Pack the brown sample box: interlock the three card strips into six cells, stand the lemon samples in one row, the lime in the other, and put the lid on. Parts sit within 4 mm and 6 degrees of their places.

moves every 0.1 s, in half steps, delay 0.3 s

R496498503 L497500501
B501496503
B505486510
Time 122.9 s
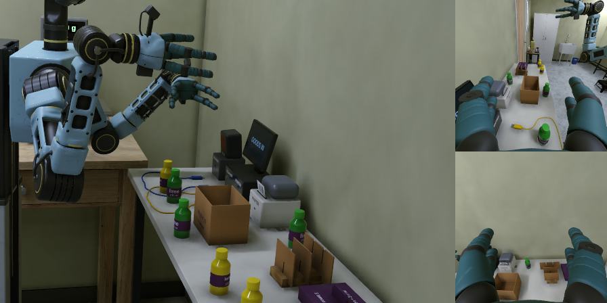C515 R488550613591508540539515409112t519434631i519566631m481566631r481434631e420619600 L483603757534516407406496465111t519566631i519434631m481434631r481566631e410647798

B510473520
B515460530
B518450537
B520445541
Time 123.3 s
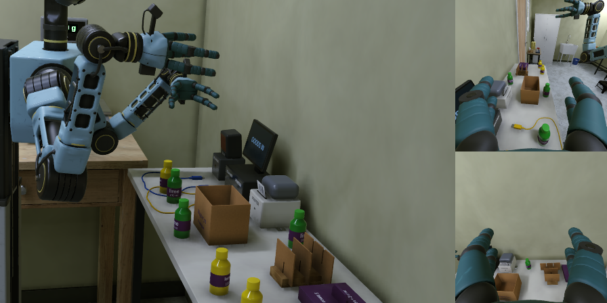C515 R490549614590508542541514410112t519434631i519566631m481566631r481434631e422619599 L483603757536515408407496463111t519566631i519434631m481434631r481566631e410647796

B521444541
B520448539
B517454534
B513465527
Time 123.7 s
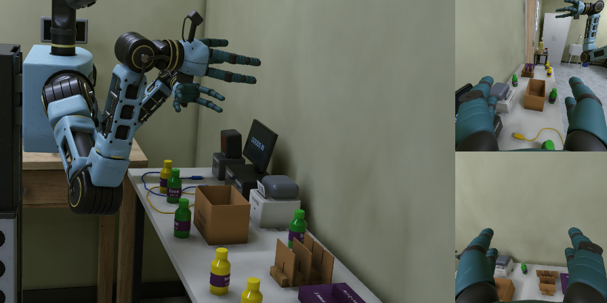C515 R511550604585508551550515415112t519434631i519566631m481566631r481434631e442619585 L488603746545516412412496454111t519566631i519434631m481434631r481566631e410647781

B508477517
B504491507
L492498507
hold
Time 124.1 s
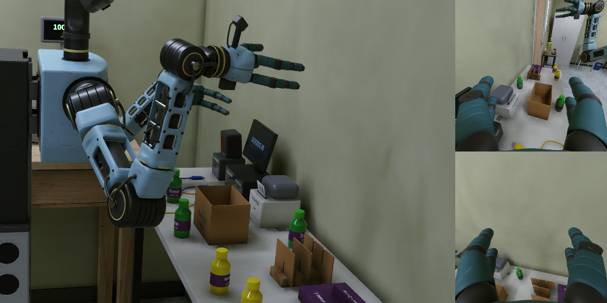C515 R529550600580508559558515420112t519434631i519566631m481566631r481434631e463619574 L494603739553516417416496446111t519566631i519434631m481434631r481566631e412647765

hold
hold
hold
hold
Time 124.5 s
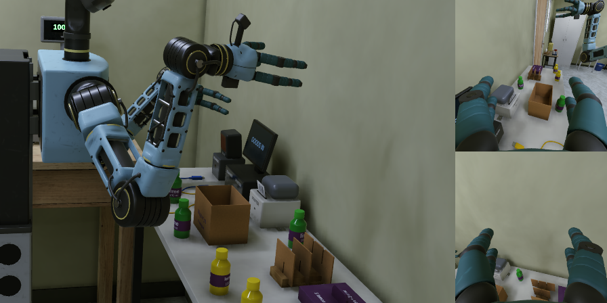C515 R529549602580508559558514420112t519434631i519566631m481566631r481434631e466619573 L493603741554516417416496445111t519566631i519434631m481434631r481566631e412647764

hold
hold
R496498503
hold
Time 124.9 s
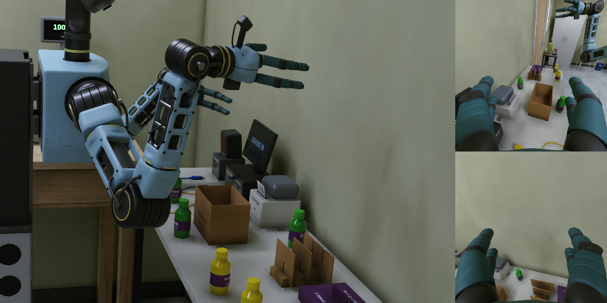C515 R530550600580508559558515420112t519434631i519566631m481566631r481434631e466619573 L494603739554516417416496445111t519566631i519434631m481434631r481566631e413647764

hold
hold
L495504529504490502500
L492508558508480506500
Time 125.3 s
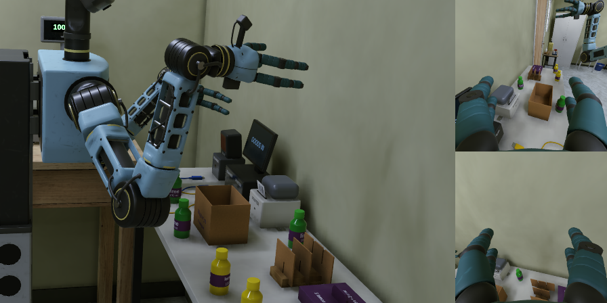C515 R530550600580508559558515420112t519434631i519566631m481566631r481434631e466619573 L493603740554516417416496445111t519566631i519434631m481434631r481566631e413647764

L489514597514462511500
L487516620521450517500e459488536
L487518633523438522500e455486538
L488518632524434525500e458482537
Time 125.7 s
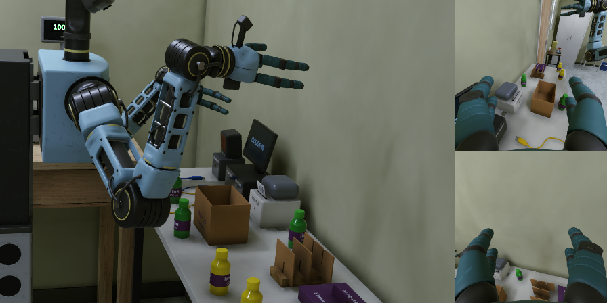C515 R530550600580508559558515420112t519434631i519566631m481566631r481434631e466619573 L493604745559519421420496440111t519566631i519434631m481434631r481566631e411647765

L490518628522432528500e461480539
L489516624519432529500e468476540
L489516624516430532500e476472542
L489516624513430533500e483468545
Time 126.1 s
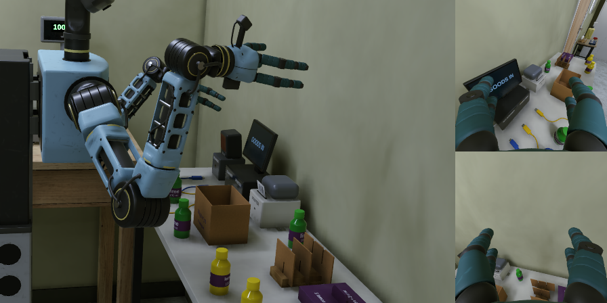C515 R529550601580508559558515420112t519434631i519566631m481566631r481434631e466619573 L492608766577536447445497417111t519566631i519434631m481434631r481566631e404645771

L490516626510430536500e490462548
L491516629506430534500e498456550
L491518633503432535500e506452552
L493518634500436531500e510450549
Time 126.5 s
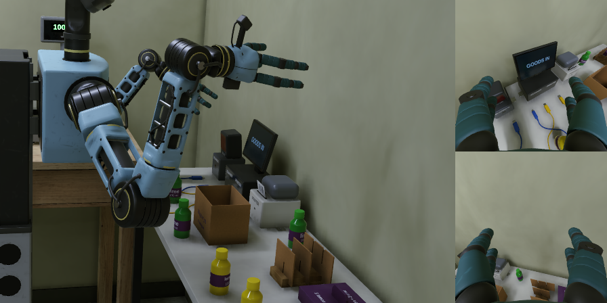C515 R530550601580508559558515420112t519434631i519566631m481566631r481434631e466619573 L491611787583553482480498402111t519566631i519434631m481434631r481566631e400640777

L493516616499448526500e513456542
L493512592498462519500
L493508556499476511500
hold
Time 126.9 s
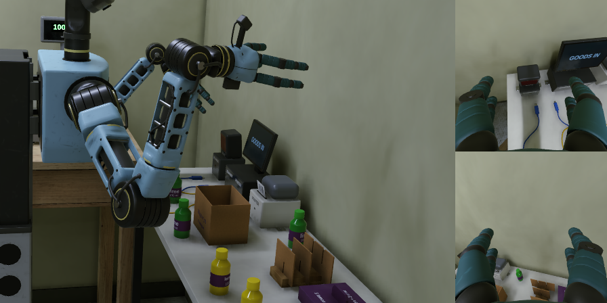C515 R530550601580508559558515420112t519434631i519566631m481566631r481434631e466619573 L490614810572568512517499402111t519566631i519434631m481434631r481566631e400633786

hold
hold
hold
hold
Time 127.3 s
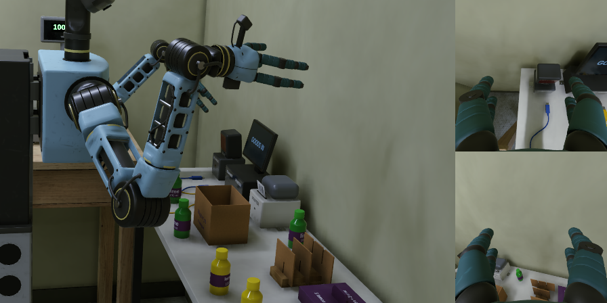C515 R530550601580508559558515420112t519434631i519566631m481566631r481434631e466619573 L489616819565573520530500405111t519566631i519434631m481434631r481566631e401629790

R500498500
R506492501495504496500
R518482504488508488500
R532468507478516476500e508478493
R548452510465524466500e513468491
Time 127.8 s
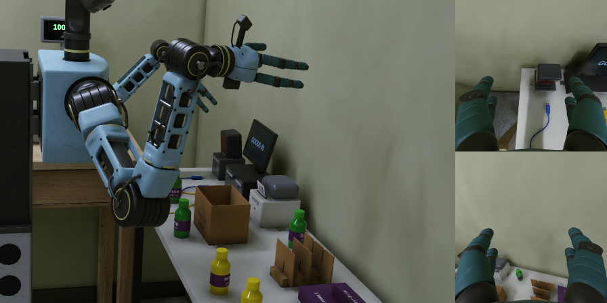C515 R530550601580508559558515420112t519434631i519566631m481566631r481434631e466619573 L489616819565573521531500405111t519566631i519434631m481434631r481566631e401628790

R560434513454532453500e514456485
R566418519437540441500e517448484
R567402523422546427500e512438479
R556388531401552415500e509430477
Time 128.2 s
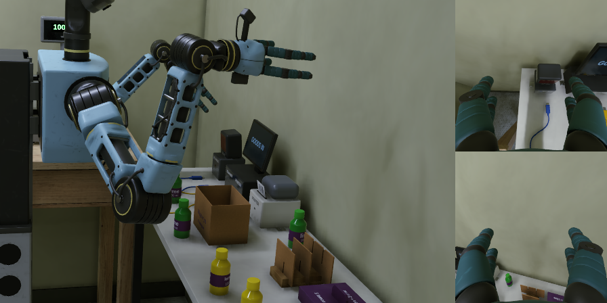C515 R535546601585505553553501415112t519434631i519566631m481566631r481434631e467616571 L489616819565573521531500405111t519566631i519434631m481434631r481566631e401628790

R543382545382558403500e500424473
R522382564362560394500e496420476
R502396588343562387500e483420472
R487428611325560385500e475418474
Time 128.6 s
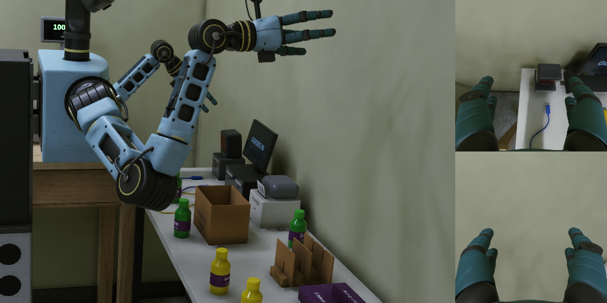C515 R547531604594490532523451416112t519434631i519566631m481566631r481434631e469606568 L489616819565573521531500405111t519566631i519434631m481434631r481566631e401628789

R477478631309558386500e463420471
R475538639299554388500e450430476
R473594636295548391500e448436475
R470644623287544389500
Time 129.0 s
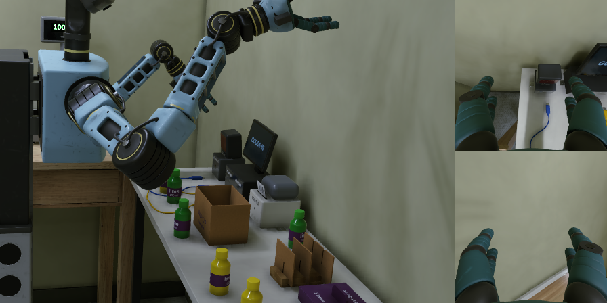C515 R549512616586455523458411484112t519434631i519566631m481566631r481434631e467592563 L489616819565573521531500405111t519566631i519434631m481434631r481566631e401629790

R473686598281540384500
R481720562277534382500
R491746514280522385500
R499756466287508398500e448476488
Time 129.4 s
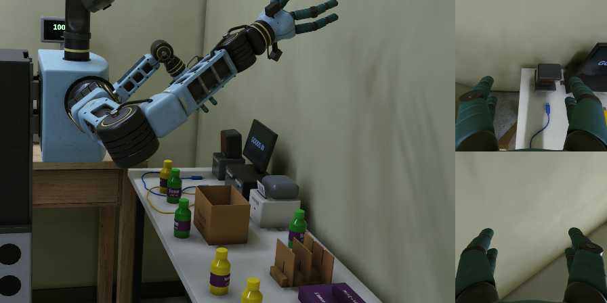C515 R545522639566452558431490571112t519434631i519566631m481566631r481434631e459581559 L489616819565573521531500405111t519566631i519434631m481434631r481566631e401629790

R503750419296496413500e450486489
R503730384309488431500e455494492
R501702359324484446500e457498493
R495670349341480461500e461498494
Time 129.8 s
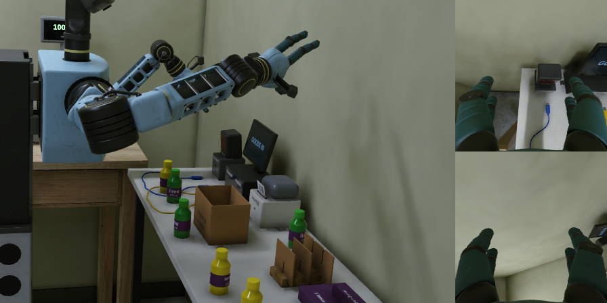C515 R543560647562503578473595518112t519434631i519566631m481566631r481434631e450576557 L489616819565573521531500405111t519566631i519434631m481434631r481566631e401629790

R490638351361480475500e467502495
R486606362383482486500e472500498
R486578382403484493500e479504497
R486554409426488498500e485500499
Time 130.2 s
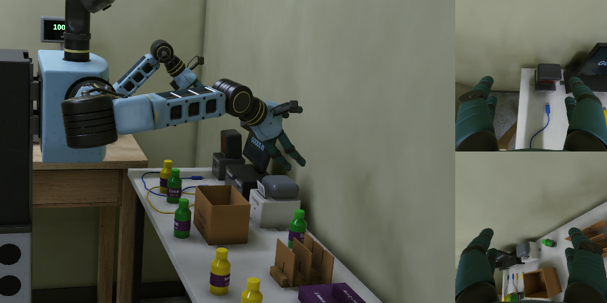C515 R544597626567552553509566425112t519434631i519566631m481566631r481434631e442575556 L489616819565573521531500405111t519566631i519434631m481434631r481566631e401629790

R488532437451492501500e492504498
R492518465472496502500
hold
hold
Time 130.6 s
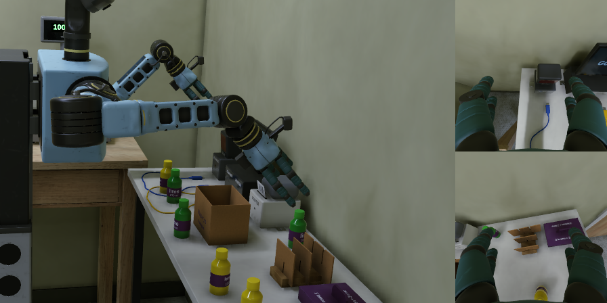C515 R542613604567570522520512403112t519434631i519566631m481566631r481434631e437575555 L489616819565573521531500405111t519566631i519434631m481434631r481566631e401628790

hold
hold
hold
hold
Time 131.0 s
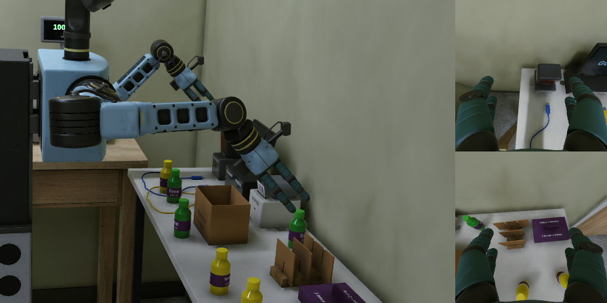C515 R541616600566573515522500402112t519434631i519566631m481566631r481434631e437576555 L489616819565573521531500405111t519566631i519434631m481434631r481566631e401628789

R496496500
hold
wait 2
R499500502500502500500t500501500i500499500m500499500r500501500
R506510512500510504500t500512500i500488500m500488500r500512500
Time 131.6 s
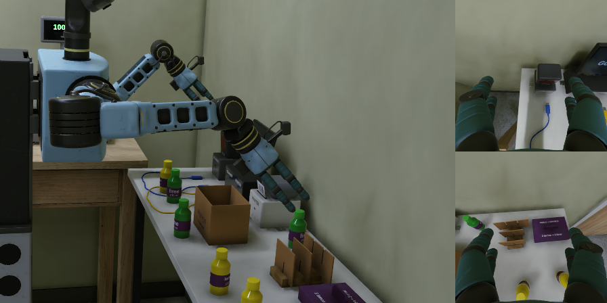C515 R541615600566574515522500402112t519434631i519566631m481566631r481434631e437576555 L489616819565573521531500405111t519566631i519434631m481434631r481566631e401628789

R516522523497522510500
R528536534498538519500t500511500i500489500m500489500r500511500
R537546542499552526500t500511499i500490499m500490499r500510499
R540548546500562531500t500511500i500489500m500489500r500511500
R539548548502568532500t500511500i500489500m500489500r500511500
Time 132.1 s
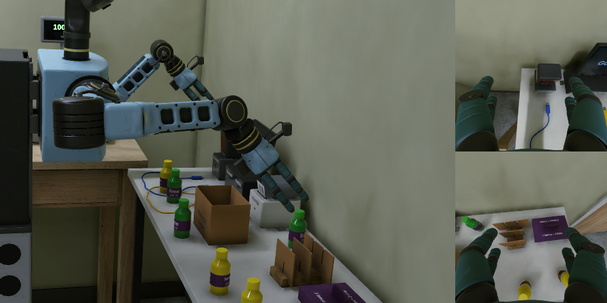C515 R542617601565575512517500402099t519443632i519558632m481558632r481442632e440576555 L489616819565573521531500405111t519566631i519434631m481434631r481566631e401628789

R536546546506568534500t500512500i500488500m500488500r500512500
R534544545509568533500t500512500i500489500m500489500r500511500
R533544542511568532500t500512500i500489500m500489500r500511500
R534544541514568531500t500512500i500488500m500488500r500512500
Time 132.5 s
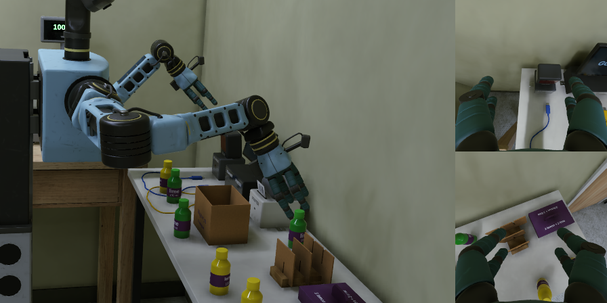C515 R548625607553585493486501401074t519456631i519546631m481546631r481454631e462585560 L490616819565573521531500405111t519566631i519434631m481434631r481566631e401628789

R536544540517568528500t500512500i500488500m500488500r500512500
R536544540521568526500t500512500i500488500m500488500r500512500
R536546540524568525500t500511500i500487500m500487500r500513500
R536548541525566521500t500506500i500488500m500488500r500512500
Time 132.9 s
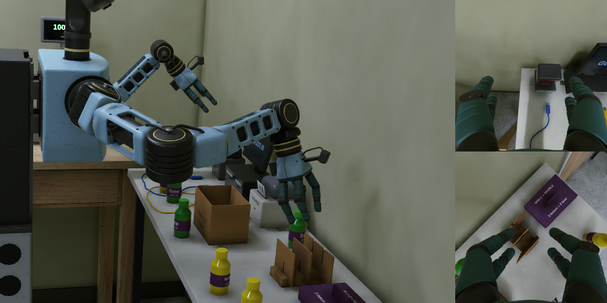C515 R554633614530594483449501414048t519470631i519534631m481534631r481466631e480593573 L489616819565573521531500405111t519566631i519434631m481434631r481566631e401628789

R536548540525562517500t500504500i500494500m500494500r500506500
R533544538524554514500i500498499m500498499r500502499
R526536528518540509500t500506498i500493497m500494497r500507497
R518526522513528504500t500501500i500498500m500498500r500502500
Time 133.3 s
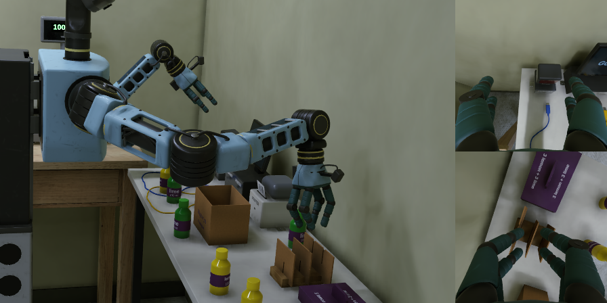C515 R560641621509599488420500440021t519483631i519520632m481520632r481480632e491598587 L489616819565573521531500405111t519566631i519434631m481434631r481566631e401628789

R512516512508516502500
R505508507504510500500i500501501
R503504504503504499500
Rt500499500
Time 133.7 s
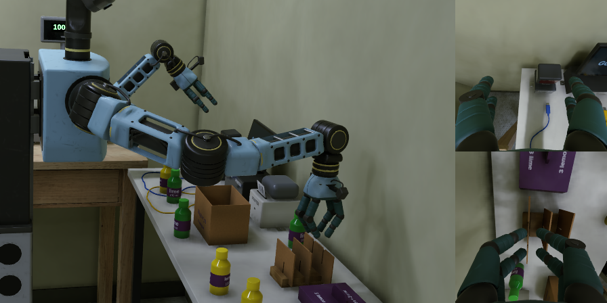C515 R565647627500600498407499463011t519487630i519514630m481515630r481486630e495600596 L489616819565573521531500405111t519566631i519434631m481434631r481566631e401628789

R498500499
hold
hold
hold
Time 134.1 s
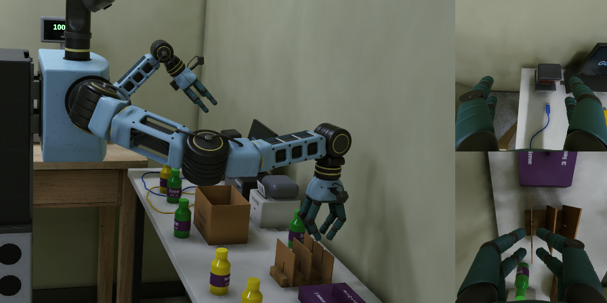C515 R566649628500600500406500467014t519485631i519515631m481516631r481484631e496600597 L489616819565573521531500405111t519566631i519434631m481434631r481566631e401628789

hold
hold
R497498496
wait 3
R497514496
R498528495
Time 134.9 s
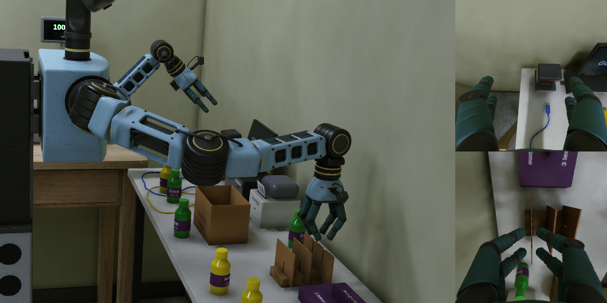C515 R566649627500600500406500467015t519484631i519515631m481516631r481484631e495600597 L489616819565573521531500405111t519566631i519434631m481434631r481566631e401628789

R496538494
R497536496
R497524496
hold
hold
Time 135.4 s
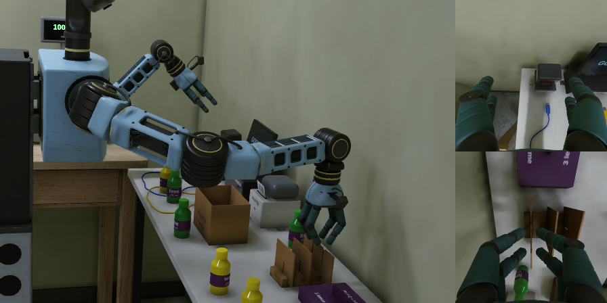C515 R566652627500600500406500466015t519484631i519515631m481516631r481484631e495602597 L489616819565573521531500405111t519566631i519434631m481434631r481566631e401628789

hold
hold
R498500499t500505500i500495500m500494500r500506500
R498502499
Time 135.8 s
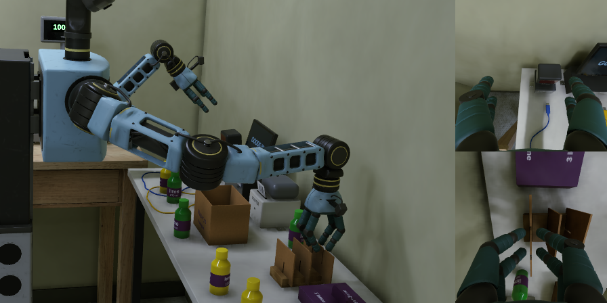C515 R566655627500600500406500467015t519484631i519515631m481516631r481484631e495603597 L489616819565573521531500405111t519566631i519434631m481434631r481566631e401628789

Rt500505500i500495500r500506500
R498502499t500505500i500495500m500494500r500506500
Rt500505500i500495500m500494500r500506500
R498496499t500505500i500495500m500494500r500505500
R497478501t500501499i500499499m500498499r500502499
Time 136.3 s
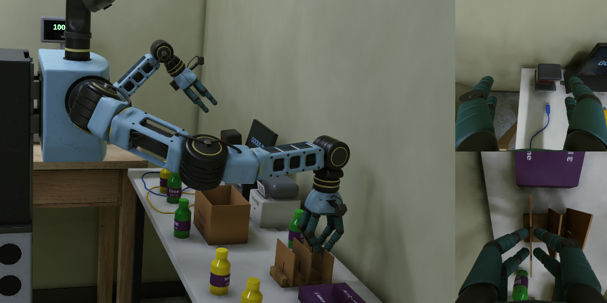C515 R566656627500600500406500467005t519489631i519511631m481510631r481490631e495603597 L489616819565573521531500405111t519566631i519434631m481434631r481566631e401628789

R495454502t500506496i500490495m500489494r500511494
R486422511t500512494i500481490m500481489r500520489
R473398525498502499500t500515492i500477486m500475485r500525485
R447390550496502498500i500478487m500476486
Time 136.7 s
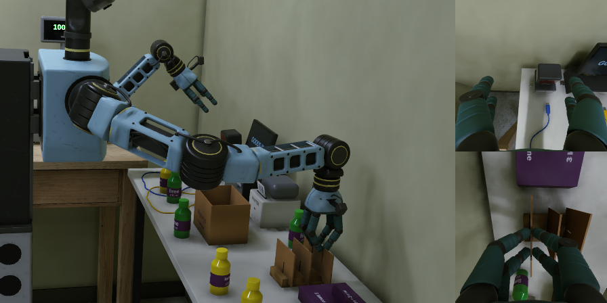C515 R566654627500600500406500467001t519492631i519509632m481508632r481492632e495603597 L489616819565573521531500405111t519566631i519434631m481434631r481566631e401628789

R424394575495502497500
R403412595e505464494
R390430609496502500500e506450496
R380450616e512444508
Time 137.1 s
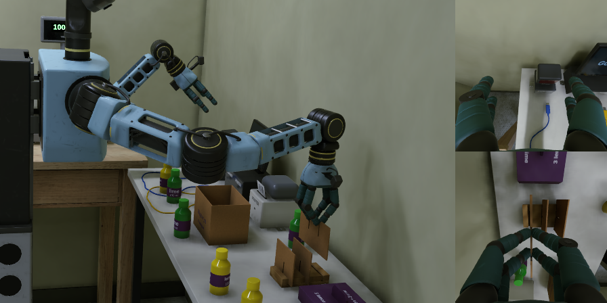C515 R561639632501600499405501467000t519494630i519507630m481507631r481494631e495598595 L489616819565573521531500405111t519566631i519434631m481434631r481566631e401628789

R377462618496502503500e516446523
R376468620496502503500e518448535
R376472620e522448551 Le498496499
R375476622497502501500e522446561
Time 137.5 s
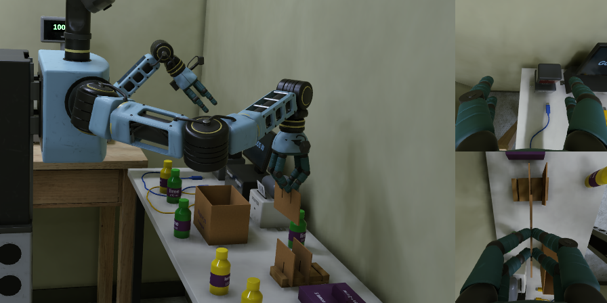C515 R544627650503600496405502468000t519494630i519507630m481507631r481494631e495592593 L489616819565573521531500405111t519566631i519434631m481434631r481566631e401629790

R378484621e522456575
R388494608497502501500e520470583
R404504594497502501500e516484578
R430514566
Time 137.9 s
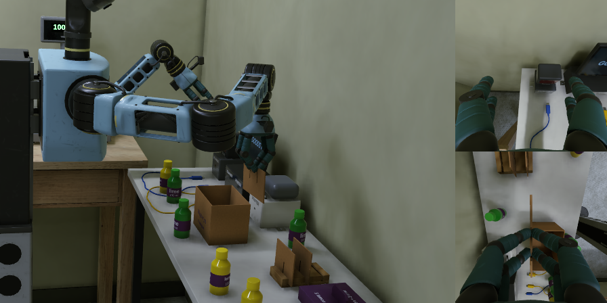C515 R524623670503600494405501469000t519494630i519507630m481507631r481494631e499583600 L489616819565573521531500405111t519566631i519434631m481434631r481566631e401628789

R453520542 L499498497
R475520519
R488516507500500500500
hold
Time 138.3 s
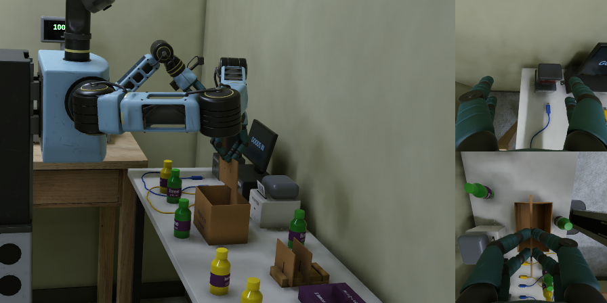C515 R510623685504600492405501470000t519494630i519507630m481507631r481494631e501579613 L489616820565573521531500405111t519566631i519434631m481434631r481566631e401628790

hold
hold
hold
hold
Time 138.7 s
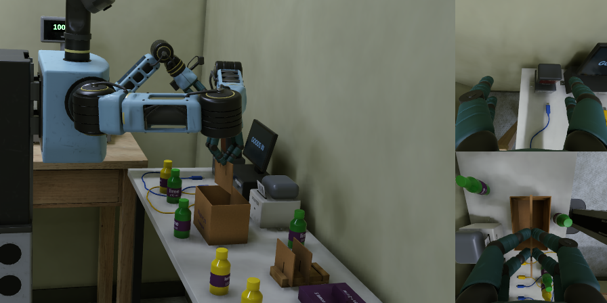C515 R508626687503600491405501470000t519494630i519507630m481507631r481494631e502580615 L489616820565573521531500405111t519566631i519434631m481434631r481566631e401628790

hold
hold
hold
R500500496
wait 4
R502508496499500502500
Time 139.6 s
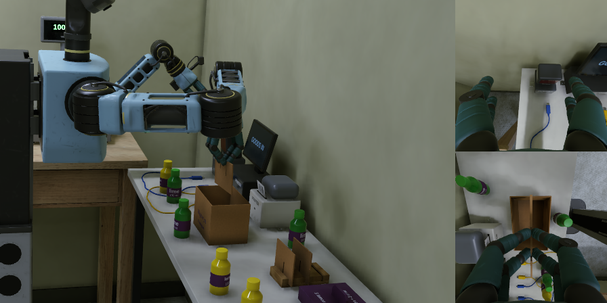C515 R508626687503600491405501470000t519494630i519507630m481507631r481494631e502580615 L489616820565573521531500405111t519566631i519434631m481434631r481566631e401628790

R502516496
R502522496
R500522496
R498516499
R496512503502500501500t500513494m500476486
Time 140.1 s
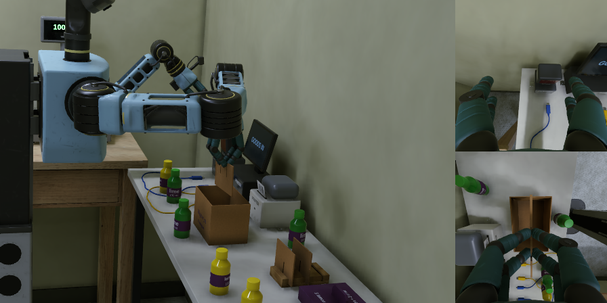C515 R508628686503600491405500470000t519494630i519507630m481507631r481494631e502581615 L489616820565573521531500405111t519566631i519434631m481434631r481566631e401628790

R497510501505500503500
R500514496510500503500
R503518490512500503500
R502522487512500503500
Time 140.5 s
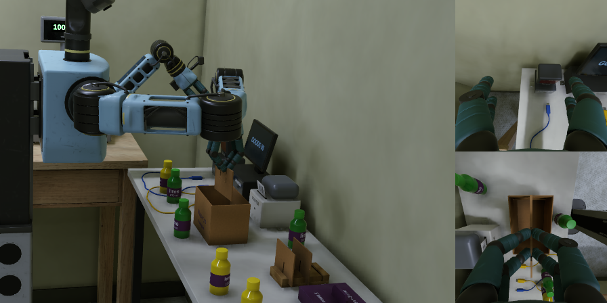C515 R508631687502600491405499470000t519494630i519507630m481507631r481494631e502582615 L489616820565573521531500405111t519566631i519434631m481434631r481566631e401628790

R501524489510500503500
R500526491508500502500
R501540494
R500554496502500501500
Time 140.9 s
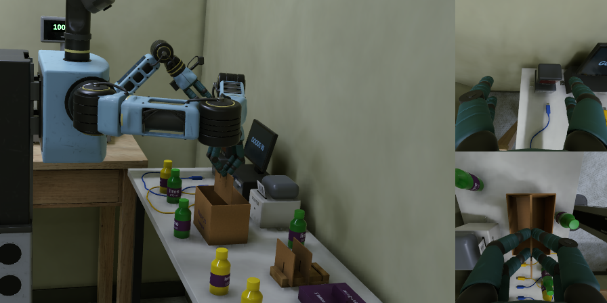C515 R509634686500600497405499470000t519494630i519507630m481507631r481494631e502584612 L489616820565573521531500405111t519566631i519434631m481434631r481566631e401628790

R499570497
R499576497
R499578497
R497572496
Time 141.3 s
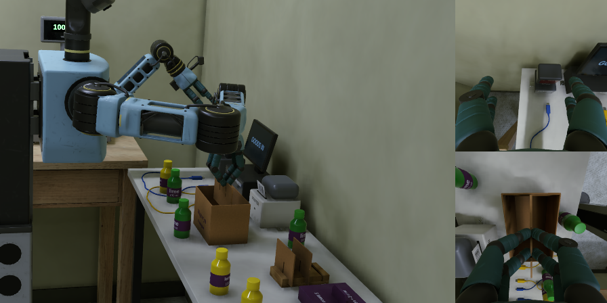C515 R509641685499600500405499470000t519494630i519507630m481507631r481494631e501588609 L489616820565573521531500405111t519566631i519434631m481434631r481566631e401628790

R497558496
R497540496
R499522497
hold
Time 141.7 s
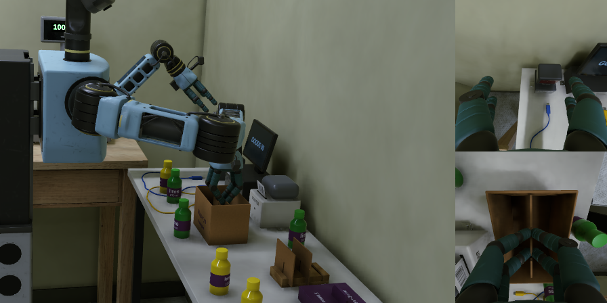C515 R509653685499600499405499470000t519494630i519507630m481507631r481494631e501593610 L489616820565573521531500405111t519566631i519434631m481434631r481566631e401628790

hold
hold
hold
R499500497
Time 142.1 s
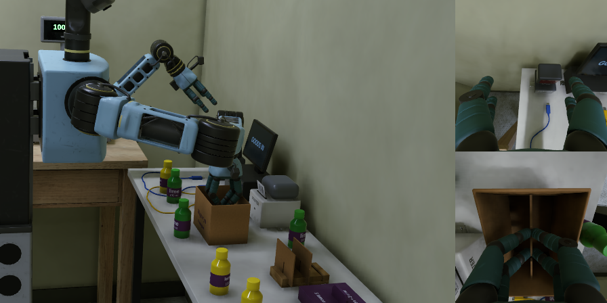C515 R509657685499600500405499470000t519494630i519507630m481507631r481494631e500595610 L489616820565573521531500405111t519566631i519434631m481434631r481566631e401628790

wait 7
Rt500509496i500485492m500482491r500517491
Rt500503499i500495498m500495498r500505498
Rt500499500i500501500m500501500r500499500
R499500497t500497500i500503500m500503500r500497500
Rt500496500i500504500m500504500r500496500
hold
Ri500502500m500503500r500497500
Rt500498500
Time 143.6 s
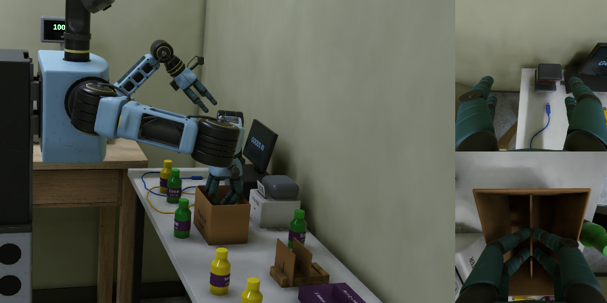C515 R509657685499600500405499470001t519492631i519509631m481509631r481492631e500595609 L489616820565573521531500405111t519566631i519434631m481434631r481566631e401628790

Ri500501500r500498500
hold
hold
hold
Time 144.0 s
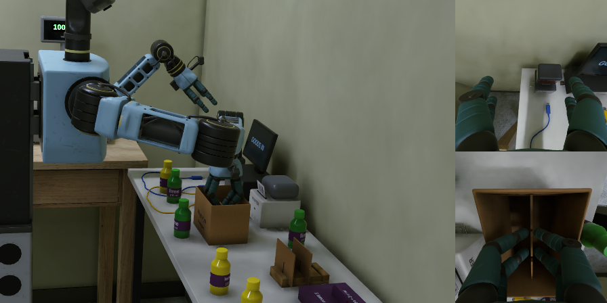C515 R509657685499600500405499470007t519489631i519512631m481512631r481488631e500595610 L489616820565573521531500405111t519566631i519434631m481434631r481566631e401628790

hold
hold
hold
hold
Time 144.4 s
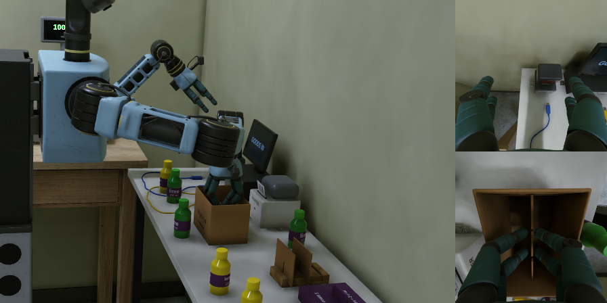C515 R509657685499600500405499470009t519487631i519512631m481513631r481487631e500595610 L489616820565573521531500405111t519566631i519434631m481434631r481566631e401628790

hold
hold
hold
hold
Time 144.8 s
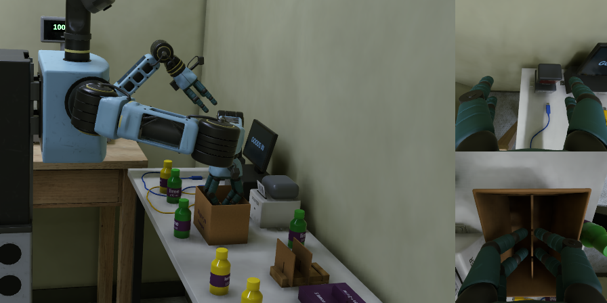C515 R509657685499600500405499470009t519487631i519512631m481513631r481487631e500595610 L489616820565573521531500405111t519566631i519434631m481434631r481566631e401628790

hold
hold
hold
hold
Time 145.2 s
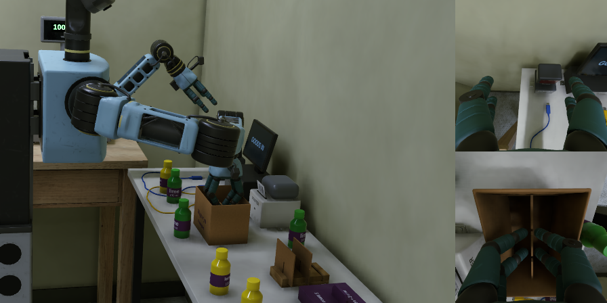C515 R509657685499600500405499470009t519487631i519512631m481513631r481487631e500595610 L489616820565573521531500405111t519566631i519434631m481434631r481566631e401628790

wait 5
R498498499500508500500
R498498499500518500500
R498498499500524500500
R499500497500524500500
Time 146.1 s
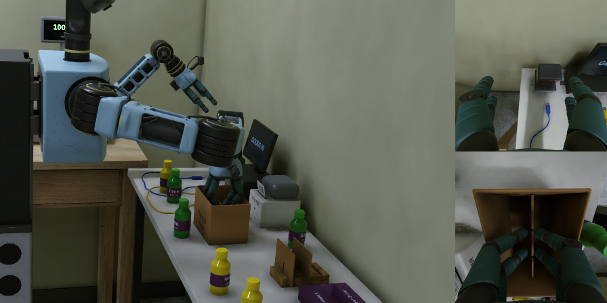C515 R509657685499600500405499470009t519487631i519512631m481513631r481487631e500595610 L489616820565573521531500405111t519566631i519434631m481434631r481566631e401628790

R499500497500520500500
R499500497500514500500
R499498497500510500500
hold
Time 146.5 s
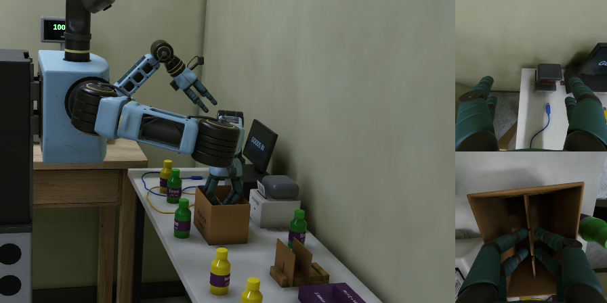C515 R509657685499600500402499481009t519487631i519512631m481513631r481487631e500595610 L489616820565573521531500405111t519566631i519434631m481434631r481566631e401628790

hold
hold
R497500496501496498500
R497500496501494498500
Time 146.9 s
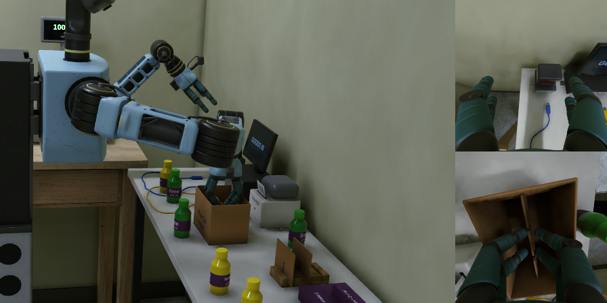C515 R509657685499600499401499487009t519487631i519512631m481513631r481487631e500596610 L489616820565573521531500405111t519566631i519434631m481434631r481566631e401628790

R499500497500492500500
R498500499500492500500
R498498499500490500500
R498498499500488500500
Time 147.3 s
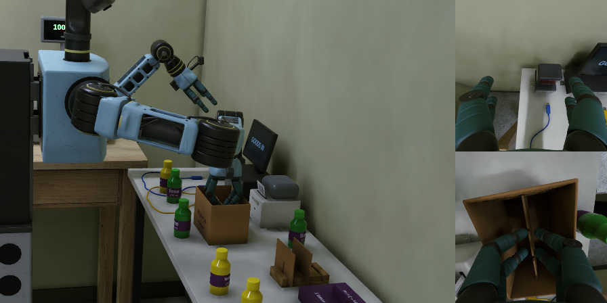C515 R509657685500600500401500486009t519487631i519512631m481513631r481487631e500596609 L489616820565573521531500405111t519566631i519434631m481434631r481566631e401628790

R499498497502484501500
R499500497502482501500
R499500497500484500500
R497500496500486500500
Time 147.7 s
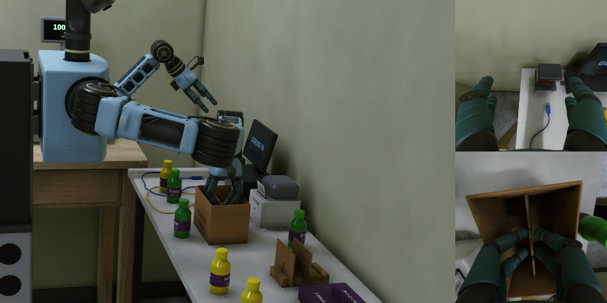C515 R509657685500600499402499480009t519487631i519512631m481513631r481487631e500596610 L489616820565573521531500405111t519566631i519434631m481434631r481566631e401628790

hold
hold
hold
hold
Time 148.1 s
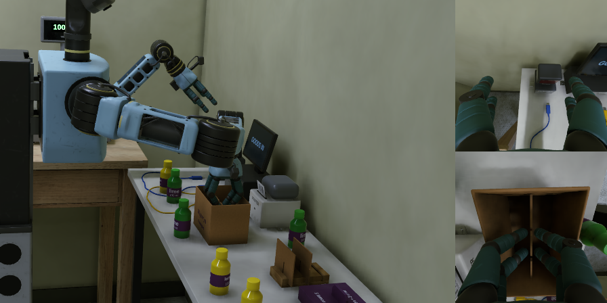C515 R509657685499600500404499471009t519487631i519512631m481513631r481487631e500595610 L489616820565573521531500405111t519566631i519434631m481434631r481566631e401628790

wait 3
R499492497
R499482497
R499462497
R499446497
R503438493
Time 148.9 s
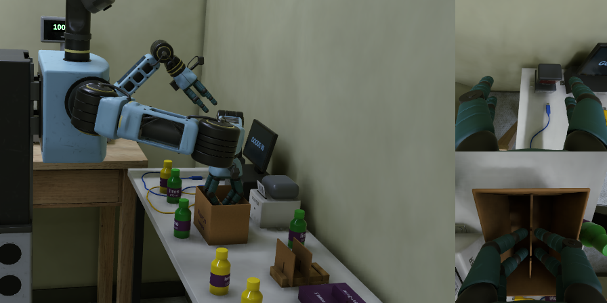C515 R509657685499600500405499470009t519487631i519512631m481513631r481487631e500595609 L489616820565573521531500405111t519566631i519434631m481434631r481566631e401628790

R511438481500498500500
R531452453
R555468422
R577484395500498500500
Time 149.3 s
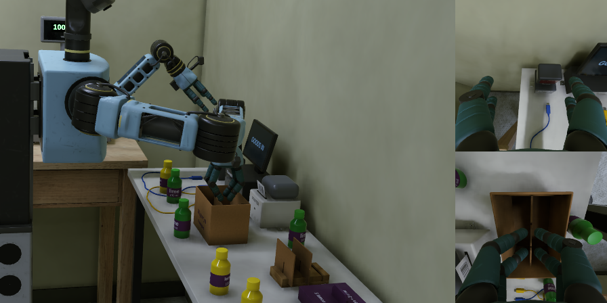C515 R509648685499600500405499470009t519487631i519512631m481513631r481487631e501592609 L489616820565573521531500405111t519566631i519434631m481434631r481566631e401628790

R590494377
R596498369
R597502367499498497500
R597504367
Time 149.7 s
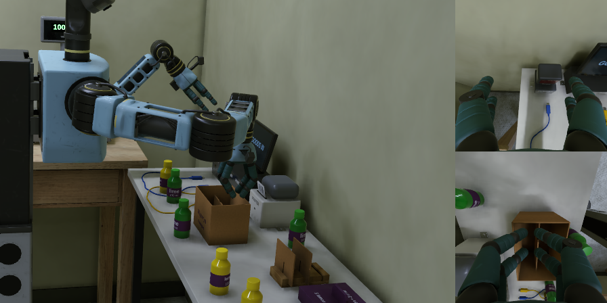C515 R518643673499600500405499469009t519487631i519512631m481513631r481487631e499590601 L489616820565573521531500405111t519566631i519434631m481434631r481566631e401629790

R597506367
R597508367e479492465
R595510371499498497500
R585514383
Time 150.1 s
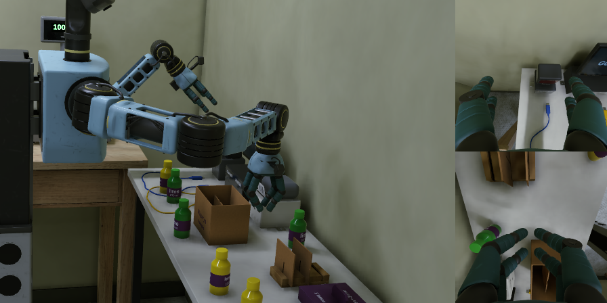C515 R535643651500600500405500468009t519487631i519512631m481513631r481487631e493589588 L489616819565573521531500405111t519566631i519434631m481434631r481566631e401629790

R571514403
R550516429
R533514454
R517514475
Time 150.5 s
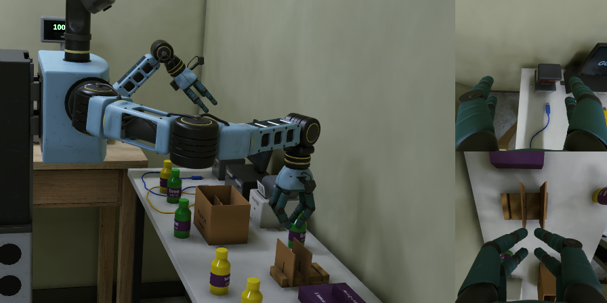C515 R550645631500600501406500467009t519487631i519512631m481513631r481487631e490589583 L489616819565573521531500405111t519566631i519434631m481434631r481566631e401629790

R507510490
R502506496
hold
R498500499500498500500
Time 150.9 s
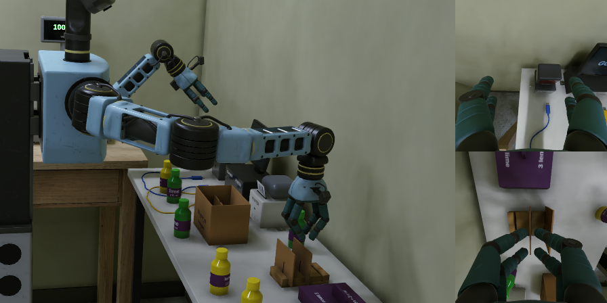C515 R556648623500600500406500467009t519487631i519512631m481513631r481487631e490589583 L489616819565573521531500405111t519566631i519434631m481434631r481566631e401629790

hold
hold
hold
hold
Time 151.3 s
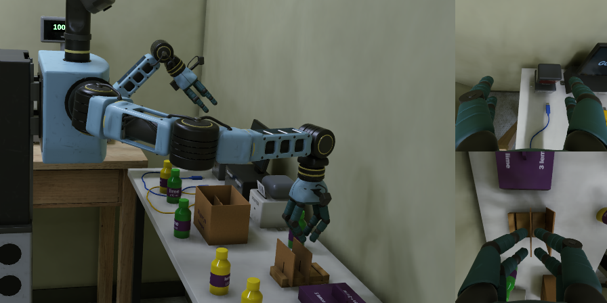C515 R556648623500600500406500467009t519487631i519512631m481513631r481487631e490590583 L489616819565573521531500405111t519566631i519434631m481434631r481566631e401629790

hold
R497498501
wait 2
R499514502t500497501i500503501m500503500r500497500
R498530504
R499540502t500497500i500503500r500498500
R497536501t500499500
R498524499
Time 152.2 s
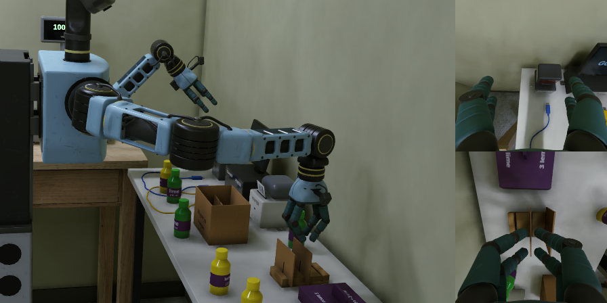C515 R556649623500600500406500466009t519487631i519513631m481513631r481487631e490590583 L489616819565573521531500405111t519566631i519434631m481434631r481566631e401629790

hold
hold
hold
hold
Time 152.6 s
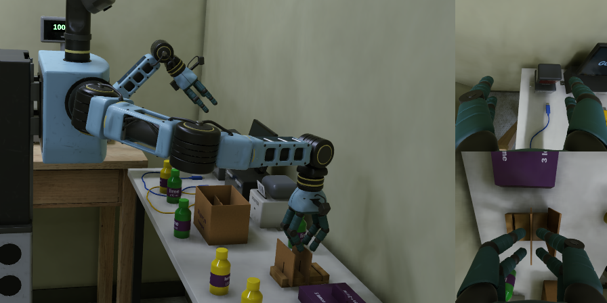C515 R556655623500600500406500466015t519484631i519515631m481515631r481485631e490592584 L490616819565573521531500405111t519566631i519434631m481434631r481566631e401629790

R498502499t500505500i500496500m500494500r500506500
R496504500
R496504500t500506500
Rt500506500i500496501m500494500r500506500
R498500499t500506500i500496501m500494500r500506500
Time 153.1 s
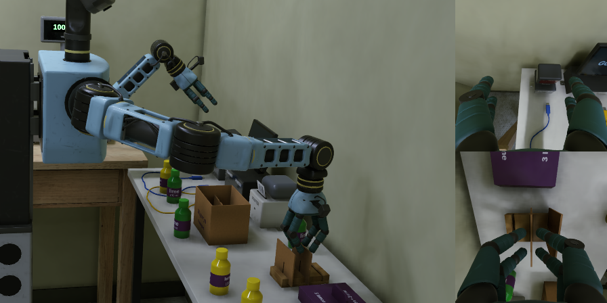C515 R556655623500600500406500466011t519487631i519514631m481513631r481487631e490592584 L489616819565573521531500405111t519566631i519434631m481434631r481566631e401629790

R498496499t500505500i500495500
R498480499t500501499i500494499m500499499r500500499
R497460501500496500500t500504498i500494497m500492496r500507497
R492442507498482499500t500510495i500485493m500483492r500516492
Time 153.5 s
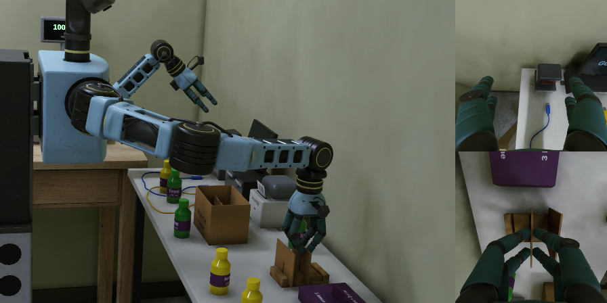C515 R556656623500600500406500466001t519493632i519510632m481509632r481492632e490592584 L489616819565573521531500405111t519566631i519434631m481434631r481566631e401629790

R483430516496464498500t500516492i500478488m500476487r500524487
R466426535495448497500t500517491i500477487m500475486r500525485
R451424552495436497500
R434430573495430497500t500515492
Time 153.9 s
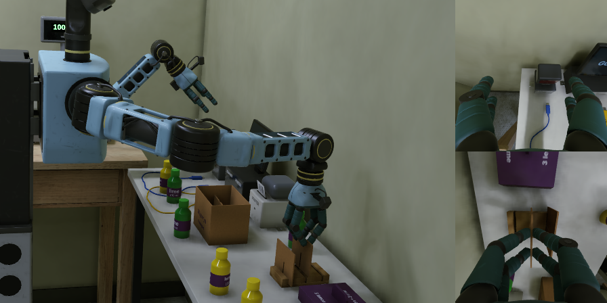C515 R555650624501600500408500462000t519494631i519508631m481507631r481493631e490591584 L490616819565573521531500405111t519566631i519434631m481434631r481566631e401629790

R422434589495428496500
R409440603497430496500
R401446610497432496500e514476522
R397452613497434496500
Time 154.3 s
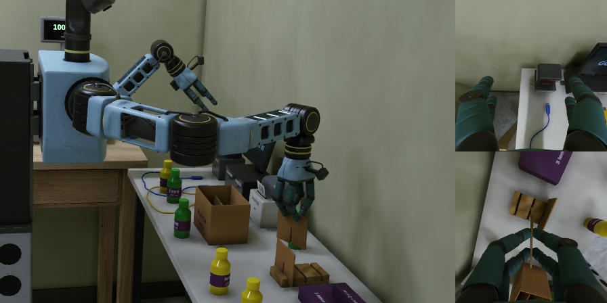C515 R548638633503600497427500432000t519495631i519508631m481507631r481494631e489587583 L489616819565573521531500405111t519566631i519434631m481434631r481566631e401629790

R399456613497434496500
R397462613497434496500
R396466614499432497500
R402476608499430497500
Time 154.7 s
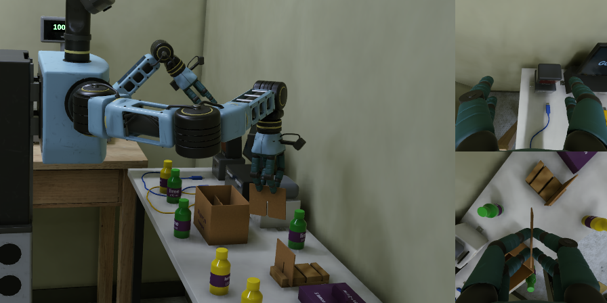C515 R532629651508600497458500409000t519495631i519508631m481507631r481494631e491584585 L489616819565573521531500405111t519566631i519434631m481434631r481566631e401629790

R411484597500432496500
R431498575502438496500
R451508552502446496500
R470514530503460499500
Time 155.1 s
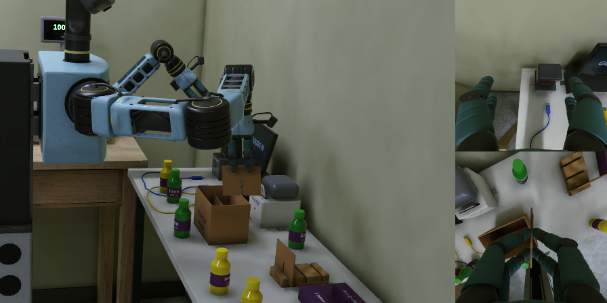C515 R517624669511599499495499400000t519495631i519508631m481507631r481494631e496581594 L489616820565573521531500405111t519566631i519434631m481434631r481566631e401629790

R485514513503472499500
R494512504502484501500
R496508500500490500500
R498504499500496500500
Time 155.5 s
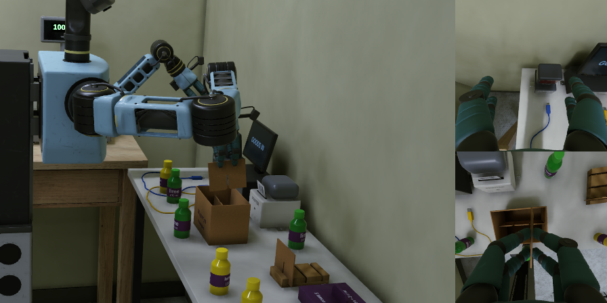C515 R509625678513599503524499403000t519495631i519508631m481507631r481494631e499581601 L489616820565573521531500405111t519566631i519434631m481434631r481566631e401629790

hold
hold
R499500497
hold
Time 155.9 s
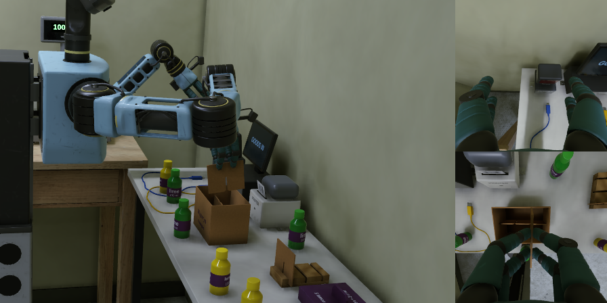C515 R508626679513599503530499405000t519495631i519508631m481507631r481494631e499582601 L489616820565573521531500405111t519566631i519434631m481434631r481566631e401629790

hold
hold
hold
R498500495
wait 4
R502508501498498504500
R505518503495496506500
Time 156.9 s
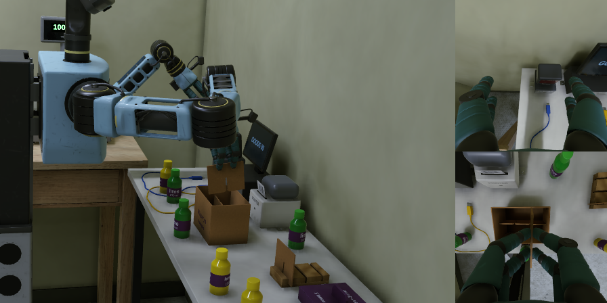C515 R509626679513599504530500405000t519495631i519508631m481507631r481494631e499582601 L489616820565573521531500405111t519566631i519434631m481434631r481566631e401629790

R507524503496496509500
R506522501496498509500
R504516500497498510500
R503510499498500508500
R501508498498500508500
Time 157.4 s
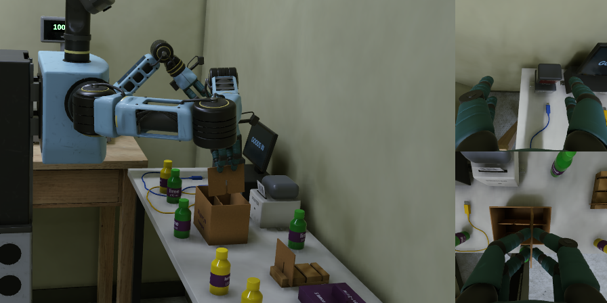C515 R509629679510599502531498405000t519495631i519508631m481507631r481494631e499583602 L489616820565573521531500405111t519566631i519434631m481434631r481566631e401629790

R503510499497500507500
R503514499497500507500
R503518499
R503528499
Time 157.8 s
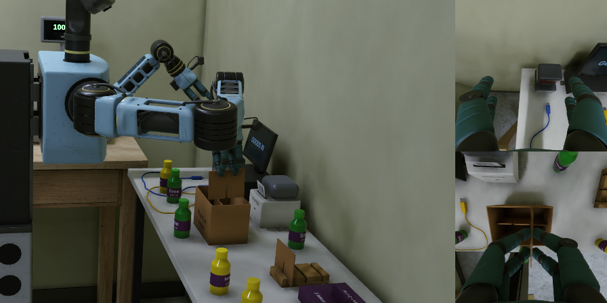C515 R510631679505600500532499405000t519495631i519508631m481507631r481494631e500584603 L489616820565573521531500405111t519566631i519434631m481434631r481566631e401629790

R501536498
R499538497
R499524497
R497516496
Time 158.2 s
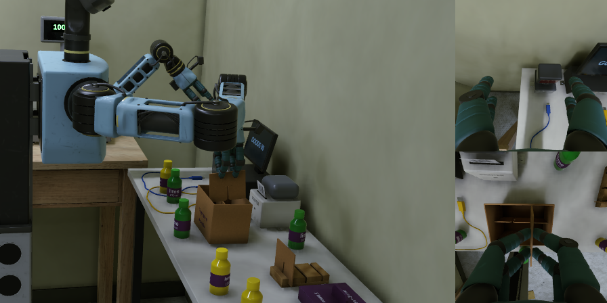C515 R511632680502600499532498405000t519495630i519508631m481507631r481494631e500585604 L489616820565573521531500405111t519566631i519434631m481434631r481566631e401629790

R497512496
R497512496
R499516497
R499532497
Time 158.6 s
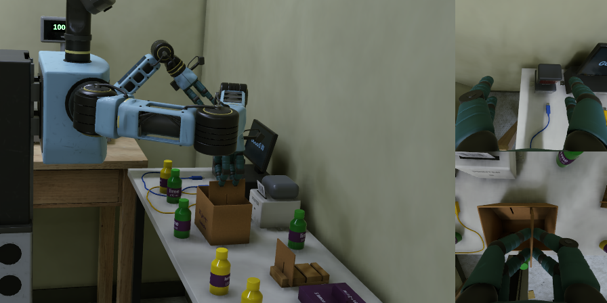C515 R511638680501600499532498405000t519495630i519508631m481507631r481494631e500587605 L490616820565573521531500405111t519566631i519434631m481434631r481566631e401629790

R499554497t500513493i500476486m500475485
R499572497
R498580499e499526506
R498568499502500501500
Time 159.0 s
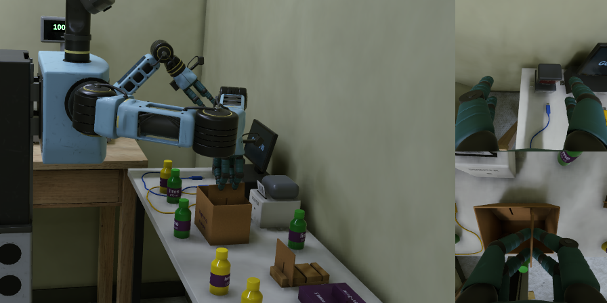C515 R511641680501600499532498405000t519495630i519508631m481507631r481494631e500589604 L489616820565573521531500405111t519566631i519434631m481434631r481566631e401629790

R499550497
R497528496
hold
hold
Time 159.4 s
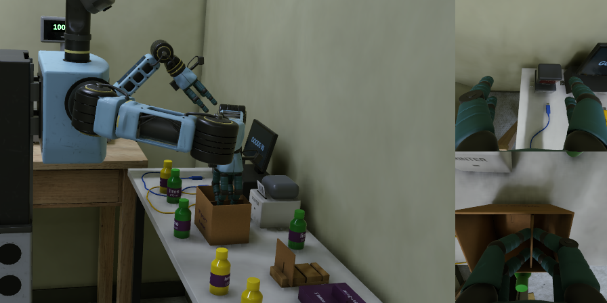C515 R511653680501600498532498405000t519495630i519508631m481507631r481494631e500593605 L489616820565573521531500405111t519566631i519434631m481434631r481566631e401629790

hold
R497478496
R497446496
R499402497
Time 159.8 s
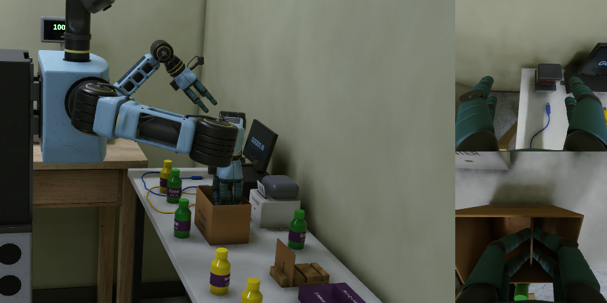C515 R511656680501600499532499405000t519495630i519508631m481507631r481494631e499594605 L489616820565573521531500405111t519566631i519434631m481434631r481566631e401629790

R498372499
R498366499498498499500
R500378496498494499500
R513410477498480499500
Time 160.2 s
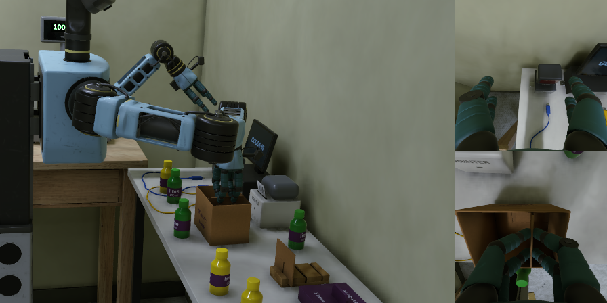C515 R511647680501600499532499405000t519495630i519508631m481507631r481494631e500591604 L489616820565573521531500405111t519566631i519434631m481434631r481566631e401629790

R533440454500464500500
R560470420499450502500
R582490395499440502500
R589502383500434500500
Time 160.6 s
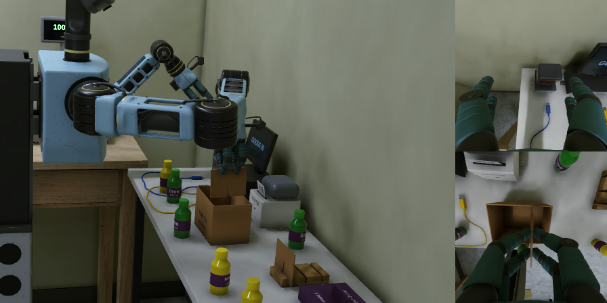C515 R512628678502600499537498407000t519495630i519508631m481507631r481494631e500583604 L489616820565573521531500405111t519566631i519434631m481434631r481566631e401629790

R589506383500430500500
R585508388498428499500
R583508391498426499500
R580508394498424499500
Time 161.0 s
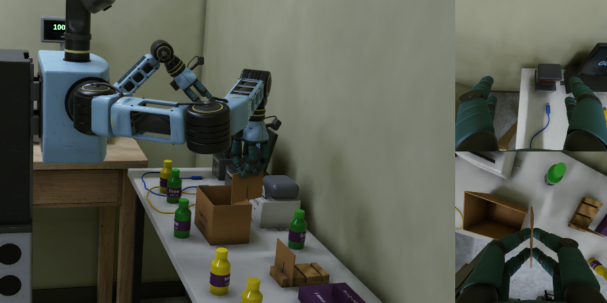C515 R525626662501600500566499425000t519495630i519508631m481507631r481494631e496583594 L489616819565573521531500405111t519566631i519434631m481434631r481566631e401629790

R579510396499424497500e483498474
R577514399499424497500
R575522405499426497500
R565540416501426498500
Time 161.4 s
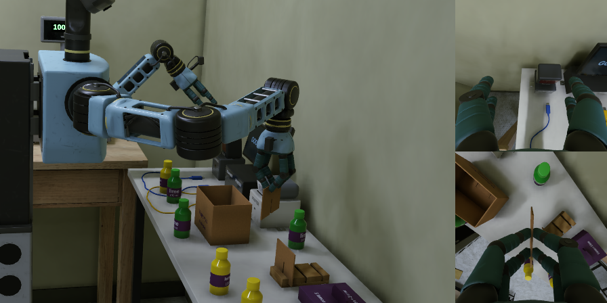C515 R539628645501600500591499458000t519495630i519508631m481507631r481494631e491584586 L489616820565573521531500405111t519566631i519434631m481434631r481566631e401629790

R555558427498426499500
R541578447498432499500
R528588465498440499500
R513580482499456497500
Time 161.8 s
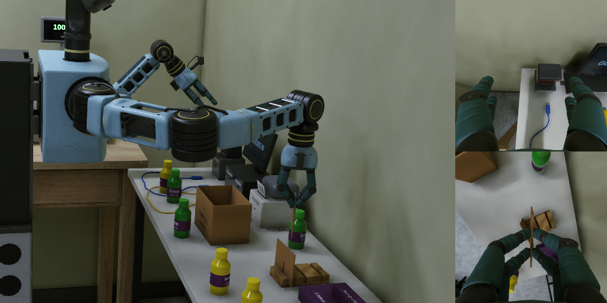C515 R551632629501600501600499499000t519495630i519508631m481507631r481494631e489585583 L489616819565573521531500405111t519566631i519434631m481434631r481566631e401628790

R504562491499472497500
R499538497501484498500
R498522499
hold
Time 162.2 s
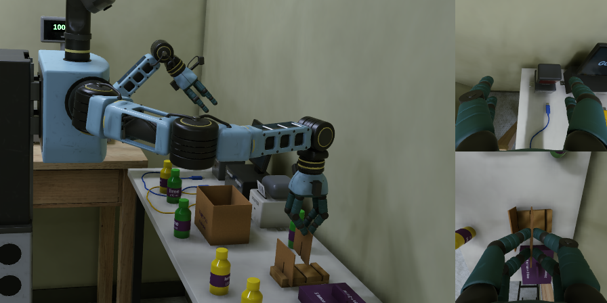C515 R555646623501600500595499530000t519495630i519508631m481507631r481494631e489589583 L490616819565573521531500405111t519566631i519434631m481434631r481566631e401628790

hold
hold
hold
hold
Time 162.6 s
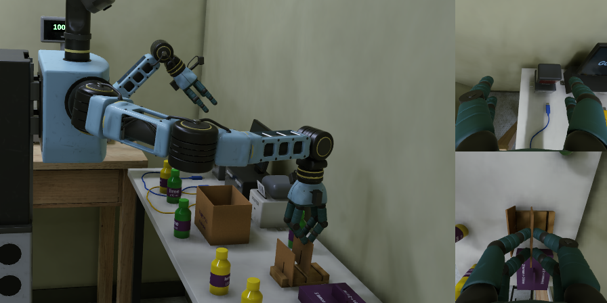C515 R556650623501600501594499535000t519495630i519508631m481507631r481494631e489591583 L489616819565573521531500405111t519566631i519434631m481434631r481566631e401628790

hold
R497498501
Rt500513494m500475484
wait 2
R496506503498498499500
R496512505498496499500
R496516505
R497516501
R498514499
R498514499
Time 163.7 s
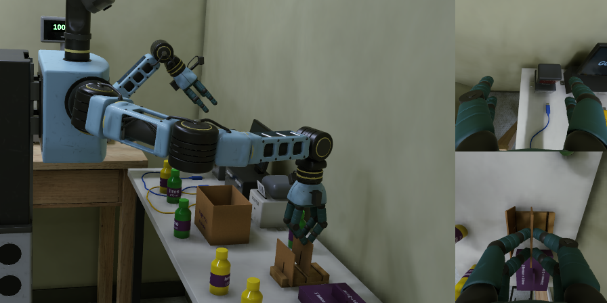C515 R555651624501600500593498536000t519495631i519508631m481507631r481494631e489591583 L489616819565573521531500405111t519566631i519434631m481434631r481566631e401628790

R498514499
R498514499
R498510499
hold
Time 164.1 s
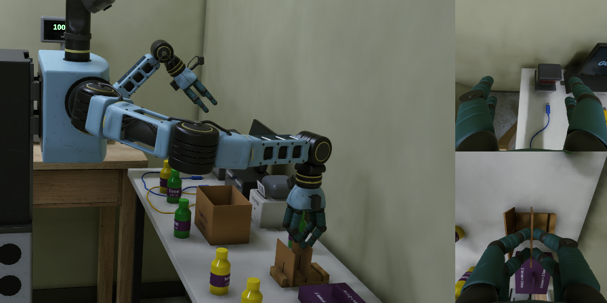C515 R555653624501600500593499536000t519495631i519508631m481507631r481494631e490592583 L489616819565573521531500405111t519566631i519434631m481434631r481566631e401628790

hold
hold
R498500499t500510496i500482491m500480489r500519490
R498502499t500503499i500494497m500493497r500507497
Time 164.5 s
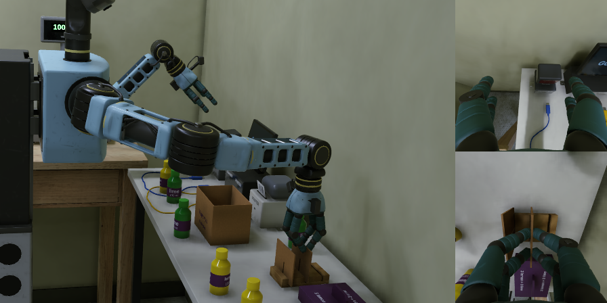C515 R555655624502600500593499536000t519495631i519508631m481507631r481494631e490592584 L489616819565573521531500405111t519566631i519434631m481434631r481566631e401628790

Rt500499500i500501500m500501500r500499500
Rt500497500i500503500m500503500r500497500
Rt500495500i500505500m500505500r500495500
R498496499t500482499i500517499m500517499r500483499
R498474499t500472500i500527500m500527499r500472499
R498452499t500465500i500535500m500535500r500465500
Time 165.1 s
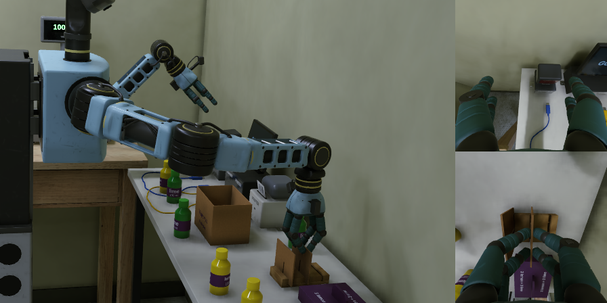C515 R555656624502600500593499536001t519493631i519510631m481509632r481492631e490593584 L489616819565573521531500405111t519566631i519434631m481434631r481566631e401628790

R497434501504500500500t500463500i500539500m500538500r500461500
R493430505508500502500t500467500i500534500m500533500r500468501
R474440523523500509500m500524499r500476499
R451452547535502515500
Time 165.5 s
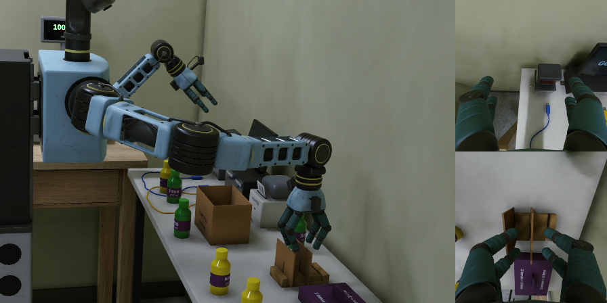C515 R555653624502600500593498536049t519467631i519532632m481531632r481469631e489592583 L490616819565573521531500405111t519566631i519434631m481434631r481566631e401628790

R422466575542502518500i500504499
R401474599544502519500e476500471
R388480613544502519500
R381486618542502518500
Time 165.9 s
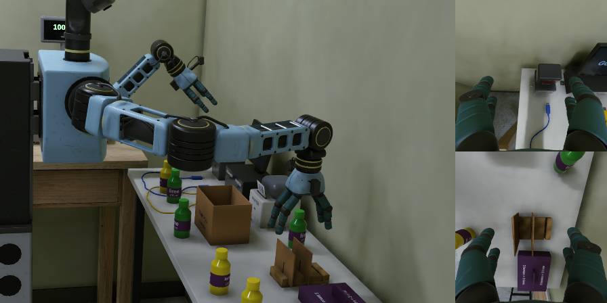C515 R552643627498599510593498536112t519435631i519565632m481564632r481437632e488589581 L489616819565573521531500405111t519566631i519434631m481434631r481566631e401628790

R381494618546504520500
R385502615548504521500
R399514600550504522500
R420522579549504519500
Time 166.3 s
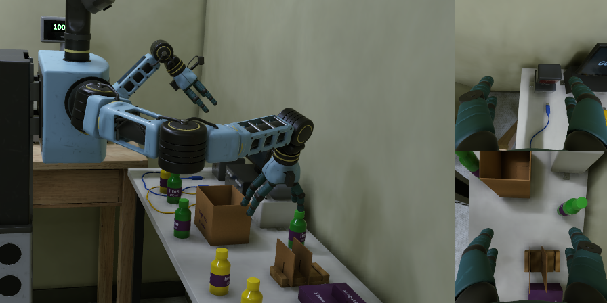C515 R536639645490594533594498534112t519434631i519566631m481566631r481434631e484590576 L489616819565573521531500405111t519566631i519434631m481434631r481566631e401628790

R444528551540502515500
R468526529530502512500
R485520513
R493514505511500505500
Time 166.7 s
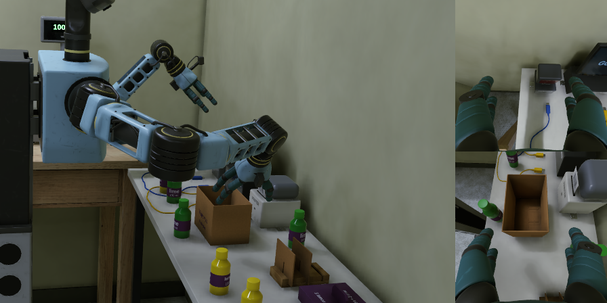C515 R519640663482581556595499532112t519434631i519566631m481566631r481434631e480593573 L489616819565573521531500405111t519566631i519434631m481434631r481566631e401628790

R496508500
hold
hold
hold
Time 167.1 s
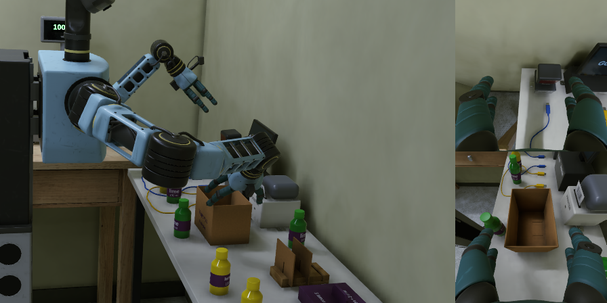C515 R515644667478572566595500531112t519434631i519566631m481566631r481434631e479595572 L489616819565573521531500405111t519566631i519434631m481434631r481566631e401628790

R497516507
R494532517
R492544521
R492546521
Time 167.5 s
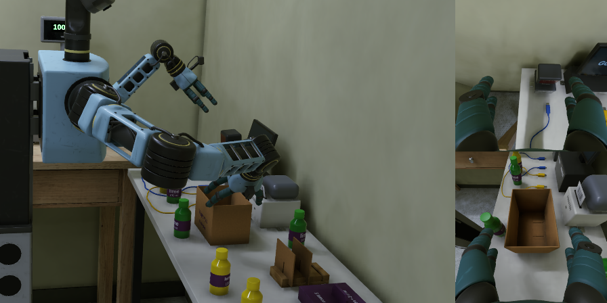C515 R515644667478571567595500531112t519434631i519566631m481566631r481434631e478596572 L489616819565573521531500405111t519566631i519434631m481434631r481566631e401628790

R491544518
R492540516
R496528509e507504508
R496516505
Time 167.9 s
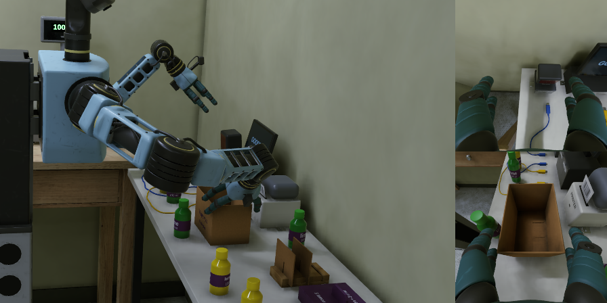C515 R514651670477571567595500532112t519434631i519566631m481566631r481434631e480598574 L490616819565573521531500405111t519566631i519434631m481434631r481566631e401628790

hold
hold
R498498499501500498500
Ri500499500
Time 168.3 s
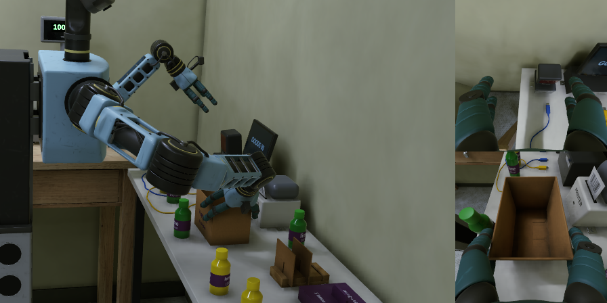C515 R514656672478571567595500531112t519434631i519566631m481566631r481434631e481600575 L489616819565573521531500405111t519566631i519434631m481434631r481566631e401628790

Rt500500499
Rt500511500i500489500r500510500
Rt500505502i500492503m500491503r500508503
Rt500509504i500484505m500482505r500516505
Rt500511504i500478506m500473506r500520505
Rm500478505
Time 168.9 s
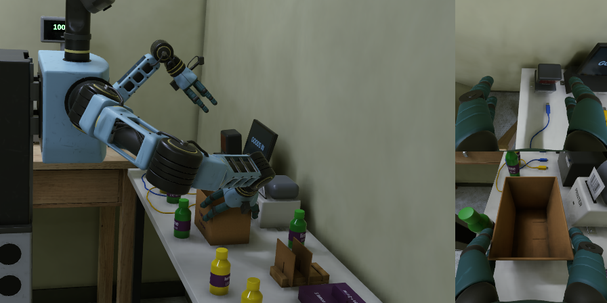C515 R514656672478571567595500531112t519436631i519565631m481566631r481435631e481599575 L489616819565573521531500405111t519566631i519434631m481434631r481566631e401629790

Ri500480504m500481504
Rr500520504
Rm500481504
R498488499
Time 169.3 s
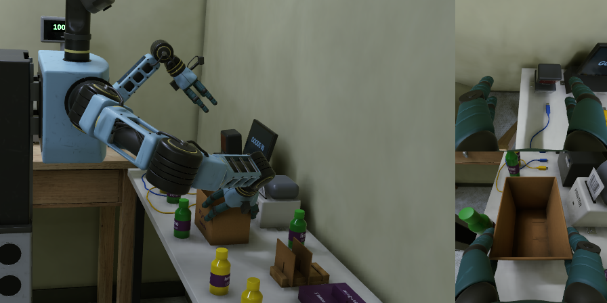C515 R514655672478570567595500531106t519439633i519561633m481561633r481439632e481599575 L489616819565573521531500405111t519566631i519434631m481434631r481566631e401628790

R498468499
R498446499
R496428498
R496420498
R498416499
R498416499
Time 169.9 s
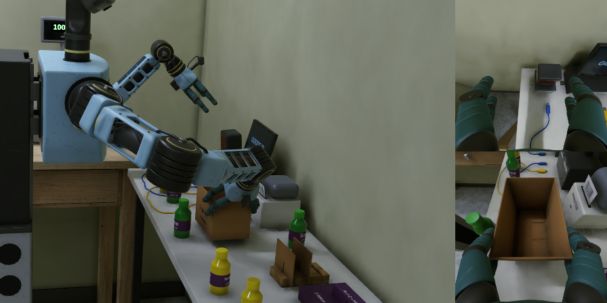C515 R514650672478571567595499531105t519439633i519561633m481561633r481439632e481598575 L490616819565573521531500405111t519566631i519434631m481434631r481566631e401629790

R498416499
R496416498
R498416499500500500500
R498420499
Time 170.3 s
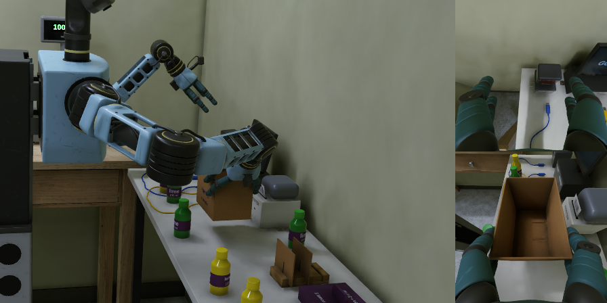C515 R514637672478571567595499531105t519439633i519561633m481561633r481439632e480595573 L489616819565573521531500405111t519566631i519434631m481434631r481566631e401629790

R498430499
R498446499
hold
hold
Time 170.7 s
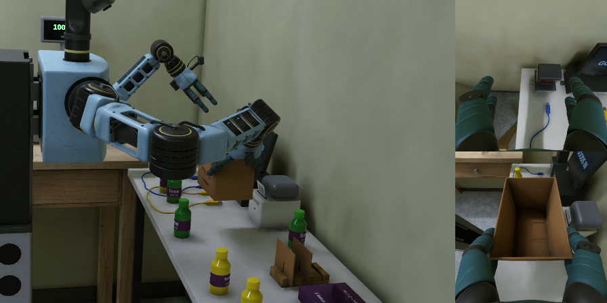C515 R514623672478571567595499531105t519439633i519561633m481561633r481439632e481591573 L489616819565573521531500405111t519566631i519434631m481434631r481566631e401628790

R498496499
hold
hold
R498496499e502488501 L498496499
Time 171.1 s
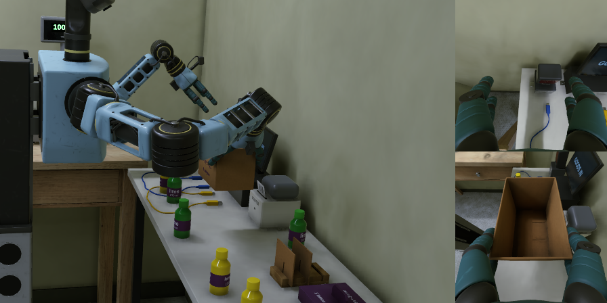C515 R514618672478571567595500531105t519439633i519561633m481561633r481439632e481590573 L489616819565573521531500405111t519566631i519434631m481434631r481566631e401629790

R496486498e500480500 L498486499e502486501
R498470499e500468500 L498472499e502470501
R496454498e500458500 L496454498e502454501
R496440498e502446501 L496440498e503442504
R496432498e502442501 L496430498e505436507
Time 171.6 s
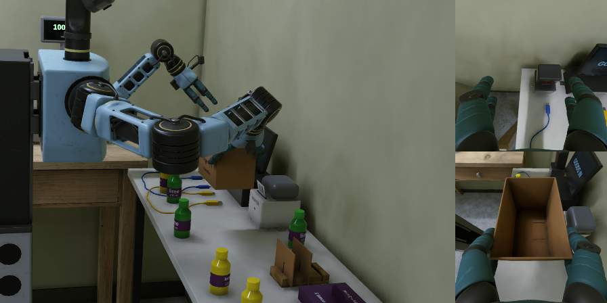C515 R514618672478571567595500531105t519439633i519561633m481561633r481439632e481589573 L490615819565573521531500405111t519566631i519434631m481434631r481566631e401628790

R498438499e502444501 L498436499e505440504
R498440499e502446501 L498440499e505442504
R498446499e502450501 L498448499e502446501
R498446499e502450501 L498446499e502446501
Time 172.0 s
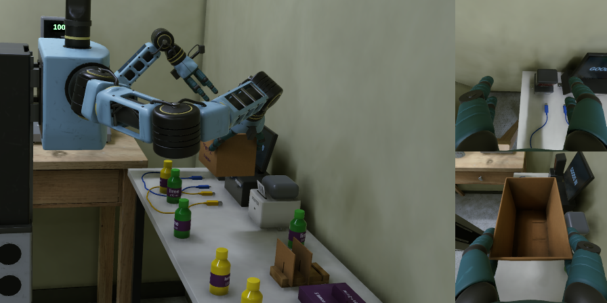C515 R513608672478571567595500531105t519439633i519561633m481561633r481439632e481581573 L489605819565573521531500405111t519566631i519434631m481434631r481566631e401620790

R498446499e502448501 L496446498e502446501
R498446499e502448501 L497446496e502446501
R498448499e502448501 L497448496e500448500
R499448497e500450500 L498450499e501448498
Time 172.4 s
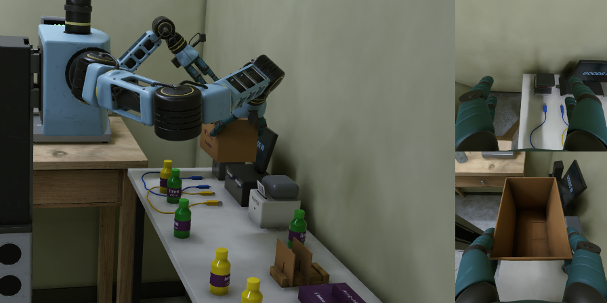C515 R514599672478571567595500531105t519439633i519561633m481561633r481439632e481572573 L490596820565573521531500405111t519566631i519434631m481434631r481566631e402611791

R499446497e500448500 L498448499e503446499
R496446498e500446500 L498448499e503446499
R496454498e500448500 L496454498e499450497
R496468498e500458500 L496466498e498460495
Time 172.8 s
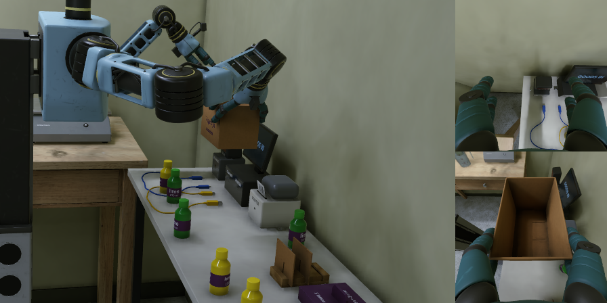C515 R514590672478571567595500531105t519439633i519561633m481561633r481439632e481563574 L489588819565573521531500405111t519566631i519434631m481434631r481566631e402602791

hold
hold
Rm500482504r500521504
hold
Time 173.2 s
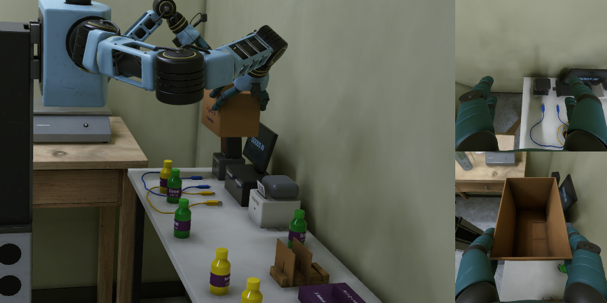C515 R514583672478571567595500531105t519439633i519561633m481561633r481439632e481555573 L489581819565573521531500405111t519566631i519434631m481434631r481566631e401594790

R498496499
hold
R498498499
R508514493500498500500
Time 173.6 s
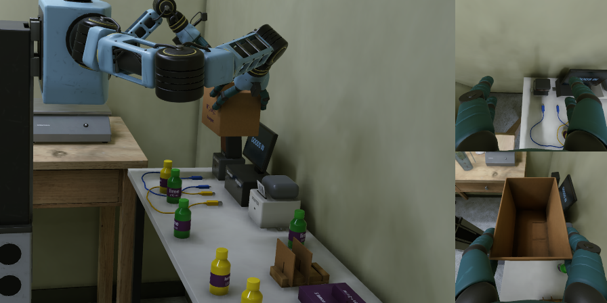C515 R514583672478571567595500531105t519439633i519561633m481561633r481439632e481554573 L490580819565573521531500405111t519566631i519434631m481434631r481566631e401593790

R521536484500494500500
R541566471500488500500
R557592459502482501500
R567610452502478501500
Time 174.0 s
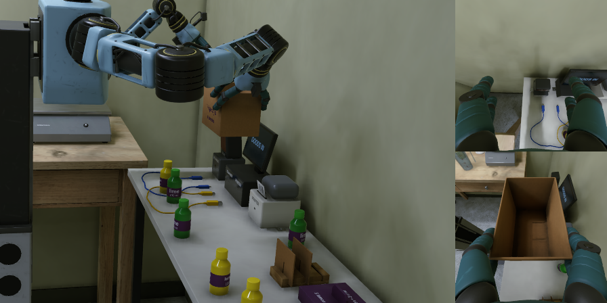C515 R514584672478571567595500532105t519439633i519561633m481561633r481439632e481554573 L489580819565573521531500405111t519566631i519434631m481434631r481566631e401593790

R568614451500478500500
R558598457498482499500e526554543
R542574467499486497500e511578541
R524548478e502576532
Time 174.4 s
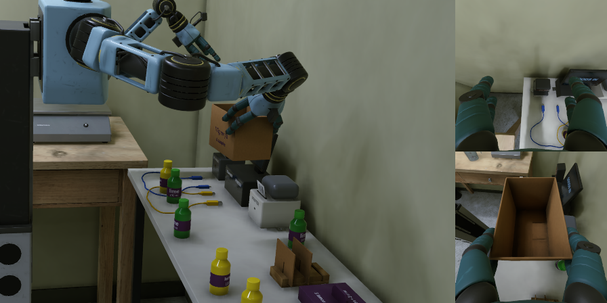C515 R524599665470570565591500541105t519439633i519561633m481561633r481439632e483558576 L489580819565573521531500405111t519566631i519434631m481434631r481566631e401593790

hold
hold
hold
hold
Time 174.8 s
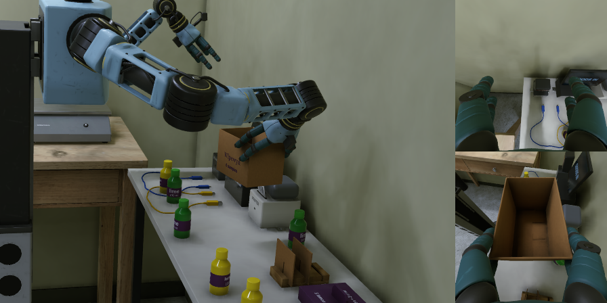C515 R531611660466570562587500549105t519439633i519561633m481561633r481439632e486569583 L490580819565573521531500405111t519566631i519434631m481434631r481566631e401593790

hold
R497490505486500493500
R493482510471500486500
R489472519454500476500
R483468525444500469500
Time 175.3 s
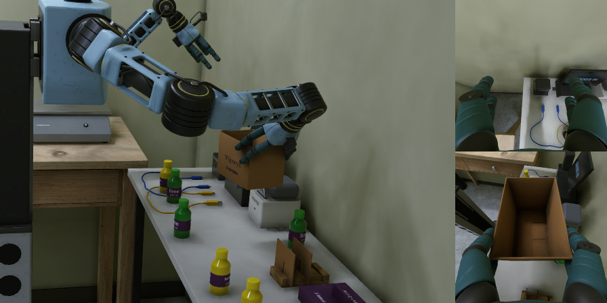C515 R531611660466571562588500548105t519439633i519561633m481561633r481439632e486571583 L489580819565573521531500405111t519566631i519434631m481434631r481566631e401593790

R479466534434500462500
R476466540427500458500
R474470545423500456500
R472476549421500456500
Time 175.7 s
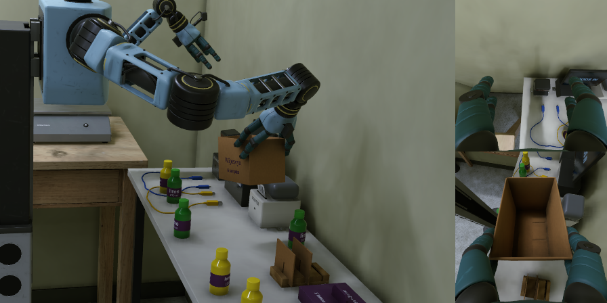C515 R530609662474585545587501549105t519439633i519561633m481561633r481439632e488568585 L489580819565573521531500405111t519566631i519434631m481434631r481566631e401593790

R469484550422500454500e552446623
R469490550424500455500e543430632
R472496544429500459500e532422637
R475502539432500461500e516430643
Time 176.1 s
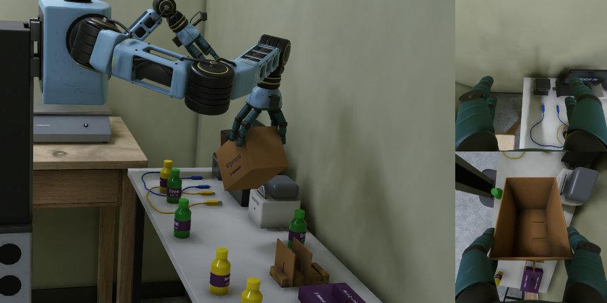C515 R527605668496600505587501548105t519439633i519561633m481561633r481439632e496562597 L489580819565573521531500405111t519566631i519434631m481434631r481566631e401593790

R476508535439500464500e501440640
R478510532445500467500e489450634
R483514525451500472500e480462621
R486512520458500476500e474474610
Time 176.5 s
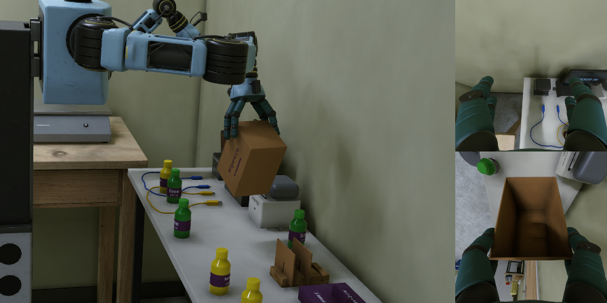C515 R523604675519591464588501548105t519439633i519561633m481561633r481439632e502551619 L489580820565573521531500405111t519566631i519434631m481434631r481566631e401593790

R489510514468500483500e475482585
Re481482553
R505492485517500510500e500452478
R516482463554500530500e516438388
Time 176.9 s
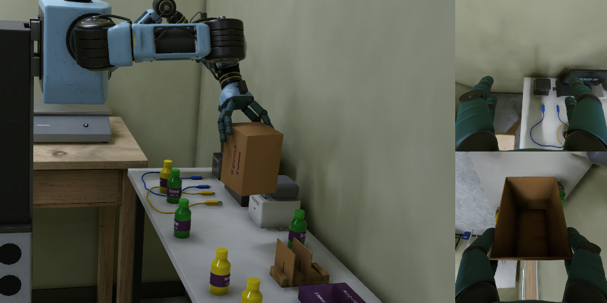C515 R520606680533572439588500548105t519439633i519561633m481561633r481439632e500544640 L489580820565573521531500405111t519566631i519434631m481434631r481566631e401593790

R528476442586500548500
R529478434600500555500
R532486433600500555500
R531494440594502549500
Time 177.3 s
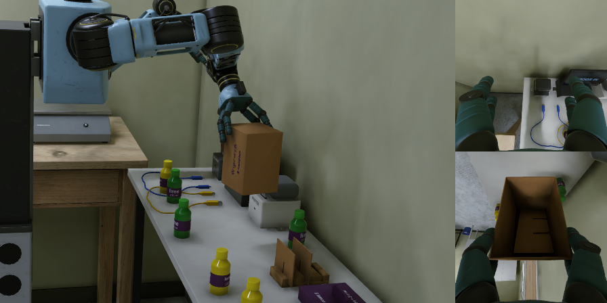C515 R521606680532574441588501548105t519439633i519561633m481561633r481439632e499537640 L489581820565573521531500405111t519566631i519434631m481434631r481566631e401593790

R524500458577502539500
R514504480558504528500
R500504509534506516500
R488502534516508508500
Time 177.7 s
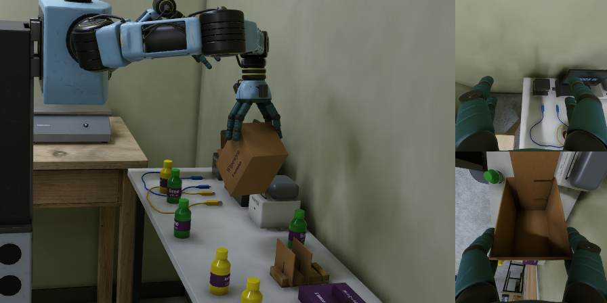C515 R525604670505599489587501548105t519439633i519561633m481561633r481439632e499538604 L490580819565573521531500405111t519566631i519434631m481434631r481566631e401593790

R478500556505510503500
R472498573500512500500
R467498582500514500500
R467498588500516500500
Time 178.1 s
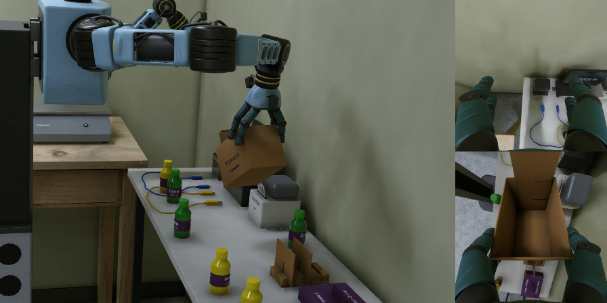C515 R526605670492599515589500546105t519439633i519561633m481561633r481439632e496544594 L489580819565573521531500405111t519566631i519434631m481434631r481566631e401593790

R465498587500516500500
R466498586500514500500
R471498575503512499500
R474500563503512499500
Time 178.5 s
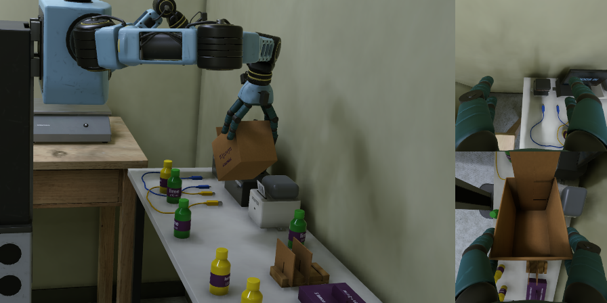C515 R522605683493599516592500539105t519439633i519561633m481561633r481439632e499543603 L489580820565573521531500405111t519566631i519434631m481434631r481566631e401593790

R479500548
R484498534500506500500t499511503m501483504r501522505
R490498520
hold
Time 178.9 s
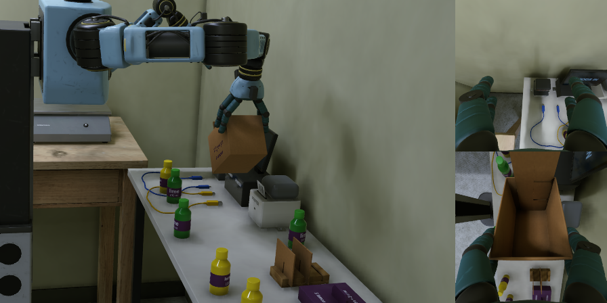C515 R517605697495599516595500532105t519439633i519561633m481561633r481439632e501543614 L489580820565573521531500405111t519566631i519434631m481434631r481566631e401593790

hold
hold
hold
hold
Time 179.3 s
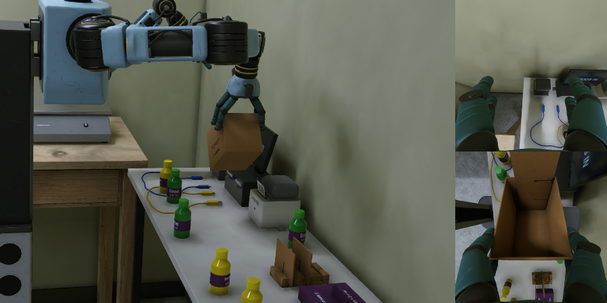C515 R516605702495599516596500529105t518439633i519561633m481562633r481439633e502543618 L489580820565573521531500405111t519566631i519434631m481434631r481566631e401593790

hold
R498498495
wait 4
L504504473496502505500t500488500i500512500m500512500r500488500
L508510446489504508500
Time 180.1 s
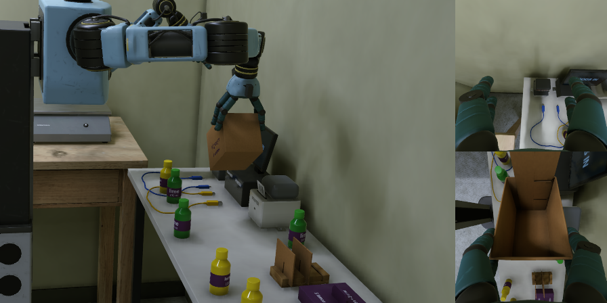C515 R516605702495599516596500529105t518439633i519561633m481562633r481439633e502543618 L489580820565573521531500405111t519566631i519434631m481434631r481566631e401593790

L517518408481508513500t500489500i500511500m500511500r500489500
L522524380472510517500t500489499i500510499m500510499r500490499e521482512
L528528358462512524500t500489500i500511500m500511500r500489500e518460527
L529532347458514528500t500489500i500511500m500511500r500489500e522448533
L528534345454516531500t500488500i500512500m500512500r500488500e536452526
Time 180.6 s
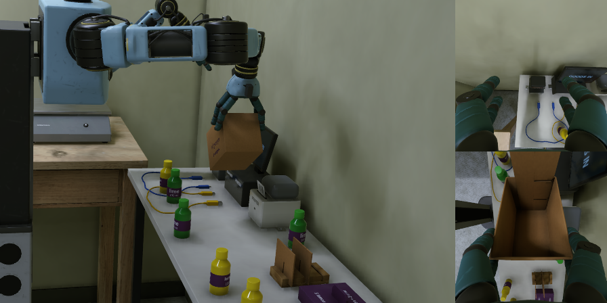C515 R516605702495599516596500529105t518439633i519561633m481562633r481439633e502543618 L491582813563576516529496404093t519555631i519445631m481445631r481555631e402593790

L526536344452516530500t500488500i500511500m500511500r500489500e554476508
R499500497 L528536345455514529500t500488500i500511500m500511500r500489500e563488497
L528538345458514527500t500488500i500512500m500512500r500488500
L530542346458514527500t500489500i500512500m500512500r500488500
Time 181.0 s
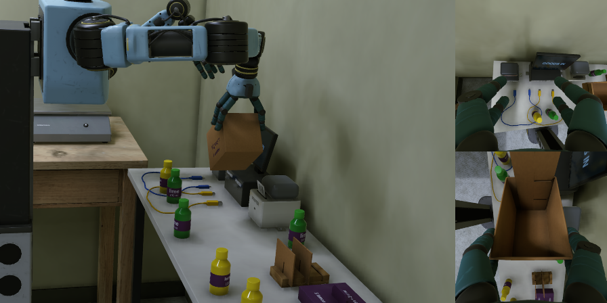C515 R516605702495599516596500529105t518439633i519561633m481562633r481439633e502543618 L496587789551586495524480405069t519542631i519456631m481456631r481544631e406586794

L528546349457514526500t500495500i500511500m500511500r500489500
L526546366458514527500t500496500i500505500m500505500r500495500
L522544391462512524500
L514534425471510519500t500493499i500507498m500507498r500493498
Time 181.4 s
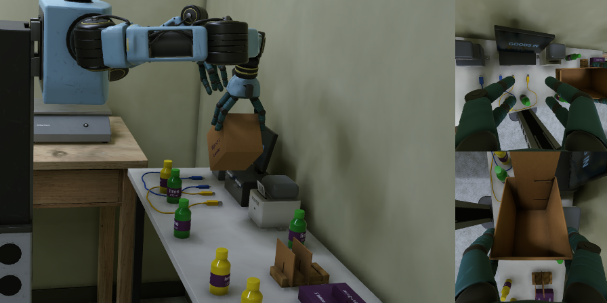C515 R516605702495599516596500529105t518439633i519561633m481562633r481439633e502543618 L500594764536589471522461411042t519527631i519469631m481469631r481531631e417586792

L509526453479506512500t500499500i500502500m500502500r500498500
L503516475488504507500i500502500m500502500r500498500
L502510487492502503500
R496498498
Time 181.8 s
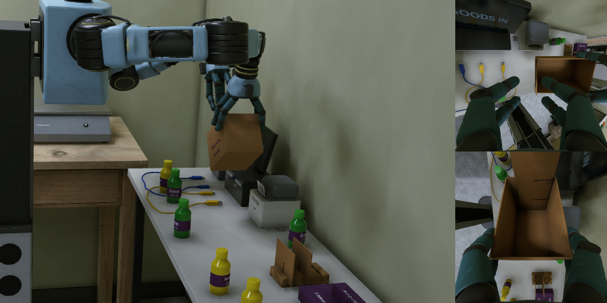C515 R516605702495599516596500529105t518439633i519561633m481562633r481439633e502543618 L504602744520584450523446419031t519523631i519475631m481475631r481525631e426591784

hold
hold
hold
hold
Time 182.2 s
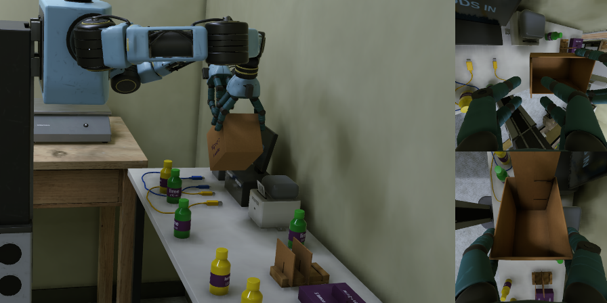C515 R516605702495599516596500529105t518439633i519561633m481562633r481439633e502543618 L505604741517582445523442422029t519523631i519477631m481477631r481523631e427592783

L495498496
hold
Rt501511503r499522504
L496498498
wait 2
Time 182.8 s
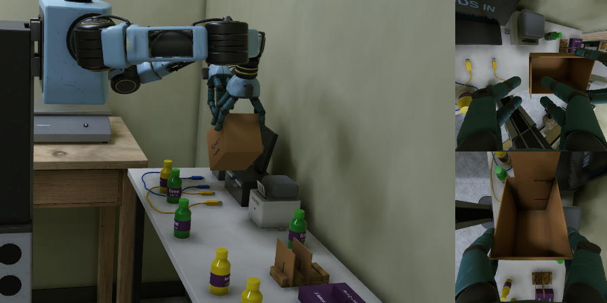C515 R516605702495599516596500529105t518439633i519561633m481562633r481439633e502543618 L505604741517581444523442422030t519523631i519477631m481477631r481523631e427593783

L501512489
L503526479
L506534474e505518480
L506532474
L504528478
L503526479
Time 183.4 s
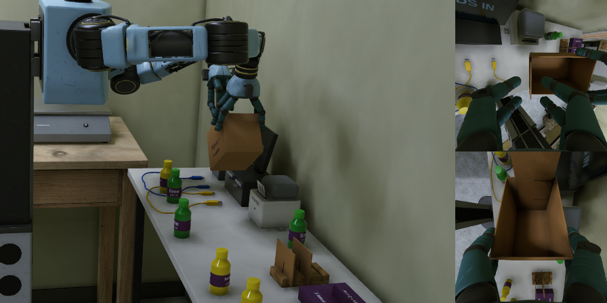C515 R516605702495599516596500529105t519439633i519561633m481562633r481439633e502543618 L505605740517581444523442422030t519523631i519477631m481477631r481523631e427593782

L501518485
hold
hold
hold
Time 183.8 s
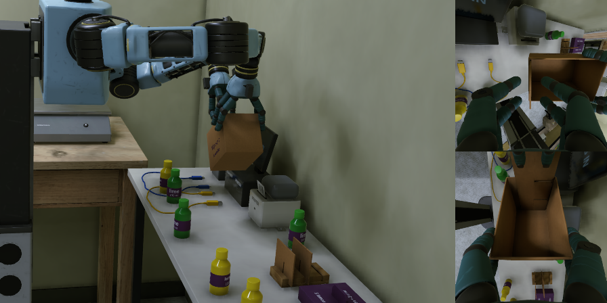C515 R516605702495599516596500529105t519439633i519561633m481562633r481439633e502543618 L506611736517581444523442422030t519523631i519477631m481477631r481523631e427596779

Lt500495500i500505500m500505500r500495500
hold
Lt500495500i500505500m500505500r500495500
Lt500495500i500505500m500505500r500495500
Lt500495500i500505500m500505500r500495500
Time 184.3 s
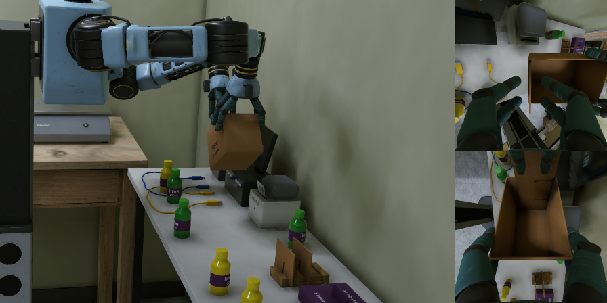C515 R516605702495599516596500529105t519439633i519561633m481562633r481439633e502543618 L506612735517581444523442422028t519522631i519477631m481477631r481523631e427596779

Lt500495500i500505500m500505500r500495500
Lt500495500i500505500m500505500r500495500
Lt500495500i500505500m500505500r500495500
Lt500495500i500505500m500505500r500495500
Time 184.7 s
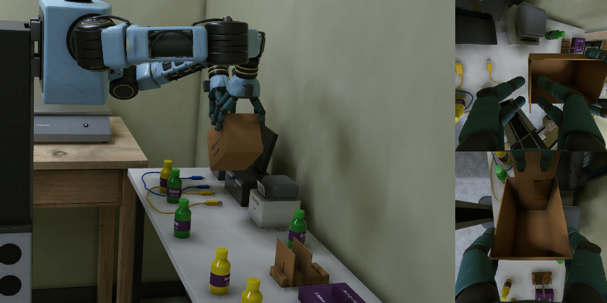C515 R516605702495599516596500529105t519439633i519561633m481562633r481439633e502543618 L506612735517581444523442422015t519515631i519484631m481484631r481516631e427596779

Lt500495500i500505500m500505500r500495500
Lt500495500i500505500m500505500r500495500
Lt500498500i500505500m500505500r500495500
Lt500496498i500506498m500505498r500495498
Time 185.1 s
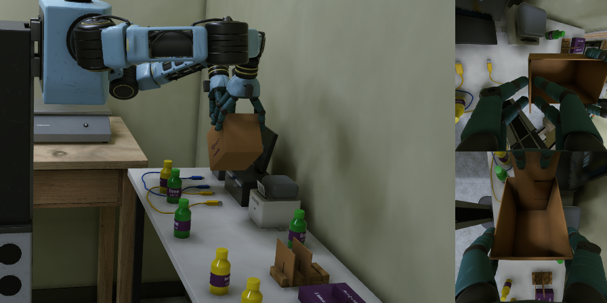C515 R516605702495599516596500529105t519439633i519561633m481562633r481439633e502543618 L506612735517581444523442422004t519510631i519489631m481489631r481511631e427596779

Lt500490495i500515492m500514493r500486493
Lt500485491i500522486m500522487r500478487
Lt500484491i500523486m500523486r500478486
Lt500485492m500522487
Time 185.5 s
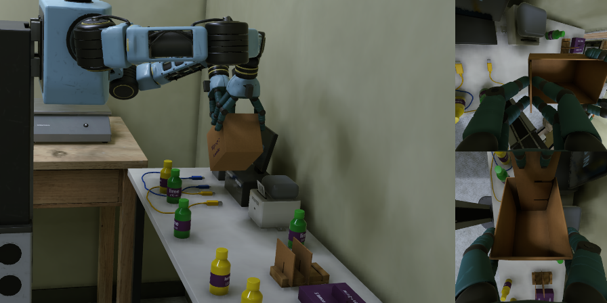C515 R516605702495599516596500529105t519439633i519561633m481562633r481439633e502543618 L506612735517581444523442422000t519507632i519492632m481492632r481508632e427596779

Lr500479487
hold
hold
hold
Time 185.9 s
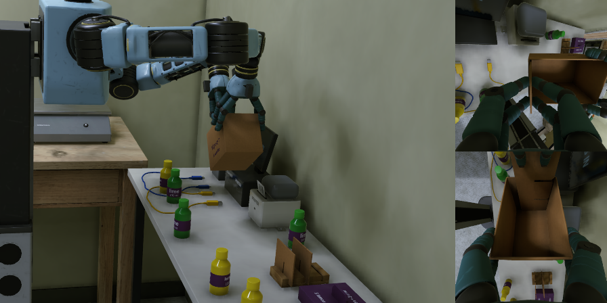C515 R516605702495599516596500529105t519439633i519561633m481562633r481439633e502543618 L506612735517581444523442422000t519506630i519493631m481493631r481507630e427596779

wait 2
Rt499510502i500479504m500482504r500521504
L497496501
L496484509
L490468520
L488454530
L486448533
L485446535e504470524
L485444535e502462532
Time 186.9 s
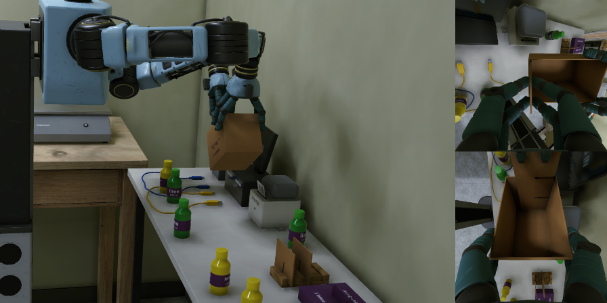C515 R516605702495599516596500529105t518440633i519561633m481562633r481439633e502543618 L506610737517581445523442422000t519506630i519493631m481493631r481507630e427595780

L486444533e500460531
L487444536e500458533
L487444536e498456532
L485446535e500458529
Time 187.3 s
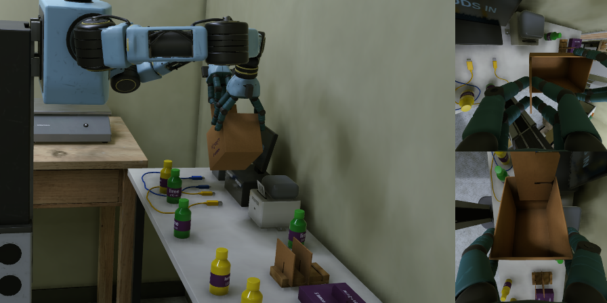C515 R516605702495599516596500529105t518440633i519561633m481562633r481439633e502543618 L504602743517581444524442422000t519506630i519493631m481493631r481507630e427591784

L487448532e498458528
L489454528e497458525
L491468518e498468519
hold
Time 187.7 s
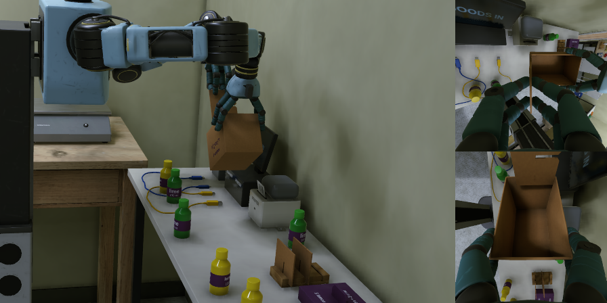C515 R516605702495599516596500529105t518440633i519561633m481562633r481439633e502543618 L502593749517581445523442422000t519506630i519493631m481493631r481507630e426584790

hold
hold
hold
L492492503507504495500
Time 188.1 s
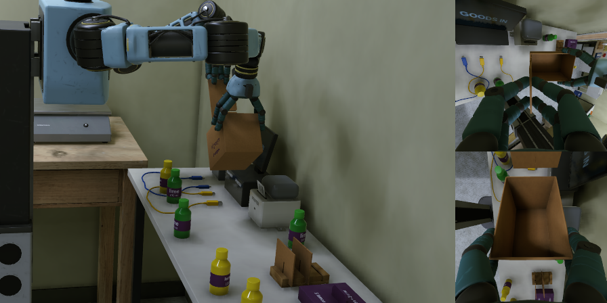C515 R516605702495599516596500529105t518440633i519561633m481562633r481439633e502543618 L501587753517581444523442422000t519506630i519493631m481493631r481507630e425579793

L486484506514510485500
L477476511525518472500
L472470513532524462500
L468468516535526455500
L468468516533528449500
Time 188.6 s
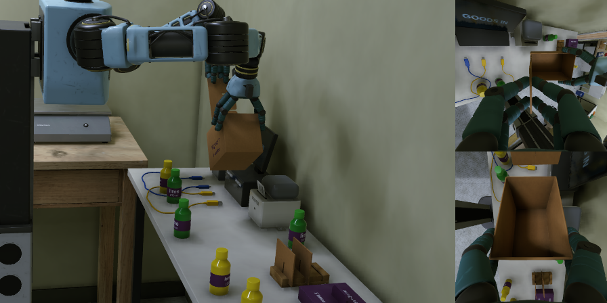C515 R516605702495599516596500529105t518440633i519561633m481562633r481439633e502543618 L500586754518583447520444420000t519506630i519493631m481493631r481507630e424578794

L470470517530530446500
L470472517528532442500
L470472517522530440500e400492514
L470472517518530440500e394502504
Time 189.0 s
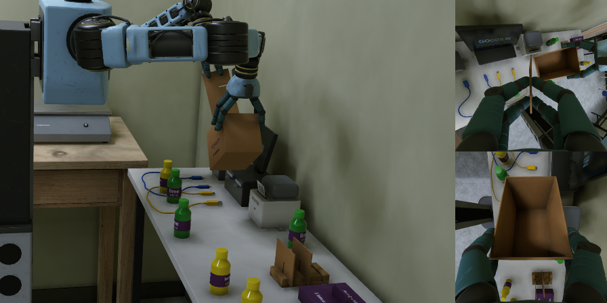C515 R516605702495599516596500529105t518440633i519561633m481562633r481439633e502543618 L496581757532585458497457410000t519506630i519493631m481493631r481507630e417575798

L468472516514530438500e402528486
L469472518512530439500e421562466
L472474517509526444500
L473478518505522453500t500487493m500522486r500479488
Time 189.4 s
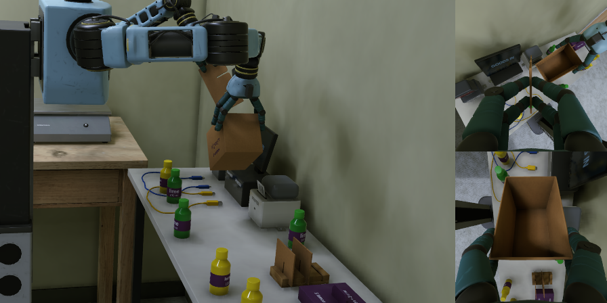C515 R516605702495599516596500529105t518440633i519561633m481562633r481439633e502543618 L492576760553576462469476408000t519506630i519493631m481493631r481507630e401574801

L480482515501516465500
L484488510500510478500
L491492505500506487500
L493494501
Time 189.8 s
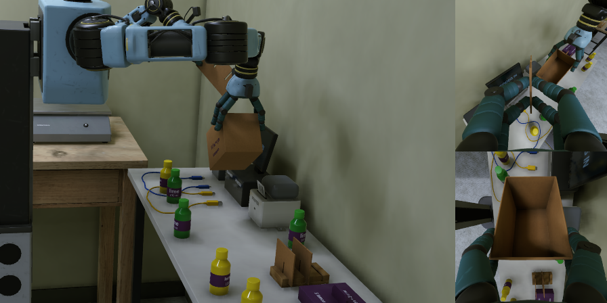C515 R516605702495599516596500529105t518440633i519561633m481562633r481439633e502543618 L488571763569558456450494414000t519506630i519493631m481493631r481507630e389585794

hold
hold
hold
R496490471513500504500
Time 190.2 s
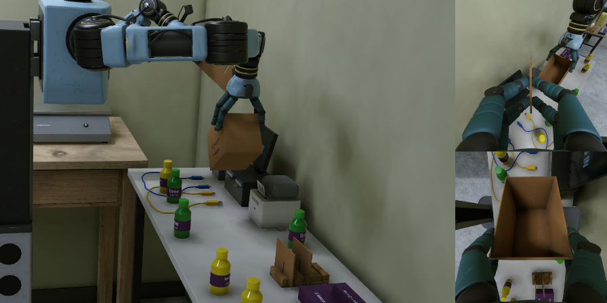C515 R516605702495599516596500529105t518440633i519561633m481562633r481439633e502543618 L486570764572551453445500416000t519506630i519493631m481493630r481507630e387591790

R496482445527500509500
R496474412545500513500
R495468391558498519500
R493466381566498520500
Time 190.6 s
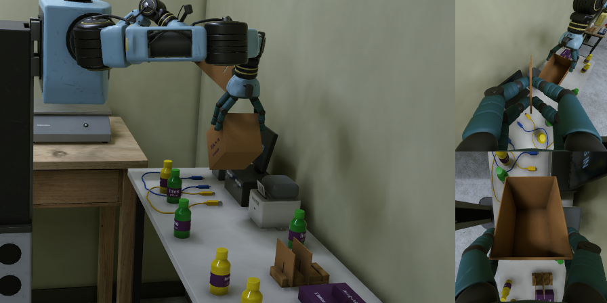C515 R515604700494598519596500529105t518440633i519561633m481562633r481439633e502543617 L486570765572550453445500416000t519506630i519493631m481493630r481507630e387591790

R494466384567498521500
R495470400556500518500
R496476420542500514500
R497484452525500508500
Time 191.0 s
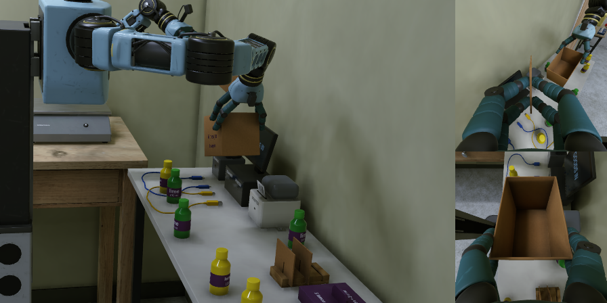C515 R514599684485586549595500530105t518440633i519561633m481562633r481439633e494549591 L486569764572551453445500416000t519506630i519493631m481493630r481507630e387591790

R498492477
R499496493505498503500
hold
hold
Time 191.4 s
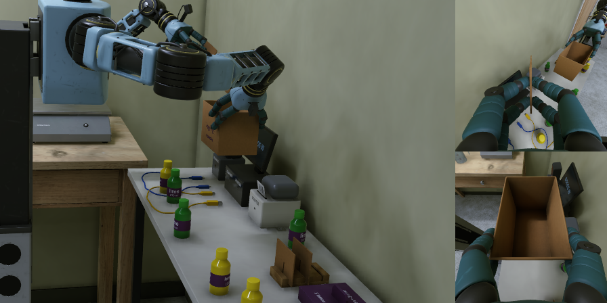C515 R514595672479571567595499530105t518440633i519561633m481562633r481439633e481553573 L486569764572551453445500416000t519506630i519493631m481493630r481507630e388591790

R496498498500500500500
R496502498 L496502498
R496514498e502508501 L496514498e500516500
R498532499t501510503r499520504e502526501 L498530499e500532500
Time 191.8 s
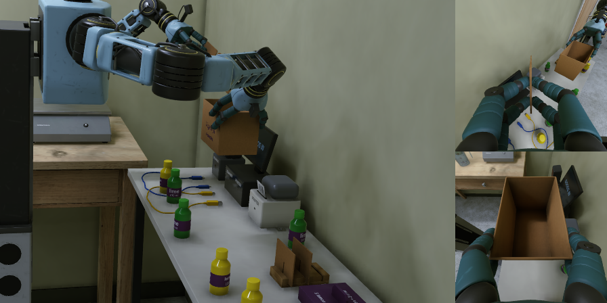C515 R514595672478570568595500531105t518440633i519561633m481562633r481439633e480553573 L486569764572551453445500416000t519506630i519493631m481493630r481507630e388591790

R498550499e502542501 L498550499e499548497
R498558499e502550501 L498558499e497554496
R498560499e502554501 L498560499e495556496
R496552498e502552501 L496552498e498552499
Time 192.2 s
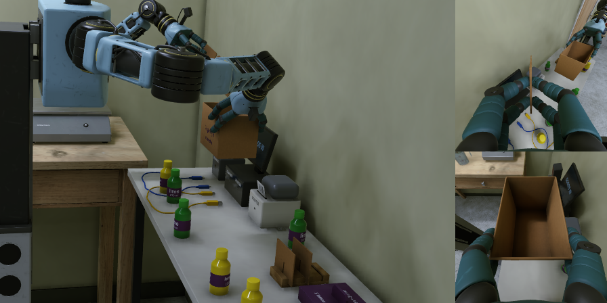C515 R514598672478570568595500531105t519439633i519561633m481562633r481439633e480555573 L486572764572551453445500416000t519506630i519493631m481493630r481507630e387593790

R496548498e502550501 L496548498e502550501
R496548498e502550501 L496548498e501550503
R498552499e502552501 L498552499e500552500
R498548499e502552501 L498550499e499550502
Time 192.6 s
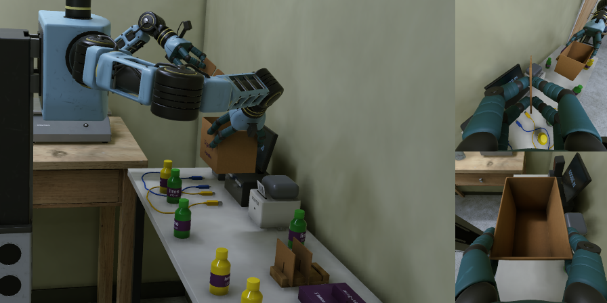C515 R514608672478570568595500531105t519439633i519561633m481562633r481439633e480563573 L486582764572551453445500416000t519506630i519493631m481493630r481507630e387602789

R498546499e502550501 L498546499i500523486m500522487e501550503
R498536499e502548501 L498538499e505544507
R498524499e502536501 Le506530510
hold
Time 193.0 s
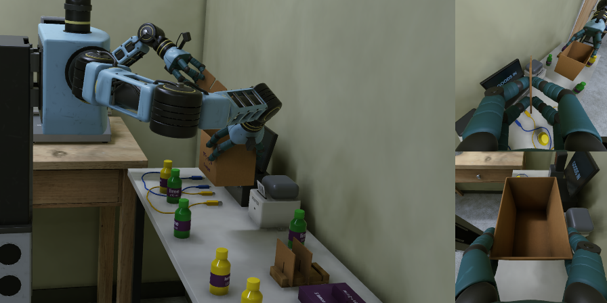C515 R514616672478570568595500531105t519439633i519561633m481562633r481439633e480571573 L486591764572551453445500416000t519506630i519493631m481493630r481507630e387610789

hold
hold
hold
R496522498
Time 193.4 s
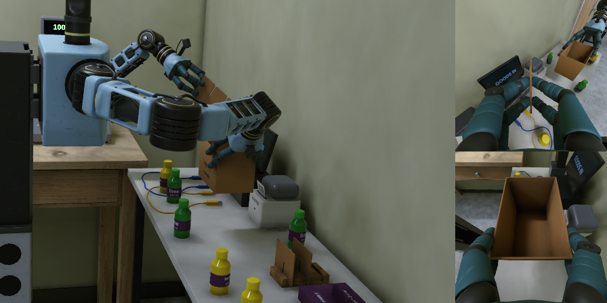C515 R514620672478570568595500531105t519439633i519561633m481562633r481439633e480578573 L486594764572551453445500416000t519506630i519493631m481493630r481507630e388616790

R498544499
R498566499
R498574499
R496580498
R496582498
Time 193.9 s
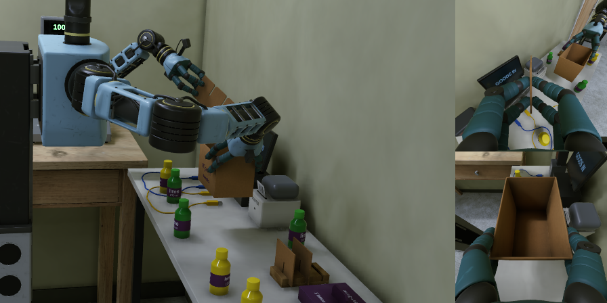C515 R514624672478570568595500531105t519439633i519561633m481562633r481439633e481579573 L486594764572551453445500416000t519506630i519493631m481493630r481507630e388616790

R496582498
R497580501
R498578499
R498572499e512518517
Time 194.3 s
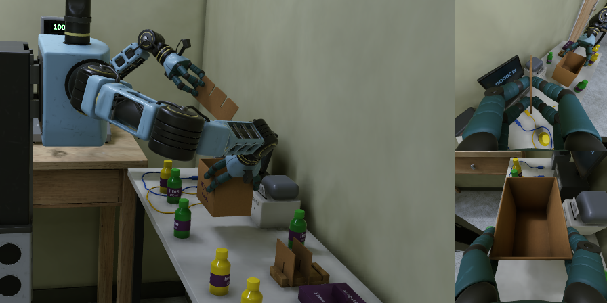C515 R514638672478570568595500531105t519439633i519561633m481562633r481439633e481582574 L486594764572551453445500416000t519506630i519493631m481493630r481507630e388616790

R498556499e509514513
R498540499
R496528498
R498520499
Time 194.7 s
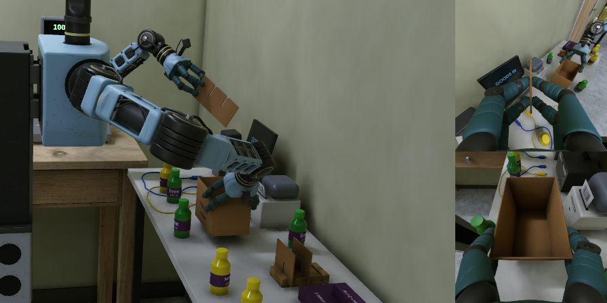C515 R514650672478570568595500531105t519439633i519561633m481562633r481439633e482587576 L486594764572551453445500416000t519506630i519493631m481493630r481507630e388616790

R498514499
hold
hold
L498500499
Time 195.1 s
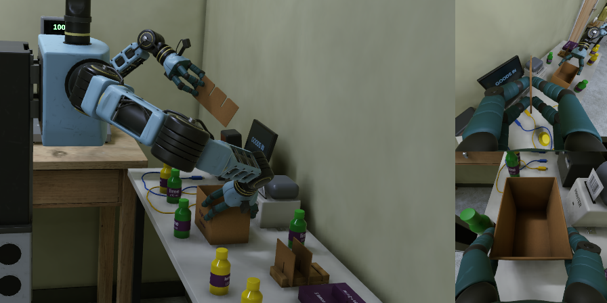C515 R514655672478570568595500531105t519439633i519561633m481562633r481439633e483588577 L486594764572551453445500416000t519506630i519493631m481493630r481507630e388616790

Rt499511502i500478504
hold
Rt499508502i500481504m500485503r500517503
Rt499496499i500496501m500499500r500503501
Rt499483493i500517493m500517492r500483493
Rt500470483i500529484m500524488r500472484
Ri500527484m500526485r500473484
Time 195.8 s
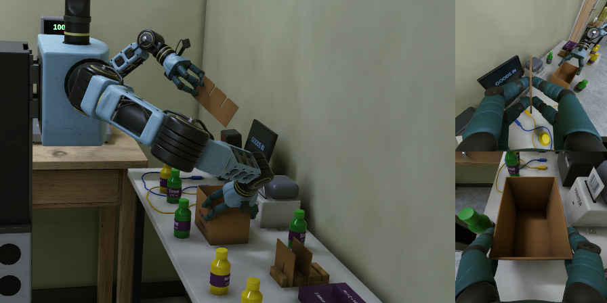C515 R514655672479571568595500531105t519439632i519561633m481561633r481439633e483588577 L486595764572551453445500416000t519506630i519493631m481493630r481507630e388616790

R496498498500500500500t500481486i500522484m500522484r500479484
Rt500492493m500514489r500489491
hold
Rm500503497
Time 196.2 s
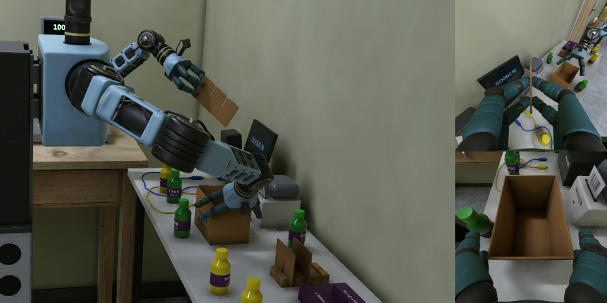C515 R514656672478570568595500531112t518413620i519583622m481581624r481417622e483589578 L486595764572551453445500416000t519506630i519493631m481493630r481507630e388616790

R500488496
R504468487
R506444478
R509428473
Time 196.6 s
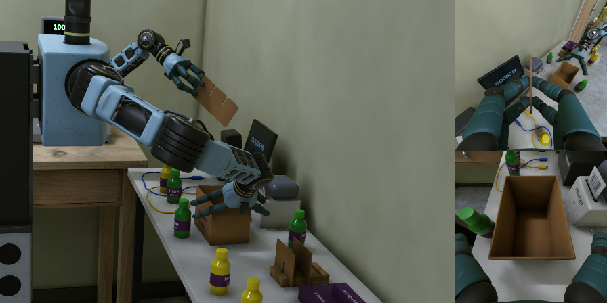C515 R513656672478571568595500531112t518406613i519592615m481594613r481406613e483589577 L486595764572551453445500416000t519506630i519493631m481493630r481507630e388616790

R507418472
R507414477
R504402482
R503388488
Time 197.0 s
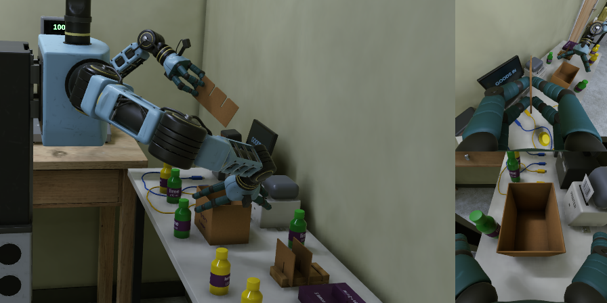C515 R515649669479571568595500530112t518405613i519592615m481593614r481406613e481586575 L486595764572551453445500416000t519506630i519493631m481493630r481507630e388616790

R501384494
R499400497
R496430500
R498462499
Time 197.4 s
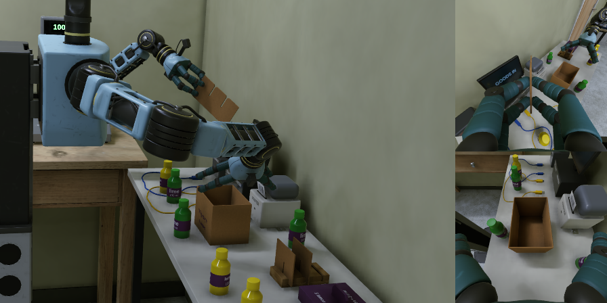C515 R516633666479571567595500530112t518405613i519592615m481593614r481406613e478581571 L486595764572551453445500416000t519506630i519493631m481493630r481507630e388616790

R498484499
hold
hold
hold
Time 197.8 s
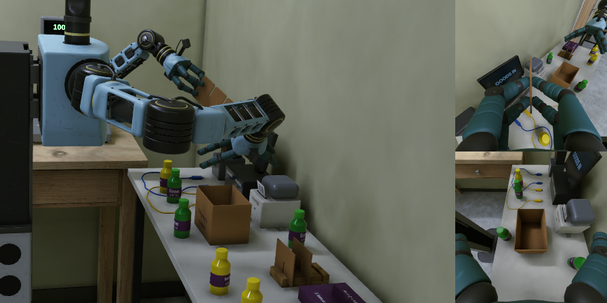C515 R516620666479571567595500531112t518405613i519592615m481593614r481406613e478578570 L486595764572551453445500416000t519506630i519493631m481493630r481507630e388616790

hold
hold
R497500501
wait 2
R497500501t500501501i500501499m500501500r500501501
Rt500508507i500495505m500494506r500508507
Rt500518513i500484511m500483512r500518513
Rt500522515i500476515m500475516r500525516 Lt500487494r500478487
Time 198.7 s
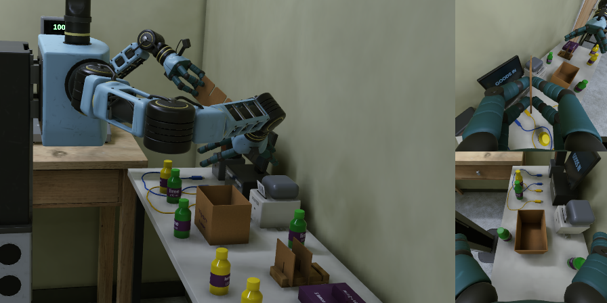C515 R516620666478570568595500531112t518405613i519592615m481593614r481406613e478578570 L486595764572551453445500416000t519506630i519493631m481493630r481507630e388616790

Rt500521512i500478513m500478512r500522513
Rm500485508
Rt500507503
hold
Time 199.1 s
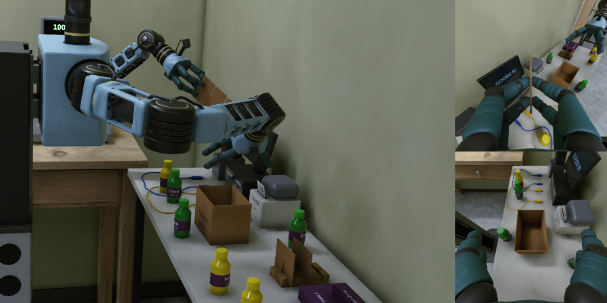C515 R516620666478570568595500531112t518424626i519577626m481577626r481423626e478578571 L486595764572551453445500416000t519506630i519493631m481493630r481507630e388616790

hold
Ri500499500m500499500 L507508481500506500500
Rr500501500 L520516459502516501500
L539528428505530504500
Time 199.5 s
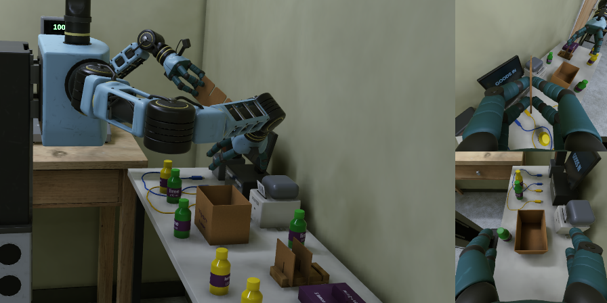C515 R516620666478570568595500531112t518433631i519567631m481566631r481433631e478578571 L486595764572551453445500416000t519506631i519493630m481493630r481507630e388616790

L552538405507542508500
L561546392509554509500e608476521
Re504492502 L564550384511560510500e635498496
L565550378512564508500
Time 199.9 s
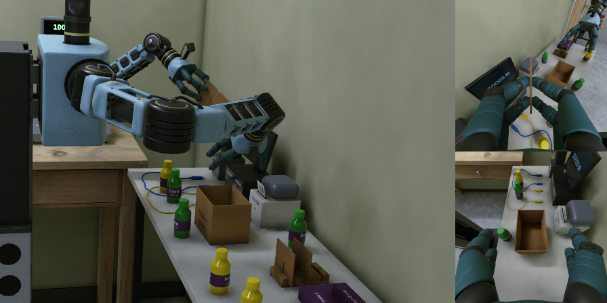C515 R516620666478571568595500531112t518433631i519566631m481566631r481434631e478578571 L490598757566552446437500422000t519506631i519493630m481493630r481507630e390614792

L563548377514562507500
L555542389513554504500
L545534406510542503500
L530524432506528501500
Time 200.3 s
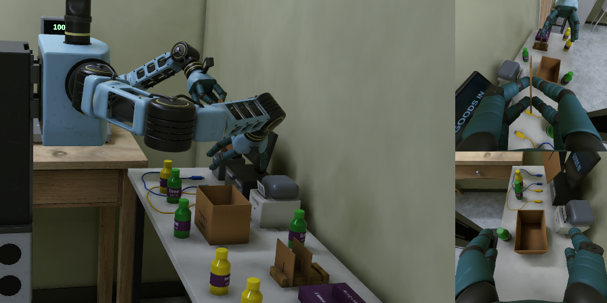C515 R516620666478571567595500531112t518433631i519566631m481566631r481434631e478578571 L501606738543559431415500447000t519506631i519493630m481493630r481507630e410612793

L519516456504518500500
L510510474
L505504485
L501502494500502500500
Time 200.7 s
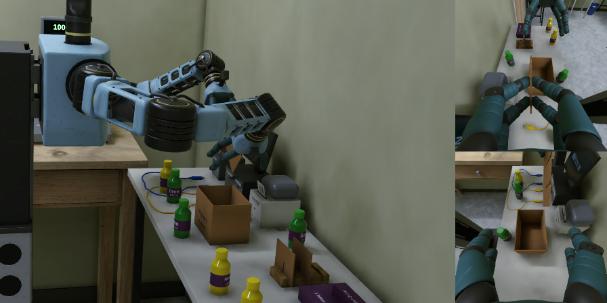C515 R516620666478570568595500531112t518433631i519566631m481566631r481434631e478577570 L508612723525563427405500468000t519506631i519493630m481493630r481507630e429613785

hold
hold
hold
hold
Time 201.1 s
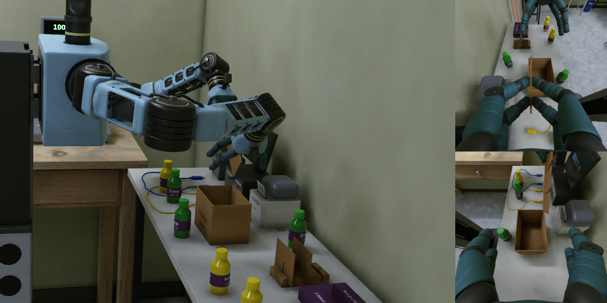C515 R516620666478570568595500531112t518433631i519566631m481566631r481434631e478577570 L509613721523564427404500471000t519506631i519493630m481493630r481507630e432613783

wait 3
R500484522498500499500t500513500i500488500m500489500r500512500
R502466547
R506444585494500499500t500512500i500488500m500489500r500512500 L496500503
R506434612492502498500t500511500i500489500m500490500r500511500
R503438623490502497500t500512500i500489500m500490500r500511500
R499450617488502497500t500512500i500489500m500490500r500511500
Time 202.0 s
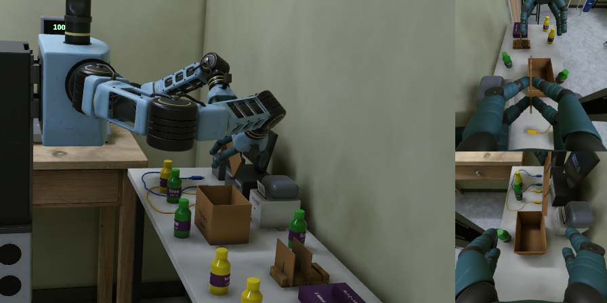C515 R516618668478571567595500531099t518443631i519558632m481559632r481442632e480577572 L509613720522564427404500471000t519506631i519493630m481493630r481507630e432613783

R497472590491502496500t500512500i500489500m500490500r500511500e545474573
R493490561493502497500t500512500i500489500m500490500r500511500
R493502532t500512500i500489500m500490500r500511500
R495504515t500512500i500489500m500489500r500511500
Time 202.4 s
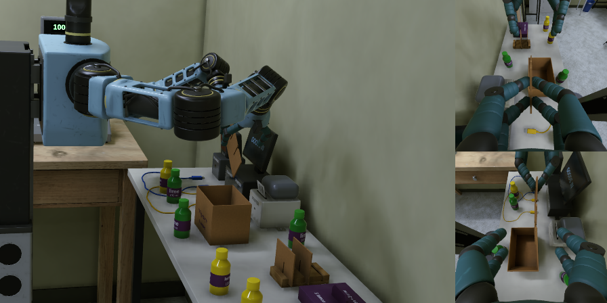C515 R518608687479575563595501530073t519456631i519546631m481548632r481454631e491574585 L509613721522564427404500471000t519506631i519493630m481493630r481507630e432613783

R497504507t500512500i500488500m500489500r500512500
Rt500505500i500488500m500488500r500512500
Rt500505500i500489500m500487500r500511500 L498498499
Rt500503500i500494500m500494500r500506500
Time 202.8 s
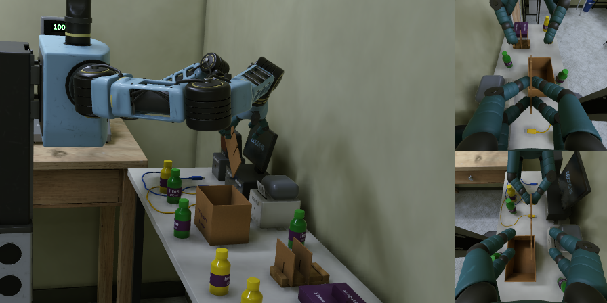C515 R517607695480577561596501530048t519470631i519534631m481537632r481466631e495571592 L509613721522564427404500471000t519506631i519493630m481493630r481507630e432613783

Ri500496500m500493500r500504500
Rt500504499i500494498m500494498r500506498
Rt500501500i500498500m500497500r500502500
Rm500499500
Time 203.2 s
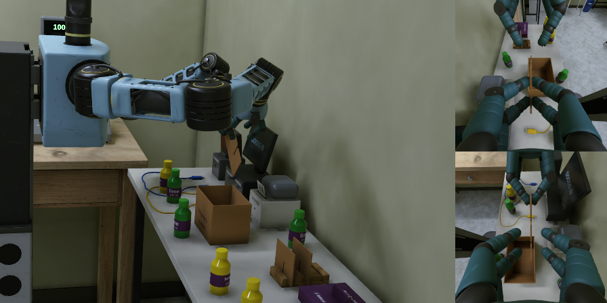C515 R517608695480577561596501529028t519478631i519522632m481524632r481478632e495571593 L509613721522564427404500471000t519506631i519493630m481493630r481507630e432613783

R496506505
R493518514i500501500r500499500
R491526524498500499500
R490530526
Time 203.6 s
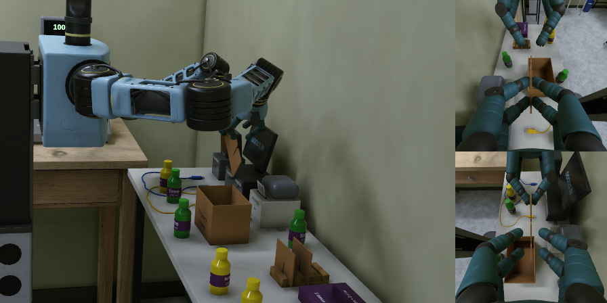C515 R517608695481577561596501529023t519480631i519519631m481520631r481481631e495571593 L509613721522564427404500471000t519506631i519493630m481493630r481507630e432613783

R489528523
R490526520
R490520515
hold
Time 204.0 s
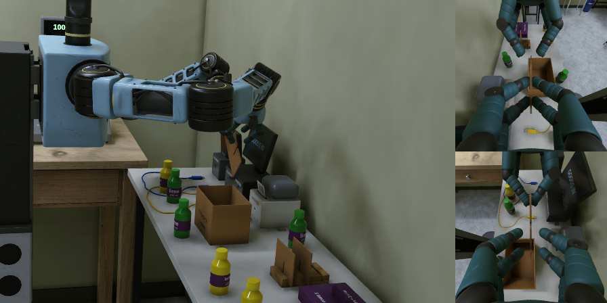C515 R516612699481577560596501529024t519480631i519520631m481520632r481480631e496572595 L509613721522564427404500471000t519506631i519493630m481493630r481507630e432613783

hold
hold
hold
Rt500505500i500495500m500494500r500505500
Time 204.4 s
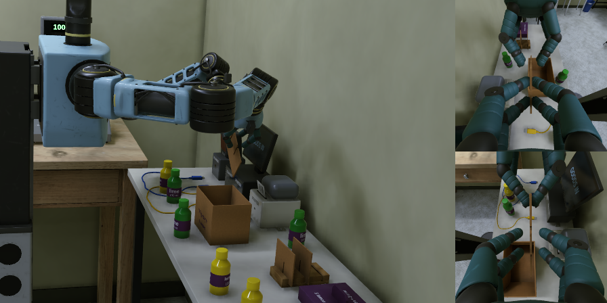C515 R515615701481577560596501529024t519480631i519520631m481520632r481480631e497574597 L509613721522564427404500471000t519506631i519493630m481493630r481507630e432613783

hold
Rt500505500i500495500m500494500r500505500
Rt500505500i500495500m500494500r500505500
Rt500505500i500495500m500494500r500505500
Rt500505500i500495500m500494500r500505500
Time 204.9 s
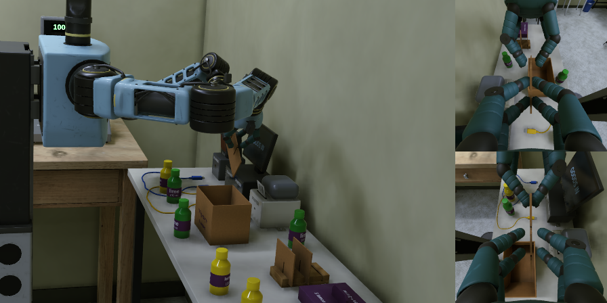C515 R515615701481577560596501529016t519484631i519516631m481516632r481484631e497574597 L509613721522564427404500471000t519506631i519493630m481493630r481507630e432613783

Rt500505500i500495500m500494500r500505500
Rt500505500i500495500m500494500r500505500
Rt500505500i500495500r500505500
Rt500501500i500495500m500498499r500505500
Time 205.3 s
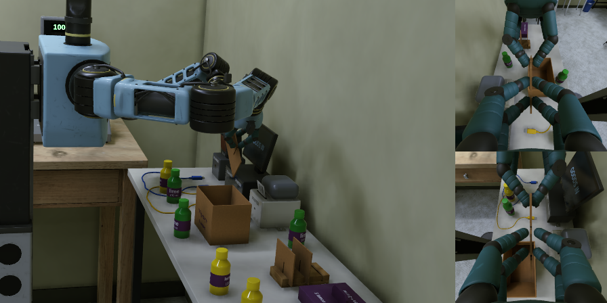C515 R515615701481577560596501529005t519490631i519511631m481510632r481489631e497574597 L509613721522564427404500471000t519506631i519493630m481493630r481507630e432613783

Rt500506497i500492496m500489495r500508496
Rt500512493i500484491m500480489r500517491
Rt500517491i500477486m500474485r500523486
Rm500475485
Rt500515492 Lt500493497i500512494m500511494r500489494
Lt500501500i500501500m500499500r500499500
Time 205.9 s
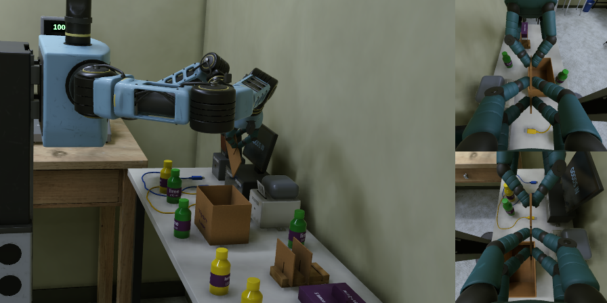C515 R515615701481577560596501529000t519493631i519507631m481507632r481493631e497574597 L509613721522564427404500471000t519506631i519493630m481493630r481507630e432613783

Lt500502500i500498500m500498500r500502500
Lt500504500i500496500m500496500r500504500
Lt500510500i500490500m500491500r500510500
Lt500510500i500489500m500490500r500511500
Li500493500m500493500r500507500
Lt500503500i500498500
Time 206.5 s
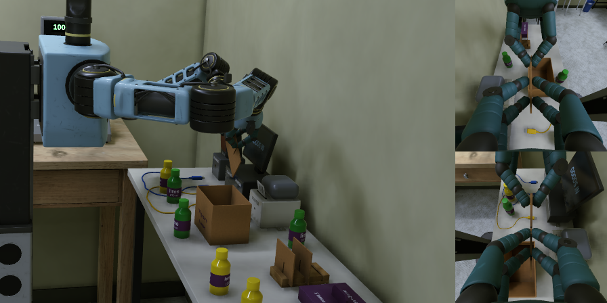C515 R515615701481577560596501529000t519494630i519507631m481506631r481493631e497574597 L509613721522564426404500471003t519509631i519490631m481490631r481510631e432613783

hold
hold
hold
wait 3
L494492508
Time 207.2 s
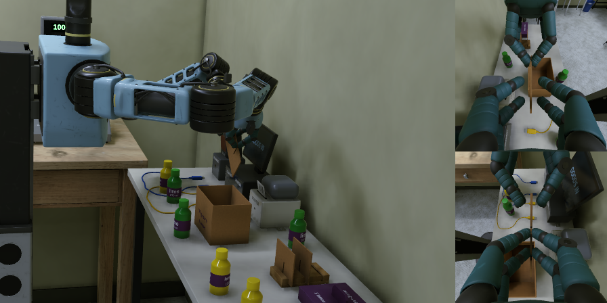C515 R515615701481577560596501529000t519494630i519507631m481506631r481493631e497574597 L509613721522564426404500471019t519518631i519482631m481482631r481518631e432613783

L491478524
L485462541
L481452553
L480450555
L482454551
L486464538
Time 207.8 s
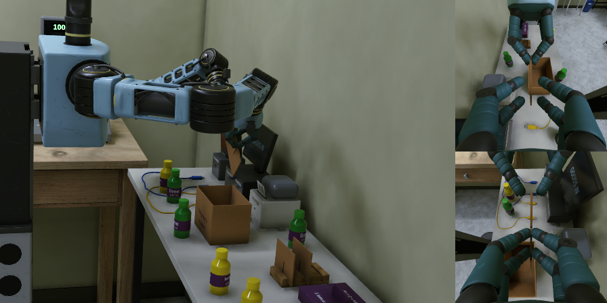C515 R515615701481577560596501529000t519494630i519507631m481506631r481493631e497574597 L508609725523564427404500471019t519518631i519482631m481482631r481518631e432612785

L490480522
hold
hold
hold
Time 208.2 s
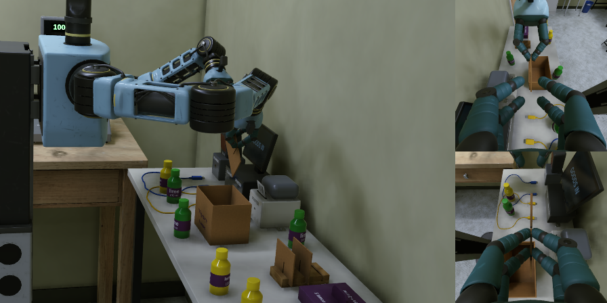C515 R515615701481577560596501529000t519494630i519507631m481506631r481493631e497574597 L505602733523564427404500471019t519518631i519482631m481482631r481518631e430608788

hold
L498498499
B499496500
B495486500
R499498497502500501500 B489471499
B484457499
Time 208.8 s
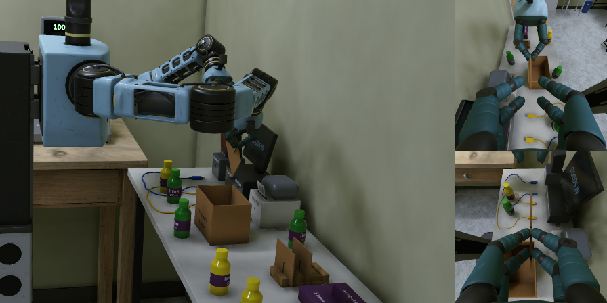C515 R515615701481577560596501529000t519494630i519507631m481506631r481493631e497574597 L505602734522564426404500471019t519518631i519482631m481482631r481518631e430608789

B481448499
R498498486t500514493r500522486 B480446499
B481450499
B485460499
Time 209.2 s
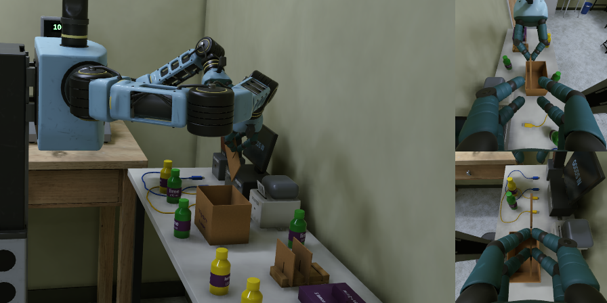C515 R514615688481577560596501529000t519494630i519507631m481506631r481493631e496574585 L504602721522564426404500471019t519518631i519482631m481482631r481518631e430608778

B490474500
B496489500
hold
hold
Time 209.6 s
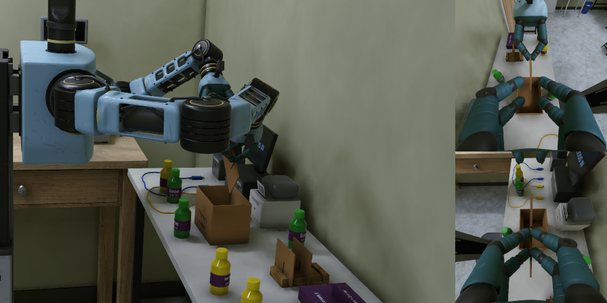C515 R513615665481577561596501529000t519494631i519507631m481506631r481493630e495574564 L503601697522564427404500472019t519518631i519482631m481482631r481518631e428608756

L497500501
hold
hold
hold
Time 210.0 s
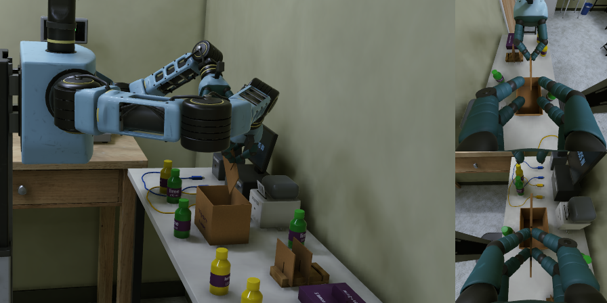C515 R513616666481577561596501529000t519494631i519507631m481506631r481493630e495574561 L503602699522564426404500471019t519518631i519482631m481482631r481518631e428608753

hold
hold
L495504520500490500500
L493508539502478501500
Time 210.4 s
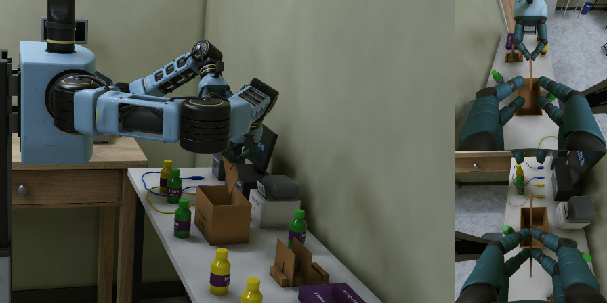C515 R513615665481577561596501529000t519494631i519507631m481506631r481493630e495574561 L503602697522564426404500471019t519518631i519482631m481482631r481518631e428608753

L488516561504462502500
L486518575505448503500
L484522583505440503500
L486522584505434503500
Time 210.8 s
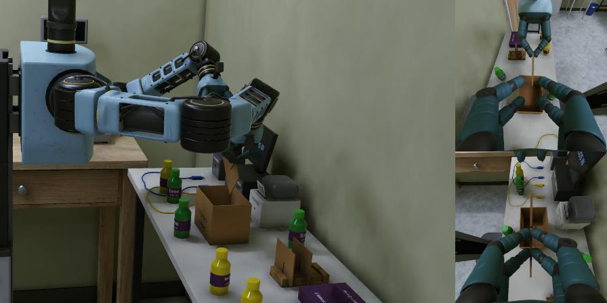C515 R513615665481577561596501529000t519494631i519507631m481506631r481493630e495574561 L503603701527564428406500465019t519518631i519482631m481482631r481518631e426608754

L487522583505432504500
L487520578505432504500
L488520576505432504500e428476516
L489520574505432504500e436472514
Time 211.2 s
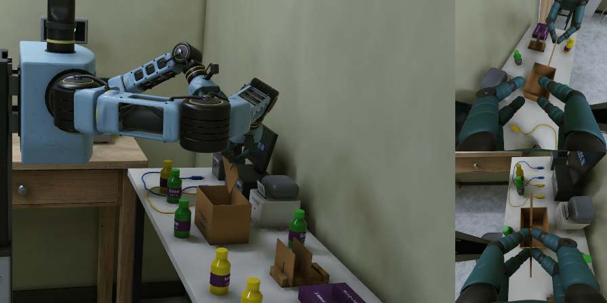C515 R513615665481577561596501529000t519494631i519507631m481506631r481493630e495574561 L501607715548567443424500436019t519518631i519482631m481482631r481518631e411607760

L488520576504430506500e446472510
L489520579504432506500
L488520581503434508500
L490522582502440505500
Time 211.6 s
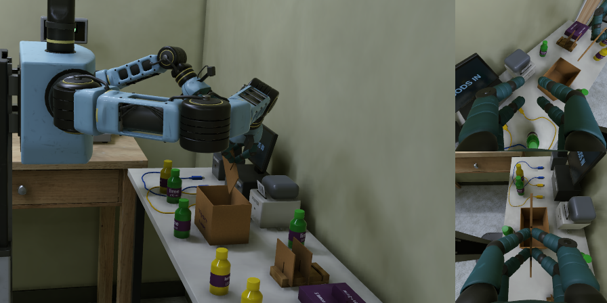C515 R513615665481577561596501529000t519494631i519507631m481506631r481493630e495574561 L500610727562569463450500414019t519518631i519482631m481482631r481518631e398602764

L490520571502450505500
L492516558501462503500
L494508535501478503500
hold
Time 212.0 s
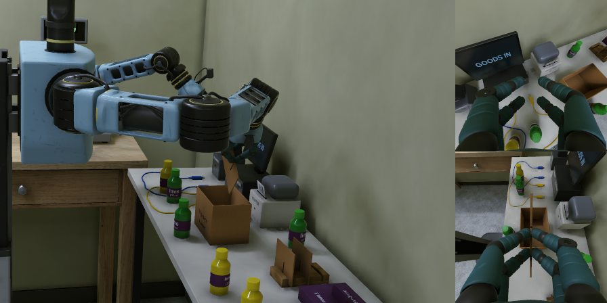C515 R513615665481577561596501529000t519494631i519507631m481506631r481493630e495574561 L499614743569572492489500401019t519518631i519482631m481482631r481518631e391598765

hold
hold
L496500498
hold
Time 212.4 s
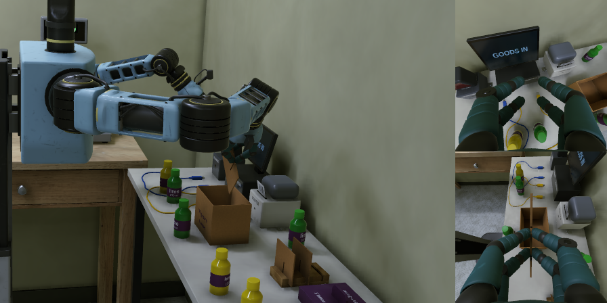C515 R513615665481577561596501529000t519494631i519507631m481506631r481493630e495574561 L499615749568573501501500400019t519518631i519482631m481482631r481518631e389596765

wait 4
L497498496500498500500
hold
hold
Rt500513493i500477486r500522487
hold
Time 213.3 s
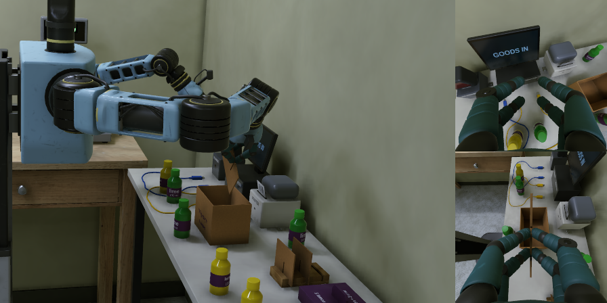C515 R513615665481577561596501529000t519494631i519507631m481506631r481493630e495574561 L498616749568573501502500400019t519518631i519482631m481482631r481518631e389596765

hold
R495506520493500497500
R490514544483500494500
R483524572468498489500
R481530586452498484500
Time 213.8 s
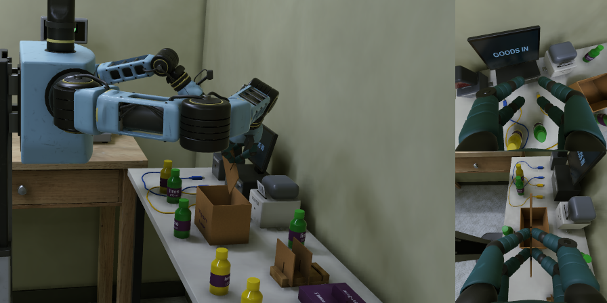C515 R513615665481577561596501529000t519493630i519506630m481506631r481493630e495574561 L498616749568573502502500400019t519518631i519482631m481482631r481518631e389596765

R481532586443496479500
R484530574440496478500
R487524554445498480500
R491518533455498483500
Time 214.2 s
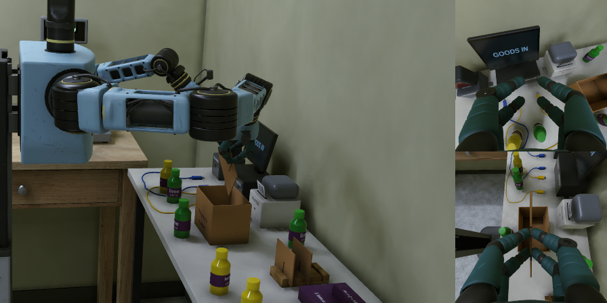C515 R511619674483586548595502530000t519493630i519506630m481506631r481493630e499570574 L499615749568573502502500400019t519518631i519482631m481482631r481518631e389596765

R495514515468500487500
R497508505478500490500
R497506501487500494500
hold
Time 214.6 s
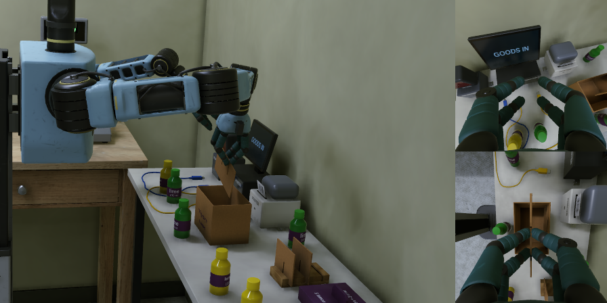C515 R510624685492598518595502531000t519493630i519506630m481506631r481493630e498565599 L498616749568573502502500400019t519518631i519482631m481482631r481518631e389596765

R496502498
R497500496498500499500
hold
hold
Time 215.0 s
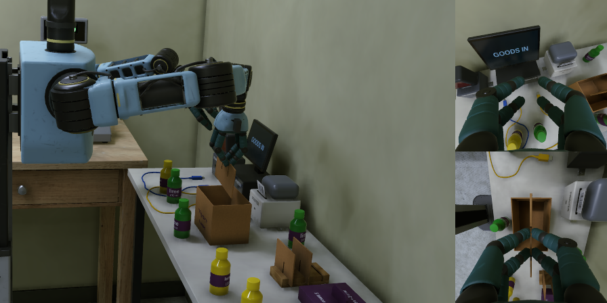C515 R510626686496600508595501531000t519493630i519506630m481506631r481493630e496563606 L498616749568573502502500400019t519518631i519482631m481482631r481518631e389596765

hold
hold
hold
hold
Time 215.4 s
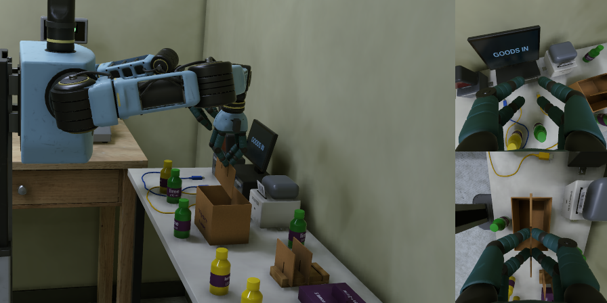C515 R509626686497600508595501531000t519493630i519506630m481506631r481493630e496563606 L498616749568573502502500400019t519518631i519482631m481482631r481518631e389596765

R500498496
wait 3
R498508495501500498500
R497518492502500496500
R498524490
R499522493502502496500
R499516493
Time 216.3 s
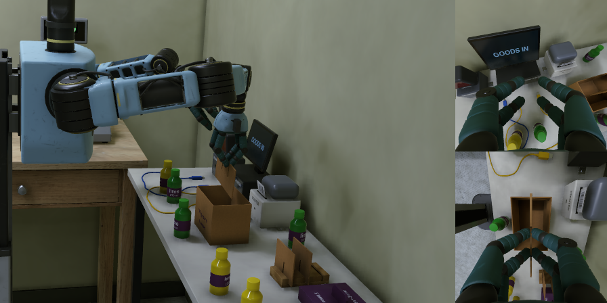C515 R510626685497600508595500531000t519493630i519506630m481506631r481493630e496563606 L498616749568573502502500400019t519518631i519482631m481482631r481518631e389596765

R500512491498500499500
R501510494495500497500
R498512499490500497500
R496516505489500495500
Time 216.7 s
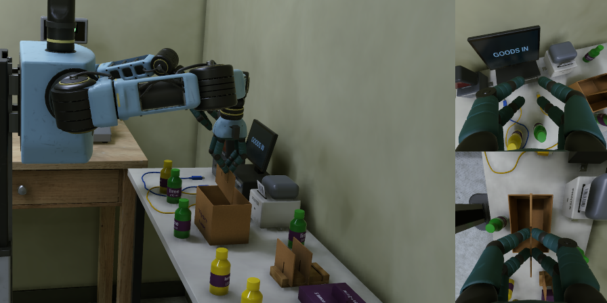C515 R510630684499600508595499531000t519493630i519506630m481506631r481493630e497565605 L498616749568573502502500400019t519518631i519482631m481482631r481518631e389596765

R495522506488500497500
R495524506
R496528503495500497500
R497540501
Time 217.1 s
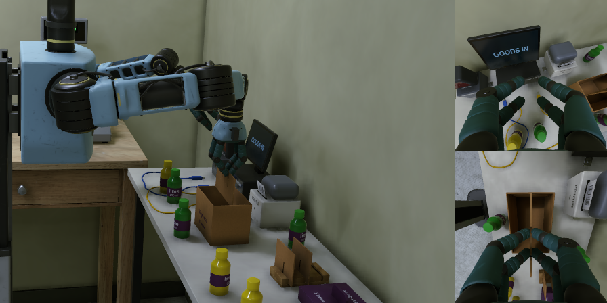C515 R510632685500600503595499531000t519493630i519506630m481506631r481493630e496565607 L498616749568573502502500400019t519518631i519482631m481482631r481518631e389596765

R498554499e497522516
R498568499e497528516
R497576496
R497576496
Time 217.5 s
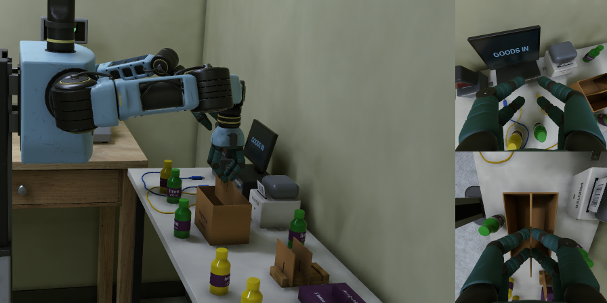C515 R509638685501600500595499531000t519493630i519506630m481506631r481493630e495567611 L498616749568573502502500400019t519518631i519482631m481482631r481518631e389596765

R499570497 L499498497
R499556497
R499542497
hold
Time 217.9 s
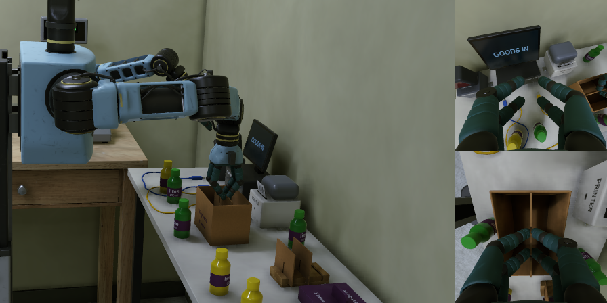C515 R509650686501600499595499531000t519493630i519506630m481506631r481493630e495572613 L498616749568573502502500400019t519518631i519482631m481482631r481518631e389597765

R497510496t500513494
hold
hold
hold
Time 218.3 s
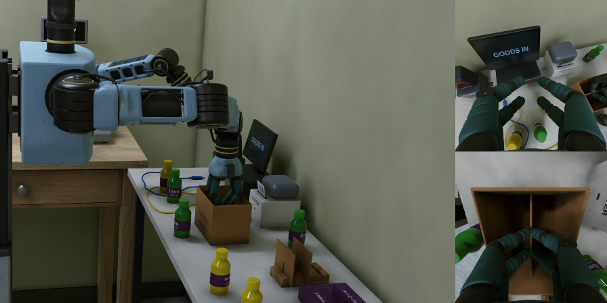C515 R509657686502600500595499531000t519493630i519506630m481506631r481493630e494577614 L499616749568573502502500400019t519518631i519482631m481482631r481518631e390597765

Rt500510496i500483491m500481490r500517491
Rt500503499i500494497m500493497r500506497
Rt500499500i500501500m500501500r500499500
Rt500497500i500503500m500503500r500497500
Rt500496500i500504500m500505500r500496500
hold
R499500497m500504500r500498500
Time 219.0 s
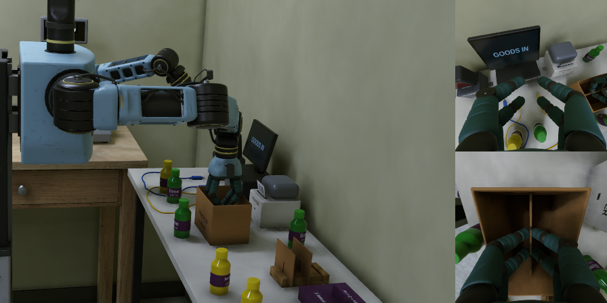C515 R509657686502600500595498531000t519492631i519508631m481507632r481491631e495577614 L499616749568573502502500400019t519518631i519482631m481482631r481518631e390597765

Rt500499500i500502500
Rt500499500r500499500
hold
Rt500499500i500501500
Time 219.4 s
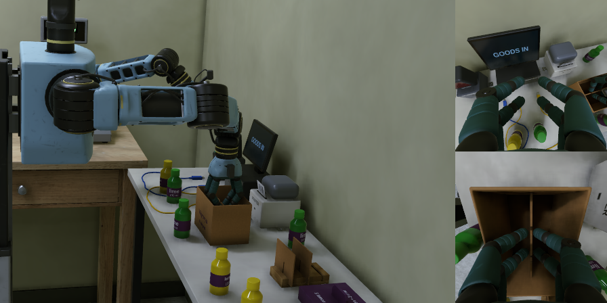C515 R509657686502600500595498531007t519488631i519511631m481512631r481488631e495577614 L499616749568573502502500400019t519518631i519482631m481482631r481518631e390597765

hold
hold
hold
hold
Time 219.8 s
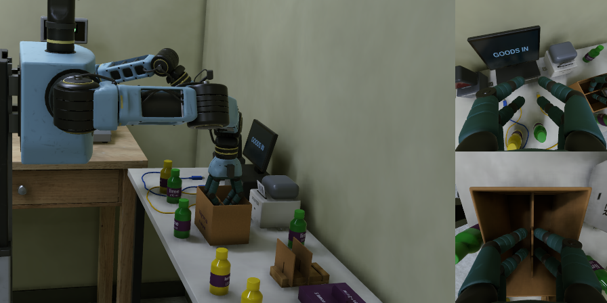C515 R509657686502600500595498531009t519487631i519512631m481513632r481487631e495577614 L499616749568573502502500400019t519518631i519482631m481482631r481518631e390597765

hold
hold
hold
hold
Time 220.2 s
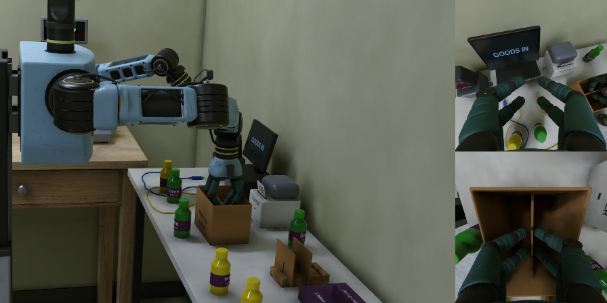C515 R509657686502600500595498531009t519487631i519513631m481513632r481487631e495577614 L499616749568573502502500400019t519518631i519482631m481482631r481518631e390597765

hold
hold
hold
hold
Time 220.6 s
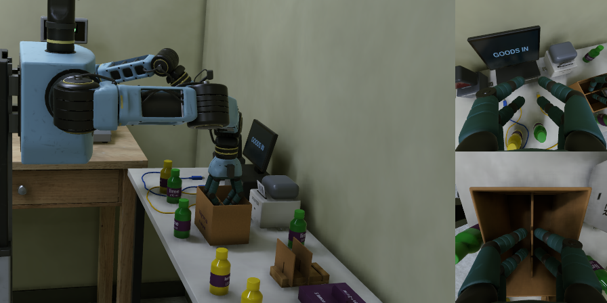C515 R509657686502600500595498531009t519487631i519513631m481513632r481487631e495577614 L499616749568573502502500400019t519518631i519482631m481482631r481518631e390597765

hold
hold
hold
R499496497500490500500
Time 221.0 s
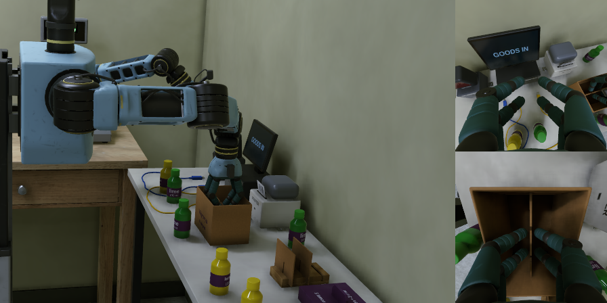C515 R509657686502600500595498531009t519487631i519513631m481513632r481487631e495577614 L499616749568573502502500400019t519518631i519482631m481482631r481518631e390597765

R499496497500482500500
R499496497500476500500
R499496497500478500500
R497498496500480500500
R497498496500484500500
hold
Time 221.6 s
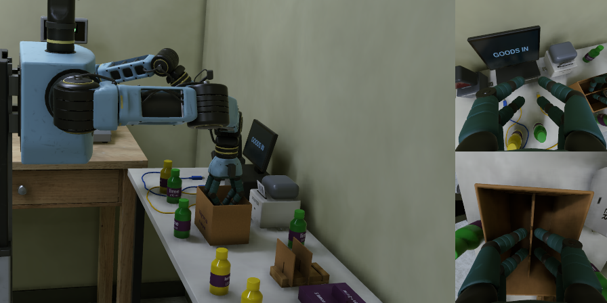C515 R510657686502600500592499538009t519487631i519513631m481513632r481487631e495577614 L499616749568573502502500400019t519518631i519482631m481482631r481518631e390597765

hold
hold
hold
R499498497500502500500
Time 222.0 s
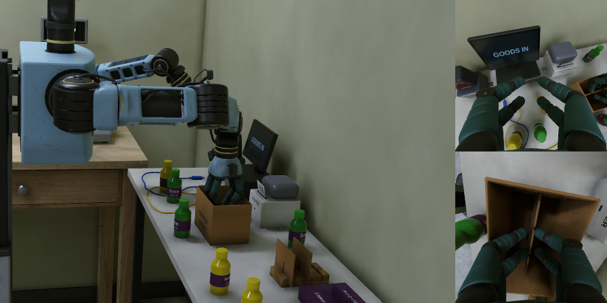C515 R509657685502600500588499547009t519487631i519513631m481513632r481487631e495577614 L499616749568573502502500400019t519518631i519482631m481482631r481518631e390597765

R498498499500504500500
R498498499500508500500
R498498499502510501500
R499500497502510501500
R499500497501512498500
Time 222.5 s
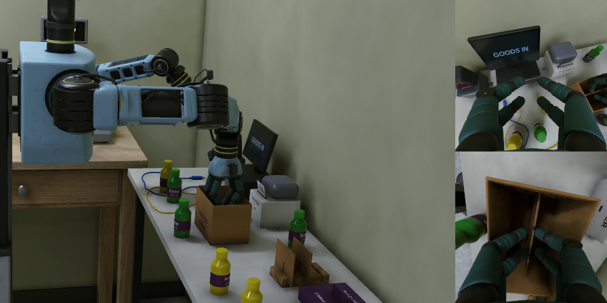C515 R509657685502600500588499547009t519487631i519513631m481513632r481487631e495577614 L499616749568573502502500400019t519518631i519482631m481482631r481518631e390597765

R499500497501514498500
R499498497500518500500
R499498497500516500500
R499498497500514500500
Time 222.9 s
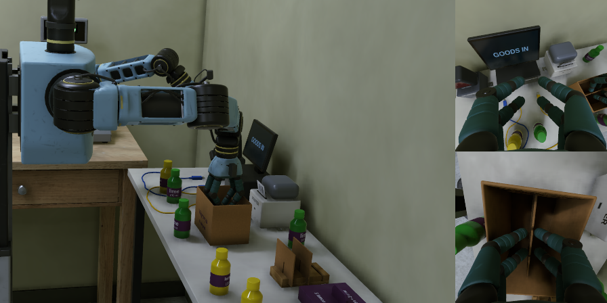C515 R509657686501600500591499542009t519487631i519513631m481513632r481487631e495577614 L499616749568573502502500400019t519518631i519482631m481482631r481518631e390597765

R497498496500510500500
hold
hold
hold
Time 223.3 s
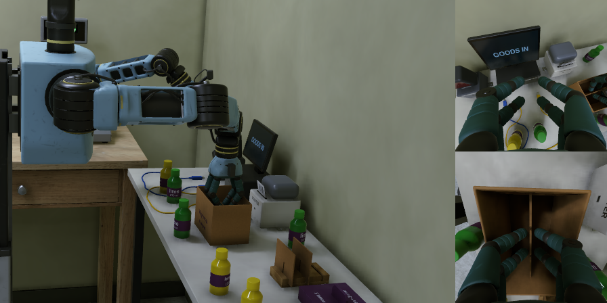C515 R510657686502600500594499533009t519487631i519513631m481513632r481487631e495577614 L499616749568573502502500400019t519518631i519482631m481482631r481518631e390597765

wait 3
R499500497500508500500
R499500497500518500500
R499500497500524500500
R499498497500526500500
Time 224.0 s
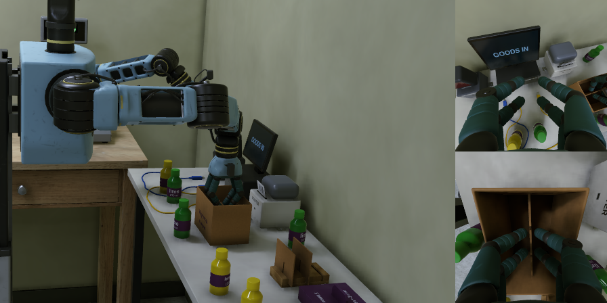C515 R509657686501600500595499531009t519487631i519513631m481513632r481487631e495577614 L499616749568573502502500400019t519518631i519482631m481482631r481518631e390597765

R499498497501522498500
R497498496501518498500
hold
hold
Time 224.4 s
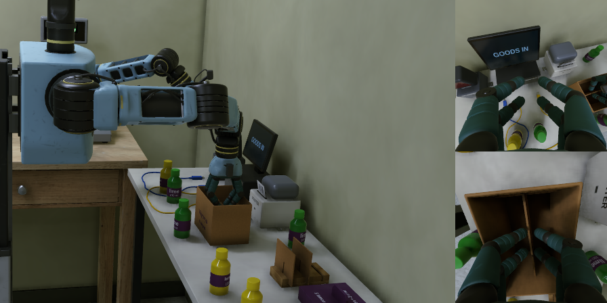C515 R510657686501600499598499520009t519487631i519513631m481513632r481487631e494577614 L499616749568573502502500400019t519518631i519482631m481482631r481518631e390597765

hold
hold
R499498497500498500500
R499498497500494500500
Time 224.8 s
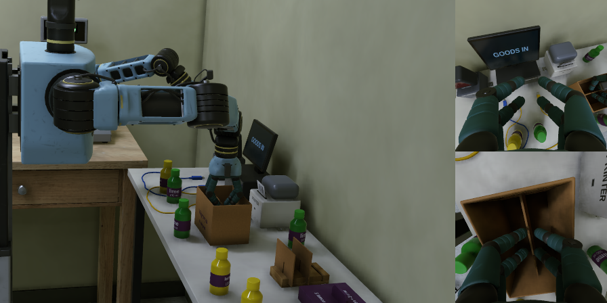C515 R509657686502600500599498512009t519487631i519513631m481513632r481487631e494577614 L499616749568573502502500400019t519518631i519482631m481482631r481518631e390597765

R499498497500492500500
R498500499500490500500
R499500497500490500500
R499498497500488500500
R499498497500484500500
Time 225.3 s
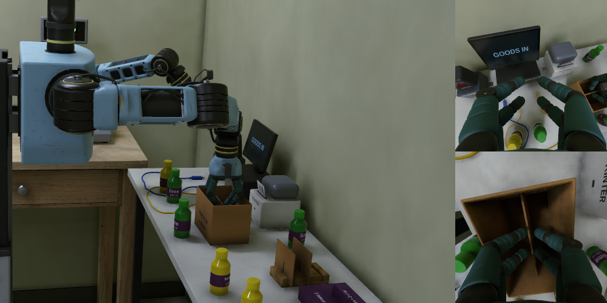C515 R509657686502600499599498515009t519487631i519513631m481513632r481487631e494577614 L499616749568573502502500400019t519518631i519482631m481482631r481518631e390597765

R497498496502482501500
R497498496502482501500
R499498497500484500500
hold
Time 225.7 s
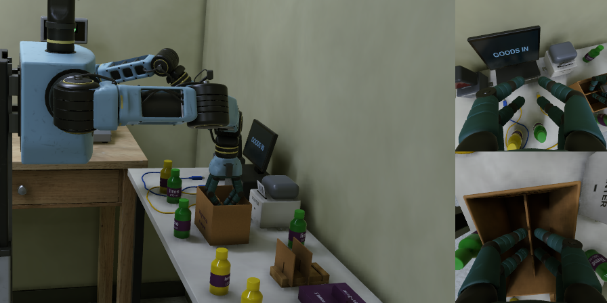C515 R510657686502600499598498521009t519487631i519513631m481513632r481487631e494577614 L499616749568573502502500400019t519518631i519482631m481482631r481518631e390597765

R498500499
hold
hold
hold
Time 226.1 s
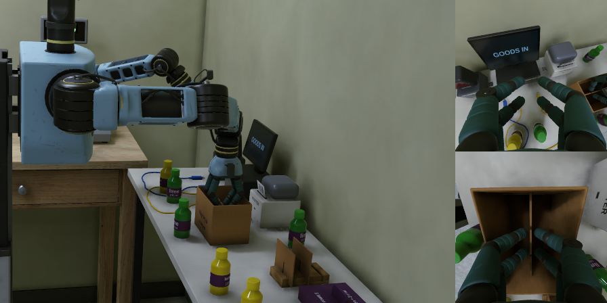C515 R510657686502600500595499530009t519487631i519513631m481513632r481487631e495577614 L499616749568573502502500400019t519518631i519482631m481482631r481518631e390597765

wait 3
R499492497
R499482497
R499460497
R497442496
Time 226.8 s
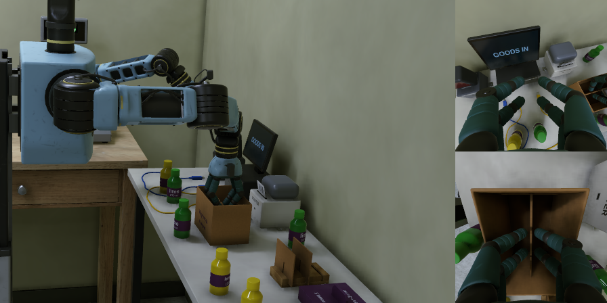C515 R509657686502600500595499531009t519487631i519513631m481513632r481487631e494577614 L499616749568573502502500400019t519518631i519482631m481482631r481518631e390597765

R498436495500510500500
R499440493500522500500
R505454489500542500500
R510466485500558500500
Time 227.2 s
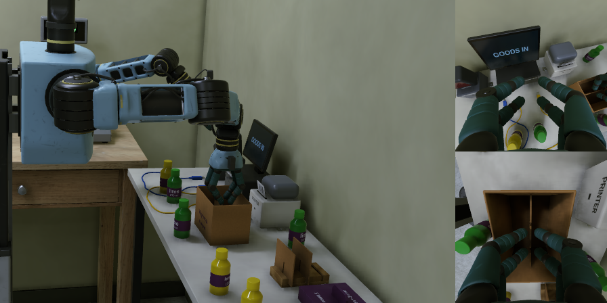C515 R510650686502600500595498531009t519487631i519513631m481513632r481487631e495575613 L499616749568573501502500400019t519518631i519482631m481482631r481518631e390597765

R516476476501570503500
R519482469501574503500e505482480
R524488463500576500500
R529492458500574500500 L497498496
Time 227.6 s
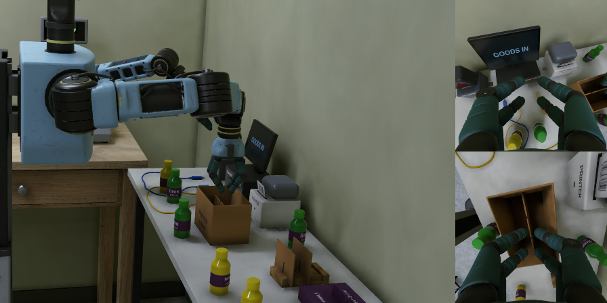C515 R511643684502600499600498507009t519487631i519513631m481513632r481487631e495570611 L499616749568573501502500400019t519518631i519482631m481482631r481518631e390597765

R531494453500574500500
R536496448500574500500
R538498443500576500500
R542502440500576500500
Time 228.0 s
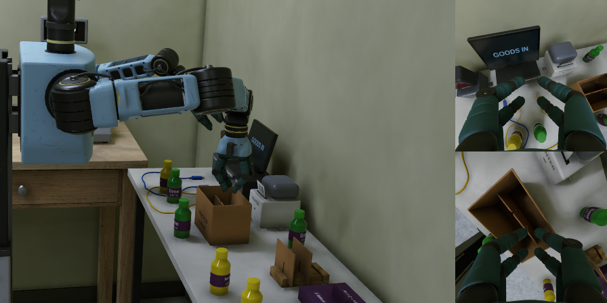C515 R515641679501600499594499465009t519487631i519513631m481513632r481487631e496567607 L499616749568573501502500400019t519518631i519482631m481482631r481518631e390597765

R544504437500576500500
R548506432500574500500
R549508430500574500500
R549508430500574500500
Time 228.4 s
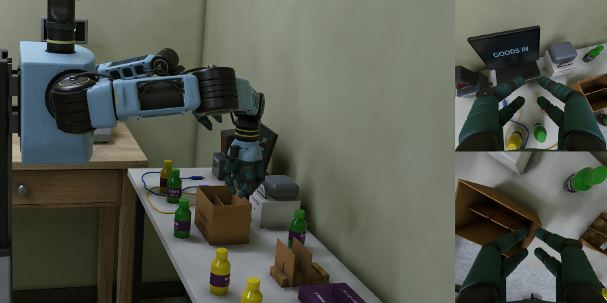C515 R521641670500600499571500429009t519487631i519513631m481513632r481487631e498566600 L499616749568573501502500400019t519518631i519482631m481482631r481518631e390597765

R546510436500574500500
R541508442500574500500
R537508447500574500500e501496476
R536508448498576499500
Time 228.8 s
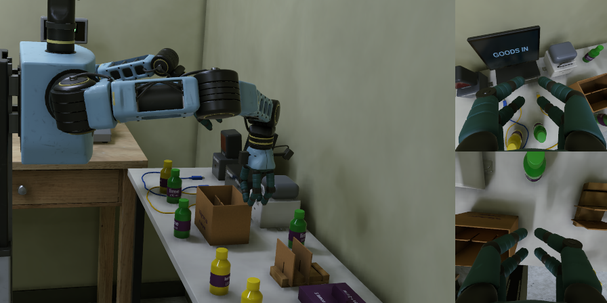C515 R530643659500600500535500406009t519487631i519513631m481513632r481487631e499566593 L499616749568573501502500400019t519518631i519482631m481482631r481518631e390597765

R537506447498576499500
R536506448498576499500
R537506447501574498500
R538508445501574498500
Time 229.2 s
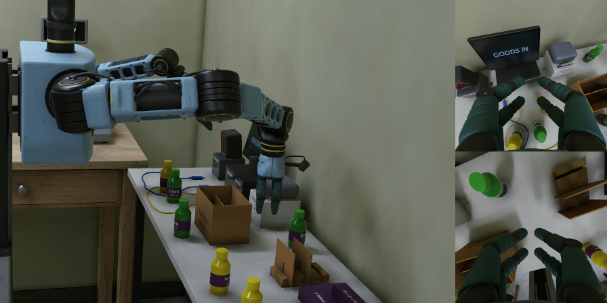C515 R536644650499600500493500400009t519487631i519513631m481513632r481487631e499566588 L499615749568573502502500400019t519518631i519482631m481482631r481518631e389597765

R540508444501574498500
R541508442500574500500
R542508440500574500500
R543510438500574500500
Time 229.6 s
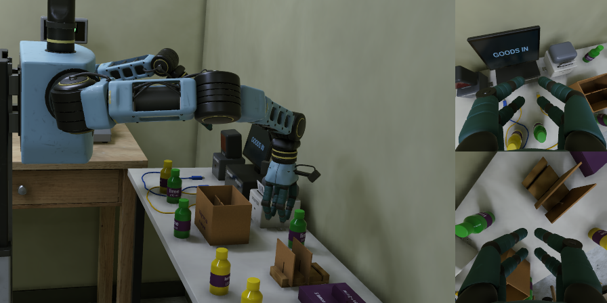C515 R543645642500600500452500412009t519487631i519513631m481513632r481487631e499566584 L499616749568573501502500400019t519518631i519482631m481482631r481518631e389597765

R543510438498568499500
R538510443498562499500
R531506453500546500500
R523504467501532498500
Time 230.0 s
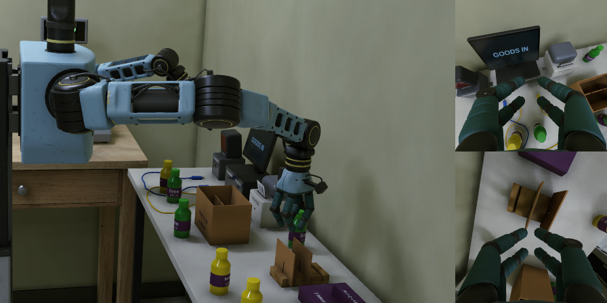C515 R550647632499600500420500440009t519487631i519513631m481513632r481487631e499567580 L499616749568573502502500400019t519518631i519482631m481482631r481518631e389597765

R513502477501520498500
R506502487
R502500492
R500500496500502500500
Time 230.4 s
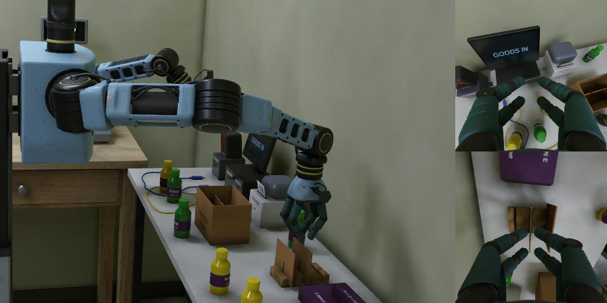C515 R555648625500600501407500463009t519487631i519513631m481513632r481487631e499569578 L499616749568573502502500400019t519518631i519482631m481482631r481518631e389597765

R499498497
hold
hold
hold
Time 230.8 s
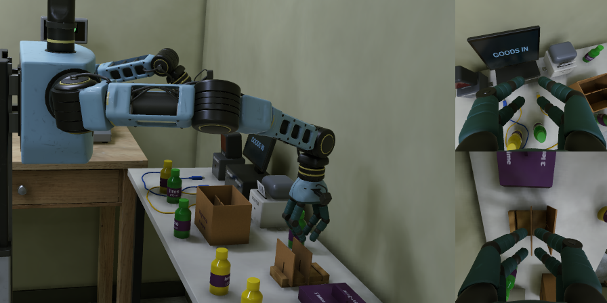C515 R556649624500600500406500466009t519487631i519513631m481513632r481487631e499569578 L499616749568573502502500400019t519518631i519482631m481482631r481518631e389597765

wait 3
R496514498t500497500i500503500m500503499r500497500
R496530498498498499500
R496538498t500498500m500502500
R496536498m500501500
R496524498500500500500
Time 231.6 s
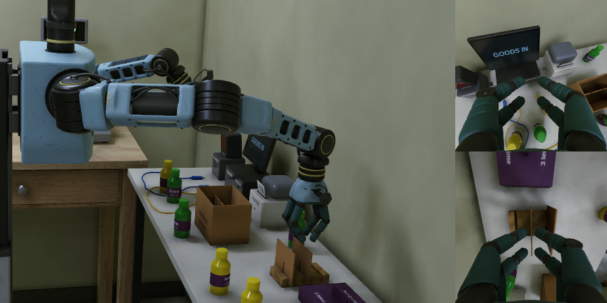C515 R556649624500600500406500466012t519486631i519514631m481514631r481486631e499569578 L499615749568573502502500400019t519518631i519482631m481482631r481518631e389597765

hold
hold
hold
R498502499t500505500i500496500m500495500r500505500
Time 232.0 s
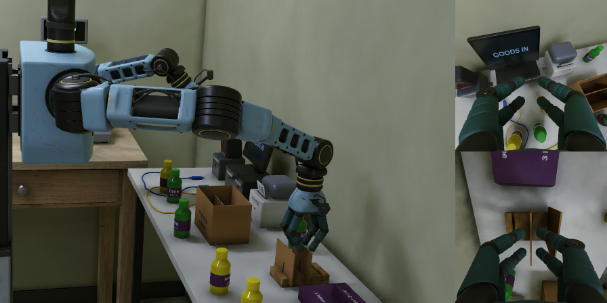C515 R556655624500600500406500466015t519484631i519516631m481515631r481484631e500572579 L499616749568573502502500400019t519518631i519482631m481482631r481518631e389597765

R498504499
Rt500505500i500496500
Rt500505500i500496500m500495500r500505500
Rt500505500i500496500m500495500r500505500
R497496496t500505500i500496500m500495500
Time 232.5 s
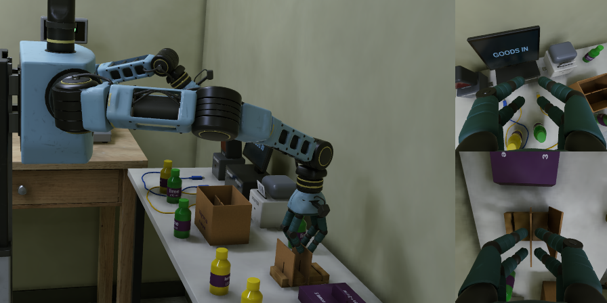C515 R556656624500600500406500466008t519488631i519513631m481512631r481488631e500573580 L499616749568573502502500400019t519518631i519482631m481482631r481518631e389597765

R497478496t500504500i500496500m500495500r500505500e499484502
R496456498500494500500t500503498i500496498m500495498r500505498
R492426507498480499500t500509495i500487493m500486492r500513493
R482408520498462499500t500514492i500479488m500478487r500521488
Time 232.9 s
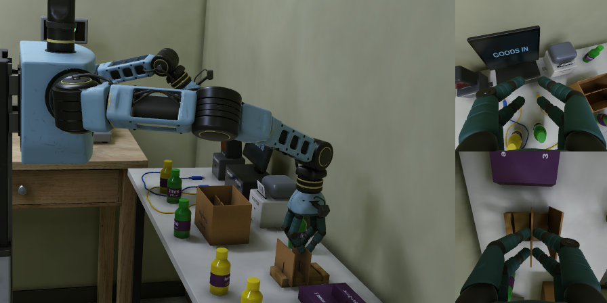C515 R556656624500600500406500466001t519493632i519510631m481508632r481491631e500573580 L499616749568573502502500400019t519518631i519482631m481482631r481518631e389597765

R464400543496446498500t500515492i500478487m500477486r500523486
R447404563495434497500r500522487
R432416587495430496500i500479488
R419430603495428496500
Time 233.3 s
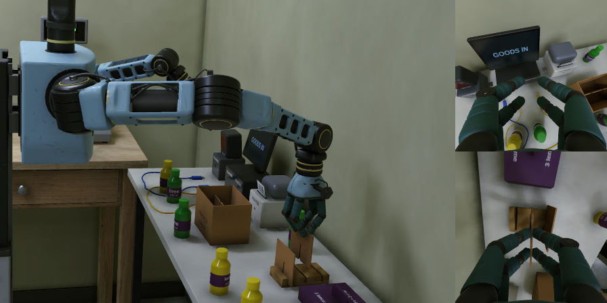C515 R554644626501600499411500454000t519494630i519508630m481507631r481493631e499567578 L499616749568573502502500400019t519518631i519482631m481482631r481518631e389597765

R409444616497428496500
R401456623497430496500
R400464625497430496500e491474573
R400470625497432496500
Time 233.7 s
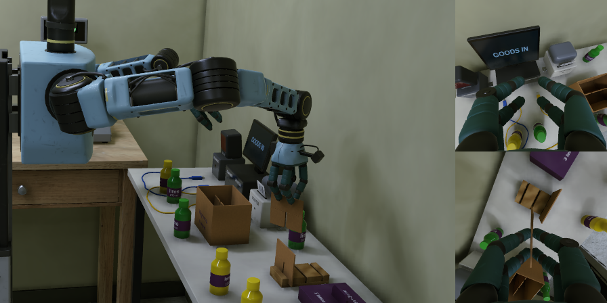C515 R544631640504600497436500423000t519495630i519508630m481507631r481493630e498559580 L499616749568573502502500400019t519518631i519482631m481482631r481518631e389597765

R400472625500436496500
R397476626500440496500
R396484628500440496500
R401492623500438496500
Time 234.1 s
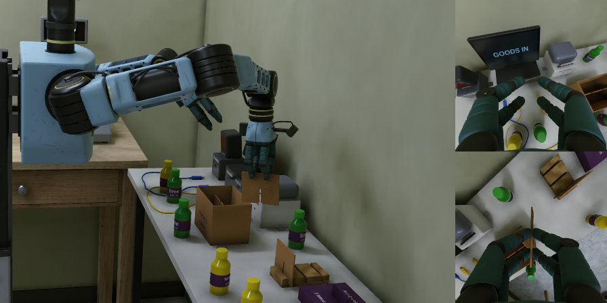C515 R528625662508600497471500404000t519495630i519508630m481507631r481493630e496554591 L499616749568573502502500400019t519518631i519482631m481482631r481518631e390597765

R418504602502440496500
R437512576504446497500
R461518544504458497500
R479518521504472497500
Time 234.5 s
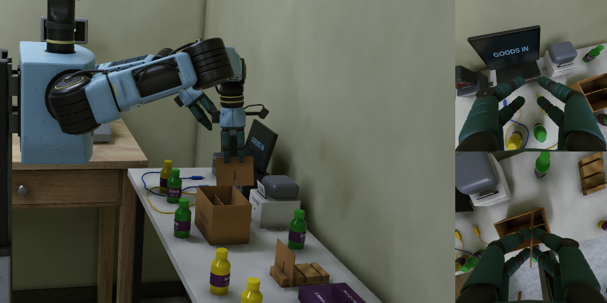C515 R512622683511599499505499400000t519495630i519508630m481507631r481493630e493553607 L498616749568573502502500400019t519518631i519482631m481482631r481518631e390597765

R493514505503484499500
R496508500501490498500
R498504499
hold
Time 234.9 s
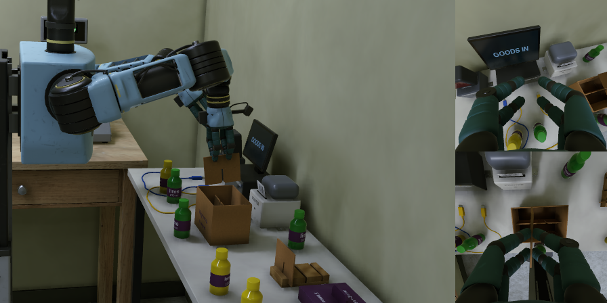C515 R505625691512599503528500404000t519495630i519508630m481507631r481493630e491555614 L499616749568573502502500400019t519518631i519482631m481482631r481518631e390597765

R499500497
hold
hold
hold
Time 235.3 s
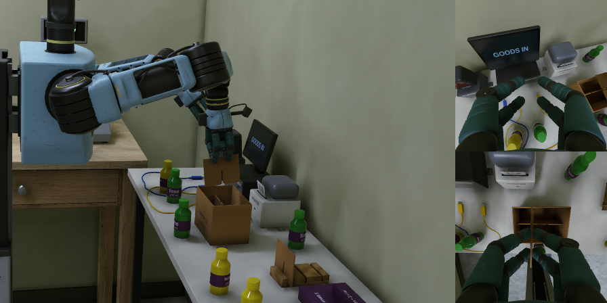C515 R505626692513599504531500405000t519495630i519508630m481507631r481493630e491556614 L498616749568573501502500400019t519518631i519482631m481482631r481518631e390597765

hold
R500498496
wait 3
R500508496498498504500
R500516496497494507500
R502522496495494511500
R503522499497496512500
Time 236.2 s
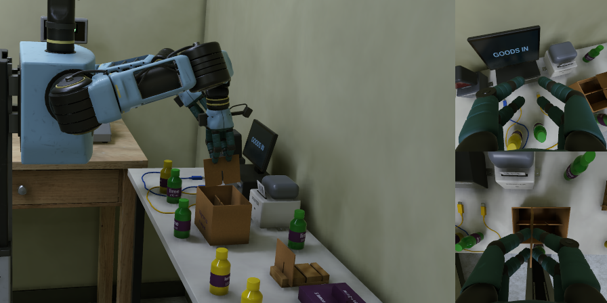C515 R506626691513599504531500405000t519495630i519508630m481507631r481493630e491556614 L499616749568573502502500400019t519518631i519482631m481482631r481518631e390597765

R503516499
R501512498499500506500
R502506496t500513493
R499504497499500502500
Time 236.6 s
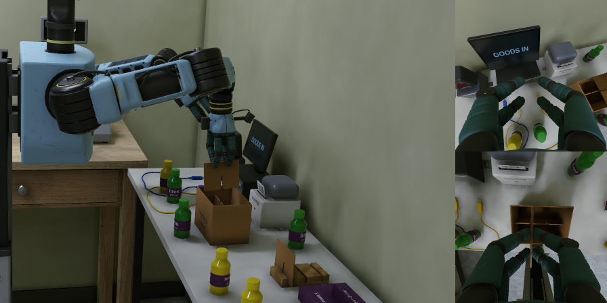C515 R506630691507600502534499406000t519495630i519508630m481507631r481493630e492559615 L499616749568573502502500400019t519518631i519482631m481482631r481518631e390597765

hold
hold
R499498497
hold
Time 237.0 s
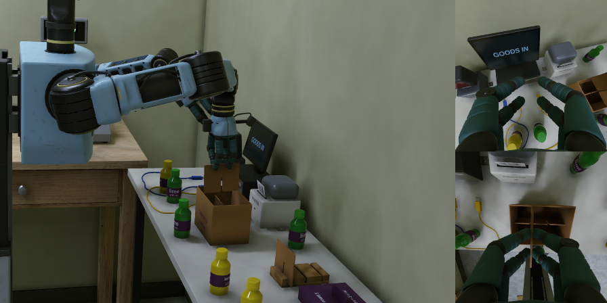C515 R506631691505600501534499406000t519495630i519508630m481507631r481493630e492561616 L499616749568573502502500400019t519518631i519482631m481482631r481518631e390597765

hold
R497500496
R496500498499500502500
R498502499498500504500
R501504498497500505500
R503508499497500507500
R503512499
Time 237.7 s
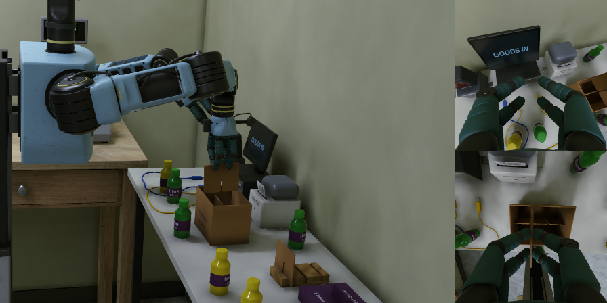C515 R506631691505600501534499406000t519495630i519508630m481507631r481493630e492561616 L499616749568573502502500400019t519518631i519482631m481482631r481518631e390597765

R503516499499500506500
R502522496
R500526496
R499526497
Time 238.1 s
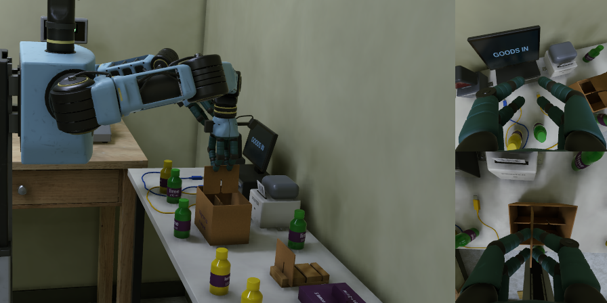C515 R507632692501600499534499406000t519495630i519508630m481507631r481493630e491563618 L499616749568573502502500400019t519518631i519482631m481482631r481518631e390597765

R499524497
R499520497
R499514497
R499512497
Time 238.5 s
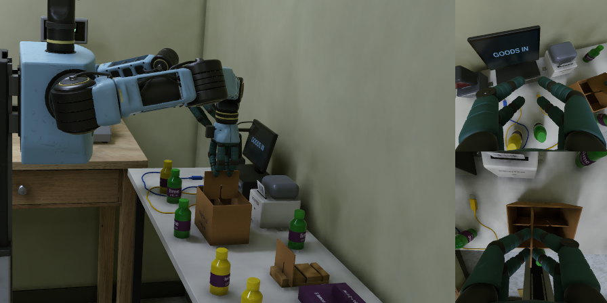C515 R507636692499600499534499406000t519495630i519508630m481507631r481493630e492566618 L499616749568573502502500400019t519518631i519482631m481482631r481518631e390597765

R497512496
R497522496
R497544496
R499566497
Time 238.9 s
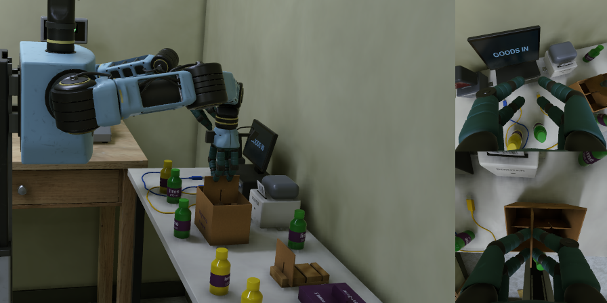C515 R507639692499600499534499406000t519495630i519508630m481507631r481493630e492567619 L499616749568573502502500400019t519518631i519482631m481482631r481518631e390597765

R499580497
R498576499
R497562496t500512494i500479489m500477486r500522486
R497542496
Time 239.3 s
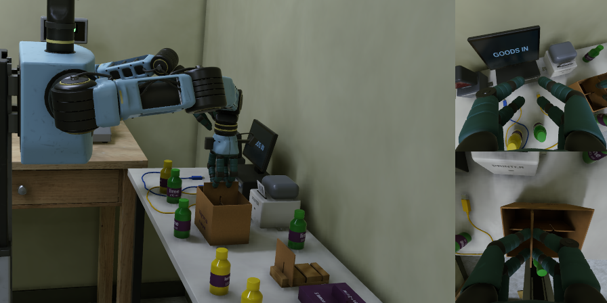C515 R507645692499600499534499406000t519495630i519508630m481506631r481493630e492570620 L498615749568573502502500400019t519518631i519482631m481482631r481518631e390597765

hold
hold
hold
hold
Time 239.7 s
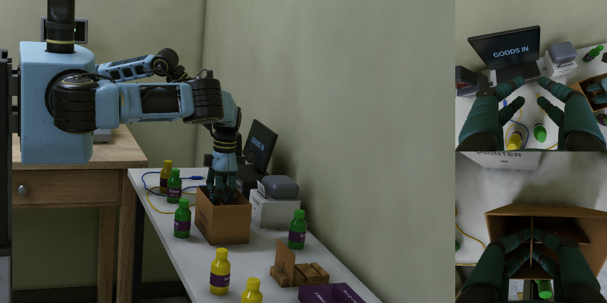C515 R507656692499600499534499406000t519495630i519508630m481506631r481493630e491576621 L499616749568573502502500400019t519518631i519482631m481482631r481518631e390597765

R499502497t500509496i500484492m500482490r500517491
R499504497t500503498i500494497m500494497r500506497
Rt500499500i500501500m500501500r500499500
Rt500497500i500503500m500503500r500497500
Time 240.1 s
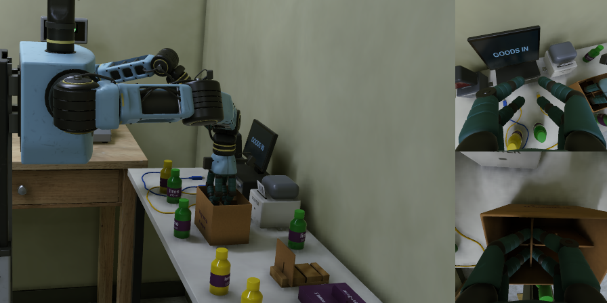C515 R507657692499600499534499406000t519495630i519508630m481506631r481493630e491577621 L499616749568573502502500400019t519518631i519482631m481482631r481518631e390597765

Rt500496500i500505500m500504500r500496500
R499498497e497496505
R499476497t500497500i500502500m500503500e500484504
R497452496t500497500m500503500r500498500e502470496
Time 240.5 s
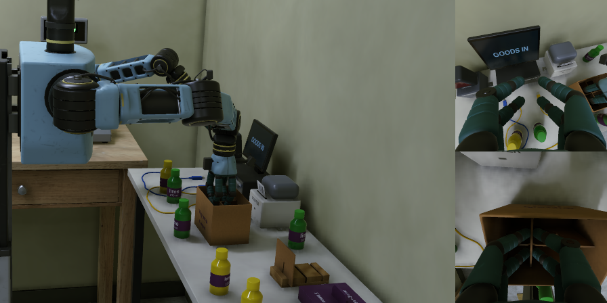C515 R507658692499600499534499406002t519492630i519510630m481509631r481491631e491577621 L498616749568573502502500400019t519518631i519482631m481482631r481518631e390597765

R497434496500504500500
R501428494500510500500t500498501i500500501
R507436481500528500500r500499501
R517450464500546500500
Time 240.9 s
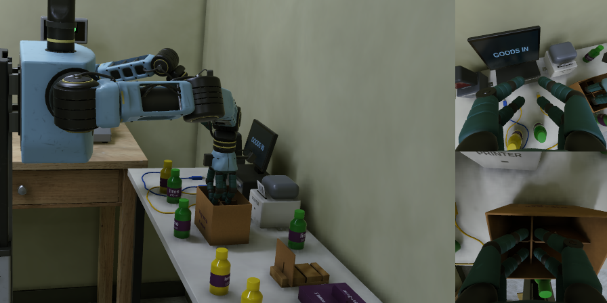C515 R507654692499600499534499406008t519488630i519513630m481512631r481488630e491575621 L499616749568573502502500400019t519518631i519482631m481482631r481518631e389596765

R529466441500560500500
R542478418500566500500
R555490395500570500500
R562498379500570500500
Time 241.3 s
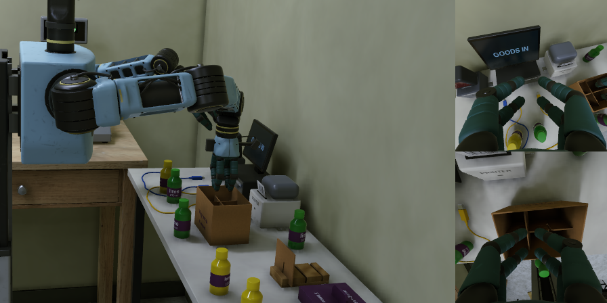C515 R509644689500600499517499402010t519487631i519513631m481513631r481487631e493568618 L498616749568573501502500400019t519518631i519482631m481482631r481518631e390597765

R567506370500568500500i500501500
R567510370500566500500e513484404
R563514377499566502500
R560514385500568500500
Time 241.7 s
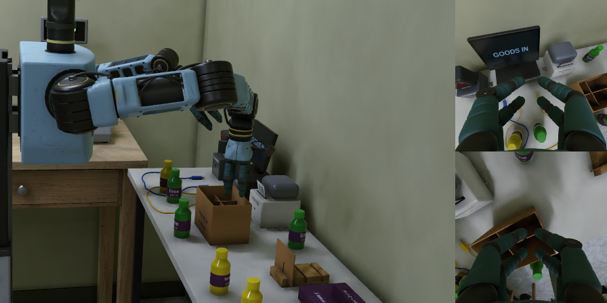C515 R518642672500600500478500402010t519487631i519513631m481513631r481487631e497564604 L499616749568573501502500400019t519518631i519482631m481482631r481518631e390597765

R556514387498570499500
R558514388498570499500
R560514385498570499500
R561516383498568499500
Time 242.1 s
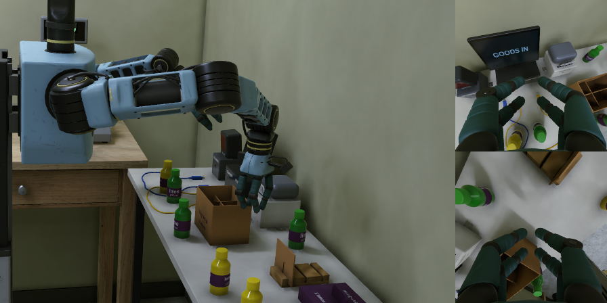C515 R528644652499600501443500418011t519487631i519514631m481513631r481487631e499562588 L499616749568573501502500400019t519518631i519482631m481482631r481518631e389597765

R557514390498560499500
R549512402500550500500e495522451
R538508425500536500500e494520462
R525506448500522500500e497520474
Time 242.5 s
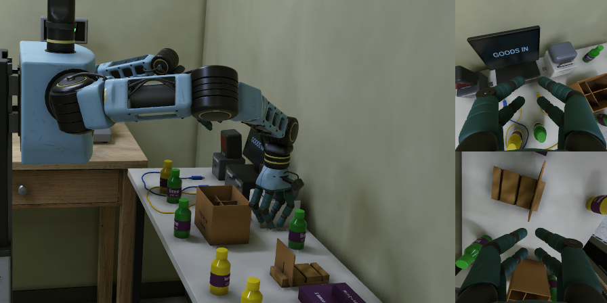C515 R538647634500600500416500446011t519487631i519514631m481513631r481487631e498562576 L499616749568573501502500400019t519518631i519482631m481482631r481518631e389597765

R516502468498512499500
R507502481498506499500
hold
hold
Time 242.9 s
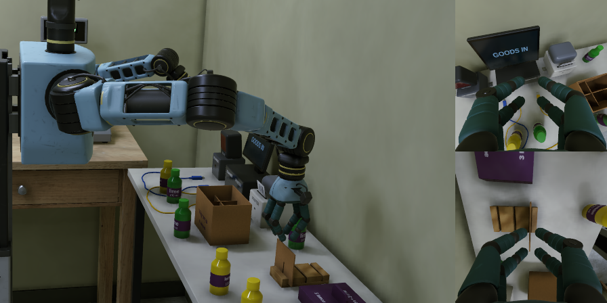C515 R545648622500600501407500464011t519487631i519514631m481513631r481487631e497565569 L499615749568573502502500400019t519518631i519482631m481482631r481518631e389597765

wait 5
R497498501
hold
hold
hold
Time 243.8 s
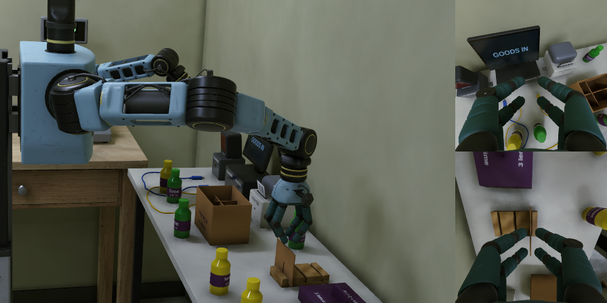C515 R546649620500600500406500466011t519487631i519514631m481513631r481487631e497566568 L499616749568573502502500400019t519518631i519482631m481482631r481518631e389597765

hold
R499514497t500498500i500502500m500502501r500498500
R498530499500502500500
R498540499m500502500
R498538499
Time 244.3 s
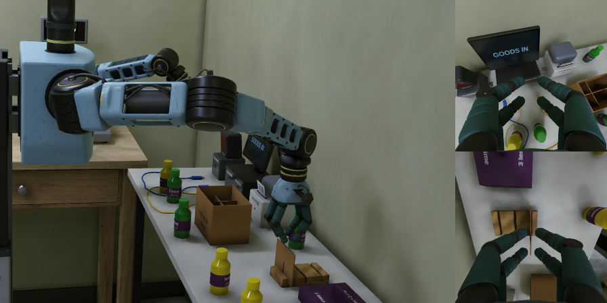C515 R546649621500600500406500466011t519487631i519514631m481513631r481487631e497566568 L499616749568573502502500400019t519518631i519482631m481482631r481518631e389597765

R499524497
hold
hold
hold
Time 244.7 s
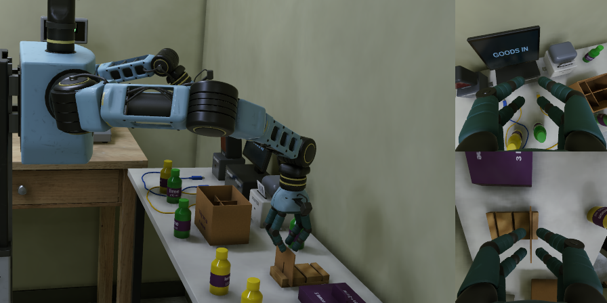C515 R546655621500600500406500467015t519485631i519516631m481515631r481485631e497568569 L499616749568573502502500400019t519518631i519482631m481482631r481518631e389597765

R498502499t500506500i500495500m500495500r500506500
R498504499
Rt500506500i500495500r500506500
Rt500506500i500494500m500495500r500506500
Rt500506500i500495500m500495500r500506500
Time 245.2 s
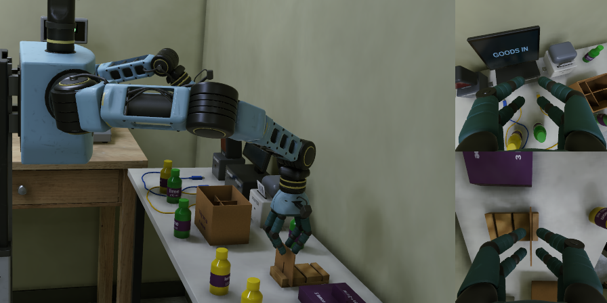C515 R546655620500600500406500467013t519486631i519515631m481515631r481485632e497569569 L499615749568573502502500400019t519518631i519482631m481482631r481518631e389597765

R498496499i500495500
R498480499t500503499i500495498m500496499r500505498
R498460499500494500500t500509495i500486493m500487494r500513493
R493442505498480499500t500514492i500478487m500479488r500522487
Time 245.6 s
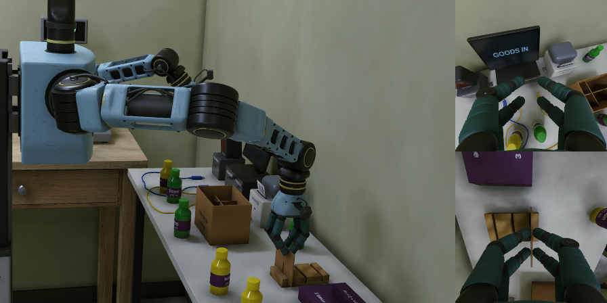C515 R546656621500600500406500467000t519493632i519510632m481509631r481492632e497569570 L499616749568573502502500400019t519518631i519482631m481482631r481518631e389597765

R486434515498464499500t500516491i500476486m500476486r500523486
R475428534496448498500
R463428553495438497500
R451430574495432496500
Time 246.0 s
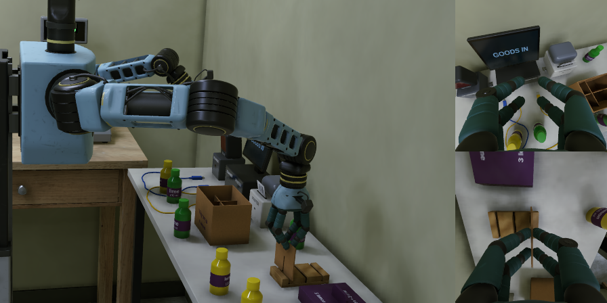C515 R546651621500600500407500464000t519494631i519508631m481508631r481494631e497567569 L499616749568573502502500400019t519518631i519482631m481482631r481518631e389597765

R441434589495428496500e502462543
R430438604497428496500e502462556
R422442616497430496500
R417448622497432496500
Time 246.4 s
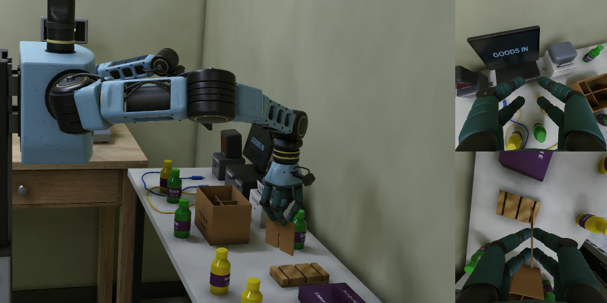C515 R541640628502600498423500436000t519495631i519508631m481508631r481495631e496562570 L499615749568573502502500400019t519518631i519482631m481482631r481518631e389597765

R416454624498434495500
R417458627498434495500
R419464623500432496500
R424474612500432496500
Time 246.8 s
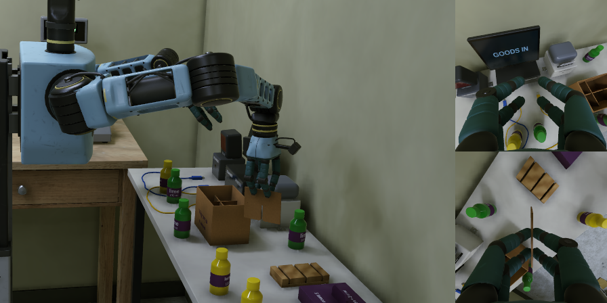C515 R529630647506600497455500411000t519495631i519508631m481508631r481495631e497556580 L499616749568573502502500400019t519518631i519482631m481482631r481518631e390597765

R433486599502432496500
R449500573503438495500
R465510550503446495500
R478514527502460496500
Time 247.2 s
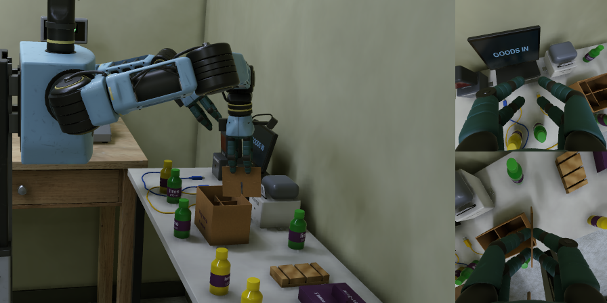C515 R517624668510599498491499400000t519495631i519508631m481508631r481495631e496553595 L499616749568573502502500400019t519518631i519482631m481482631r481518631e390597765

R488514512501474498500
R495510502503484499500
R498506499
hold
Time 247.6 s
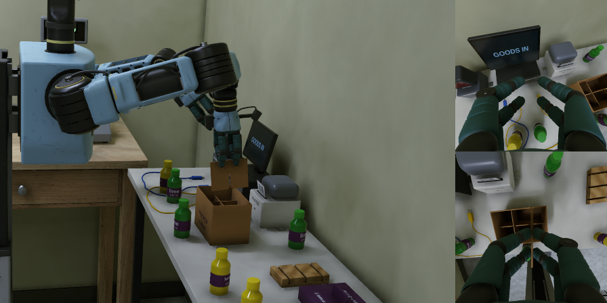C515 R510625678512599503524499403000t519495631i519508631m481508631r481495631e495555602 L498616749568573502502500400019t519518631i519482631m481482631r481518631e390597765

hold
R497500496500500500500
hold
hold
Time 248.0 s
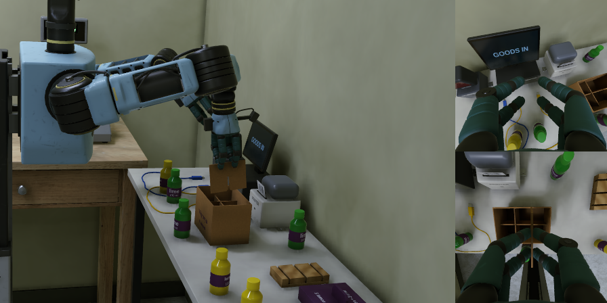C515 R509626679513599504530500405000t519495631i519508631m481508631r481495631e495556602 L499616749568573502502500400019t519518631i519482631m481482631r481518631e390597765

hold
hold
R500498496
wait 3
R497508496498500499500
R495518496e499502511
R495524497
R496522498498500499500
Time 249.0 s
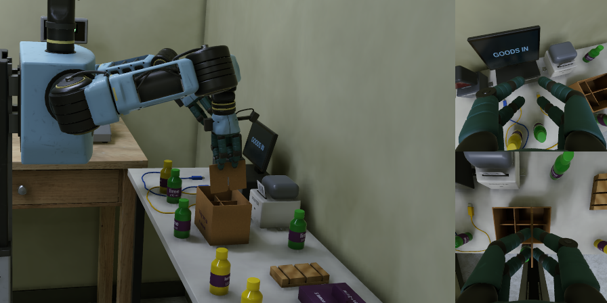C515 R509626679512599504530500405000t519495631i519508631m481508631r481495631e495556602 L499616749568573502502500400019t519518631i519482631m481482631r481518631e390597765

R495516497
R494512495499500502500
R497510496498500508500
R504512497496500513500
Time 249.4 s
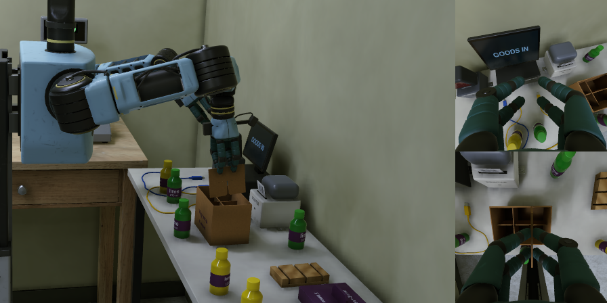C515 R509629679513599503530499405000t519495631i519508631m481508631r481495631e495556603 L499616749568573502502500400019t519518631i519482631m481482631r481518631e389597765

R511516501494500517500
R513520502494500517500
R510524503496500513500
R506526501498500508500
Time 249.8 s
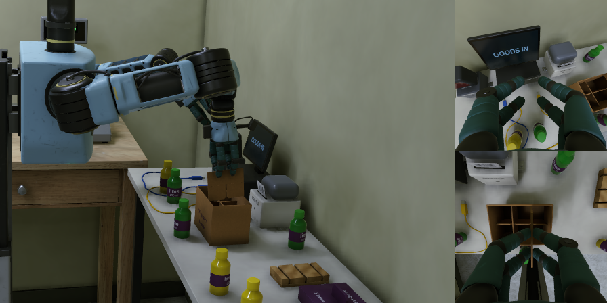C515 R509631679510600502530499405000t519495631i519508631m481508631r481495631e496558604 L498616749568573502502500400019t519518631i519482631m481482631r481518631e389597765

R503530499
R499536497
R499544497
R499550497
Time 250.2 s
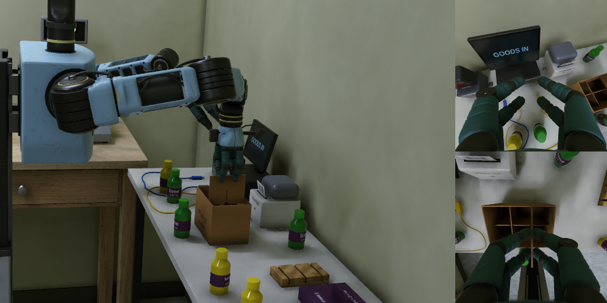C515 R511635680501600499531498405000t519495631i519508631m481508631r481495631e496562607 L499616749568573502502500400019t519518631i519482631m481482631r481518631e389597765

R499558497
R497566496t500514492m500477486
R498566495
R500560496
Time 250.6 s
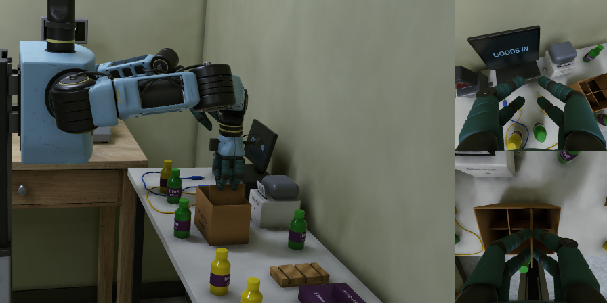C515 R511642680500600499531499405000t519495631i519508631m481508631r481495631e496566608 L498615749568573502502500400019t519518631i519482631m481482631r481518631e389597765

R499548497
R499536497
R499522497
hold
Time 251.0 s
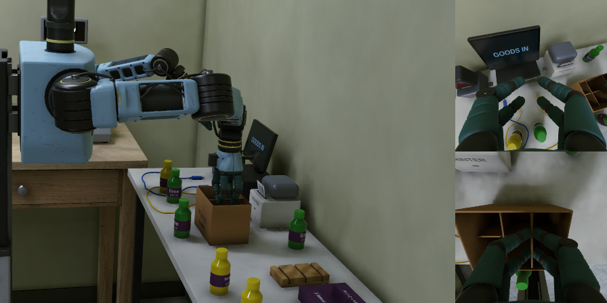C515 R511652679500600499531499405000t519495631i519508631m481508631r481495631e496571609 L498616749568573502502500400019t519518631i519482631m481482631r481518631e390597765

hold
hold
hold
R499502497t500507497i500488494m500488494r500511494
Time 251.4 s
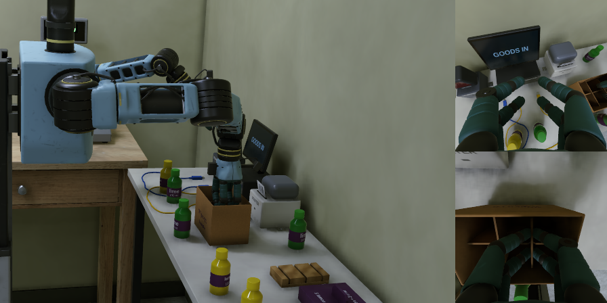C515 R511657679500600499531499405000t519495631i519508631m481508631r481495631e496574610 L498616749568573502502500400019t519518631i519482631m481482631r481518631e390597765

Rt500499500i500500501m500499500r500501500
R499504497t500498500i500502500m500502500r500498500
Rt500496500i500504500m500504500r500496500
Rt500494500i500506500m500506500r500493500
R499496497t500494500i500506499m500506500r500493499
R499472497t500496500i500502500m500502500r500496500
R497448496
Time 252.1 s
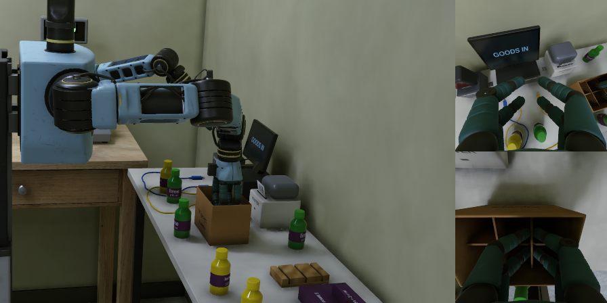C515 R511658679501600499531499405002t519492631i519510631m481510631r481492631e496574610 L498616749568573502502500400019t519518631i519482631m481482631r481518631e390597765

R497424492502498496500
R500416478503496493500
R503424437505494485500e509430427
R509440393509492477500
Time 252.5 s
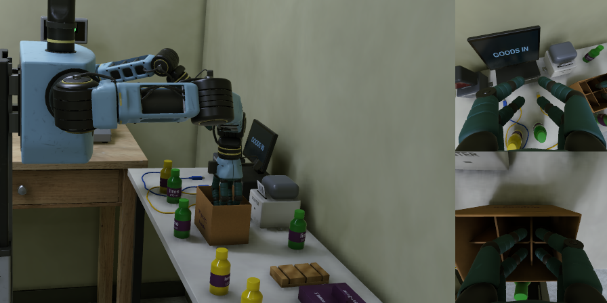C515 R511655679501600499531499405012t519486631i519514631m481514631r481486631e496573609 L499616749568573501502500400019t519518631i519482631m481482631r481518631e389597765

R515460354509490476500
R516476332509490476500
R516490324509490477500
R514498323509492477500
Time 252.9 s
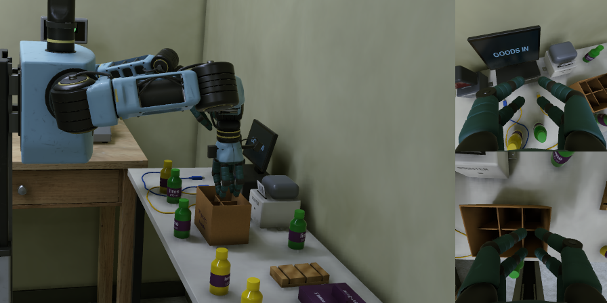C515 R512642672508600502533499406011t519486631i519514631m481514631r481486631e498562599 L499616749568573501502500400019t519518631i519482631m481482631r481518631e389597765

R513502324509490476500e438524306
R513502324512490475500e409562297
R513502324513488473500e374596295
R514504323514488471500
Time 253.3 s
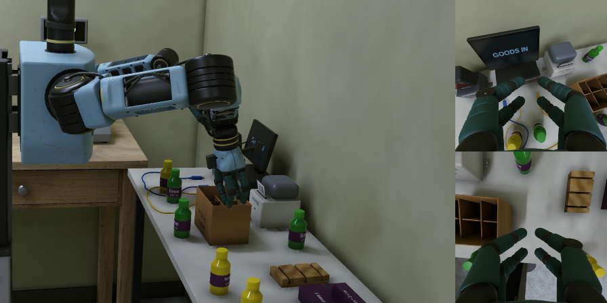C515 R515639645522597509538500408011t519486631i519514631m481514631r481486631e495556569 L499615749568573501502500400019t519518631i519482631m481482631r481518631e389597765

R515504321512490470500
R515504321512490470500
R515504321513490473500
R516504324512492475500
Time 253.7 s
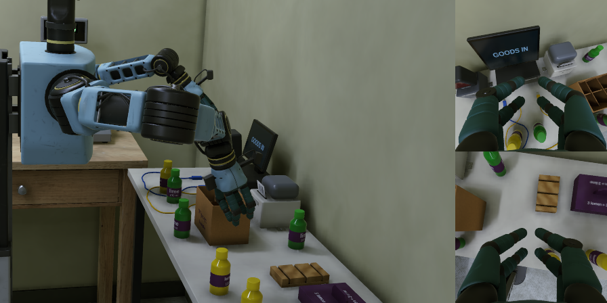C515 R518639617535592519545501410011t519486631i519514631m481514631r481486631e476569536 L499616749568573501502500400019t519518631i519482631m481482631r481518631e389597765

R517504335510494478500
R515504354509494482500e376530500
R512502388504496487500e420520506
R507502421503498490500
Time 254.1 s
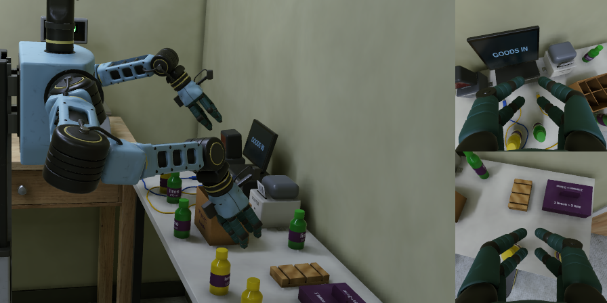C515 R521639588547583529550501413011t519486631i519514631m481514631r481486631e441584520 L498615749568573501502500400019t519518631i519482631m481482631r481518631e390597765

R502500454501498494500
R501500474
hold
hold
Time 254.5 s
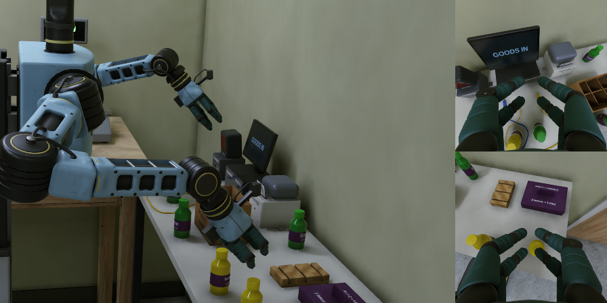C515 R523640568554578533552500415011t519486631i519514631m481514631r481486631e424588520 L499615749568573502502500400019t519518631i519482631m481482631r481518631e390597765

hold
hold
hold
hold
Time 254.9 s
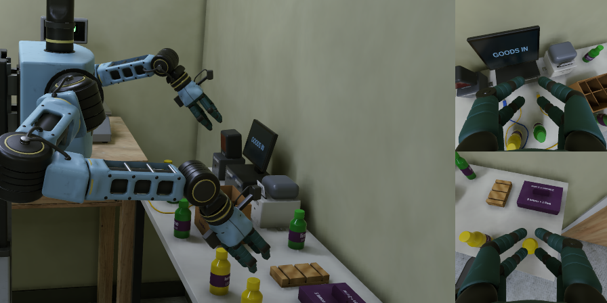C515 R524640564554577534553500415011t519486631i519514631m481514631r481486631e422588520 L499616749568573502502500400019t519518631i519482631m481482631r481518631e390597765

R496498503
hold
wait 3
R499506502t500488500i500512500m500512500r500488500
R502514505
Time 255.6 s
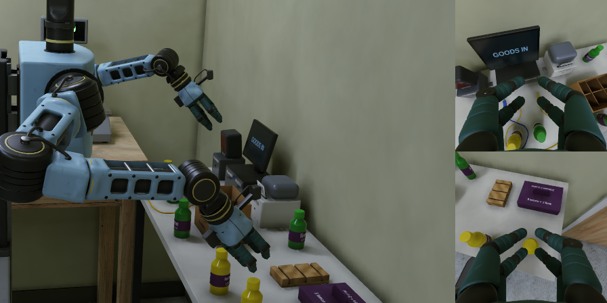C515 R524640565554577534553500415011t519486631i519514631m481514631r481486631e423588520 L499616749568573502502500400019t519518631i519482631m481482631r481518631e390597765

R504522506i500511500m500511500
R505522507
R505522507
R504522506
R505522504r500499500
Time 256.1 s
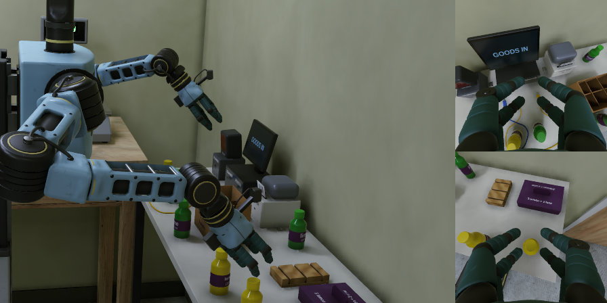C515 R524642565554577534553500415032t519475631i519524631m481523631r481476631e424587520 L499615749568573502502500400019t519518631i519482631m481482631r481518631e390597765

R505524504
R506524505
R506522505
hold
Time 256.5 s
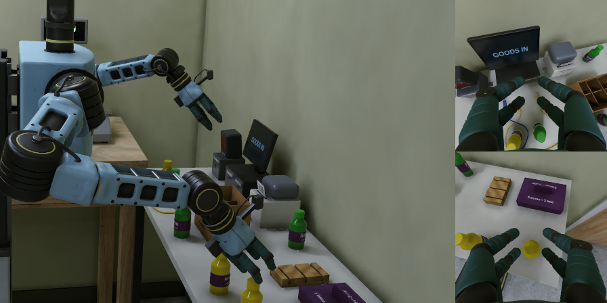C515 R526646566554577534553500415035t519474631i519526631m481526631r481474631e426587520 L499615749568573502502500400019t519518631i519482631m481482631r481518631e390597765

hold
hold
R497500501
hold
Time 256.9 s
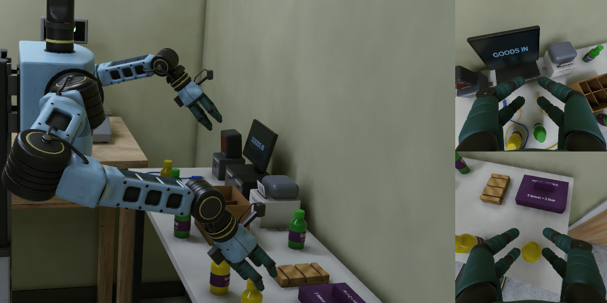C515 R527649567554577534553500415035t519474631i519526631m481526631r481474631e429586519 L499615749568573502502500400019t519518631i519482631m481482631r481518631e390597765

hold
R500502500t500512500i500487500m500488500r500512500
R500504500503500499500e507492499
Rt500511500m500488500r500512500
Rt500501499i500496498m500496498r500504498
R500500500t500501498i500495496m500492496r500509496
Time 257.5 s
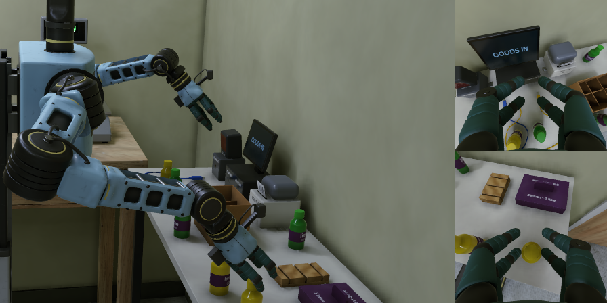C515 R527650567554577534553500415026t519479631i519521632m481522631r481478632e430586519 L499615749568573502502500400019t519518631i519482631m481482631r481518631e390597765

Ri500496497
hold
hold
hold
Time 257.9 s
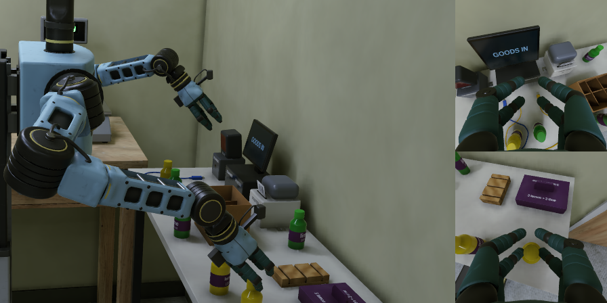C515 R527650567555576535553501415011t519485630i519512629m481519631r481481631e430585519 L498616749568573502502500400019t519518631i519482631m481482631r481518631e390597765

R497494501
R497474507
R496446518498498499500
R493422552498496499500
R490412591500494500500
R488418627500494500500
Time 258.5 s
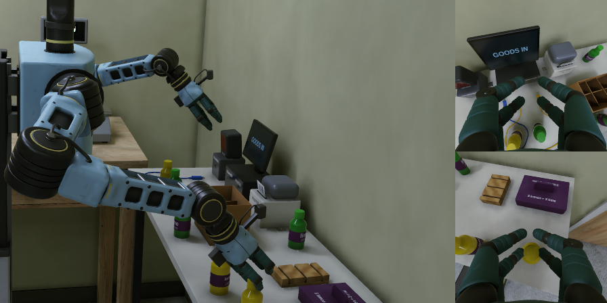C515 R527649568555576535553501415008t519486629i519510628m481519631r481482631e430585519 L499615749568573502502500400019t519518631i519482631m481482631r481518631e390597765

R485430651500494500500
R485444661500494500500
R482454667
R482460667503494499500
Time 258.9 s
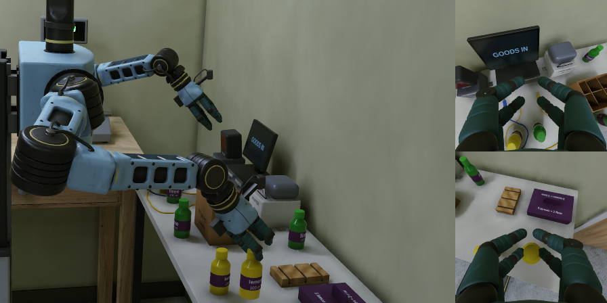C515 R526637580554577536555500417008t519486629i519510628m481519631r481482631e433583519 L498615749568573502502500400019t519518631i519482631m481482631r481518631e390597765

R481462668503494499500
R481462668503492499500e655442588
R481462668502492501500e650438612
R482464667500492500500e636436628
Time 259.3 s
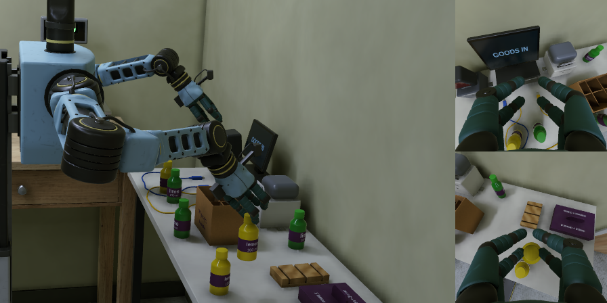C515 R524628606553577536557500418008t519486629i519510628m481519631r481482631e454578522 L499615749568573502502500400019t519518631i519482631m481482631r481518631e390597765

R482464667500492500500e619442646
R481464668
R481464668503494499500
R481468668503494499500
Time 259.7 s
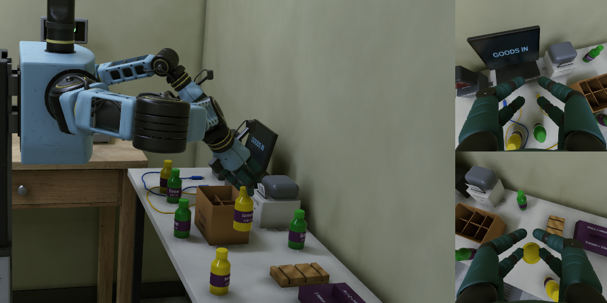C515 R522623634551577539561500421008t519486629i519510628m481519631r481482631e480568539 L499616749568573502502500400019t519518631i519482631m481482631r481518631e390597765

R483472665503494499500e542476662
R485484652502494501500
R486496631502494501500
R491508593
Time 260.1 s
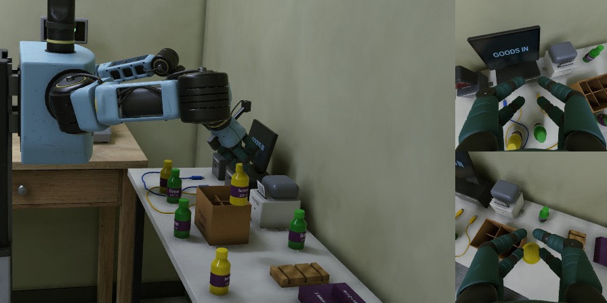C515 R520617662550577540563499423008t519486629i519510628m481519631r481482631e495561565 L499616749568573502502500400019t519518631i519482631m481482631r481518631e390597765

R495516557503496499500
R499516526
R501514507
hold
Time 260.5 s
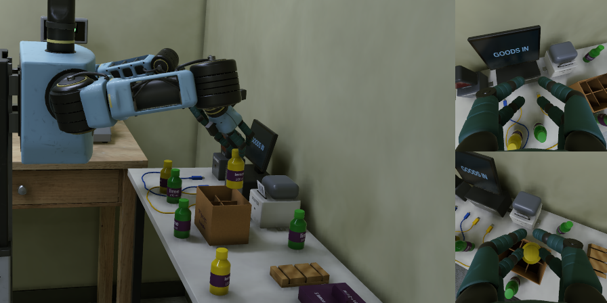C515 R517616686548577542566500425008t519486629i519510628m481519631r481482631e498560587 L499616749568573502502500400019t519518631i519482631m481482631r481518631e390597765

hold
hold
hold
hold
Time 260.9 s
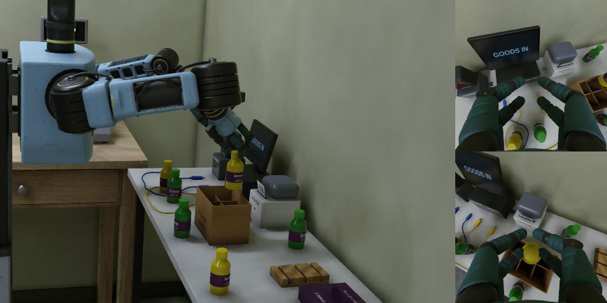C515 R517619690548576543566500425008t519486629i519510628m481519631r481482631e498561591 L499616749568573502502500400019t519518631i519482631m481482631r481518631e390597765

hold
R499498493
hold
hold
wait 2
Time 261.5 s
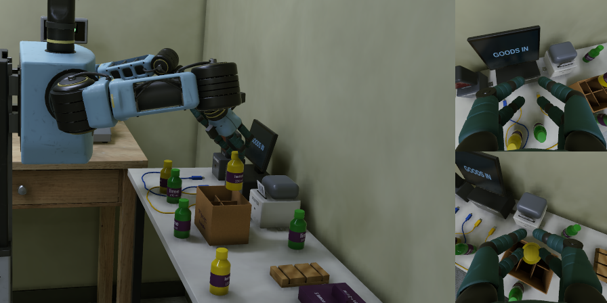C515 R518619689548576543567500425008t519486629i519510628m481519631r481482631e498561591 L499616749568573502502500400019t519518631i519482631m481482631r481518631e389597765

hold
hold
hold
hold
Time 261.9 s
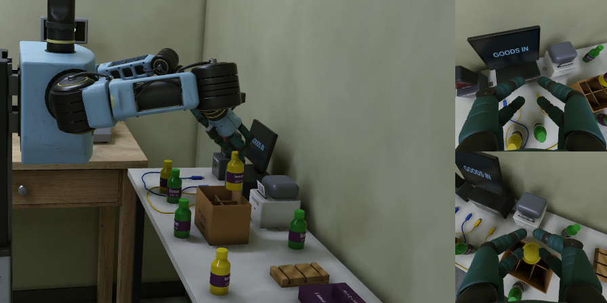C515 R518619689548576543567500425008t519486629i519510628m481519631r481482631e498561590 L499616749568573502502500400019t519518631i519482631m481482631r481518631e389597765

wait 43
R497508496
R497518496503498499500
R497526496
R497530496
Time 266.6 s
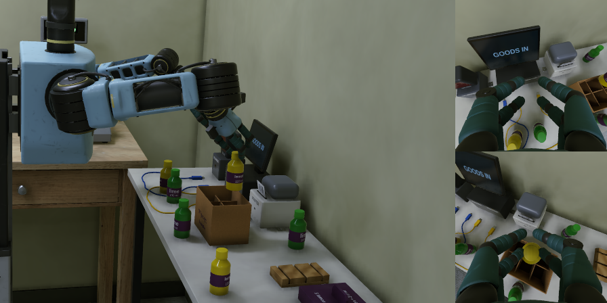C515 R518619689548576543567500425008t519486629i519510628m481519631r481482631e498561590 L499616749568573502502500400019t519518631i519482631m481482631r481518631e389597765

R497536496
R497542496
R497542496
R497542496
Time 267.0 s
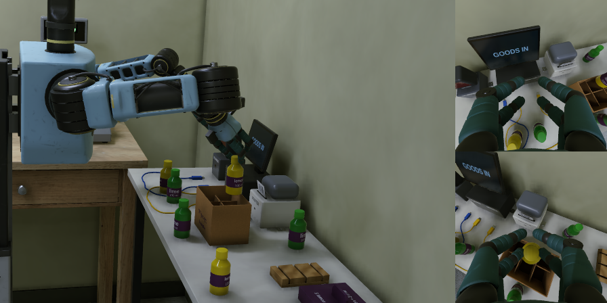C515 R518622689548576544567501426008t519486629i519510628m481519631r481482631e499564590 L499616749568573502502500400019t519518631i519482631m481482631r481518631e390597765

R497550496
R499564497
R499576497
R497582496e501544516
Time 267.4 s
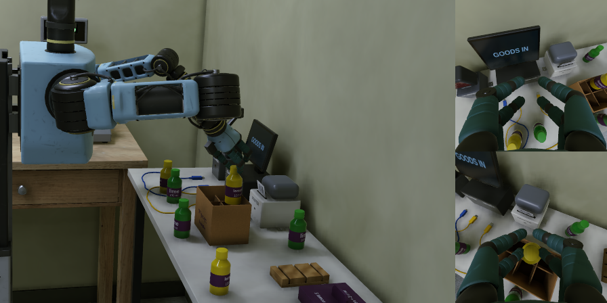C515 R517629689548576544567501426008t519486629i519510628m481519631r481482631e499567591 L499616749568573502502500400019t519518631i519482631m481482631r481518631e389597765

R497572496e498536517
R497554496500500500500
R497530496
hold
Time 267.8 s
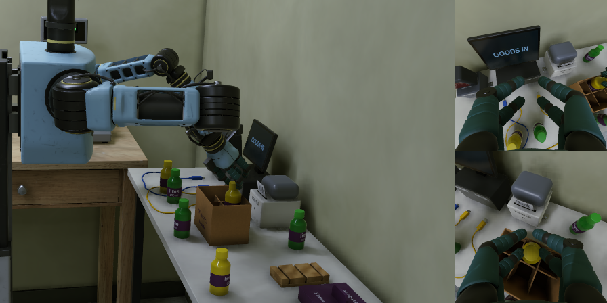C515 R518641689548576544567501426008t519486629i519510628m481519631r481482631e500574593 L499616749568573502502500400019t519518631i519482631m481482631r481518631e390597765

hold
hold
R499498497
hold
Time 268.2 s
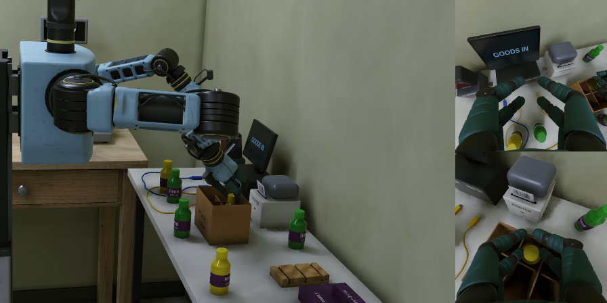C515 R517648689548576544567501426008t519486629i519510628m481519631r481482631e500577594 L499616749568573502502500400019t519518631i519482631m481482631r481518631e390597765

hold
hold
hold
hold
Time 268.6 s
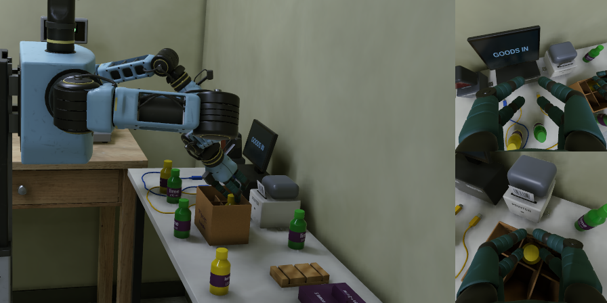C515 R517648689548576544567501426008t519486629i519510628m481519631r481482631e500577594 L499616749568573502502500400019t519518631i519482631m481482631r481518631e390597765

hold
hold
hold
hold
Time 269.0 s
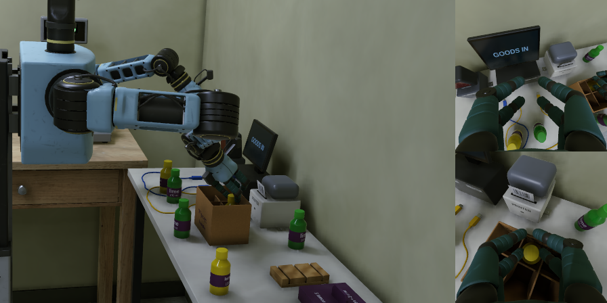C515 R517648689548576544567501426008t519486629i519510628m481519631r481482631e500577594 L499616749568573502502500400019t519518631i519482631m481482631r481518631e390597765

hold
hold
hold
hold
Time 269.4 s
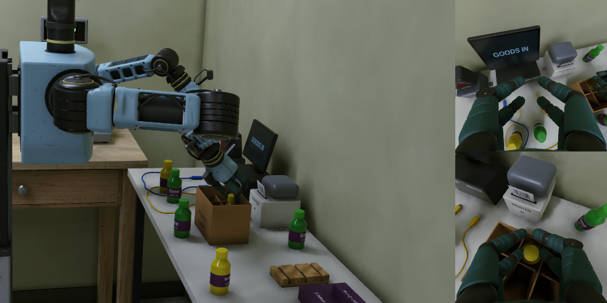C515 R517648689548576544567501426008t519486629i519510628m481519631r481482631e500577594 L499616749568573502502500400019t519518631i519482631m481482631r481518631e390597765

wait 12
R498500499
R498502499t500498501i500503501m500495499r500505498
Rt500495502i500508502m500499500r500501500
R497502496t500493502i500510503m500502501r500498500
R497500496i500509502m500502500r500498500
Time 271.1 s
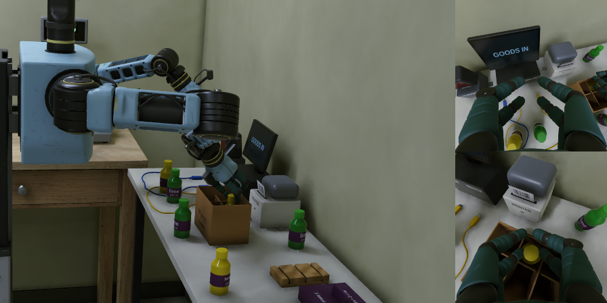C515 R517648689548576544567501426008t519486629i519510628m481519631r481482631e500577594 L499616749568573502502500400019t519518631i519482631m481482631r481518631e390597765

Rr500498500
hold
R499496497
R499480497
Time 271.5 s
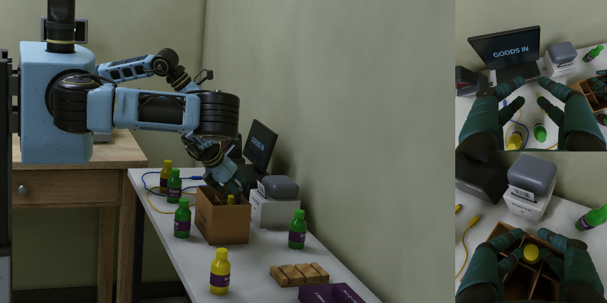C515 R517649689548576544567501426023t519480631i519519631m481521631r481480631e500578595 L499616749568573502502500400019t519518631i519482631m481482631r481518631e390597765

R499462497499502502500
R496460498492508507500
R491468496485514517500
R479478492477524529500
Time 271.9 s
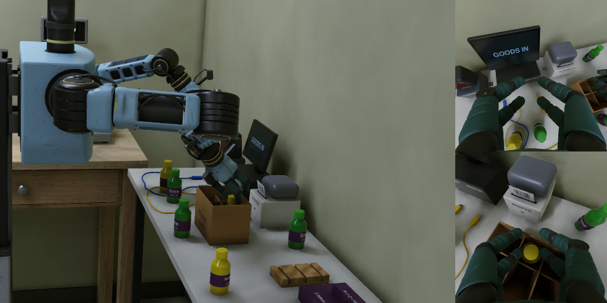C515 R517648689548576544567501426025t519479631i519521631m481521631r481479631e500577594 L499616749568573502502500400019t519518631i519482631m481482631r481518631e390597765

R468482487470530539500
R451486481469534547500
R438486477469534550500
R422490469471534551500
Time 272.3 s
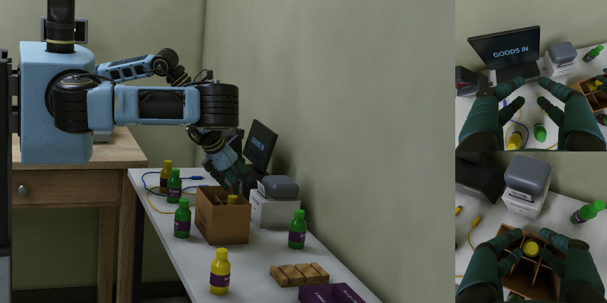C515 R516643688543584533560501420025t519479631i519521631m481521631r481479631e499573597 L499616749568573502502500400019t519518631i519482631m481482631r481518631e390597765

R409492463473534551500
R406496459478530545500
R412498462484524537500
R431502469490516526500
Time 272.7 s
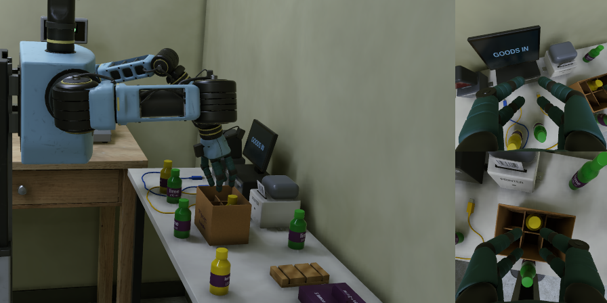C515 R505641684522597512543501410026t519479631i519521631m481521631r481479631e498572603 L499616749568573502502500400019t519518631i519482631m481482631r481518631e390597765

R450502478494510517500
R469502485496506509500
R482500491
R490500493499502502500
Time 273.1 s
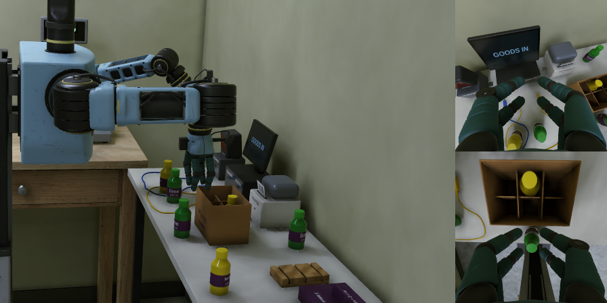C515 R491641679503600501531500405026t519479631i519521631m481521631r481479631e498573603 L499616749568573502502500400019t519518631i519482631m481482631r481518631e390597765

hold
hold
hold
hold
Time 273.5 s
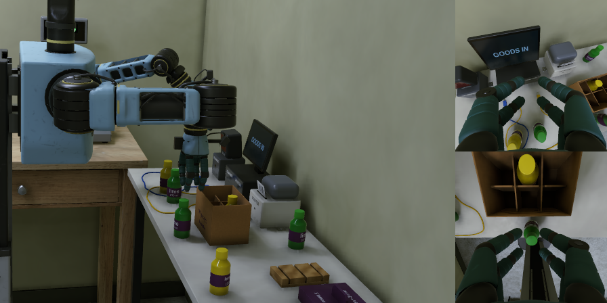C515 R488641678500600500529500404026t519479631i519521631m481521631r481479631e498574603 L499616749568573501502500400019t519518631i519482631m481482631r481518631e390597765

hold
hold
R498500499
hold
hold
R499500497
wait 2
R500514496t500495500i500505500m500505500r500495500
R500530496
R500544496
R499548497
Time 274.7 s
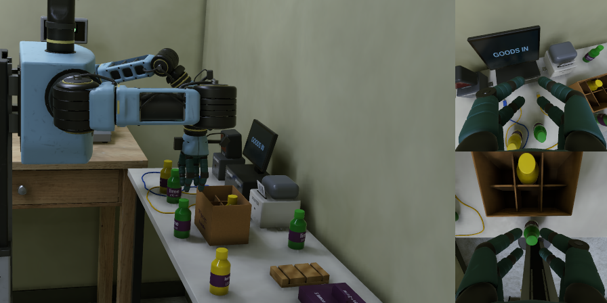C515 R488641678500600500529500404026t519479631i519521631m481521631r481479631e498574603 L499616749568573502502500400019t519518631i519482631m481482631r481518631e390597765

R499542497
R497534496
R497520496
hold
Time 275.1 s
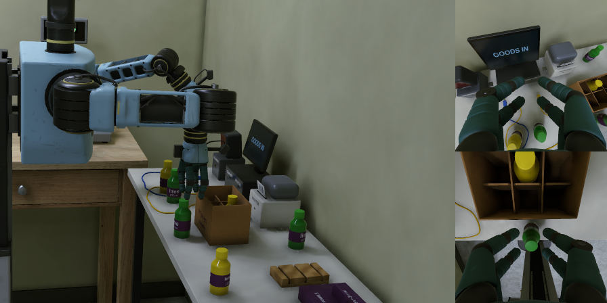C515 R488647678500600500529500404035t519474631i519526631m481526631r481474631e498577603 L499616749568573502502500400019t519518631i519482631m481482631r481518631e390597765

hold
hold
hold
R498502499t500512500i500488500m500488500r500512500
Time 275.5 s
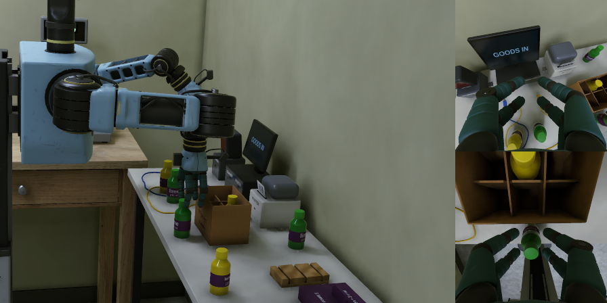C515 R488652677500600500529500404035t519474631i519526631m481526631r481474631e498579603 L499616749568573502502500400019t519518631i519482631m481482631r481518631e390597765

hold
R498504499t500511500i500488500m500488500r500512500
Rt500502499i500497499m500497499r500504499
Rt500502498i500495497m500492496r500508496
Ri500496497r500509496
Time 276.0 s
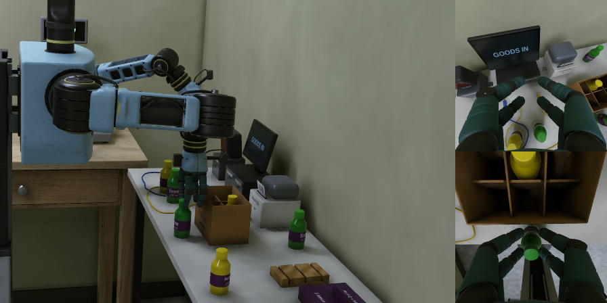C515 R488652678500600500529500404017t519484631i519517631m481519632r481481632e498579603 L499616749568573502502500400019t519518631i519482631m481482631r481518631e390597765

R499500497m500491497
hold
hold
R499494497r500508497
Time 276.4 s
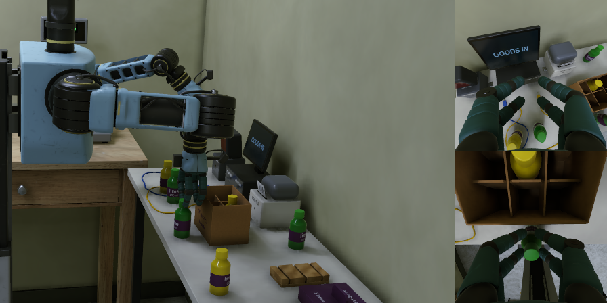C515 R488653678500600500529500404009t519487630i519512629m481519631r481482631e498580604 L499616749568573502502500400019t519518631i519482631m481482631r481518631e390597765

R499472497500496500500
R499442497500490500500
R504400497500476500500
R509368495500462500500
R520358494500446500500
R531366495500434500500
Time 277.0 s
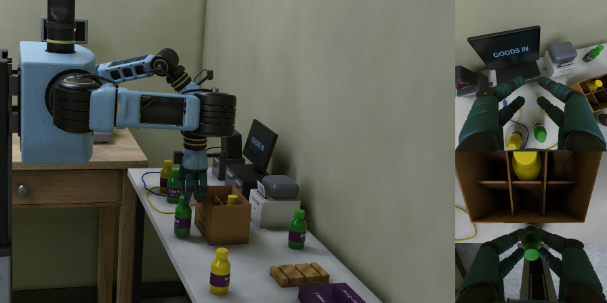C515 R488649677500600500531500405007t519487629i519511628m481519631r481482631e498578603 L499616749568573501502500400019t519518631i519482631m481482631r481518631e390597765

R545394495500426500500
R557424492498426499500
R576460490498434499500
R587484489500446500500
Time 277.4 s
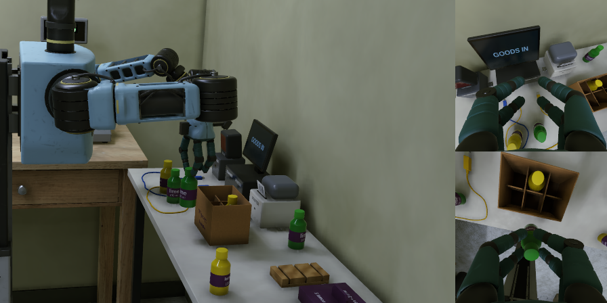C515 R491628677500600500555500416007t519487629i519511628m481519631r481482631e498569601 L498616749568573502502500400019t519518631i519482631m481482631r481518631e390597765

R575504492500460500500
R550512493500472500500
R525514494
R508510497501490498500
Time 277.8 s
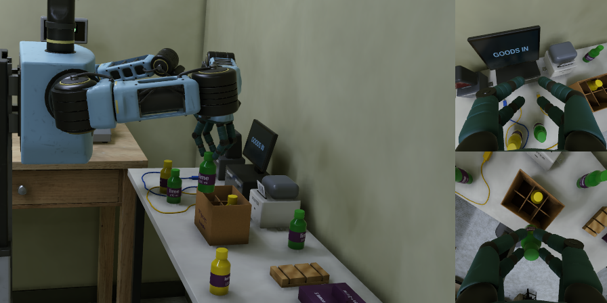C515 R503619676500600500582500443007t519487629i519511628m481519631r481482631e498566600 L499616749568573502502500400019t519518631i519482631m481482631r481518631e390597765

hold
R497502496
R497500496500500500500
hold
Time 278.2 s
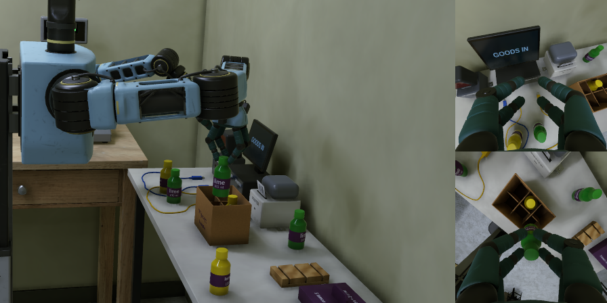C515 R510621676500600500589500454007t519487629i519511628m481519631r481482631e498568600 L499616749568573502502500400019t519518631i519482631m481482631r481518631e389597765

R499498497
hold
hold
hold
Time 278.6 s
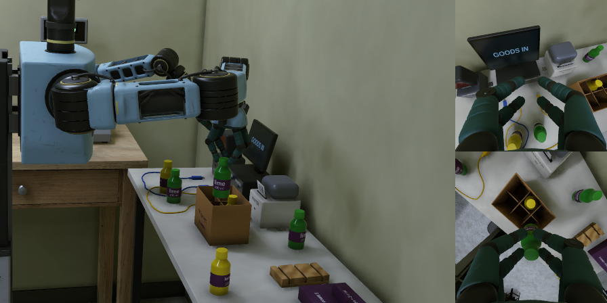C515 R509621676500600500589500455007t519487629i519511628m481519631r481482631e498568599 L499616749568573502502500400019t519518631i519482631m481482631r481518631e390597765

hold
hold
hold
hold
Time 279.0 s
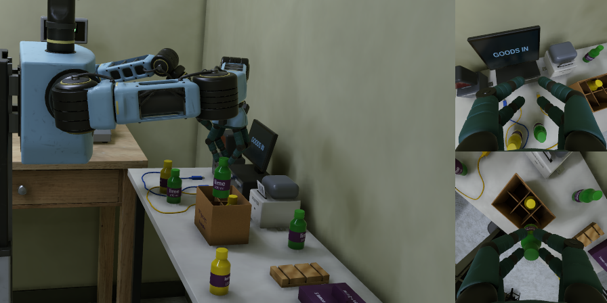C515 R509621676500600500589500455007t519487629i519511628m481519631r481482631e498568600 L499616749568573502502500400019t519518631i519482631m481482631r481518631e389597765

hold
hold
hold
hold
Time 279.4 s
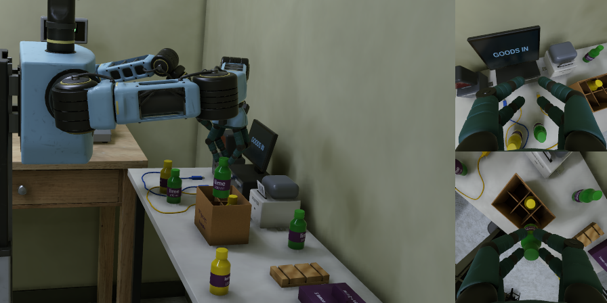C515 R510621676500600500589500455007t519487629i519511628m481519631r481482631e498568600 L499616749568573502502500400019t519518631i519482631m481482631r481518631e390597765

hold
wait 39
R497508496498500499500
R495518497499502497500
R495526497
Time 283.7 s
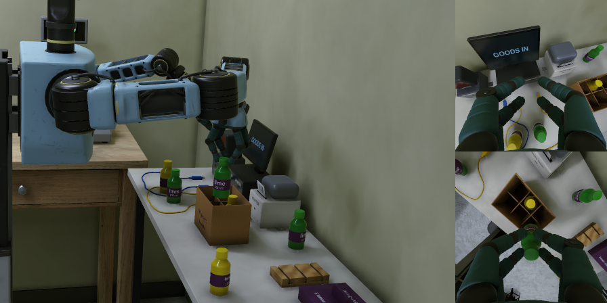C515 R510621676500600500589500455007t519487629i519511628m481519631r481482631e498568600 L499616749568573502502500400019t519518631i519482631m481482631r481518631e390597765

R495530496
R498536495
R497542496
R499542497
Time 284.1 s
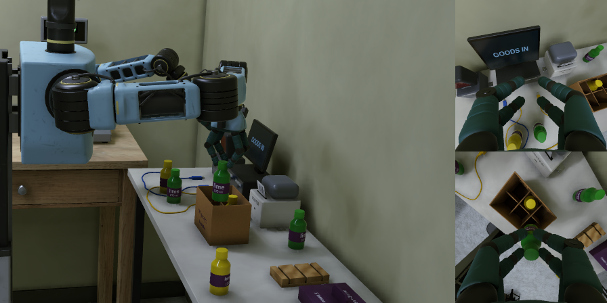C515 R509624676501600500589499454007t519487629i519511628m481519631r481482631e499569600 L499616749568573502502500400019t519518631i519482631m481482631r481518631e390597765

R499542497e500512509
R499550497
R497564496500500500500
R497576496
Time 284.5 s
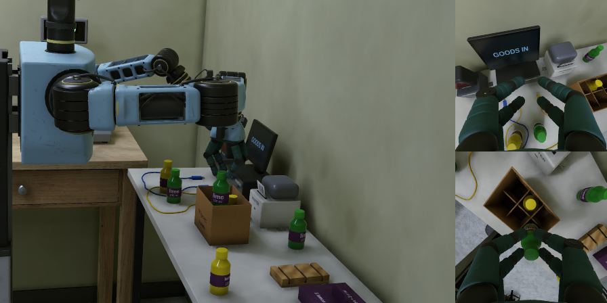C515 R509631676501600499589499454007t519487629i519511628m481519631r481482631e499572600 L499616749568573502502500400019t519518631i519482631m481482631r481518631e390597765

R499580497
R499570497
R499552497
R497530496
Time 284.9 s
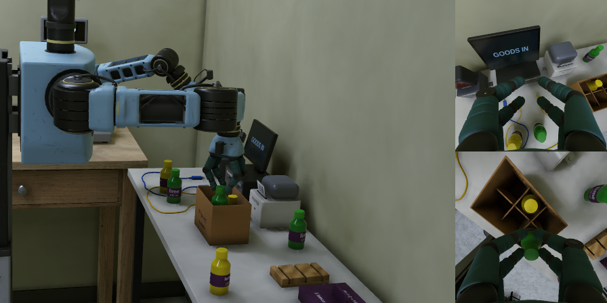C515 R509642676501600499589499454007t519487629i519511628m481519631r481482631e499575600 L499616749568573502502500400019t519518631i519482631m481482631r481518631e389597765

hold
hold
hold
hold
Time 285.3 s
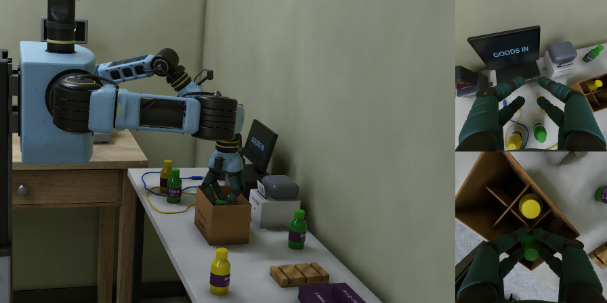C515 R509651676501600499589499454007t519487629i519511628m481519631r481482631e498580601 L499616749568573502502500400019t519518631i519482631m481482631r481518631e390597765

hold
hold
hold
hold
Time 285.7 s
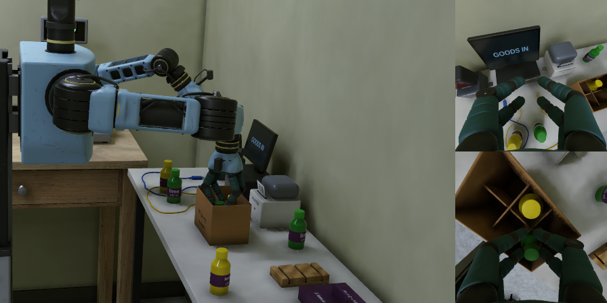C515 R509651676501600499589499454007t519487629i519511628m481519631r481482631e498580601 L499616749568573502502500400019t519518631i519482631m481482631r481518631e389597765

hold
hold
hold
hold
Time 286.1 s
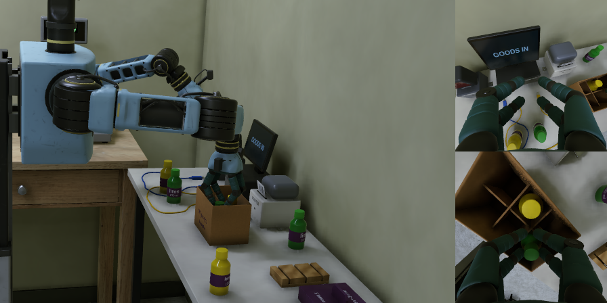C515 R509651676501600499589499454007t519487629i519511628m481519631r481482631e498580601 L499616749568573502502500400019t519518631i519482631m481482631r481518631e389597765

hold
hold
hold
hold
hold
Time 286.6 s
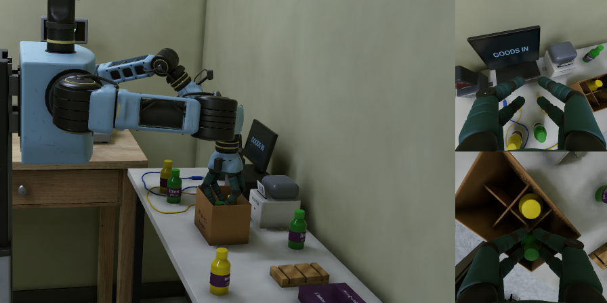C515 R509651676501600499589499454007t519487629i519511628m481519631r481482631e498580601 L499616749568573502502500400019t519518631i519482631m481482631r481518631e389597765

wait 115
R499500497i500500501m500492498r500507498 L486512491500508509500t500508500i500492500m500492500r500508500
R497502496t500497501i500504502m500496499r500504499 L474526485501514521500
Rt500493502i500508503m500500499r500499500 L461542479501524534500
Rt500492502i500510502m500502500r500497500 L454552476504532546500
L452558475507538554500
R499500497r500497500 L451560472510540558500i500499500
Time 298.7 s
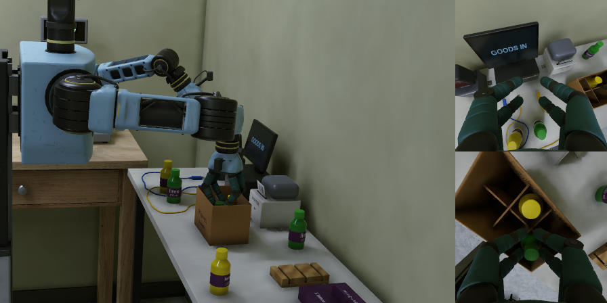C515 R509651676501600499589499454008t519487629i519511629m481519631r481482631e498580601 L497617748565576499499500400029t519523631i519478631m481477631r481522631e389596766

Rt500499500r500497501 L451560472513540560500
R499496497m500502500r500496501 L450558469516540559500
R497478496 L454554471517538553500
R498456490505498498500 L458548473517532544500
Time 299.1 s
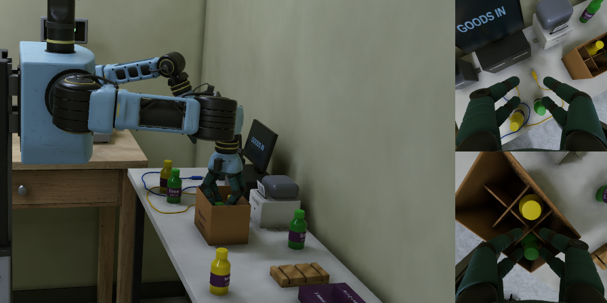C515 R509651676501600499589499454025t519479631i519520631m481520631r481481631e498580601 L489627745541591492480501402035t519526631i519474631m481474631r481526631e395597766

R498442462517492493500m500501500 L466538479514524531500
R498440426531488486500m500499500r500501500 L475528483510516520500
R498452384537486482500m500499500 L484518488507510512500e514498498
R496466356539486483500 L489510490e508492502
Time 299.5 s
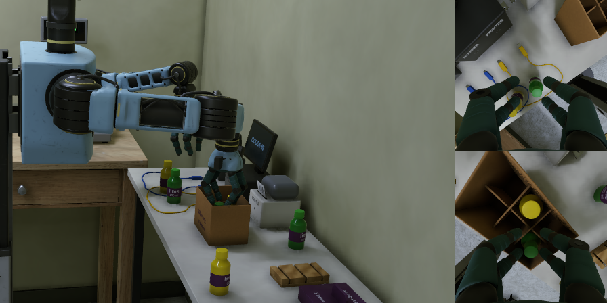C515 R509649675501600500589499454026t519479631i519521631m481522631r481478631e499579601 L481637741511599495459500409036t519526631i519474631m481474631r481526631e404601764

R494482342536486486500 L494504495503502504500e505490503
R494492337534486490500
R494498337534486490500
R496502336536486490500
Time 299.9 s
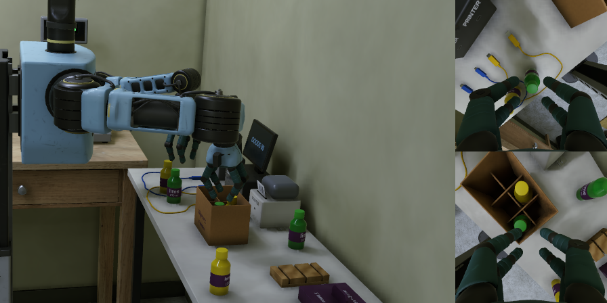C515 R510640661510598518592498460026t519479631i519521631m481521631r481478631e499575575 L478641739501600500452500412036t519526631i519474631m481474631r481526631e407602763

R496504336538486490500
R496504336538486490500
R498504343536488490500
R499502355531490491500
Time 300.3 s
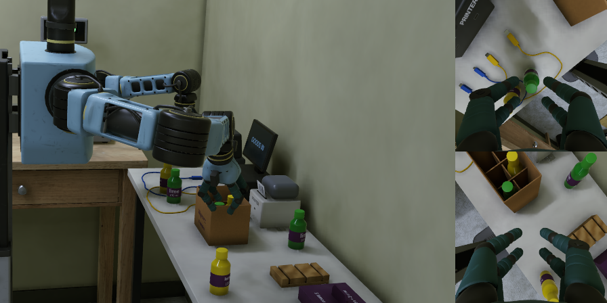C515 R509639635514591539595500467026t519479631i519521631m481521631r481478631e482577540 L477641739500600500452500412036t519526631i519474631m481474631r481526631e407601763

R501502383523492493500
R502500412516494494500e419498483
R500502449
hold
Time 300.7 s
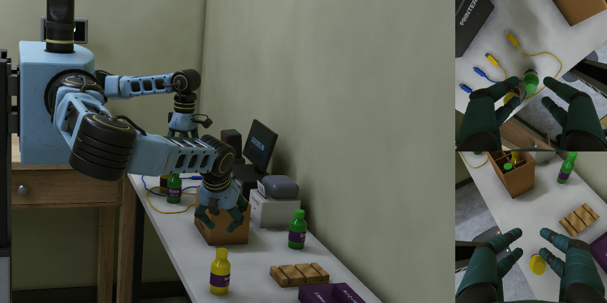C515 R508639610515580558597500475026t519479631i519521631m481521631r481478631e452577522 L477641738500600500452500412036t519526631i519474631m481474631r481526631e407601763

hold
R498498499500500500500
hold
hold
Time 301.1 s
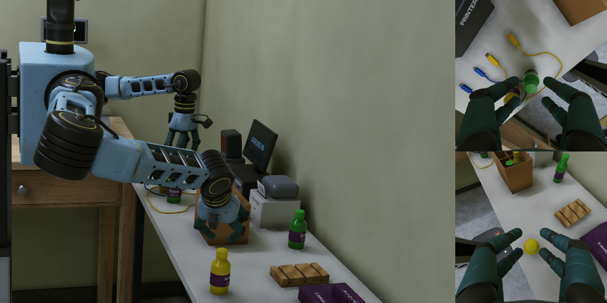C515 R509640599515576564597500477026t519479631i519521631m481521631r481479631e441577519 L478641738500600500452500412036t519526631i519474631m481474631r481526631e407602763

hold
hold
R497500501
hold
L497500501
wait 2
L498514499
L500530500
L500544500
L498548499
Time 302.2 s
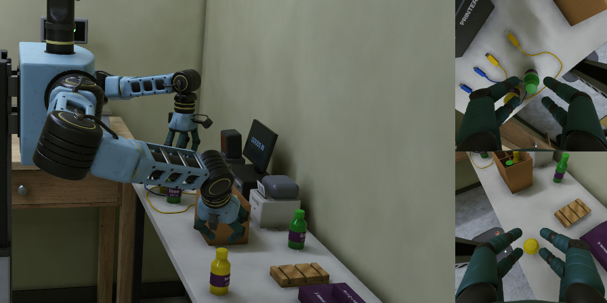C515 R509640599515576564597500477026t519479631i519521631m481521631r481479631e441577519 L477641739500600500452500412036t519526631i519474631m481474631r481526631e407602763

L498544499
L497534501
L497520501
hold
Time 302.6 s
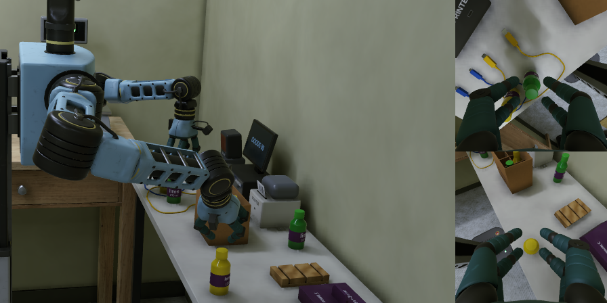C515 R509640599515576564597500477026t519479631i519521631m481521631r481478631e441577519 L478647739500600500452500412036t519526631i519474631m481474631r481526631e406603763

hold
L498500499
hold
hold
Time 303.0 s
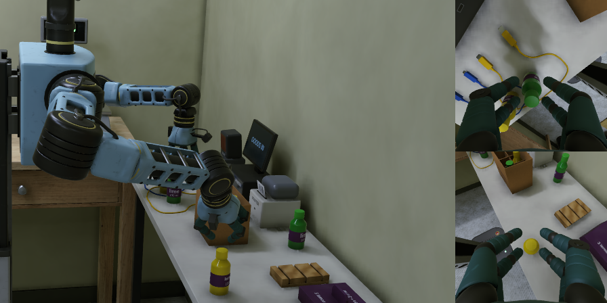C515 R509640599515576564597500477026t519479631i519521631m481521631r481479631e441577519 L478652739500600500452500412036t519526631i519474631m481474631r481526631e405604763

L498502499t500489500i500512500m500511500r500489500
L498504499500498500500t500488500
Lt500488500i500512500m500512500r500488500
Lt500499499i500504499m500504499r500496499
Lt500499498i500506497m500508497r500492497
Lt500499498r500492496
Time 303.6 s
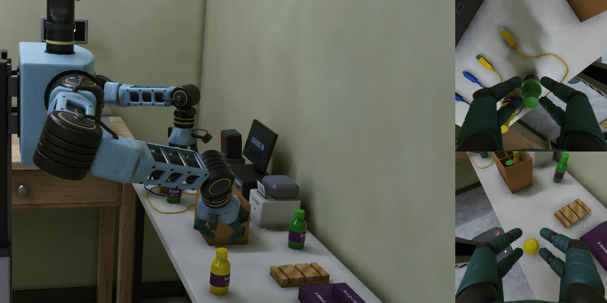C515 R509640599515576564597500477026t519479631i519521631m481521631r481479631e441577519 L478652738500600500452500412021t519519631i519481631m481480631r481520631e405604763

Lt500498499
Lm500508497r500492497
R497498501
L498496499
L498476499
L501450494
L510416478e532480502
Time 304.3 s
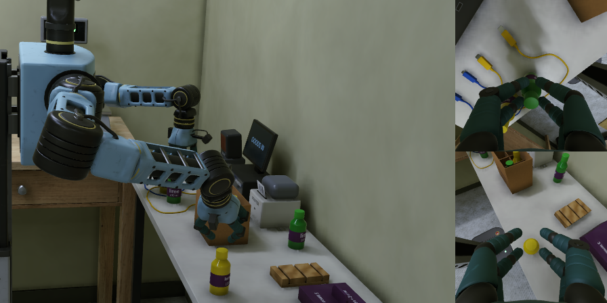C515 R509640599515576564597500477026t519479631i519521631m481521631r481478631e441577519 L478652738500600500453500412007t519514629i519490628m481482631r481519631e406605762

L522394459e557466501
L538388430e586454497
L551396407e605446488
L563414388e620440476
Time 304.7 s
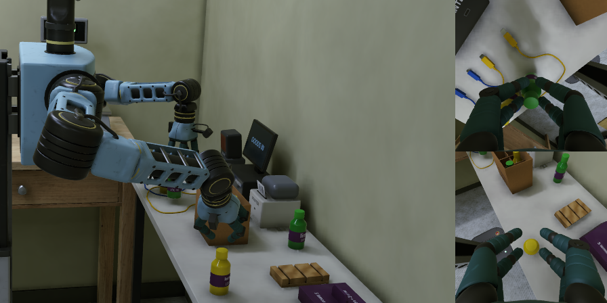C515 R509639599515576564597500477026t519479631i519521631m481521631r481479631e441577519 L478646737500600500453500412007t519514629i519490628m481481631r481519631e407603763

L568430377e625430462
L571446370e621424452
L570456372500498500500e612416443
L562468385e597432438
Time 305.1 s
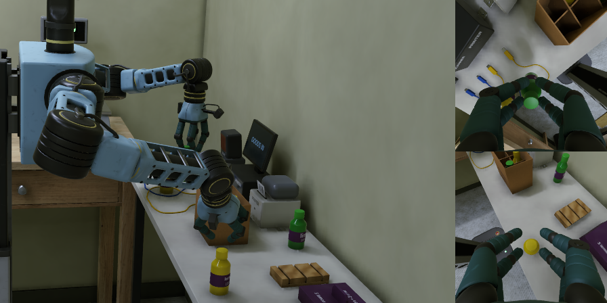C515 R509640599515576564597500477026t519479631i519521631m481521631r481478631e442576519 L486629724500600500453500412007t519514629i519490628m481481631r481519631e423595761

L552478405e575456441
L537490431e552482452
L524498454e535496464
L511504477e515504483
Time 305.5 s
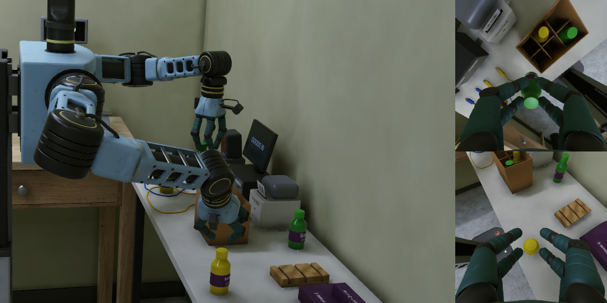C515 R509640599515576564597500477026t519479631i519521631m481521631r481478631e441576519 L498622703499600501454500411007t519514629i519490628m481481631r481519631e442583752

L503506490
L499504497
hold
hold
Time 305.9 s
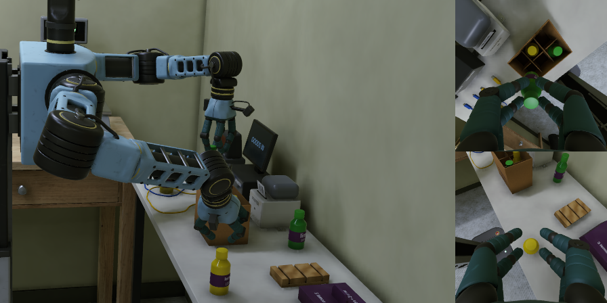C515 R509640598515576564597500477026t519479631i519521631m481521631r481479631e441576519 L503621694499600501454500411007t519514629i519490628m481481631r481519631e449580745

hold
hold
hold
hold
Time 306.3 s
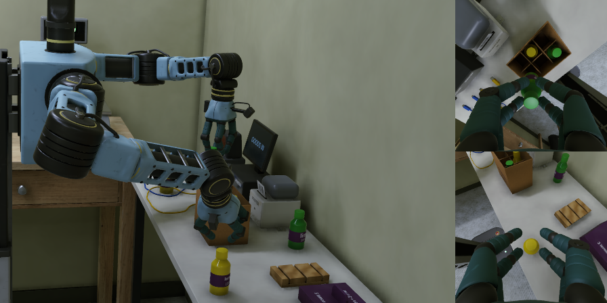C515 R509640598515576564597500477026t519479631i519521631m481521631r481478631e441576519 L504621693500600500454500411007t519514629i519490628m481481631r481519631e449581745

L497498501
hold
hold
hold
hold
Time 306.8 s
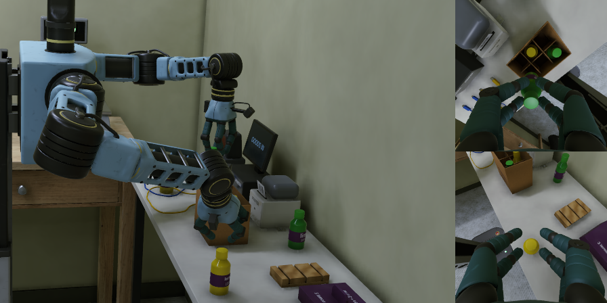C515 R509640598515576564597500477026t519479631i519521631m481521631r481479631e441576519 L504621693500600500454500411007t519514629i519490628m481481631r481519631e449581745

hold
hold
hold
hold
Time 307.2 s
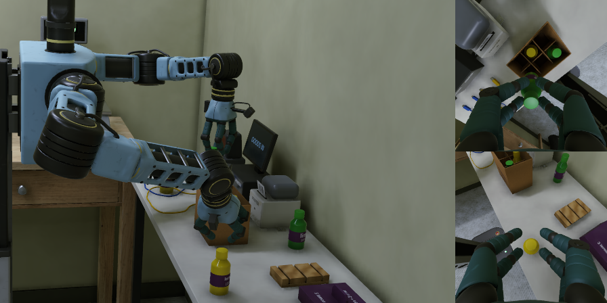C515 R509640598515576564597500477026t519479631i519521631m481521631r481479631e441576519 L504621693500600500454500411007t519514629i519490628m481481631r481519631e449581745

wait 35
L497508501503500499500
L497518501503502499500
L497526501
L497530501
L497536501
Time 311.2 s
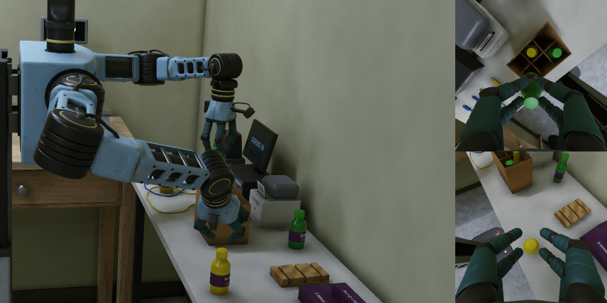C515 R509640598515576564597500477026t519479631i519521631m481521631r481478631e441576519 L504622693500600501454501411007t519514629i519490628m481481631r481519631e449581745

L497542501
L497542501
L496542500
L497550501
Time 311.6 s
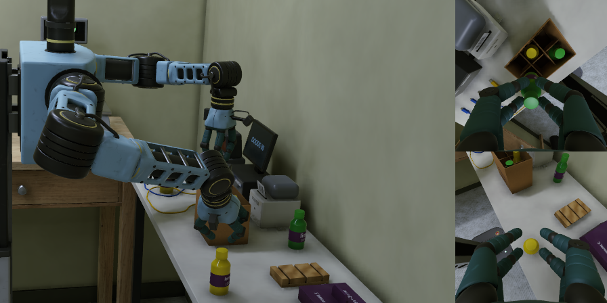C515 R509640598515576564597500477026t519479631i519521631m481521631r481479631e441576519 L504627693500600501453501412007t519514629i519490628m481481631r481519631e449583745

L497564501
L496576503
L496580503
L497570501
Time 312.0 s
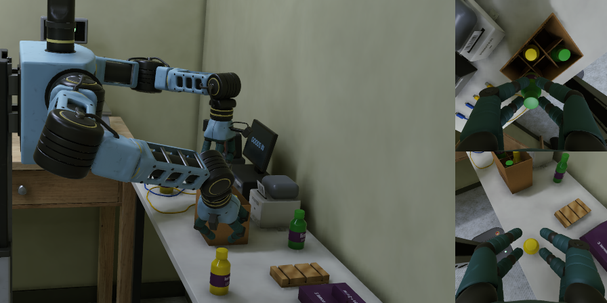C515 R509640598515576564597500477026t519479631i519521631m481521631r481478631e441576519 L504635693500600501453501412007t519514629i519490628m481481631r481519631e449586745

L497552501
L497530501
hold
hold
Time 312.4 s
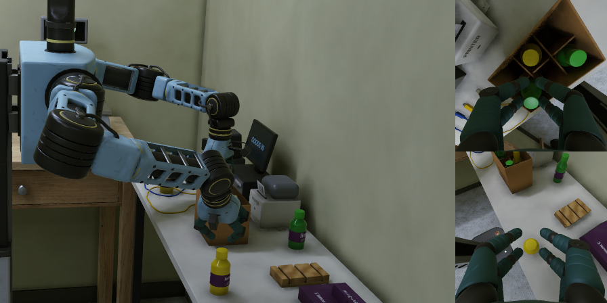C515 R509640599515576564597500477026t519479631i519521631m481521631r481479631e441576519 L504648693500600502453501412007t519514629i519490628m481481631r481519631e448591745

hold
hold
hold
hold
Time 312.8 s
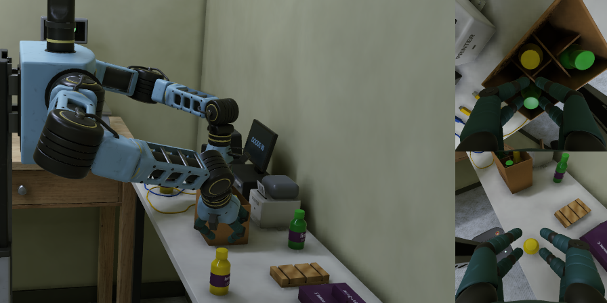C515 R509640598515576564597500477026t519479631i519521631m481521631r481478631e441576519 L504651693500600501453501412007t519514629i519490628m481481631r481519631e448593744

L496496503
hold
hold
hold
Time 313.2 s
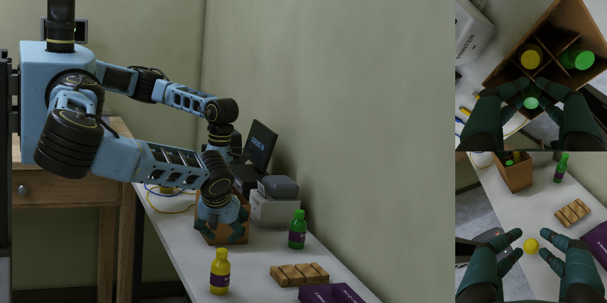C515 R509640598515576564597500477026t519479631i519521631m481521631r481479631e441576519 L504651693500600501453501412007t519514629i519490628m481481631r481519631e448593744

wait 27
L497500501t500501500i500499500m500507498r500493498
L497502501t500504501i500495501m500503499r500497499
Lt500507502i500490502m500499500r500501500
Li500490502m500498500r500502500
Lt500504501i500493502m500498500
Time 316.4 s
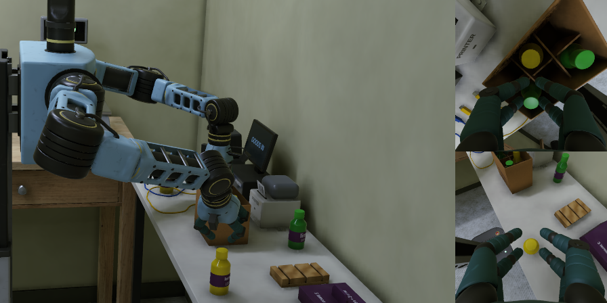C515 R509640598515576564597500477026t519479631i519521631m481521631r481479631e441576519 L504651693500600501453501412008t519514629i519490628m481481631r481519631e447593744

Li500496501m500498500r500502500
hold
L496496503
L496476503m500498501r500502501
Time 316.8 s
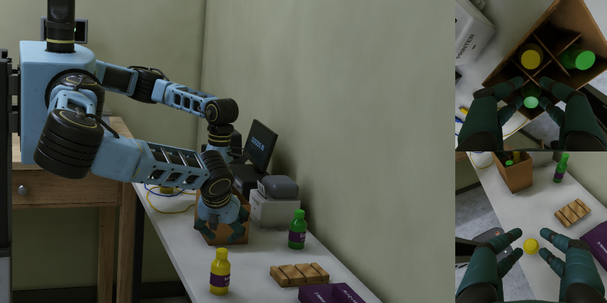C515 R509640598515576564597500477026t519479631i519521631m481521631r481479631e441576519 L504651693500600501453501412024t519520631i519480631m481480631r481520631e447593744

L494454508498496495500r500502501
L477440533491486482500
L457442566486476469500m500501500r500499500
L435454604483470461500
L420470630483470461500
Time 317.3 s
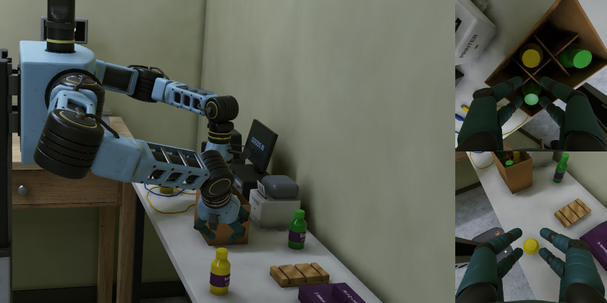C515 R509640598515576564597500477026t519479631i519521631m481521631r481479631e441576519 L504648693501600501453501411025t519521631i519479631m481478631r481522631e447592745

L411484644487472463500
L410494645488472465500
L408498645491472463500
L410502645490470460500
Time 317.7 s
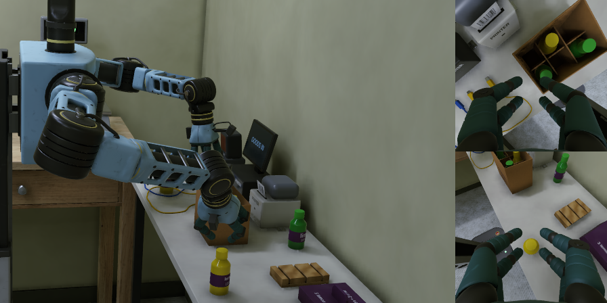C515 R509640599515575564597500477026t519479631i519521631m481521631r481479631e441576519 L496640707520598495467501406025t519521631i519479631m481479631r481521631e427589761

L410502645494468457500
L411502644495470460500e322414450
L417500631498474463500e358430441
L430500613499478471500e395444445
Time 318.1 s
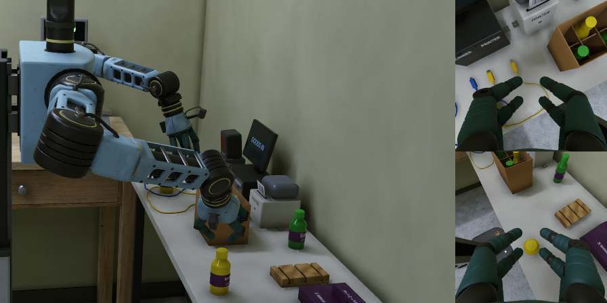C515 R509639599515576564597500477026t519479631i519521631m481521631r481478631e442576519 L482639731542591493483500401025t519521631i519479631m481479631r481521631e391580769

L449500584499484479500e433464459
L465500559502490487500e464474474
L479500534501494494500
L489500519
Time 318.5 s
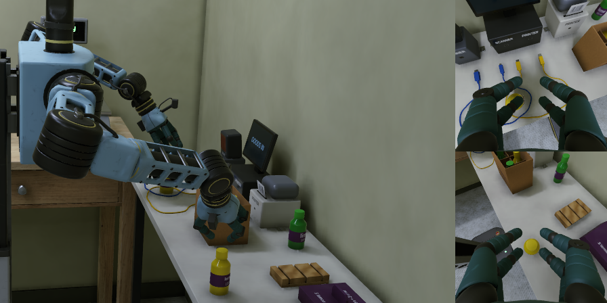C515 R508639599515576564597500477026t519479631i519521631m481521631r481479631e442576519 L469639753561579499498500400025t519521631i519479631m481479631r481521631e365567760

L494500508501498498500
hold
hold
hold
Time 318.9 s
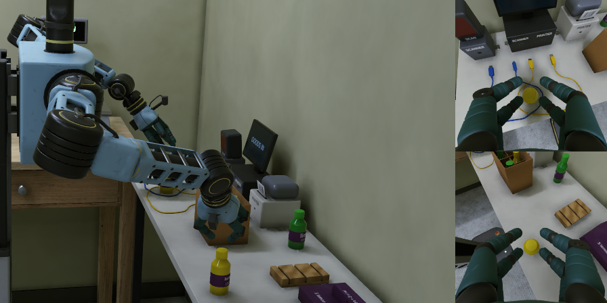C515 R508639599515576564597500477026t519479631i519521631m481521631r481478631e442576519 L465639761565576502503500400025t519521631i519479631m481479631r481521631e360564757

hold
hold
hold
L499500497
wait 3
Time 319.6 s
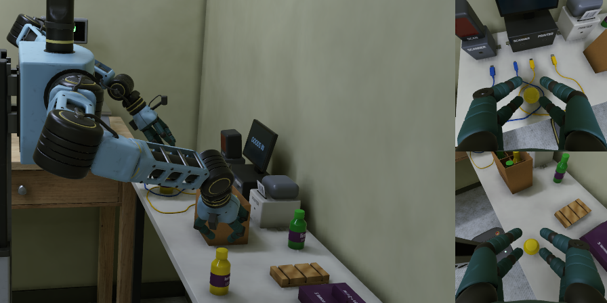C515 R508639599515576564597500477026t519479631i519521631m481521631r481479631e442576519 L465639761566575503503500400025t519521631i519479631m481479631r481521631e360564757

L504514497t500505500i500495500m500495500r500505500
L510530498
L516542499
L518544500
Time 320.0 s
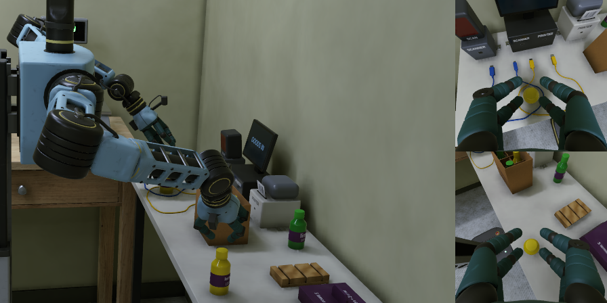C515 R508639599515576564597500477026t519479631i519521631m481521631r481479631e442576519 L465640761566575503504500400025t519521631i519479631m481479631r481521631e360564757

L515538501
L511530501
L505518498
L501508498500500500500
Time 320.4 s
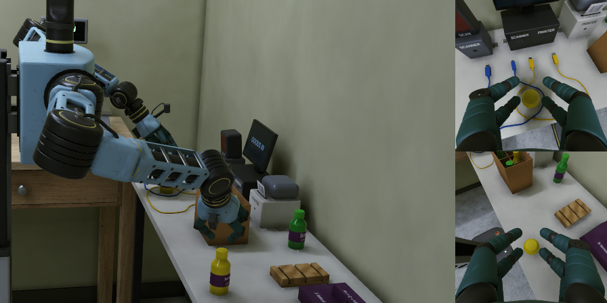C515 R509639599515576564597500477026t519479631i519521631m481521631r481478631e442576519 L468646761566575502503500400035t519526631i519474631m481474631r481526631e364567760

hold
L498500499
hold
hold
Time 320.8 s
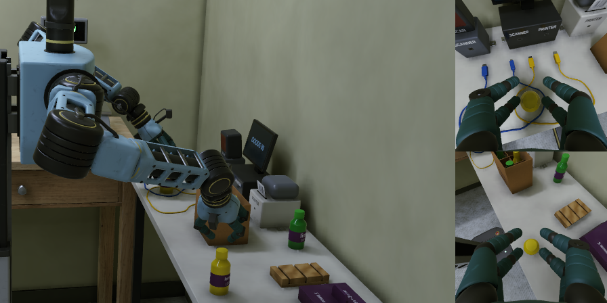C515 R509639599515576564597500477026t519479631i519521631m481521631r481479631e442576519 L469649761566575502503500400035t519526631i519474631m481474631r481526631e367569761

L499502502t500488500i500511500m500513500r500487500
Li500512500
L499502502t500489500i500512500
Lt500501499i500501499m500503498r500497498
Lt500500498i500503498m500508496r500493496
L500502500r500492496
Li500503498
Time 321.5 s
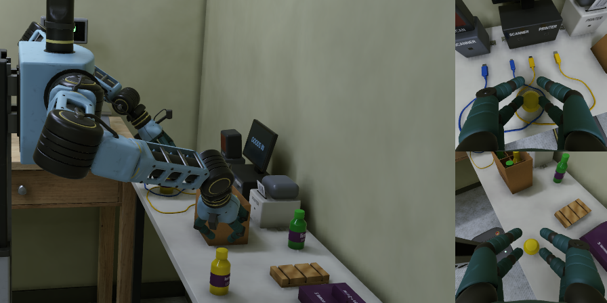C515 R509639599515576564597500477026t519479631i519521631m481521631r481479631e442576519 L469650761566575502503500400014t519515631i519484631m481481633r481519632e367569762

Lm500508497
hold
L498494499
L500474496500504500500
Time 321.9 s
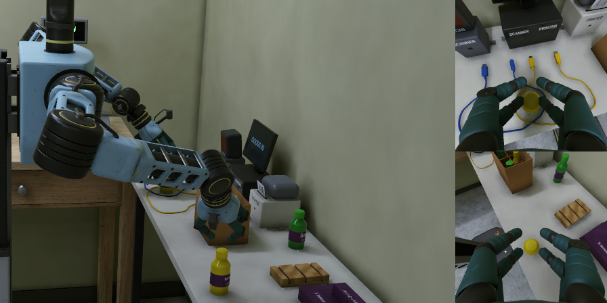C515 R508639599515576564597500477026t519479631i519521631m481521631r481478631e442576519 L469650761566575502503500400011t519515629i519487629m481482631r481519631e367569762

L504444491500506500500
L517412468500512500500
L532392442500518500500
L550394411500522500500
L563408386498524499500
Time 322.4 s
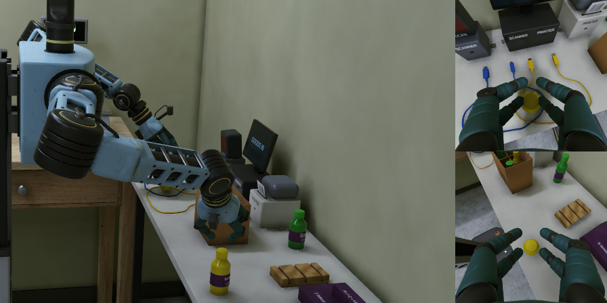C515 R509639599515576564597500477026t519479631i519521631m481521631r481479631e442576519 L470645761565576501501500400011t519515629i519487628m481482631r481519631e366568761

L575430372498522499500
L581446364499522497500
L583458360501522498500
L584462356501522498500
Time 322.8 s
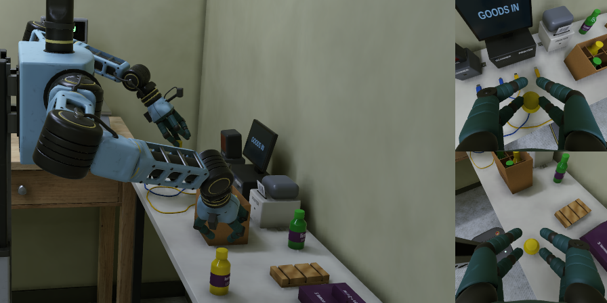C515 R508639599515576564597500477026t519479631i519521631m481521631r481479631e442576519 L478629746565576493490500401011t519515629i519487628m481481631r481519631e368568762

L583464356501522498500e659558516
L583466356498522499500
L583466356499522497500
L583468356499520497500
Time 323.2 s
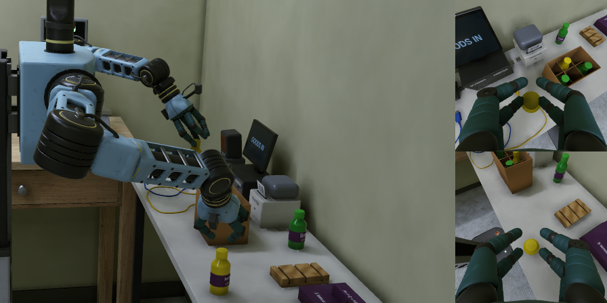C515 R509639599515576564597500477026t519479631i519521631m481521631r481479631e442576519 L492622723564576486478500403011t519515629i519487628m481481631r481519631e387577768

L584472354501518498500
L582478357500518500500
L572490368500518500500
L563500388499516497500e603506429
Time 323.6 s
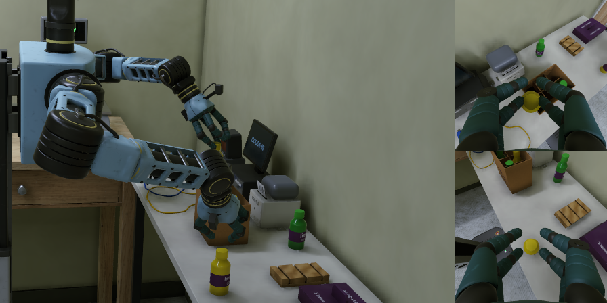C515 R509639599515576564597500477026t519479631i519521631m481521631r481478631e442576519 L506617699562576478466500406011t519515629i519487628m481481631r481519631e415585766

L543512421499514497500
L525518452499512497500
L510518478
L503516495498506499500
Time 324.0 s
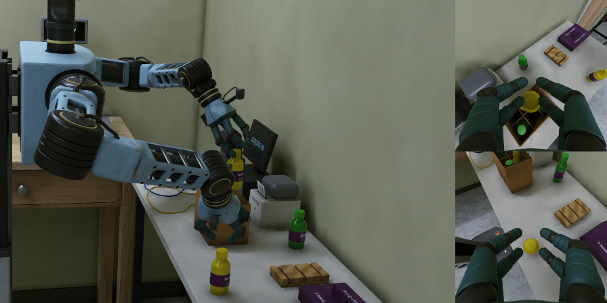C515 R509640598515576564597500477026t519479631i519521631m481521631r481478631e441576519 L518615678559576473457500410011t519515629i519487628m481482631r481519631e439588754

hold
hold
hold
hold
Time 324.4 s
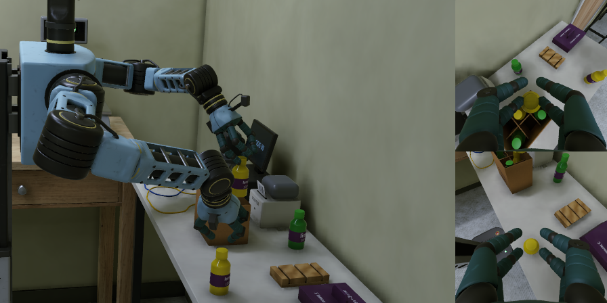C515 R509639599515576564597500477026t519479631i519521631m481521631r481479631e441576519 L521618673558576469453500412011t519515629i519487628m481482631r481519631e443589750

hold
hold
L496498503
L496498505
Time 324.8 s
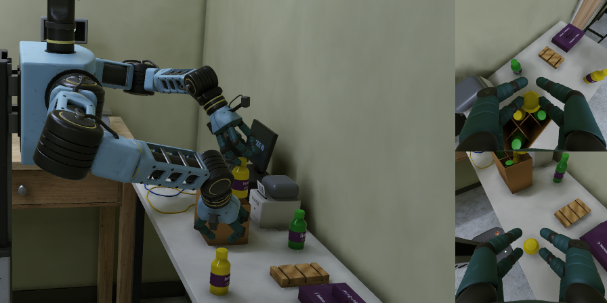C515 R509640598515576564597500477026t519479631i519521631m481521631r481478631e441576519 L521619673558575469453500412011t519515629i519487628m481482631r481519631e443589750

hold
hold
hold
hold
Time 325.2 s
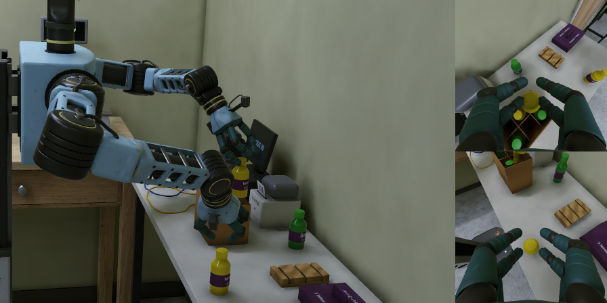C515 R509640598515576564597500477026t519479631i519521631m481521631r481479631e441576519 L521619673558575469453500412011t519515629i519487628m481482631r481519631e443589750

hold
hold
hold
hold
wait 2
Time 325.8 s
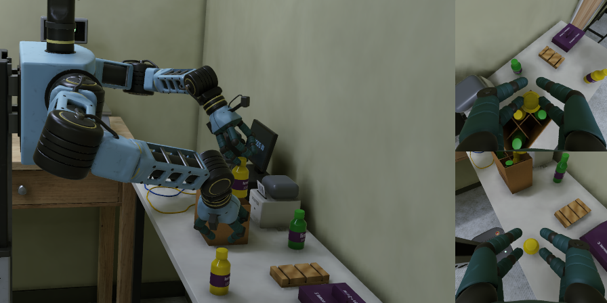C515 R509640598515576564597500477026t519479631i519521631m481521631r481479631e441576519 L521619674558575469453500412011t519515629i519487628m481482631r481519631e443589750

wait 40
L497506501
L499516502
L499526502502498501500
L497530501
L497536501
L497542501
L497542501
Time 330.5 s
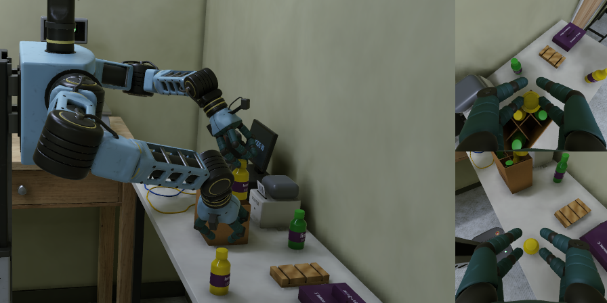C515 R509640598515576564597500477026t519479631i519521631m481521631r481478631e441576519 L521621674558576469453500412011t519515629i519487628m481482631r481519631e443590750

L496542503
L495552502
L496564503
L496576500
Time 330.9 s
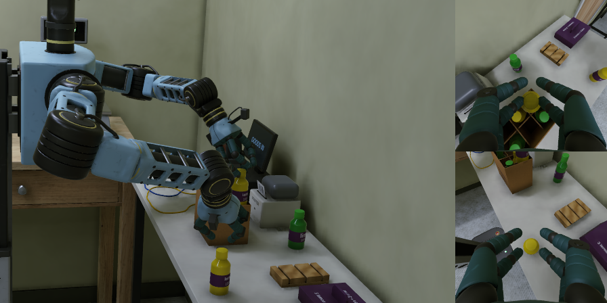C515 R509640598515576564597500477026t519479631i519521631m481521631r481478631e441576519 L521627674558576470453500411011t519515629i519487628m481482631r481519631e442593750

L497580501
L497570501
L496554500
L496532503
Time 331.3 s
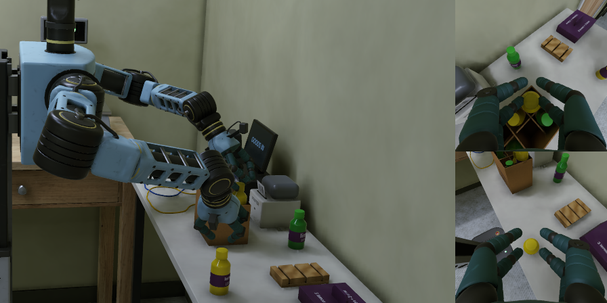C515 R509640598515576564597500477026t519479631i519521631m481521631r481479631e441576519 L521637674558576470453500412011t519515629i519487628m481482631r481519631e441597749

hold
hold
hold
hold
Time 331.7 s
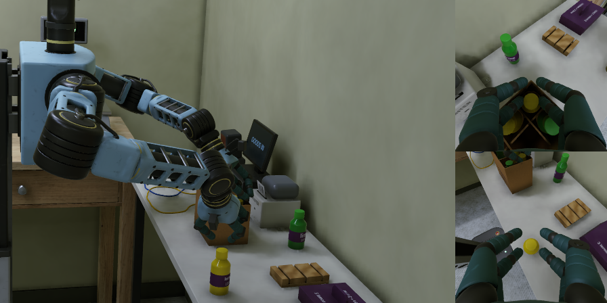C515 R509640598515576564597500477026t519479631i519521631m481521631r481479631e441576519 L521648674558576470453500412011t519515629i519487628m481482631r481519631e440601748

hold
hold
hold
hold
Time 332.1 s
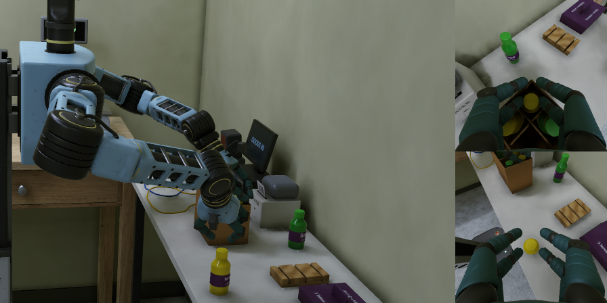C515 R509640598515576564597500477026t519479631i519521631m481521631r481478631e441576519 L521648674558576470453501412011t519515629i519487628m481482631r481519631e440602748

hold
hold
hold
hold
hold
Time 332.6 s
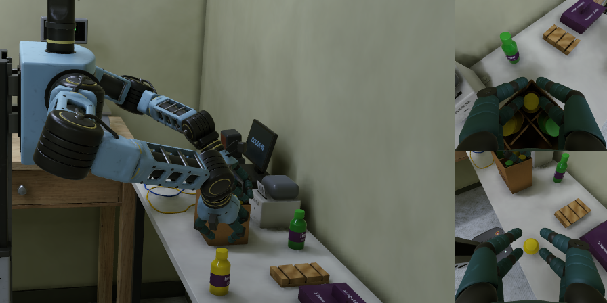C515 R509640598515576564597500477026t519479631i519521631m481521631r481478631e441576519 L521648674558576470453501411011t519515629i519487628m481482631r481519631e440602748

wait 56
L496500500
L496502498t500501501i500498501m500505498r500495498
Lt500504501i500494502m500501499r500499499
Lt500506502i500492503m500498500r500502500
Li500493502m500498500
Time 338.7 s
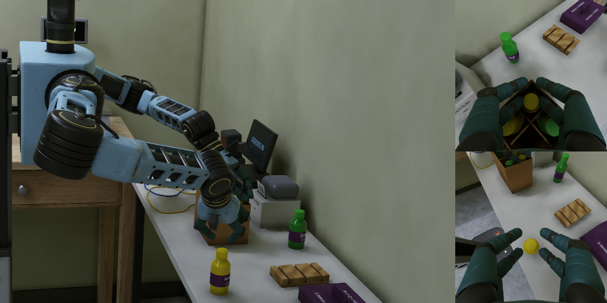C515 R509640598515576564597500477026t519479631i519521631m481521631r481479631e441576519 L521648674558576470453500411011t519515629i519487628m481481631r481519631e440602748

Lm500498500
Lr500502500
L497496501
L496480503r500502501
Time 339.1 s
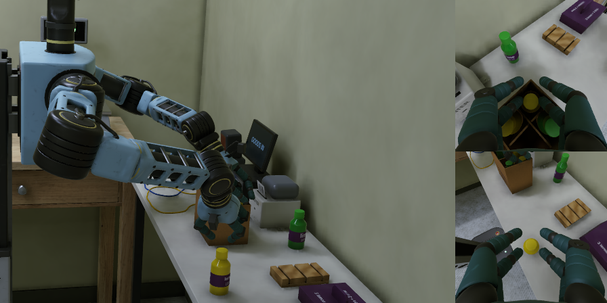C515 R509640599515576564597500477026t519479631i519521631m481521631r481479631e441576519 L521649673558576470453500411024t519521631i519480631m481479631r481520631e440602748

L497460507499498497500r500502501
L488450530499490497500r500502501
L480452559499480497500r500501500
L467458597498474499500m500501500r500499500
L457464626498472499500
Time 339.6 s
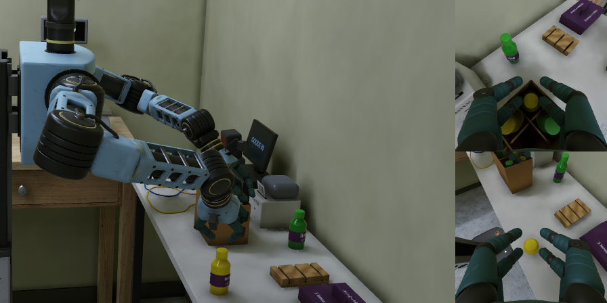C515 R509640598515576564597500477026t519479631i519521631m481521631r481478631e441576519 L521646674558576470454501411025t519521631i519479631m481478631r481521631e440601749

L452470646498474499500
L451474654499476497500
L449478657501474498500
L449478657501470498500
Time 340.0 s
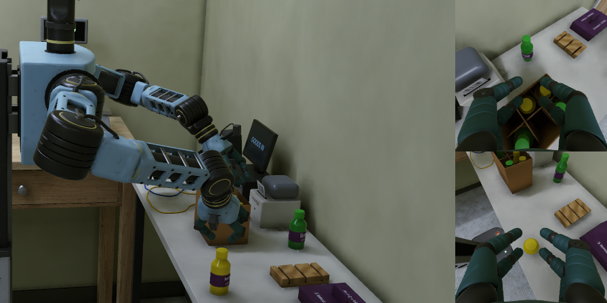C515 R509640598515575564597500477026t519479631i519521631m481521631r481479631e441576519 L517639687562575477465500406025t519521631i519479631m481479631r481521631e431597756

L449480657500468500500
L450478656499468497500
L451480652499470497500
L453480639501474498500
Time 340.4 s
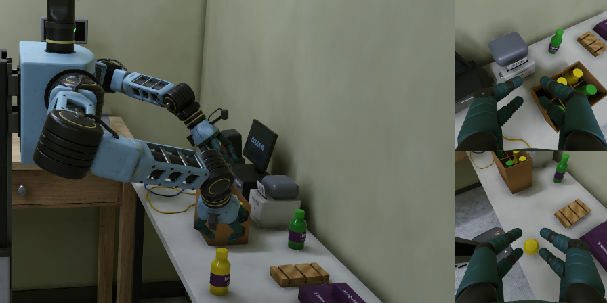C515 R509639599515576564597500477026t519479631i519521631m481521631r481478631e441576519 L509635712566574486479500402025t519521631i519479631m481479631r481521631e412591766

L462484615500480500500
L472488586500486500500
L483494549
hold
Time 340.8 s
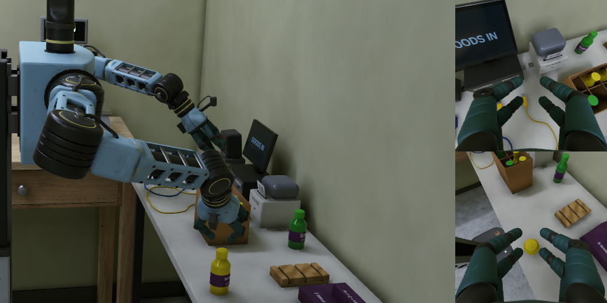C515 R508639599515576564597500477026t519479631i519521631m481521631r481479631e442576519 L502632737568573497496500400025t519521631i519479631m481479631r481521631e394582769

hold
L497498501
hold
hold
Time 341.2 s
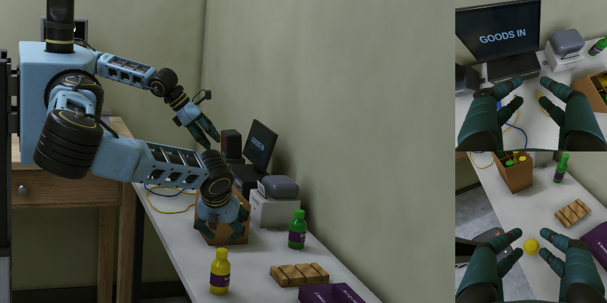C515 R509639599515576564597500477026t519479631i519521631m481521631r481479631e442576519 L498630748568573501502499400025t519521631i519479631m481479631r481521631e388579768

R499514506t500495500i500505500m500505500r500495500
R501530512
R503542517
R503546517
R502540514
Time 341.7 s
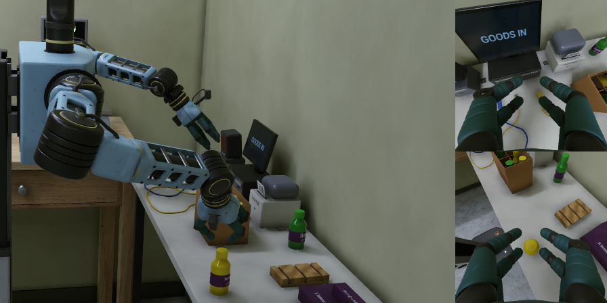C515 R509640599515576564597500477030t519477631i519523631m481523631r481477631e442576519 L498630749568573501502500400025t519521631i519479631m481479631r481521631e388579768

R501532512
R498518508
R498508504
hold
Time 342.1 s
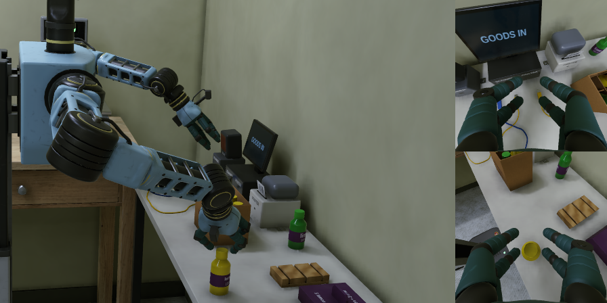C515 R510648602515576564597500477036t519474631i519526631m481526631r481474631e447577520 L498630749568573501502500400025t519521631i519479631m481479631r481521631e388579768

hold
R498500499
hold
Rt500513500i500488500m500488500r500513500
R500502500
R500504500i500488500m500488500r500512500
Rt500502499i500496499m500496499r500505498
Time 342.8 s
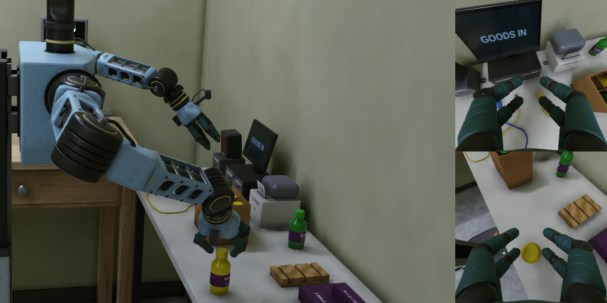C515 R510650603515576564597500477036t519474631i519526631m481526631r481474631e449578521 L498630749568573501502500400025t519521631i519479631m481479631r481521631e388579768

Rt500502497i500494497m500492496r500510495
R497502501502500501500t500502498m500491496
hold
Rr500509497
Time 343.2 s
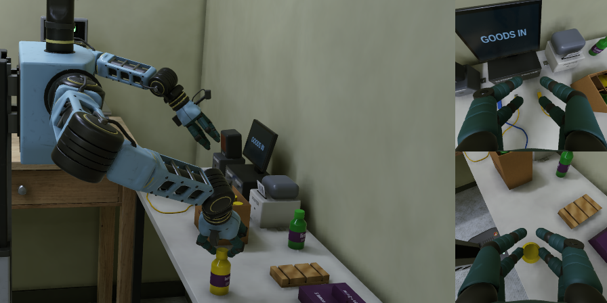C515 R510650603515576564597500477012t519486631i519515631m481519632r481481632e449578521 L498630749568573501502500400025t519521631i519479631m481479631r481521631e388579768

R498500499m500492497
hold
R499486502
R498462504500502500500
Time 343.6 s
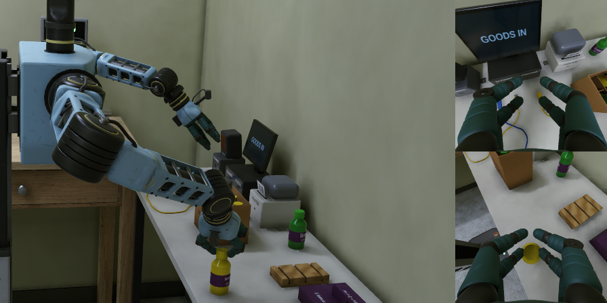C515 R510650603515575564597500477006t519488629i519511628m481519631r481482631e449578521 L498630749568573501502500400025t519521631i519479631m481479631r481521631e388579768

R499430520500504500500
R498402546500508500500
R499392581500510500500
R499400613500512500500
R500418638500512500500
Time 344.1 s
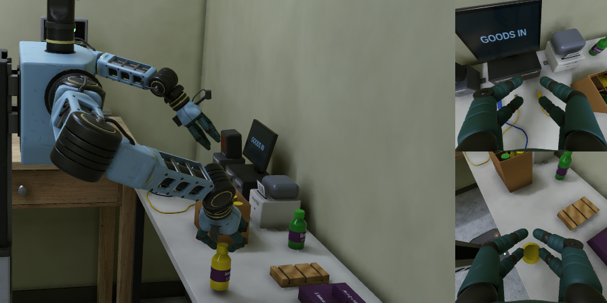C515 R510645604515575564597500476006t519488629i519510628m481519631r481482631e448577521 L498630749568573501502500400025t519521631i519479631m481479631r481521631e388579768

R502436652501510498500e629496560 Le499500502
R502448658501510498500
R500458662501510498500
R499464664502512501500
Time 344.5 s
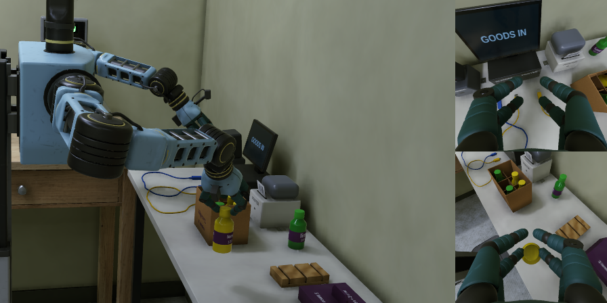C515 R510629619519576562596500471006t519488629i519510628m481519631r481482631e456577523 L498630749568573501502500400025t519521631i519479631m481479631r481521631e388579768

R501466665503512499500
R501466665503512499500e606480649
R501468665503510499500e588478660
R499472664501510498500e569476666
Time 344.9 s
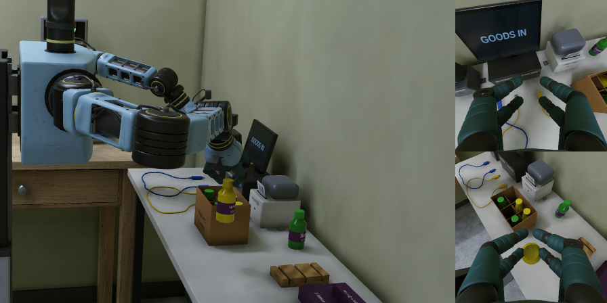C515 R511622646522576561594500465006t519488629i519510628m481519631r481482631e480575538 L498630749568573501502500400025t519521631i519479631m481479631r481521631e388579768

R499476664501510498500
R500484653501510498500
R499496635503510499500
R499508604503508499500
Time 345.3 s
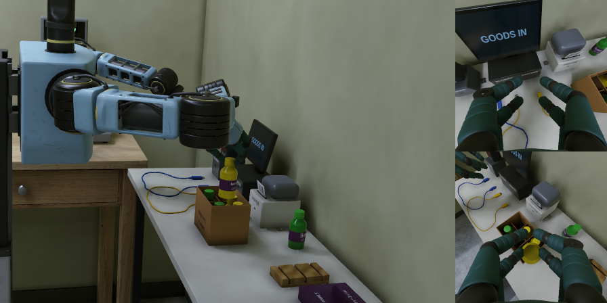C515 R512617673526576560592500460006t519488629i519510628m481519631r481482631e496572564 L498630749568573501502500400025t519521631i519479631m481479631r481521631e387579768

R499516566503506499500
R499518535
R500516513
R501512503500502500500
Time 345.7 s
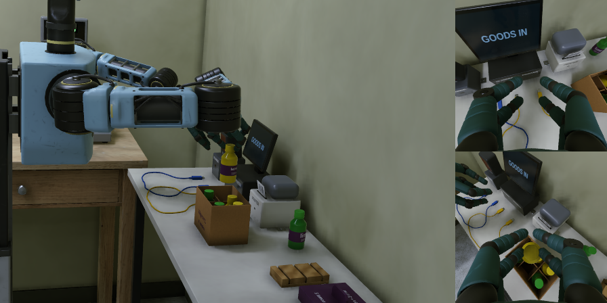C515 R512616697529576558589500455006t519488629i519510628m481519631r481482631e500571588 L498630749568573501502499400025t519521631i519479631m481479631r481521631e387579768

hold
hold
hold
hold
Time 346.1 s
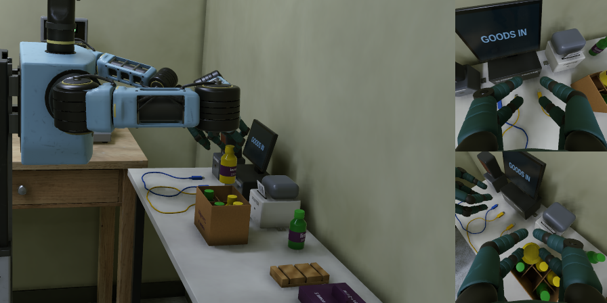C515 R513618702530575558589500454006t519488629i519510628m481519631r481482631e500573593 L498630749568573501502500400025t519521631i519479631m481479631r481521631e387579768

hold
hold
R498498495
R499498493
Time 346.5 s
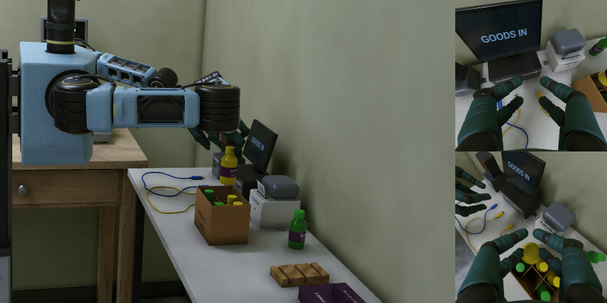C515 R513619702531576558588500453006t519488629i519510628m481519631r481482631e500573593 L498630749568573501502499400025t519521631i519479631m481479631r481521631e387579768

hold
hold
hold
hold
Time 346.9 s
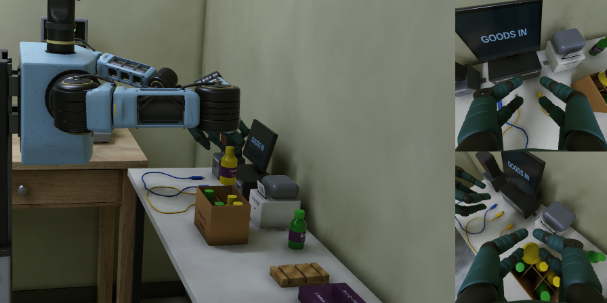C515 R513619702531576558588500453006t519488629i519510628m481519631r481482631e500573593 L498630749568573501502499400025t519521631i519479631m481479631r481521631e387579768

hold
hold
hold
hold
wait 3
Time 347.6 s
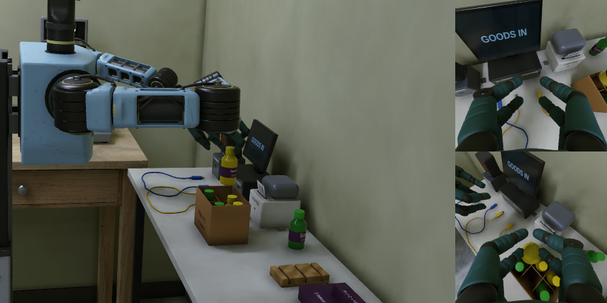C515 R513619701531576558588500453006t519488629i519510628m481519631r481482631e500573593 L498630749568573501502499400025t519521631i519479631m481479631r481521631e387579768

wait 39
R497508496501500498500
R495516497499500497500
R495526497
R495528497
R497536496
R497542496
R499544497
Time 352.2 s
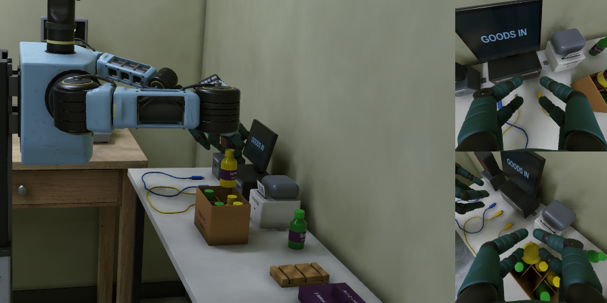C515 R513621701531576558588499453006t519488629i519510628m481519631r481482631e500574593 L498630749568573501502499400025t519521631i519479631m481479631r481521631e387579768

R499542497
R499550497
R497562496
R497576496
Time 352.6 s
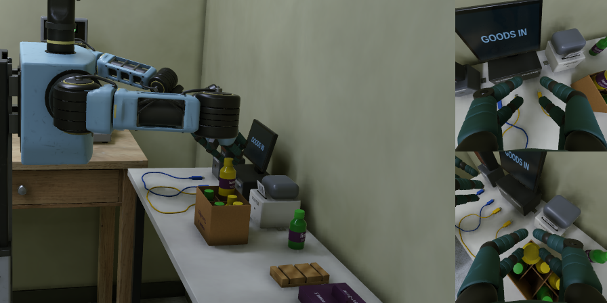C515 R512628701531576557588499453006t519488629i519510628m481519631r481482631e500577594 L498630749568573501502499400025t519521631i519479631m481479631r481521631e387579768

R497580496
R497572496
R497554496
R497530496
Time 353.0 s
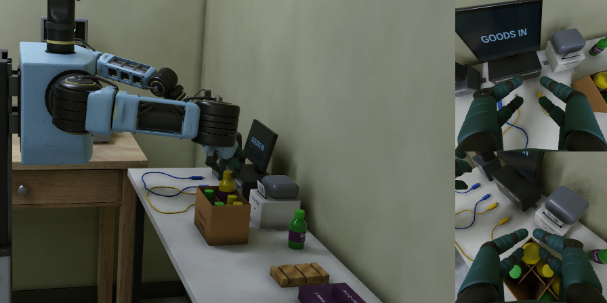C515 R513637702531576557588499453006t519488629i519510628m481519631r481482631e499582594 L498630749568573501502499400025t519521631i519479631m481479631r481521631e387579768

hold
hold
hold
R499498497
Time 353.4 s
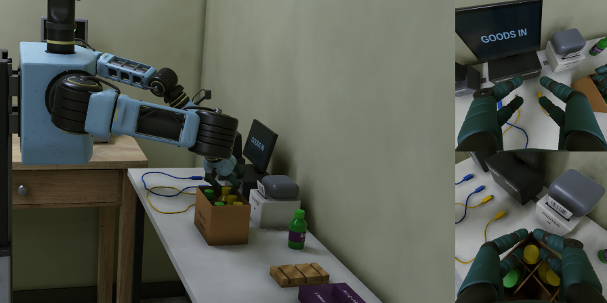C515 R513648701531576557588499453006t519488629i519510628m481519631r481482631e499588595 L498630749568573501502499400025t519521631i519479631m481479631r481521631e387579768

hold
hold
hold
hold
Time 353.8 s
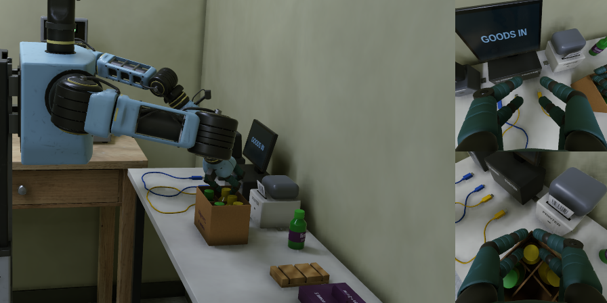C515 R512648701531576557588499453006t519488629i519510628m481519631r481482631e499588595 L498630749568573501502499400025t519521631i519479631m481479631r481521631e387579768

hold
hold
hold
hold
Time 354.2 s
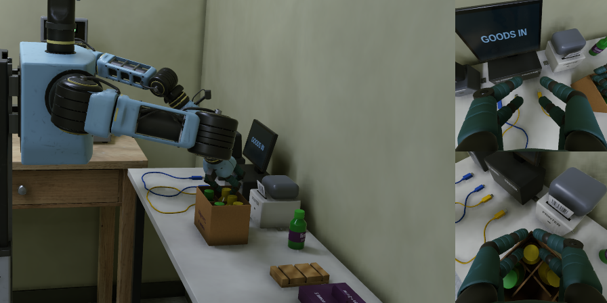C515 R513648701531576557588499453006t519488629i519510628m481519631r481482631e499588595 L498630749568573501502499400025t519521631i519479631m481479631r481521631e387579768

hold
hold
hold
hold
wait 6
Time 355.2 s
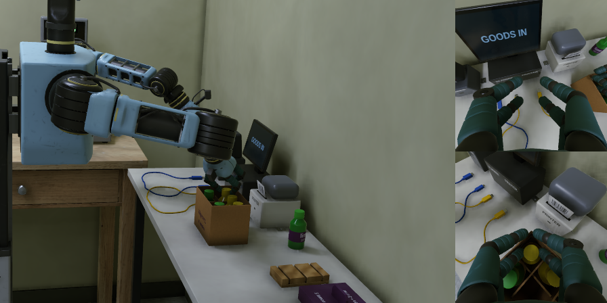C515 R513648701531576557588499453006t519488629i519510628m481519631r481482631e499588595 L498630749568573501502499400025t519521631i519479631m481479631r481521631e387579768

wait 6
R499502497t500499500i500501500m500492498
R499504497t500496501i500504501m500495499r500505499e499498506
Rt500493501i500508502m500499500r500500499e499498506
Rt500492501i500510502m500502500r500497500
Rt500494501i500508502
Rm500502500
hold
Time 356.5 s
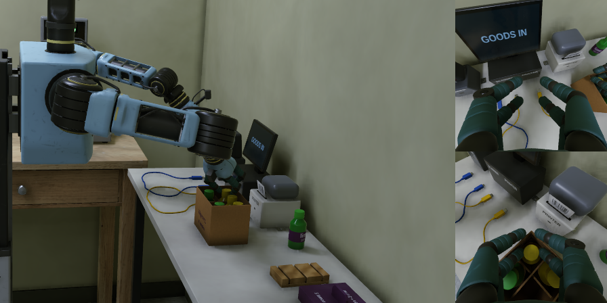C515 R513649702531576557588499453015t519484630i519515629m481519631r481481631e499588596 L498630749568573501502499400025t519521631i519479631m481479631r481521631e387579768

R497496496
R497478496
R500462496500504500500
R509456491501516498500
R522462482501530498500
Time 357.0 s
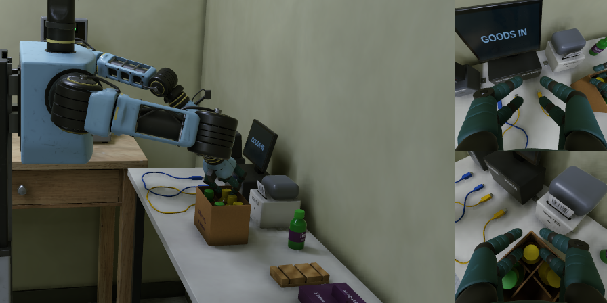C515 R513649701531576557588499453025t519479631i519521631m481521631r481479631e499588596 L498630749568573501502499400025t519521631i519479631m481479631r481521631e387579768

R551472463502548501500
R581478441502558501500
R608484423502562501500
R622490412500560500500
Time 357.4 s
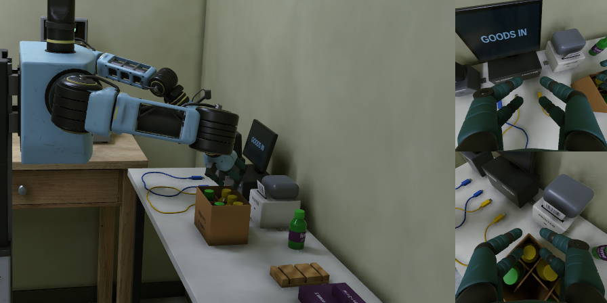C515 R514643700536575555585499447025t519479631i519521631m481521631r481479631e499585595 L498630749568573501502499400025t519521631i519479631m481479631r481521631e387579768

R630492409500558500500
R630494409500556500500e501492479
R617496419500550500500e502492492
R598498430501542498500
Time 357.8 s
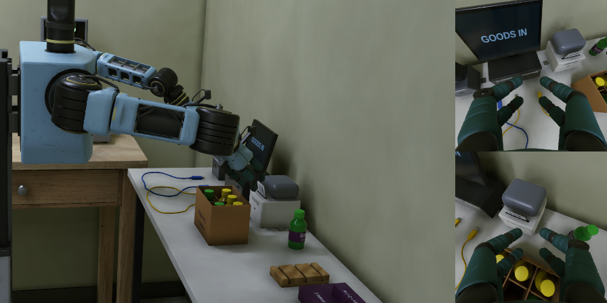C515 R530640689551575541563500422025t519479631i519521631m481521631r481479631e499585591 L498630749568573501502499400025t519521631i519479631m481479631r481521631e387579768

R572498448501530498500
R549498463501520498500
R528498478500512500500
R515498487
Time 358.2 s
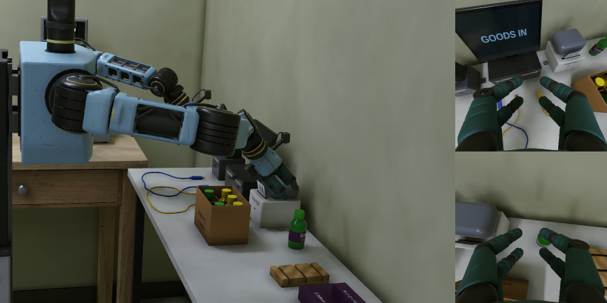C515 R550640676560576525538500408025t519479631i519521631m481521631r481479631e500584588 L498630749568573501502499400025t519521631i519479631m481479631r481521631e387579768

R506498492
hold
hold
hold
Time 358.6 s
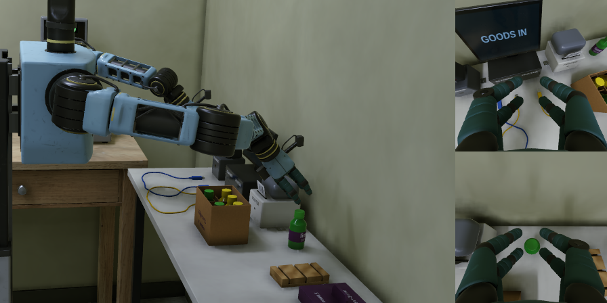C515 R557640671562576520529501404025t519479631i519521631m481521631r481479631e500584588 L498630749568573501502499400025t519521631i519479631m481479631r481521631e387579768

R503514499t500495500i500505500m500505500r500495500
R509528500
R514542502m500504500
R515544501
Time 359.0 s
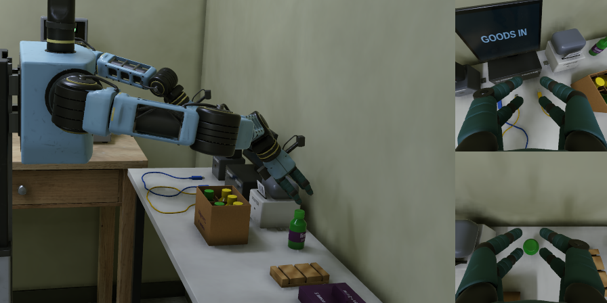C515 R557640671563576519529500404026t519479631i519521631m481521631r481479631e500584588 L498630749568573501502499400025t519521631i519479631m481479631r481521631e387579768

R515540501
R511530501
R504518500
hold
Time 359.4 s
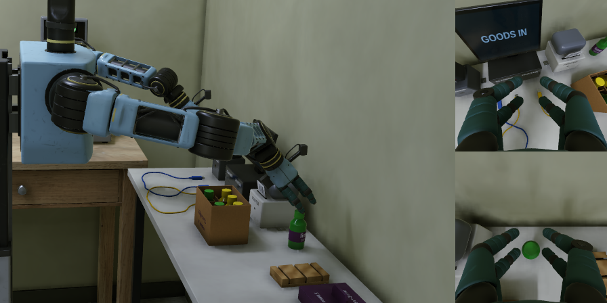C515 R560646671562576519529500404035t519474631i519526631m481526631r481474631e499586590 L498630749568573501502499400025t519521631i519479631m481479631r481521631e387579768

hold
hold
R501502498t500506500i500494500m500494500r500505500
R501504498t500512500i500488500m500488500r500511500
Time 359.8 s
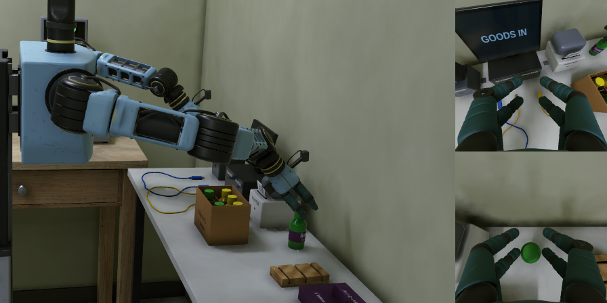C515 R561649672563576519529500404035t519474631i519526631m481526631r481474631e499588592 L498630749568573501502499400025t519521631i519479631m481479631r481521631e387579768

Rr500511500
Rt500502500i500498500m500498500r500503500
R499500497t500501499i500497498m500495498r500505498
Rt500501498i500495497m500492496r500508496
Rm500492497r500508497
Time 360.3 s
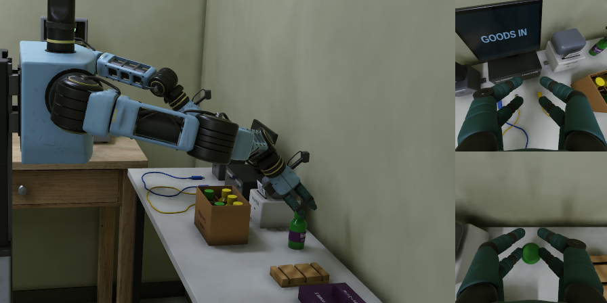C515 R561650672563576519529500404015t519485631i519516631m481519632r481480631e499589592 L498630749568573501502499400025t519521631i519479631m481479631r481521631e387579768

Rt500505499i500493498m500490497r500510497
R499498497499502497500
R499494497
R497472496t500501500i500499500
R494442499500500500500
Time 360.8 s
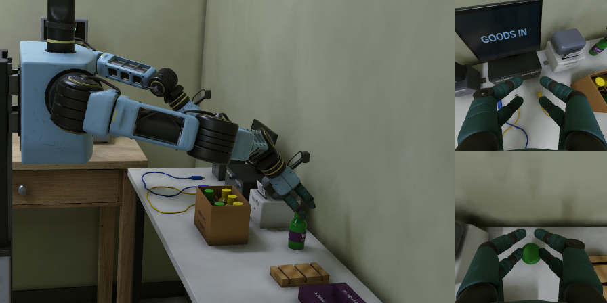C515 R561650672562576519529500404009t519486629i519512628m481518631r481481630e499589592 L498630749568573501502499400025t519521631i519479631m481479631r481521631e387579768

R481400502
R464370505 L497498496
R433364510
R401374517
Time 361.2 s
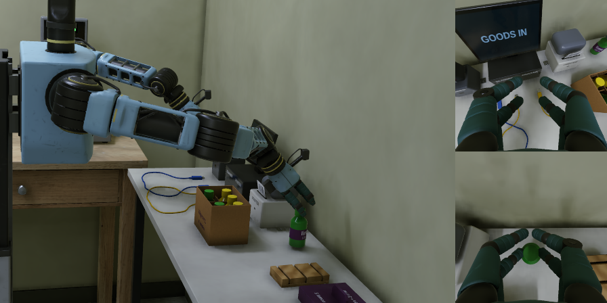C515 R561647672563575518528500404004t519489629i519509628m481518631r481481631e499587592 L498630749568573501502499400025t519521631i519479631m481479631r481521631e387579768

R371404524
R350432530
R338464533
R334484531
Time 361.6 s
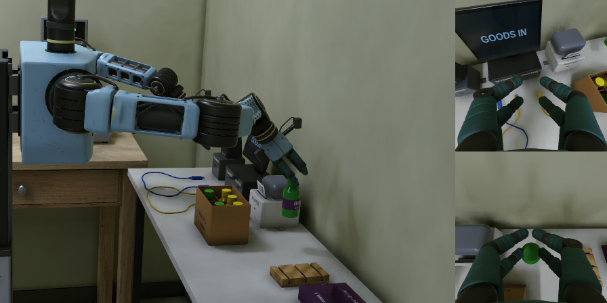C515 R552627674563575519529500404004t519489629i519509628m481518631r481481631e500578589 L498630749568573501502499400025t519521631i519479631m481479631r481521631e387579768

R344498529
R364504525
R396504519
R428504512
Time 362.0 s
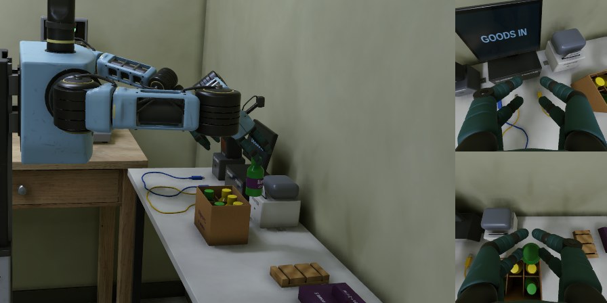C515 R528618679563575519529500404004t519489629i519509628m481518631r481481631e500574593 L498630749568573501502499400025t519521631i519479631m481479631r481521631e387579768

R455502505
R475500501500498500500
R487500500
hold
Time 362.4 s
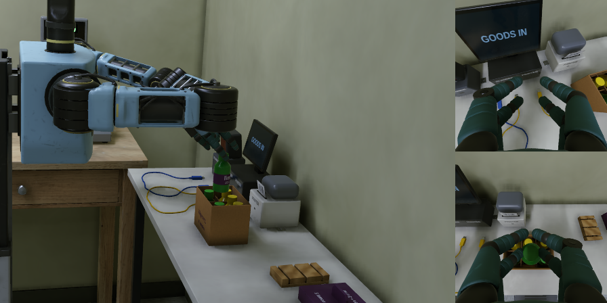C515 R509619683563575519529500404004t519489629i519509628m481518631r481481631e499574601 L498630749568573501502499400025t519521631i519479631m481479631r481521631e387579768

hold
hold
hold
hold
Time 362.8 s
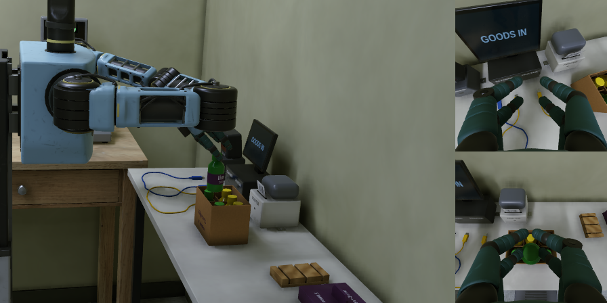C515 R506619684563575519529500404004t519489629i519509628m481518631r481481631e498575602 L498630749568573501502499400025t519521631i519479631m481479631r481521631e387579768

hold
hold
hold
hold
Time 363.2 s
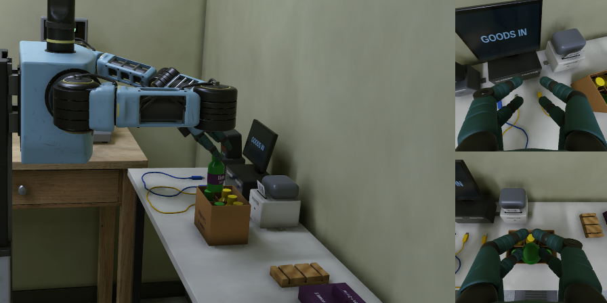C515 R506619684563575519529500404004t519489629i519509628m481518631r481481631e498575602 L498630749568573501502499400025t519521631i519479631m481479631r481521631e387579768

hold
hold
hold
hold
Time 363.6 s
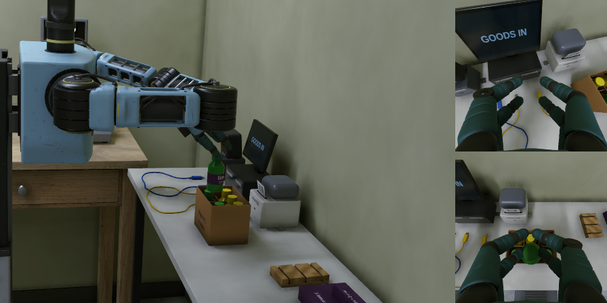C515 R506619684563575519529500404004t519489629i519509628m481518631r481481631e498575602 L498630749568573501502499400025t519521631i519479631m481479631r481521631e387579768

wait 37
R497508496
R495516496500502500500
R495526496
R497528496
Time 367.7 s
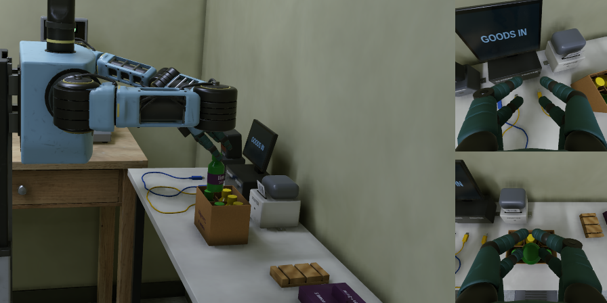C515 R506619684563575519529500404004t519489629i519509628m481518631r481481631e498575602 L498630749568573501502499400025t519521631i519479631m481479631r481521631e387579768

R497536496
R499542497
R496542498
R496542498
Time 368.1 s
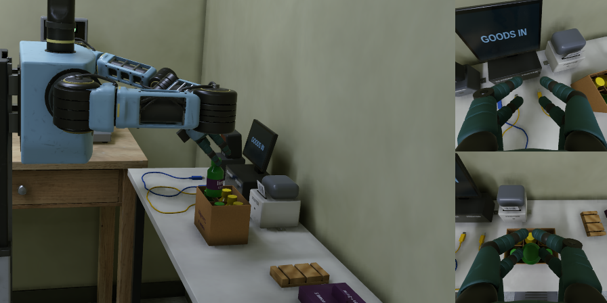C515 R505623684563575518528499404004t519489629i519509628m481518631r481481631e498576603 L498630749568573501502499400025t519521631i519479631m481479631r481521631e387579768

R497550496
R497564496
R499576497
R499580497
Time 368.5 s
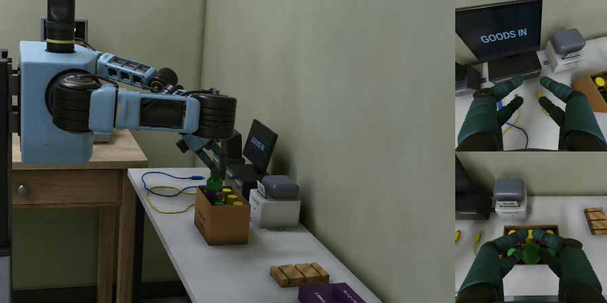C515 R505631684563575518528499404004t519489629i519509628m481518631r481481631e498579603 L498630749568573501502499400025t519521631i519479631m481479631r481521631e387579768

R497570496
R497552496
R497530496
hold
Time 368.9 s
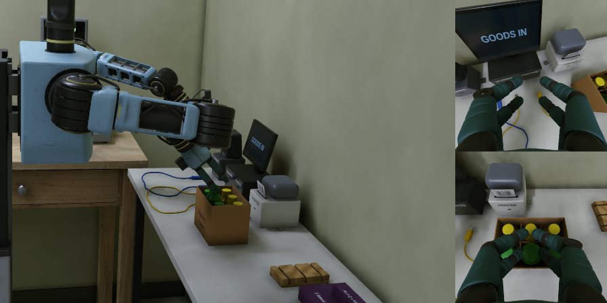C515 R505643684564575518528499404004t519489629i519509628m481518631r481481631e497585604 L498630749568573501502499400025t519521631i519479631m481479631r481521631e387579768

hold
hold
hold
hold
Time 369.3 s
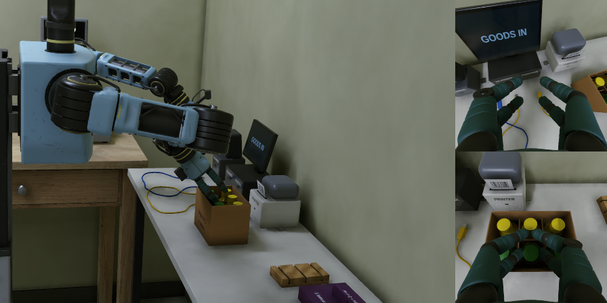C515 R505648684564575518528499404004t519489629i519509628m481518631r481481631e497588604 L498630749568573501502499400025t519521631i519479631m481479631r481521631e387579768

hold
hold
hold
hold
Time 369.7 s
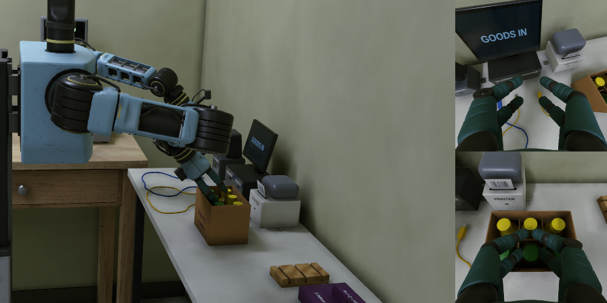C515 R505648684563575519529500404004t519489629i519509628m481518631r481481631e497588604 L498630749568573501502499400025t519521631i519479631m481479631r481521631e387579768

hold
hold
hold
hold
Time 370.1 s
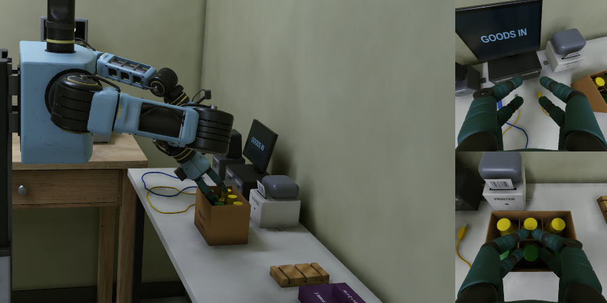C515 R505648684563575519529500404004t519489629i519509628m481518631r481481631e497588604 L498630749568573501502499400025t519521631i519479631m481479631r481521631e387579768

hold
hold
hold
hold
hold
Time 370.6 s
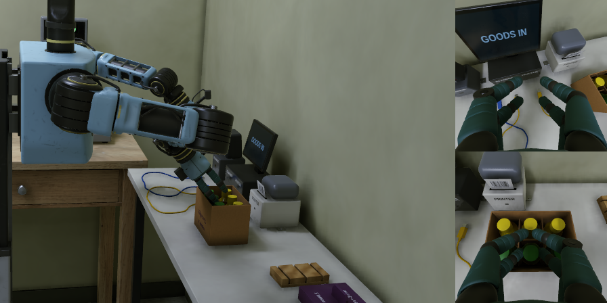C515 R505648684563575519529500404004t519489629i519509628m481518631r481481631e497588604 L498630749568573501502499400025t519521631i519479631m481479631r481521631e387579768

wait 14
R497502496t500499500i500501500m500491497r500509497
R497504496t500496501i500505502m500495499r500505499
Rt500492502i500510503m500501500r500500501
Rt500491502i500511503m500503500r500498500
Rr500498500
hold
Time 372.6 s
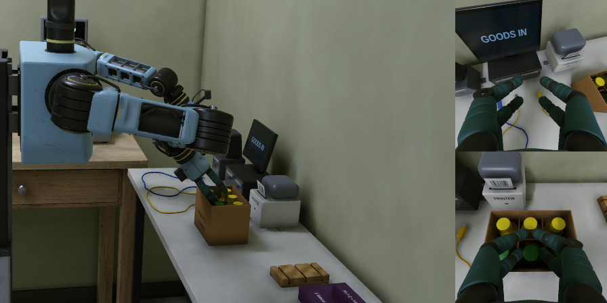C515 R505649684563575519529500404008t519487630i519511629m481519631r481481631e497588604 L498630749568573501502499400025t519521631i519479631m481479631r481521631e387579768

hold
R499496497
R499476497500502500500
R503454493499508502500
R519444469499524506500
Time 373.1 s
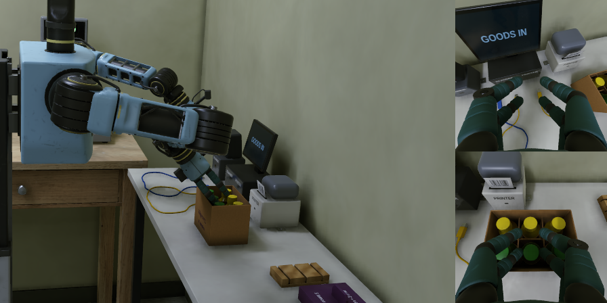C515 R505649684563575519529500404025t519479631i519520631m481521631r481479631e497588604 L498630749568573501502499400025t519521631i519479631m481479631r481521631e387579768

R540448439497544510500
R566466405498554514500
R582484380499558515500
R594500363499554515500
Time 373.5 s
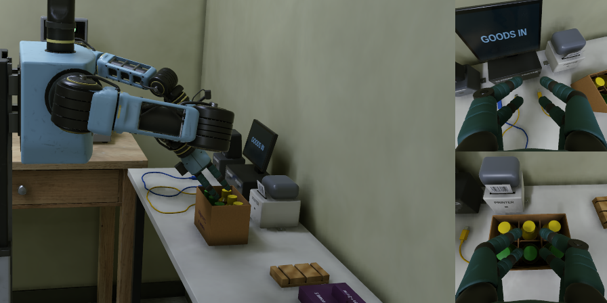C515 R506644683563576516524500403025t519479631i519520631m481521631r481479631e497586604 L498630749568573501502499400025t519521631i519479631m481479631r481521631e387579768

R598510356500554513500
R596516355502556514500
R595518357504562515500
R597518358506566516500
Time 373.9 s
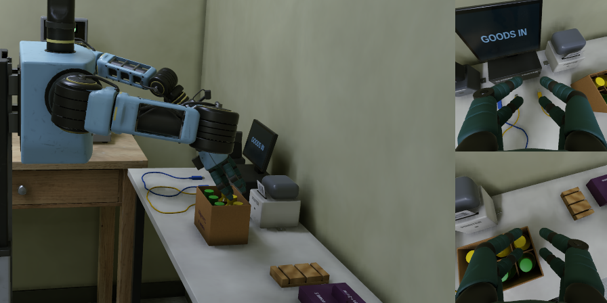C515 R518640665558581497494500400025t519479631i519521631m481521631r481479631e499584592 L498630749568573501502499400025t519521631i519479631m481479631r481521631e387579768

R598518356507570517500
R598520356510570516500
R598520356511568514500
R598520356510560511500
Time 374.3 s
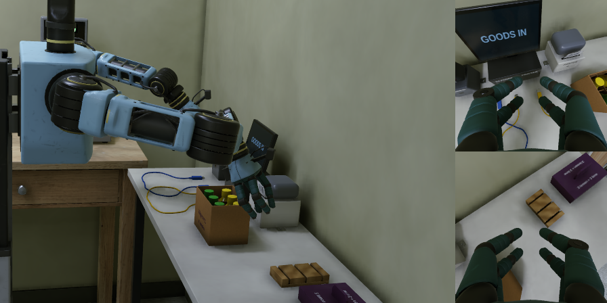C515 R534643642547586481462500408025t519479631i519521631m481521631r481479631e499585577 L498630749568573501502499400025t519521631i519479631m481479631r481521631e387579768

R598520356509554509500
R596522355510548507500
R594524359511546505500
R584528372509546504500
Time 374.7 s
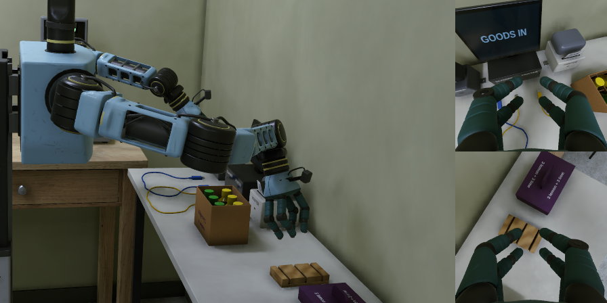C515 R550646618529591471430500429025t519479631i519521631m481521631r481479631e496586568 L498630749568573501502499400025t519521631i519479631m481479631r481521631e387579768

R572528392510544503500
R547524425508536502500
R527518458506528501500
R511510481503516499500
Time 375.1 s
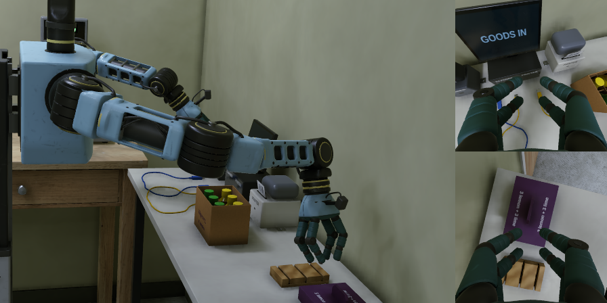C515 R565651595516594470413499451025t519479631i519521631m481521631r481479631e496587566 L498630749568573501502500400025t519521631i519479631m481479631r481521631e387579768

R503506493501510498500
hold
hold
hold
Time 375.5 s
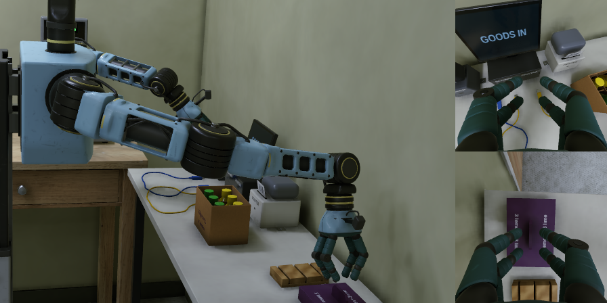C515 R572655585509596472405499468025t519479631i519521631m481521631r481479631e497589571 L498630749568573501502500400025t519521631i519479631m481479631r481521631e387579768

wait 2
R496498503
hold
R496500503
hold
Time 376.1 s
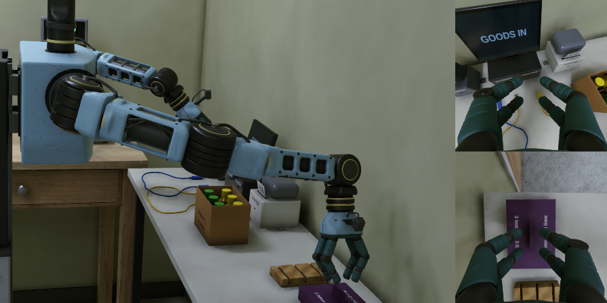C515 R572655585509596472405500470025t519479631i519521631m481521631r481479631e497589571 L498630749568573501502500400025t519521631i519479631m481479631r481521631e387579768

hold
hold
R497512496t500504500i500497500m500496500r500504500
R497526496t500506499i500492498m500492498r500508498
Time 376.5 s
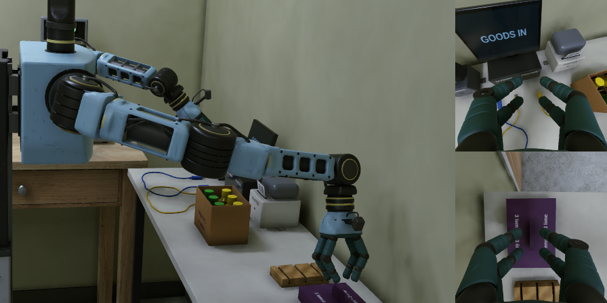C515 R572655585509596472405500470025t519479631i519521631m481521631r481479631e497589572 L498630749568573501502500400025t519521631i519479631m481479631r481521631e387579768

R498538495t500503500i500497500m500496500r500504500
R499542493t500507498i500489497m500490497r500510497
R498538495t500499500i500501501m500501501r500499501
R498530495
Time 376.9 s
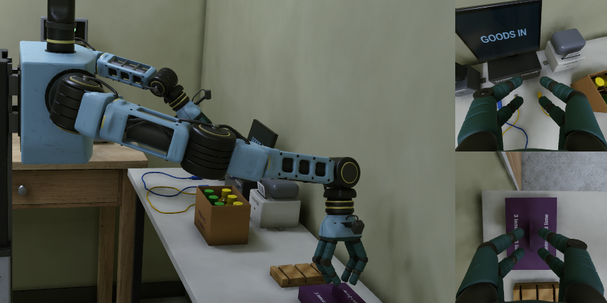C515 R572658585509596472405500470018t519483631i519517631m481517630r481483630e497590572 L498630749568573501502500400025t519521631i519479631m481479631r481521631e387579768

Rt500497501
hold
hold
R496500498
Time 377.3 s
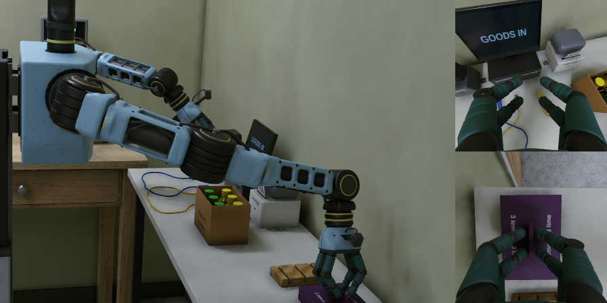C515 R572664584509596472405500470015t519483631i519515631m481516631r481484631e497592575 L498630749568573501502500400025t519521631i519479631m481479631r481521631e387579768

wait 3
R498500499t500505500i500495500m500495500r500505500
R498502499
Rt500505500i500494500m500495500r500505500
R496502498t500505500i500494500m500495500r500505500
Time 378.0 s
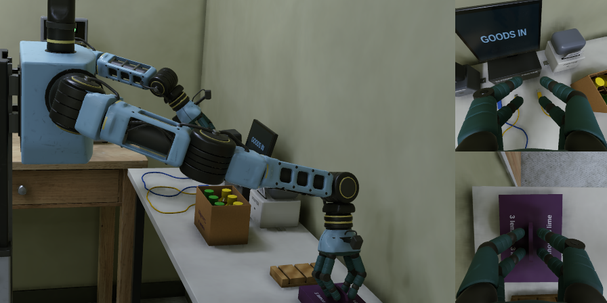C515 R572665584509596472405500470017t519483631i519517631m481517631r481483631e497593575 L498630749568573501502500400025t519521631i519479631m481479631r481521631e387579768

Rt500505500i500494500m500495500r500505500
Rt500505500i500494500m500495500r500505500
Rt500500499i500499500m500494500r500506500
Rt500502499i500497499m500499499r500502499
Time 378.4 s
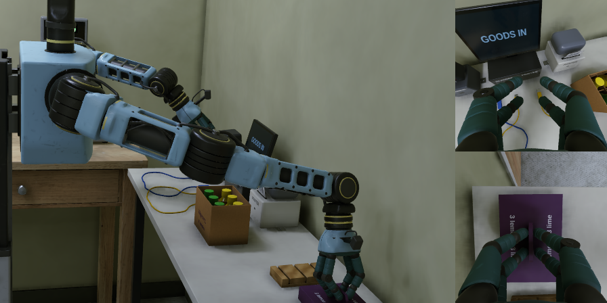C515 R572665584509596472405500470005t519489631i519510631m481512631r481488631e497593575 L498630749568573501502500400025t519521631i519479631m481479631r481521631e387579768

Rt500509496i500485493m500488494r500513494
R496502498500498500500t500517492i500474485m500477486r500523486
R496488500500490500500t500522488i500468478m500470480r500531480
R494474504500478500500i500468479m500471481r500529481
R485456517500460500500t500518491i500472483m500474485r500526485
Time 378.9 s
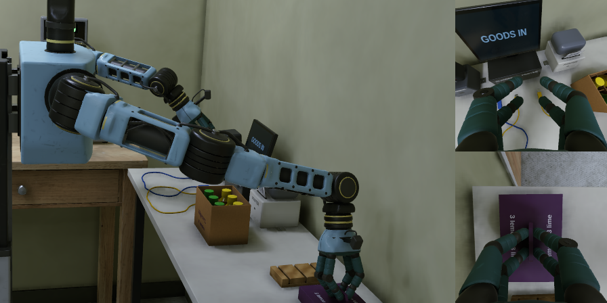C515 R572665584509596472405500470002t519491631i519509632m481509631r481490631e497593575 L498630749568573501502499400025t519521631i519479631m481479631r481521631e387579768

R473448534500444500500t500514493i500477487m500479489r500520489
R455444556502432501500t500515493i500475486m500478488r500522488
R444444575502428501500t500517491i500473483m500475485r500525485
R433446594502426501500t500519490i500470481m500472483r500527483e490472460
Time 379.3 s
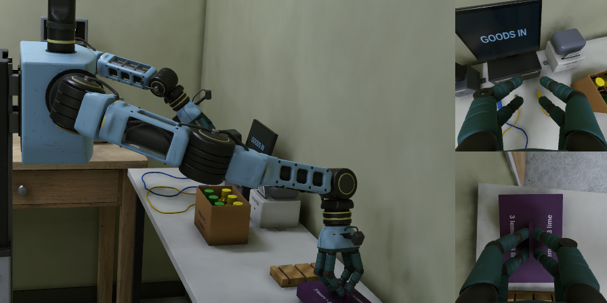C515 R572662585512596473408500460000t519492630i519508631m481508630r481492630e496591570 L498630749568573501502500400025t519521631i519479631m481479631r481521631e387579768

R426448609499424502500t500520489i500469479m500471482r500528482
R422450616499424502500
R423454614499424502500
R427460605502424501500
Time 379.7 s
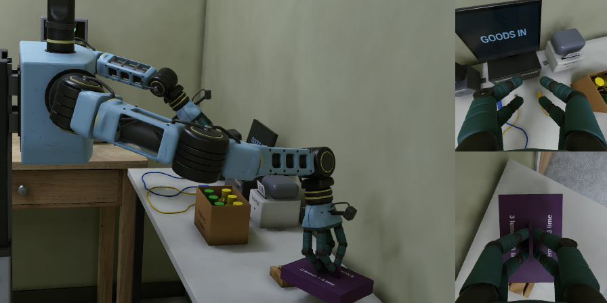C515 R564653596522596480430501428000t519492630i519508631m481508630r481492630e493587560 L498630749568573501502500400025t519521631i519479631m481479631r481521631e387579768

R434466595502424501500
R441468587502424501500
R442468583501424503500
R445470582501424503500
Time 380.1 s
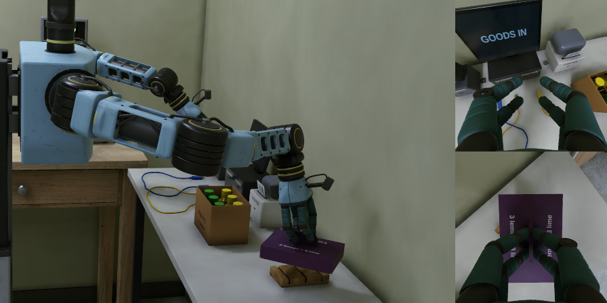C515 R552645615528595490467500406000t519492630i519508631m481508630r481492630e493584558 L498630749568573501502499400025t519521631i519479631m481479631r481521631e387579768

R445470582500424500500
R445470582500422500500
R446468580502424501500
R446470580502424501500
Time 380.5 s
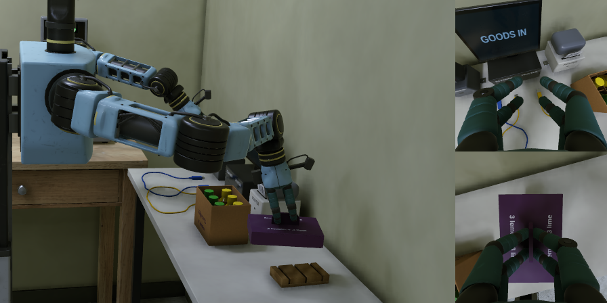C515 R543640630529596503509500400000t519492630i519508631m481508630r481492630e494583559 L498630749568573501502500400025t519521631i519479631m481479631r481521631e387579768

R446470580502424501500
R443468586502424501500
R441466591502424501500
R434466599500424500500
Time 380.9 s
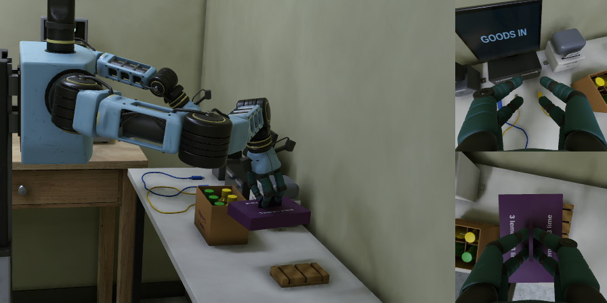C515 R535635644525596515551500414000t519492630i519508631m481508630r481492630e496582563 L498630749568573501502500400025t519521631i519479631m481479631r481521631e387579768

R430468604500424500500t500517491i500472482m500475485r500525485e515486574
R433474603500424500500t500515493i500475485m500478488r500522488
R436482596502424501500
R444496584502424501500t500517492i500472483m500475486r500525486
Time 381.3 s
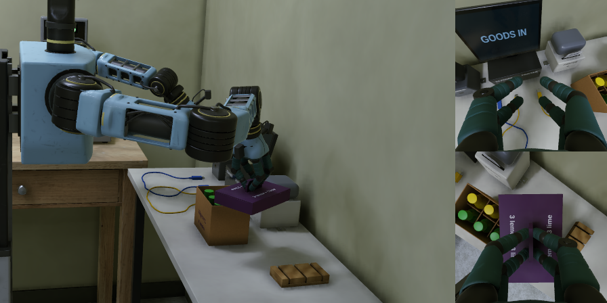C515 R525630659516596524582500443000t519492630i519508631m481508630r481492630e498580572 L498630749568573501502500400025t519521631i519479631m481479631r481521631e387579768

R453508571502426501500t500515493i500475485m500478488r500522488
R463520553503430499500
R475528539503438499500t500514493i500476486m500479489r500521489
R485528522503454499500t500516492i500474484m500477486r500523487
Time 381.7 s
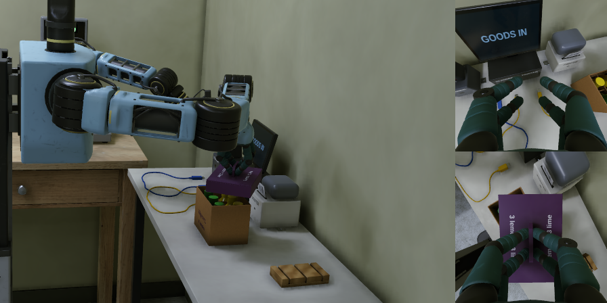C515 R514627676505596528599500483000t519492631i519508631m481508631r481492631e500579585 L498630749568573501502499400025t519521631i519479631m481479631r481521631e387578768

R490526511502468501500t500518491i500471482m500474484r500526485
R495518502500480500500t500517492i500473483m500476486r500524486
R496512498500488500500t500514493i500476486m500479489r500521489
hold
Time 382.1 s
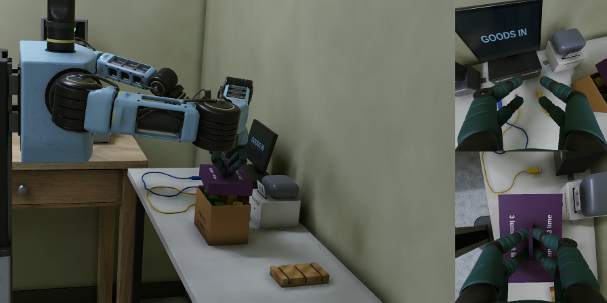C515 R509631684494596528598500520000t519492631i519508631m481508631r481492631e500582593 L498630749568573501502499400025t519521631i519479631m481479631r481521631e387578768

hold
hold
hold
hold
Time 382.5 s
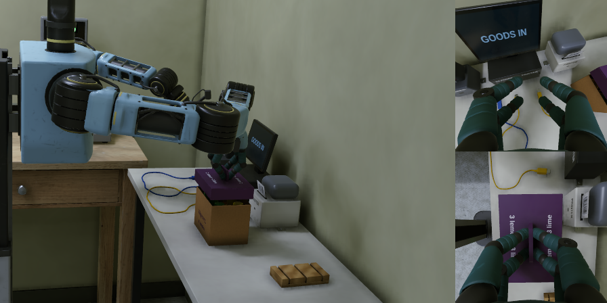C515 R509634685491596528596500529000t519492631i519508631m481508631r481492631e499583594 L498630749568573501502499400025t519521631i519479631m481479631r481521631e387578768

hold
R500498496
R501498494
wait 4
R499508497
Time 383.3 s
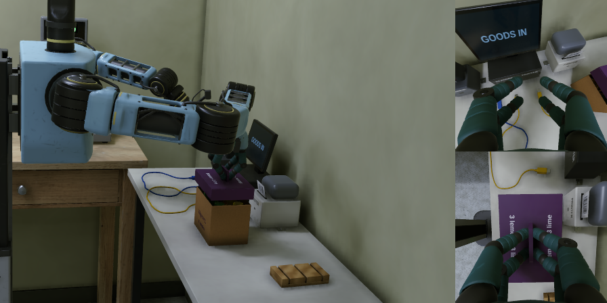C515 R509634684491596528596500529000t519492631i519508631m481508631r481492631e499583594 L498630749568573501502499400025t519521631i519479631m481479631r481521631e387578768

R499518497
R499526497
R499528497
R499532497
R497534496
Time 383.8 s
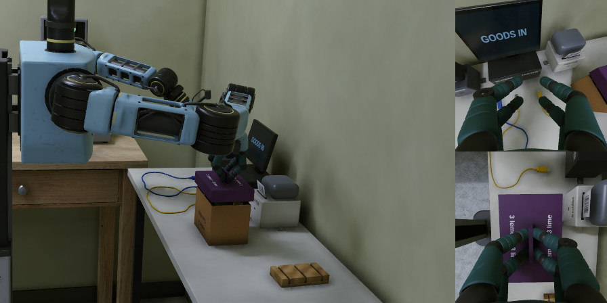C515 R509635684491596528596500529000t519492631i519508631m481508631r481492631e499584594 L498630749568573501502499400025t519521631i519479631m481479631r481521631e387578768

R497534496
R499530497
R499520497
hold
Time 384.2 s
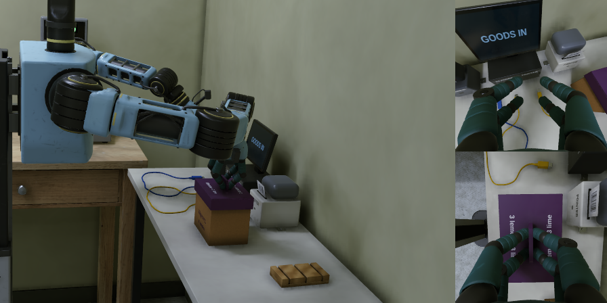C515 R509641684491596528596500529000t519492631i519508631m481508631r481492631e499586594 L498630749568573501502499400025t519521631i519479631m481479631r481521631e387578768

hold
hold
hold
R497502496501502498500t500507497i500487494m500489495r500511495
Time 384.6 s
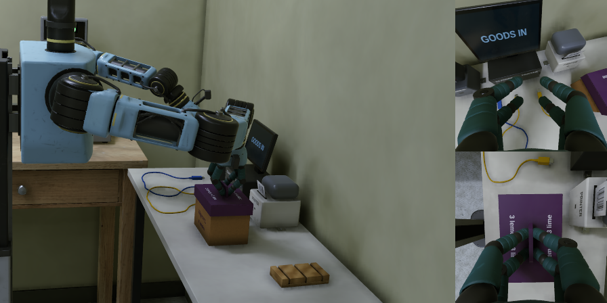C515 R509644684491596528596500529000t519492631i519508631m481508631r481492631e499588594 L498630749568573501502499400025t519521631i519479631m481479631r481521631e387578768

R496504498t500499500i500499500m500499500r500499500
Rt500498500i500502500m500502500r500498500
R499502497t500496500i500504500m500504500r500496500
R499502497t500490500i500512499m500511500r500490500
R499498497t500476499i500525498m500525499r500475499
R499480497t500470500i500532499m500541498r500459498
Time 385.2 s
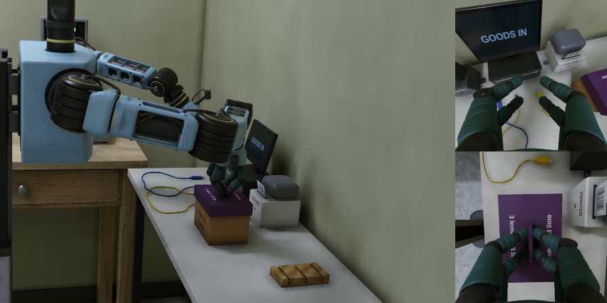C515 R509645684492596528596499528003t519490631i519509632m481509631r481490631e499588594 L498630749568573501502499400025t519521631i519479631m481479631r481521631e387578768

R499460497502502501500i500525500m500541496r500458496
R496450494505508503500m500520499r500478498
R491454487512518503500t500496500i500506500m500502500r500498500
R479456470521532503500m500493502r500507502
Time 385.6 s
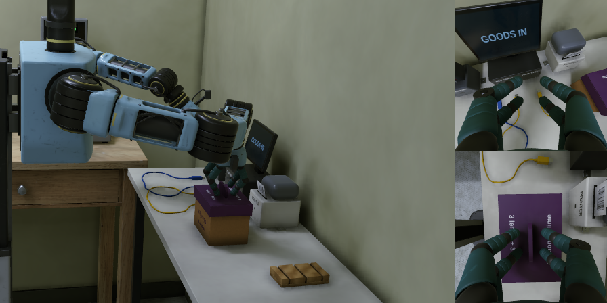C515 R509644684492596528596500528043t519469631i519529631m481529631r481471631e499588594 L498630749568573501502499400025t519521631i519479631m481479631r481521631e387578768

R465452452527544504500r500508502
R444444427531552504500
R429436408532554502500
R418436398530548501500
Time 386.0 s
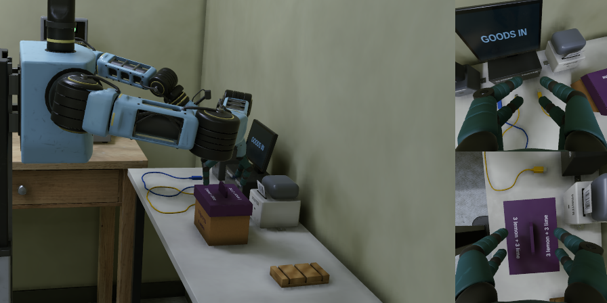C515 R508637683494594534598499520069t519457631i519543631m481547630r481452630e499586589 L498630749568573501502499400025t519521631i519479631m481479631r481521631e387578768

R417440400524538501500
R431452418518528500500
R450464438509518500500
R471480464504510500500
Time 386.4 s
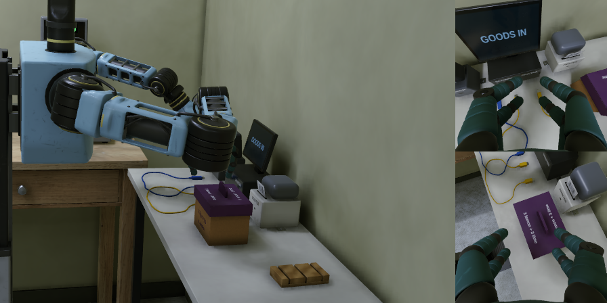C515 R499627671506586550599499490070t519457631i519543631m481543631r481457631e496585567 L498630749568573501502499400025t519521631i519479631m481479631r481521631e387578768

hold
hold
hold
hold
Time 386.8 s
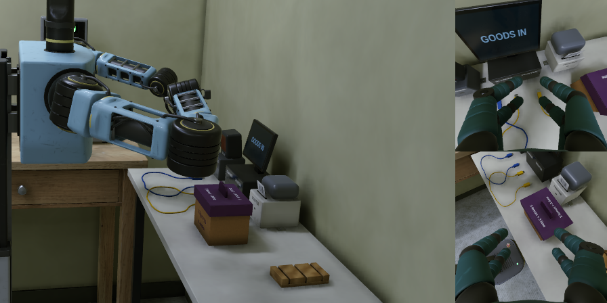C515 R490620660513582556597499477070t519457631i519543631m481543631r481457631e491583553 L498630749568573501502500400025t519521631i519479631m481479631r481521631e387578768

hold
hold
hold
hold
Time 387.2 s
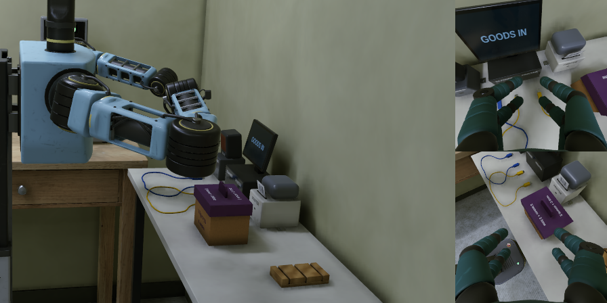C515 R489620659514582556597500476070t519457631i519543631m481543631r481457631e490583553 L498630749568573501502499400025t519521631i519479631m481479631r481521631e387578768

hold
hold
hold
hold
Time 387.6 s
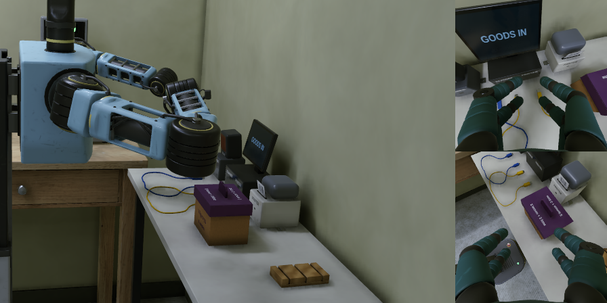C515 R489620659514582556597500477070t519457631i519543631m481543631r481457631e490583553 L498630749568573501502500400025t519521631i519479631m481479631r481521631e387578768

hold
hold
hold
hold
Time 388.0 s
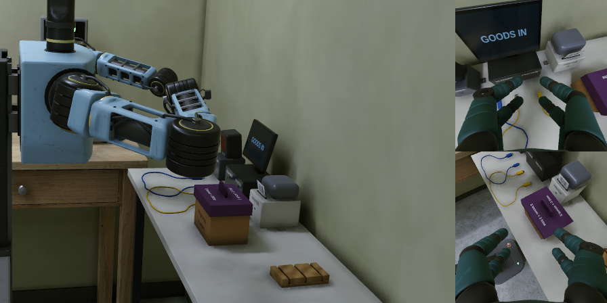C515 R489620659514582556597500477070t519457631i519543631m481543631r481457631e490583553 L498630749568573501502500400025t519521631i519479631m481479631r481521631e387578768

done
